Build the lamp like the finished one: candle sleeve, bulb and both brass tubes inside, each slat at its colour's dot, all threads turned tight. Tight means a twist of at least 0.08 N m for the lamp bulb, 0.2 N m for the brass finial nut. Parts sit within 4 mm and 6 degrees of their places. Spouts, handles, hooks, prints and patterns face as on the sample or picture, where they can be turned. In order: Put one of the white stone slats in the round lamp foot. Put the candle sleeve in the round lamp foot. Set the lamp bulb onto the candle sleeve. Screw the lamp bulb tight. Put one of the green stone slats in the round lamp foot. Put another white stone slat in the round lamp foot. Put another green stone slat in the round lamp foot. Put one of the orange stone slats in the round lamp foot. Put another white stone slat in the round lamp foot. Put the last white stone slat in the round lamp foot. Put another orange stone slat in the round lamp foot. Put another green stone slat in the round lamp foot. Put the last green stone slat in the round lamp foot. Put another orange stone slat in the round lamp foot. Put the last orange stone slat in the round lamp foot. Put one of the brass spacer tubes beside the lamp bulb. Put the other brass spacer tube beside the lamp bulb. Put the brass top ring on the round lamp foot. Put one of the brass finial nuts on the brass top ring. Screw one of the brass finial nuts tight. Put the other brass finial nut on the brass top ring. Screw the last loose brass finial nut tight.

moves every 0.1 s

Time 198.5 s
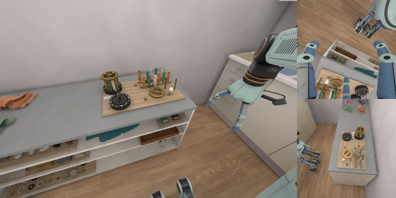C543 R586587325501600501404501473142t500418647i571541647m429541647e543509250

hold
B503498500
B512494500
B524489500
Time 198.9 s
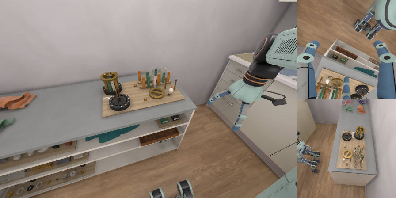C543 R586587326501600501404501473142t500418647i571541647m429541647e543510250

B535484500
B544479500
B551475500
B554474500
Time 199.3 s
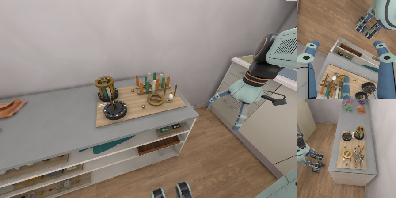C543 R586587326501600501404501473142t500418647i571541647m429541647e543510247

B557473501
B555474501
B551475500
B545478500
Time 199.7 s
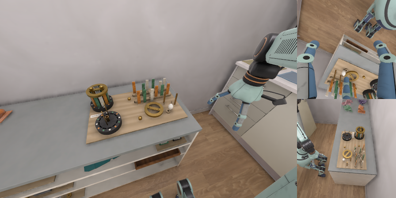C543 R586587325501600501404501473142t500418647i571541647m429541647e543510247

B537483500
B527488500
B515493500
hold
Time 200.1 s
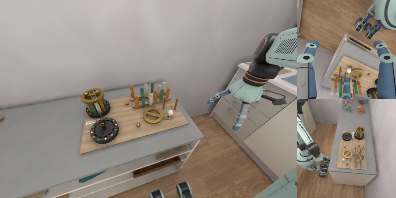C543 R586587325501600500404501473142t500418647i571541647m429541647e543510249

hold
hold
hold
hold
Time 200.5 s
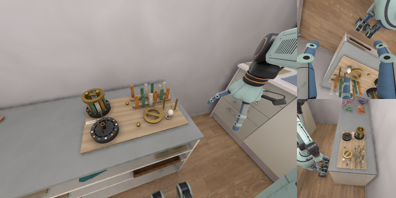C543 R586587325501600501404501473142t500418647i571541647m429541647e543509250

hold
hold
R500499500
R500495500e500495499
R500489500e501489499
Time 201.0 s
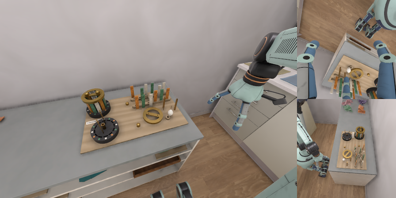C543 R586587326501600501404501473142t500418647i571541647m429541647e543510250

R500484500e502483499
R500480500e502481499
R500474500e501480498
R500475500e501480499
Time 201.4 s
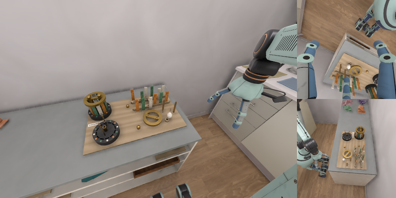C543 R585585327501600501404501473142t500418647i571541647m429541647e544510251

R500479500e501480499
R500480501e501480500
R500480501e501480500
R500479501e501480499
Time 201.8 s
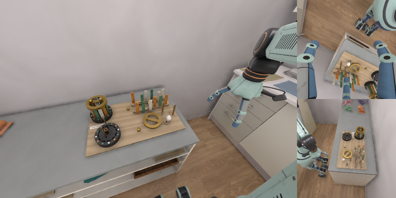C543 R585584328501600501404501473142t500418647i571541647m429541647e544510251

R499479500e500480499
R499481500e500479499
R500480500e501478499
R500480501e501477500
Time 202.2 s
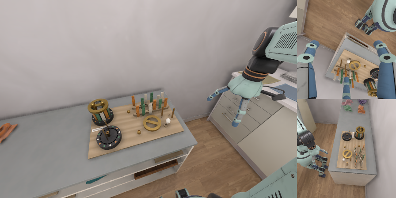C543 R585584328501600501404501473142t500418647i571541647m429541647e544510251

R500481501500500500500e501477500
R500479500e501477499
R500480500e501477499
R500484500e502477500
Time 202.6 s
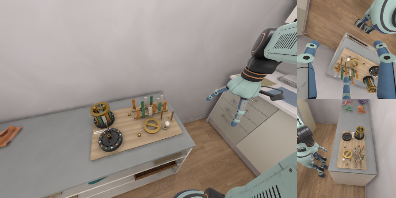C543 R585585329501600501404501473142t500418647i571541647m429541647e544510252

R500489500e503478501
R500495500e502486501
R500500499
hold
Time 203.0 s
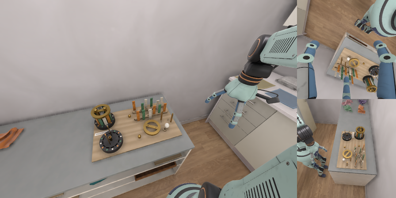C543 R585589329501600501404501473142t500418647i571541647m429541647e545508252

hold
hold
hold
R500493502t500512500i490494500m510494500
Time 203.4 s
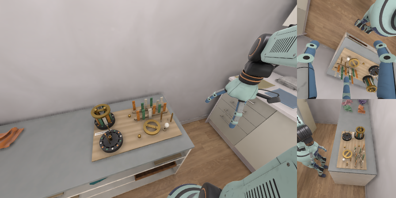C543 R585588329501600501404501473142t500419647i570541647m430541647e545508252

R500487500
R498486501t500510499i491495499m509495499
R495488505500501500500t500507499i491495499m509495499
R490491511500503500500t500506500i490495500m510495500
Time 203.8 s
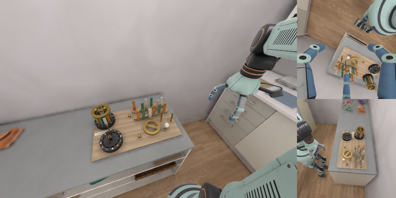C543 R583582330501600501403501474115t500433646i556532646m444532646e545508252

R486494515500504500500t500505500i490494500m510494500
R482497519500504500500t500506500i489494500m511494500
R478500522500505500500t500507500i490494500m510494500
R476502525500506501500t500508500i490494500m510494500
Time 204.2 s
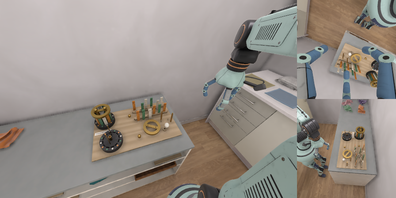C543 R575581339501600501402501481091t500441647i544525647m456525647e547509256

R474504526500507501500t500509500i490494500m510494500
R473505527501507500500t500509500i490494500m510494500
R473506528501506500500t500509500i490494500m510494500
R472506528501507501500t500511500i490494500m510494500
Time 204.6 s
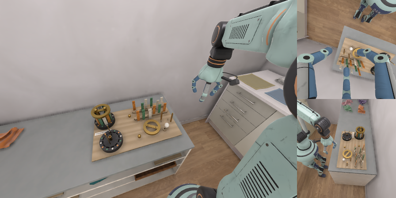C543 R563584351501600501400501491065t500453647i532518647m468518647e548510264

R472507529501507501500t500512500i489494500m511494500
R471507530501507501500t500512500i489494500m511494500
R471508530501507501500t500512500i489494500m511494500
R470508530501507500500t500512500i495497500m505497500
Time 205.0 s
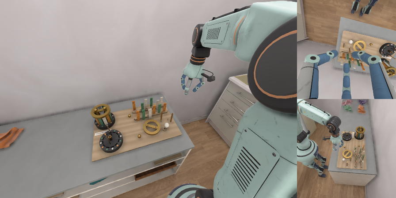C543 R549587364500600502400500503035t500468647i519511647m481511647e547513275

R470509531501508500500t500512500i496497500m504497500
R470509531501508501500t500504500i498499499m502499499
R469510532501508501500t500507497i487492494m513492494
R470510532501507500500t500505500i499499500m501499500
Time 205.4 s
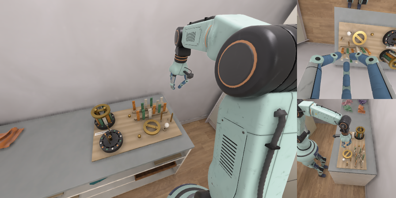C543 R535591378501600502401500515017t500478645i512507644m488507644e544518289

R470512531500507500500t500508497i492495496m508495496
R470514530500507501500t500515493i484491490m516491490
R471515530501507501500t500500501i504503502m496503502
R471516529501507501500t500495504
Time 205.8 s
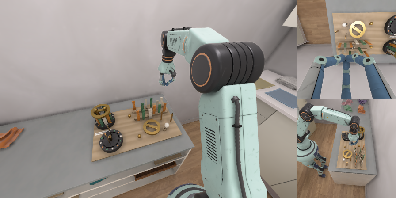C543 R522598391500600502403500525007t500486644i509505643m491505643e539527303

R472518528501507501500
R473520528501507500500
R475522527501507500500
R475524525501506501500
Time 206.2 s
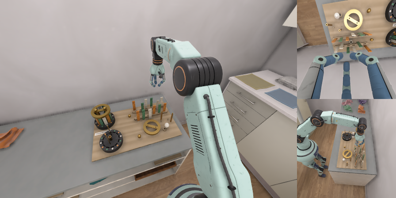C543 R510607403500600502406500535021t500481647i516509646m484509646e532540316

R477526523501505501500
R479528521501505500500
R481530520501505500500
R483531518501504501500
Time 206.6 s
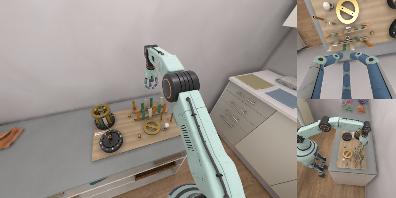C543 R501620412500600503409499542021t500481647i516509646m484509646e527556326

R485533516501503501500
R488535513501503500500
R490536510500503500500
R492535508
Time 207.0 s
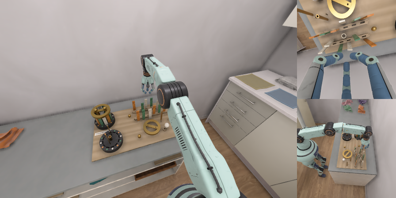C543 R496635417500600503411499546021t500481647i516509646m484509646e523571332

R494534507501501500500
R496531505501501500500
R498528502
R499521501
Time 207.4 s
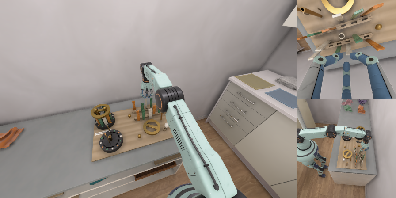C543 R495648419500600503412499547021t500481647i516509646m484509646e522579334

R499514501
R500508500
R500503500
hold
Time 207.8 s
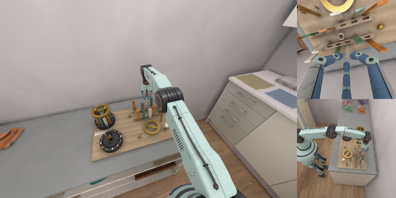C543 R494651419500600503412498547021t500481647i516509646m484509646e521580335

hold
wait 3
R498504502501501500500
R496508504502501500500
R495510505502501500500
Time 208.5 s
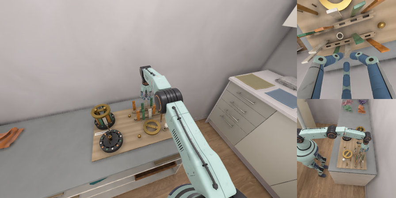C543 R493653420500600505412498548021t500481647i516509646m484509646e521581335

R496511505502501500500
R498513504
R499514502501500500500
R500514501
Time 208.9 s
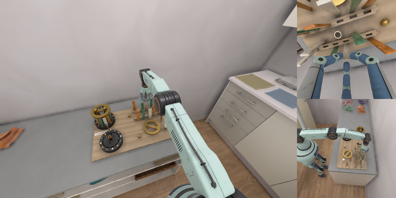C543 R492659422500600507413497548021t500481647i516509646m484509646e520586335

R500511500
R500507500
R500502500
hold
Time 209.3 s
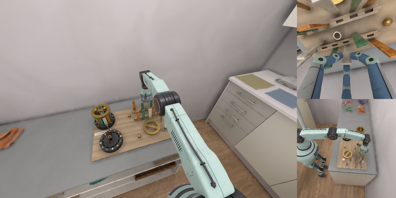C543 R492662422500600507413497548021t500481647i516509646m484509646e520586336

Rt500505500i496498500m504498500
hold
Rt500505500i496497500m504497500
Rt500505500i496497500m504497500
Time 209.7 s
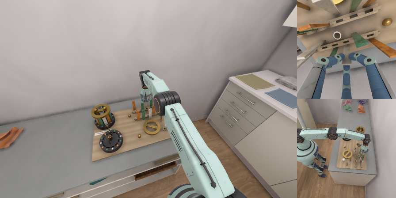C543 R492662422500600507413497548012t500487647i512507647m488507647e520586336

Rt500505500i496497500m504497500
Ri495497500m501500500
Rt500500499i495498499m500500499
Ri494497499
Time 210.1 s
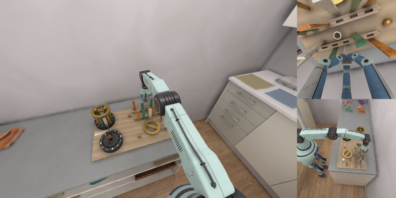C543 R492661422500600507413497548007t500489647i508504647m487507647e520586336

Rt500502499i498500499m503498498
Rt500511496i489494493m514492493
Rt500518490i480489484m523487485
Rt500522487i474486479m529484479
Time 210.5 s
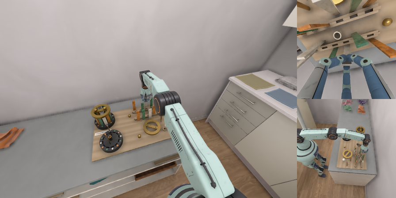C543 R492662422500600507413497548002t500493645i506502645m489507646e520586336

Rt500520487
Rm527484479
hold
hold
R500491500
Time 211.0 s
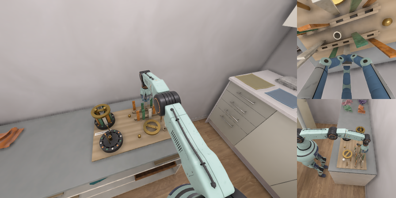C543 R492661421500600507413497548001t500493645i506502645m490507646e520586336

R500480500
R500466500
R500456499
R501450497
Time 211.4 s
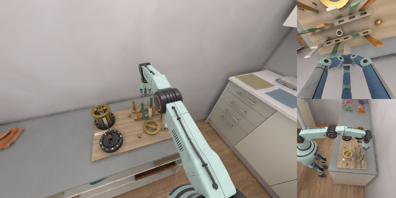C543 R492645421500600507413496548001t500493645i506502645m490507646e520581335

R500451494
R495457491499499500500
R487467487499498500500
R475477479499496500500
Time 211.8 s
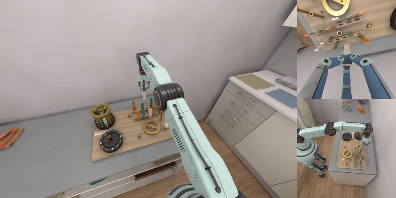C543 R488628417500600506412497547001t500493645i506502645m490507646e519573332

R464482469499495500500
R459488462499495499500
R457492458499494499500
R457495457498494500500
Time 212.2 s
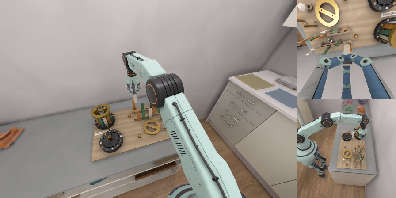C543 R470623400500600505408498539001t500493645i506502645m490507646e512556321

R458497458498494500500
R457499458498494500500
R457501458498494500500
R458503459499494500500
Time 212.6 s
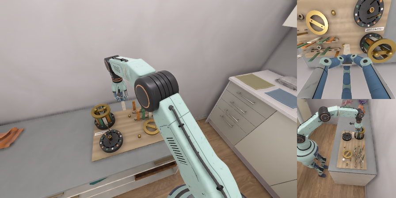C543 R451623381500600503405499530001t500493645i506502645m490507646e505549312

R460506460499494500500
R461510461498494500500
R463516464498494500500
R466524467499495500500
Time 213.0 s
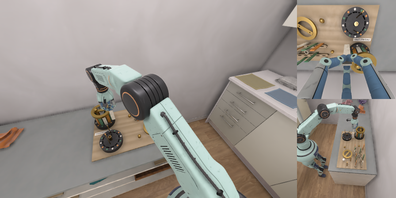C543 R434629364500600501402500521001t500493645i506502645m490507646e497548304

R470530471499496500500
R478536479499497500500
R486538487
R494532493500499501500
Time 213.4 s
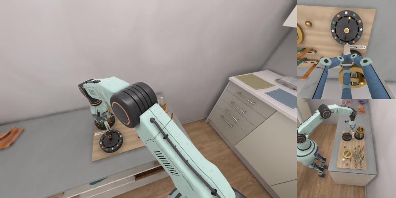C543 R426644355501600501402501518001t500493645i506502645m490507646e490554302

R499520498
R500510500
hold
hold
hold
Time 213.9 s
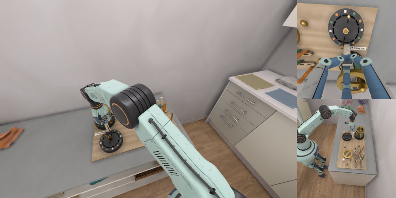C543 R426648355500600501402500517001t500493645i506502645m490507646e489555303

hold
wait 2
R501501500
R502503499
R502504498500501500500
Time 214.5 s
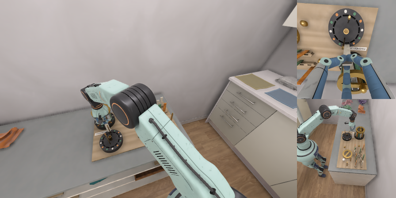C543 R426649355500600501402500518001t500493645i506502645m490507646e489555303

R502504497501501500500
R501504497501501500500
R501504498
R501505498500501500500
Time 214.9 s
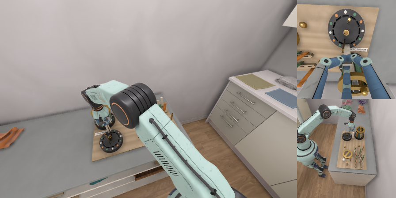C543 R427651354500600502402500519001t500493645i506502645m490507646e489554302

R501505499
R500504500
R500505500
R500505500
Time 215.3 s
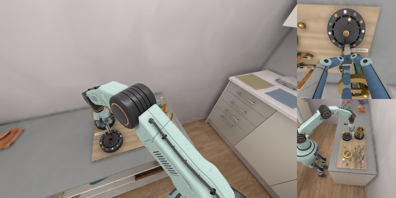C543 R427653354500600502402500519001t500493645i506502645m490507646e489555302

R500505500
R500505500501500501500
R501505499
R501504499
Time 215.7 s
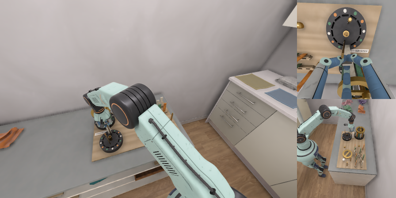C543 R427656354499600503402499519001t500493645i506502645m490507646e489555302

R500504499501500500500
R500505499
R500504499501500500500
R500503500
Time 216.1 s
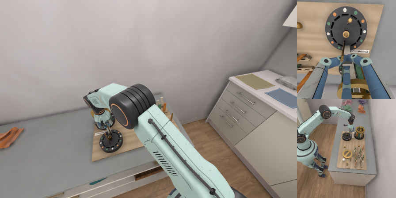C543 R427658353499600504402498520001t500493645i506502645m490507646e488555302

R500501500
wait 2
R500500500t500515491i481490486m521487486
Rt500505497i493496496m508495496
Rt500499500i501500500m499500500
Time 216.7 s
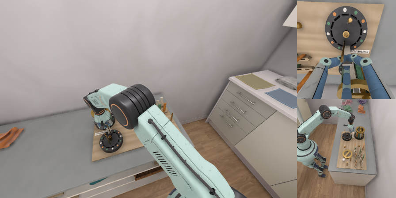C543 R427658353499600504402498519002t500493645i506502645m489507647e488555302

Rt500497500i503502500m498501500
Rt500496500i504503500m496502500
Rt500494500i506505500m495502499
Rt500494501i506505501
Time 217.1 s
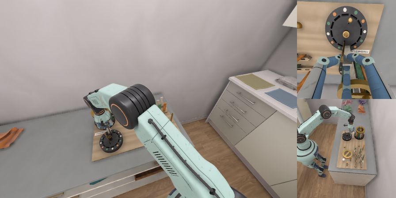C543 R427658353499600504402498519011t500488646i510505645m485509647e488555302

Rm499500500
Rm501499501
Rt500499500
hold
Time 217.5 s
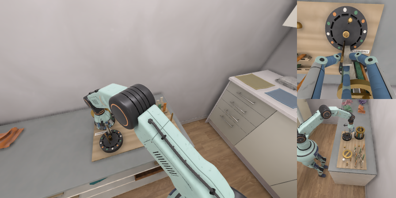C543 R427658353499600504402498519018t500484646i515508646m485509647e488555302

hold
R500492500t500488500i510506500m490506499
R501482501t500487500i511506500
R507475505500499501500t500490500m492505500
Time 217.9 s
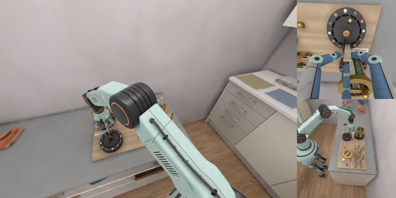C543 R427653354499600504402498519037t500473646i523513646m477513646e489554302

R514475510
R524478518499498500500
R531483524499497499500
R537489529499497499500
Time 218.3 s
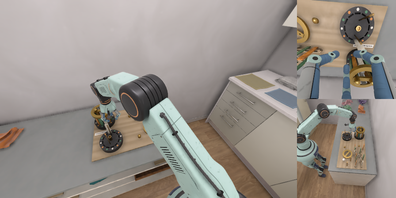C543 R439644362499600503401498516042t500471646i525514646m475514647e496548303

R539492531500497500500
R542495533500497500500
R543497533499497499500
R545498535499497499500
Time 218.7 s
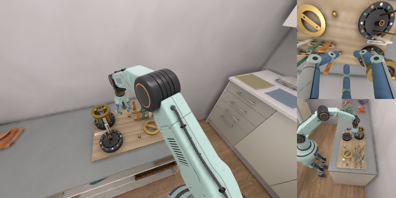C543 R458642377499600502401499511042t500471646i525514646m475514647e505547310

R545500535499496499500
R545502536500496500500
R546505536500497500500
R545509535500497499500
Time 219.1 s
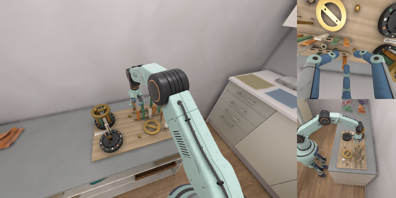C543 R478643393499600501400499506042t500471646i525514646m475514647e514550318

R543515533499497499500
R540521531499497500500
R536527529500497500500
R529534524501497499500
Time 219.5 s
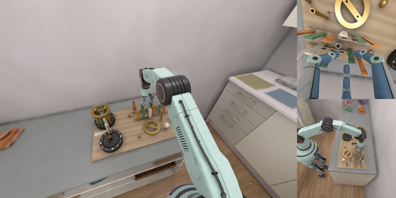C543 R495653406500600500400500501042t500471646i525514646m475514647e521561327

R523540518
R516543512500499500500
R509541507
R504533504
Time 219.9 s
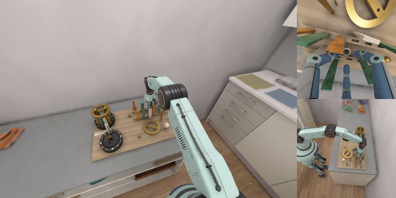C543 R501672411500600499400500499042t500471646i525514646m475514647e524575334

R501521501
R500510500
hold
R500500500
hold
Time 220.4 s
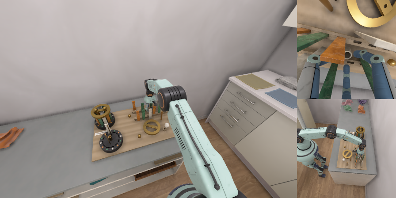C543 R501675411500600500400500499042t500471646i525514646m475514647e524578335

hold
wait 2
R499505500
R498511499
R499514499
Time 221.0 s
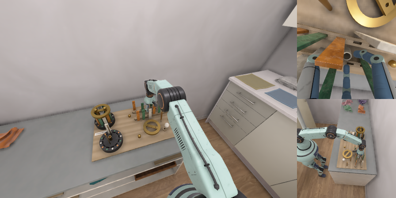C543 R501678411500600500400500499042t500471646i525514646m475514647e524579335

R500512500
R500508501
hold
R500500500
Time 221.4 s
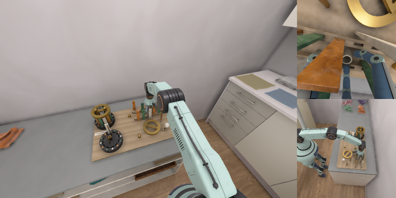C543 R501681411500600500400500499042t500471646i525514646m476514647e523582336

Rt500505500i496498500m504497500
hold
Rt500505500i496498500m505497500
Rt500505500i496498500m505497500
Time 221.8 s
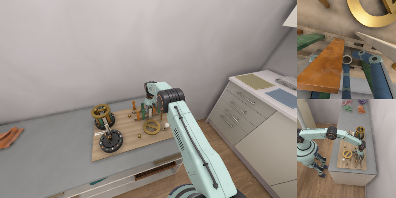C543 R501681411500600500400500499033t500476646i522512646m479512647e523582336

Rt500505500i496498500m505497500
Rt500505500i496498500m505497500
Rt500505500i496498500m505497500
Rt500501500i498499500m502499499
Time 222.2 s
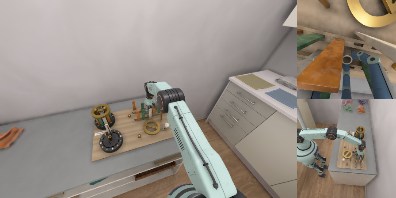C543 R501681411500600500400500499025t500480647i519511647m483509648e523582336

Rt500504498i494497497m506497496
Rt500507496i490494495m510494494
hold
hold
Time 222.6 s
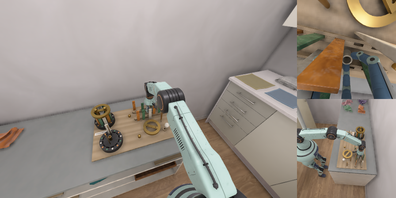C543 R501681411500600500400500499023t500481646i518510646m484509646e523582336

hold
hold
hold
R500491500
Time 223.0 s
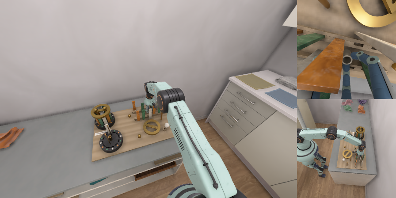C543 R501681411500600500400500499023t500481646i518510646m484509646e523582336

R500482500
R499473499
R499468498500499500500
R497463497500498500500
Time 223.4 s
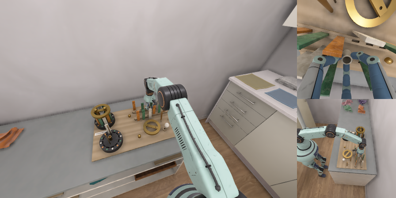C543 R500670411500600500400500499023t500481646i518510646m484509646e524574334

R495463495500497500500
R492462491500496500500
R488462488500495500500
R484464484499492500500
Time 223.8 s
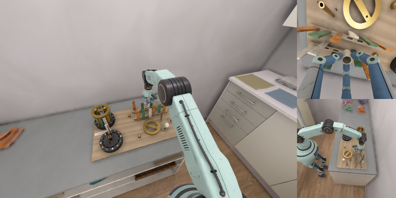C543 R497654407500600501400500493023t500481646i518510646m484509646e523562329

R480467480499490500500
R476470476500488500500
R472474471500487500500
R468479467500485500500
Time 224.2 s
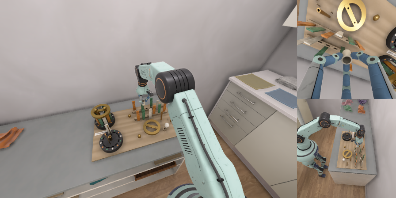C543 R486640397500600501403500475023t500481646i518510646m484509646e519550320

R466484465499483500500
R464489464499482500500
R462493463500482500500
R462496462500482500500
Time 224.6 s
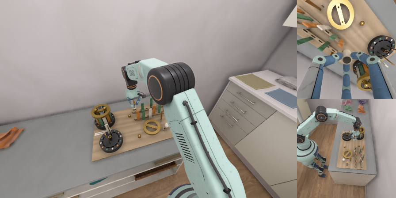C543 R470635380500600501413500450023t500481646i518510646m484509646e513542310

R462499461500482500500
R463501462499482501500
R462501462499481501500
R462502462500481500500
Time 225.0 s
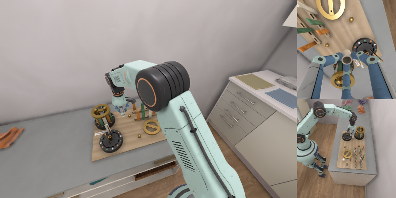C543 R454635363499600501431500428023t500481646i518510646m484509646e506538302

R462503461500482500500i491494495m509496496
R463505463500482500500
R467507466500484500500
R472510472499487501500
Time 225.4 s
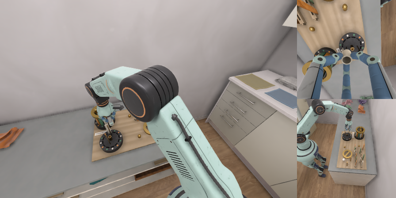C543 R438637347500600501452501412023t500481646i518510646m484509646e499538295

R480513480499490501500
R489519489500494500500
R496527496500498500500
R499535499
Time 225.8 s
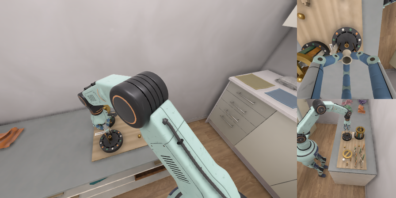C543 R432646341500600501461501408023t500481646i518510646m484509646e494542295

R500537501
R500530501
R500521500
R501510500
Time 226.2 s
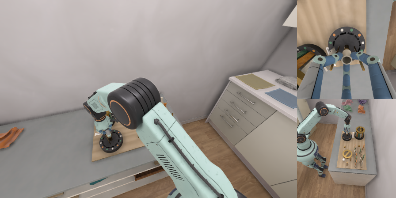C543 R432659341500600500461500408023t500481646i518510646m484509646e491548297

R501503500
hold
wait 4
R499501500
R499503500
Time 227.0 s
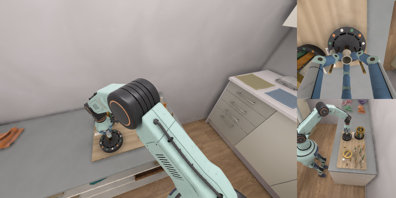C543 R432660341499600501461500408023t500481646i518510646m484509646e490548298

R499505500
R499505500
R499505499
R500505499
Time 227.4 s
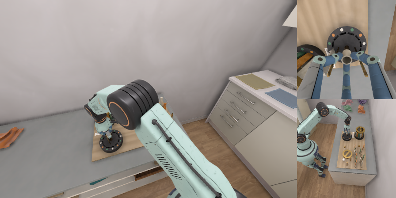C543 R431662341500600501461500408023t500481646i518510646m484509646e490549298

R500506500
R500506500
R500505500
R500505500t500507497i492494496m508495496
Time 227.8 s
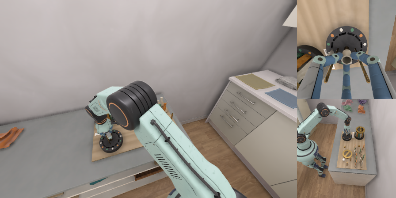C543 R431664341500600501461500408023t500481646i518510646m484509646e489550299

R500505500
R500505500
R500505500
R500505500
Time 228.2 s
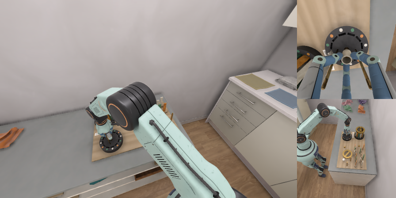C543 R431666341500600501461500408023t500481646i518510646m484509646e488552299

R500505500
R500505501
R500505500
R500505500
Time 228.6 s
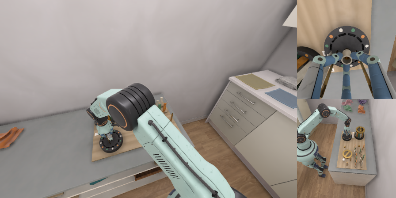C543 R431669341500600501461500408023t500481646i518510646m484509646e488553300

R500505500
R500505500
R500506500
R500506500
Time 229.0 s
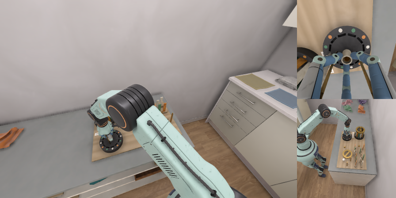C543 R431671341500600501461500408023t500481646i518510646m484509646e487554300

R500505500
R500504500
R500503500
hold
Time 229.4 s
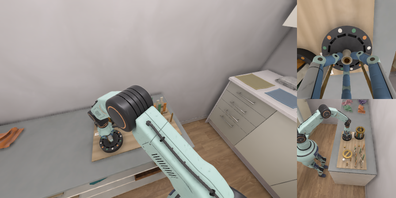C543 R431673341499600501461500408022t500481646i518510646m484509646e487555301

hold
Rt500504498i496497498m504497498
Rt500501500i499500500m501500500
Rt500498500i502501500m498501500
Rt500496500i504502500m496502500
Rt500493500i505503500m493504500
hold
Ri502501500
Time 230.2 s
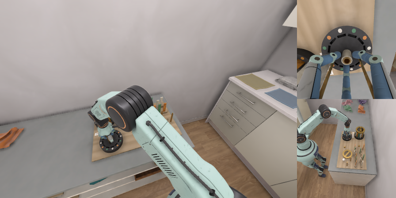C543 R431673341500600501461500408036t500474646i523513646m478512647e487556301

Rm499501500
hold
hold
R500492500t500495500i504503500m496503500
R500483500
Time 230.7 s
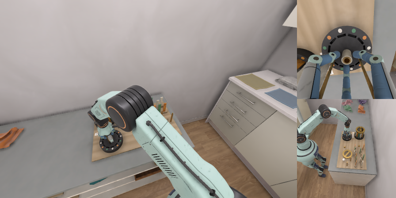C543 R431672341500600501461500408040t500472646i524514646m476514647e487555300

R500473500
R503467501
R513467504500499500500
R526473507
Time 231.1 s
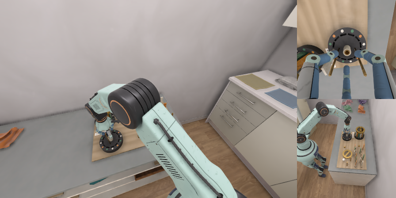C543 R434659342499600501462501408048t500468646i527516646m473516647e492547298

R540479511500498500500
R551484514
R557490515499498500500
R556494515499497499500
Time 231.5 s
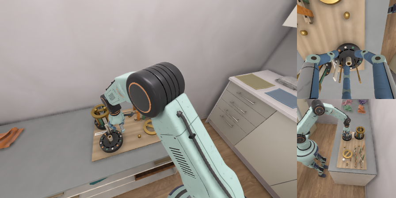C543 R455651347499600501464500407048t500468646i527516646m473516647e505536298

R556496515500497499500
R556497515500497499500
R557498515500497499500
R557499516500498500500
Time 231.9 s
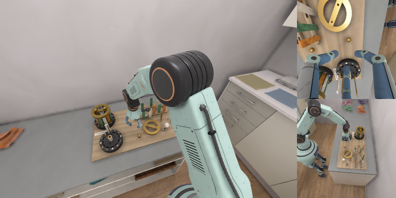C543 R480650354499600500469500405048t500468646i527516646m473516647e517530299

R556500516500498500500
R554501515500497499500
R553503514500497499500
R552505514500498499500
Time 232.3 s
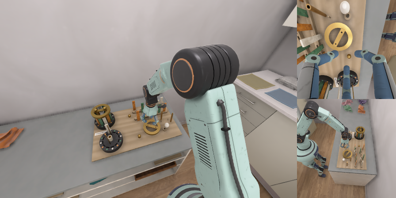C543 R504651361499600500473500404048t500468646i527516646m473516647e529528302

R551506514500498499500
R550508514500498499500
R546514513500498499500
R540519511500498499500
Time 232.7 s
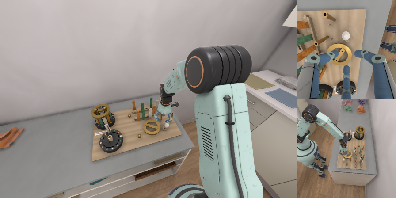C543 R526655367500600500475500403048t500468646i527516646m473516647e537530307

R526524507
R512527504
R503525501
R500519500
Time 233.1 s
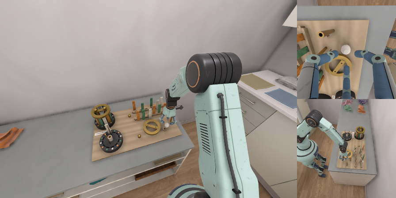C543 R534666370500600500476500403048t500468646i527516646m473516647e540536314

R499509500
R500503499
hold
R500500500
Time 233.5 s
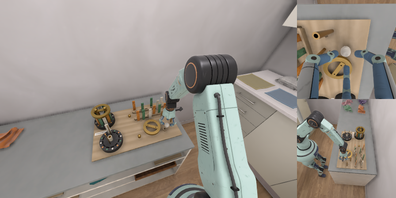C543 R534668369500600500476500403048t500468646i527516646m473516647e540538315

hold
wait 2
R500504501
R500508502
R500511502500499501500
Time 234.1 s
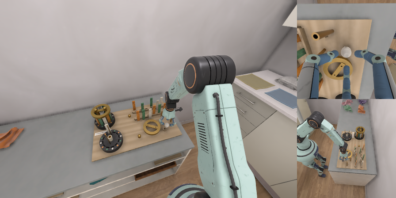C543 R534670370500600500476500403048t500468646i527516646m473516647e540539316

R500512501
R500512500500500500500
R500512500
R500511501
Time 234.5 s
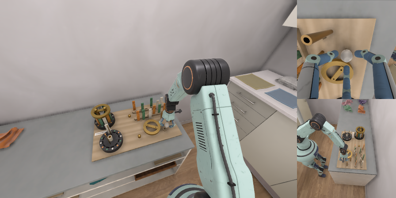C543 R534675370500600500477500403048t500468646i527516646m473516647e540542319

R500510500
R500506500
hold
hold
Rt500504500i497498500m504497500
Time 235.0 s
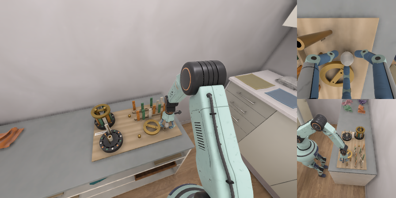C543 R534678370500600500477500403048t500468646i527516646m473516647e539544321

hold
Rt500504500i497498500m504497500
Rt500504500i497498500m505497500
Rt500504500i497498500
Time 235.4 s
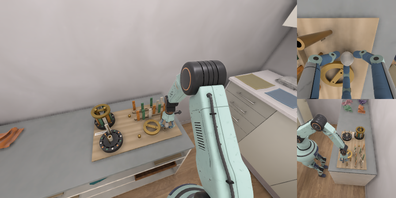C543 R534678370500600500477500403038t500473646i524514646m477513647e539544321

Rt500504500i497498500m505498500
Rt500504500i497498500m505498500
Rt500504500i497498500m505497500
Rt500501500i499500500m501499499
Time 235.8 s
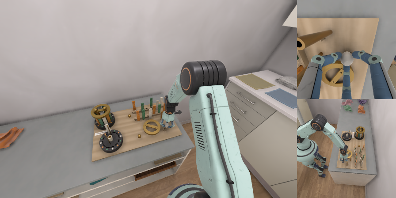C543 R534678370500600500477500403030t500477647i522512647m482511647e539544321

Rt500503498i495498498m505497497
Rt500506497i492495496m508495495
Rm508495496
hold
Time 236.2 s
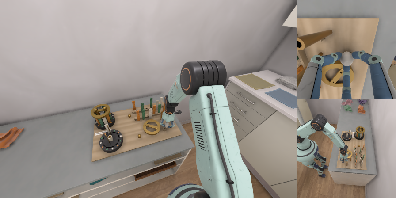C543 R534678370500600500477500403028t500478646i521512646m483510646e539544321

Rm507496497
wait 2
R500492500
R499482500
R496473498t500506498i492495497m508495497
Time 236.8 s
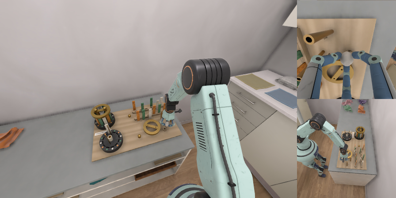C543 R533673370500600500477500403028t500478646i521512646m483510646e540542319

R490467496t500507498
R481468494500501500500
R473472492500502500500t500507497
R465476490
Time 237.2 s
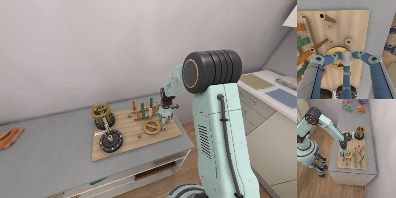C543 R524659367500600501475501403028t500478646i521512646m483510646e537533310

R460480489499502500500
R455483488
R452486487500502500500
R449489485500503500500
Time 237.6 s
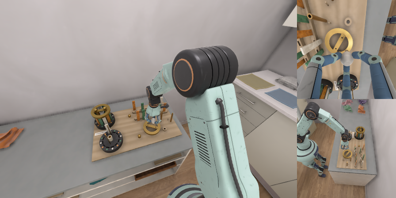C543 R503652361500600500472500404028t500478646i521512646m483510646e529529304

R447491485500503501500
R446493485500502501500
R445494485500502500500
R445495484500503500500
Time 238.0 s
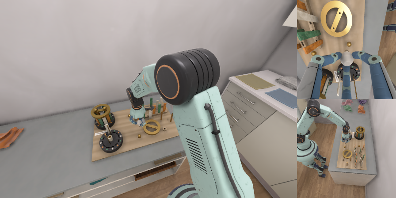C543 R479649354500600501469501405028t500478646i521512646m483510646e518530299

R445496484500503501500
R445497485500502501500
R445497486500502501500
R446499485500502501500
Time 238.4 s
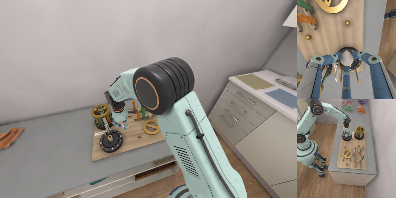C543 R455648347500600501465501406028t500478646i521512646m483510646e507534297

R448500485500503501500
R451502486
R456505488500502501500
R469510491
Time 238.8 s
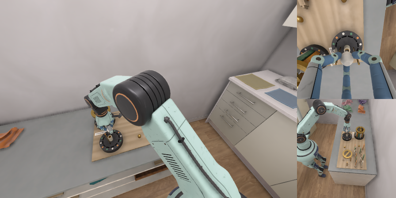C543 R434649341499600501462501408028t500478646i521512646m483510646e496541296

R481514495
R492517498
R498516499
R501510500
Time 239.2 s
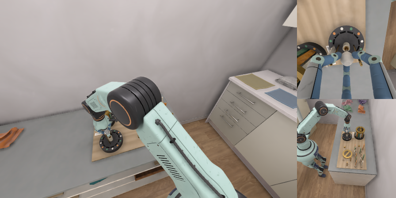C543 R431656340499600501462500408028t500478646i521512646m483510646e491546296

hold
hold
R500500500
Ri492494497m509496496
hold
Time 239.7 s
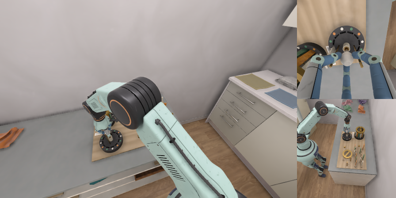C543 R431656340499600501462500408028t500478646i521512646m483510646e491546297

hold
R500501500
R500503500
R500504500500501499500
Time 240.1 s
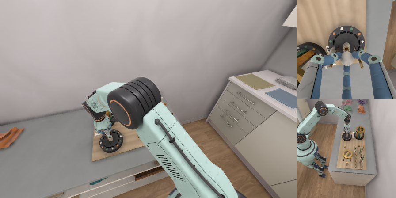C543 R431657340499600501462500408028t500478646i521511646m483511646e491547297

R500505501
R499505501i490495496m507494497
R500505500
R500504500
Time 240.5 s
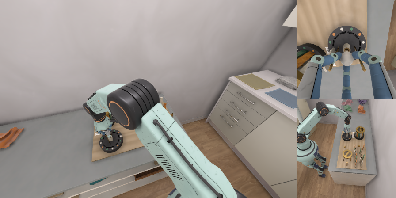C543 R431659341500600501461501408028t500478646i521512646m483510646e490548297

R500504500
R500505500i492494496m509495496
R500505500
R500505500
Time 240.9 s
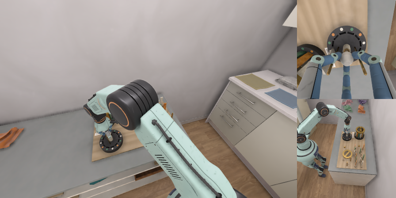C543 R431661341500600501461501408028t500478646i521512646m483510647e489549298

R500504500
R500503500
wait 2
Rt500504499i496498498m504498498
Rt500501500i499500500m500500501
Rt500498500i502501500m498501500
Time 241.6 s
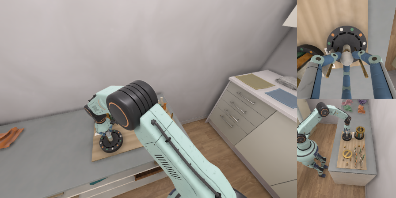C543 R431662341500600501461501408030t500477647i522512646m482510647e489550298

Rt500496500i503502500m496502500
Rt500489499i509505500m488507499
R500501500t500489500i509506500m488507500
Rt500493500i505504500
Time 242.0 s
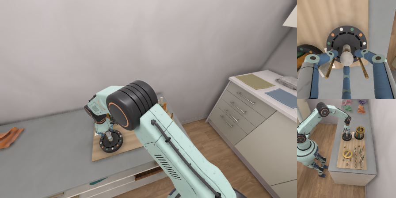C543 R431663341500600501461501408052t500466646i530517646m472516646e489550298

Rm496502500
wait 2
R501499501
R504499501
R511499492
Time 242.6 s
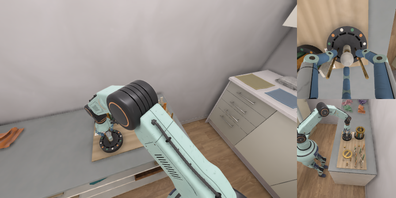C543 R432662341500600501461501408054t500465646i530518646m469517646e490549298

R516500483
R516500490
R513500503
R504500507
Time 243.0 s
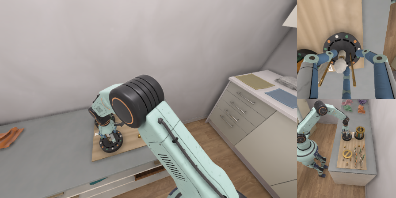C543 R438662338499600501461501408056t500465646i530518646m468520647e493545297

R496500506i500500501m502497500
R494501506m502494500
R494501508
R496500510m501493500
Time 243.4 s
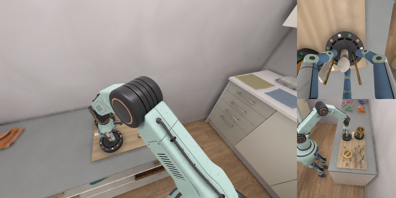C543 R436662340499600501461501408056t500465646i530518647m469521647e492547298

R499501510m502493499
R503501509m503493499
R505500508m504494499
R507500507
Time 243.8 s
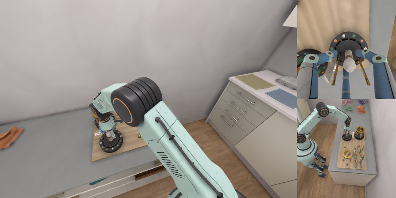C543 R437662344499600501461501408057t500465646i530518647m465517647e492548300

R506501505m507496498
R499500506m508497498
R490500505m508497498
R485500495m506501499
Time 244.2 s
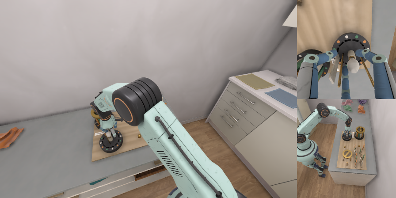C543 R436662346500600501461501408052t500465646i530518647m471513646e491550301

R487501482m500504501
R499500476m498505501
R512500477m497503501
R516500490
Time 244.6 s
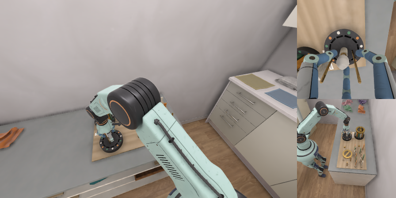C543 R435663337500600501461501408053t500465646i530518647m471517646e491546297

R513500503
R504500507
R497500506
R494501507m501495499
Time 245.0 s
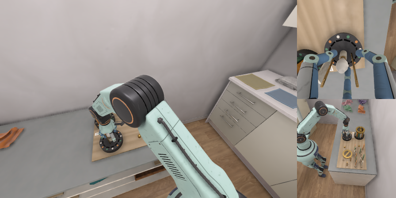C543 R437662339499600501461501408056t500465646i530518647m469522647e492545297

R494501508
R497500509m501493499
R500500510m501493500
R502500510m502493499
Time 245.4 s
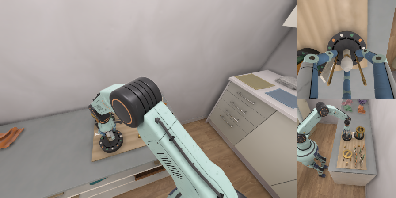C543 R436662342500600501461501408057t500465646i530518647m467520647e492548299

R505500509m504493499
R507501506
R506501505m507496499
R498500506m508497499
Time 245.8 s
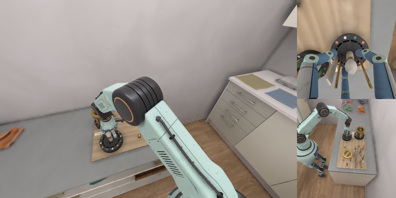C543 R438663345499600501461501408056t500465646i530518647m465514647e493548300

R490500505
R486500494m505501499
R487501482m500504500
R499500476m498504501
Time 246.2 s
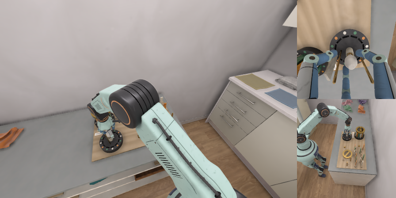C543 R433663342500600501461501408052t500465646i530518647m473514646e490550299

R512500477m497503501
R516499490
R513500504
R504500507
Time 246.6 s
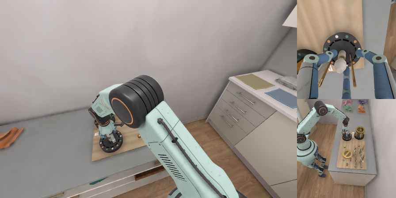C543 R438663338499600501461501408056t500465646i530518647m468520647e493545297

R497501506
R494501506m502495499
R494501508m501494499
R496500510m501493499
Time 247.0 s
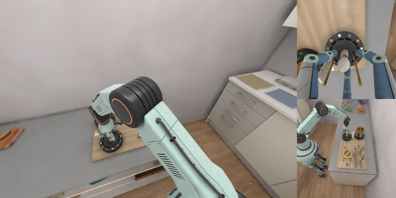C543 R436663340500600501461501408056t500465646i530518647m469521647e492547298

R499500510
R503501509m502493499
R505501509m504494499
R507500507m506495499
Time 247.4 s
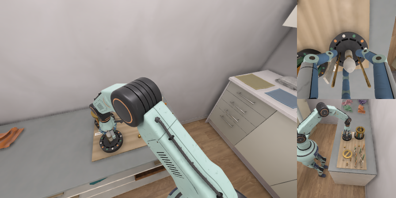C543 R437663344499600501461501408057t500465646i530518647m465516647e492548300

R506500505m507497499
R499500506m508497498
R491500507
R492501504m506501499
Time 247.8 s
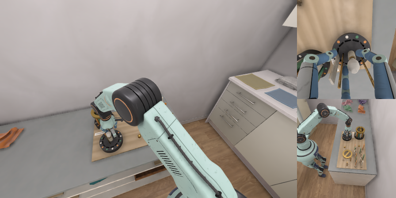C543 R436663347500600501461501408052t500465646i530518647m471513645e491550301

R497501501m499504501
hold
Rm497503501
R499500499
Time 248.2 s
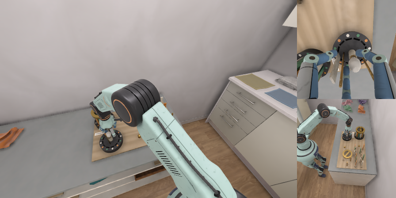C543 R435663347500600501461501408053t500465646i530518647m471517646e491551301

R493500490
R490500480
R500500476
R512500477
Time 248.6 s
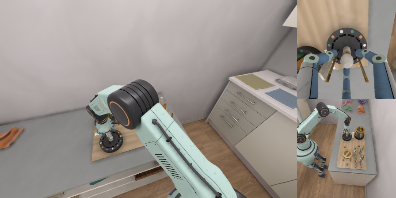C543 R434663340500600501461501408054t500465646i530518647m470517646e490548298

R516500490
R513500503
R504501507
R496501506
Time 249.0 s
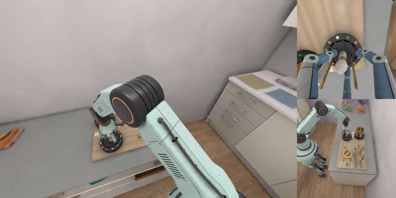C543 R438663338499600501461501408056t500465646i530518647m469522647e493545297

R494501506m501495500
R495500508m501494500
R497500510m501493500
R499501510m501493499
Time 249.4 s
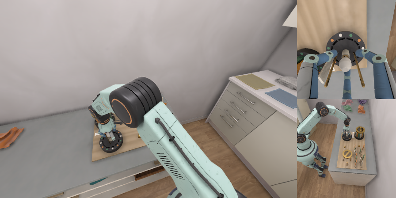C543 R436663341500600501461501408056t500465646i530518647m468521647e492548299

R502501509m502492499
R505500508m504493498
R507500507
R506501505m507496498
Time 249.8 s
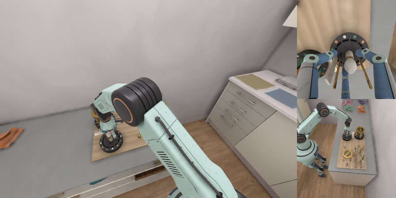C543 R437663344499600501461501408056t500465646i530518647m465515647e492548300

R499501506
R490500505m507498499
R485500494m505501500
R487500482m500504501
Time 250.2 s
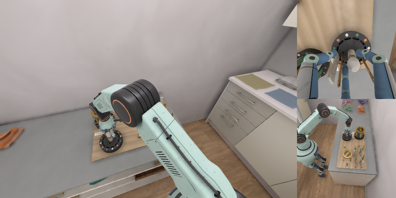C543 R434663345500600501461501408051t500465646i530518647m472513646e490551300

R500500476m498505501
R513500478
R516500491
R512500503
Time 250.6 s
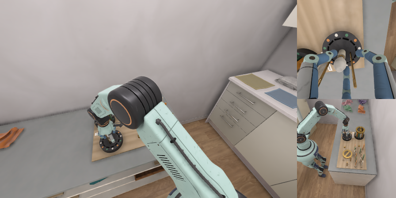C543 R437663337499600501461501408054t500465646i530518647m470517647e492546297

R504500507
R497500506
R494501506m502494499
R494501508
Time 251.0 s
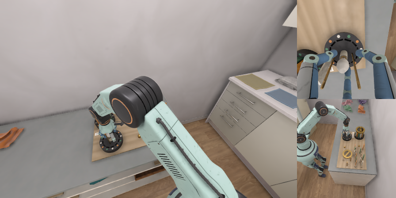C543 R437663339500600501461501408056t500465646i530518647m469522647e492547298

R496501509m501493499
R499500510m501493499
R503500510m502493499
R505500509m503494499
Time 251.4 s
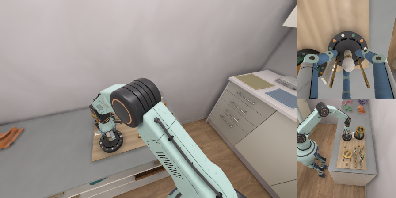C543 R436663343500600501461501408056t500465646i530518647m466518647e492549300

R507500506m505495499
R507501505m507496499
R499501506
R490500505
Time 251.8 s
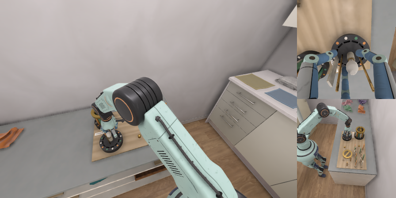C543 R437664346500600501461501408054t500465646i530518647m468513646e492549301

R485500494m505501500
R487500482m500504500
R499500476m498504501
R512500477
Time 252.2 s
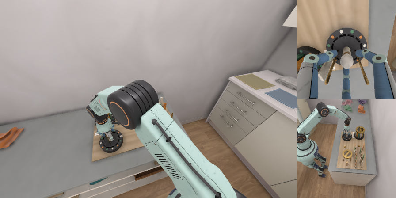C543 R433664340500600501461501408053t500465646i530518647m472516646e490549298

R516500491
R513500504m499501500
R504500507
R497500506
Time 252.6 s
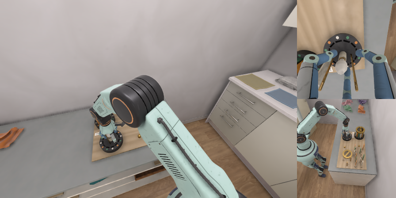C543 R438664338499600501461501408057t500465646i530518647m468522647e492545297

R494501506m502494499
R494501508
R496501510m502493499
R499500510m502493499
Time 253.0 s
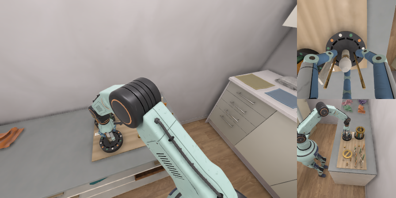C543 R436664341500600501461501408056t500465646i530518647m468520647e491548299

R503500509m502493499
R505500508m504494499
R507501507
R507501505m507496499
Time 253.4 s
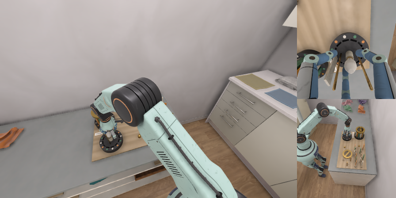C543 R437664344499600501461501408056t500465646i530518647m465516647e492549300

R499500506m508497498
R491500507
R492501505m506501499
Rm500504501
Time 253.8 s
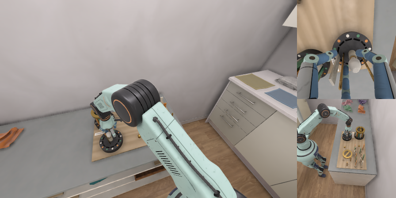C543 R435664347500600501461501408051t500465646i530518647m473513645e491551301

Rm498504501
Rm497503501
R498500498
R493500490
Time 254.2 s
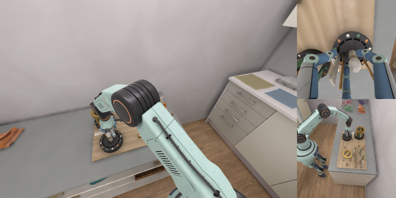C543 R435664347500600501461501408054t500465646i530518647m471517646e491551301

R490499481
R500499475
R512500477
R516500491
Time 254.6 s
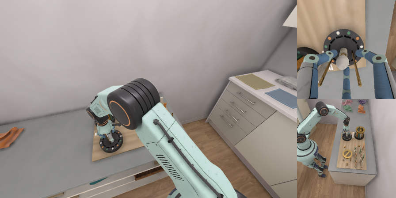C543 R435664337500600501461501408054t500465646i530518647m470517646e491547297

R513500504
R504500507
R497500505
R494501506m502494500
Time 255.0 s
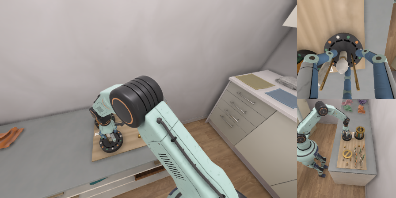C543 R437664339499600501461501408056t500465646i530518647m469522647e492546298

R494501508
R497501510m501493499
R499501510m501493499
R502500509m502492499
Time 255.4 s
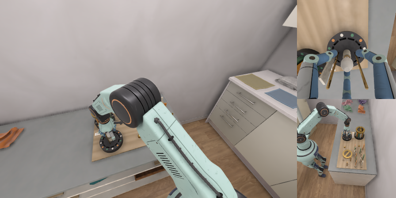C543 R436664342499600501461501408056t500465646i530518647m467519647e491549299

R505500508
R507500507m505495498
R507501505m507496498
R499501506
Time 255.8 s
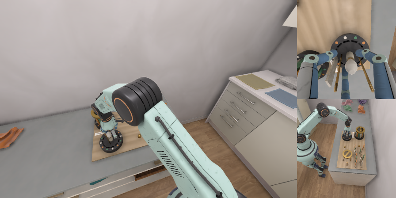C543 R438664345499600501461501408056t500465646i530518647m465514647e492549300

R490500505m508498499
R485500494m505501500
R487500482m500504501
R500500476m498505501
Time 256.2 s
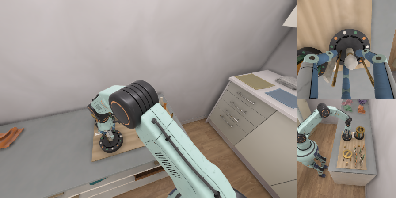C543 R433664342500600501461501408051t500465646i530518647m473514646e490550299

R512500478m497503501
R516499491
R513500503
R504501507
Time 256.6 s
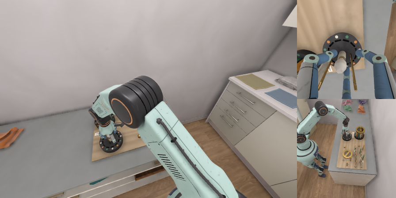C543 R438664338499600501461501408056t500465646i530518647m468520647e492546297

R497501506m502497499
R494501506m502495499
R494501508m502494499
R497500510m501493499
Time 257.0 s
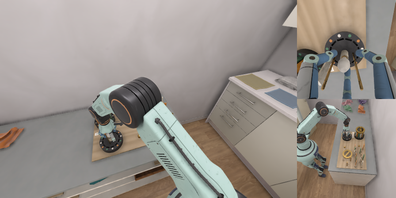C543 R436664340500600501461501408056t500465646i530518647m469521647e491548298

R499500510
R502500509m502493499
R505501508m504494499
R507501507m505495499
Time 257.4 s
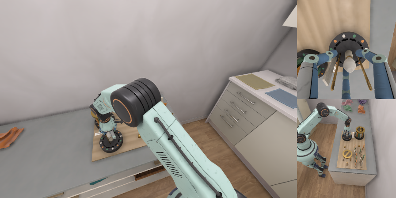C543 R436664344499600501461501408056t500465646i530518647m466516647e492549300

R507500505m507496499
R499500506
R490500505m508498499
R485501494m506501499
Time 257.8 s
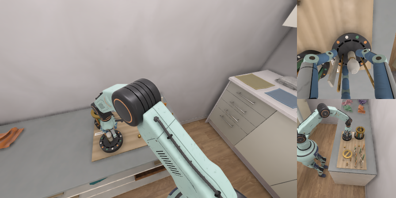C543 R436664346500600501461501408052t500465646i530518647m471513646e491551301

R487500482m500504500
R500500476m497504501
R512499477
R516499490
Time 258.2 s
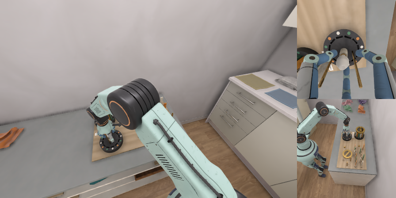C543 R435664337500600501461501408054t500465646i530518647m471517647e491547297

R513500504
R504501507
R496500506
R494501506m501495499
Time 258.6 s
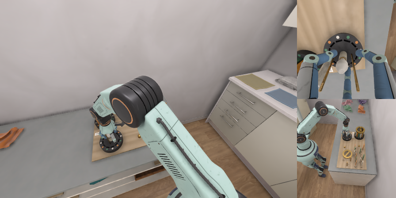C543 R437664339499600501461501408056t500465646i530518647m469522647e492546298

R494501508m501494499
R496500510m501493499
R499500510m501493499
R503500509m502493499
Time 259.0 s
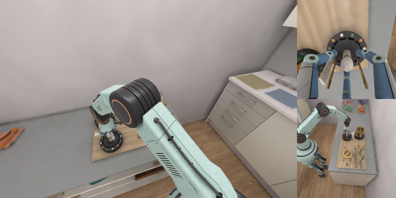C543 R436664342500600501461501408056t500465646i530518647m468519647e491549299

R505500508m503494499
R507500507m505495499
R507501506m507496499
R499501506
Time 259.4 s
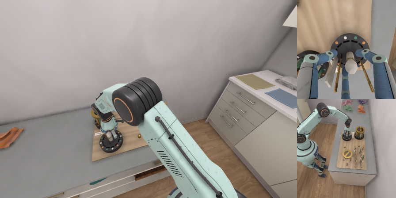C543 R438664345499600501461501408056t500465646i530518647m465515647e492549301

R491500506m508497499
R492500504m506500499
R497500502m500503500
Rm498504501
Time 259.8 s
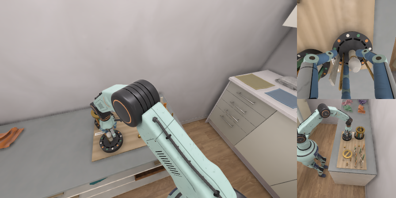C543 R435664347500600501461501408051t500465646i530518647m473514646e491551301

Rm497503501
R499500500t500504500i495497499m503499500
R497500497500497500500m504498500
R496500493500495500500t500504500i496497500
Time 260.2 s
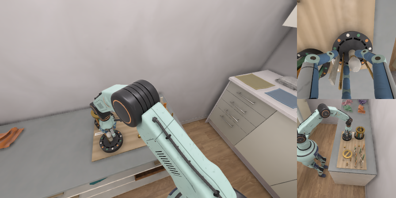C543 R435664346500600501463501407047t500468646i527516646m473515646e491551301

R495500490500493500500t500501500i498499500
R493500488500491500500t500505499i494496498m506497498
R494500489500492500500t500508498i490494496m511494496
R496500492500494500500t500510497i488493495m513493495
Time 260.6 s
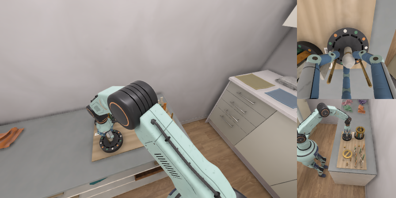C543 R432664342500600501474501404035t500473645i522512645m478512645e489550299

R498500497t500498502i504503502m496503502
Rt500494502
Rt500494502i505506503m493507503
Rt500504501i497499501m503499501
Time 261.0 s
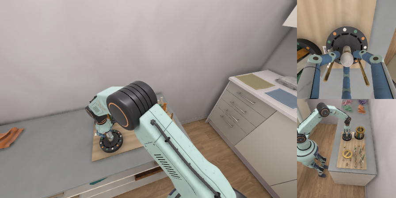C543 R432664341500600501476501403042t500471646i525514647m475515647e489550299

Rt500505500m505497500
Rt500506500i494496499m506496499
Rt500506499i494497499m506496499
Rt500505500i499499500m505497500
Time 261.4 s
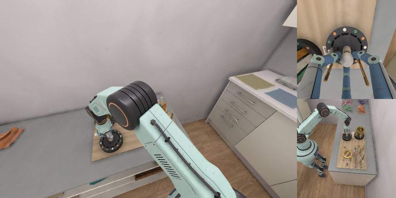C543 R432664341500600501476501403030t500478647i521512647m480511647e489550299

Rt500502499i497498499m503498499
Rt500505497i492495496m507496496
Rt500507497i489493495m509495495
Rt500507497i490494495
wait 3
R500499499500504500500
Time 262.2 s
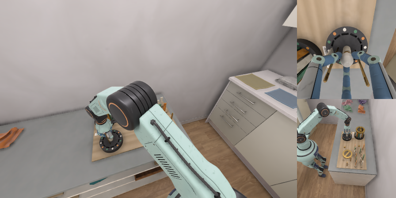C543 R432664341500600501475501403028t500478646i520512647m481511647e489550299

R501499499500508500500
R501500500500509500500
R501500500500509500500
R501499499500509500500t500508497i488494495m510494495
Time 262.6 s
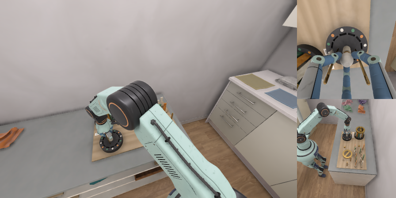C543 R432664341499600501462501407028t500478646i520511646m481511647e489550299

R501499499500509500500t500509496i487494494m511493494
R501499500500509500500t500510496m512493494
R501499500500509500500
R501499499500509500500
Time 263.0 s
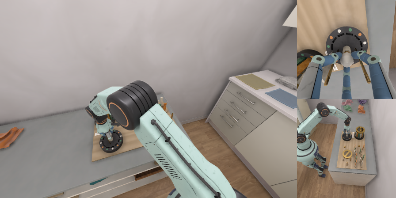C543 R432664341499600501450501413028t500479646i520511646m482511646e489550298

R501499499499507500500i486494494
R501499499499504500500
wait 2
Rt500505498i493497497m506496497
Rt500501500i499500500m501500500
Rt500498500i502501500m498501500
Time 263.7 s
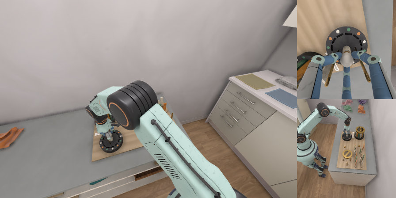C543 R432664341499600501446500416029t500478646i521511647m481512647e489550299

Rt500496500i504502500m497502500
R500500500t500493500i506504500m494503500
Rt500494500i504503500m494503500
Rm496502500
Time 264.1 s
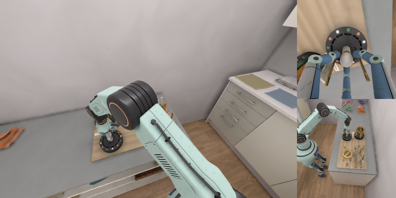C543 R432664341499600500446500416042t500471647i525514647m475515647e489550299

hold
hold
Rm500499500
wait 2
R500492500t500511500i491495500m510495500
R500483500t500503499i496498499m504498499
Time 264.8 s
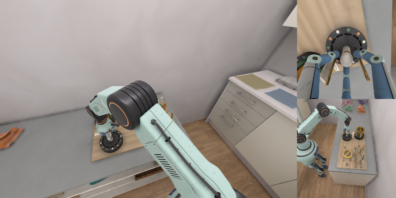C543 R432663341499600500446500416040t500472647i524514647m476514647e490550298

R502474501500501500500t500503500i497498500m504498500
R504468504500502500500t500505500i496498500m505497500
R509466510501504500500t500504500m504498500
R514468516501506500500t500505500i496498500m504498500
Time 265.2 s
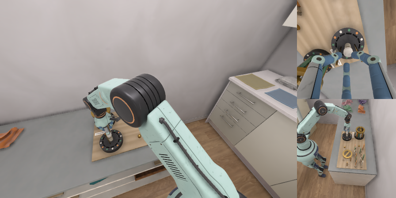C543 R434650343499600501443501418026t500479646i519511647m482510647e494543296

R519473522500508500500t500503499i495497498m505497498
R523477527500509500500t500499500i499500500m501499500
R527480531500511500500t500500501
R529483534501512500500t500500501i501501501
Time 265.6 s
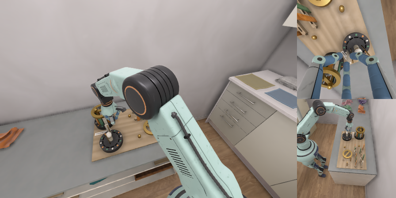C543 R444639354499600501432500427022t500480646i516509646m484509646e501539299

R531487536501513501500
R533491537501514501500
R534493539501514500500
R535495540501515500500
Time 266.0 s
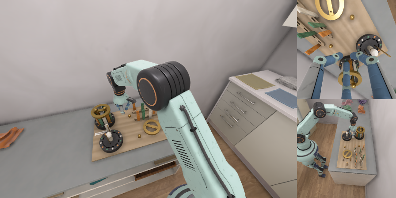C543 R458634371498600503418500442022t500481647i517510647m484509647e509539305

R536496541501515501500
R536498542501515501500
R536500543501516501500
R537501543501516501500
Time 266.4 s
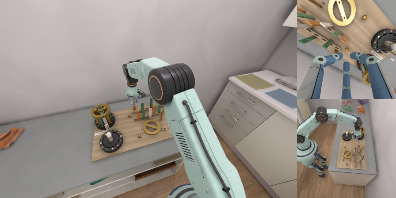C543 R474633390497600504407499463022t500481647i517510647m484509647e515545314

R537502542501515501500
R536504541501515501500
R534508540501515501500
R533511539501514501500
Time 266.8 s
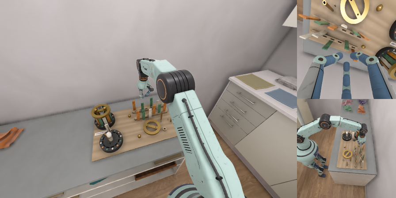C543 R490635408496600506401497486022t500481647i517510647m484509647e522556325

R532516537501513501500
R530521534501512500500
R522527526501510500500
R515531519501507501500
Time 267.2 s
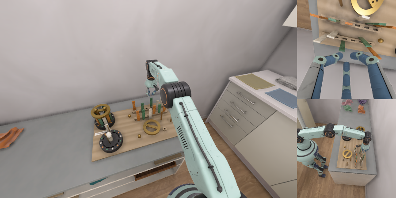C543 R503644423496600507400496504022t500481647i517510647m484509647e527574334

R509526511
R503519504501501500500
R500509501
hold
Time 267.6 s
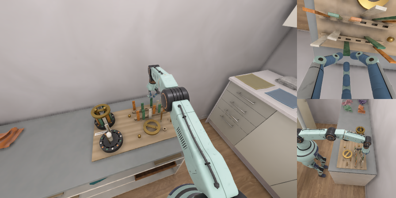C543 R505653426496600508400496507022t500481647i517510647m484509647e528581337

R500500500
hold
hold
hold
hold
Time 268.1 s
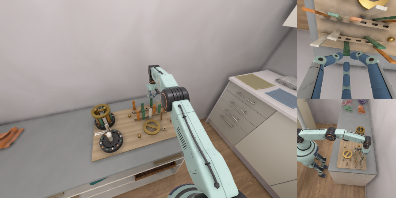C543 R505653426496600508400496507022t500481647i517510647m484509647e528581337

R500505500500502500500
R500511500500503500500
R500514500500502500500
R500514500
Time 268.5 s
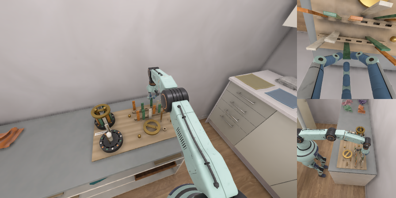C543 R505657425496600508401496510022t500481647i517510647m484509647e528582337

R500514500
R500513500
R500508500
hold
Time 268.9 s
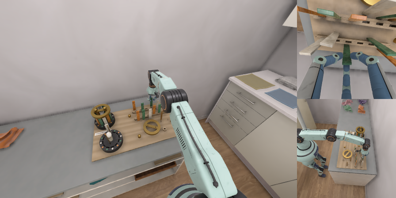C543 R505662425496600508401496510022t500481647i517510647m484509647e528584337

hold
Rt500506500i496497500m504498500
hold
Rt500506500i495497500m505497500
Rt500506500i495497500m505497500
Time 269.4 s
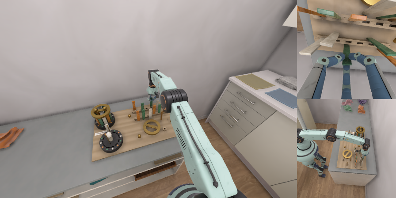C543 R505662425496600508401496510011t500487647i513507647m488507647e528584337

Rt500506500i495497500m505497500
Rt500501499i495497499m500500499
Ri494497499m500500499
Ri494497499
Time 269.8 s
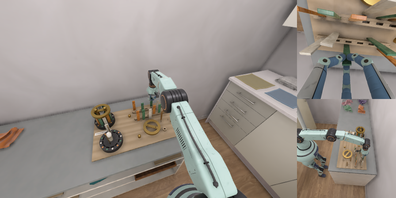C543 R505662425496600508401496510007t500489647i508504647m487507647e528584337

Rt500501500i498500499m503499499
Rt500509496i489495493m513493493
Rt500517491i480490485m523487485
Rt500521486i474486478m528484478
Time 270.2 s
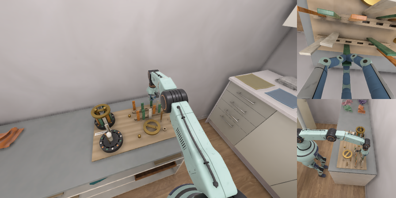C543 R505662425496600508401496510002t500492645i506502645m489506646e528584337

Rt500519488
Rt500519488i475487480
Rm527485480
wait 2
R500491500
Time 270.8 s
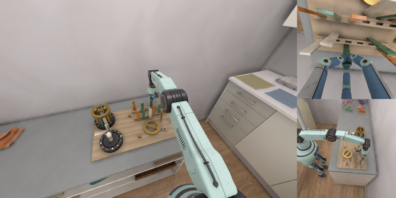C543 R505662425496600508401496510001t500493645i506502645m490506646e528584337

R500481500
R500467500
R499457499
R497449497500501500500
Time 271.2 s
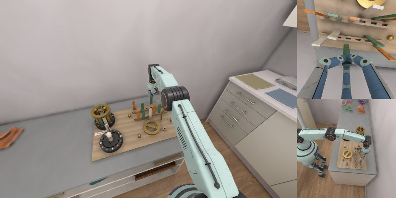C543 R505648425496600508401495510001t500493645i506502645m490506646e528579336

R494449494499502500500
R484456484499504500500
R473464474499506500500
R465472465499508500500
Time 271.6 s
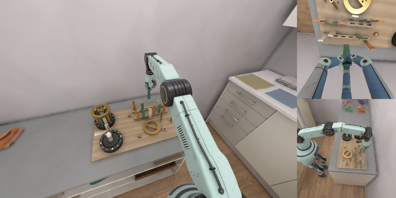C543 R498629419496600508401495516001t500493645i506502645m490506646e525565330

R460482460498510500500
R458489459498510500500
R458494459498510500500m527484480
R457497458498510500500
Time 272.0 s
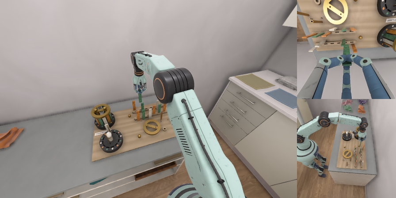C543 R480623401497600506405496531001t500493645i506502645m490506646e518549319

R457499458498510500500
R458502459499510500500
R458504459499510500500
R459506460498510500500
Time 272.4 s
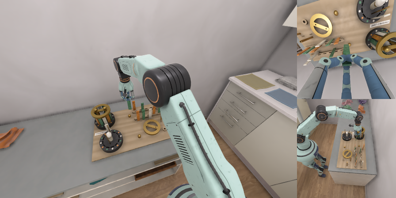C543 R461624383498600505411496545001t500493645i506502645m490506646e510542309

R460509461498510500500
R461513463499509500500
R464518465499509500500
R467525468499508500500
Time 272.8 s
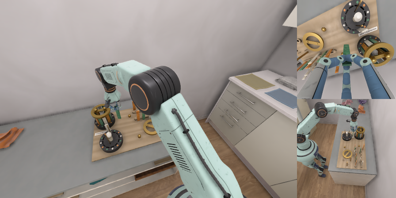C543 R444629366499600503419498558001t500493645i506502645m490506646e502542303

R472531473499507500500
R479537480499505501500
R487538488499503501500
R494531494
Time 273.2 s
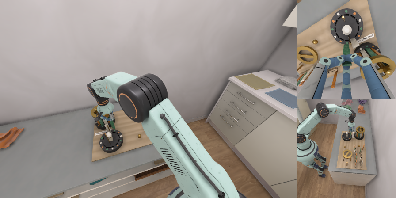C543 R435645356499600502423498564001t500493645i506502645m490506646e495547302

R498521498
R500509500
hold
hold
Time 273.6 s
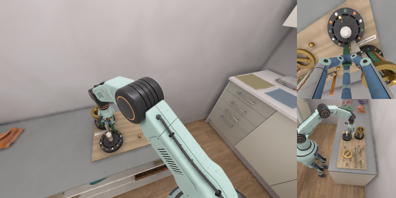C543 R434650356499600502423498564001t500493645i506502645m490506646e493550303

hold
R500500500
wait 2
R500501499
R500502497501500500500
R500503496501500501500
R500503497
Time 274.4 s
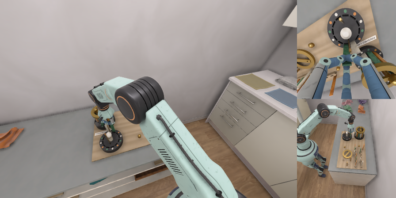C543 R434651355498600503423497564001t500493645i506502645m490506646e494549302

R500504498
R500505499
R499505500
R500505500
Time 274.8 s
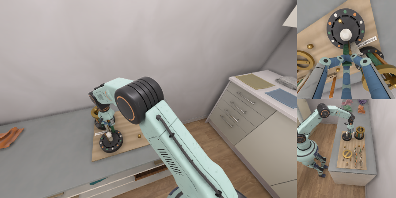C543 R434653354498600503423497564001t500493645i506502645m490506646e493550302

R500506500
R500506500501500500500
R500505499
R500504499501500500500
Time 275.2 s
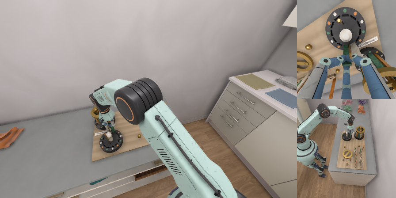C543 R434656354498600503423496564001t500493645i506502645m490506646e493550302

R499505499
R499505499501500500500
R500503499
hold
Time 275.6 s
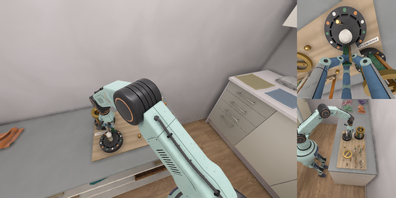C543 R434658354498600505423496564001t500493645i506502645m490506646e492551302

R500500500
hold
hold
Rt500510494i487493491m515492491
Rt500499500i499500500m501500500
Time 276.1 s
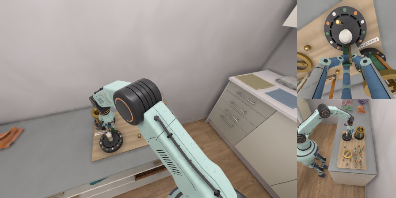C543 R434658354498600505423496564002t500492645i506502645m489506646e492551302

Rt500498500i502501500m498501500
Rt500496500i503502500m497502500
Rt500495500i506504500m496502499
Rt500495501i506505501m496502500
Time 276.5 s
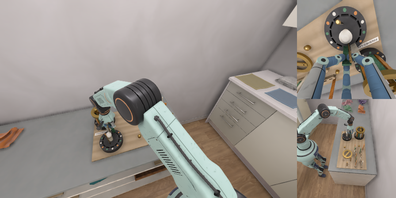C543 R434658354498600505423496564012t500487645i510505646m485509646e492551302

Rt500496501i505504501m499500500
Rt500497501i503503501
hold
hold
R500492500t500497500i502502500m499501500
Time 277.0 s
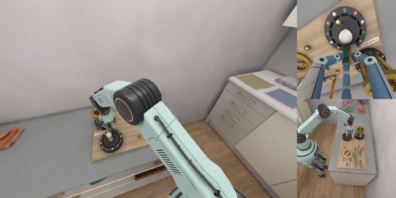C543 R434658354498600505423496564018t500484647i514508647m485509647e492551302

R501483501
R507477504i502501500
R513475510500499500500
R522478517500497499500
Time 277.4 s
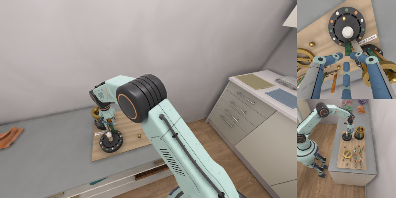C543 R437648356498600505423495564022t500481646i516509647m484509647e496546301

R531484523499496499500
R536489527499496500500
R538491529499496500500
R540493530499496499500
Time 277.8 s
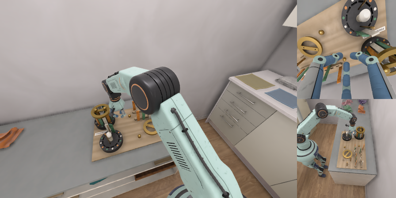C543 R452643367498600504419496559022t500481646i517509647m484509647e504543305

R542496531500495499500
R544497533500495499500
R544498533499495500500
R545500534499495500500
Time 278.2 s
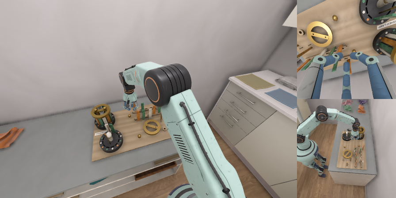C543 R471641382499600502415498552022t500481646i517509647m484509647e513544312

R546500535500495499500
R545500534500495499500
R545502533499495499500
R545503534500495500500
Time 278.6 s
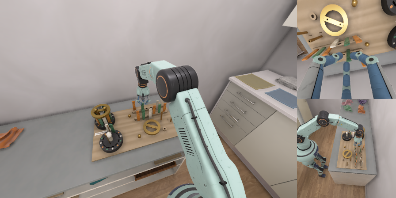C543 R491641397499600501411499546022t500481646i517509647m484509647e521549320

R544505534500495500500
R543507532500495499500
R541511531500495499500
R536515528500496500500
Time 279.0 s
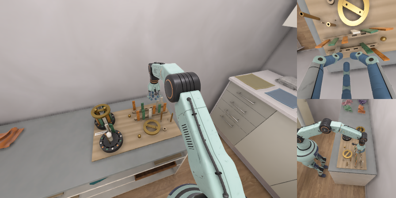C543 R510645412500600500408500538022t500481646i517509647m484509647e530560329

R529519523500497500500
R518519514500498499500
R508517506
R502509501
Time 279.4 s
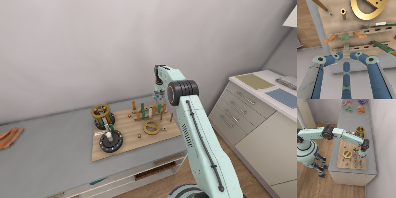C543 R519653418500600499406500535022t500481646i517509647m484509647e534571335

R500502500
hold
hold
hold
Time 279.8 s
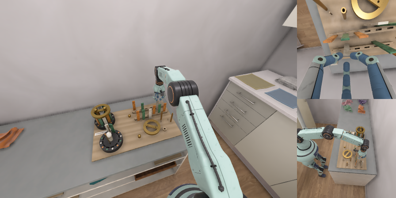C543 R519653418500600500407500536022t500481646i517509647m484509647e534571335

hold
hold
R500505500
R500510500
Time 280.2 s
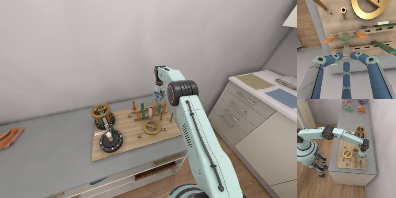C543 R519654418500600500407500536022t500481646i517509647m484509647e534571335

R500514500
R500514500
R500513499
R500511500
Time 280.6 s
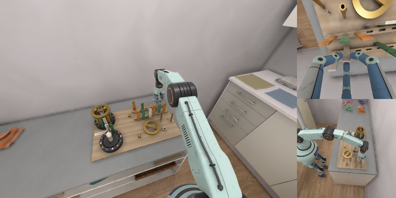C543 R519660418500600500407500536022t500481646i517509647m484509647e533573336

hold
R500502500
Rt500505500i495497500m504497500
hold
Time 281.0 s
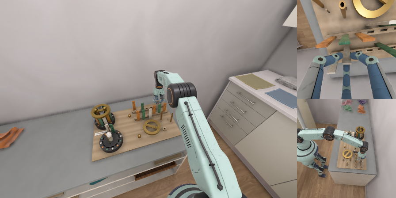C543 R519661418500600500407500536020t500482647i516509647m484509647e533574336

Rt500505500i495497500m504497500
Rt500505500i495497500m505498500
Rt500505500i495497500m505498500
Rt500503500i495497500m501500500
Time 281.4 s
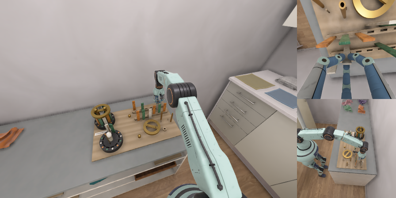C543 R519661418500600500407500536009t500488647i510505647m489507647e533574336

Rt500504498i493497496m507496496
Rt500512493i484492489m518489488
Rt500519488i476488481m527484479
Rt500519488i477490482m528483478
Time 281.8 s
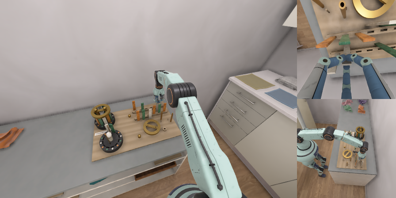C543 R519661418500600500407500536002t500492645i506501645m490506646e533574336

Ri477491483m528483478
Ri476489481
hold
hold
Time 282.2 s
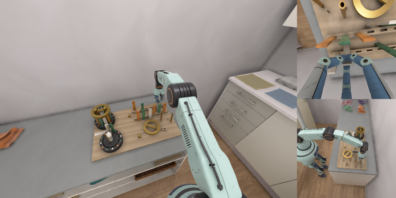C543 R519661418500600500407500536001t500492645i506501644m490506646e533574336

R500492500
R500482500
R500470500
R500460500
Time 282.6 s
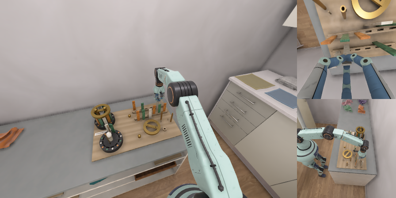C543 R519654418500600500407500536001t500492645i506501644m490506646e534571335

R499453499
R496451496500502500500
R488456488500506500500
R479464480500510500500
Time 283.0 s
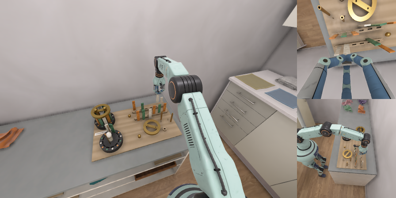C543 R516634416500600500408500540001t500492645i506501644m490506646e533561330

R471473473500514500500
R468481468500517500500
R466487466500518500500
R466491467500518500500
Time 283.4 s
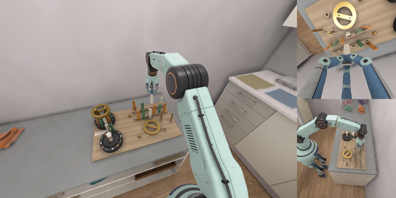C543 R503624402500600501421499561001t500492645i506501644m490506646e528546320

R466494467499518500500t500517490
R466496467499518500500
R466498466500518499500
R466499466500518499500
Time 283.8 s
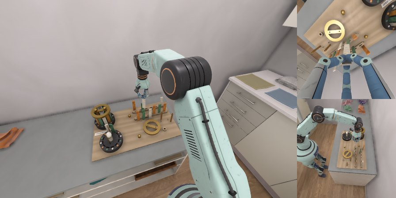C543 R488623387501600501440500580001t500492645i506501644m491506646e522537310

R466501467500518500500
R466502467500518500500
R465503467501518500500
R466505467500517500500
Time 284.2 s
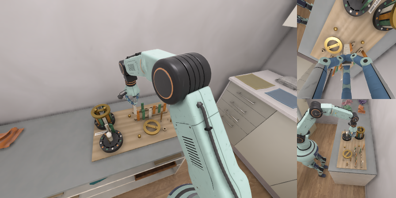C543 R473623373502600502464499593001t500492645i506501644m491506646e516533302

R466508466500518500500
R466511467500518500500
R466514468501518500500
R467518468501517500500
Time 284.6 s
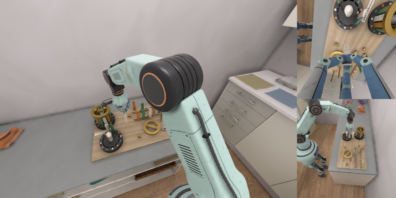C543 R457628358502600502491498600001t500492645i506501644m491506646e510532297

R470525471500516501500
R475530476500514501500
R482535482500510500500t499517490m528484478
R489535489500505500500
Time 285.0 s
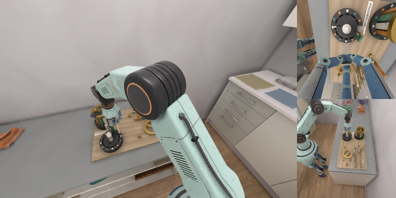C543 R446641347503600502511498599001t500492645i506501644m491506646e502536295

R495528495500503501500
R499519499
R501509500t500518488
R500502500
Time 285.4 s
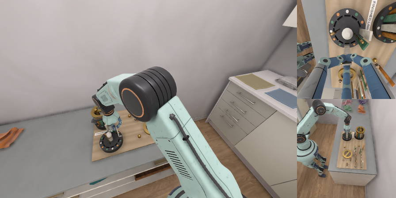C543 R445650345502600502514498599001t500492645i506501644m491506646e499539297

hold
R500500500m527483478
hold
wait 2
R499500500500502499500
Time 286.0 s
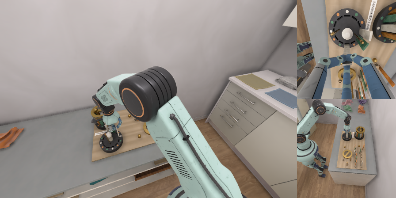C543 R445650345502600502514498599001t500492645i506501644m491507646e499539297

R498502500501506499500
R497504500501509499500
R498504500501508499500
R499504500501505499500
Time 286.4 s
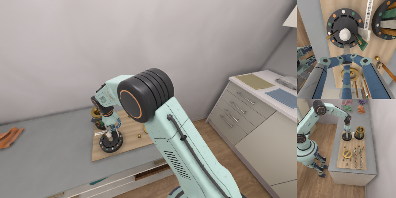C543 R444652346504600503524496597001t500492645i506501644m491507646e498541297

R499505500
R499505500
R500505500
R500505500
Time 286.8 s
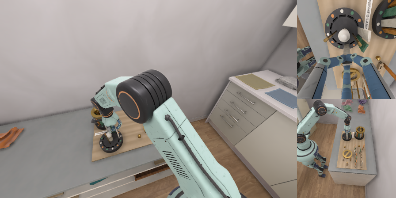C543 R444654346504600503526496597001t500492645i506501644m491507646e497542298

R500506500
R500506500
R500505500
R500505500
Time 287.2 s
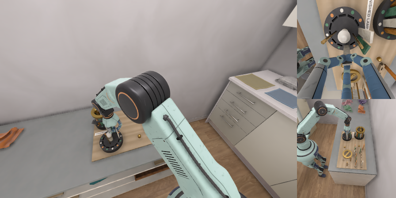C543 R444656346504600503526496597001t500492645i506501644m491507646e496543298

R500505500
R500504500
hold
hold
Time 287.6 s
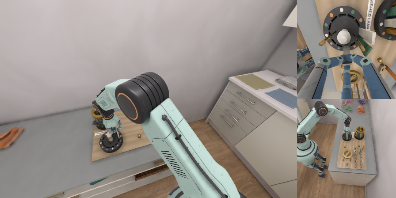C543 R444658346504600503526496597001t500492645i507501644m491507646e496544299

hold
Rt500509495i487494492m515491491
Rt500501500i499500500m501500500
Rt500498500i502501500m498501500
Rt500496500i503502500m497502500
Ri503502499m497501499
hold
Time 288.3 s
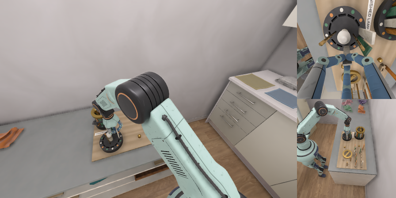C543 R444658346504600503526496597009t500488645i509502645m488509647e496544299

Rt500499500i503502500m499500500
Rt500497500i503504501m499500500
Rt500497501i503504502
Rt500497501i503504502
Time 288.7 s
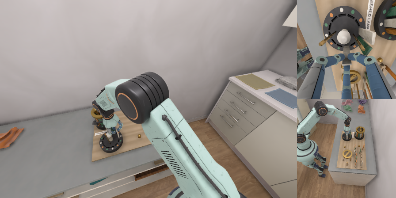C543 R444658346504600503526496597014t500485645i513506645m486509646e496544299

Rt500498501
hold
hold
R500492500t500497500i502502500m498501500
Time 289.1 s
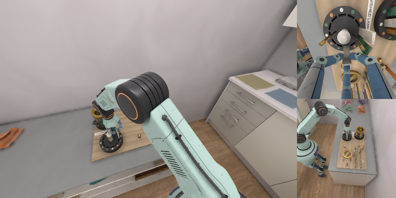C543 R444658346504600503526496597017t500484646i515508646m486509646e496544299

R501484500
R503481504500503500500
R506483509500506500500
R512486519500512501500
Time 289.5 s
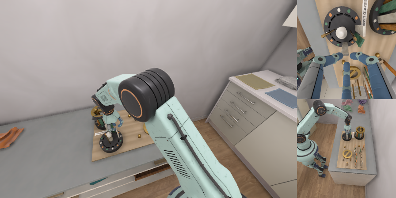C543 R446650348504600503532496595022t500481646i516510646m484510646e498541298

R518489528500518501500
R522492535500522501500
R525495540500525501500
R527497543501527501500
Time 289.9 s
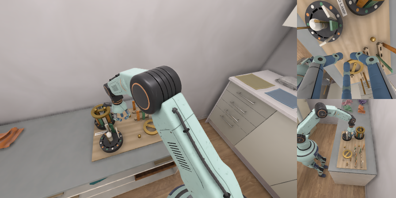C543 R456646365503600502563497577022t500481646i516510646m484510646e504542304

R529498545501529500500
R529499546500529501500
R529500547501530501500
R530501547501530500500
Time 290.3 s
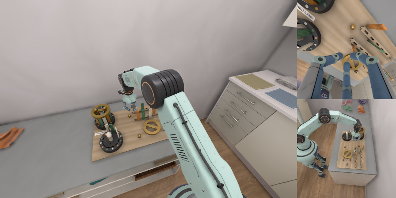C543 R469646385502600501591498542022t500481646i516510646m484510646e509549314

R529502545500529500500
R527504544500527501500
R526506541501526501500
R522508534501522500500
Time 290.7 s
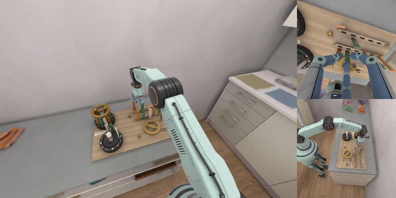C543 R481648404501600500600499501022t500481646i516510646m484510646e514563326

R517510527500517500500
R510512516500510500500
R504512507501504500500
R501507502501501500500
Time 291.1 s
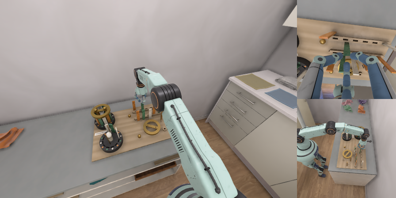C543 R485653410500600500599500488022t500481646i516510646m484510646e516573331

hold
hold
hold
hold
hold
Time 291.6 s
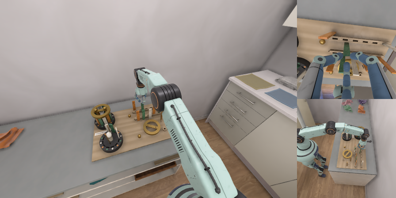C543 R485653410500600500599500488022t500481646i516510646m484510646e516573331

hold
R499505500
R499510501500499500500
R499513501
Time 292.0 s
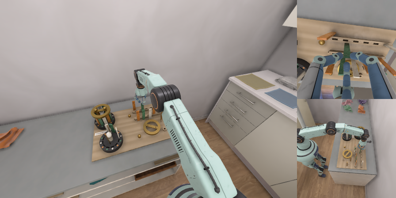C543 R484656410500600500599500489022t500481646i516510646m484510646e516574331

R500514500
R500513500
R500511500
R500507500
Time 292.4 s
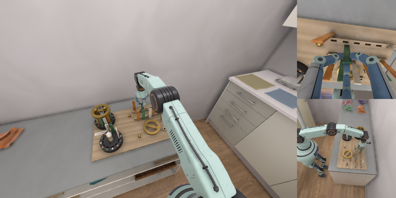C543 R484661410500600500599500489022t500481646i516510646m484510646e516577332

hold
hold
Rt500504500i496497500m503497500
hold
Rt500504500i496497500m503498500
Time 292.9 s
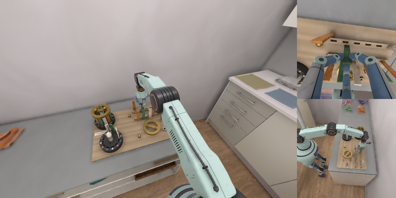C543 R484661410500600500599500489017t500484646i514508647m486508646e516577332

Rt500504500i496498500m504498500
Rt500504500i496498500m504498500
Rt500504500i496498500m504498500
Rt500499500i495497500m499500500
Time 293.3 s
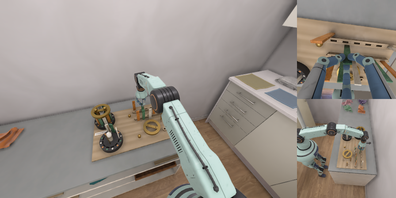C543 R484661410500600500599500489009t500488647i510506647m489507647e516577332

Rt500504497i494497496m506496496
Rt500513493i485492489m517490489
Rt500520488i477488481m526485481
Rt500519489i477489482m527485480
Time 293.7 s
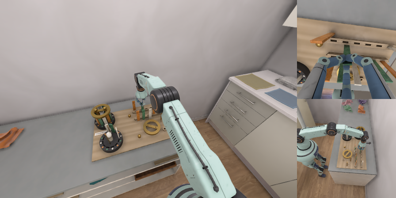C543 R484661410500600500599500489002t500492644i506501644m490506646e516577332

Rt500517490
hold
Rm526484480
hold
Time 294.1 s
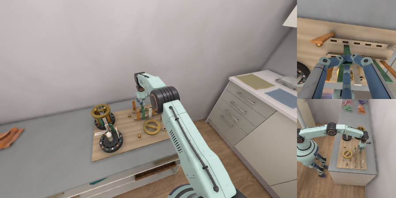C543 R484661410500600500599500489001t500492644i506501644m490506646e516577332

R500498500
R500491500
R500483500
R499474499m524483480
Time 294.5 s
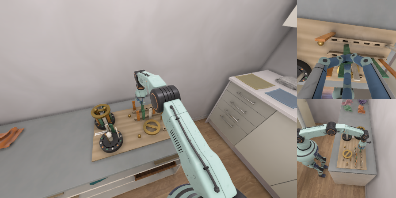C543 R484656410500600500599500489001t500492644i506500644m493508645e516575331

R498466498500499500500t500517489
R495463495500497500500m522481481
R491463490500496500500
R485465485500494500500
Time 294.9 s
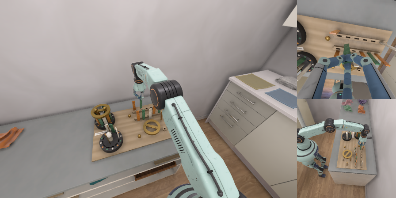C543 R481640407500600500600500494001t500492644i506500644m493508645e516567328

R480467480500492500500
R475470475499489500500
R472474472499487499500
R469479469500486499500
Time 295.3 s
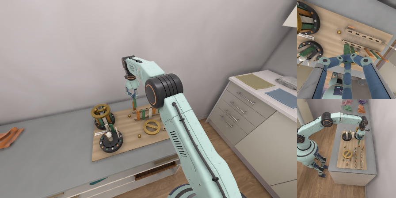C543 R470628396501600500599499511001t500492644i506500644m493508645e512556321

R466482466500485500500
R463484463499484500500
R461488461499484500500
R459491460499483500500
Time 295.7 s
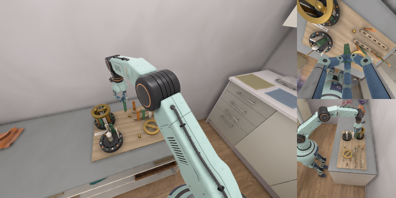C543 R453622379501600500594499535001t500492644i506500644m492508645e506548311

R459492459499482500500
R460495460499483500500
R459495460500483500500
R460497461500483500500
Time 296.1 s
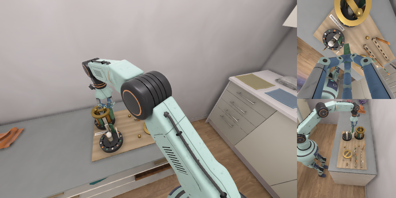C543 R435619361502600501581498559001t500492644i506500644m492508645e498545302

R461500462499483500500
R462505463499484500500
R466509466499485500500
R475516474499489500500
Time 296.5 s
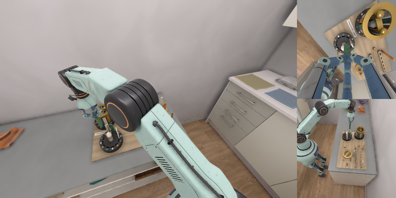C543 R420622345502600500565498576001t500492644i506500644m493508645e490547296

R483523484500493500500
R492532493
R498541498
R500542500
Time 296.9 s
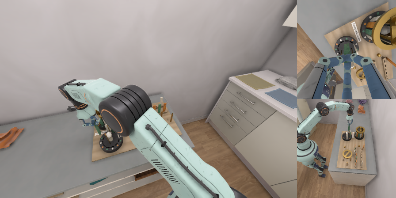C543 R417637342503600501561498579001t500492644i506500644m493508645e485551295

R500541500
R500532500
R500521501500499500500
R501510500
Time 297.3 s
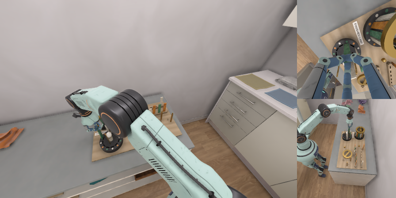C543 R417650342503600500561498579001t500492644i506500644m493508645e483556297

R501503500
hold
hold
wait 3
R500499500500504500500
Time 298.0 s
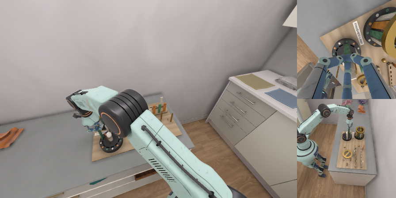C543 R417650342503600501561498579001t500492644i506500644m493508645e483556297

R501499499501507500500
R502499499502510500500
R502499498502512500500
R502499498501510501500
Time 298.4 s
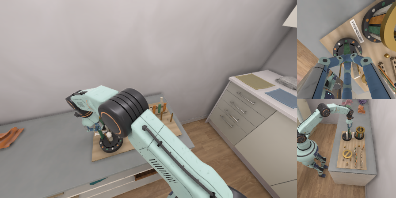C543 R417650342503600502572497570001t500492644i506500644m493508645e483555296

R501499499501507501500
R501500500501504500500
hold
hold
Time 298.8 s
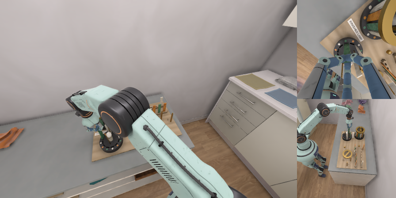C543 R418649342502600503576496565001t500492644i506500644m493508645e484554296

hold
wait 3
R499501500
R499503500
R499504499
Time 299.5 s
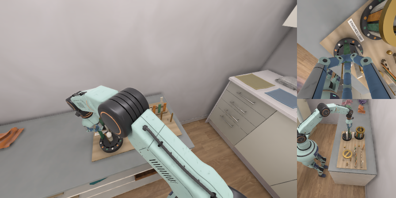C543 R417650342502600503576496565001t500492644i506500644m493508645e484554296

R500505500
R500505500
R500505500
R500504500
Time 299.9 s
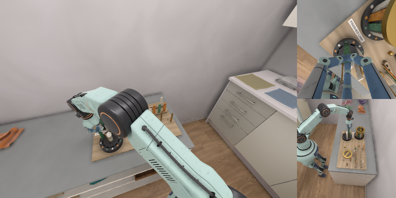C543 R417653342502600503576496565001t500492644i506500644m493508645e483555296

R500505500
R500505500
R500505500
R500505500
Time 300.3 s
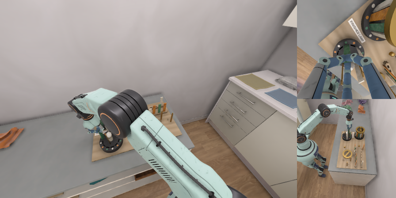C543 R417655342502600503576496565001t500492644i506500644m493508645e483556296

R500505500
R500503500
hold
R500501500
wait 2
Rt500509495i488495493m512490492
Rt500500501i499500500m501500500
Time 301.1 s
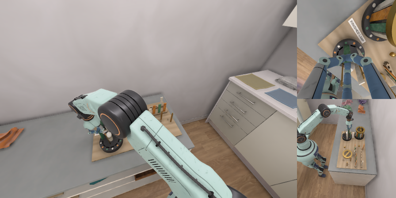C543 R417656342502600503576496565002t500492645i507500644m492508646e482557297

Rt500498500i502501500m498501500
Rt500497500i503502500m497501500
Rt500498499
hold
Ri501501500
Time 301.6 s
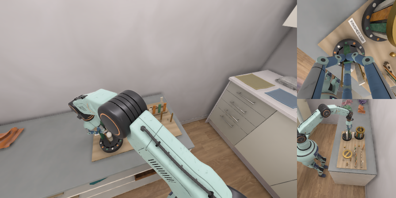C543 R417656342502600503576496565009t500488645i510502644m489510646e482557297

hold
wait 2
R500492500t500496501i504504501m496501500
R501484501500501499500t500495502i505506502m495500501
R505478503500502500500t500495501i505506502
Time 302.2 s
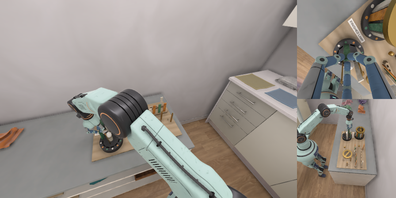C543 R418653342503600503577496564015t500485646i513505645m486510646e483555296

R511477507500503500500t500496501
R521479514500506500500i502502501
R529484519499508500500m499500500
R535489522499509500500
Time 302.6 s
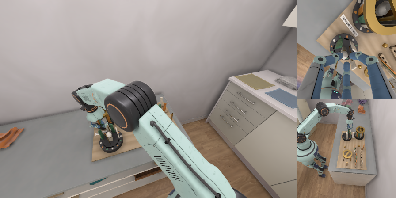C543 R426644347502600503582497558021t500481646i516509646m484510647e490549298

R538491525500511500500i500501500
R540493526500512501500
R540496527500512501500
R543497528500512500500
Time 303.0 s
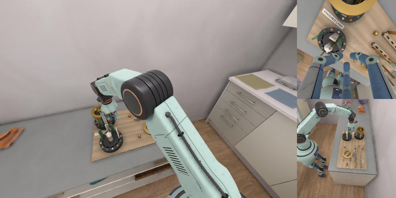C543 R443641359501600502591498542022t500481647i516509646m484510647e500543302

R543498528500512500500
R545499529500513500500
R545499530500513500500
R546500531500513500500
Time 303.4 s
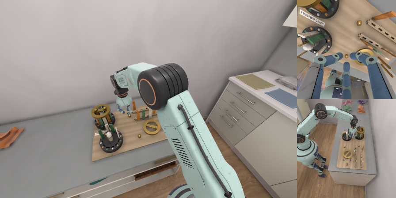C543 R463640372501600501597499524022t500481647i516509646m484510647e509541307

R546501530500513500500
R545502530500513500500
R545503530500513500500
R544505529500512500500
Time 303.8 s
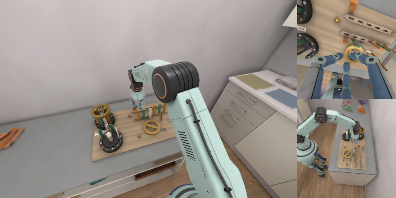C543 R483641386500600501600500504022t500481647i516509646m484510647e518543314

R543506528500512500500
R542508528500512500500
R540511526500511500500
R534516523500510500500
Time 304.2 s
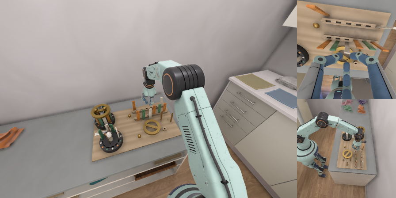C543 R502645398500600500599500486022t500481647i516509646m484510647e526548321

R527520518500508500500
R516519510500505500500
R507516504
R501509501
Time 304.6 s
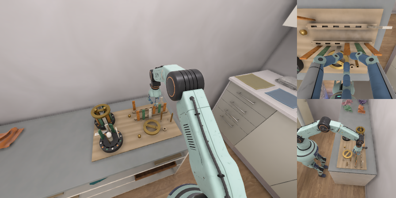C543 R510653403499600499598501478022t500481647i516509646m484510647e530554326

hold
hold
hold
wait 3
R500505500500498500500
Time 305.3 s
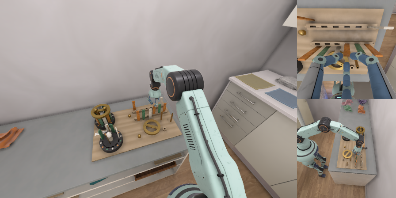C543 R510653403499600500598500478022t500481647i516509646m484510647e530555326

R499510500501497499500
R499513500
R500513500500499500500
R500513500
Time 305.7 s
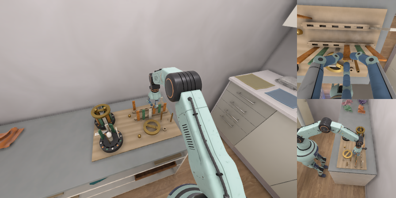C543 R510658403500600500598500481022t500481647i516509646m484510647e529557327

R500511500
R500507500
hold
hold
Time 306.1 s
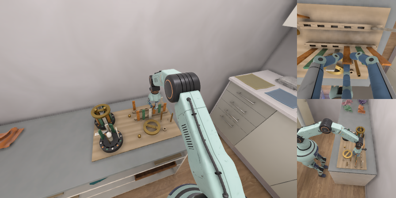C543 R510661403500600500598500481022t500481647i516509646m484510647e529558328

Rt500505500i496498500m504497500
hold
Rt500505500i496498500m505497500
Rt500505500i496497500m505497500
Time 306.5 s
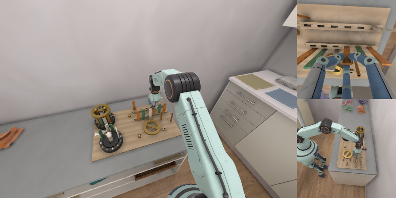C543 R510661403500600500598500481012t500486647i512507646m488507647e529558328

Rt500505500i496497500m505497500
Rt500500499i496497500m501499499
Rt500501499i499500499m503498498
Rt500510495i490495494m513492492
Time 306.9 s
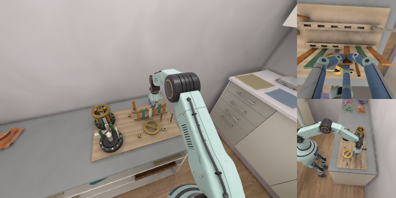C543 R510661403500600500598500481008t500488646i510505646m489506647e529558328

Rt500518491i481490487m523487485
Rt500522487i475487481m529483478
Ri479491484m528481477
Rt500519488i480492485
hold
Rm527481478
hold
R500498500i479493486
R500491500
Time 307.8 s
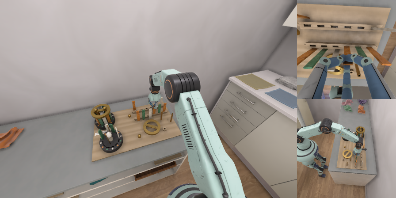C543 R510661403500600500598500481001t500492645i506501644m491507647e529558328

R500481500i479494486m527480477
R500469499
R500457500
R500450500t499518489i478490483m526479478
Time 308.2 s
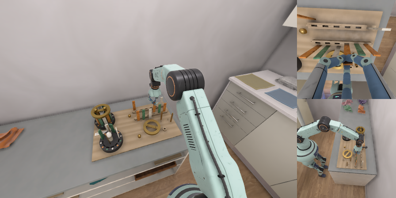C543 R510648403500600501598500481001t500492645i506501644m491507647e530552325

R499447499
R493452496500499500500t499518489m527479477
R485460492499498500500
R472469484499495500500
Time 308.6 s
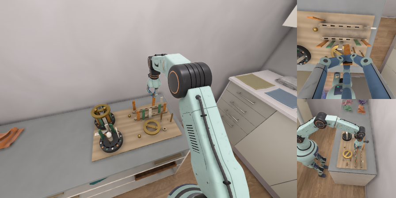C543 R506628402500600500599500483001t500492645i506500644m491506646e529545320

R461476477499493499500
R454482473499492499500
R450487472499491500500
R450491472499491500500
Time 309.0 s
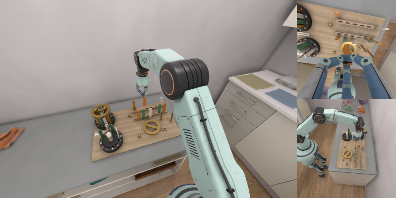C543 R487619390501600500600499495001t500492645i506500644m491506646e521540312

R449494472500491500500
R450496472500491500500
R450497471499491500500
R450499472499492500500
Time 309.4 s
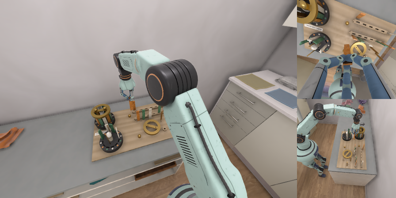C543 R465617377502600500600498509001t500492645i506500644m491506646e512539307

R450500472499492500500
R450500472499491500500
R451501472499491500500
R453503473499492500500
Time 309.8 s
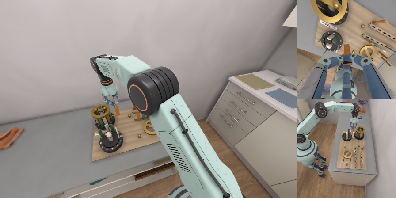C543 R443617365503600499598498522001t500492645i506500644m491506646e501543303

R453506474499492500500
R455510475500492500500
R458514477500493500500
R469518483499495500500
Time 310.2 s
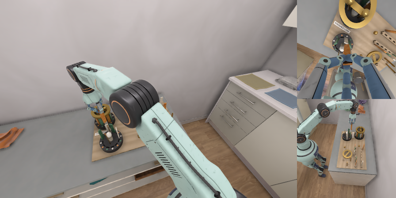C543 R423621353504600499594497533001t500492645i506500644m491506646e489552300

R480525489499496500500
R491533495
R498540498
R500543500
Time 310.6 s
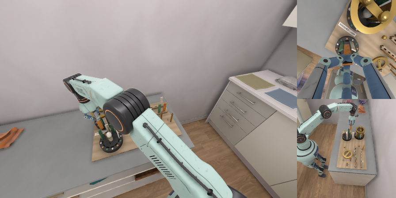C543 R418635350504600498593497537001t500492645i506500644m491506646e484558300

R500540501
R501532500
R501520500
R500509500
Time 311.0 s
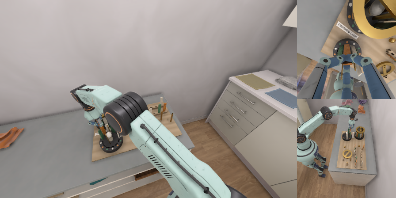C543 R418649350504600498593497536001t500492645i506500644m491506646e483562302

R500502500
hold
hold
hold
Rt499518489m527481477
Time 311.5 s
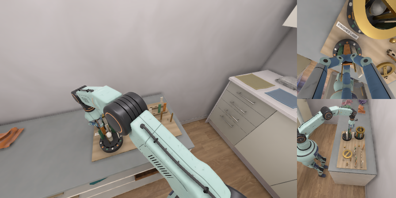C543 R418650350504600498593497536001t500492645i506500644m491506646e483562302

hold
hold
R501501500500501500500
R502502499501502500500
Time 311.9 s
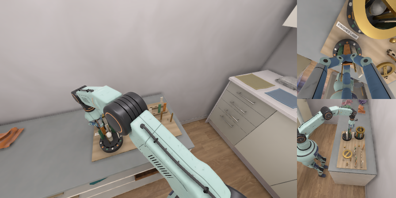C543 R418650350504600498593497536001t500492645i506500644m491506646e483562302

R503502498501504501500
R504502497500504501500t499518489m527480476
R504502498500503500500t499518489
R502503499501502500500t499518489
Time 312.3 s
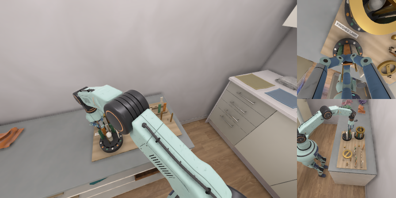C543 R420651349503600499595498531001t500492645i506500644m491506646e484560301

R501505499t499518489
R500505499t499518489
R500505500t499518489
R500505500t499518489
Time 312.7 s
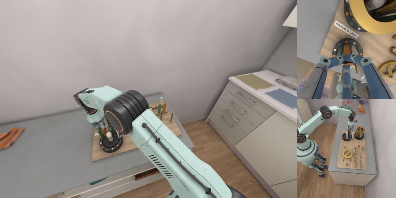C543 R420653349503600499595498530001t500492645i506500644m491506646e484560301

R500505500t499518489
R500505500t499517489
R500505500t499517489
R500505500t499518489
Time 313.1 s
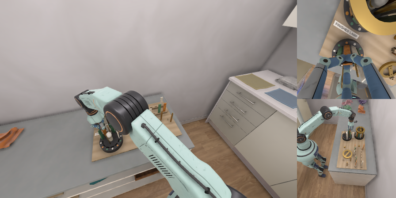C543 R420656349503600499595498530001t500492645i506500644m491506646e483561301

R500505500t499518489i478491483
R500505500t499518489
R500504500t499518489
Rt499518489
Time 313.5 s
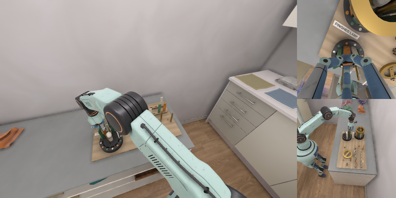C543 R420658349503600499595498530001t500492645i506500644m491506646e483562302

Rt499518489
Rt499518489
Rt499517489
Rt499509495i488495493m515489490
Rt500501500i499500500m501500500
Rt500498500i502501500m498501500
Rt500496500i503502500m497502500
Rt500496499i504502499m497501499
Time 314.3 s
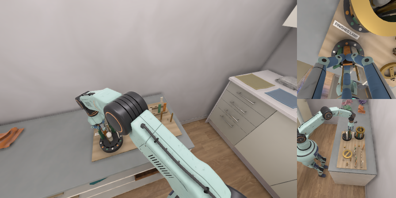C543 R420658349503600499595498530008t500488646i509501644m488508647e483562302

Ri503502500
Rt500498500i502502501
Rt500498501i503504502m499500500
Rt500498501i503504502m499500500
Rt500498501i503504502
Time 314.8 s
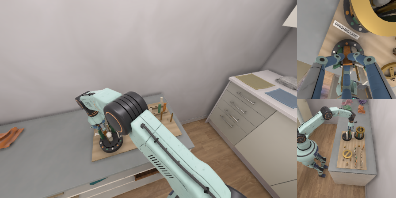C543 R420658349503600499595498530014t500485646i512505645m486509646e483562302

hold
hold
R500492500t500497500i503502500m498501500
R501483501
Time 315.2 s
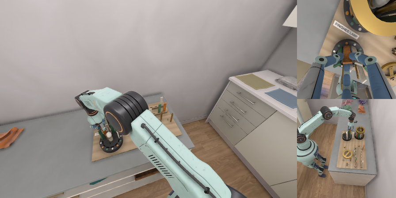C543 R420655349503600499595498530019t500482646i515508646m485509646e483561301

R506476503500502500500
R513473507500503500500
R524476513500505500500
R534482518500506500500
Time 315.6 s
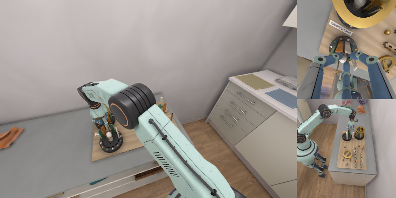C543 R428645354502600499597498524022t500481646i517509646m484510646e488554302

R539488521500507500500
R542490523500508500500
R544493525500509500500
R547496526500510500500
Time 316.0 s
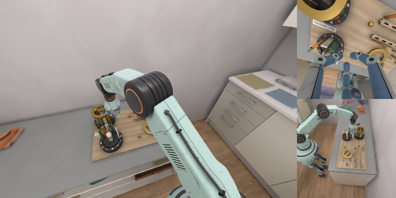C543 R446641364501600499599499512022t500481646i517509646m484510646e499546305

R548498526501510500500
R550499527501510500500
R550500527500510500500
R550501527500510500500
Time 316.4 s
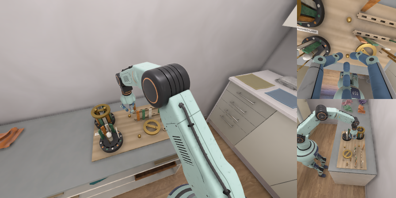C543 R469641376500600499600500496022t500481646i517509646m484510646e510543309

R549503527501509500500
R548505526501509500500
R546507525500509500500
R545510525500509500500
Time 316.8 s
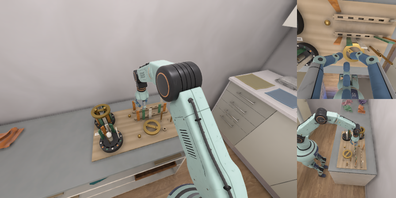C543 R490644388500600499598500482022t500481646i517509646m484510646e520543315

R539516522501508500500
R531520517501506500500
R519519510
R508516504500502499500
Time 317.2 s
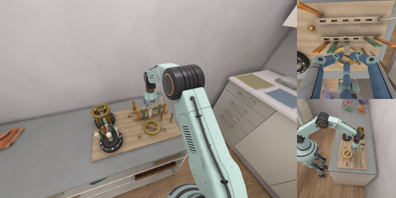C543 R501651394499600500597500475022t500481646i517509646m484510646e525548320

R501509501
hold
hold
R500500500
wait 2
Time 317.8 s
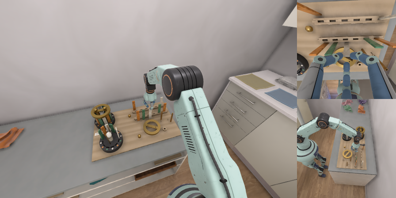C543 R501653394500600500597500474022t500481646i517509646m484510646e525549321

hold
R500505499
R500510499
R500513500
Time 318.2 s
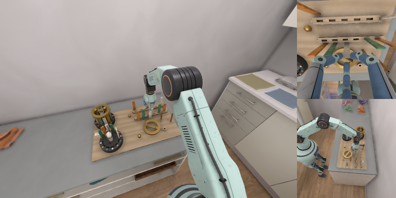C543 R501656394500600500597500474022t500481646i517509646m484510646e525550322

R500514500
R500513500
R500511500
R500506500
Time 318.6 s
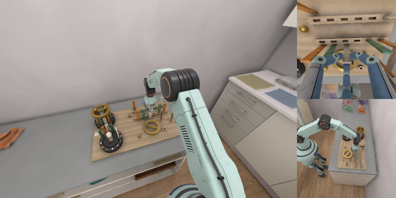C543 R501661394500600500597500474022t500481646i517509646m484510646e525552324

hold
hold
Rt500505500i496498500m504497500
hold
Rt500505500i496498500
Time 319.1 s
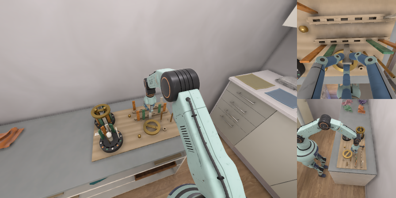C543 R501661394500600500597500474015t500485646i514508646m487508647e525553324

Rt500505500i496498500m504498500
Rt500505500i496498500m504498500
Rt500505500i496498500m504498500
Rt500499500i495498500m500500499
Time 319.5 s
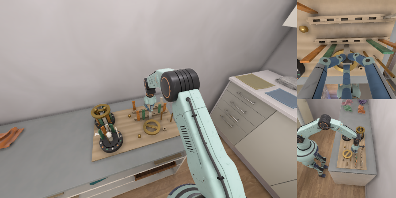C543 R501661394500600500597500474008t500490647i511506647m489507648e525553324

R500501500i495498500
Ri494497499m500500499
Rt500501499i496498499
Rt500509496i489494493m512493494
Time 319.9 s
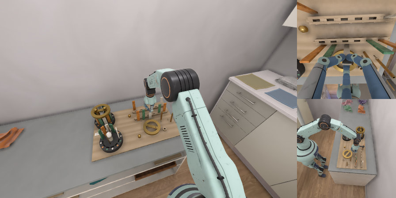C543 R501661394500600500597500474007t500489646i507503647m487507647e525553324

Rt500517491i480489485m522488486
Rt500521487i474486478m528484479
Ri475487479
hold
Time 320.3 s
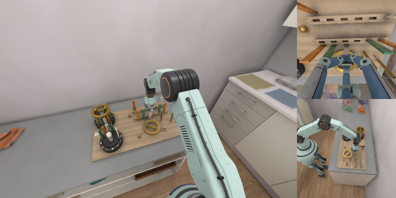C543 R501661394500600500597500474001t500492645i505502645m489506646e525553324

hold
R500491500
R500481500
R500468500
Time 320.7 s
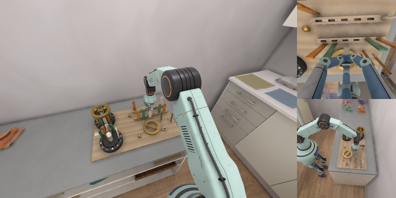C543 R501656394500600500597500474001t500492645i505502645m489506646e525551322

R500457500
R500448500
R499445499
R494452495500497500500
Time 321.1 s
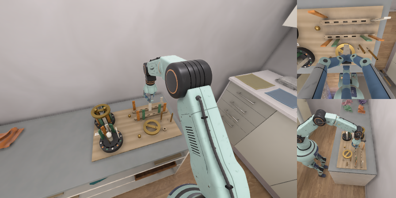C543 R501633394500600501597500475001t500492645i505502645m489506646e527542316

R487459491500492500500
R475466483500486500500
R463472475500480500500
R456480469500475499500
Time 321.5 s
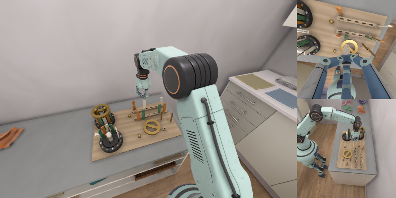C543 R488619385500600501600500499001t500492645i505502645m489506646e524535309

R454487468500474499500
R452491467499473499500
R453494467499473499500
R452497466499472500500
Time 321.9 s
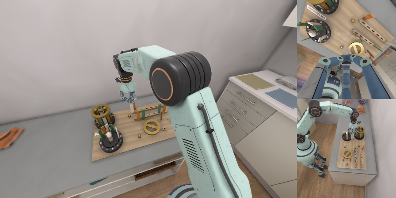C543 R467615370502600502592498540001t500492645i505502645m489506646e516532301

R452498466499472500500
R452500467500473499500
R452501467500473499500
R453502467499473500500
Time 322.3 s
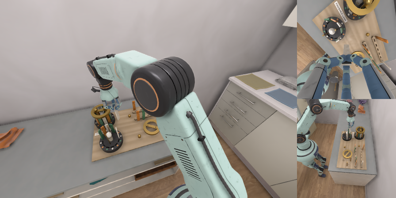C543 R446615355503600502567496574001t500492645i505502645m489506646e506533295

R455503469499475500500
R455505469499475499500
R455507469499475499500
R458511471499476500500
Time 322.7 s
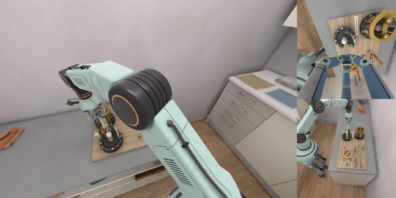C543 R426618341504600503534496594001t500492645i505502645m489506646e496538291

R463515474499479500500
R473520481499484500500
R482525488500490500500
R491532495500495500500
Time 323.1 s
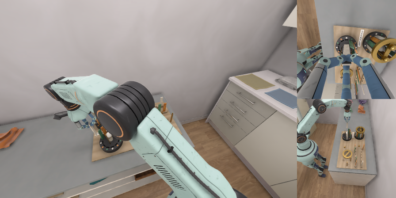C543 R415628333504600503513496599001t500492645i505502645m489506646e487545289

R498540499
R501543500
R501540500
R500531500
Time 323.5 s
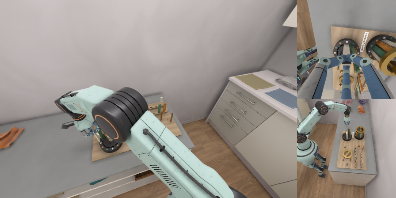C543 R415646333504600503512497599001t500492645i505502645m489506646e483550291

R500520500
R501510500
hold
hold
hold
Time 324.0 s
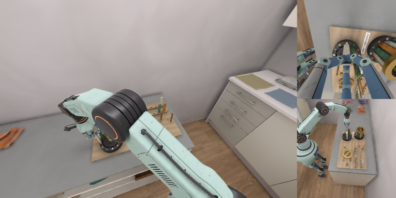C543 R415650333504600503512497599001t500492645i505502645m489506646e482552292

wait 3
R501500501
R502501502500501500500
R504502502
R504503502501501499500
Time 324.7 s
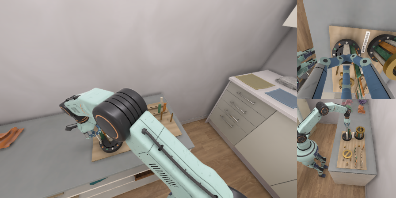C543 R417650334504600503514497599001t500492645i505502645m489506646e483552292

R503504502
R501505500
R500505500
R500505500
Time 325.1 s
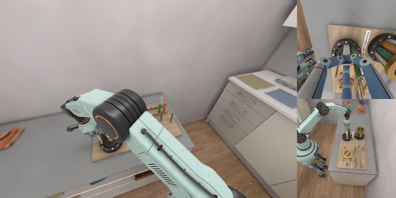C543 R417652334505600504514496599001t500492645i505502645m489506646e482553292

R500506500
R501506500
R500500500
hold
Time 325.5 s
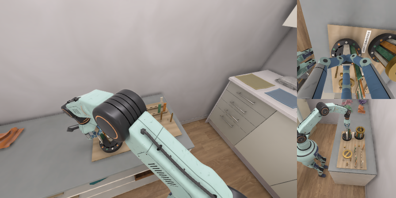C543 R417653335505600504514496599001t500493645i505501645m489506646e482553293

hold
hold
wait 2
R501497499
R501495499
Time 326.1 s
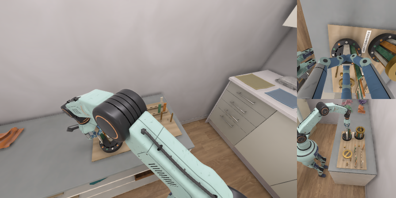C543 R417652334505600504514496599001t500493645i505501645m489506646e482553292

hold
hold
hold
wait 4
R501500501499500501500
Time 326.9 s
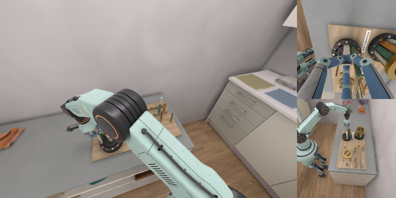C543 R417652334505600503514496599001t500493645i505501645m489506646e483552292

R502500501498501502500
R502502502
R501504501
R500505500
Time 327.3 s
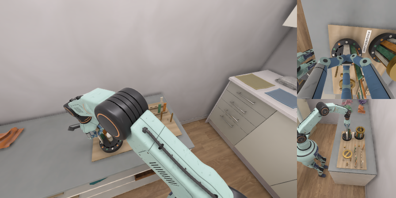C543 R418653335503600502515498599001t500493645i505501645m489506646e483552293

R500505500
R500505500
R500505500
R500505500
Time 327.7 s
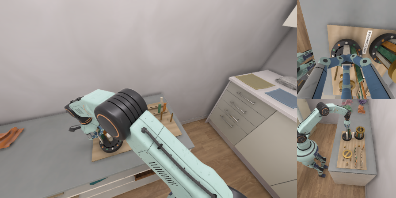C543 R418655335503600502515498599001t500493645i505501645m489506646e483553294

R500506500
R500506500
R500505500
R500503500
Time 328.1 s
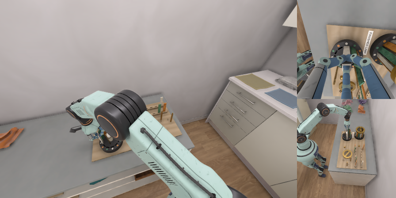C543 R418658335503600502515498599001t500493645i505501645m489506646e482555294

hold
hold
Rt500514492i481490486m521489486
Rt500505498i493496496m507496496
Rt500499500i501500500m499500500
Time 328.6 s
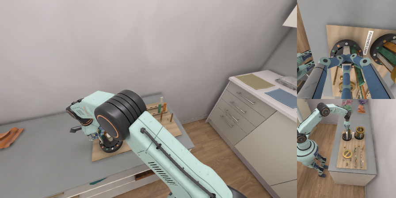C543 R418658335503600502515498599003t500492645i506502646m488506646e482555294

Rt500497500i503502500m498501500
Rt500496500i504502500m497502500
hold
Ri502501500
Rt500498500i504503500m501500500
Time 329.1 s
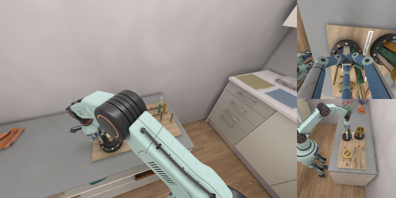C543 R418658335503600502515498599011t500488645i510504646m485508646e482555294

Rt500497501i504504501m501500500
Rt500497501i504504501
Rt500497501m499500500
hold
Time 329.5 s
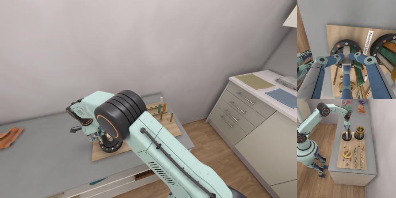C543 R418658335503600502515498599016t500484646i514508646m486508646e482555294

hold
hold
R500492500t500498500i502501500m498501500
R501483500
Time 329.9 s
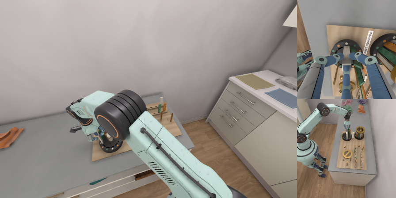C543 R418656335503600502515498599019t500483646i515508647m485508646e482554294

R506477504500502500500i502501500
R513477511500506500500t500499500i501501500
R522480519500510501500
R530484525500513501500
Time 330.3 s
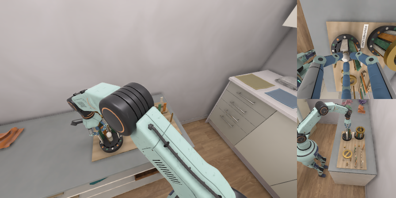C543 R423647340502600502523498597022t500481646i516509647m483509646e488548295

R534489528501514500500
R535492530501515500500
R537493532501516501500
R539495533501517501500
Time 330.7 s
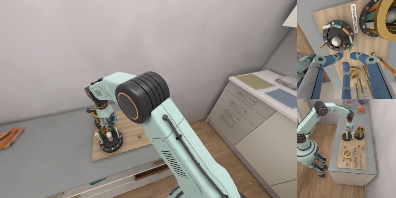C543 R439643353501600502545497589022t500481646i517510647m483509646e497543299

R541496534501518500500
R542497535501518500500
R542497536501518501500
R542498536501519501500
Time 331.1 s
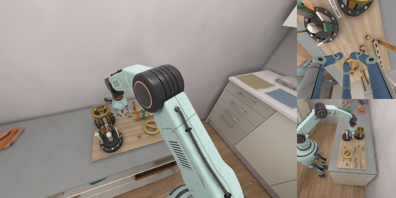C543 R457641368501600503567497574022t500481646i517510647m483509646e506541305

R543499537501519501500
R544499537502518501500
R543499536502518500500
R543500536501519500500
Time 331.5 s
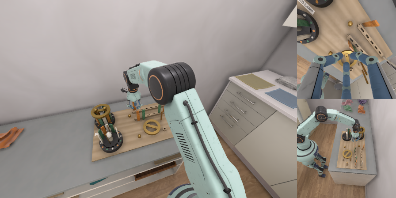C543 R477641385500600504586498551022t500481646i517510647m483509646e515543312

R543502537501519501500
R543502537501519501500
R543502536501519501500
R544503537501519501500
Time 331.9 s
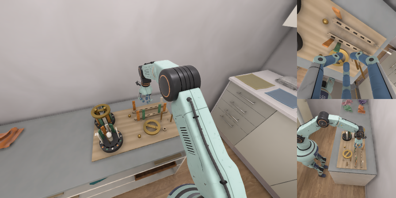C543 R496641401499600505597499524022t500481646i517510647m483509646e524549321

R542504536501518502500
R542506536501518502500
R540507535501517501500
R539510534501517501500
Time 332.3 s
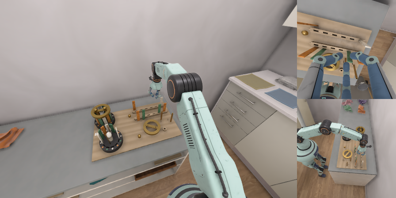C543 R514644417498600506600502497022t500481646i517510647m483509646e532561331

R535514530501515501500
R530517525500513501500
R518517516500508500500
R508516507501504500500
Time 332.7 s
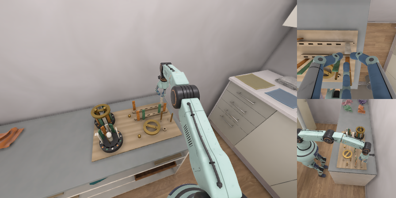C543 R527651428498600506597504478022t500481646i517510647m483509646e538580338

R501509502
hold
hold
hold
R500500500
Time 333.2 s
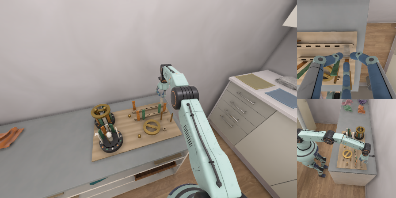C543 R527653429498600507597504477022t500481646i517510647m483509646e539580338

hold
hold
R500504500500496500500
R499508500500492500500
R499512500500494500500
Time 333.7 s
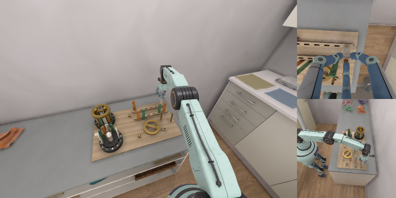C543 R527655429497600507599504484022t500481646i517510647m483509646e539581339

R500514500
R500514500500499500500
R500512500
R500507500
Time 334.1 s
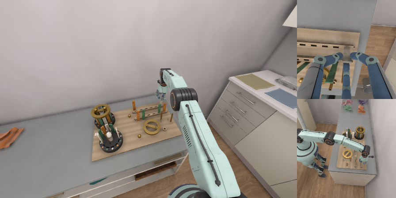C543 R527661428497600507599504485022t500481646i517510647m483509646e539583339

hold
R500500500
Rt500505500i496498500m504498500
hold
Rt500505500i496497500m504498500
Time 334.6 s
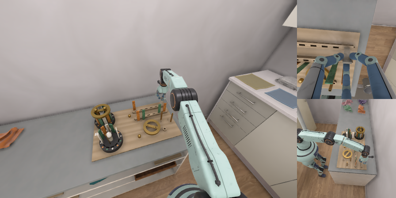C543 R527661428497600507599504485016t500485647i514508647m486508647e539583339

Rt500505500i495497500m504498500
Rt500505500m504498500
Rt500505500i495497500m504498500
Rt500499500i495497500m500500499
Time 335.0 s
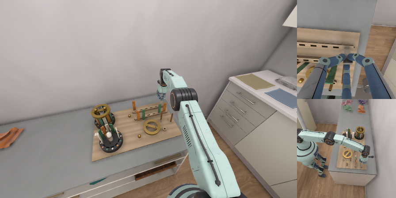C543 R527661429497600507599504485008t500489647i510505647m488507647e539583339

Ri495497499m500500499
Rt500506497i494497496m508495496
Rt500516493i485492489m519489490
Rt500522488i477488481m527484481
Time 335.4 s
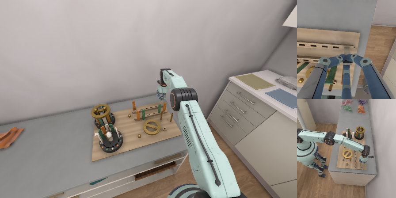C543 R527661428497600507599504485003t500491646i506502646m489507647e539583339

Rt500522486i475487479m528483478
Ri476487480
Rt500520487
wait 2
R500491500
R500482500
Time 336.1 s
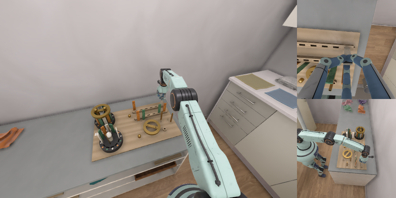C543 R527660428497600507599504485001t500493646i505502645m490507647e539583339

R499472500
R498467498
R496465495m527483479
R492465490
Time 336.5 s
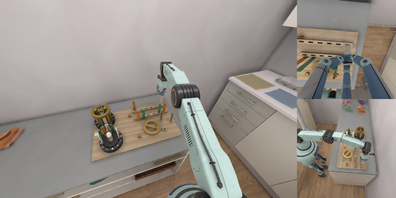C543 R526646428497600507599504485001t500493646i505502645m490507646e538576337

R487467485
R483468481
R479471476499500499500
R476474472
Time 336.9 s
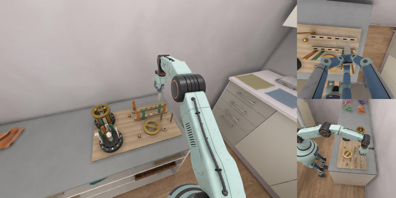C543 R519633420498600507599503485001t500493646i505502645m490507646e535559330

R472478469499499500500
R471483467499499500500
R469486464
R467488463499500500500
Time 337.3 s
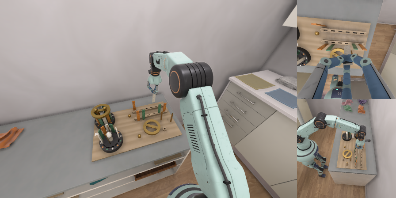C543 R506624405498600506599503486001t500493646i505502645m490507646e530544319

R465491462498499500500
R465493461
R463495459
R463496458499500499500
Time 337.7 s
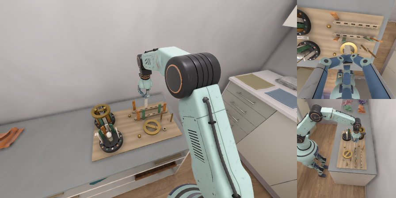C543 R491621387498600505599503487001t500493646i505502645m490507646e525534307

R462498458
R462499459499499500500
R462500458498499500500
R463501458
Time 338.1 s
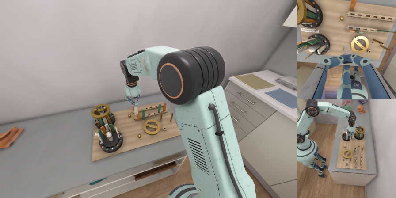C543 R474621368499600504599501487001t500493646i505502645m490507646e519528297

R463501459
R464501459499499500500
R464502459
R465502461
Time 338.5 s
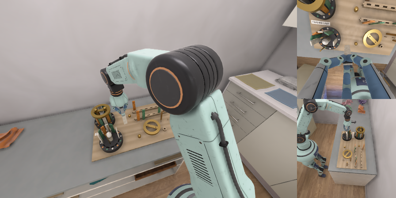C543 R458621350500600503599501488001t500493646i505502645m490507646e514526290

R465503461499500500500
R466504462
R468507465499499500500
R472509470
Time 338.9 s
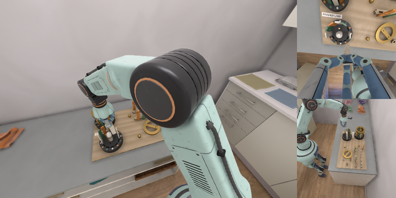C543 R443623333500600502599500489001t500493646i505502645m490507646e507526284

R480512478499500500500
R489516488
R496526495
R499536499
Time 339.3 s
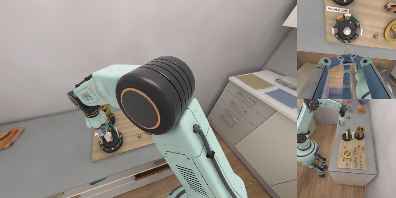C543 R437631326500600501599500489001t500493646i505502645m490507646e502529284

R500540500
R500540500
R500530500
R500520500
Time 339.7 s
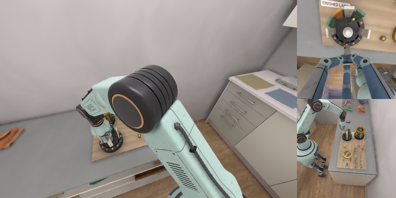C543 R437648326500600501599500489001t500493646i505502645m490507646e497535288

R501509500
R501503500
hold
hold
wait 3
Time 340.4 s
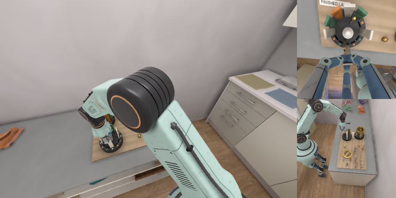C543 R437650326500600501599500489001t500493646i505502645m490507646e496536288

R500501501500502500500
R499502502501505501500
R499502502501505501500
R500503501501504501500
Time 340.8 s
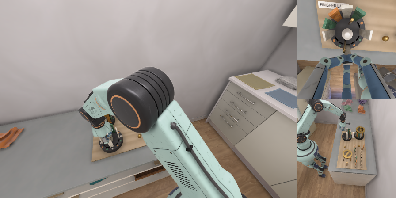C543 R436651327499600502599501484001t500493646i505502645m490507646e496536288

R500505501
R500505501
R500505500
R500505500
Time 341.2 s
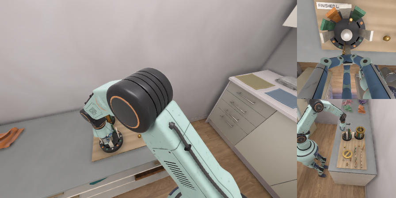C543 R436653327498600503598502482001t500493646i505502645m490507646e496537289

R500505500
R499504501499500500500
R499505501
R500505501499500499500
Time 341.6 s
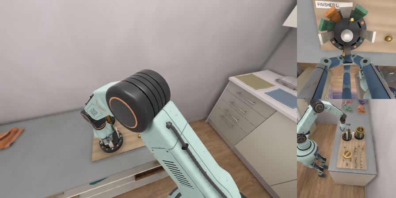C543 R436655328499600502598502482001t500493646i505502645m490507646e494538290

R500505501
R500505501
R500503501
hold
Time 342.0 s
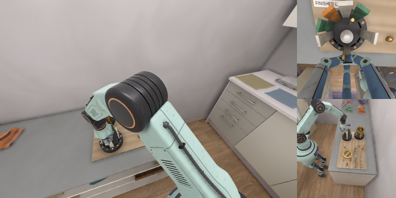C543 R436657328499600501598501482001t500493646i505502645m490507646e494539291

R500500500
R500500500499500500500
hold
hold
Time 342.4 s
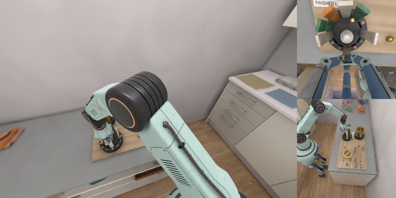C543 R436657328499600500598501482001t500493646i505502645m490507646e494540291

Rt500510494i487493491m515491491
Rt500501500i499500500m501500500
Rt500498500i502501500m498501500
Rt500496500i503502500m497502500
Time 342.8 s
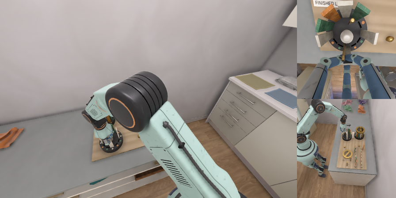C543 R436657328499600500598501482005t500491646i507502646m488509647e494540291

Rt500494500i506504500m495502499
Rt500494500i506505501m495501499
Ri505504501m498500499
Ri503503501m501499500
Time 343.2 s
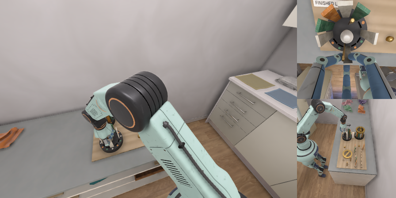C543 R436657328499600500598501482017t500484646i513507646m484510646e494540291

Rt500499500
hold
hold
R500499500t500498500i502501500m499500500
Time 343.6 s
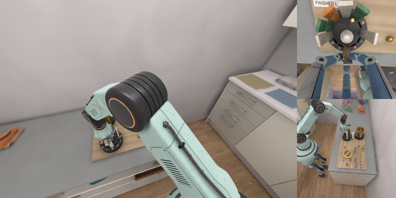C543 R436657328499600500598501482017t500484646i514508646m485509646e494540291

R500493500t500497500m498501500
R500484500i502501500
R500476500
R501471501
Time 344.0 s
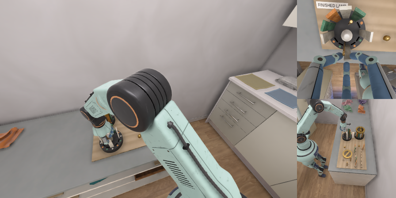C543 R436651328499600500598501482022t500481646i516509646m484510646e496537289

R505475507
R510482515
R518488527500501500500
R525492538
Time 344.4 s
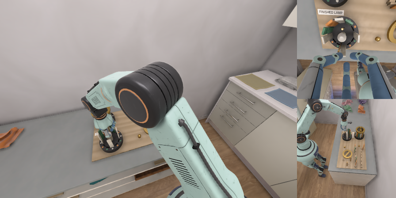C543 R441642335499600501598501481022t500481646i516509646m483510646e501533290

R530496544500501500500
R531499546500502499500
R531500547
R532501547500501500500
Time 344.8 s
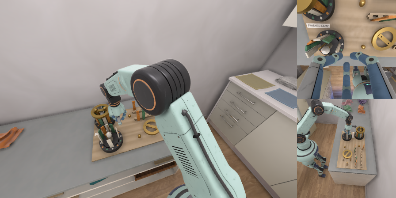C543 R454641355500600500598500479022t500481646i516509646m483510646e506536299

R532503547500501500500
R531505546500501500500
R529508544500501500500
R528510541501502499500
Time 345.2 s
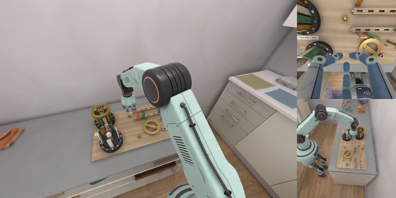C543 R468643375499600499597501478022t500481646i516509646m483510646e511543310

R524515536
R519519529
R512519518
R505516507
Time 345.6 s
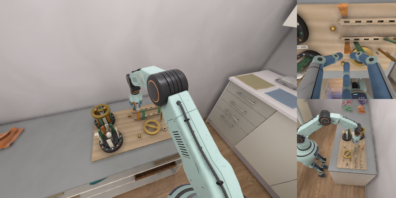C543 R476651388500600500597500476023t500481646i516509646m483510646e513551318

R501509501
R500503499500500500500
R499500500
hold
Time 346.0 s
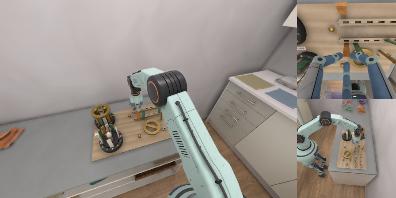C543 R477653389500600500597500476023t500481646i516509646m483510646e513553319

hold
hold
hold
R500505499500501500500
R500510499500502500500
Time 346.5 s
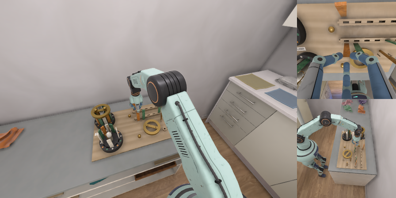C543 R477654388500600500597500475023t500481646i516509646m483510646e513553319

R499513500500502500500
R499513501
R500513500
R501512500
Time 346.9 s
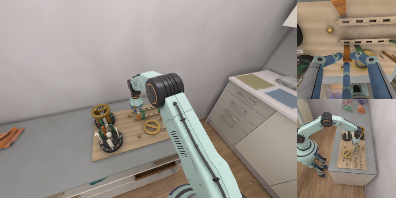C543 R476660388500600500597500474023t500481646i516509646m483510646e512556321

R500507500
R500502500
hold
Rt500504500i496498500m504498500
hold
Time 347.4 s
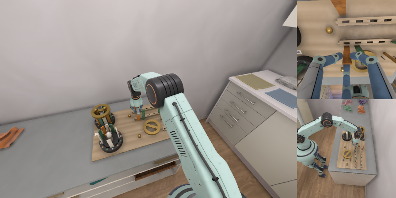C543 R476661388500600500597500474021t500481646i516509646m484509647e512556321

Rt500504500i496498500m504497500
Rt500504500i496498500m504497500
Rt500504500i496498500m504497500
Rt500504500i496497500m504498500
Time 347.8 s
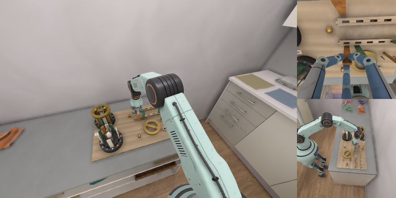C543 R476661388500600500597500474011t500487646i511507647m488507647e512556321

Rt500499500i498499500m500500499
Rt500507496i490495494m511494493
Rt500515491i481490486m521488485
Rt500521487i475487480m527484479
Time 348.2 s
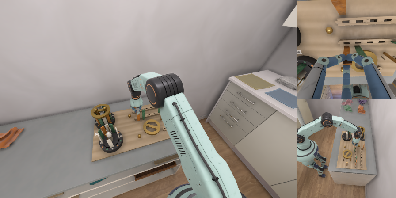C543 R476661388500600500597500474003t500491644i507502644m490506646e512556321

Rt500517490i477490483
Ri478491484
Ri478490483
hold
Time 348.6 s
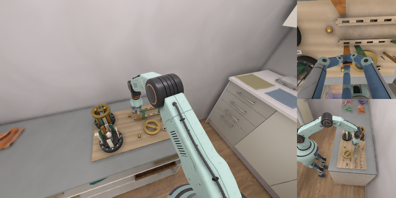C543 R476661388500600500597500474001t500492644i507500643m491506645e512556321

hold
R500492500
R500483500
R500474499t500516490
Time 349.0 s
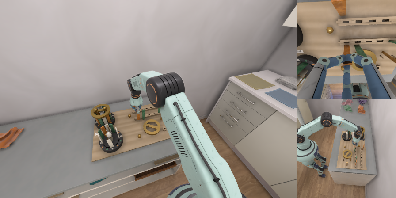C543 R477658388500600500597500474001t500492644i507500643m491506645e513555320

R499468499500499500500
R498464498500498500500
R496464496500496500500
R494463493500493500500
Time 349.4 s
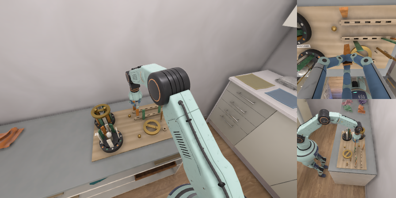C543 R476643387500600500597500477001t500492644i507500643m491507645e514548316

R491463490500490500500
R487464486500486500500
R483466482500482500500
R480470478500478500500
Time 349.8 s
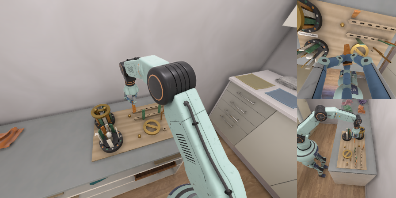C543 R470627381500600501600500498001t500492644i507500643m491507645e514540309

R476473473500474500500
R474479471500471499500
R473485470500470499500
R473491470500470500500
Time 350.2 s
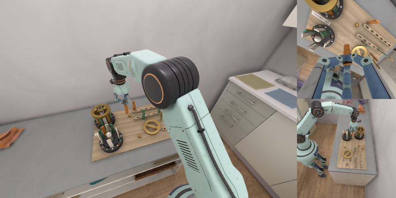C543 R459618369501600502592499540001t500492644i507500643m492507645e511535301

R473493470500470500500
R474497470499471499500
R473499470499470499500
R473500470500470499500
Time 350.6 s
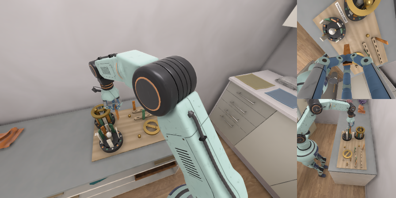C543 R447616355501600502564498576001t500492644i507500643m492507645e507532294

R473501470500471500500
R473503470500471500500
R473504471500470499500
R473505471500470499500
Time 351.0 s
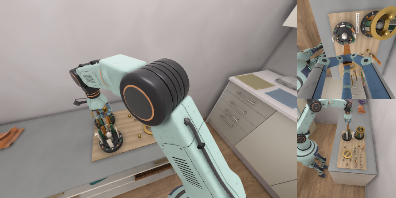C543 R435617342501600504524496597001t500492644i507500643m492507645e502532289

R473507470500471499500
R474511471500472499500
R477516475499475499500
R484521483499482499500
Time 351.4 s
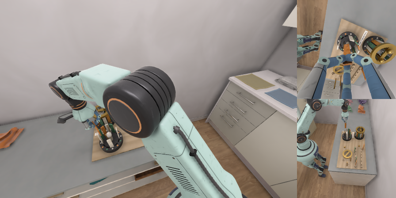C543 R424622330502600504482496598001t500492644i507500643m492507645e495534285

R490525490500489500500
R496533495
R500539499500499500500
R500542500
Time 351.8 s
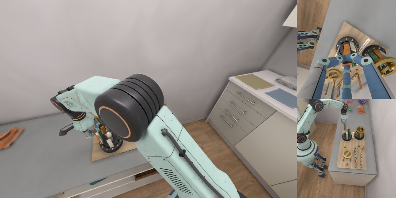C543 R421636327502600505472496596001t500492644i507500643m492507645e490539286

R500540500
R500530500
R501519500
R501508500
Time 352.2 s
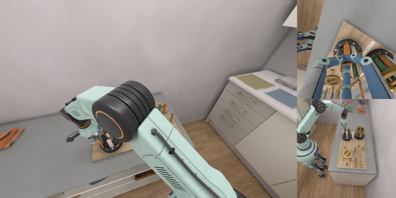C543 R422650327502600505472496596001t500492644i507500643m492507645e487544288

hold
R500500500
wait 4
R500500501
R502501502500502500500
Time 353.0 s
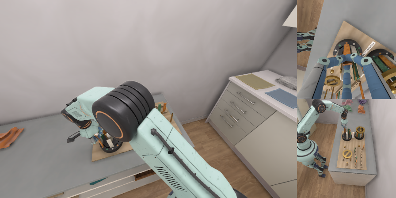C543 R422650327502600505473496596001t500492644i507500643m492507645e487544288

R503502503500503501500
R503502504500503501500
R503503503500503500500
R502504502
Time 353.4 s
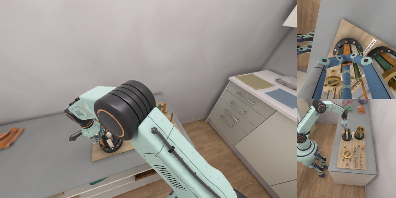C543 R423652328502600505477496597001t500492644i507500643m492507645e487544289

R501504501500501500500
R500504501
R500505500
R500505500
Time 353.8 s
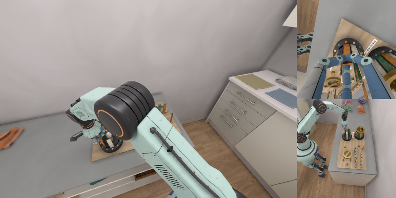C543 R423654329501600504478496597001t500492644i507500643m492507645e487545290

R500505500
R500505500m524483481
R500505500
R500505500
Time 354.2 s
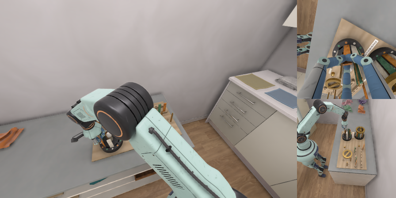C543 R423656329501600504478496597001t500492644i507500643m492506645e486546290

R500505500
R500505500
R500504500
hold
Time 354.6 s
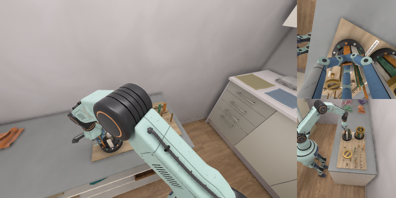C543 R423658329501600504478496597001t500492644i507500643m492506645e486547290

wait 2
Rt500509496i488495493m513491492
Rt500501500i499500500m501500500
Rt500498500i502501500m498501500
Rt500498499i503502499m498501499
Ri502501499
hold
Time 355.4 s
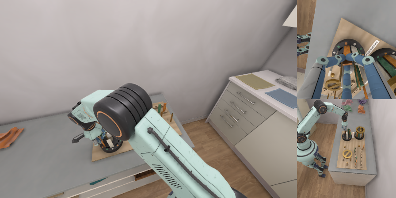C543 R423658329501600505478496597008t500489644i510501643m489508646e486547290

hold
hold
hold
hold
R500492500t500498500i502501500m498501500
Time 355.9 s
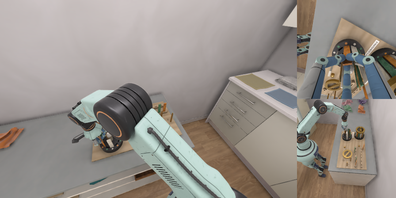C543 R423657329502600504478496597008t500489644i510501643m489508645e486547290

R500483500
R500475500i503502501
R501472501t500497502i503504502m497501501
R507477505500498500500t500496502i504505502m497500501
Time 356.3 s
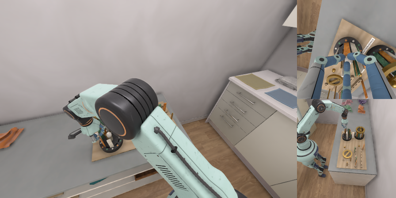C543 R424647329501600505477496597015t500485645i513505644m486509646e489543289

R515484511500495500500t500496502i503505502
R526490520499492499500t500497501
R535492528499489499500i501502501
R542495533499487500500
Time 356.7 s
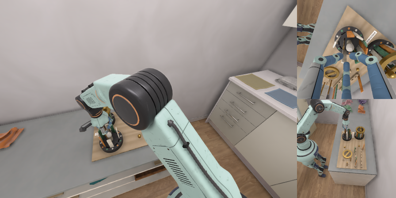C543 R436642339501600504464497593020t500482646i516508646m484509646e496538291

R545496535499486500500t500499500
R546498535499485499500
R547499536499485499500i501501500
R547499536499485500500
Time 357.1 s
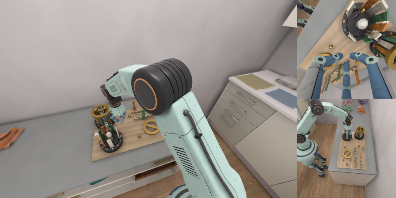C543 R457641355501600503444498583021t500481646i516509646m484509646e506535297

R546500536499485500500
R546501536500485499500
R546501536500485499500
R546501535499486500500
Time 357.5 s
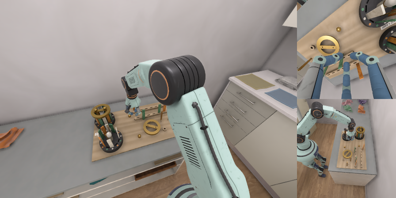C543 R477642371500600502427499568021t500481646i517509646m484509646e515535304

R545502535499486500500
R544503534500486500500
R543503534500486500500
R543503534500486499500
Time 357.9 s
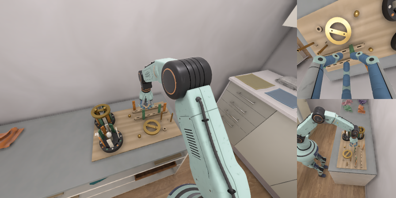C543 R497643386500600500414500551022t500481646i517509646m484509646e524539313

R542505533500486499500
R542507532500486500500
R540509531500487500500
R536513528500489500500
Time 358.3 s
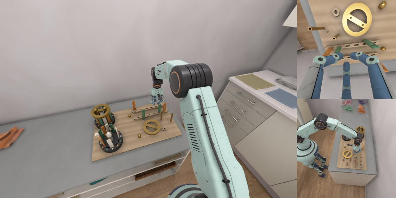C543 R515646400500600500405500533022t500481646i517509646m484509646e531547321

R530516524500491500500
R518516515500494500500
R508514507
R503509502
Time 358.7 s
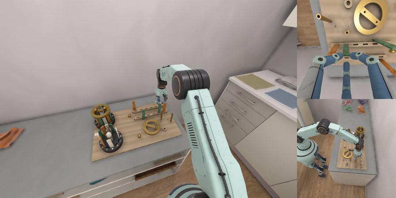C543 R522653406500600499403500526022t500481646i517509646m484509646e535555327

hold
R500500499
hold
hold
hold
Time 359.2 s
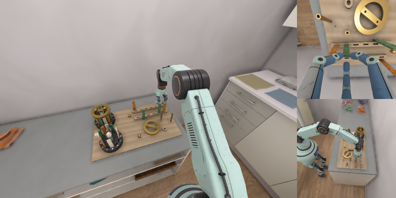C543 R522653406500600500403500526022t500481646i517509646m484509646e535555327

hold
R500505500
R500510500
R500514501
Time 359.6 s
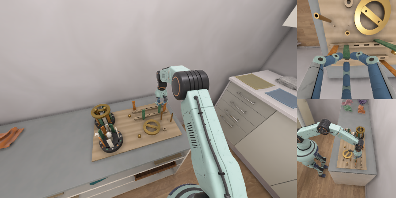C543 R522656406500600500403500526022t500481646i517509646m484509646e535556328

R500515501
R501514500
R501512499
R500507500
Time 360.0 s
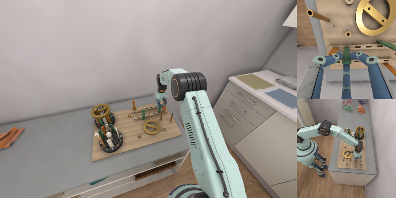C543 R522662406500600500403500526022t500481646i517509646m484509646e535559330

hold
hold
Rt500504500i496498500m504498500
hold
Rt500504500m504498500
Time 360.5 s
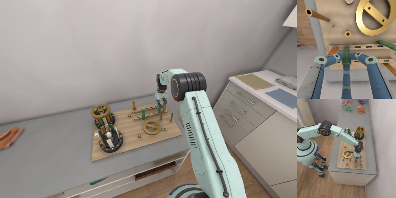C543 R522662406500600500403500526016t500484646i514508646m487508646e535559330

Rt500504500i496498500m504498500
Rt500504500i496498500m504498500
Rt500504500i496498500m502499500
Rt500503498i496498497m505497497
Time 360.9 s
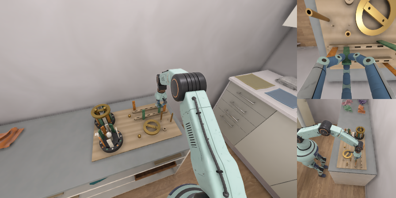C543 R522662406500600500403500526010t500488647i511506647m489507647e535559330

Rt500511494i486492491m516490490
Rt500518489i478488483m525485481
Rt500518488i477490483m527484478
Rt500518489i480493487m527483478
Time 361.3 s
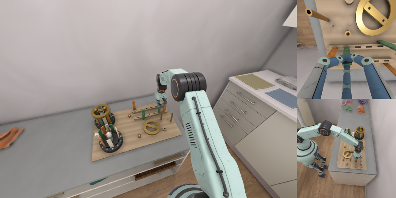C543 R522662406500600500403500526001t500492644i506501643m491507646e535559330

Rt500517490i480494488m526482479
hold
Ri480495488
hold
R500499500i479496487m526481478
R500492500
R500483499
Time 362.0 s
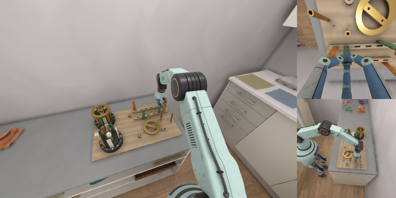C543 R522659406500600500403500526001t500492644i506501643m491506646e535558329

R497477497500499500500i479491484m525481479
R493475493500497500500
R484477485500493500500
R475481477500490501500t500517489
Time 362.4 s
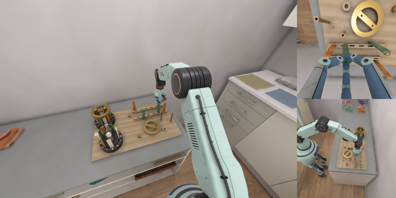C543 R517649401500600500402500519001t500492645i506500643m490505646e534551325

R469486472500487501500m526483479
R466490469500486501500
R464493468500485501500
R463494466500484501500
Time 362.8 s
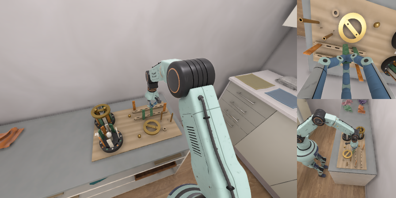C543 R502645387498600501400499496001t500492644i506500643m490505646e528541316

R461495464499484501500
R460496463499483501500
R459498463500482501500
R458499462500482501500
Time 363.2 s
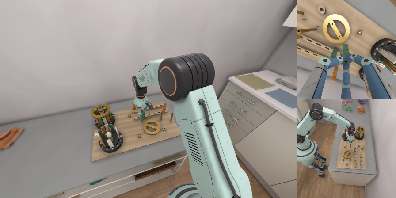C543 R484644371498600500405498470001t500492644i506500643m490505646e521535307

R458499462500483501500
R459499463500483501500
R459500463500483501500
R460502464500483502500
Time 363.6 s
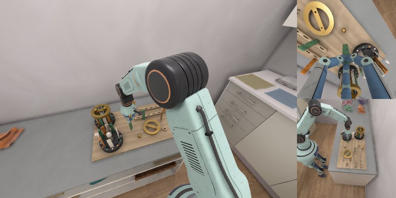C543 R465644354496600500416497446001t500492644i506500643m490505646e514532299

R462503466500483502500
R465505468501485501500
R470508473501488501500
R477510479500491501500
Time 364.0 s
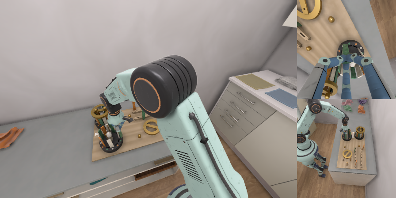C543 R451646341495600501429497430001t500492644i506500643m490505646e507532293

R487512488500494501500
R496512496
R500508500
hold
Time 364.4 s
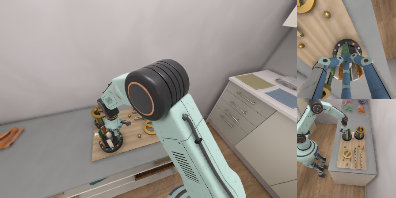C543 R448651338494600501432497427001t500492644i506500643m490505646e504534293

R500500500
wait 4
R499500500499500500500
R497500501498499499500
R495501502498499499500
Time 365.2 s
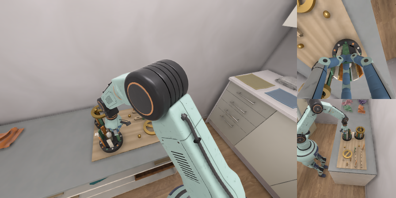C543 R448651339495600499432496427001t500492644i506500643m490505646e503534294

R494501502497500499500
R495501501
R496502501498500499500
R497503501
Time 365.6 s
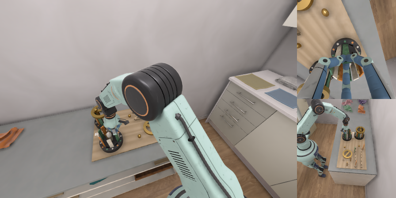C543 R446651339497600496432495427001t500492644i506500643m490505646e501537296

R499504501
R500500500
hold
R500500500
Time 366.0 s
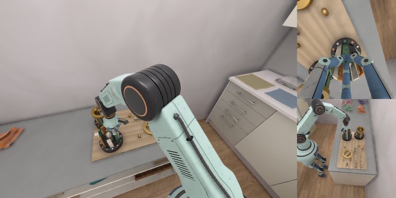C543 R445652339497600495432494427001t500492644i506500643m490505646e501538296

hold
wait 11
R501501500
R501503500
R501504499501500500500
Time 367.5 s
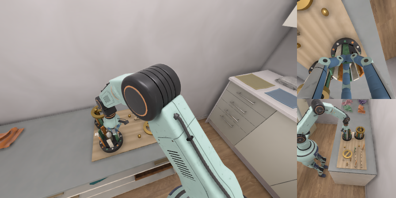C543 R445652339496600496432495427001t500492644i506500643m490505646e501537296

R500500500500500500500
hold
hold
hold
hold
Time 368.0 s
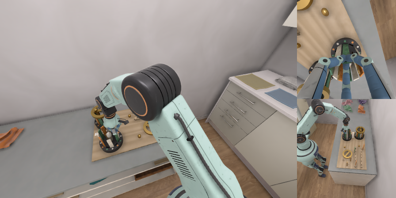C543 R445652339496600496432494427001t500492644i506500643m490505646e501537296

hold
R501500500501500500500
hold
hold
R499500500
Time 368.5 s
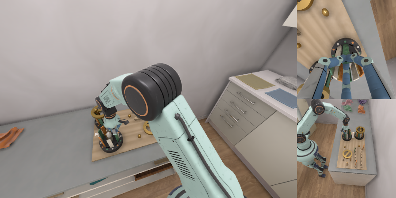C543 R446652339496600496432495427001t500492644i506500643m490505646e501537296

hold
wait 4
R500501500
R501503500
R501505499
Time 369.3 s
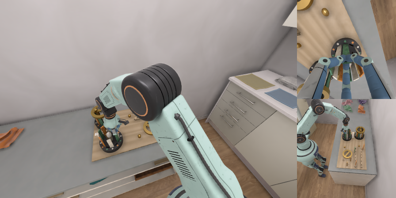C543 R446652339496600497432495427001t500492644i506500643m490505646e501537296

R500500500
hold
hold
hold
hold
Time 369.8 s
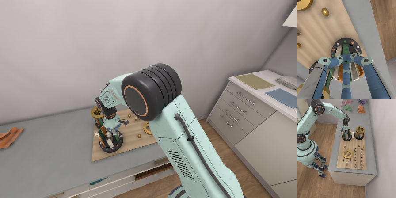C543 R446652339496600496432495427001t500492644i506500643m490505646e501537296

hold
R500499500
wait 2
R500499500
hold
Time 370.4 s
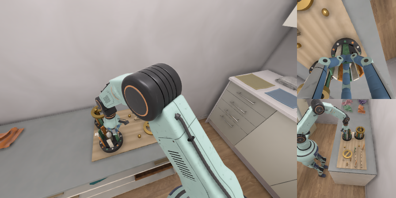C543 R446651339496600496432495427001t500492644i506500643m490505646e501537296

hold
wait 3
R501501500500500501500
R501503499500499501500
R501504499
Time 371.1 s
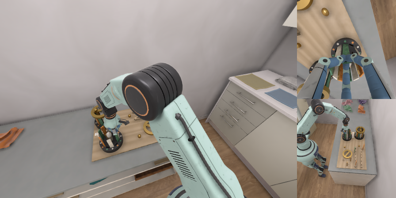C543 R446652339496600497432494427001t500492644i506500643m490505646e501537296

R501505500
R500505500
R500506500
R500506500
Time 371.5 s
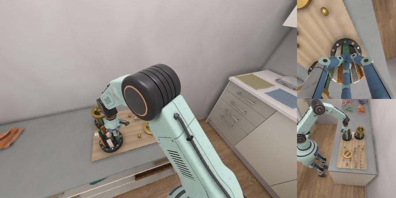C543 R446654339496600496433494426001t500492644i506500643m490505646e501538296

R500506500
R500505500
R500505500
R500504500
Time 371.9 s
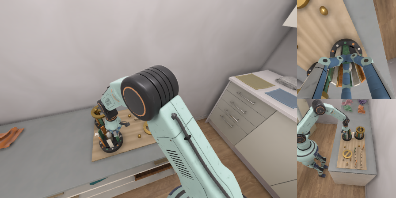C543 R446656339496600496433494426001t500492644i506500643m490505646e500539297

R500500500
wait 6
R500501500
R500502500
hold
hold
R500500500
hold
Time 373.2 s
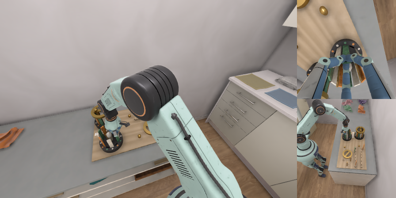C543 R446656339496600496433494426001t500492644i506500643m490505646e500539297

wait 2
Rt500513492i484493489m521487485
Rt500504498i494498497m508495496
Rt500499500i501501500m499500500
Rt500496500i503502500m497501500
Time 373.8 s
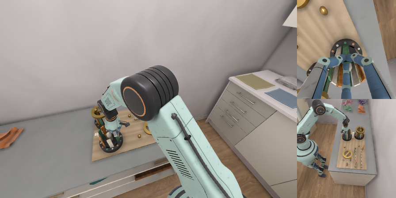C543 R446656339496600496433494426005t500490645i508501643m488506647e500539297

Rt500496500i503503500m498501500
Ri502502500
hold
Rt500501500i500499500
hold
Rt500500499i500500501
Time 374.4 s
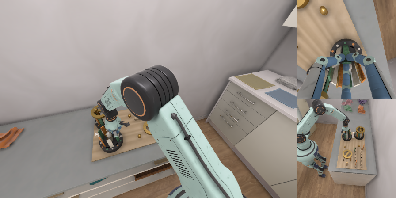C543 R446656339496600496433494426009t500488645i510502643m487506647e500539297

Rt500498501i502503502m499501500
Rt500497501i503504502
Rt500497502i504505502m499502500
R500499500t500495501i505505502m498502500
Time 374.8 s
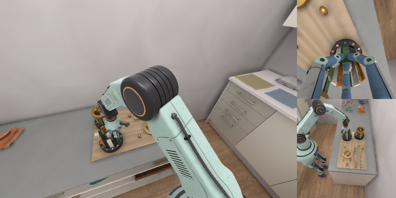C543 R446656339496600496433494426014t500485646i512506645m486507647e500539297

R500494500m498502500
R501488500
R503484503500502500500
R507483509500505500500
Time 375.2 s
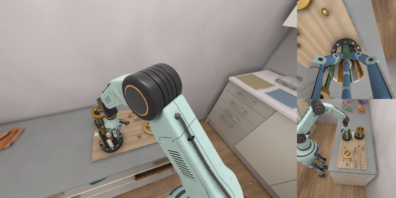C543 R447652340496600497432494427021t500481646i516509646m484509647e502537296

R514485518500509499500
R521489526500513499500
R525493531500516499500
R527496533500518499500
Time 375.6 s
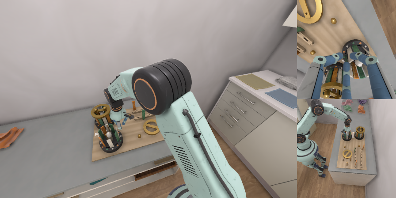C543 R455647350496600497419495441021t500481646i516509646m484509647e507535299

R528498533500518498500
R528499533501518498500
R527500533501517498500
R527500533500517498500
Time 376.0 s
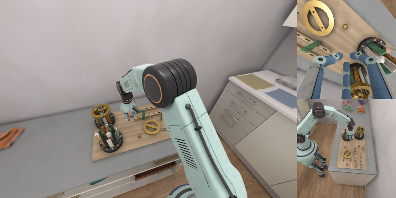C543 R467646365498600498406497465021t500481646i516509646m484509647e512538305

R527501534501518499500
R528502534501518499500
R527503533501517499500
R526506532501517498500
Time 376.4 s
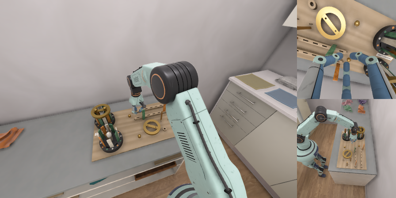C543 R479647380499600499400498491021t500481646i516509646m484509647e516543313

R524508529501516499500
R520511525501513499500
R513513515500508499500
R506513507500504500500
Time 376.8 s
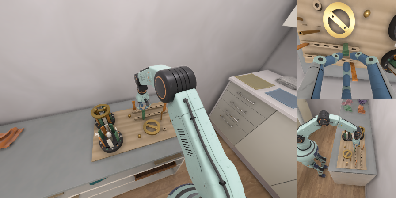C543 R488652390500600499401500511021t500481646i516509646m484509647e519549319

R501508502501501500500
hold
hold
hold
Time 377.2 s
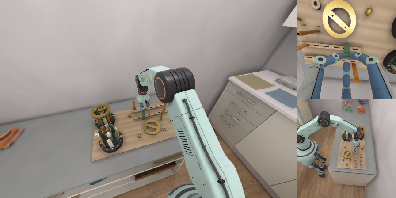C543 R488653391500600500401500512021t500481646i516509646m484509647e519550320

hold
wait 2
R500505500
R500510500500499500500
R500513500
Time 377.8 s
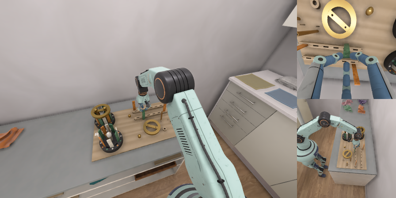C543 R488656391500600500401500511021t500481646i516509646m484509647e519551321

R500513500
R500513500
R500512500
R500507500
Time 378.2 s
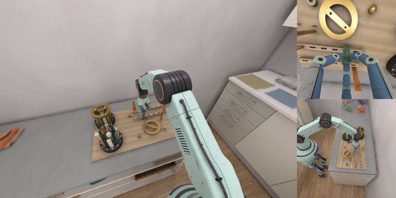C543 R488661391500600500401500511021t500481646i516509646m484509647e518554322

hold
hold
Rt500505500i496498500m504498500
hold
Rt500505500i496498500m504497500
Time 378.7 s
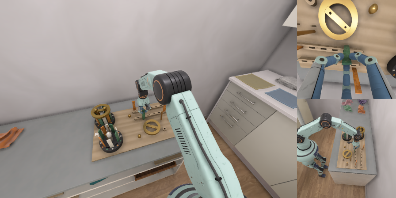C543 R488662391500600500401500511015t500485647i514508647m486508647e518554322

Rt500505500i496497500m504497500
Rt500505500i496497500m504497500
Rt500505500i495497500m501500500
Rt500499500i495498500
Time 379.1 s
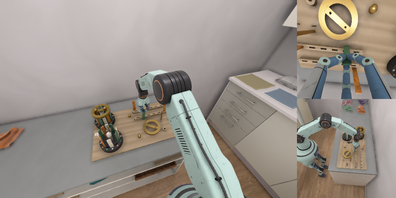C543 R488662391500600500401500511008t500489647i510505647m488507648e518554322

Ri494497499
Rt500505498i494497497m507496497
Rt500515493i485492489m518490489
Rt500522488i477488481m527485481
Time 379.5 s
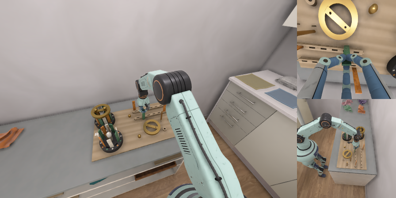C543 R488662391500600500401500511003t500492646i506502646m489506647e518554322

Rt500521487i475487479m529483478
Rt500520487
hold
hold
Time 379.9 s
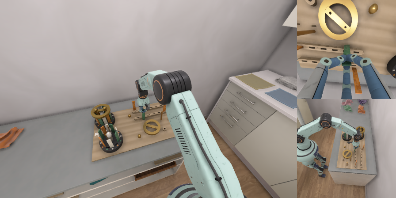C543 R488662391500600500401500511001t500493646i506502645m490507647e518554322

R500492500
R500483500
R499473499
R498467498
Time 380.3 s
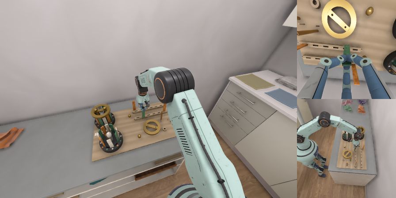C543 R488653391500600500401500511001t500493646i506502645m490506647e519551320

R495464494500501500500
R492464490500502499500
R487465485501504499500
R482468480502505499500
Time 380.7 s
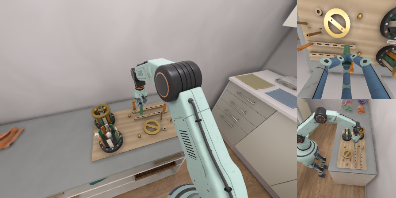C543 R484637385501600502401500515001t500493646i506502645m490506647e519542313

R478471474502506499500
R475474470502507499500
R472477467502508499500
R469481464502508499500
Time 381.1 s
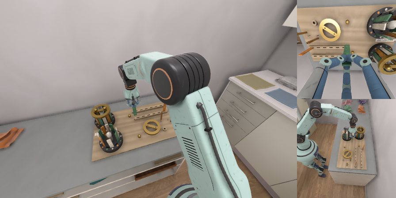C543 R472626372502600506403501526001t500493646i506502645m490506647e516533302

R466484461503509499500
R465487460503509499500
R464489459503509499500
R464491458503510499500
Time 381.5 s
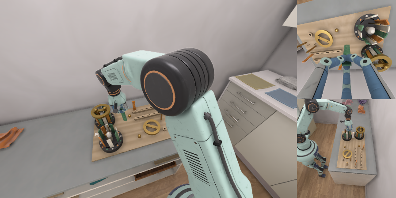C543 R456621354505599510408501539001t500493646i506502645m490506647e512528291

R464492458503510499500
R463493458503510500500
R464494459504509500500
R465495460504509500500
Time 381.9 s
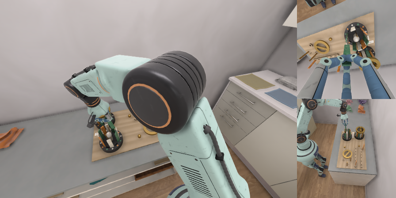C543 R440618335508599515415498552001t500493646i506502645m490506647e506526283

R467498462503509500500
R469501464503508500500m527483479
R476506473502506500500
R484512482501504500500
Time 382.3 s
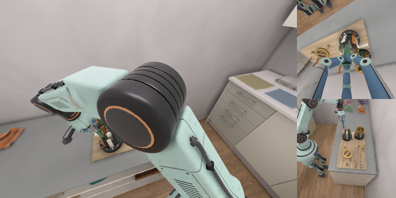C543 R429619321510598518421496561000t500493645i505502645m490507647e499528277

R492521492501502501500
R498530498
R500538500
R501544500
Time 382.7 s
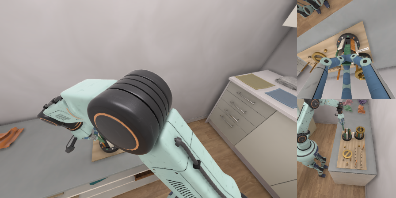C543 R427634320509598519422495562000t500493645i505502645m490507647e494532278

R500544501
R500541501
R501531500
R501520500500500500500
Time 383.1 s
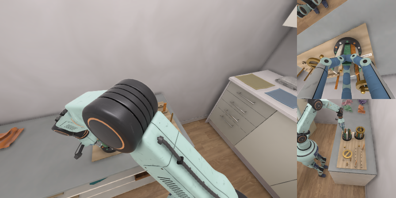C543 R427650320509598519422496562000t500493645i505502645m490507647e488538281

R500509500
hold
hold
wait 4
R500501501500501500500
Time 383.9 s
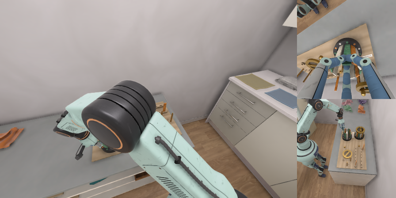C543 R427651320509598519422495562000t500493645i505502645m490507647e487539281

R500501503499502499500
R500502504499502498500
R499503504
R499504503500501499500
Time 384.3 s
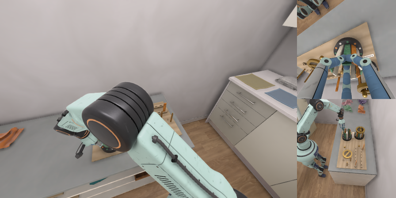C543 R427652321511598518423498564000t500493645i505502645m490507647e486541282

R500504501
R501505500
R501505501499498500500
R500504502498496500500
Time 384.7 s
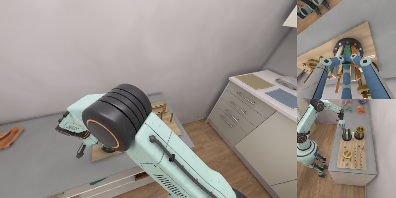C543 R427654322512598517423498564000t500493645i505502645m490507647e485542283

R501503503497494500500
R502503504496493501500
R503503505495496502500
R503503504496499502500
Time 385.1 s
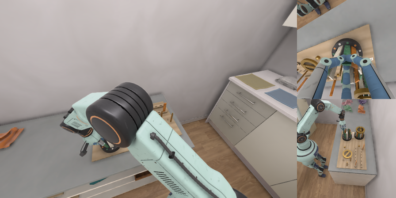C543 R428655323510599512418501557000t500493645i505502645m489506647e486543285

R502505503497499502500
R501505502498499502500
R501505502498500501500
hold
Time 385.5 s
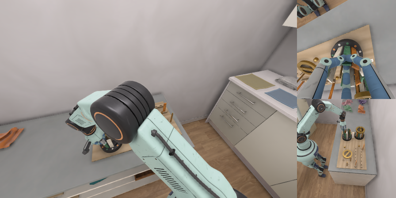C543 R429657325507599509418501557000t500493645i505502645m489506647e487543287

R500502501
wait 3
Rt500517489i479489483m526485481
Rt500507495i490495492m515492490
Rt500494500i504503500m501499498
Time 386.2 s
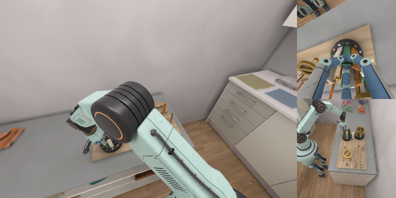C543 R429658325507599508418501557002t500493645i506502645m489506647e487544287

Rt500490501i509506502m496502500
Rt500490502m497503500
Rt500493502i507505502m497503500
Rt500498500i503502500m499501500
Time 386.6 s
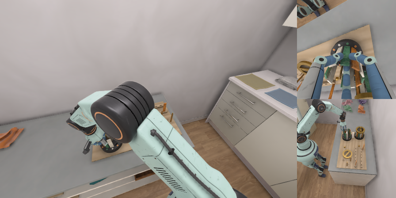C543 R429658325507599508418501557019t500482647i514508647m485509646e487544287

Ri501501500
Rt500501500
hold
hold
hold
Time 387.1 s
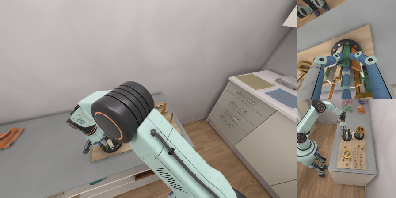C543 R429658325507599508418501557019t500483647i515509647m485509646e487544287

R500492500t500498500i502501500m498501500
R500483500
R500476499
R501472500
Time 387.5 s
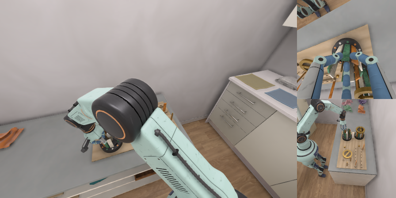C543 R429651325507599508418501557022t500481647i516509647m483510646e489541286

R507477505499499500500
R514484512
R525489521499498501500
R534493527499497501500
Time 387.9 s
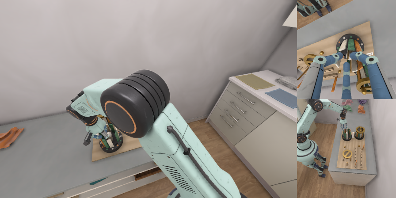C543 R435643330506600508417501555023t500481647i517510647m483510646e495536287

R541495532499496500500
R544496535499496500500
R545497536499496500500
R545498536499496500500
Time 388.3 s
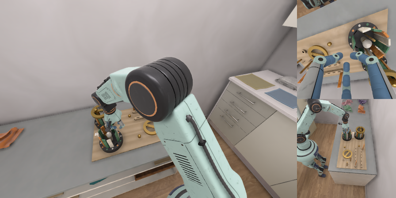C543 R454641345505600506414501550023t500481647i517510647m483510646e506532292

R544500535499496500500
R545500536499496500500
R545500537499496501500
R545500536499496501500
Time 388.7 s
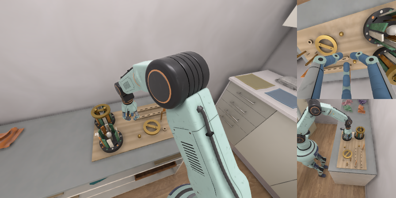C543 R474641361503600504411501545023t500481647i517510647m483510646e515531299

R545501536499496500500
R544502535499496500500
R543502535499496500500
R543502535499496501500
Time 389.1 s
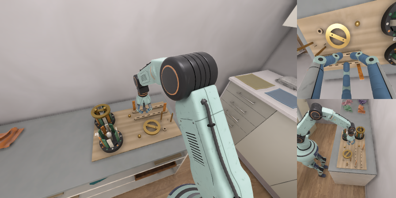C543 R493642377502600502408501539023t500481647i517510647m483510646e523534307

R543503535500496501500
R542503534500496500500
R541505533499496500500
R541506533499496500500
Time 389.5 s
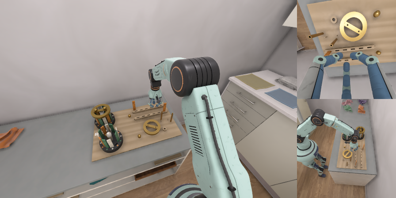C543 R512643392501600501406501533023t500481647i517510647m483510646e531541316

R540507533500497500500
R538509531500497501500
R534513528500497501500
R529516524500497500500
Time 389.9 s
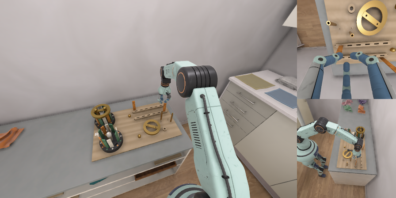C543 R529648406500600500404500528023t500481647i517510647m483510646e539552326

R518516515
R508514506
R502508501
hold
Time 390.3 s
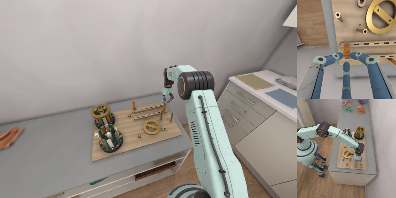C543 R534653410500600500404500527023t500481647i517510647m483510646e541557330

hold
hold
hold
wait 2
R500504500500503500500
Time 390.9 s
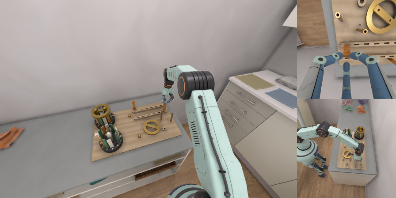C543 R534654410500600500404500528023t500481647i517510647m483510646e541557330

R499509499500506500500
R499513499500505500500
R499514500
R500513500
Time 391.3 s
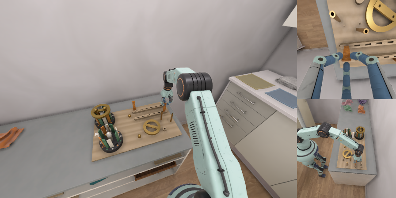C543 R534659410500600500406500533023t500481647i517510647m483510646e541559331

R500511500
R500507500
hold
hold
Rt500506500i496497500m504498500
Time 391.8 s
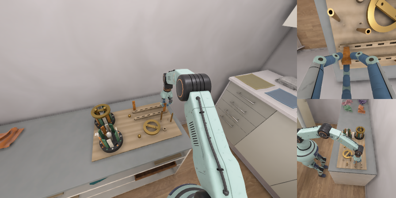C543 R534662410500600500406500533022t500481647i516509647m483510646e541561332

hold
Rt500506500i495497500m504497500
Rt500506500i495498500m504497500
Rt500506500i495498500m504497500
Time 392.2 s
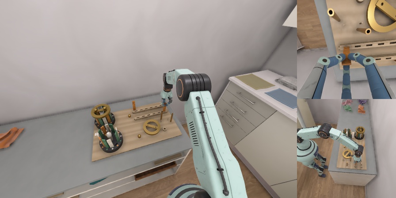C543 R534662410500600500406500533009t500489647i511506647m488507647e541561331

Rt500506500i495497500m505498500
Rt500501499i494497499m500500499
Ri494497499m500500499
Rt500507497i493497496m509495496
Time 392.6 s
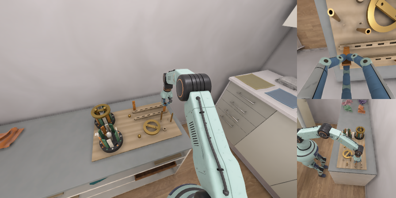C543 R534662410500600500406500533006t500491647i507503647m487507647e541561331

Rt500515493i484492489m520489489
Rt500522487i475487479m528484480
Rt500522486i474486478m529482478
hold
Rt500521486
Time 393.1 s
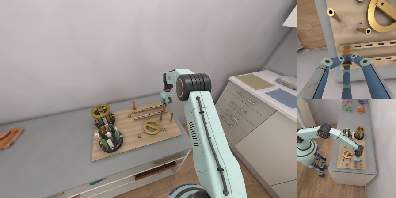C543 R534662410500600500406500533000t500494646i506503646m490507647e541561331

hold
hold
R500492500
R500482500
R499473498
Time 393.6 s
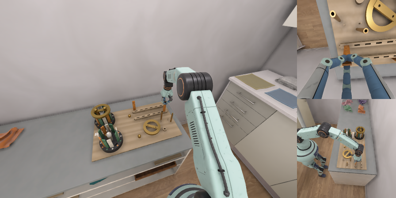C543 R534657409500600500406500533000t500494646i506503646m490507647e541559330

R497468496
R491466492500498501500
R485468487500497501500
R480471481500496500500
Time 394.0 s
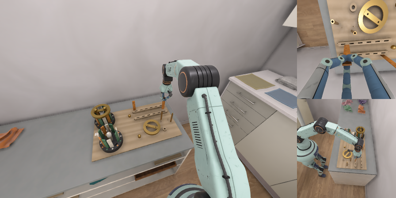C543 R529642405499600501405499530000t500494646i506503646m490507647e539550325

R475474477500495500500
R470478474499494500500
R468481472499493501500
R466484469500492501500
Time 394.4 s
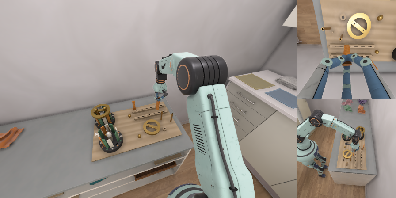C543 R515633393499600501402499520000t500494646i506503646m490507647e534539315

R465486468500492501500
R462488466500492501500
R461490465500492500500
R459492464500492500500
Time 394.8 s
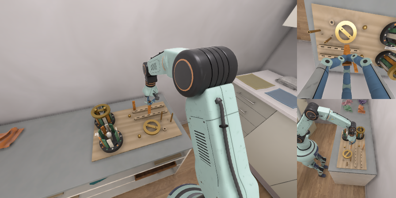C543 R498628378499600502400499508000t500494646i506503646m490507647e529530304

R459493463500492501500
R458494463500491501500
R458495462500491501500
R459496463500491501500
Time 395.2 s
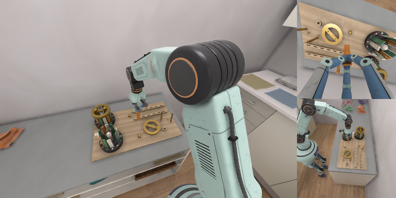C543 R480625361497600502400498494000t500494646i506503646m490507647e524525294

R459496464500491501500
R460496464500492501500
R461497464500492501500
R460498465500492501500
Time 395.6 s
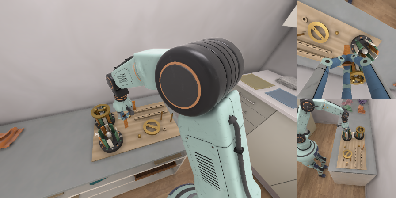C543 R462624345496600503402497481000t500494646i506503646m490507647e518522287

R461499466500492501500
R465502469500492501500
R470505473500493501500
R479510481500495501500
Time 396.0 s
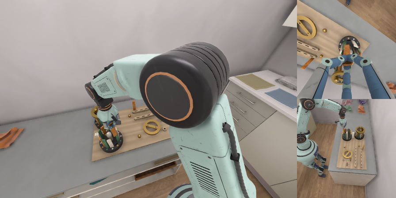C543 R447625332495600503404496471000t500494646i506503646m490507647e512523283

R488516490
R495526496
R499535499
R500541500
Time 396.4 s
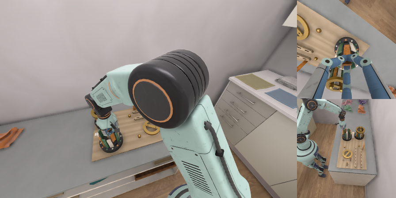C543 R445638330495600503405496470000t500494646i506503646m490507647e507526285

R500540501
R501530500
R501520500
R500509500
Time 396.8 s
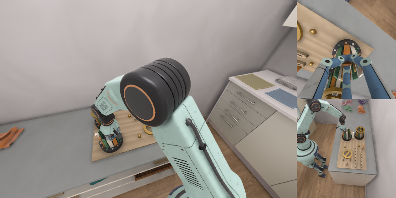C543 R445650330495600502405496470000t500494646i506503646m490507647e503531289

hold
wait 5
R500500501
R499501502501500499500
R497502503
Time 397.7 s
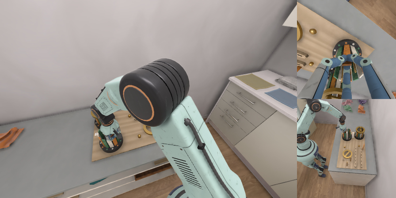C543 R445651330495600503405497470000t500494646i506503646m490507647e502532289

R496502503500501499500
R497503503500501499500
R499504502
R500505500
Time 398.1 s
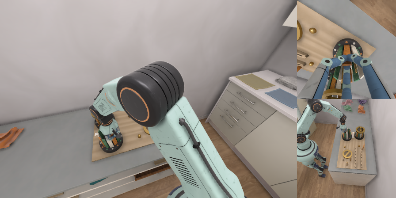C543 R444652332497600503404498471000t500494646i506503646m490507647e500534290

R500505500
R500504500
R500504500
R500505500
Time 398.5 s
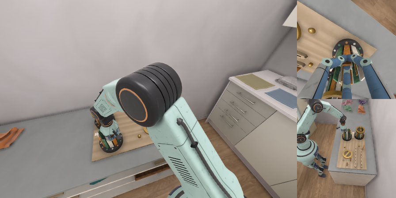C543 R444654332497600503404498471000t500494646i506503646m490507647e500535291

R500505500
R500505500
R500505500
R500505500
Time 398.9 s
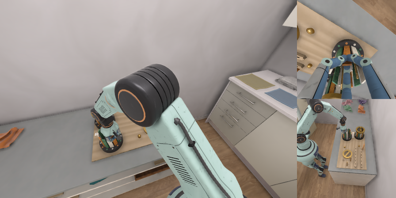C543 R444656332497600503404498471000t500494646i506503646m490507647e499536291

R500504500
R500503500
hold
hold
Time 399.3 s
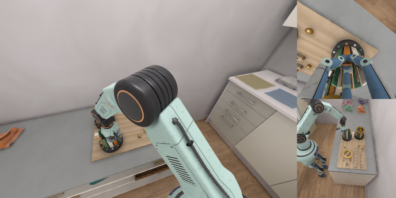C543 R444658332497600503404498471000t500494646i506503646m490507647e498536292

hold
R500500500t500511494i486492491m515490491
Rt500500501i499500500m501500500
Rt500498500i502501500m498501500
Rt500496499i503502499m497502499
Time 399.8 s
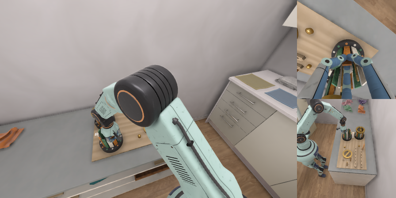C543 R444658332497600503404498471006t500492647i508504647m487509648e498536292

Rt500492499i506504499m494503499
Rt500492500i506504500m494502499
Rm498500500
Rm502498500
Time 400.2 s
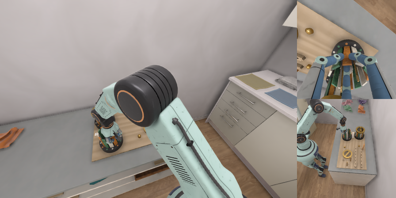C543 R444658332497600503404498471019t500484646i514507646m483510647e498536292

Rt500499500
hold
Ri500501500
hold
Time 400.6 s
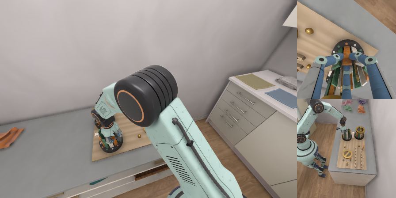C543 R444658332497600503404498471018t500483646i514508646m485509647e498536292

hold
R500492500t500498500i502501500m498501500
R501483501
R502480507501501500500
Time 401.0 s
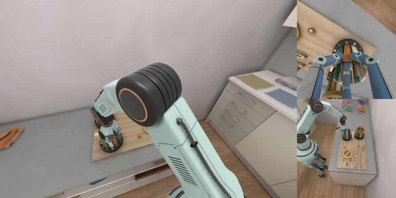C543 R444653332497600504404498471021t500482646i516509646m484509647e500535291

R504482516501503500500
R507486529500505500500
R511490539500506500500
R513493546501508501500
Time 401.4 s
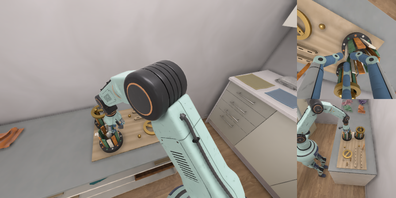C543 R448647346497600505402498479022t500481646i516509646m484510647e503535294

R513495549502508501500
R514497552502508501500
R514498554502509501500
R515500556502510501500
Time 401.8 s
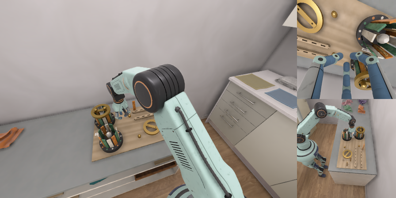C543 R454646369496600507400496492022t500481646i516509646m484510647e505541304

R515500557502510501500
R515501557502509501500
R515502555503509501500
R515504555503509501500
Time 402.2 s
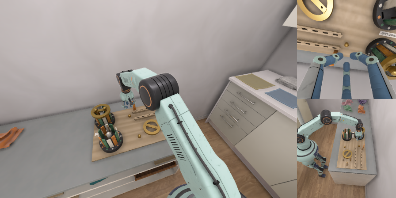C543 R461646395496599510400495506022t500481646i516509646m484510647e507554317

R514505553502509501500
R512508548502508501500
R510510541502506501500
R506512526502504501500
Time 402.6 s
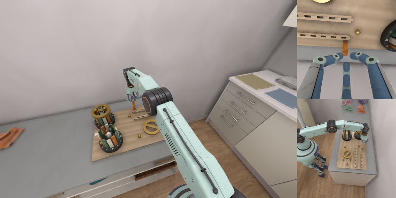C543 R466650413496599512402494517022t500481646i516509646m484510647e508576328

R503512512
R500507505
hold
hold
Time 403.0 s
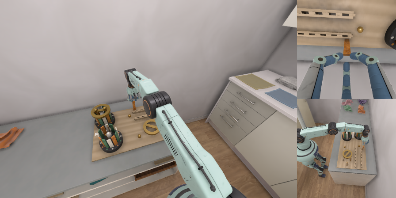C543 R466653416495599513402493517022t500481646i516509646m484510647e508583330

hold
hold
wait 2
R500505499
R500510498500499500500
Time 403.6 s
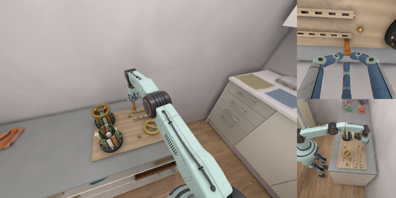C543 R466654416495599513402493517022t500481646i516509646m484510647e508582330

R500513498
R500514500
R500514500
R500513500
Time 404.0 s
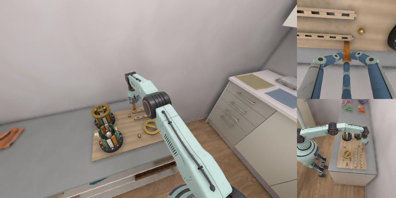C543 R466660415495599513402493517022t500481646i516509646m484510647e508584330

R500507500
hold
hold
Rt500504500i496498500m504497500
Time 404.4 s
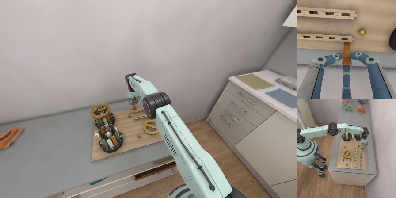C543 R466662415495599513402493517022t500482646i516509646m484510647e508584331

hold
Rt500504500i496498500m504497500
Rt500504500i496498500m505497500
Rt500504500i496498500m505498500
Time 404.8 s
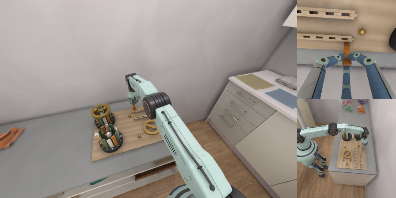C543 R466662415495599513402493517011t500487647i512507647m488506647e508584331

Rt500504500i496498500m501500499
Rt500504498i495497497m506496496
Rt500511493i485492490m517490488
Rt500517489i477488483m526484481
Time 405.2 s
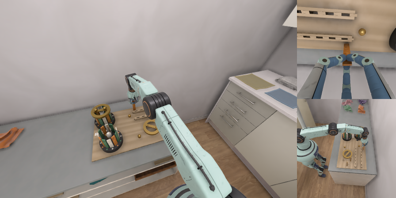C543 R466662415495599513402493517003t500491645i507502644m490506646e508584330

Rt500518488i477490483m528483478
R500497500t500516490i479493485
R500493500i478491484m526484480
R500489500
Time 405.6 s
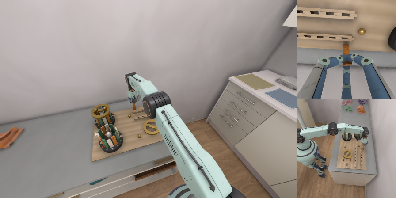C543 R466660415495599513402493517001t500492644i507501643m491506646e508584330

R500488500
R500488500
R500489500
R500492500
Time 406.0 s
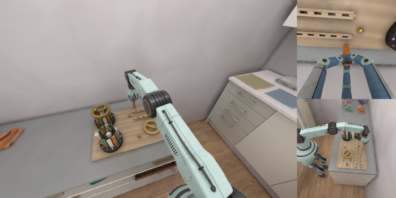C543 R466655415495599513402493517001t500492644i507500643m491506646e508582330

R499496500
hold
R500500500
hold
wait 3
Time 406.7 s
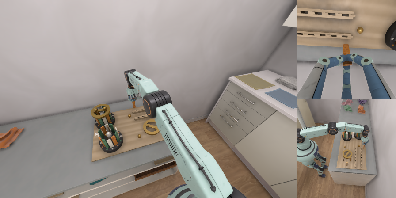C543 R466654415495599513402493517001t500492644i507500643m491506646e508581330

R499492498500498500500
R498485495500495500500
R495482487499488499500
R492484479499480497500
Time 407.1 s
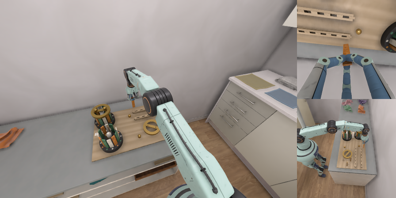C543 R465649412495599512400494507001t500492644i507500643m491506646e508576328

R489486472499474497500
R487490469498471497500
R487493468498470497500
R487495468498470497500
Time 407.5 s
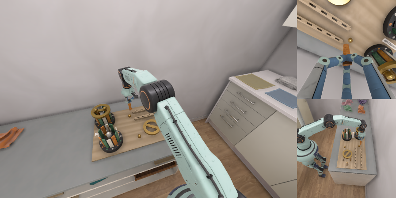C543 R460645399495600508406498465001t500492644i507500643m491506646e507562321

R487496467497469498500t500515491m526483479
R487497467497469498500
R487498468498469498500
R487498468498469499500
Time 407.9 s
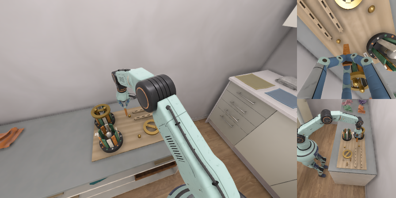C543 R454643385496600504432500426001t500492644i507500643m491506645e504554315

R486499468498469499500
R487500468497469499500
R487501467497469500500
R487502468497470501500
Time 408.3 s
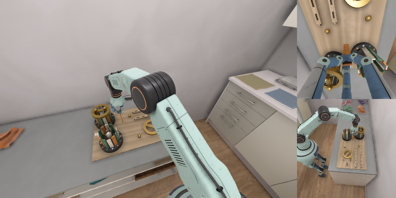C543 R448643370497600499474498404001t500492644i507500643m491506645e502548309

R487503468498470501500
R487505469498471501500
R489508474498475501500
R492510481498481501500
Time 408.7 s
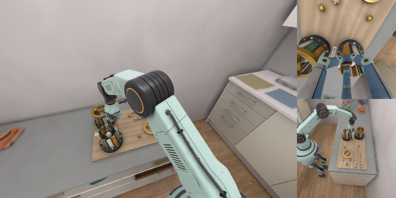C543 R443646357497600495516495401001t500492644i507500643m491506645e499545304

R496512489499489501500
R499513496499496500500
R500508499
hold
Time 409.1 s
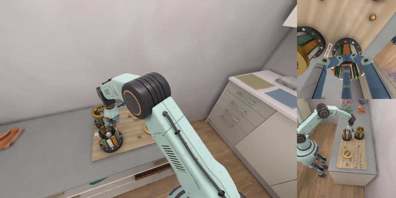C543 R442650354498600493526494404001t500492644i507500643m491506645e498547304

R500500500
hold
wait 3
R499501499
R498502498501500500500
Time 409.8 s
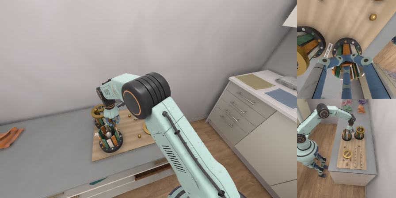C543 R441651354498600493526494404001t500492644i507500643m491506645e498547304

R498503497
R498504498501501500500
R499505499
R500505499
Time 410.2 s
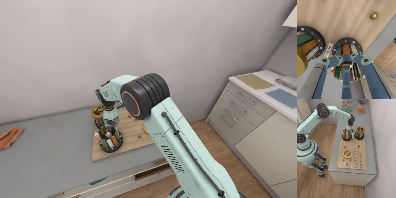C543 R441653353498600495525495403001t500492644i507500643m491506645e497547304

R500505499
R500506500
R500506500
R500505500
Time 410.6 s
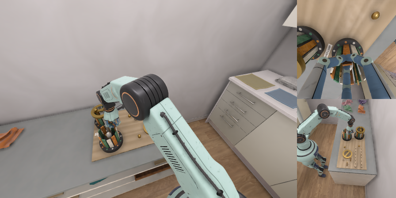C543 R441655353498600494525495403001t500492644i507500643m491506645e496548304

R500505500
R500505500
R500505500
R500505500
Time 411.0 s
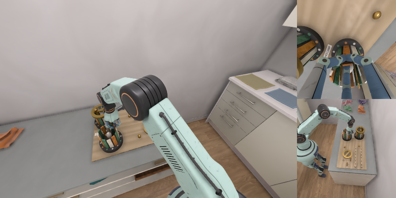C543 R441657353497600495525495403001t500492644i507500643m491506645e496549305

R500504500
hold
hold
hold
R500500500t500508496i488495493m515491491
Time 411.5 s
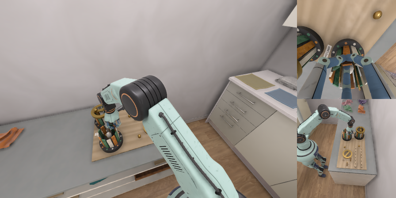C543 R441658353497600495525495403002t500492644i507500643m491506645e496550305

Rt500500501i499500500m501500500
Rt500498500i502501500m498501500
Rt500497500i503502500m497501500
Rt500498499
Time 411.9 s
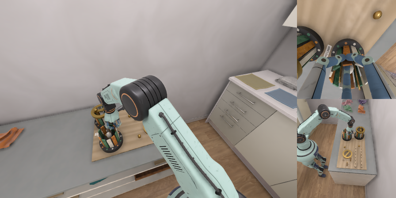C543 R441658353497600495525495403008t500488645i509501644m488508646e496550305

hold
hold
Ri501501500
Rt500498501i503503501m499501500
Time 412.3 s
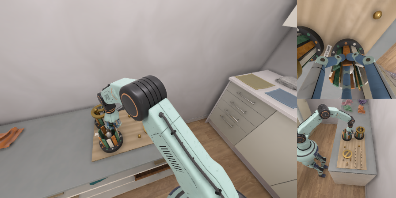C543 R441658353497600495525495403009t500488644i511502644m488508646e496550305

Rt500496502i503505502m498501500
Ri503505502
Rt500497501
hold
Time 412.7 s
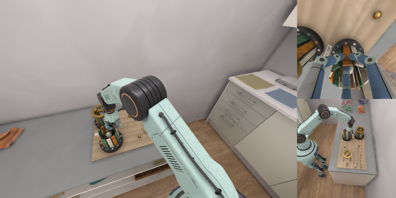C543 R441658353497600495525495403016t500484646i514507646m486509646e496550305

Rt500496501i504503501m496502501
R500494500t500496500
R500486500t500496500
R504482502500501500500t500498500i502501500
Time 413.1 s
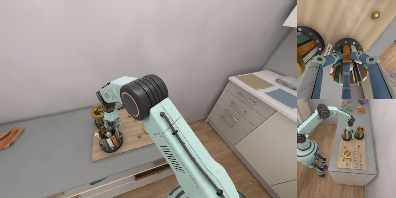C543 R441654353497600495525495403025t500479647i517510647m483510647e496548304

R510483505m499500500
R522486509500503500500
R532490514500505499500
R539493517501506499500
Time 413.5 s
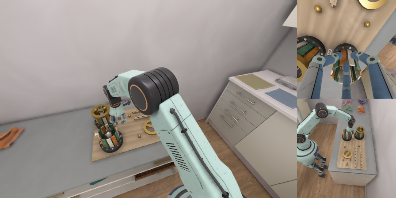C543 R451649358498600495520496402026t500479647i518510647m482510647e502543304

R543495519501507499500
R546497520501507499500
R547498521501507499500
R549499522500507499500
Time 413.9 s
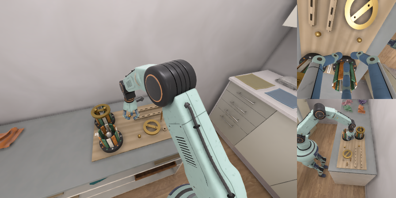C543 R472647367498600497509497400026t500479647i518510647m482510647e512539307

R551500523501507499500
R551501522501508499500
R551501522501508499500
R550503522501507499500
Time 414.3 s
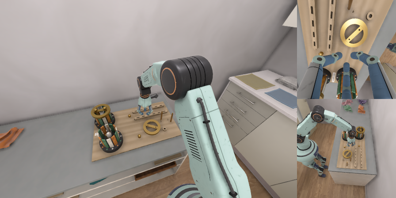C543 R495648377498600498497498400026t500479647i518510647m482510647e523537311

R549504522501507499500
R549505522501508499500
R547507521501508499500
R543511519501506499500
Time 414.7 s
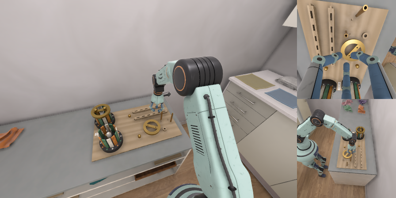C543 R516651387499600499486499401026t500479647i518510647m482510647e532540316

R536514516501505499500
R523515510501504499500
R511515505
R503510502
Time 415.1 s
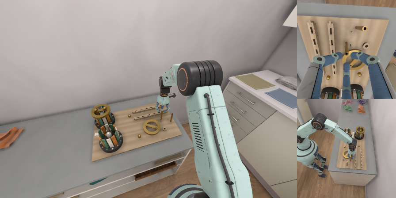C543 R525657390499600500481500402026t500479647i518510647m482510647e536544320

hold
R500500500
hold
hold
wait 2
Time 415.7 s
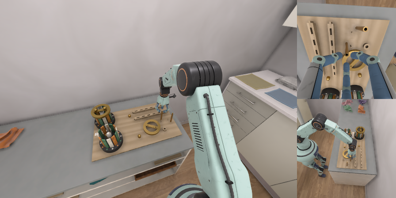C543 R525658391500600500482500402026t500479647i518510647m482510647e536544320

R500504500
R500508499
R500511499
R500512500
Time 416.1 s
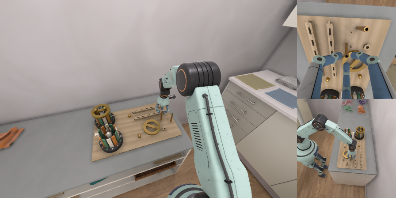C543 R525661390500600500482500402026t500479647i518510647m482510647e536546321

R500511500
R500509500
R500505500
hold
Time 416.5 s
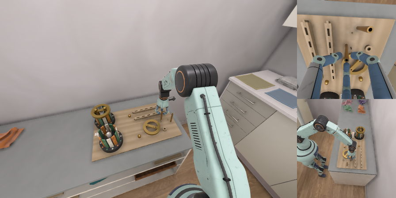C543 R525664390500600500482500402026t500479647i518510647m482510647e536548323

hold
Rt500505500i496498500m505497500
hold
Rt500505500i496498500m505497500
Rt500505500i495497500m505497500
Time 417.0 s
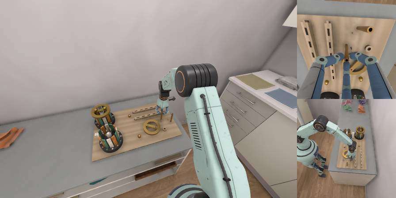C543 R525664390500600500482500402017t500484647i515508647m486508647e536548323

Rt500505500m505497500
Rt500505500i495497500m506497500
Ri497498500m506497500
Rt500503498i496498497m504498497
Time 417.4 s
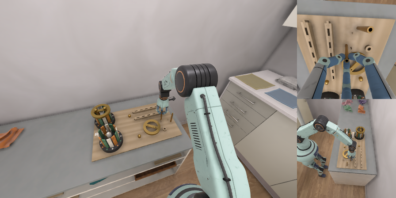C543 R525664390500600500482500402009t500488648i512507648m490506648e536547323

Rt500506496i492495494m508495494
Rt500509495i488493493m511493492
hold
hold
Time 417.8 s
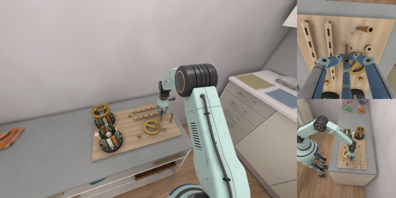C543 R525664390500600500482500402007t500488646i511506646m491505647e536548323

R500492500
R500482500
R500473499
R499467499
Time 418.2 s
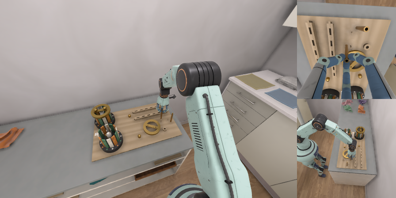C543 R525658390500600500482500402007t500488646i511506647m491505647e536544320

R495464497
R491464494
R485465490500499499500
R479467487500497499500
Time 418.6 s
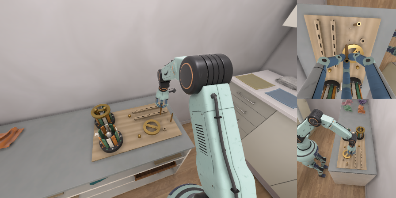C543 R521642388500600501482501402007t500488646i511506647m491505647e535536313

R473471483500497500500
R469474480499497500500
R464476478499497500500
R461480476500496500500
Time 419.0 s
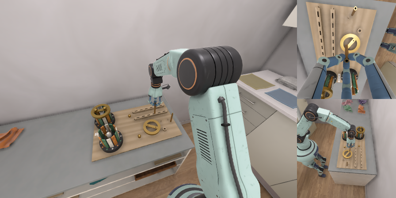C543 R507630379501600500487501401007t500488646i511506647m491505647e531529304

R459483474500496500500
R457485473500496500500
R455488472500495500500
R453490471500495500500
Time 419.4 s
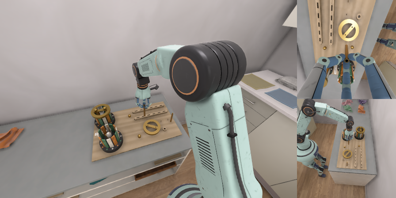C543 R488623367501600501494502400007t500488646i511506647m491505647e525525296

R452491470500496500500
R452492470500496500500
R452493471499495500500
R452494470499495500500i489493493m511495494
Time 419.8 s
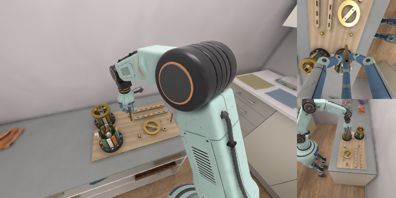C543 R467619354502600502501502400007t500488646i511506647m491505647e518525290

R453495470500496500500
R453495471500496500500
R454497472500495500500
R457499473500495500500
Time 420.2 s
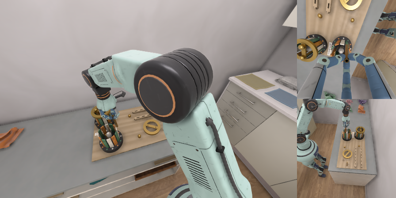C543 R446618341502600502508502400007t500488646i511506646m491505647e508527287

R461502476500496500500
R467506480500497500500
R480509488
R491510494
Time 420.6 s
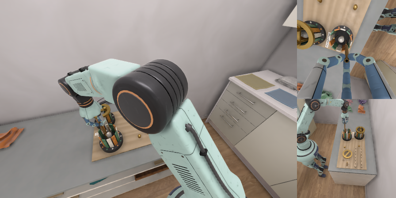C543 R432620332503600503512502401007t500488646i511506646m491505647e500531285

R498507498
hold
hold
hold
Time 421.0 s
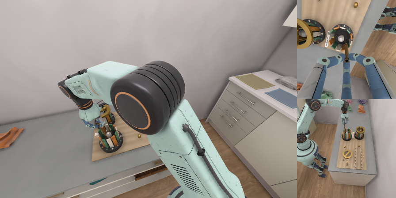C543 R432622331503600502512502401007t500488646i511506646m491505647e500531285

hold
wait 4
R500501501
R500502501501499500500
R500504501
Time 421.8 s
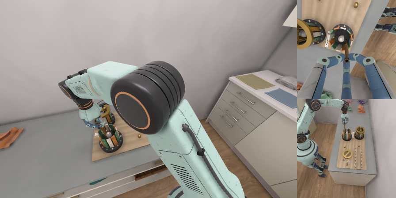C543 R432622332503600503513503401007t500488646i511506646m491505647e500531285

R500505500
R500505501
R500504501
R500505500m510494494
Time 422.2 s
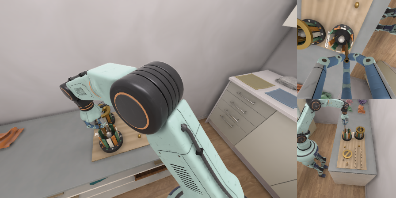C543 R432624332502600503513503401007t500488646i511506646m491505647e499532286

R500505500
R499504499
R499504499
R499505499
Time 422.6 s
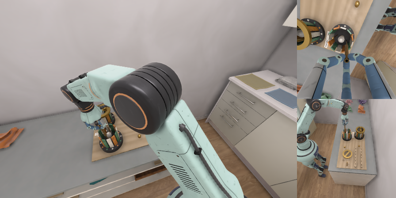C543 R431626332502600503513503401007t500488646i511506646m491505647e499532286

R499505500
R499504500
R499504499
R500503499
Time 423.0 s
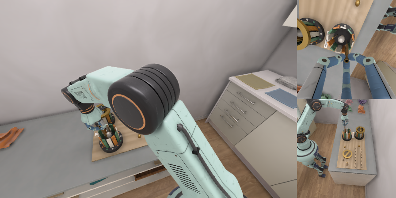C543 R431629331502600503513503401007t500488646i511506646m491505647e498533286

hold
R500500500t501509495i489493494
hold
hold
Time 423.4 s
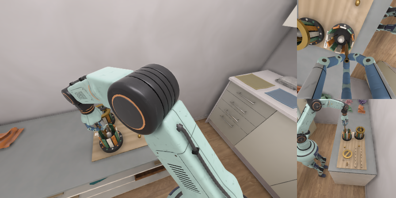C543 R431629331502600503513503401007t500489646i511506646m491505647e498533286

hold
hold
hold
R502504502499500502500
R504508503498500503500
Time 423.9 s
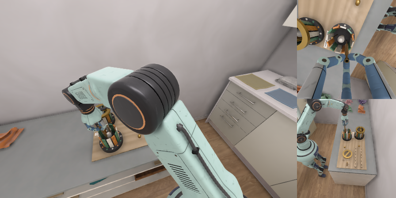C543 R431630332501600503513503401007t500489646i511506646m491505647e498533287

R504511503
R503513502499500501500
R501515501
R500516500
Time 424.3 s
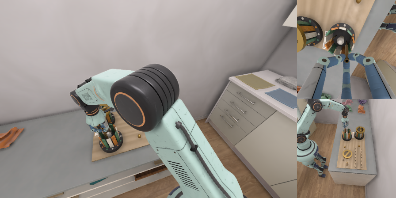C543 R432635332499600501513501401007t500489646i511506646m491505647e498534288

R500516500
R500516500
R500516500
R500515500
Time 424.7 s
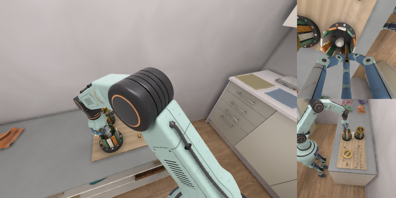C543 R432643332499600501513501401007t500489646i511506646m491505647e496537290

R500516501
R500516500
R500516500
R500516500
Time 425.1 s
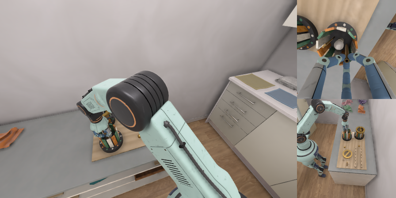C543 R432650333499600501513501401007t500489646i511506646m491505647e494540291

R500515500
R500512500
R500506500
Rt501508496m509495495
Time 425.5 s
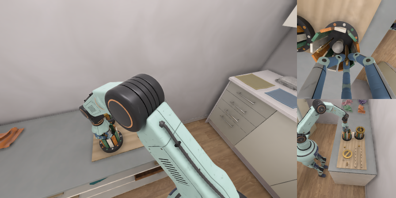C543 R432655333499600501513501401007t500489646i511506646m491505647e492542293

R500500500
hold
Rt501506497i491495495m507496496
Rt500502499i497498499m502499499
Rt500499500i501500500m499501500
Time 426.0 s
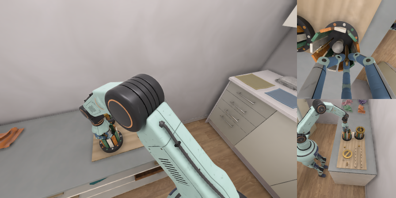C543 R432655333499600501513501401008t500488646i512506647m491505647e492542293

Rt500497500i503501500m497501500
Rt500496500i504502500m496502500
hold
Ri501501500m496502500
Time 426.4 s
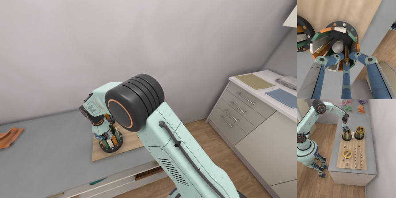C543 R432655333499600501513501401017t500484646i515508647m487507647e492542293

Rt500499500
hold
hold
Rm500501500
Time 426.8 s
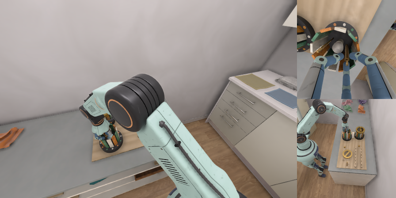C543 R432655333499600501513501401019t500483646i515508647m485508647e492542293

hold
hold
R500492500t500497500i502501500m498501500
R501483501500501500500t500496500i503502500m497502500
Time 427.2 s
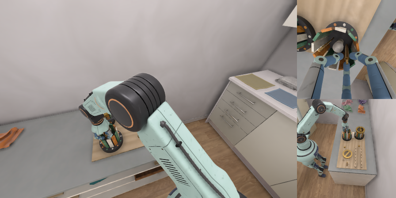C543 R432652333499600501513501401021t500482646i516509647m484509647e493541292

R506478503500502500500
R513477506500503500500
R524481511500506500500
R533485515500508500500
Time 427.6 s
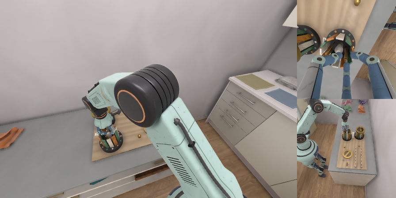C543 R440644336499600501506501400026t500479646i518510647m482511647e499535291

R539489518500510500500
R542492520500511500500
R543495520499511500500
R544497521499511499500
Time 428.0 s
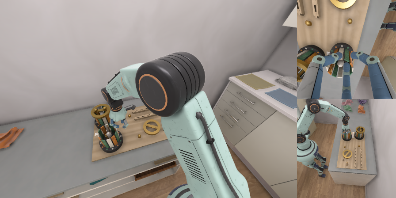C543 R459640345499600500489500401026t500479646i518510647m482511647e509530293

R547498522500511499500
R548498522500511499500
R549499523500512499500
R550500523500513500500
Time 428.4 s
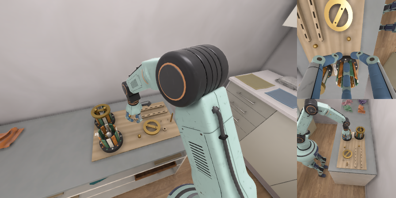C543 R480640356499600500471500404026t500479646i518510647m482511647e519527296

R551501524500513500500
R551502524500513499500
R551502524500513499500
R551503524500512499500
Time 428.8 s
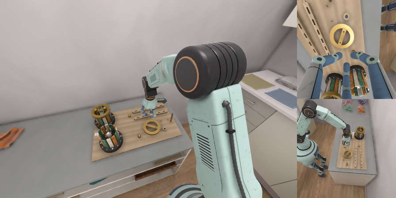C543 R503641366499600500453500412026t500479646i518510647m482511647e528527300

R550504523500512499500
R549506523500512499500
R548507523500512499500
R547509522500512499500
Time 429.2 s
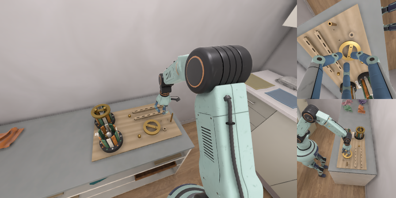C543 R525643377499600499438499422026t500479646i518510647m482511647e537530306

R545512521501512499500
R543516520501511499500
R536521518500509500500
R527525514500507500500
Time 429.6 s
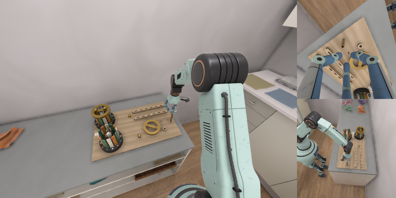C543 R542651385499600499426499432026t500479646i518510647m482511647e544536314

R516523508501504499500
R507517503
R501508500
R499503499500500500500
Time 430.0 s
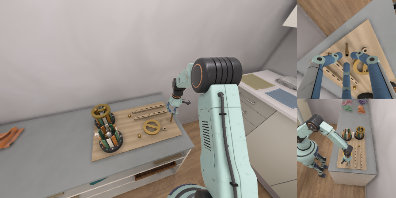C543 R546658386500600500425500434026t500479646i518510647m482511647e546540318

hold
R500500500
hold
hold
hold
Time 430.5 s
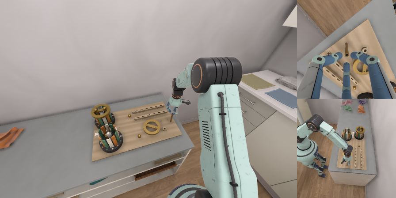C543 R545658386500600500425500434026t500479646i518510647m482511647e546540318

R500504500
R499508500
R499511500
R500512500
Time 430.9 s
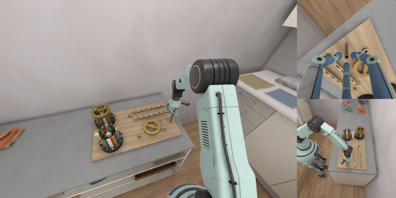C543 R545661386500600500425500434026t500479646i518510647m482511647e546542319

R500511500
R500509500
R500505500
hold
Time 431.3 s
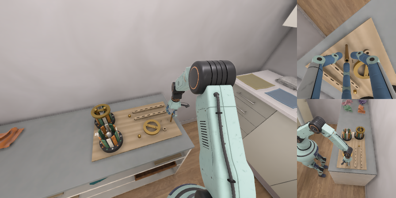C543 R545664386500600500425500434026t500479646i518510647m482511647e546544321

R500500500
Rt500505500i495498500m505497500
hold
Rt500505500i495497500m505497500
Rt500505500i495497499m505497499
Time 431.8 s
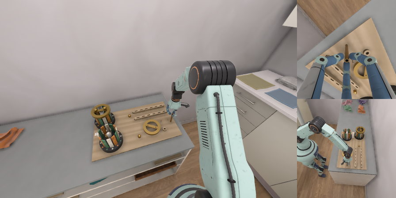C543 R545665386500600500425500434015t500485646i513508647m487508647e546544321

Rt500504500i495497499m505497499
Rt500505500i495497500m504497500
Rt500501500i499500500m500499500
Rt500503498i495497497m504497497
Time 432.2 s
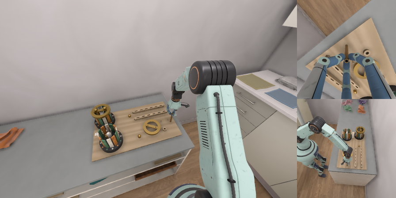C543 R545664386500600500425500434010t500487647i511507647m489506647e546544321

Rt500506496i491495494m509495494
Rt500508495i489493493m511494493
Rt500508496i490494494m510495494
Rm510496495
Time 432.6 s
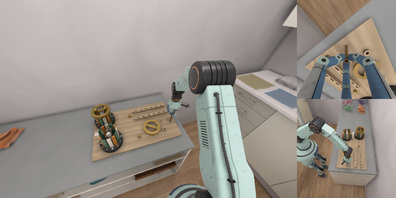C543 R545665386500600500425500434007t500488646i510506646m490505646e546544321

hold
hold
R500492500
R500482500
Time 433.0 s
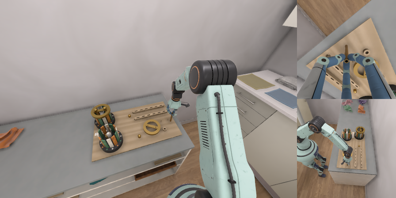C543 R545662386500600500425500434007t500488646i510506646m490505646e546543320

R500473499
R499468499
R494465498
R489464497
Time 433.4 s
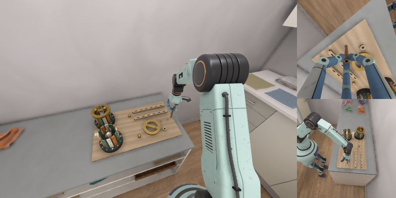C543 R543648386500600500425500434007t500488646i510506646m490505646e546537315

R482465495
R476468493499501499500
R470472490
R465475489
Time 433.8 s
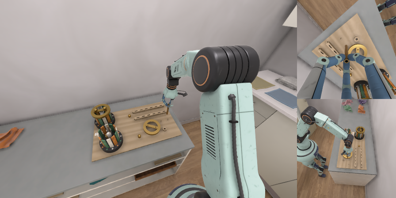C543 R532634382501600500424501435007t500488646i510506646m490505646e541530307

R461478488500501500500
R458481487i491493494
R454483486
R453486485499501500500
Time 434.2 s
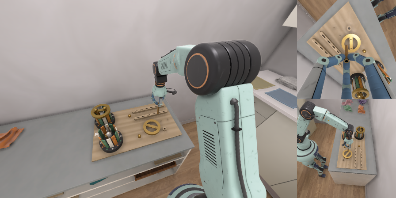C543 R513626376501600500423501436007t500488646i510506646m491505646e535526301

R451488485
R449489484
R447490484500501500500
R447492483
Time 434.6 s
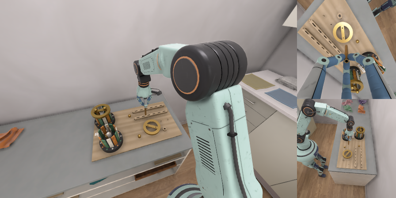C543 R490621369502600500422501437007t500488646i511506646m491505646e527526297

R446494483499501500500
R446494484
R446494484500501500500
R446495483500501500500
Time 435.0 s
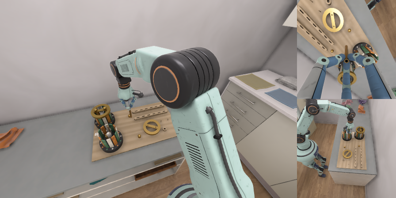C543 R466619361503600499421502438007t500488646i511506646m491505646e516528296

R448496484
R449497485
R450498485500501500500
R451499485
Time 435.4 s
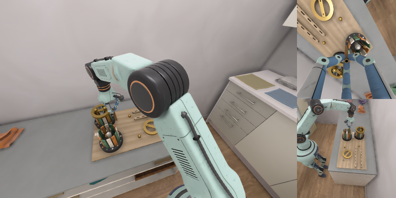C543 R443617354503600499421502439007t500488646i511506646m491505646e504535296

R457503487499501501500
R465506489499501501500
R478509493
R490510497
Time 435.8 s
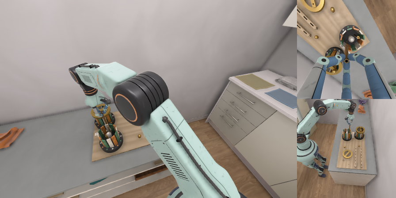C543 R430621349503600498420501440007t500488646i511506646m491505646e495542296

R498507499
R500502500
hold
hold
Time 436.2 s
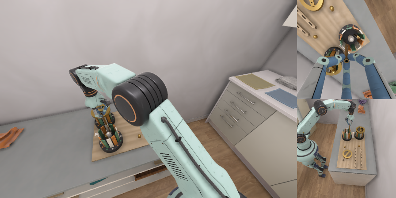C543 R429622349502600498420501440007t500488646i511506646m491505646e494543297

hold
hold
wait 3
R500501500500500499500
R501503500i489494494m509496496
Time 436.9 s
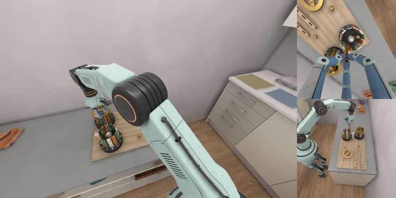C543 R429622349503600498420501440007t500488646i511506646m491505646e494543297

R501504500500500499500
R501504500
R500505500
R500505500
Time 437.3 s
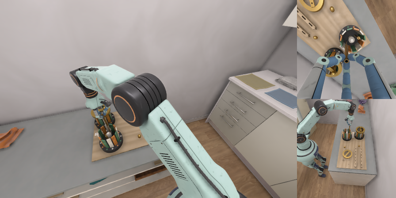C543 R430624349504600498420502440007t500488646i510506646m490506646e494544297

R500505500
R500505500
R500500500
hold
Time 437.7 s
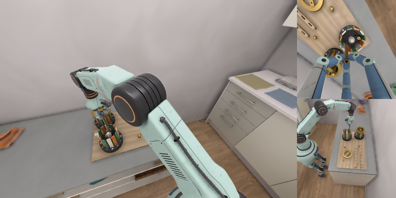C543 R430624349504600498420502440007t500488646i510506646m491505646e494544297

hold
hold
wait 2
R501499499
R501497499
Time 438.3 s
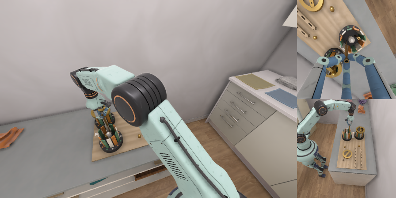C543 R430624349504600498420502440007t500488646i510506646m490506646e494544297

R500495500
R500495500
R500497500
hold
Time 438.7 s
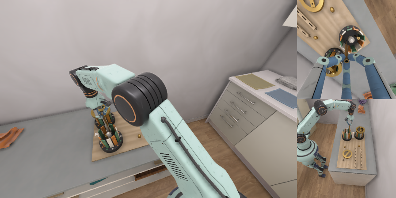C543 R430623349504600498420502440007t500488646i510506646m490506646e494543297

hold
hold
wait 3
R500501500t500507497i490493493m510496494
R500503501500500502500
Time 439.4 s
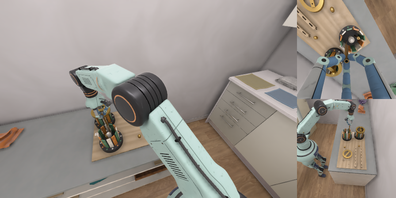C543 R430623349504600498420502440007t500488646i510506646m491506646e494543297

R499504501
R500504500501500501500
R500505499
R500505500
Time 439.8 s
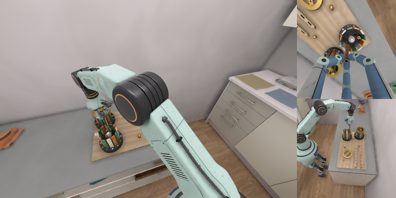C543 R430625349502600499420501440007t500488646i511505645m491505645e495543297

R499507501
R500499500i490494495m508497496
hold
hold
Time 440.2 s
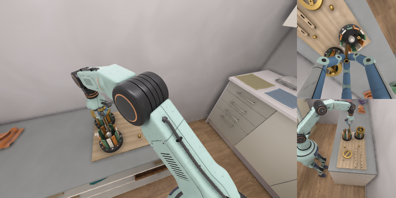C543 R430624349502600499420501440007t500488646i511505646m491506645e495542296

hold
hold
R500500500
R501500500
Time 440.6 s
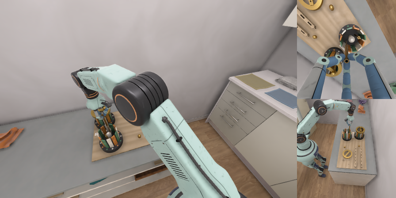C543 R430625349502600499420501440007t500488646i511505646m491506645e495543296

R501498500
R500496500i488494493m507496496
R500495500
R500496500
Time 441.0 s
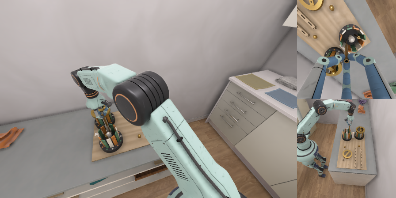C543 R430623349502600499420501440007t500488646i511506646m491505645e495542296

hold
R500499500
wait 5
R500501500
R499503500500500499500
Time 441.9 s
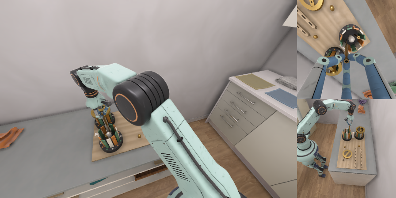C543 R430623349502600499420501440007t500488646i511506646m491505645e495542296

R499504500t501508496i490493494
R499505500500500499500
R500505500
R500505500
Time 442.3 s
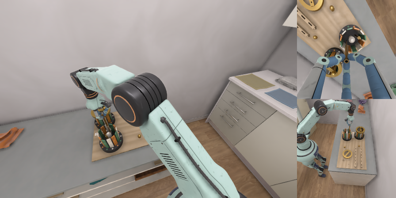C543 R430625349503600499420502440007t500488646i511505646m491505645e494543297

R500505500
R499505500
R499505500
R498506500
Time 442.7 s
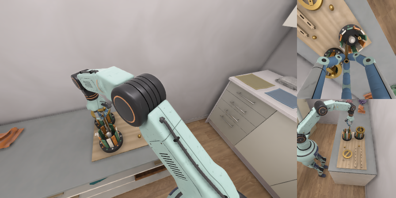C543 R430627349503600499420502440007t500488646i511505646m491505645e494544297

R498506501
R499505501
R499503501
hold
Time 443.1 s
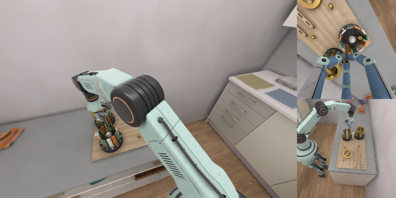C543 R429630350503600499420502440007t500488646i511505646m491505645e493545298

R500500500
Rt501509496i489494494m507497497
hold
hold
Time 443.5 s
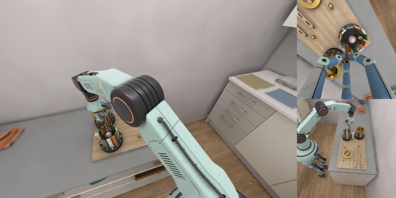C543 R429630350503600499420502440007t500489646i510506646m490506646e493545298

hold
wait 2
R502504499501500501500
R505508498502500503500
R505511498
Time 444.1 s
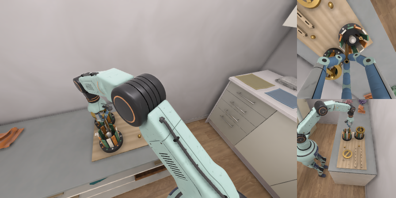C543 R430631349501600500420501440007t500489646i510506646m490506646e494544297

R503513498501500502500
R501515499
R500515500
R500516500
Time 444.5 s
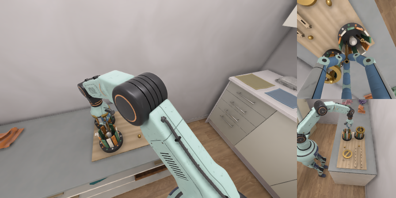C543 R430638349499600501420500440007t500489646i510506646m490506646e494544297

R500516500
R500516500
R500516500
R500515500
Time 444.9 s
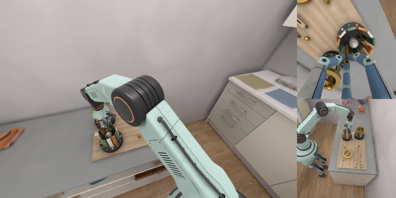C543 R430645349499600501420500440007t500489646i510506646m490506646e493546299

R500515500
R500516500
R500516501
R500514500
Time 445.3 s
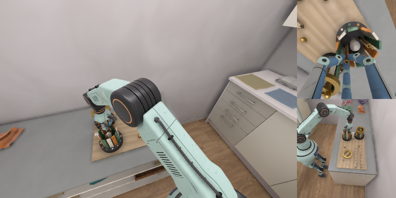C543 R430652349500600501420500440007t500489646i511506646m491506646e491549300

R500512500
R500507500
hold
hold
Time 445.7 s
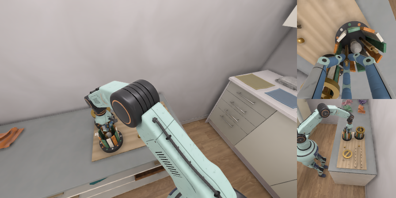C543 R431655349499600501420500440007t500489646i511506646m491506646e491551301

Rt501506497i492495496m506497497
Rt500502499i497498499m502499499
Rt500499500i501500500m499501500
Rt500497500i503501500m497502500
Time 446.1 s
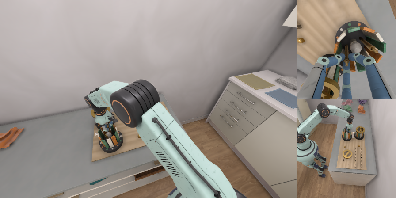C543 R430655349499600501420500440010t500487647i512507646m489506646e491551301

Rt500496500i503502500m497502500
hold
Ri501501500m498501500
Rt500499500m498501500
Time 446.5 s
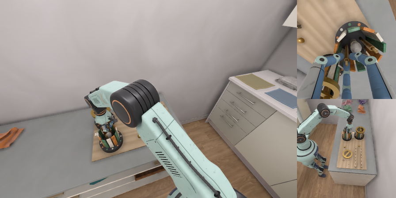C543 R430655349499600501420500440016t500484647i514508646m487508646e491551301

Rt500499500
Ri501500500
hold
hold
R500495500t500488500i511506500m488506501
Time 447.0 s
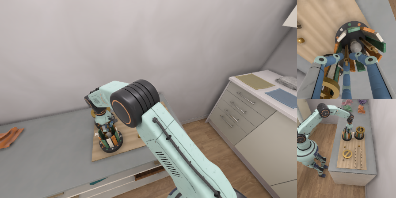C543 R431655349499600501420500440019t500482647i515509646m485509646e491551301

R500489500t500476500i521512500m478512500
R502487500500501500500t500467500i529517500m470517500
R504488501500503500500t500461499i532519500m466520499
R507490502500505500500t500471499m477513500
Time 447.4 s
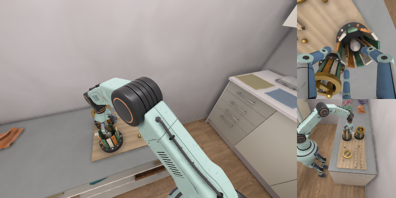C543 R432650349499600501418500442096t500442647i547527647m452528647e492548300

R511491503500506500500t500487499
R517494503500509500500t500498500i508505499
R522496503500513500500
R528498505500516500500i501501500
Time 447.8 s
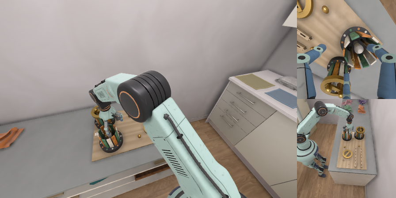C543 R440647351499600502410500456113t500435646i556533647m445532647e497543299

R532500507500519499500t500501500
R534502507501520499500i499499500
R536503506501521500500
R536504506500521500500
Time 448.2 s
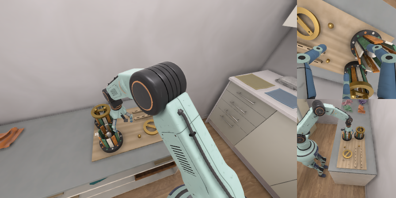C543 R455648354500600502401500486112t500436646i555532647m444532647e505538300

R537505507500521499500
R537505507501521499500
R536506506501521500500
R537507507501522500500
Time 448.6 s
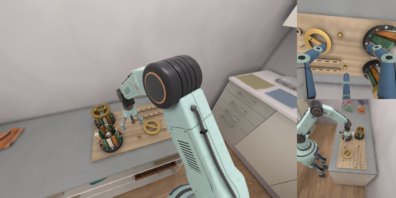C543 R472651357500600503402500519112t500436646i555532647m444532647e512534301

R536510507501521500500
R535512507501520500500
R535513506500520500500
R533515506500519500500
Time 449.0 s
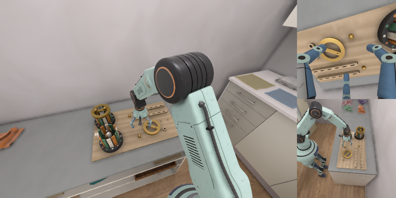C543 R487656360501600504413499549112t500436646i555532647m444532647e518533303

R531518506501518500500
R527522505501516500500
R523526504501514500500
R518527504501511500500
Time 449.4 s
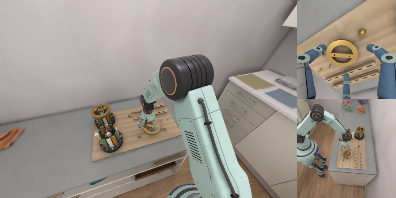C543 R499666363501600505426498568112t500436646i555532647m444532647e522536309

R513526503500508500500
R509525502500505500500
R506523501501503500500
R503517500
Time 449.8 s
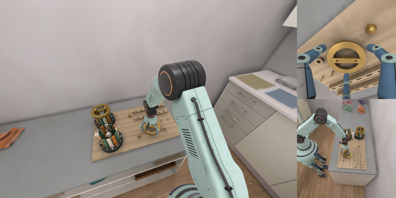C543 R503677363501600505431497573112t500436646i555532647m444532647e522542314

R501512500
R500507500
hold
R500499500500501500500
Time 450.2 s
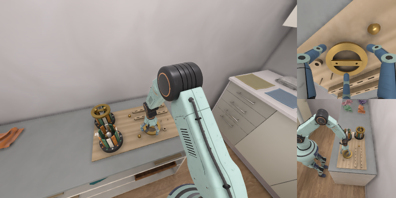C543 R503679363501600505432497573112t500436646i555532647m444532647e521544316

hold
R500500500
hold
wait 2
R500504500
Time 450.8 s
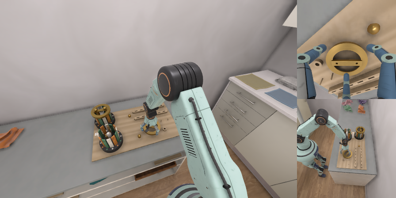C543 R503680363501600505432497573112t500436646i555532647m444532647e521544316

R500509500500499499500
R500511500
R500511499
R500510500
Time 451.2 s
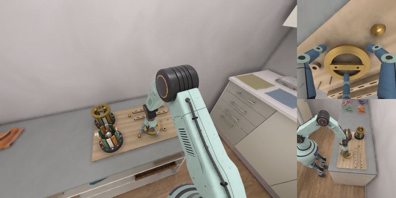C543 R503684363502600505431498573112t500436646i555532647m444532647e520547318

R500508500
R500505500
hold
hold
Rt500505500i495498500m504498500
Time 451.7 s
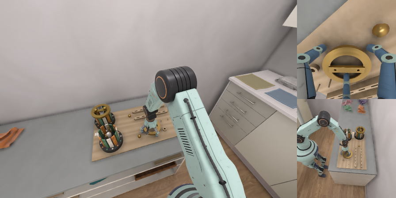C543 R503686363502600505431498573112t500436646i555532647m444532647e520549319

hold
Ri495497500m504498500
Rt500502500i496497500m504498500
Ri496497500m504498500
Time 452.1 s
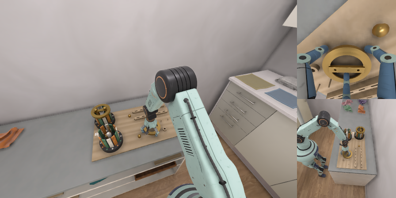C543 R503686363502600505431498573101t500441646i550529646m449530647e520549319

Rt500502500i495497500m504498500
Rt500503500i495497500m504498500
Rt500504500i495497500m504498500
Rt500504500i499500500m504497500
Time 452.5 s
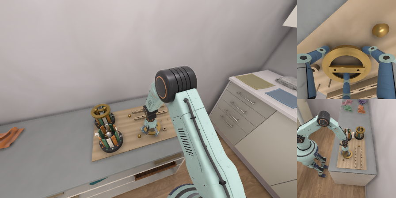C543 R503686363502600505431498573092t500444646i545526646m454527647e520549319

Rt500503500i501501500m504497500
Rt500503500i501501500m504497500
Rt500504500m499500500
Rt500503500i496498500m503498500
Rt500510500i486492499m513493498
Rt500516498i478487496m523487495
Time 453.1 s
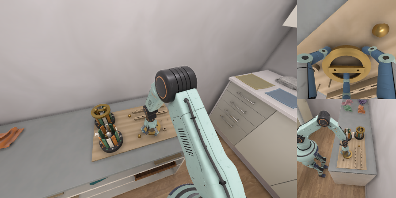C543 R503686363502600505431498573086t500449646i544525647m456525647e520549319

Rt500519497i476487495m525485494
hold
hold
R500492500
R500483500i477489496
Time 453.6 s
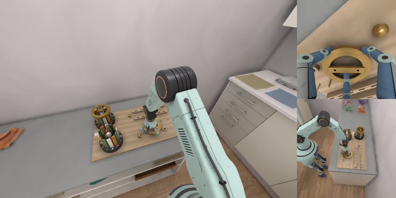C543 R503685363502600505431498573084t500450646i543524646m457525646e520548318

R498473499500501500500
R496466498500502500500
R492463498500503500500
R488464497500505500500
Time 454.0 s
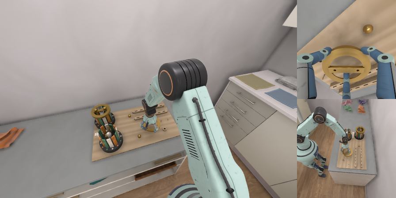C543 R501671363502600504434498575084t500450646i543524646m457525646e522539312

R483467495500507500500i477490495
R478468493500509500500
R474471492500511500500
R470474492500512500500
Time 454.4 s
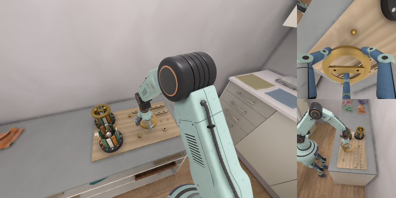C543 R491658360502600504444498583084t500450646i543524646m456525646e520533304

R466477491500514500500
R463480489500516500500
R460482488500516500500
R459485488500517500500
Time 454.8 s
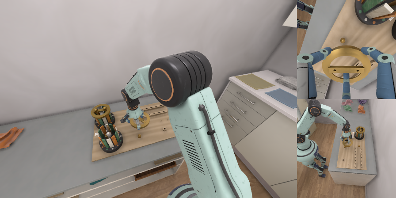C543 R475649355503600503465498594084t500450646i543524646m456525646e515531299

R458488488500518500500i476491496m524486495
R457490488500518501500
R457491487500518501500
R457491487500518500500
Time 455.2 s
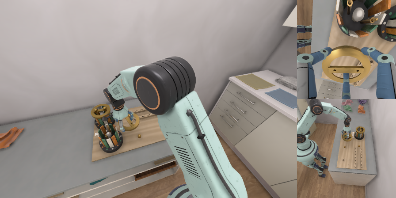C543 R456644349503600502492499600084t500451646i542525647m456525647e506534296

R457493487500517500500
R457494488500518500500
R458495488500518500500
R460496488501516500500
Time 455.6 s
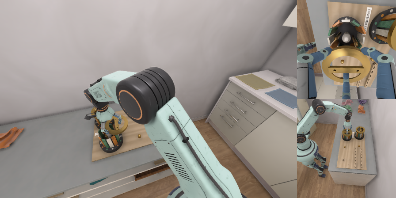C543 R437642344503600500519499598084t500451646i542525647m455525647e497540295

R464499489501515499500
R469503491500513500500
R480508495500508500500
R491510497500504500500
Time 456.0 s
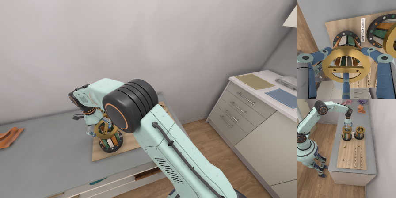C543 R424643339504600500537499593084t500451646i542525647m455525647e489547294

R498506499
Ri478490495m526487495
hold
hold
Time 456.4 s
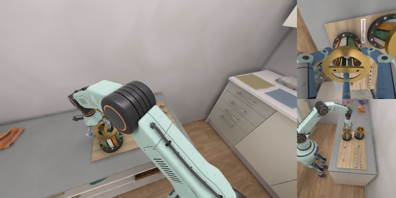C543 R424645339503600500538499592084t500451646i542526647m456525647e488548295

hold
hold
R500499500
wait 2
R500500500500500499500t499516498m527487494
R499502501
R498504501501500499500
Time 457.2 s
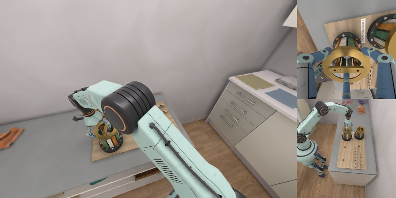C543 R423646339504600500538499592084t500451646i542526647m456526647e487549295

R499504500
R499504500500499499500
R500504500
R500504500
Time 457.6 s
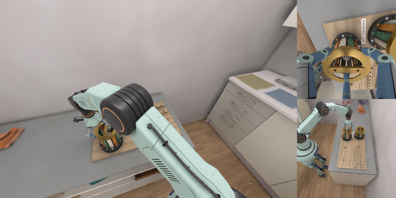C543 R423648340505600500537498593084t500451646i542526647m456526647e486550295

R500503500
R500504500
R500504500
R500504500
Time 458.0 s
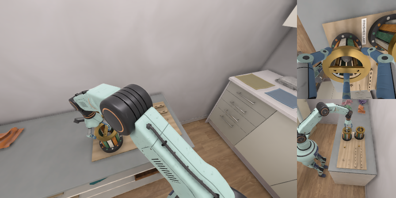C543 R423650340505600500538498593084t500451646i542526647m456526647e486551296

R500504500
R500504500
R500504500
R500504500
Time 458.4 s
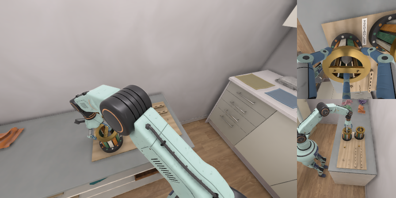C543 R423652340505600500538498593084t500451646i542526647m456526647e485552296

R500499500t499515498i479490496
hold
hold
hold
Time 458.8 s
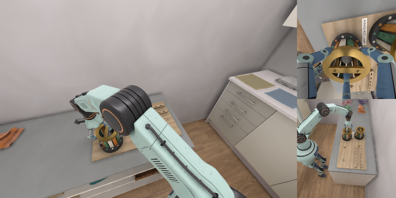C543 R423652340505600500538498593084t500451646i542526647m456526647e485552296

hold
hold
hold
R500498500
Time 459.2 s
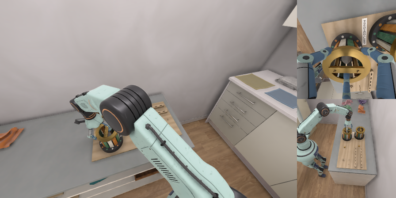C543 R423652340505600500538498593084t500451646i542526647m456526647e485552296

R500497500
R500497500
hold
hold
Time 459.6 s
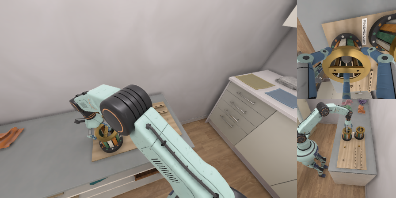C543 R423651340505600500538498593084t500451646i542526647m456526647e486552296

hold
hold
hold
Rt499515498i478492496m526487495
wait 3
R500500499500501500500
R501501499
R501502500
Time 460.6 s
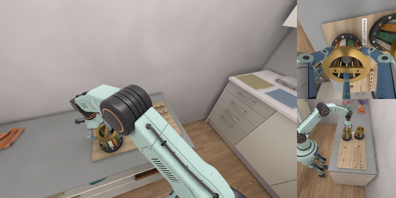C543 R423652339504600500538498592084t500451646i542526647m456526647e486552296

R500502500
R500501500
R500501500
R501501500
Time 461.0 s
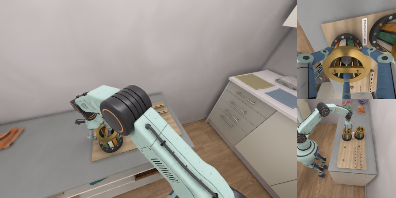C543 R423653340504600500538498592084t500451646i542526647m456526647e485552296

R500501500
R500501500
hold
hold
R500501500
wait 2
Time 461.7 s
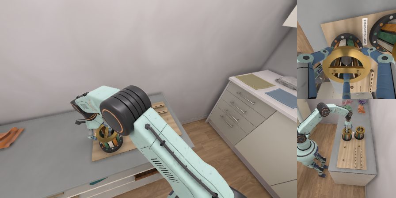C543 R423653340505600500538498592084t500451646i542526647m456526647e485553296

R500499500
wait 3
R500500500t499512499i481493497m523489496
Rt500505499i492497499m510495499
Rt500499500i501500500m499500500
Rt500497500i502501500m498501500
Rt500496500i504502500m496502500
Rt500490500i508505500m492505500
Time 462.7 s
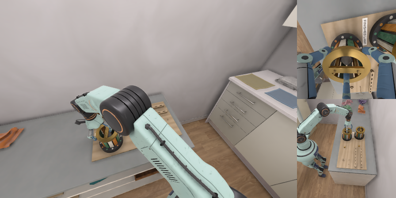C543 R423653340505600500538498592092t500447646i545528647m452528647e485553296

Rt500492500i508503500m493504500
Ri505502500m497502500
Rt500499500i502500500m501500500
Rm501499500
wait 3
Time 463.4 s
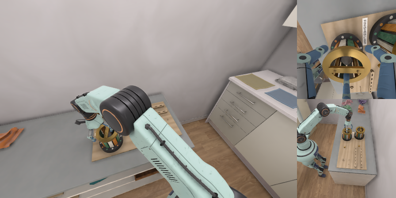C543 R423653340505600500538498592104t500440646i552530647m448530647e485553296

R500493500t500509500i492495500m508496500
R501486500t500512500i490494500m510494500
R505482500500497501500i490494500m510494500
R510483502500492501500t500506500i490494500m510494500
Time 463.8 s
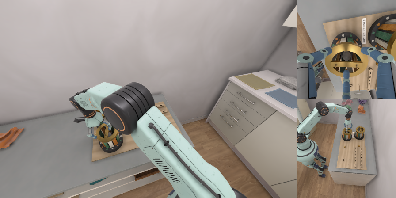C543 R424647340504600500535498594081t500452646i542524647m458524647e487549295

R520486504499485500500t500503500i490494500m510494500
R530490506498479500500t500511500i490494500m511494500
R537493507498474501500t500511500i489494500m511494500
R541495508499470501500t500512500i489494500m511494500
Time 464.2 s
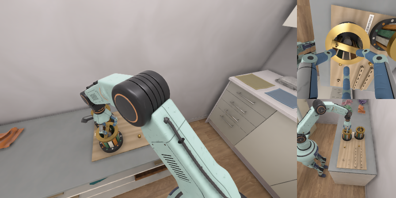C543 R438643342503600500502500600055t500463646i530517647m470517647e495541295

R542497508499469501500t500512500i495497500m505497500
R542498508499469501500t500505500i496497500m505497500
R542501509499469500500t500505500
R542504508499469500500t500502499i495497498m505497498
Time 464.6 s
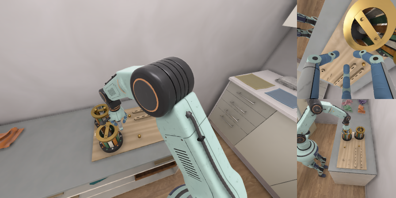C543 R456643347502600500456500590040t500471646i524514647m476514647e506533295

R541510508499469501500t500508498i489494496m511494496
R540516508499470501500t500501500i500501500m499500500
R537526508500472500500i503502501
R533535507500475500500i505503502
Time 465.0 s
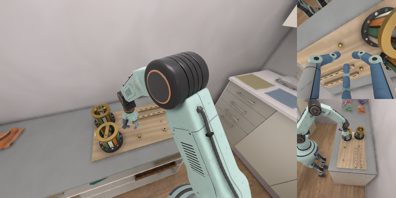C543 R474653350500600500422500562036t500474646i522513646m478512646e513531298

R526541505500480500500
R518544503500486500500m499501500
R511545502500492500500
R506542501500495500500
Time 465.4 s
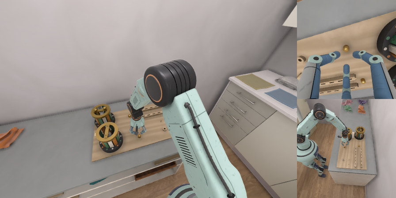C543 R481672351500600500411500547038t500473646i523513646m476513646e512539307

R503532501
R501520500
R500510500
hold
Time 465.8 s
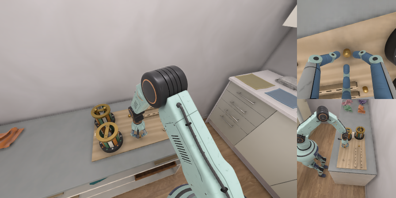C543 R481680352500600500411500545038t500473646i523513646m476514646e510545311

hold
hold
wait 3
R500504499
R500509499
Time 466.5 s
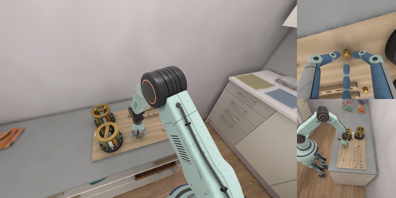C543 R481681351500600500411500545038t500473646i523513646m476514646e509545311

R500512500
R500512500
R500512500
R500510500
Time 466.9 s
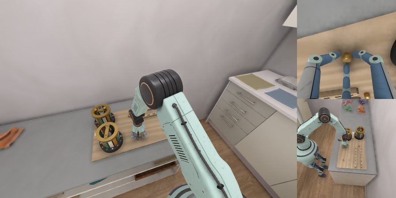C543 R481686351500600500411500545038t500473646i523513646m476514646e508549314

R500505500
hold
hold
Rt500504500i496497500m504498500
hold
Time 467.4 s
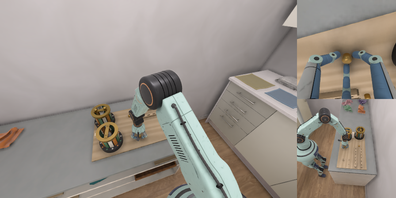C543 R481687351500600500411500545034t500475646i521512647m478513646e508550314

Rt500504500i496497500m504498500
Rt500504500i496498500m504498500
Rt500504500i496498500m504498500
Rt500504500i495498500m504498500
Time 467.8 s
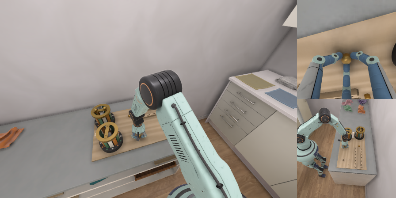C543 R481687351500600500411500545024t500480646i517510647m483510646e508550314

Rt500504500i495498500m504498500
Rt500499500i499500500m502499500
Rt500504498i494496497m506496497
Rt500509496i488493493m512493493
R500501500t500513494i483490490m516491491
Ri484491491
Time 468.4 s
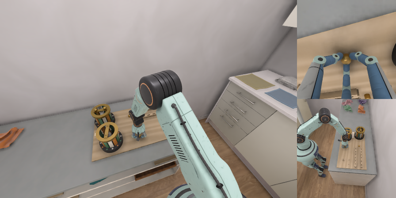C543 R481687351500600500411500545020t500482646i515508646m484509646e508550314

hold
hold
R500492500i485492492
R500482500
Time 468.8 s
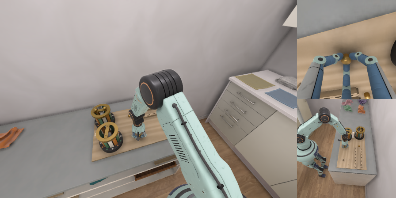C543 R481684351500600500411500545019t500482646i515508646m484509646e508549313

R499473500500498500500
R497467500500495500500
R494463500500492500500
R491461499500488500500
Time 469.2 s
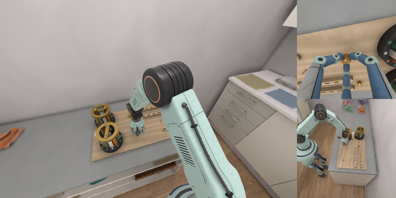C543 R479670351500600500407500537019t500482646i515508646m484509646e511540308

R487461498500481500500
R484463498499475500500
R482469499499472500500
R480474499500471501500
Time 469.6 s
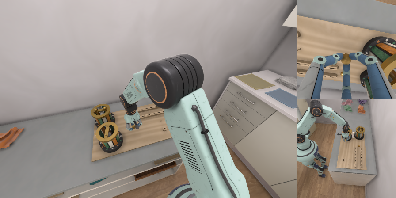C543 R472654351500600500400500499019t500482646i515508646m484509646e512533300

R479479498500470501500
R480482498500470500500
R480485498500470500500
R479487498500469500500
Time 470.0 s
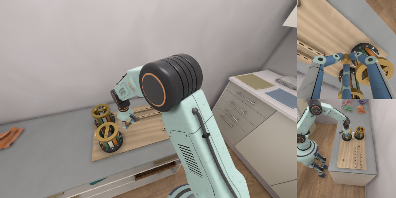C543 R463647350500600500411500455019t500482646i515508646m484509646e511532297

R479490498500469500500
R480491499500469501500
R480492499500470501500
R480493498500470500500
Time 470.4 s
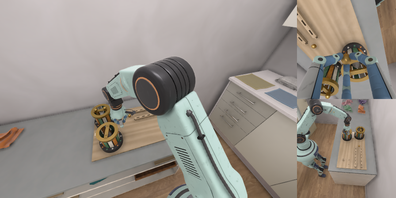C543 R454643349499600501441500419019t500482646i515508646m484509646e507533296

R479494498500469500500
R480494498500470500500
R479494498500470501500
R480494498500469501500
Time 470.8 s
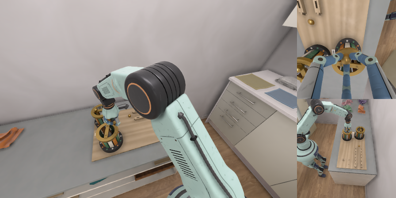C543 R445640348499600500484500401019t500482646i515508646m484509646e503536296

R480495498500470500500
R479496498500470500500
R480497499500469501500
R480498498500470501500i485493492m515491491
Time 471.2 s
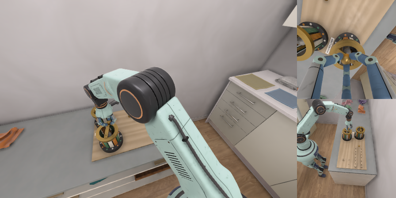C543 R436638347499600500530501405019t500482646i515508646m484509646e498539296

R482500498500472500500
R484504499500476500500
R489507499500484501500
R495509499500492501500
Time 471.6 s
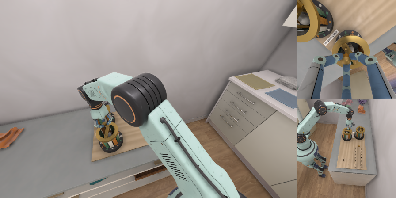C543 R430641346499600500558501418019t500482646i515508646m484509646e494543297

R499506500
hold
R500500500501500500500
hold
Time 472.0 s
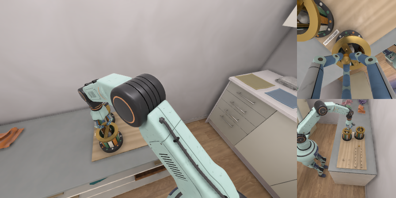C543 R430642346499600501559501419019t500482646i515508646m484509646e493544297

R500500500500500500500
hold
hold
hold
R501502502
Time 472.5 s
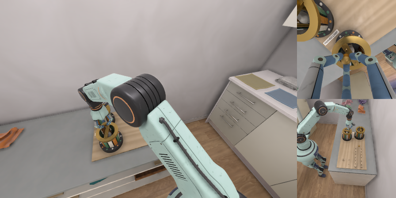C543 R430642346499600501559501419019t500482646i515508646m484509646e493544297

R502504503
R502504504499500499500
R502503503
R501503503
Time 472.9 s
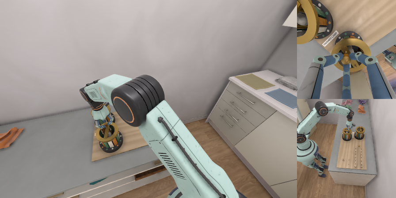C543 R431643348500600500559500419019t500482646i515508646m484509646e493546298

R501503503
R501504503
R501504502
R501505501
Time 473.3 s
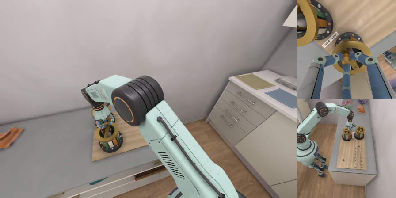C543 R431645349500600500559500419019t500482646i515508646m484509646e493547299

R500505500
R500505500
R500504500
R500504500
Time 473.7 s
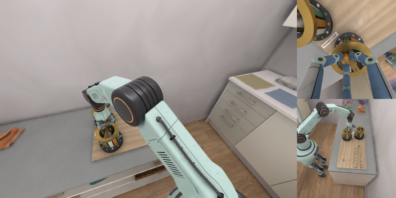C543 R431647349500600500559500419019t500482646i515508646m484509646e492547299

R500504500
R500503500
R500503500
R500504500
R500500500
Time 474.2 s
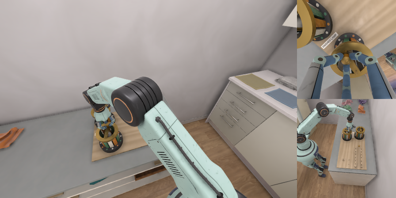C543 R431649349500600500559500419019t500482645i515508646m484509646e492548300

hold
hold
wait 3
R500500499500501500500
R500500499500505499500
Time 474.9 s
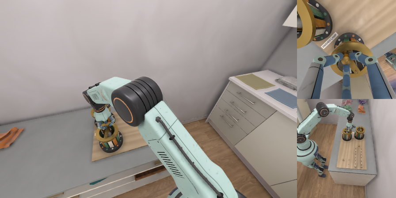C543 R431648349500600500558500419019t500482645i515508646m484509646e492548299

R500500500500524499500
R500500499500544500500
R500500499500553500500
R500501499500554500500
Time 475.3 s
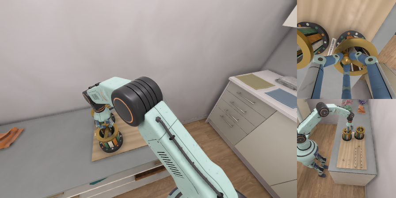C543 R431648349500600500506500400019t500482646i515508646m484509646e492548299

R500501499500554499500
R500500499500555499500
R500500500500554499500
R500501500501555500500
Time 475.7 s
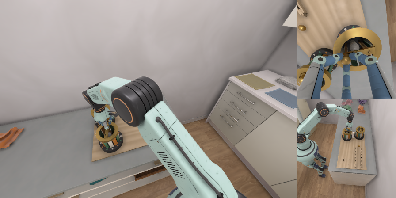C543 R431648349500600500431500427019t500482645i515508646m484509646e492548299

R500500499501555500500
R500500499500555500500
R500501500500555499500
R500501500500555499500
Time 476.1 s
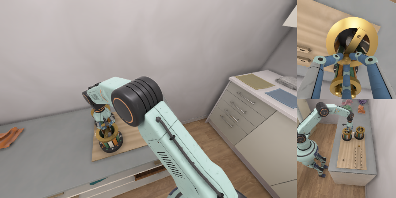C543 R431649348500600500400500502019t500483645i515508646m484509646e492548299

R500500500500554500500
R500500500500555500500
R500500500500556500500i485494492m515490491
R500500500501554499500
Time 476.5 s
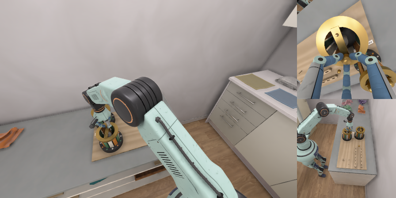C543 R431649349500600500434500575019t500483645i515508646m484510646e492548299

R500500500501555499500
R500500500500555500500
R500500500500555500500
R500501500501555500500
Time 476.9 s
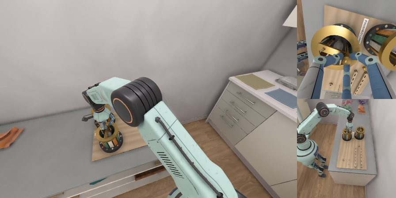C543 R430649349500600500511500599019t500483645i515509646m484510646e492548299

R500500500501555499500
R500500500500555499500
R501501500500555500500
R501500499501554500500
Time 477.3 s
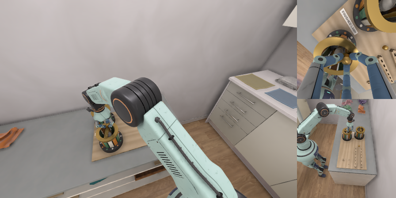C543 R431649349500600500581500559019t500483645i515509646m484509646e492548299

R500500499501555499500
R500500500500555499500
R501500499500554500500
R501500499501551500500
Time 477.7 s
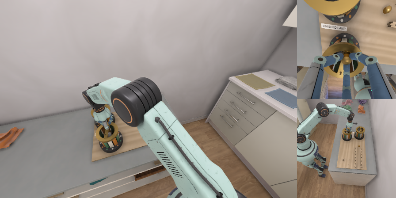C543 R431649349500600500598500479019t500483645i515509646m485509646e492548300

R500500499500531500500
R500500499500511500500
hold
hold
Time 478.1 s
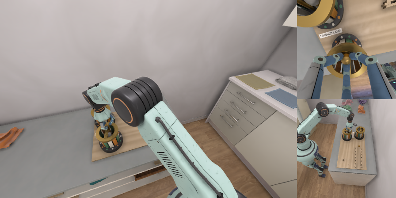C543 R431649349500600500588500453019t500483645i515508646m484509646e492548299

Rt500508496i488495494m511492494
Rt500503499i496498498m504497498
R500499499500495500500t500499500i501501500m499501500
R499498500500476500500t500497500i503502500m497502500
R499499500499456500500t500496500i503502500m496502500
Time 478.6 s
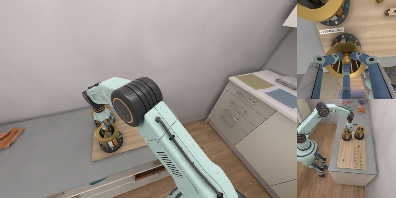C543 R431648349500600500597500476025t500479646i517510646m482510646e492548299

R500500500499447500500
R500500500500445500500i503502500m498501500
R500500500500445501500t500498500
R499500499499446501500i502501500m499501500
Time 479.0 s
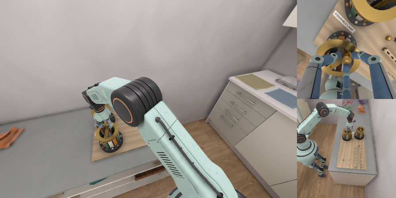C543 R431648349500600500583500555031t500476646i520512646m480512646e492548299

R500500500499446500500t500498501m499501501
R500500500500445500500
R500500499500445501500i501501500
R500500499499445501500
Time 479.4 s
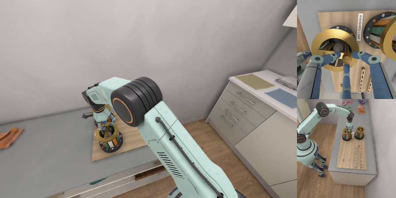C543 R431648348500600500515500599034t500475647i521512646m479513647e492548299

R500500500499446500500
R500500500500446500500
R500500500500446501500
R500500500499446501500
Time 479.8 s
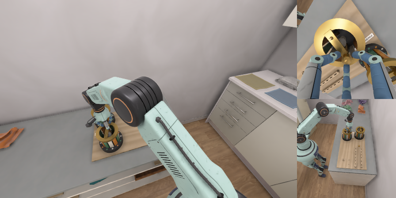C543 R431648349499600500437499578034t500475647i522513646m479513647e492547299

R501500500499445500500
R501500500500446500500
R500500500500446500500
R500500500500446500500
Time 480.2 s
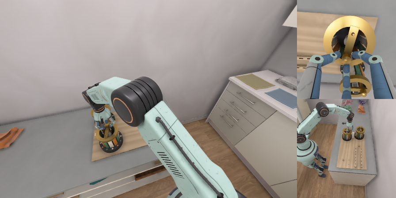C543 R431648349500600500400500506034t500475647i522513646m479513647e492548299

R500500500499446501500
R500500500499445501500
R501500500500445500500
R501500500500445500500
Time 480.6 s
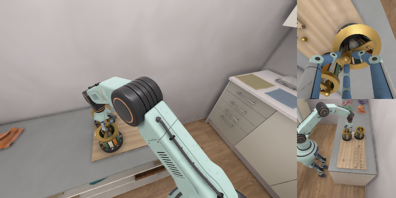C543 R431648348500600500428500430034t500475647i522513646m479513647e492548299

R500500501500446500500
R500500501500446501500
R500500500499445501500
R500500500499445500500t500506500i496498501m505497500
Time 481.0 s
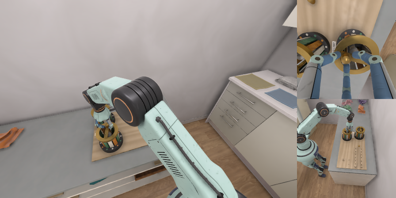C543 R431648349500600499503499400034t500475647i522513646m479512647e492548299

R500500501500445500500
R499500501500450501500t500506500i496497500m505497500
R500500500500469501500t500506500i495497500m505497500
R500500500500493500500t500501500i495497500m501499500
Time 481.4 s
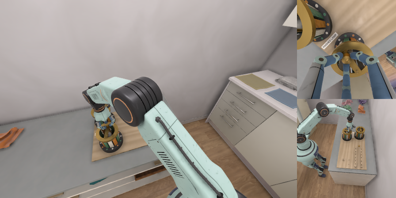C543 R431648349500600500557500418023t500481648i517510647m483509648e492548300

R501500500500522499500t500500499i495497499
R501501499500544499500t500505498i496498498m506497498
R500500499501553500500t500511496i491496495m511493495
R500500499501554500500t500515494i486494492m516490491
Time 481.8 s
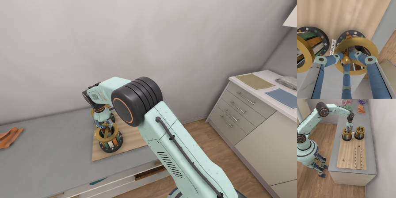C543 R431648349500600500496500400020t500482647i515507647m484510647e492548299

R500500499500554500500t500516493i483493491m518488489
R500499499500554500500t500515493m518487489
R500499499500555499500
R499499499500555499500m517487489
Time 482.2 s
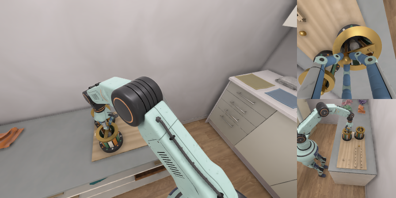C543 R431648349500600500423500436019t500483647i515507646m484510647e492548299

R499499499500554499500
R500499500501554500500
R500499500501555500500
R500499500500554500500i483494491m517486489
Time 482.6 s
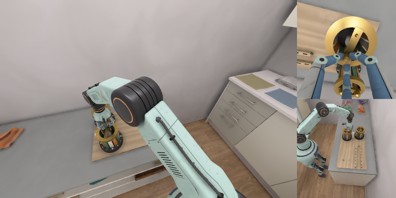C543 R431648349500600500401500513019t500483647i515507646m484510647e492547299

R500499500500555500500
R500499500500555499500
R500499500500555499500
R500499500500555500500
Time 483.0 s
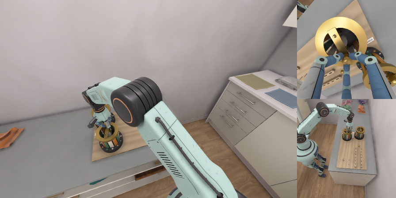C543 R431648348500600500443500582019t500483647i515508646m484510647e492548299

R500499500501555500500
R500499500501554499500i483495491m516485489
R500499500500555499500
R501499500500555500500
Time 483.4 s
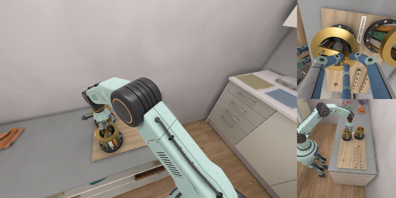C543 R430649349500600500521500598019t500483647i514508646m483509647e492548299

R501499500501555500500
R501499500501555500500
R501499499500555500500
R501499499500555499500
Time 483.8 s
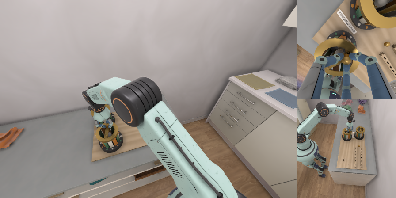C543 R431649349500600500587500550019t500483647i514509646m483509647e492548299

R501499499500554499500
R501499499501555499500
R501499499501555500500
R501499498500551500500
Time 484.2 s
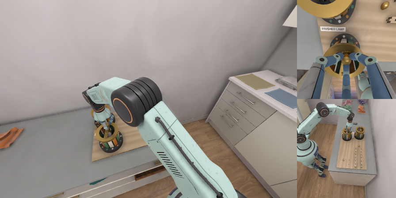C543 R431649349500600500596500471019t500483647i514508646m483509647e492548299

R501499498500532500500
R500499499500512499500
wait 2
Rt500510495i488496494m513489492
R500499498500499500500t500504499i496499499m505496498
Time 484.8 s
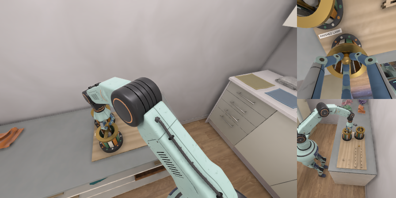C543 R431649349501600500588500453019t500483647i514509646m483509647e492548300

R500499498500495500500t500499500i501501500m499500500
R500499499500476500500t500497500i503502500m497502500
R499500499499455501500t500496499i504502499m496502499
R499500499499446501500t500493499i506503500m495504499
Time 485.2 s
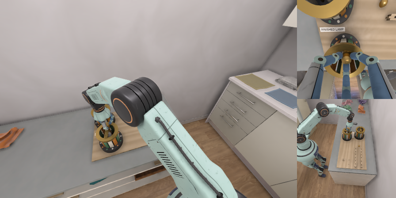C543 R431648349500600500599500486026t500479647i517510646m481510647e492548300

R500500500500446500500t500495499m497502499
R500500500500445500500t500497500m499501500
R500500499499445500500
R500500499499445501500
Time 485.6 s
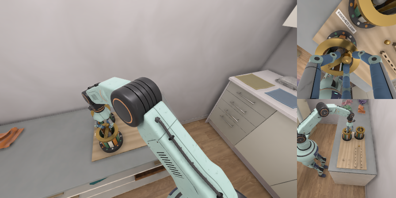C543 R431648349501600500577499564035t500474646i522513647m478512647e492548299

R500500500499446501500t500501500
R500500500500445500500
R500500500500445500500
R500500499499446501500
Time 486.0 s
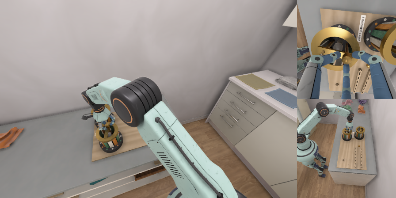C543 R431648349500600501504499600034t500475646i522513647m478512647e492548299

R500500500499446501500
R500500500500446500500
R500500500500446500500
R500500500499446500500
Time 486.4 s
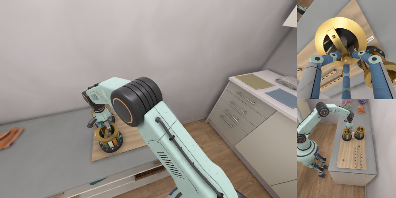C543 R431648348500600500430500571034t500475646i522513647m478512647e492548299

R501500500499445501500
R501500500500446501500
R501499500500445500500
R500500500500446500500
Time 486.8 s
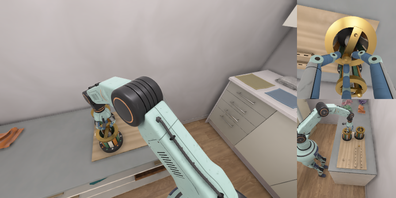C543 R431648348500600500400500496034t500475646i522513647m478512647e492547299

R500501500499446500500
R500500500499445500500
R500500501500445501500
R500500501500446501500
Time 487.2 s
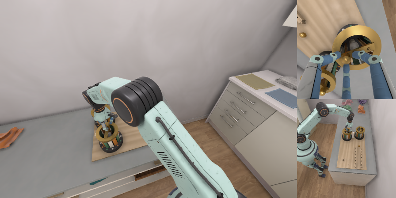C543 R431648349500600500435500424034t500475646i522513647m478512647e492548299

R500500500500445500500
R500500500500445500500
R500500500499445500500t500505500i496497500m505498500
R500500501499445501500
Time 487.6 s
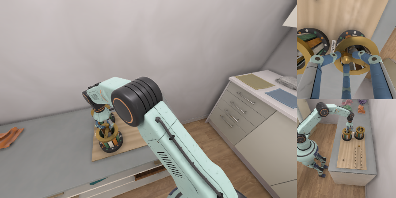C543 R431648349500600500513500401032t500476647i521512647m479512647e492548300

R500500501500449501500t500505500i496497500m505498500
R500500500500469500500t500505500i495498500m505497500
R500500499500493500500t500501500i495498500m501500500
R500500500500522500500t500499500i495498500
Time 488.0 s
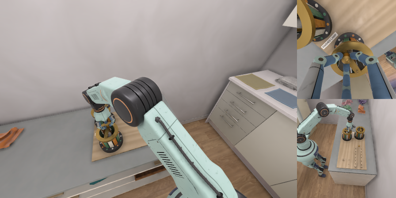C543 R431648349500600500556500417023t500481647i516509647m483510647e492548300

R501500500500544500500t500504498i496498498m505497498
R501500500501553499500t500510496i491495495m511493495
R500500499501554499500t500514494i485492491m517489491
R499500499500555500500t500514494i484493491m517488490
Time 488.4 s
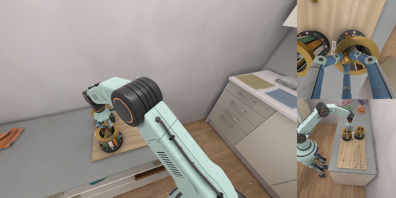C543 R431649349500600500487500401019t500482646i515507646m485510647e492548299

R500499500500555500500t500513494
R500499500500554499500
R500499499501555499500m515487490
R500499499501554500500i484494491
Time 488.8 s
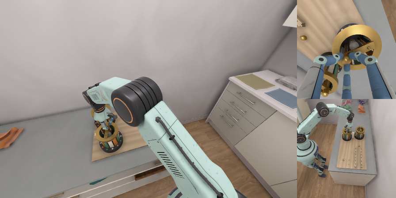C543 R431649348500600500417500444019t500483646i515507646m485510647e492548299

R500499500500555500500
R500499500500556500500
R500499500500554499500
R500499500500554499500
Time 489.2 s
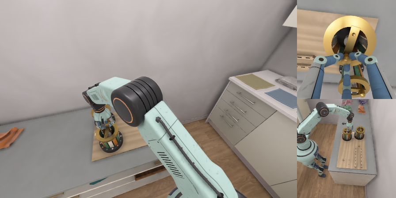C543 R431649348500600500403500523019t500483646i515507646m484510647e492548299

R500499500500554500500
R500499500501555500500i484495491m515486490
R500499500501555499500
R500499500500555499500
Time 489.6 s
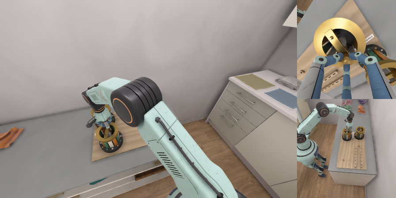C543 R431649349500600501452500588019t500483646i514508646m484510647e492548299

R501499500500554500500
R501499500500555500500
R501499500501555500500
R501499499501555500500
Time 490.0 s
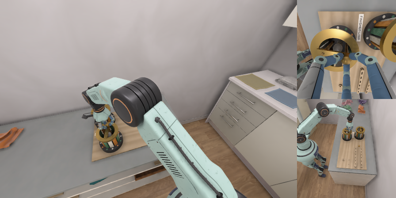C543 R431649349500600500532500595019t500483646i514508646m484509647e492548299

R501499499500554500500
R501499499500554500500
R501499499500554499500
R501499499500555499500i483495492m515485490
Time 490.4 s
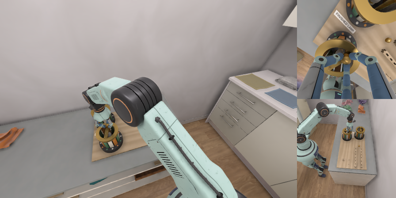C543 R431649349500600500591500541019t500483646i515508646m484510647e492548299

R501499499501555499500
R501499499501555500500
R500499498500551500500
R500499498500531500500
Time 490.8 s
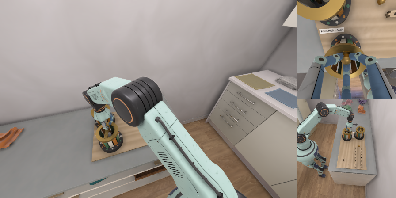C543 R431649349500600500592500462019t500483646i514508646m484509647e492548300

R500499499500511500500
hold
hold
Rt500509496i488497494m512490493
Rt500503499i496499498m504496498
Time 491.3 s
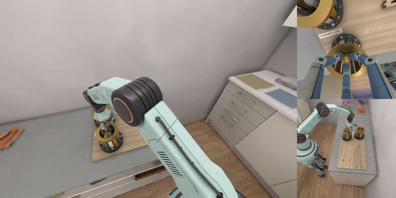C543 R431649349500600500588500453019t500482646i514508646m483509647e492548300

R499499499500495500500t500499500i501500500m499500500
R499499499500476500500t500497500i503502500m497501500
R499499499500455500500t500495500i504502500m496502500
R499500499500446500500t500494500i506504500m496503500
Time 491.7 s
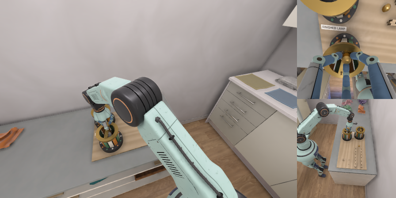C543 R431648349500600500600500497028t500478647i518510646m480510647e492548300

R500500499499445500500t500496500i505503500
R500500500499446500500
R500500500500446501500m500501500
R500500499500446501500
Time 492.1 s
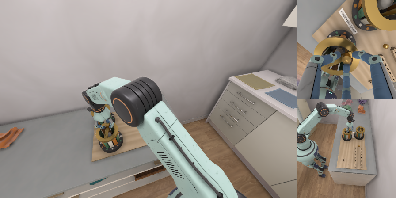C543 R431648349500600501570500571035t500475647i522513646m478513647e492548299

R500500499499445500500
R500500500499445500500
R500500500499445501500
R500500500500446501500
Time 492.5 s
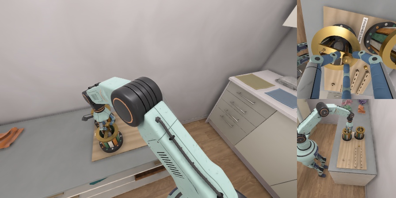C543 R431648349500600500495500600035t500475647i522513646m478513647e492548299

R500500500500445500500
R500500500500445500500
R500500500499446500500
R500500500499445500500
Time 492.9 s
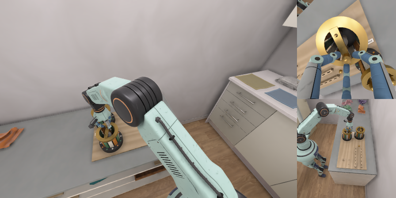C543 R431648349500600500422500563035t500475647i522513646m478513647e492548299

R501500500499445501500
R501500500500446501500
R500500500500445500500
R500500500500445500500
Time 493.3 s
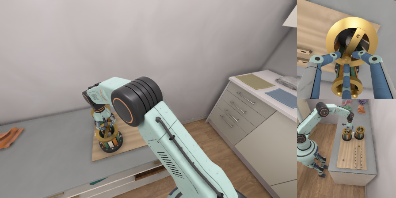C543 R431648349500600500401500485035t500475647i522513646m478513647e492548299

R500500500499445500500
R501500500499446500500
R500501500500445501500
R500500501500445501500
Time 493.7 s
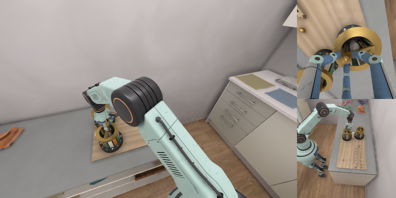C543 R431649349500600500444500417035t500475647i522513646m478513647e492548299

R500499501500445500500
R500500500500446500500
R500500500499445501500t500505500i496498500m505497499
R500500500499445501500
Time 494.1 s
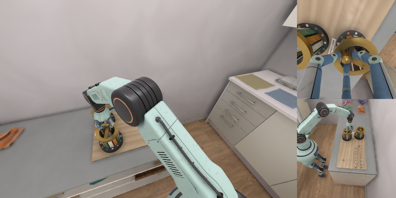C543 R431648349500600499524499403030t500477647i520512646m480512647e492548300

R500500501500450500500t500505500i496498500m505497500
R500500500500469500500t500505500i496497500m504497500
R500500500500494500500t500505500i496497500m500499500
R500500500500522500500t500500499i496497500m500501499
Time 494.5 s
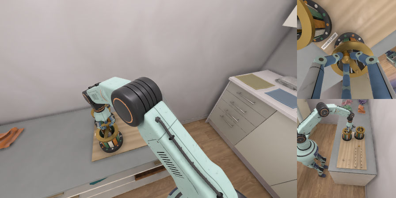C543 R431648349500600500552500414023t500481647i517509647m482510647e492548300

R501500500500544500500t500502499i499500500m503499499
R501501499501553499500t500507497i493497497m508496497
R500500499501554499500t500512496i488494494m513492494
R500500499500555500500t500515493i484492490m517488490
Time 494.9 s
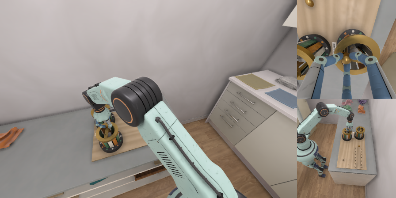C543 R431649349500600500476500403020t500482647i515508646m485510646e492548299

R500500500500555500500
R500500500500555499500
R499499499501555499500t500513494i485493492m516488491
R500499499501555500500
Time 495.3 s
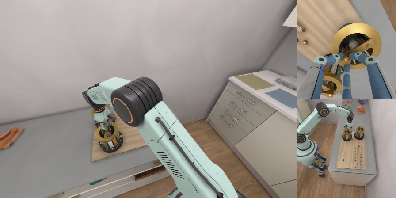C543 R431649348500600500412500452019t500483646i515508646m485510646e492548299

R500500500500554500500
R500500500500555500500
R500499500500554499500i484493492m515487491
R500499500500554499500
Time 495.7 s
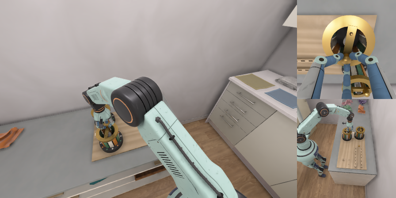C543 R431649348500600500405500532019t500483646i515508646m485510646e492548299

R500500500500555500500
R500500500501555500500
R500499500501555499500
R500500500500555499500i484493491m515486490
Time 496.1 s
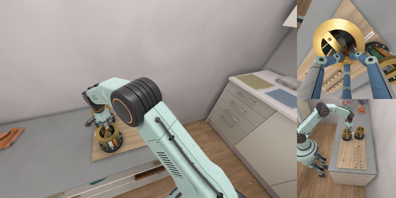C543 R431649349500600501461500592019t500483646i515508646m485510646e492548299

R500500500500554500500
R501499500500554500500
R501499500501555500500
R501500500501555500500
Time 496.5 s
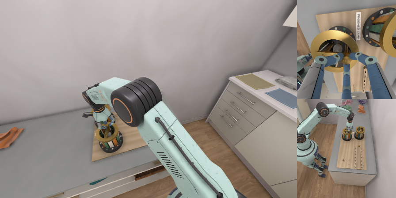C543 R431649349500600501541499591019t500483646i515508646m484510646e492548299

R501499499500554500500
R501499499500555499500
R501500499500555499500
R501499499501554500500
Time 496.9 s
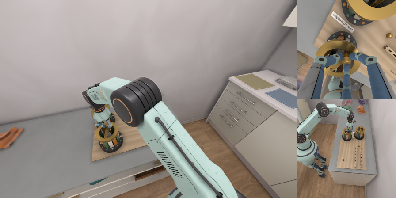C543 R431649349500600500595500531019t500483646i515508646m484510646e492548299

R501499499501555500500
R500500499500555499500i484494492m515485490
R500499499500552499500
R500499499500532500500
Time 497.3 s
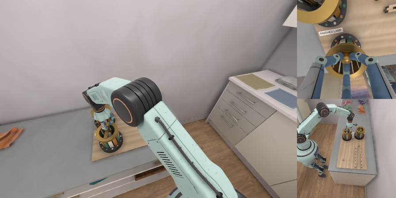C543 R431649349500600500590500457019t500483646i515509646m484509646e492548300

R500500499500510500500
R500499499500502500500
hold
hold
R499499499500499500500t500510496i488495494m512489493
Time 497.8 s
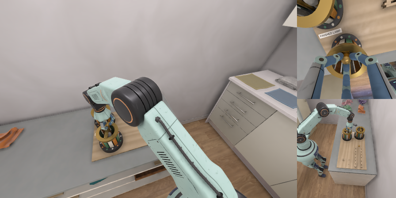C543 R431649349500600500588500453019t500483646i514509646m484509646e492548300

R499499499500495500500t500503499i496498498m504496498
R499499499500477500500t500499500i501501500m499500500
R499500499500458500500t500497500i503502500m497502500
R499500499500450500500t500495500i504502500m496503500
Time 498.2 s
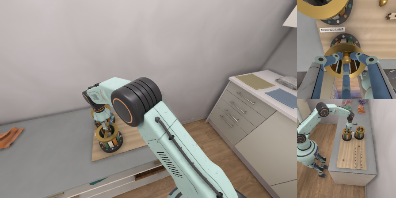C543 R431649349500600500599500483024t500480647i516510646m482509647e492548300

R500500499499449500500t500494499i505502500m496503499
R500500500499449501500t500496500m498502500
R500500500499448501500
R500500500500449500500
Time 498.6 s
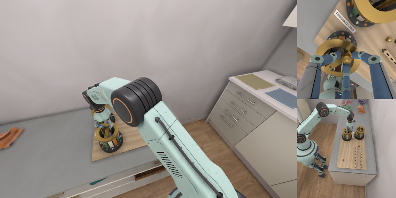C543 R431649349500600500582500558033t500475647i521512646m479512647e492548299

R500500500500450500500
R500500499499449501500
R500500499499449501500
R500500500500449500500
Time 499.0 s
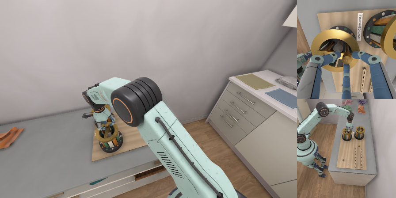C543 R431649349500600500518500598034t500475647i521512646m479513647e492548299

R500500500500449500500
R500500500499449500500
R500500500499449501500
R500500500500450501500
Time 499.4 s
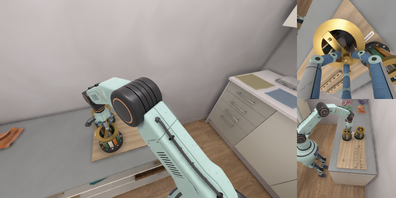C543 R431649348500600500444500583034t500475647i521512646m479513647e492548299

R501500500500449500500
R501500500500449500500
R500500500499449500500
R500500500499449500500
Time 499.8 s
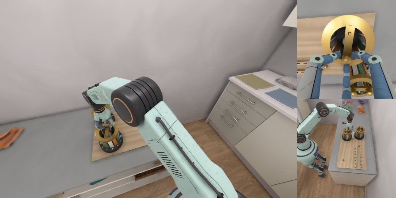C543 R431649349500600500402500520034t500475647i521512646m479513647e492548299

R500500500500449501500
R500500500500449501500
R501500500500449500500
R501500500500449500500
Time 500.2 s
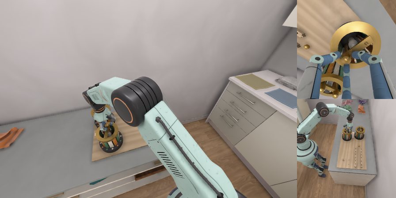C543 R431649349500600500416500446034t500475647i521512646m479513647e492548299

R500500500499449500500
R500500501499449500500
R500500501500449501500
R500500500500449501500
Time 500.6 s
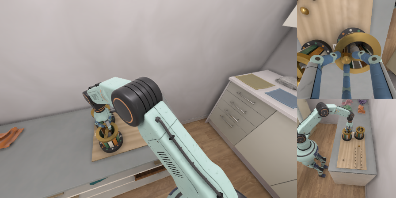C543 R431649349500600500478500402034t500475647i521512646m479513647e492548300

R500500500500449500500
R499500501500449500500
R499500501500453500500
R500500500500470500500
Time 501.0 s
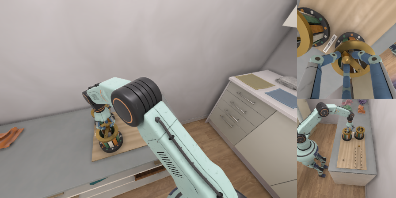C543 R431649349500600500551500414034t500475647i521512646m479513647e492548300

hold
hold
hold
Rt500506500i496498500m504497500
hold
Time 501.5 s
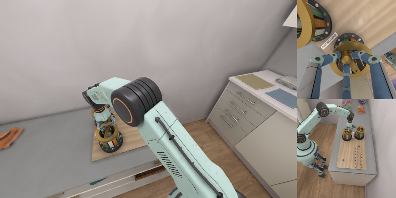C543 R431649349500600500558500419032t500476647i520512646m479512647e492548300

Rt500506500m505497500
Rt500506500i496498500m505497500
Rt500501499i496498500m505497499
Rt500500499i496498500m500500499
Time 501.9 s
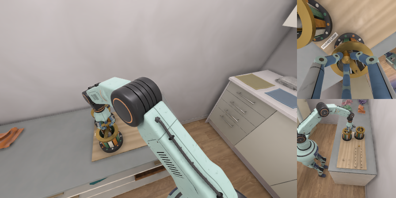C543 R431649349500600500558500419023t500480647i516510647m483509647e492548299

Rt500506497i497498498m506497497
Rt500514495i489493494m514492493
Rt500516494i486492492m517490491
Rt500516493i485491491m518490490
R501499500500510500500t500517492i483490490m519489489
R501499499500528500500t500518491i481488488m521487487
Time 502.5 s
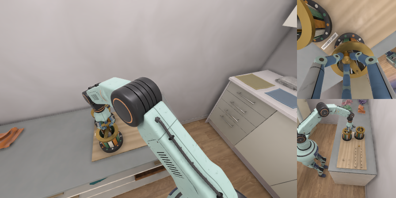C543 R431649349500600500553500415019t500483647i515509646m485509646e492548299

R501500499500540500500t500519491i480489488m522486487
R501499499500545500500m521486487
R501499499500545499500
R501500499500545499500
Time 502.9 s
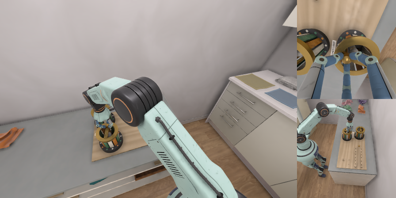C543 R431649349500600500492500400019t500483647i515508646m485510646e492548299

R501499499500545500500
R501499499500545500500
R500500499500546499500
R500500498500545499500
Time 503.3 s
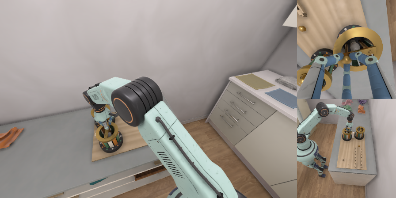C543 R431649349500600500431500427019t500483647i515508646m485510646e492548299

R500499498500545500500i479491487m520485486
R500499499500545500500
R500499499500545499500
R500499499500545499500
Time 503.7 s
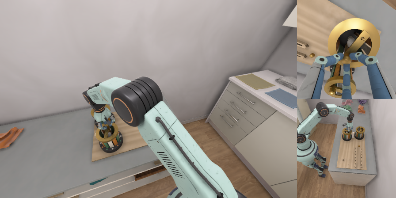C543 R431649349500600500401500487019t500483647i515509646m485509647e492548299

R499500499500545500500
R499499499501544500500
R499499499501544500500
R499500499500545500500
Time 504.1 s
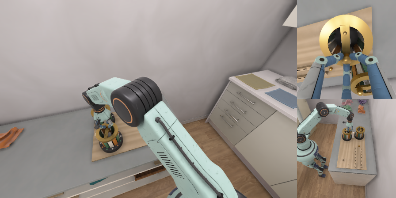C543 R431649348500600501415500552019t500483647i514509646m484509647e492548299

R499499500500545500500
R499499500500545500500
R499499500500545500500
R500499500500545500500
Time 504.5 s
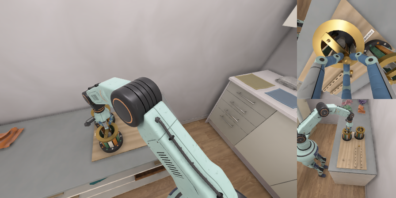C543 R431649348500600500466500594019t500483647i514509646m484509647e492548299

R500499500501545500500
R500499500501545500500m521484487
R500499500500545500500
R500499501500545500500
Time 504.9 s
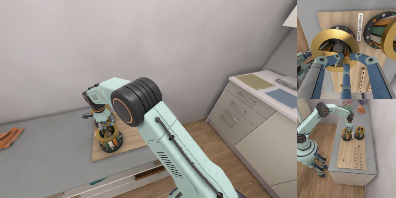C543 R431649349500600500534500594019t500483647i514509646m484509647e492548299

R500500501501544499500
R500500500501545499500
R500500500500545500500
R501500500500544500500
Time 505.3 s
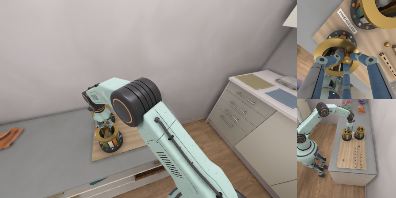C543 R430649349500600500585500553019t500483647i514510646m484509647e492549300

R501499500501545500500t500516492i482490490m520486488
R501499500501545499500t500518491i480489488m521485486
R501500500500545499500
R501500500500545500500i480488487m521486486
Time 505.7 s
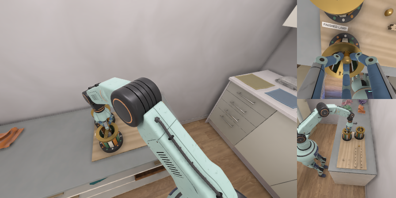C543 R431649349500600500599500487019t500483647i514510646m484508647e492549300

R501499500501534500500
R501499500501517499500
hold
R501499499500500500500
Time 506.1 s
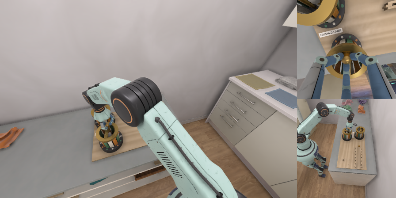C543 R431649349500600500590500456019t500483647i515509646m484508647e492548300

hold
hold
R500500500500500500500
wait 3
Rt500511495i488493493m513491493
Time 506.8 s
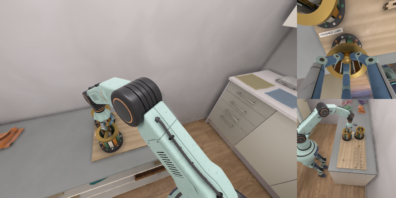C543 R431649349500600500590500456019t500483647i515509646m484508647e492548300

R501499500500495500500t500502499i498499499m502498499
R501499500500476500500t500498500i501501500m499501500
R500500500500456500500t500497500i503502500m497502500
R500500500500448500500t500493500i506503500m495504500
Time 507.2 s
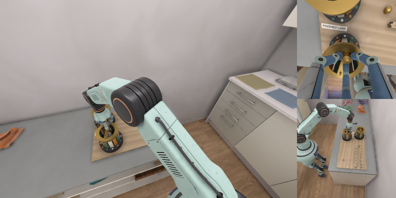C543 R431649349500600500600500500025t500480647i517511646m481510647e492548300

R499500500499446500500t500494499i507503500m496504499
R499500499499446500500t500497499i504501500
R500500499500446500500m500501500
R500500500500446501500
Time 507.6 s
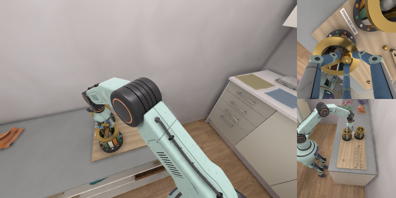C543 R431649349500600501568499574034t500475646i522513646m478513647e492548299

R500500500499447501500
R500500500499446500500
R500500500500445500500
R500500499500445501500
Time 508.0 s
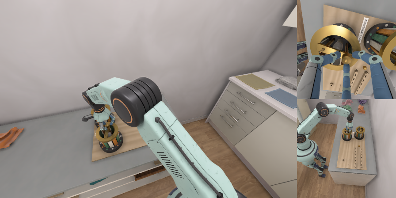C543 R431649349500600501492499600034t500475646i522513646m479512647e492548299

R500500499499446501500
R500500500499446500500
R500500500500446500500
R501500500500446500500
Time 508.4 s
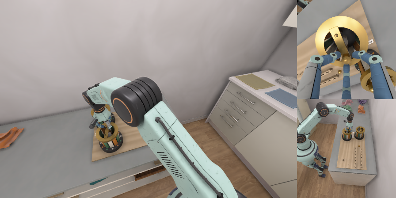C543 R431649348500600500421500562034t500475646i522513646m479512647e492548299

R501500500499446500500
R501500500499446500500
R500500500500446501500
R500500500500446501500
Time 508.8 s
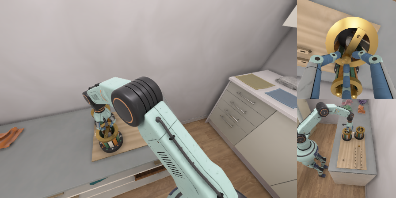C543 R431649348499600500401499484034t500475646i522513646m479512647e492548299

R500500500500445500500
R500500501500446500500
R500500501499446500500
R500500500499446500500
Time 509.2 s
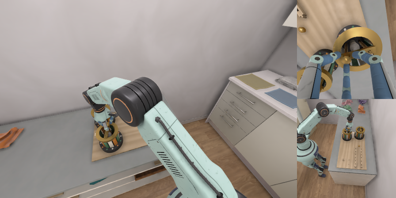C543 R431649349500600500444500417034t500475646i522513646m479512647e492548300

R500500500500446501500
R500500500500445501500
R500500501500445500500
R500500501500445500500
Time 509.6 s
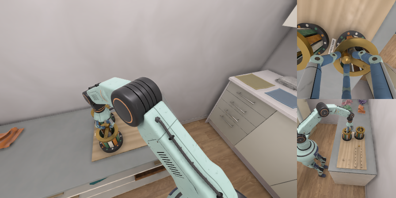C543 R431649349500600500524500403034t500475646i522513646m479512647e492548300

R500500500499450500500
R500500500499469500500
R500500500500489501500
hold
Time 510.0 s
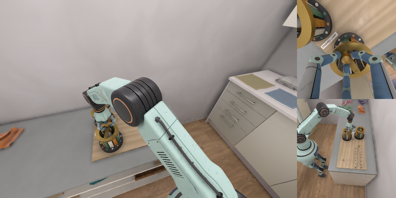C543 R431649349500600500559500419034t500475646i522513646m479512647e492548300

hold
Rt500504500i497498500m505497500
hold
Rt500504500i497498500
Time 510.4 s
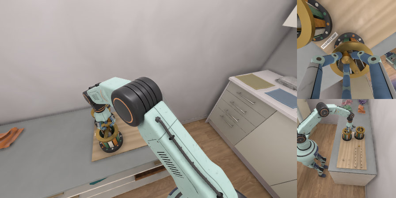C543 R431649349500600500558500419027t500479646i520511646m482510647e492548300

Rt500504500i496498500m505497499
Rt500504500m501500499
Rt500499500i496498500
Rt500499500
Rt500501500i500499500m501499500
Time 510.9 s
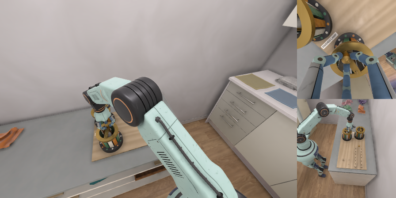C543 R431649349500600500558500419024t500480647i516510647m482511647e492548300

Rt500508497i492495496m509494496
Rt500515494i485491491m517490491
R500500500500503500500t500518491i480488487m522487487
R500499500500519499500
R500499500500536499500m519487488
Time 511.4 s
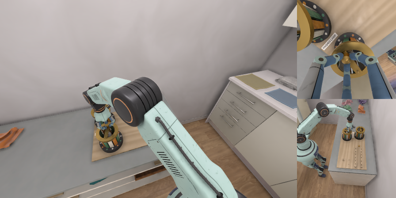C543 R431649349500600500548500412019t500483646i515509646m485510646e492548300

R500499500500543500500
R501499500501545500500
R501499500501545499500
R501499499500545499500
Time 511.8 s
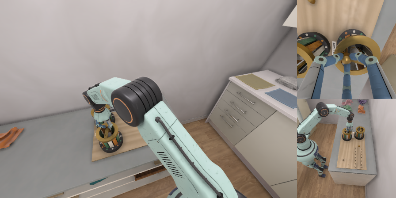C543 R431649349500600500484500401019t500483646i515509646m485510646e492548300

R501499499500545500500
R501499500500544500500
R501499499500544499500
R501499499500545499500
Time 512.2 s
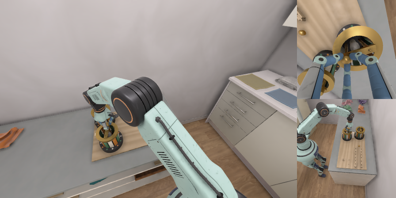C543 R431649349500600500425500433019t500483646i515508646m486511646e492548299

R501499499500545500500
R501499499500543500500i480490488m518485488
R501499499500533499500
R500500499500488500500i478492488m516483488
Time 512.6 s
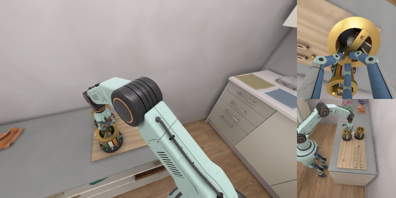C543 R431649349500600500401500488019t500483646i517506646m487512646e492548299

hold
R501499499
hold
hold
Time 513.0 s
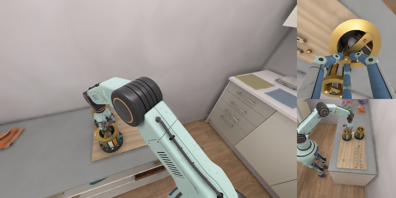C543 R431649349499600500406499467019t500483646i514509646m485510646e492548299

R500499500500514500500t500518490i478489486m520483485
R500499500500525499500t500520489i476488484m522482484
R500499500499519499500i475489484
R500499499i473490484m521481484
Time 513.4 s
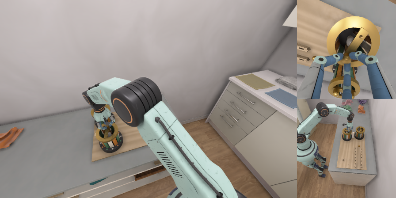C543 R431649349500600500401500490019t500483646i516507646m487511646e492548300

R500499499500502500500i473491484
Rt501520489m520480484
hold
R500499499500501500500
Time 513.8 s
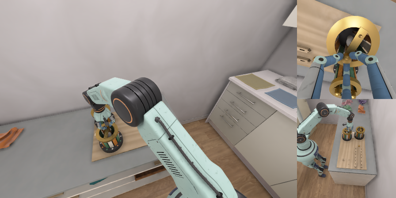C543 R431649349500600500400500491018t500483646i516507646m486508645e492548300

R500499499500507500500t501520489i472492484m521484485
R500499499500513500500
R500499499500510500500
R500499499500504500500
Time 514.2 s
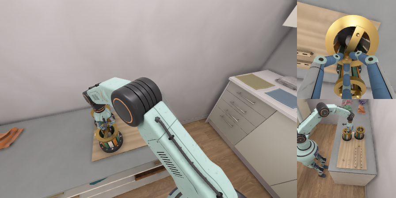C543 R431649349500600500400500503018t500483646i517507646m486509645e492548300

hold
hold
R499499499500504500500t501520489i471493483
R499499499500507500500
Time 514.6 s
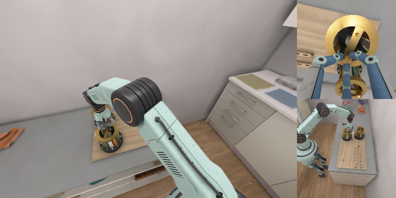C543 R431649349500600500400500506018t500483646i517507646m486509645e492548300

R499499499500505500500
hold
hold
R499499499500503500500t501520489i471494483m520483485
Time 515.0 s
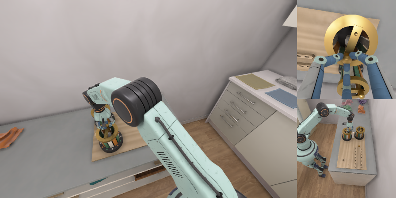C543 R431649349500600500400500510018t500483646i517507646m486509645e492548300

R499499499500505500500t501520489
R499499499500504500500t501520489
Rt501520489i470495483
Rt502520489
Rt502520489
Rt501515492i478492488m516487489
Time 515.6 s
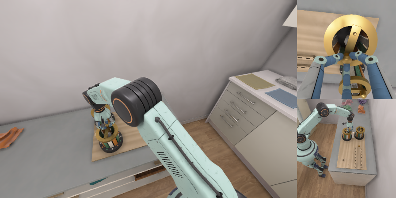C543 R431649349500600500401500514018t500483646i516507646m486509645e492548300

R499499499500498500500t500505498i492499497m506495497
R499499499500495500500t500499500i501501500m499500500
R500500499500495500500t500497500i502502500m497501500
R500500499500496501500t500496500i503503500m496502500
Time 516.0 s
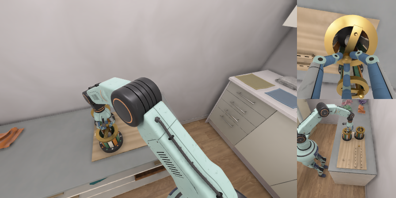C543 R431649349500600500400500508023t500480646i518508646m484510646e492548300

R500500499500497500500i503502500
R500500500500498500500
Rt500499500i501501500m499501500
Rt500499500i500502500m498501500
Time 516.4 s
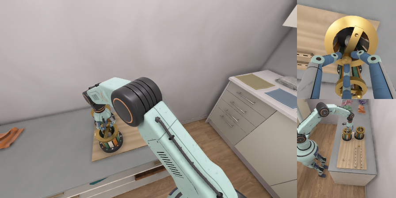C543 R431649349500600500400500505030t500477646i521510646m481512646e492548300

Rt500498500i500502500
hold
R500498500t500497500i503502500m497501500
R500491500t500497500
R500484501
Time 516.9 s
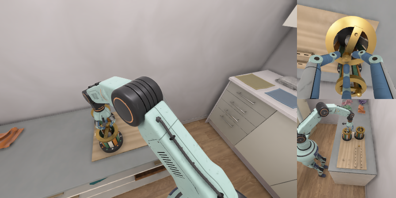C543 R431646349500600500400500505037t500474646i523513646m478513646e492547299

R503482506
R507486514500499500500
R513493527
R519499539500498500500
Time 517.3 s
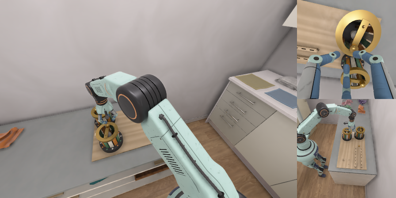C543 R435641358500600500400500504038t500473646i524513646m477513646e495547302

R523506545500498500500
R523510548501498500500
R524515550501498500500
R524518549501498501500
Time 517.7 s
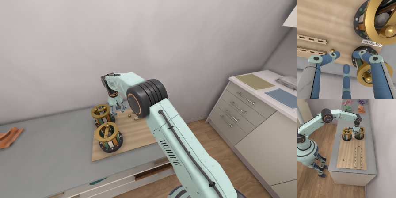C543 R446647379500600500400500501038t500473646i524513646m477513646e498557313

R523525546501498501500
R520531541501498500500
R516538534
R512542526501499500500
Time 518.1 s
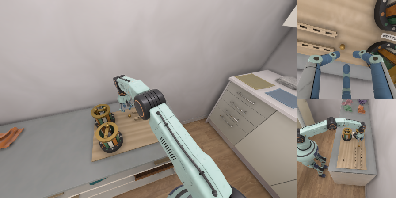C543 R454661396500600500400500498038t500473646i524513646m477513646e500575324

R508545517
R504542510
R502533505
R501521502
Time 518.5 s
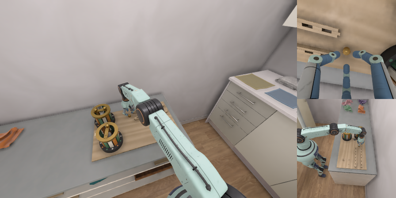C543 R456677400499600501400499498038t500473646i524513646m477513646e501592328

R500510500
R500503500
hold
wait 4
R500504499
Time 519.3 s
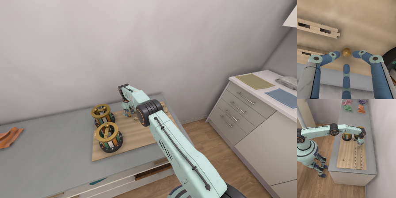C543 R456679400499600501400499498038t500473646i524513646m477513646e501593328

R500509499
R500512499
R500513500
R500512500
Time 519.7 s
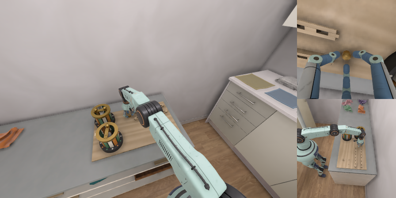C543 R456684399499600501400499498038t500473646i524513646m477513646e500596328

R500511500
hold
R500502500
Rt500505500i496498500m503498500
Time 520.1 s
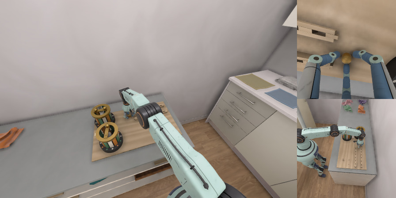C543 R456687399499600501400499498038t500473646i524513646m477513646e500598328

hold
Rt500505500i496498500m503498500
Rt500505500i496498500m503498500
Rt500505500i496498500m503498500
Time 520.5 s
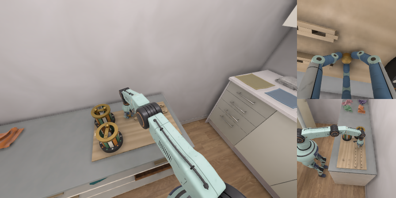C543 R456687399499600501400499498028t500479646i519511646m480511646e500598328

Rt500505500i496498500m503498500
Rt500505500i496498500m504498500
Rt500499500i501500500
Rt500503499i496497498m503498499
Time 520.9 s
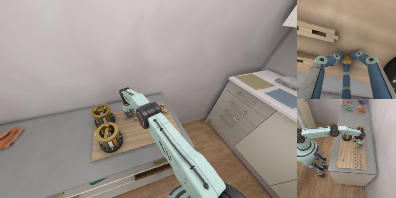C543 R456687399499600501400499498022t500482647i517510647m483510647e500598328

Rt500508496i489494494m509495495
Rt500512494i484492492m513493493
Rt500509496i488494495m510495495
hold
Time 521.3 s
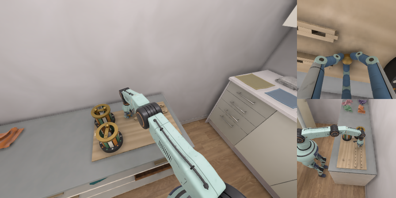C543 R456687399499600501400499498020t500484646i516510646m484509646e500598328

Ri489493494
Ri489493494
hold
hold
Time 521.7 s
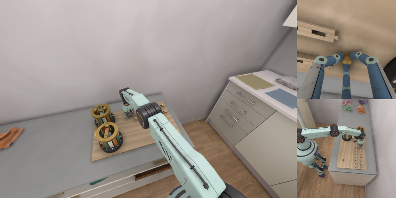C543 R456687399499600501400499498020t500484646i516509646m484509646e500598328

R500492500
R500483500500499500500
R500473498500498500500
R499468496500497500500t500509496i488493494m511494495
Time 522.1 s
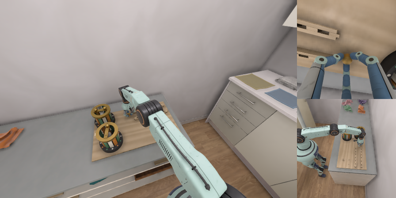C543 R456680399499600501400499496020t500484646i516509646m484509646e501592328

R498464493500494500500t500510496m512494494
R497463489500490500500t500510495i487492493
R495463485500486500500t500511495i486492493m513493493
R493464480500482500500t500512494i484491491m514492492
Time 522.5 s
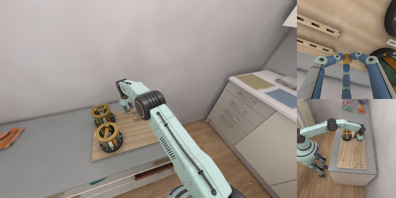C543 R454664395499600502402499482019t500484646i516509646m484509646e501576324

R491467475499477499500m515492492
R490470471499473499500i484490491
R488475469499471500500
R489479469500471500500
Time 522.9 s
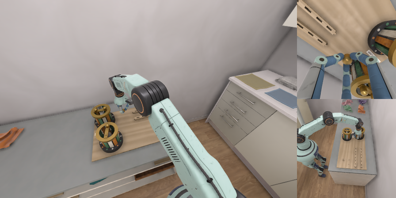C543 R450651383499600501416500446019t500484646i516509646m484509646e500560316

R489483468500470500500
R489486468499470499500
R489489468499471499500
R488490469499471500500
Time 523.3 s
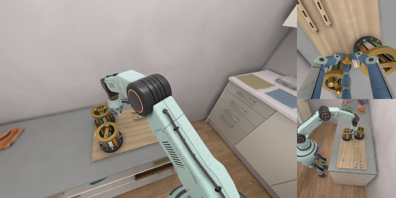C543 R445645368500600501448501414019t500484646i516509646m484509646e500549308

R489491469499470500500
R489492468500470500500
R489492468500470500500
R489493468499470500500
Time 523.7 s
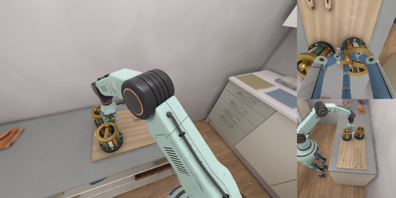C543 R440641354499600501492501400019t500484646i516509646m484509646e499542300

R489494468499470499500
R489495469499471500500
R489496469499471500500
R489497470500471500500
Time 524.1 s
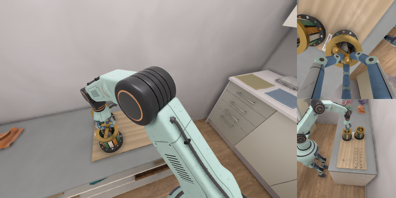C543 R435639340500600500537500407019t500484646i516509646m484509646e498537293

R490500473500474500500
R492503478499480500500
R495507485499487500500
R498509493499493500500
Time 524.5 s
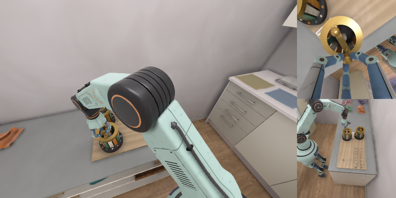C543 R432640331500600500564500423019t500485646i517508646m484508646e496536289

R499506498t500510495i483493491m516494492
hold
R500500500
hold
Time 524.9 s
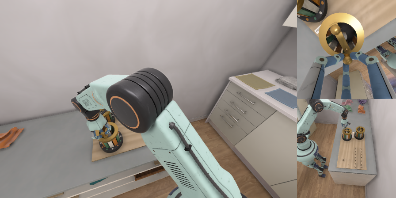C543 R432642330500600500566500425019t500485645i517509646m484508646e496536289

Rt500506498i488495495m512497495
Rm512498495
Ri487495494
Ri486494493
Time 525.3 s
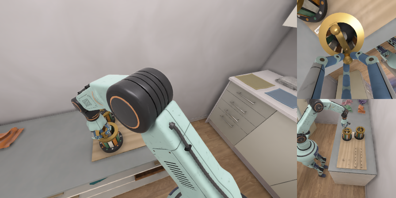C543 R432642330500600500565500424019t500485646i517509647m484509646e496536289

hold
hold
R500500501
R500502502
R500503504i485495493
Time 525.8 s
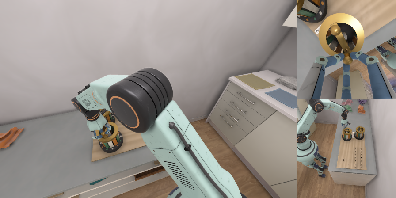C543 R432642330500600500565500424019t500485646i517509647m484509646e495537289

R501503504
R501503504
R501504504
R500504504
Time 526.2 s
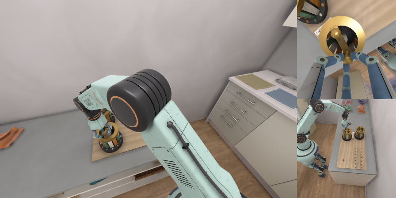C543 R432643332500600500565500424019t500485646i517509647m484509646e495538290

R500504503
R501504502
R501504501
R500505500
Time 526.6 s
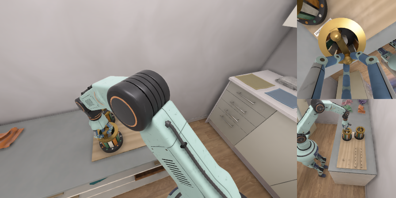C543 R432645333500600500565500424019t500485646i517509647m484509646e495539291

R499505500
R500504500t500505497i484495492m513497494
R500504500
R500504500
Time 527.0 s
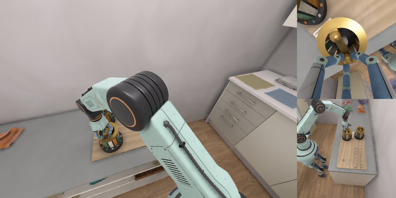C543 R432647333500600500565500424019t500485646i517510646m483509646e494540292

R500504500
R500503500t500504498
R500503500
Rt500505498i483494492m515496493
R500500500t501507497i481493491m517495492
Ri482493491
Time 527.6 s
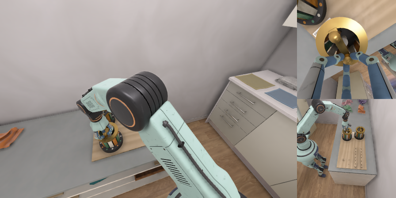C543 R432648333500600500565500424019t500485645i516510646m484509646e494540292

hold
Ri482494491
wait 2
R500500500500501500500
R500500500500506500500
R500500500501524500500
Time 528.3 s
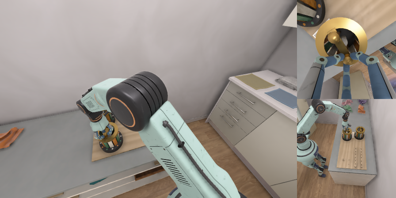C543 R432648333500600500558500419019t500485645i516510646m484509646e494540292

R501500500501544500500m518496491
R501500500500553500500
R500500500500554500500i481494490m518495491
R500500499500555499500
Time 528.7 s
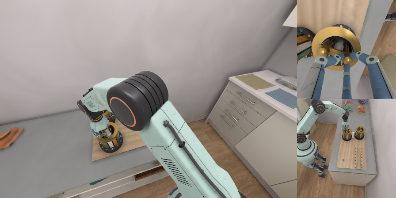C543 R433648333500600500483500401019t500485645i517509646m485510645e494540292

R500500499501554499500
R500500499501554500500
R500500499500554500500
R499500499500555500500t501507497i479496490
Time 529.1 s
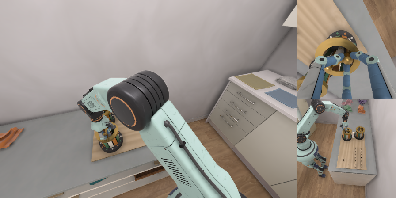C543 R433648333500600500416500445019t500485646i517508646m485510645e494540292

R499500498501555500500
R498500498501555500500
R498500499500554500500
R498500499500554500500
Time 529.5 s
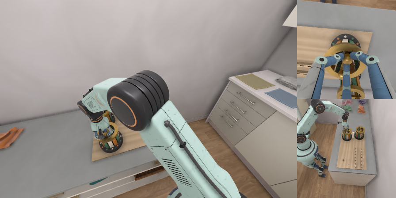C543 R433648333500600500403500525019t500484646i517508646m485509645e494539291

R497500499501555500500
R497500500501555500500
R497500500500555500500
R497500500500555500500
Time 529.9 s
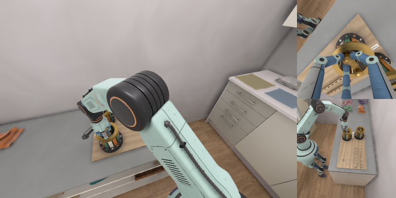C543 R433648332500600499453500589019t500484646i516509646m484509645e494539291

R497500501501555500500t501508497i479496490m517495492
R497500501501555500500
R497501501501555500500
R498501502501554499500
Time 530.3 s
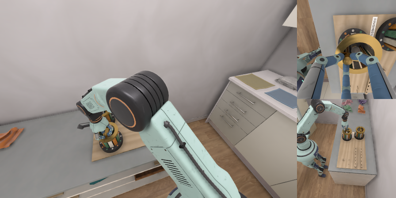C543 R432648332500600500534500594019t500485646i515510646m483508646e494539291

R498500502500555499500
R499501502501555500500
R499501502501554500500
R499500502501554500500t501506497i481494491m519496491
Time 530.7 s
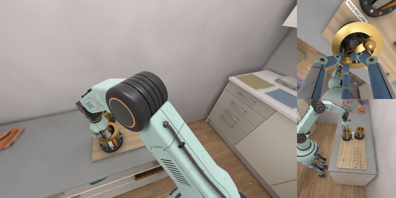C543 R432648332500600500592500539019t500485646i515510646m483509646e494540291

R500501502501555500500
R500501502501555500500
R500500502500550499500
R500500501500531499500
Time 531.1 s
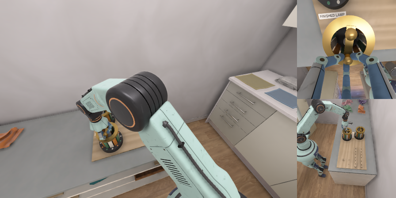C543 R432648333500600500593500464019t500486646i516511646m483509646e494540292

R500501500500511500500m519496490
hold
R500500500500500500500t501502499i486496493m513497494
Rt501502499
Ri489497496m510498496
Rt500501500i496499499m504499499
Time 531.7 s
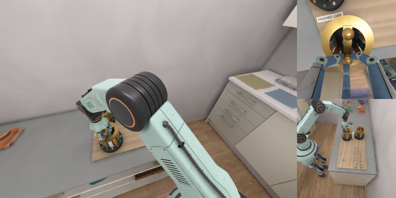C543 R432648333500600500592500460020t500485646i516511646m483509646e494540292

R500499500500496500500t500499500i501500500m499500500
R500499500500476500500t500497500i502502500m498502500
R500500499499456500500t500495500i504502500m496503500
R500500499499448500500t500493500i505502500m495504500
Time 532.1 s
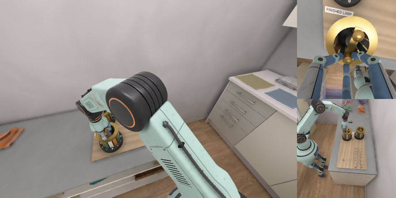C543 R432648333500600500600500504028t500481646i519512647m479511646e494540291

R500500499500446501500t500494500i503501500
R500500499500445501500i501500500m500501500
R501500499499445500500t500498501
R501500500499446500500
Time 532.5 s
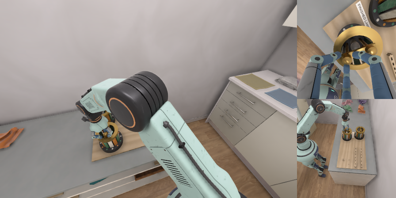C543 R432648332500600500564500577034t500476646i522513647m478513646e494540291

R501500500499445501500
R501500500499446501500
R501500500500445500500
R501500500500445500500
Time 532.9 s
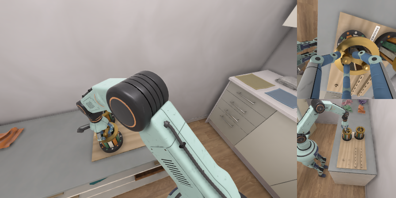C543 R432648332500600500487500599034t500475647i521513647m478513646e494539291

R501500500499446500500
R501500500499445500500
R501500500499445501500
R501500501500446501500
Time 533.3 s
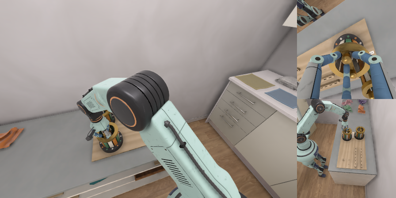C543 R433648332500600500418500558034t500475647i521513647m478513646e494539291

R501500501500445500500
R500500501500444500500
R499500501499445500500
R500500501499446500500
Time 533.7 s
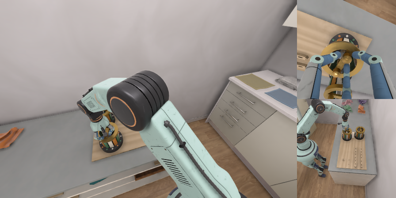C543 R433648333500600500402500478034t500475647i521513647m478513646e494539292

R500500501500445501500
R499500501500445501500
R499500500500446500500
R499500500500446500500
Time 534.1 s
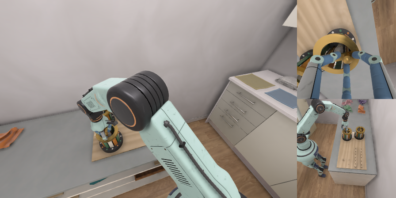C543 R433648333500600500451500413034t500475647i521513647m478513646e494539292

R499500501499445500500
R499500501499445500500
R499500500500446501500t500506500i496497500m503498501
R499500499500446501500
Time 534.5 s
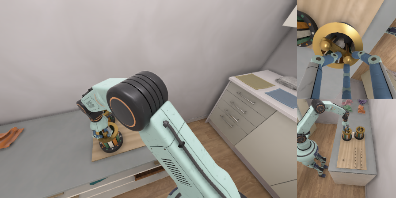C543 R432648333500600500531500405030t500478647i520512647m480512647e494540292

R499500499500449500500t500506500i496497500m504497500
R499500500500469500500t500506500i496497500m505497500
R500500500500493500500t500506500i500499500m505497500
R500500501500522500500t500506500m501500500
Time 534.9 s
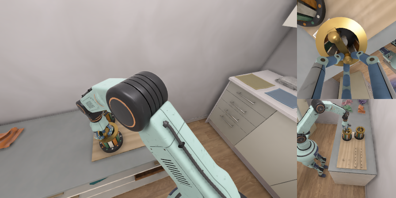C543 R432648333500600500559500419022t500485647i519511648m483510648e494540292

R501500501500544500500t500503499i495497498m504498498
R502501500500554500500t500507496i487494494m510494494
R502500499500554499500t500511493i481491491m516491491
R501500499501554499500t500513493i480491490m517491491
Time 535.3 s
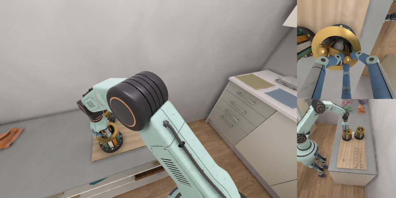C543 R433648333500600500484500401019t500486646i518509647m484508646e494540292

R501500499501555500500i481491491
R501499499500554500500m516492492
R500499499500554500500i481492491
R499499498500555499500
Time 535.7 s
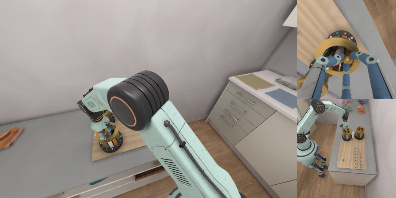C543 R433648333500600500416500445018t500486647i518509647m485508646e494539292

R499499498500554499500
R499500498501555500500
R498500498501555500500
R498499498501555500500m515494492
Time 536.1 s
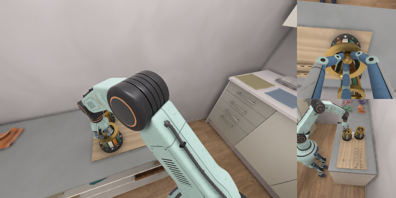C543 R433648333500600500403500525018t500485647i517509647m484507646e494539291

R499500500500493500500
hold
hold
Rt500514493i483491491m517496492
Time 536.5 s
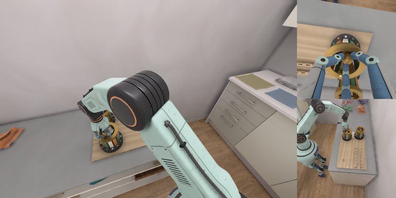C543 R433648333500600500401500510018t500486647i517510647m484507646e494539291

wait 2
Rt500511494i486492493m513496494
Rt500504498i494497498m505499498
Rt500499500i501501500m499500500
Rt500497500i502502500m498501500
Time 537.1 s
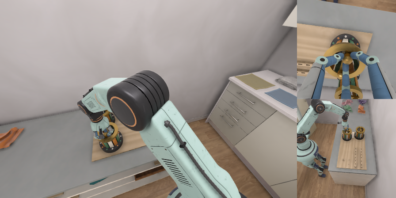C543 R433648333500600500401500510022t500483647i518510647m482507646e494539291

Ri502502500m498502500
hold
Ri500499500
Ri499499500m501500500
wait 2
R500499500
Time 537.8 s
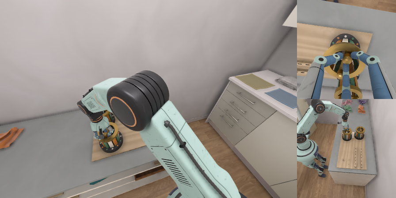C543 R433648333500600500400500510024t500482647i519511647m482508646e494539291

R501497500
R500495500
R500495500
R500495500
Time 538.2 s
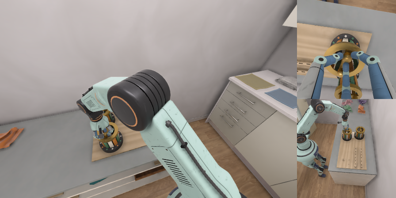C543 R433647333500600500400500509024t500482647i519511647m482509647e495539291

R500495500
R500495500
R500495500t500498500
R500495500m500501500
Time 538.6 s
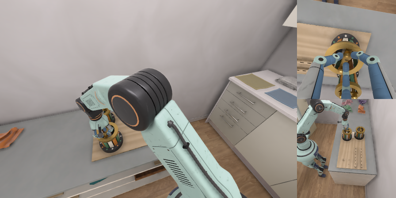C543 R433644333500600500400500509025t500481647i519511647m482509647e496538291

R500495500t500498500
R500495500i499500499m500501500
R500495500m500501500
R500495500
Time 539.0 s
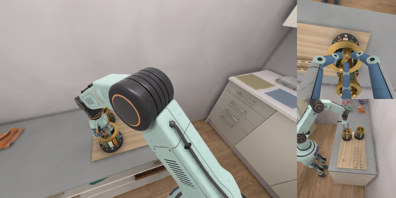C543 R433642333500600500400500509025t500480647i518510646m482510647e496537290

R500495500
R500496500
hold
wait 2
Rt500493500i506503500m494504500
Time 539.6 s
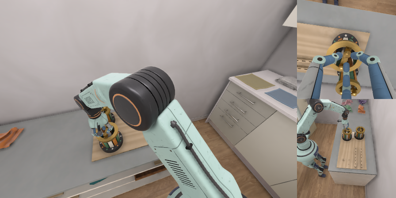C543 R433641333500600500400500509025t500480647i518510646m482510647e497536290

hold
Rt500495500
Rm498501500
hold
hold
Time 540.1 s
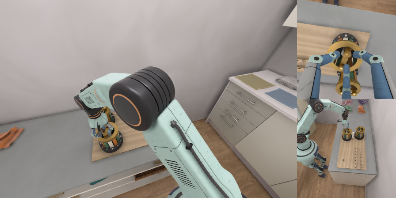C543 R433641333500600500400500509038t500473647i524513646m476514647e497536290

R498504500
R497509500
R498512500
R499512500
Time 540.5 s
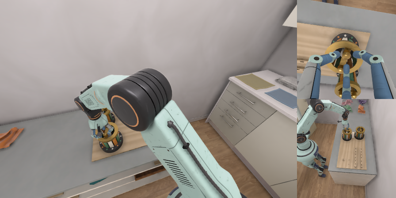C543 R433644333500600500400500509038t500473647i524513646m476514647e495538290

R500512501
R500510501
R500506500
hold
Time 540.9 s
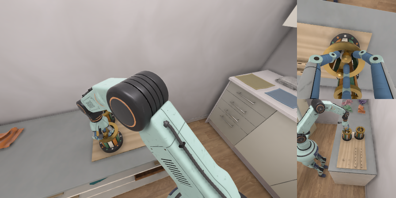C543 R433648333500600500400500510038t500473647i524513646m476514647e494540291

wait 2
Rt500503499i498499499m503499499
R500500500500499500500t500507498i493496498m508495497
R500500500500487500500t500502499i498499499m503498499
R500500500500466501500t500506498i493496497m507496497
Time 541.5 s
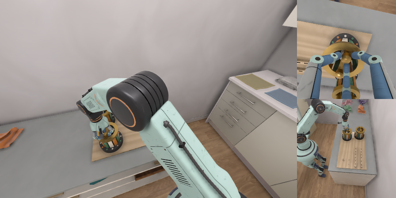C543 R432648333500600500400500501028t500478645i520511645m481511645e494540291

R499500500499452501500t500497501i502501502m497502502
R499500500499448500500
R500500500500446500500t500496502i504502502
R500500499500447500500
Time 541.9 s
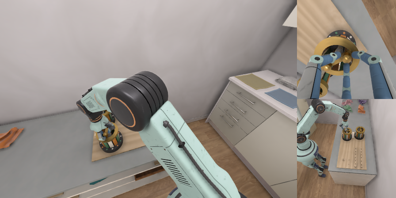C543 R432648333500600500427500431033t500475646i521512647m479512646e494540291

R500500499500447501500
R500500500500446501500
R500500500500447500500
R500500499499447500500
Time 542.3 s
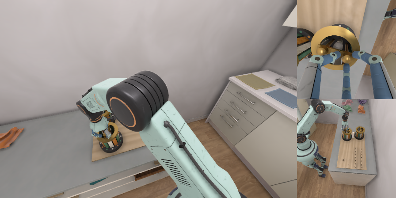C543 R432648333500600500499500400035t500474647i522512647m479512647e494539291

R500500499499447500500t500506500i496498500m504497500
R500500500500446500500
R500500500500459501500t500506500i496498500m505497500
R500500500500481501500t500506500i496498500m505498500
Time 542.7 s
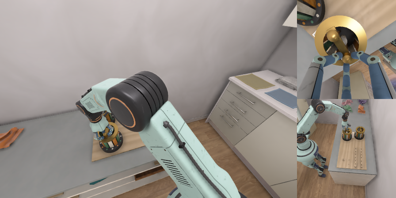C543 R432648332500600500567500426025t500480647i519511647m482510647e494539291

R500500500500508500500t500506500i499500500m505498500
R500500500500535499500t500501500m503499500
R500500500500550499500t500505497i493496497m506496497
R500500500500554500500t500511494i486492493m511493493
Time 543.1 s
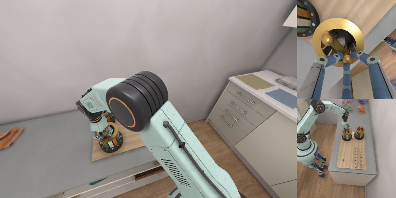C543 R432648332500600500532500405021t500482648i519511647m486509647e494540291

R501500500501555500500t500515492i482490490m515491490
R501499500501555499500m514492492
R500499500500554499500
R500499500500554500500
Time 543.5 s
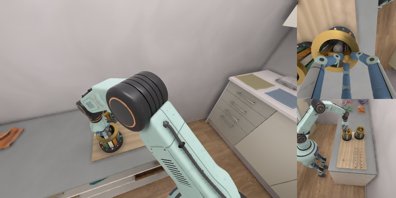C543 R432648333500600500452500412019t500483647i517510646m487507646e494540291

R500499499501555500500
R500499499501556500500
R500499499500555500500
R500499499500554500500
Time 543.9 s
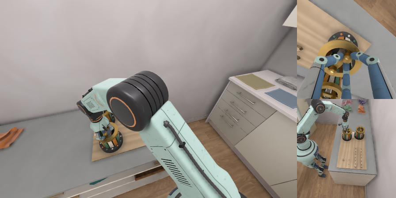C543 R433648333500600500403500477019t500483647i517510646m486507646e494540291

R500499499500554500500i485490491
R499499498500554500500
R499499498500555499500
R499499499500555499500
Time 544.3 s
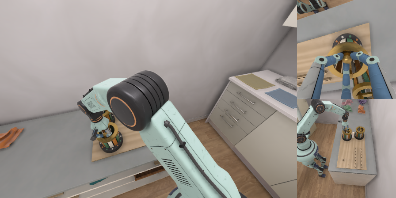C543 R433649333500600500417500556019t500483647i517510646m486507646e494539291

R499499499501555500500
R498499499501555500500
R498499499501554500500
R498499499501554500500i486489492m514494492
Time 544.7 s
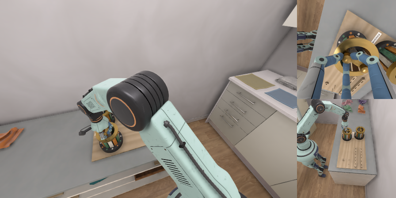C543 R433649333500600500486500599019t500483647i517510646m486507646e494539291

R498499499501555500500
R498499500500555500500
R498499500500555500500
R498499500501554500500
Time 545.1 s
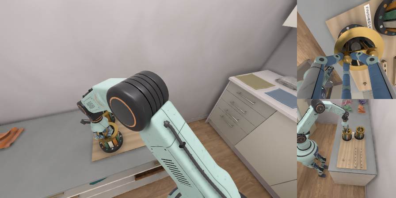C543 R433649332500600499564500577019t500483646i517510646m486507646e494539291

R498499500501554500500
R498499501501555500500
R499499501501555500500
R499499501501554500500
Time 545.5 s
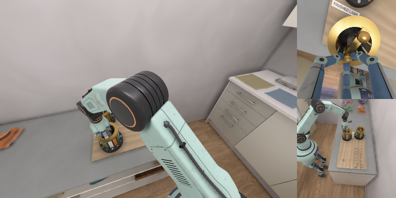C543 R433649332500600500600500505019t500484646i517510646m486508646e494539291

R499499501500543500500
R500499501500521500500
hold
hold
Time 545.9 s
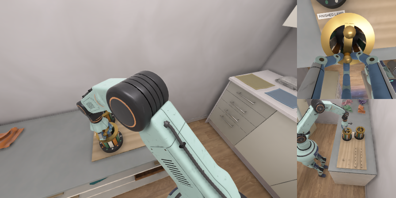C543 R432649332500600500594500467019t500484646i517510646m486508646e494539291

Rt500510495i489491494m511494494
Rt500504498i496497498m504498498
R500498501500495500500t500499500i501500500m499501500
R500499501500476500500t500497500i503501500m497502500
R501499500500455500500t500495500i504502500m496502500
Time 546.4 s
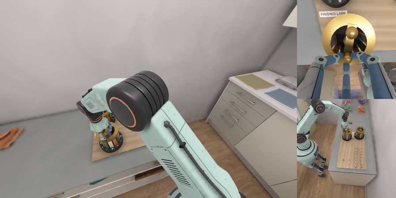C543 R432648332500600500598500482023t500482647i519511646m483509646e494539291

R501500500500446500500t500493500i505503500m495504500
R501500500499445500500t500495500i503502500m495504500
R500500500499446500500i500500501m497502500
R500500500499446501500i499499500
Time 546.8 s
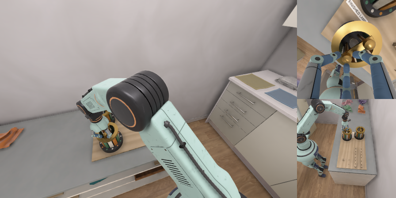C543 R433648332500600500580500559035t500475647i523513646m478513646e494539291

R500500500500445501500
R501500501500445500500
R500500501499446500500
R500500501499446500500
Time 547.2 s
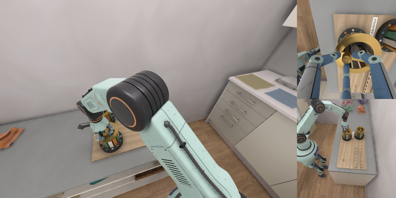C543 R433648332500600500511500599034t500475646i522512646m478512646e494539291

R500500501500445501500
R500500500500445501500
R500500500499446500500
R499500500499446500500
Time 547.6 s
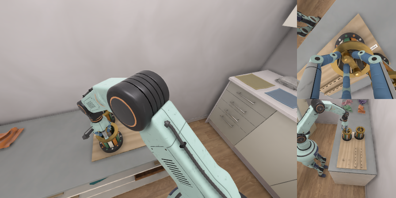C543 R433648333500600500434500575034t500475646i522512646m478512646e494539291

R499500500500445500500
R499500500500446500500
R500500500499446500500
R500500501499445501500
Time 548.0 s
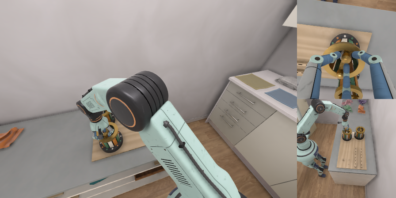C543 R433648333500600500400500501034t500475646i522512646m478512646e494540292

R499500501500446501500
R499500500500446500500
R499500499500445500500
R499500499499445500500
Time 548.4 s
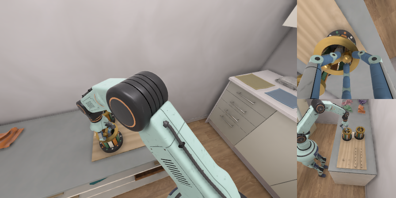C543 R432648333500600500432500427034t500475646i522512646m478512646e494540291

R500500499499446500500
R500500500500446501500
R500500500500445501500
R500500499500446500500t500505500i496498500m504498500
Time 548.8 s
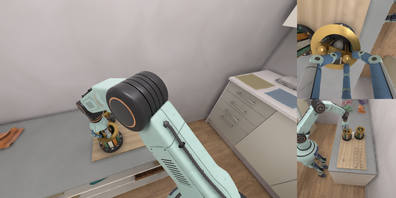C543 R432648333500600500507500400034t500475646i522512646m478512646e494540291

R500500499499445500500
R501500500499450501500t500505500i496498500m504498500
R501500500500469501500t500505500i496498500m504498500
R500499500500494500500t500505500i501500500m504498500
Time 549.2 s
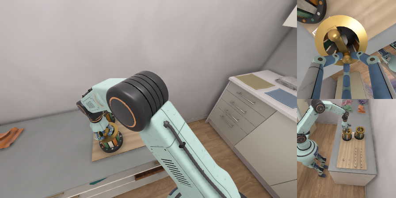C543 R432648332500600500569500427024t500481647i518511647m483510646e494539291

R499500500500522500500t500499500i501500500m504498500
R499500500500544500500t500499499m504497500
R500500500501553499500t500506498i492496497m505497498
R501500501501554499500t500512496i486492494m510494494
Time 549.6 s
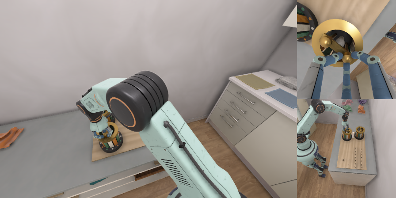C543 R432648332500600500521500402022t500481647i519511647m486508647e494539291

R500500501500554500500t500516493i481490490m515491490
R500500500500555500500i483490491
R500500500500555499500
R500500499500554499500
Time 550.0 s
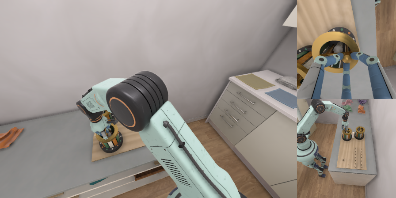C543 R432648333500600500443500418019t500483646i517511646m487507646e494540291

R500500499501555500500m514493492
R500499499501555500500
R500499499500555500500
R500500499500554500500
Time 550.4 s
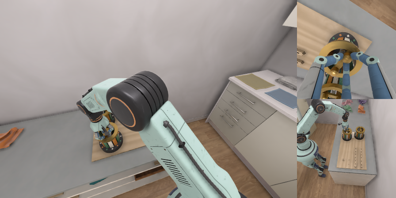C543 R433648333500600500401500488019t500483647i517511646m486507646e494540291

R499499499501554500500
R499499499501554500500
R499500499500555500500
R499500499500554500500i485489492m515494492
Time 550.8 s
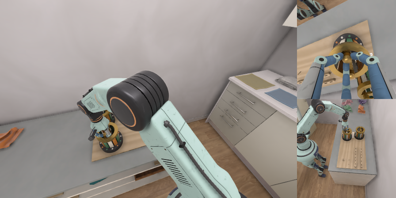C543 R433649333500600500424500565019t500483647i516511646m486507646e494539292

R498499499501555500500
R498499499501554500500
R498500499501555500500
R498500500501555500500
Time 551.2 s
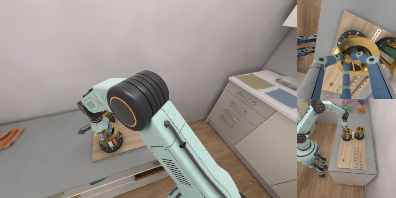C543 R433649332500600500496500600019t500483646i516511646m486507646e494539291

R498499500500555500500
R498499500500554500500
R498500500501555499500i486488491m516495491
R498500500501554499500
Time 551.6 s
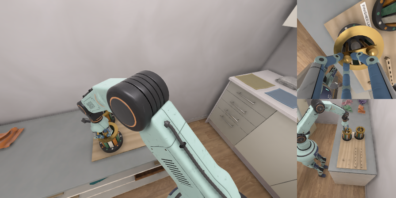C543 R433649332500600500571500570019t500483646i516511646m486508646e494539291

R499499501501555500500
R499499501501554500500
R499500501500554500500
R499499501500551500500
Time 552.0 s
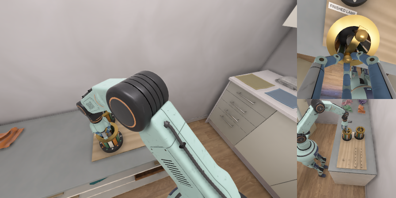C543 R432649332500600500600500495019t500484646i517511646m487509646e494539291

R500499501500532499500
R500499501500511499500
R500499501500502500500
hold
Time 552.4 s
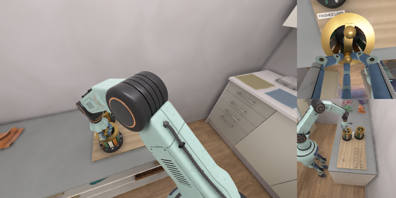C543 R432649332500600500594500467019t500484646i517511646m487509646e494540291

Rt500510495i488490494m511495494
R501499501500499500500t500503498i496497498m504498498
R501499501500495500500t500499500i501500500m499500500
R501499500500476500500t500497500i503502500m498502500
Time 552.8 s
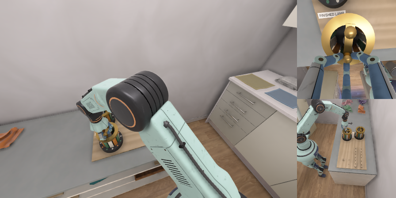C543 R432648332500600500596500474023t500482646i518511647m485509646e494539291

R501500500500456500500t500496500i504502500m497503500
R501500500499446500500t500494500i505502500m495504500
R501500500499445500500i501500500m494503500
R500500501499445501500m496501500
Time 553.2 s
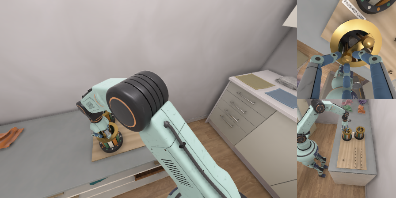C543 R433648332500600500586500551033t500476646i522513647m479513646e494539291

R500500501499446501500
R500500500500445501500
R500500500500445500500
R500500500500446500500
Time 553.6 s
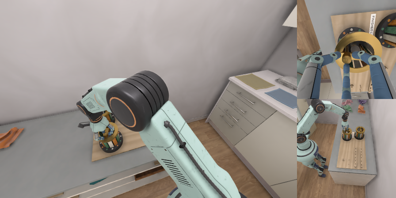C543 R433648332500600500521500598033t500475646i521512646m478512646e494539291

R500500501499446500500
R500500501499446500500
R500500501499445501500
R500500500499445501500
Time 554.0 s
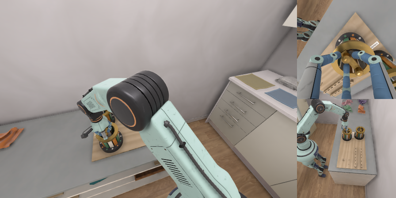C543 R433648333500600500442500581033t500475646i521512646m478512646e494539291

R500500500500445500500
R499500500500446500500
R499500500499446500500
R500500500499446500500
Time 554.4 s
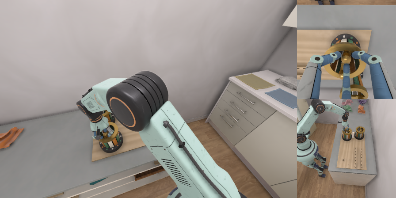C543 R433648333500600500401500512033t500475646i521512646m478512646e494540292

R499500501500445501500
R499500500500446501500
R500500499500446500500
R500500499499445500500
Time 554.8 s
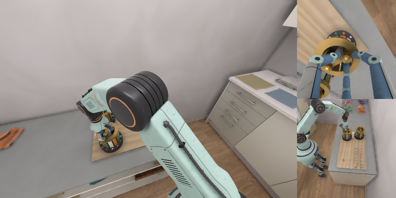C543 R432648333500600500424500435033t500475646i521512646m478512646e494540291

R499500500499445500500
R499500500500445501500
R500500500500446501500
R500500499500446500500
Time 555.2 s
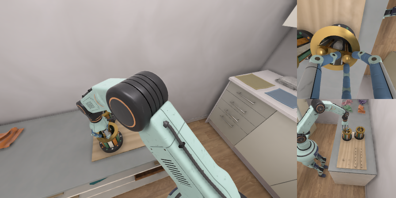C543 R432648333500600500497500400033t500475646i521512646m478512646e494540291

R500500499500445500500
R500500500499445500500
R501500500499450500500
R501500500500468501500
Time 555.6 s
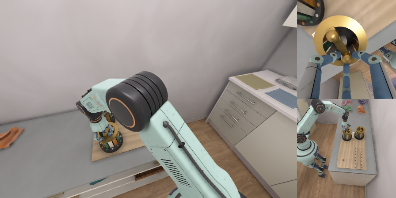C543 R432648332500600500567500426033t500475646i521512646m478512646e494540291

hold
R500500500500498500500
hold
hold
Rt500505500i496498500m504498500
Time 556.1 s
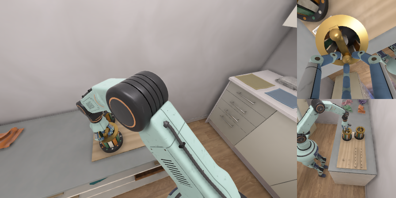C543 R432648332500600500570500429033t500475646i521512646m478512646e494539291

hold
Rt500505500i496497500m504498500
Rt500505500i496497500m504498500
Rt500504500i501500500m504498500
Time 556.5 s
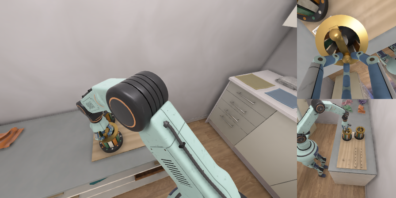C543 R432648332500600500570500429024t500481647i518510647m483510646e494539291

Rt500499500i501500499m504498500
Rt500503499i495497498m503498499
Rt500509496i487492494m509495495
R500500500t500513494i482490491m514491491
hold
R500499500500503500500
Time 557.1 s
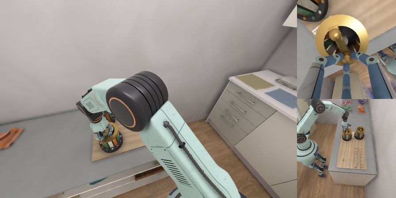C543 R432649332500600500570500429019t500483646i517510646m485508646e494539291

R500499500500519500500m514493493
R500499500500536500500
R500499500500544500500
R500499500500546499500t500512494i482491491m514492492
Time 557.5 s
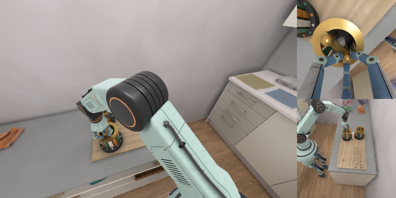C543 R432649332500600500532500405019t500483646i517509646m486509646e494539291

R500499500500546499500t500514493i480490489m516491490
R500500500501545500500t500516492i478488488m518490489
R500499500501545500500t500517492i477488487m519489489
R500499500500545499500
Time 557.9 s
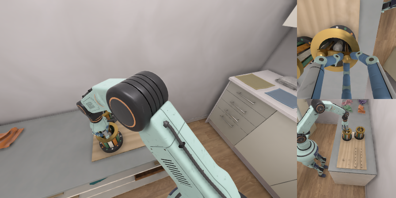C543 R432649333500600500465500406019t500483646i517509646m486508646e494540291

R500499500500546499500t500515492i480489488m517491490
R500499500500546500500t500517491i478488486m519490488
R500499499501545500500i477488487
R500499499501545500500m518490489
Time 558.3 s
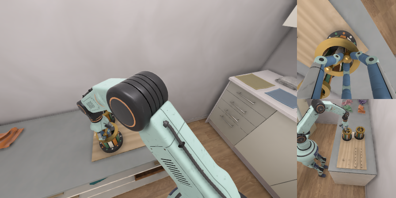C543 R432649333500600500413500451019t500483646i517509646m486508646e494540291

R500499499500545500500
R500499499500545500500
R500499499500545500500
R499499499500544500500
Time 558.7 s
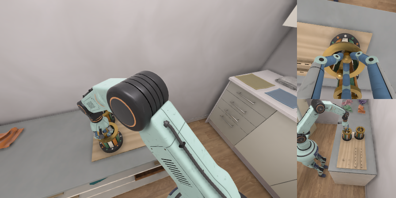C543 R433649333500600500401500517019t500483646i516509646m486507646e494539291

R499499499500545499500
R499499499500545499500
R499499499501546500500
R499499499501545500500
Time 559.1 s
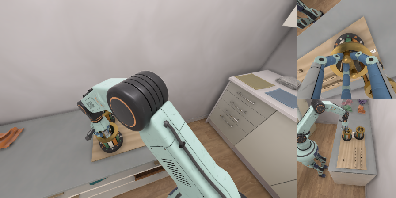C543 R433649333500600500434500576019t500483646i516509646m485507646e494539291

R499499499500545500500
R499499499500544500500
R499499499501545500500i479488487m520491489
R499499499501546500500
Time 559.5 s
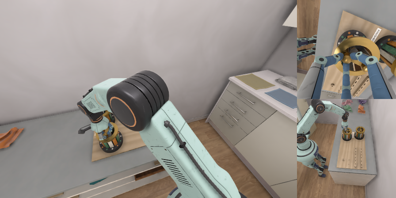C543 R433649332500600500497500600019t500483646i516510646m485508646e494539291

R499499500500545500500
R499499500500545500500
R499499500500545500500
R499499500500545500500
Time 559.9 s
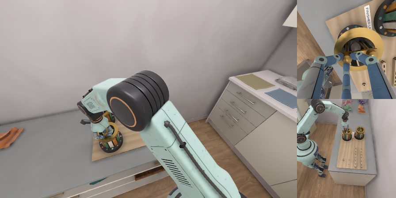C543 R433649332500600500561500579019t500484646i516510646m485508646e494539291

R499499500500545499500
R499499500501545499500
R499500500501546500500
R499500500500546500500
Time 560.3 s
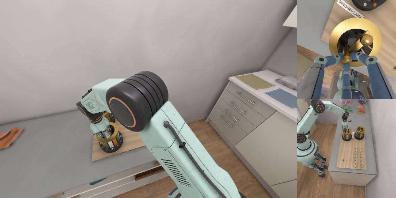C543 R433649332500600500598500522019t500484646i516510646m485508646e494539291

R499499500500545500500
R499499500500542500500i478487486
R500499500500526500500
R500499500500509500500t499513493i480488488m516492491
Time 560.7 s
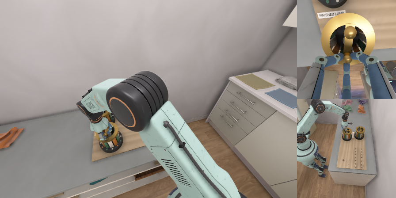C543 R432649332500600500594500467019t500484646i517510646m486509646e494539291

Rt499511495i483490491m513494493
Rt499511495
Rt499511495
hold
Rt500506498i491495496m507497497
Rt500501500i499500500m501500500
R500500500500488500500t500498500i502501500m498501500
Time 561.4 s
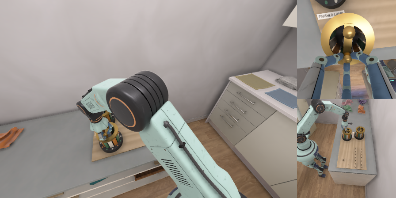C543 R432649332500600500595500468022t500483647i518511647m485510647e494539291

R500500500500467500500t500496500i503502500m497502500
R501500500500453500500t500493499i505502499m495503499
R501500500500450500500t500494500m495503500
R501500500499450500500i501500500m497501500
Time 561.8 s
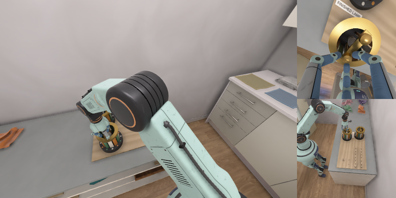C543 R433649332500600500594500535033t500476646i522513646m480512646e494539291

R500500500499449500500t500499500
R500500501499449501500
R500500501499448501500
R501500501500449501500
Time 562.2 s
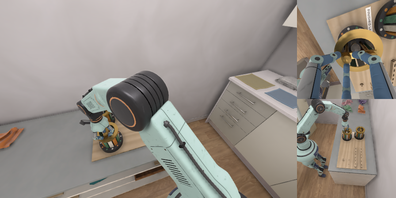C543 R433649332500600500542500591033t500475646i521512647m479512646e494539291

R501500500500449500500
R500500500500449500500m499500500
R499500501499449500500
R500500501499449500500
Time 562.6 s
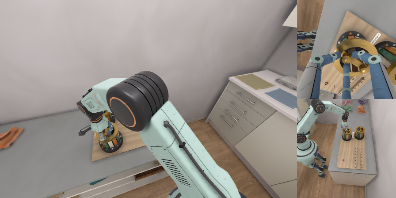C543 R433649333500600500466500594033t500475646i521512647m479512646e494539291

R500500500499449501500
R500500500500448501500
R499500501500449500500
R499500500500449500500
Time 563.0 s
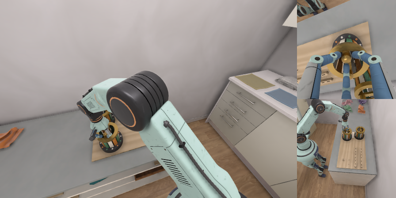C543 R432649333500600500410500543033t500475646i521512647m478512646e494540292

R499500500499449500500
R500500500499449500500
R500500500500449500500
R499500500500449501500
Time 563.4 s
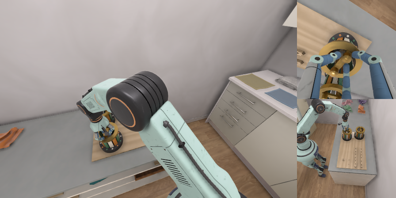C543 R432649333500600500405500468033t500475646i521512647m478512646e494540291

R499500500499448501500
R500500500499448500500
R500500500500449500500
R499500499500449501500
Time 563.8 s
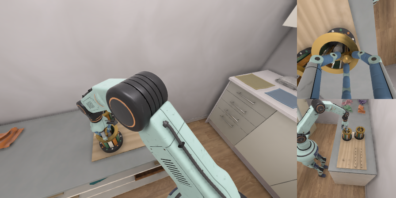C543 R432649333500600500456500410033t500475646i521512647m478512646e494540292

R500500499500449501500
R500500499500450500500
R500500500500449500500
R500500500499449500500
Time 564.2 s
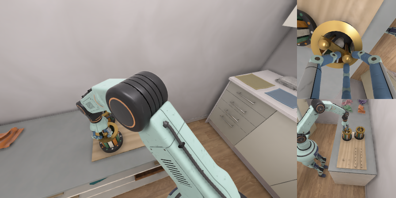C543 R432649332500600500531500405033t500475646i521512647m478512646e494540291

R501500500499449500500
R500500500500460501500
R500500500500481501500
R500500499500496500500
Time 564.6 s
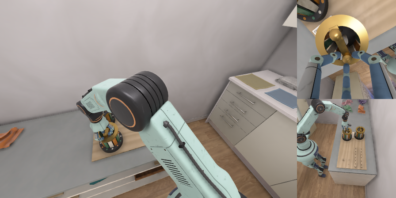C543 R432649332500600500570500429033t500475646i521512647m478512646e494540291

hold
R500500500
Rt500504500i495497500m504498500
hold
Rt500504500i495497499
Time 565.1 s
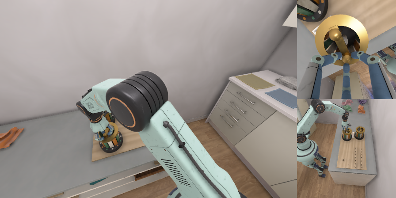C543 R432649332500600500570500429028t500478646i519511647m481511646e494540291

Rt500504500i500500499m504498500
Rt500504500m504498500
Rt500502500m504498500
Rt500499500m504498500
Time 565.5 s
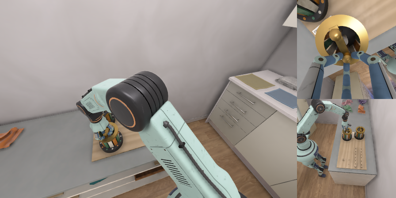C543 R432649332500600500570500428024t500481647i520511647m485509647e494540291

Rt500504498i495497498m504498498
Rt500511495i487492494m511493493
Rt500513494i484491492m514492491
R500500500500510500500m513492492
R500499500500528500500t500512495
R500499500500541500500m513491492
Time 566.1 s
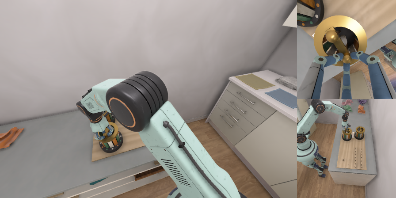C543 R432649332500600500555500416020t500483646i518509646m486508646e494540291

R500499500500545499500
R500499500500545499500t500513494i483492492m514491492
R500500500501545500500t500515493i482491490m516490490
R500500500501545500500t500516492i480490489m518489489
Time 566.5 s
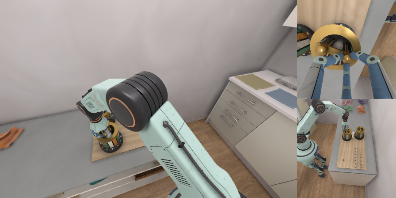C543 R432649333500600500489500401020t500483646i518509646m486508646e494540291

R500499500500545500500t500516492i479490489m518488488
R500499500500546500500
R500499500500545499500
R500499499500545499500
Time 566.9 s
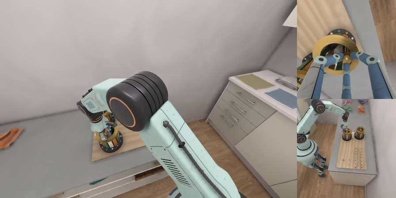C543 R432649333500600500429500430019t500483646i517509646m486508646e494540292

R500499500500545500500
R500499500501546500500
R499499499501545500500
R499500499500545500500
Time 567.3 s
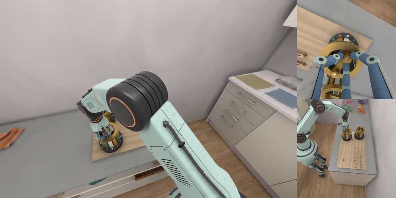C543 R433649333500600500400500491019t500482646i517509646m486507646e494540291

R500499500500545500500
R500499500500546500500
R499500500501545500500
R499499499501544500500
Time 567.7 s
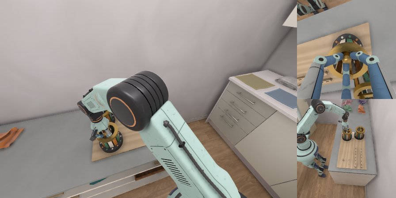C543 R433649333500600500418500557019t500482646i517509646m486507646e494540292

R499499499500545500500
R499500500500545500500
R500499500501545500500
R500499500501545499500t500517491i482490490m520489488
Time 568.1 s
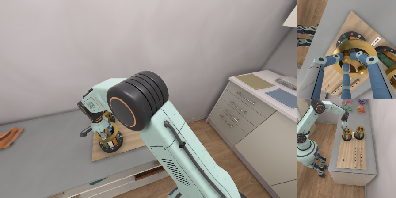C543 R433649333500600500472500596019t500483646i516509646m485507646e494539291

R499500500500545499500
R499499499500545500500
R499499500501546500500
R499500500501545500500
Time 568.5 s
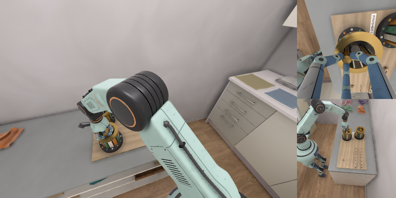C543 R433649332500600500539500592019t500483646i517509646m485508646e494540291

R499499500500545500500
R499499500500546500500
R499500500501546500500
R499499500501545499500i480491489m519486487
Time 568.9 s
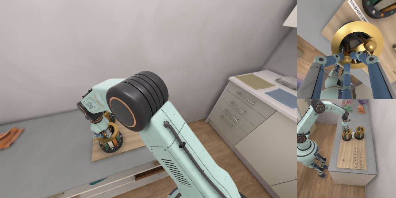C543 R433649332500600500589500546019t500483646i518507646m487510646e494539291

R499499500500545499500
R499500500500539500500i478494489m516482487
R500500500500500500500i478495489m515480487
Ri477497489m514479487
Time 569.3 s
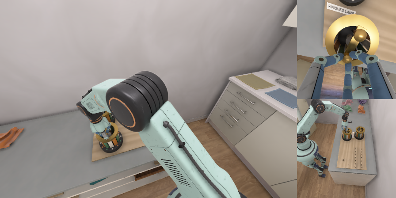C543 R433649332500600500600500510019t500484646i518507646m488511646e494540291

hold
hold
hold
R500500500500502500500i480492489m515480487
R500500500500511500500t500519490i477490486m518478484
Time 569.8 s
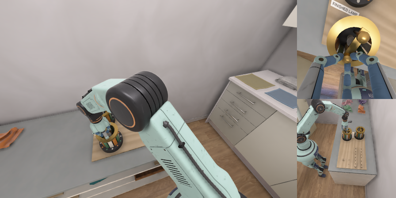C543 R433649332501600500599499514019t500483646i516510646m487511646e494540291

R500500500500519500500i476490486m519477483
R500500500500514500500t500520489
R500500500500506500500m518476482
hold
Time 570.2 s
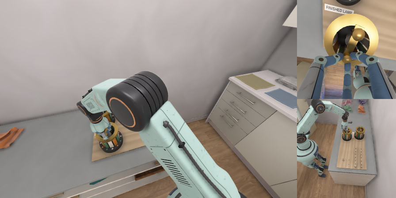C543 R433649332500600500600500496019t500483646i517509646m488511645e494540291

Ri475492486
hold
R499500500500504500500m518475483
R499500500500507500500
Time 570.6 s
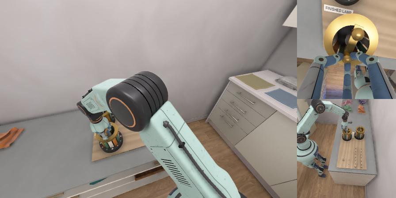C543 R433649332500600500600500492018t500483646i517509646m488510645e494540291

R500500500500506500500
hold
Ri475493486m517474482
hold
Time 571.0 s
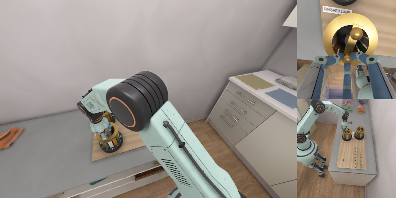C543 R433649332500600500599500489018t500483646i517509646m487509645e494540291

hold
R500499500500503500500i474492485m520484484
R502499499500505500500i474487484m513505498
R503499498500504500500t500516491i476486485m518507494
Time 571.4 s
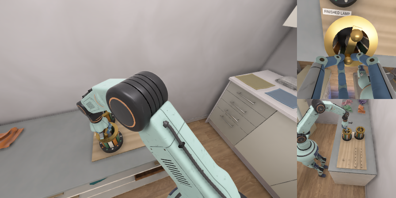C543 R432649332499600500599501485016t500486645i515512646m490489638e494540291

hold
R503500498i476486484m519506492
Rm518506493
R501499499500500500500
hold
Ri477485485
Rm518505492
R501500500500500500500
hold
R501499499i478484485
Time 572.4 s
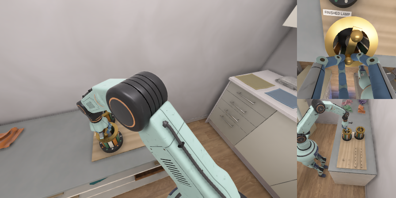C543 R431649333499600500599501485014t500488644i515513646m490491638e494540291

hold
Rt500514492i479484486m516503492
R502500498500498500500t500506497i490492495m506501497
R504500497500496499500t500499500i500500501m499501500
R504500497500495499500t500496500i502501500m497503500
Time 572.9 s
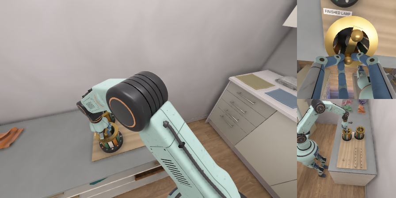C543 R432649332499600500599501489018t500485645i516513647m489490638e494540291

R503500497500495499500t500495500i503503500m495505501
R502500499500496500500t500493500i505503499m490509504
Rt500493501i506501500m489517508
R500500500500499500500i503498500m488517508
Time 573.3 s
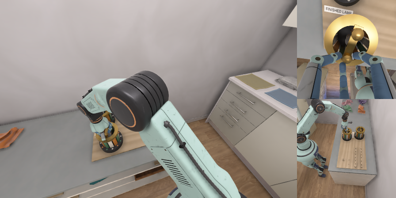C543 R432649332500600500600500493031t500477646i522515646m479503644e494539291

Ri500497500m496514505
Rt500499501m501507502
hold
Rt500498501i502501501m500501500
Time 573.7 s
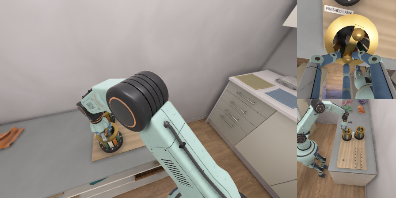C543 R432649332500600500600500494034t500475647i521512646m478513647e494539291

R500495500t500487500i512507501m490506500
R500487500
R503478500i509505500
R506470499
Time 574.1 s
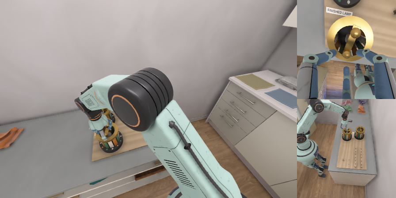C543 R433642332500600500600500494058t500463647i532519647m468518647e496537290

R512468496
R520468494m499501500
R527470492
R531471491
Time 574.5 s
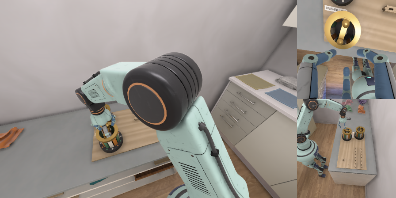C543 R443628329499600501600501494060t500462647i533519647m467519647e505527285

R533473490
R534475490499500499500
R529479492
R521485494
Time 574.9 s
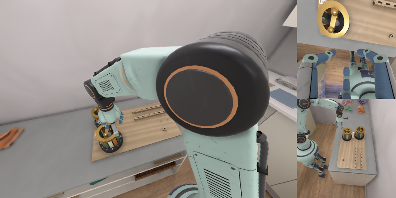C543 R456618325499600500600501494060t500462647i533519647m467519647e518519278

R511492497
R504498499
hold
hold
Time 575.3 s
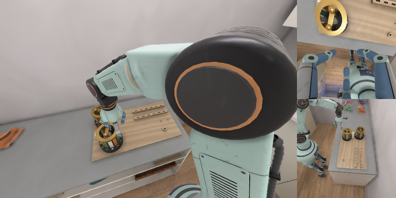C543 R458617325500600500600500494060t500462647i533519647m467519647e521517276

hold
hold
hold
hold
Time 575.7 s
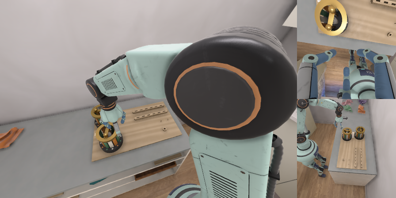C543 R458617325500600500600500494060t500462647i533519647m467519647e520517276

hold
hold
hold
hold
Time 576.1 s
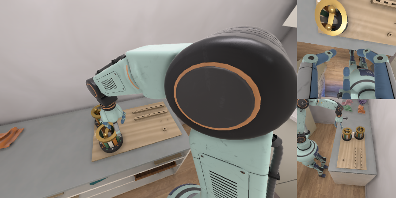C543 R458617325500600500600500494060t500462647i533519647m467519647e520517276

done
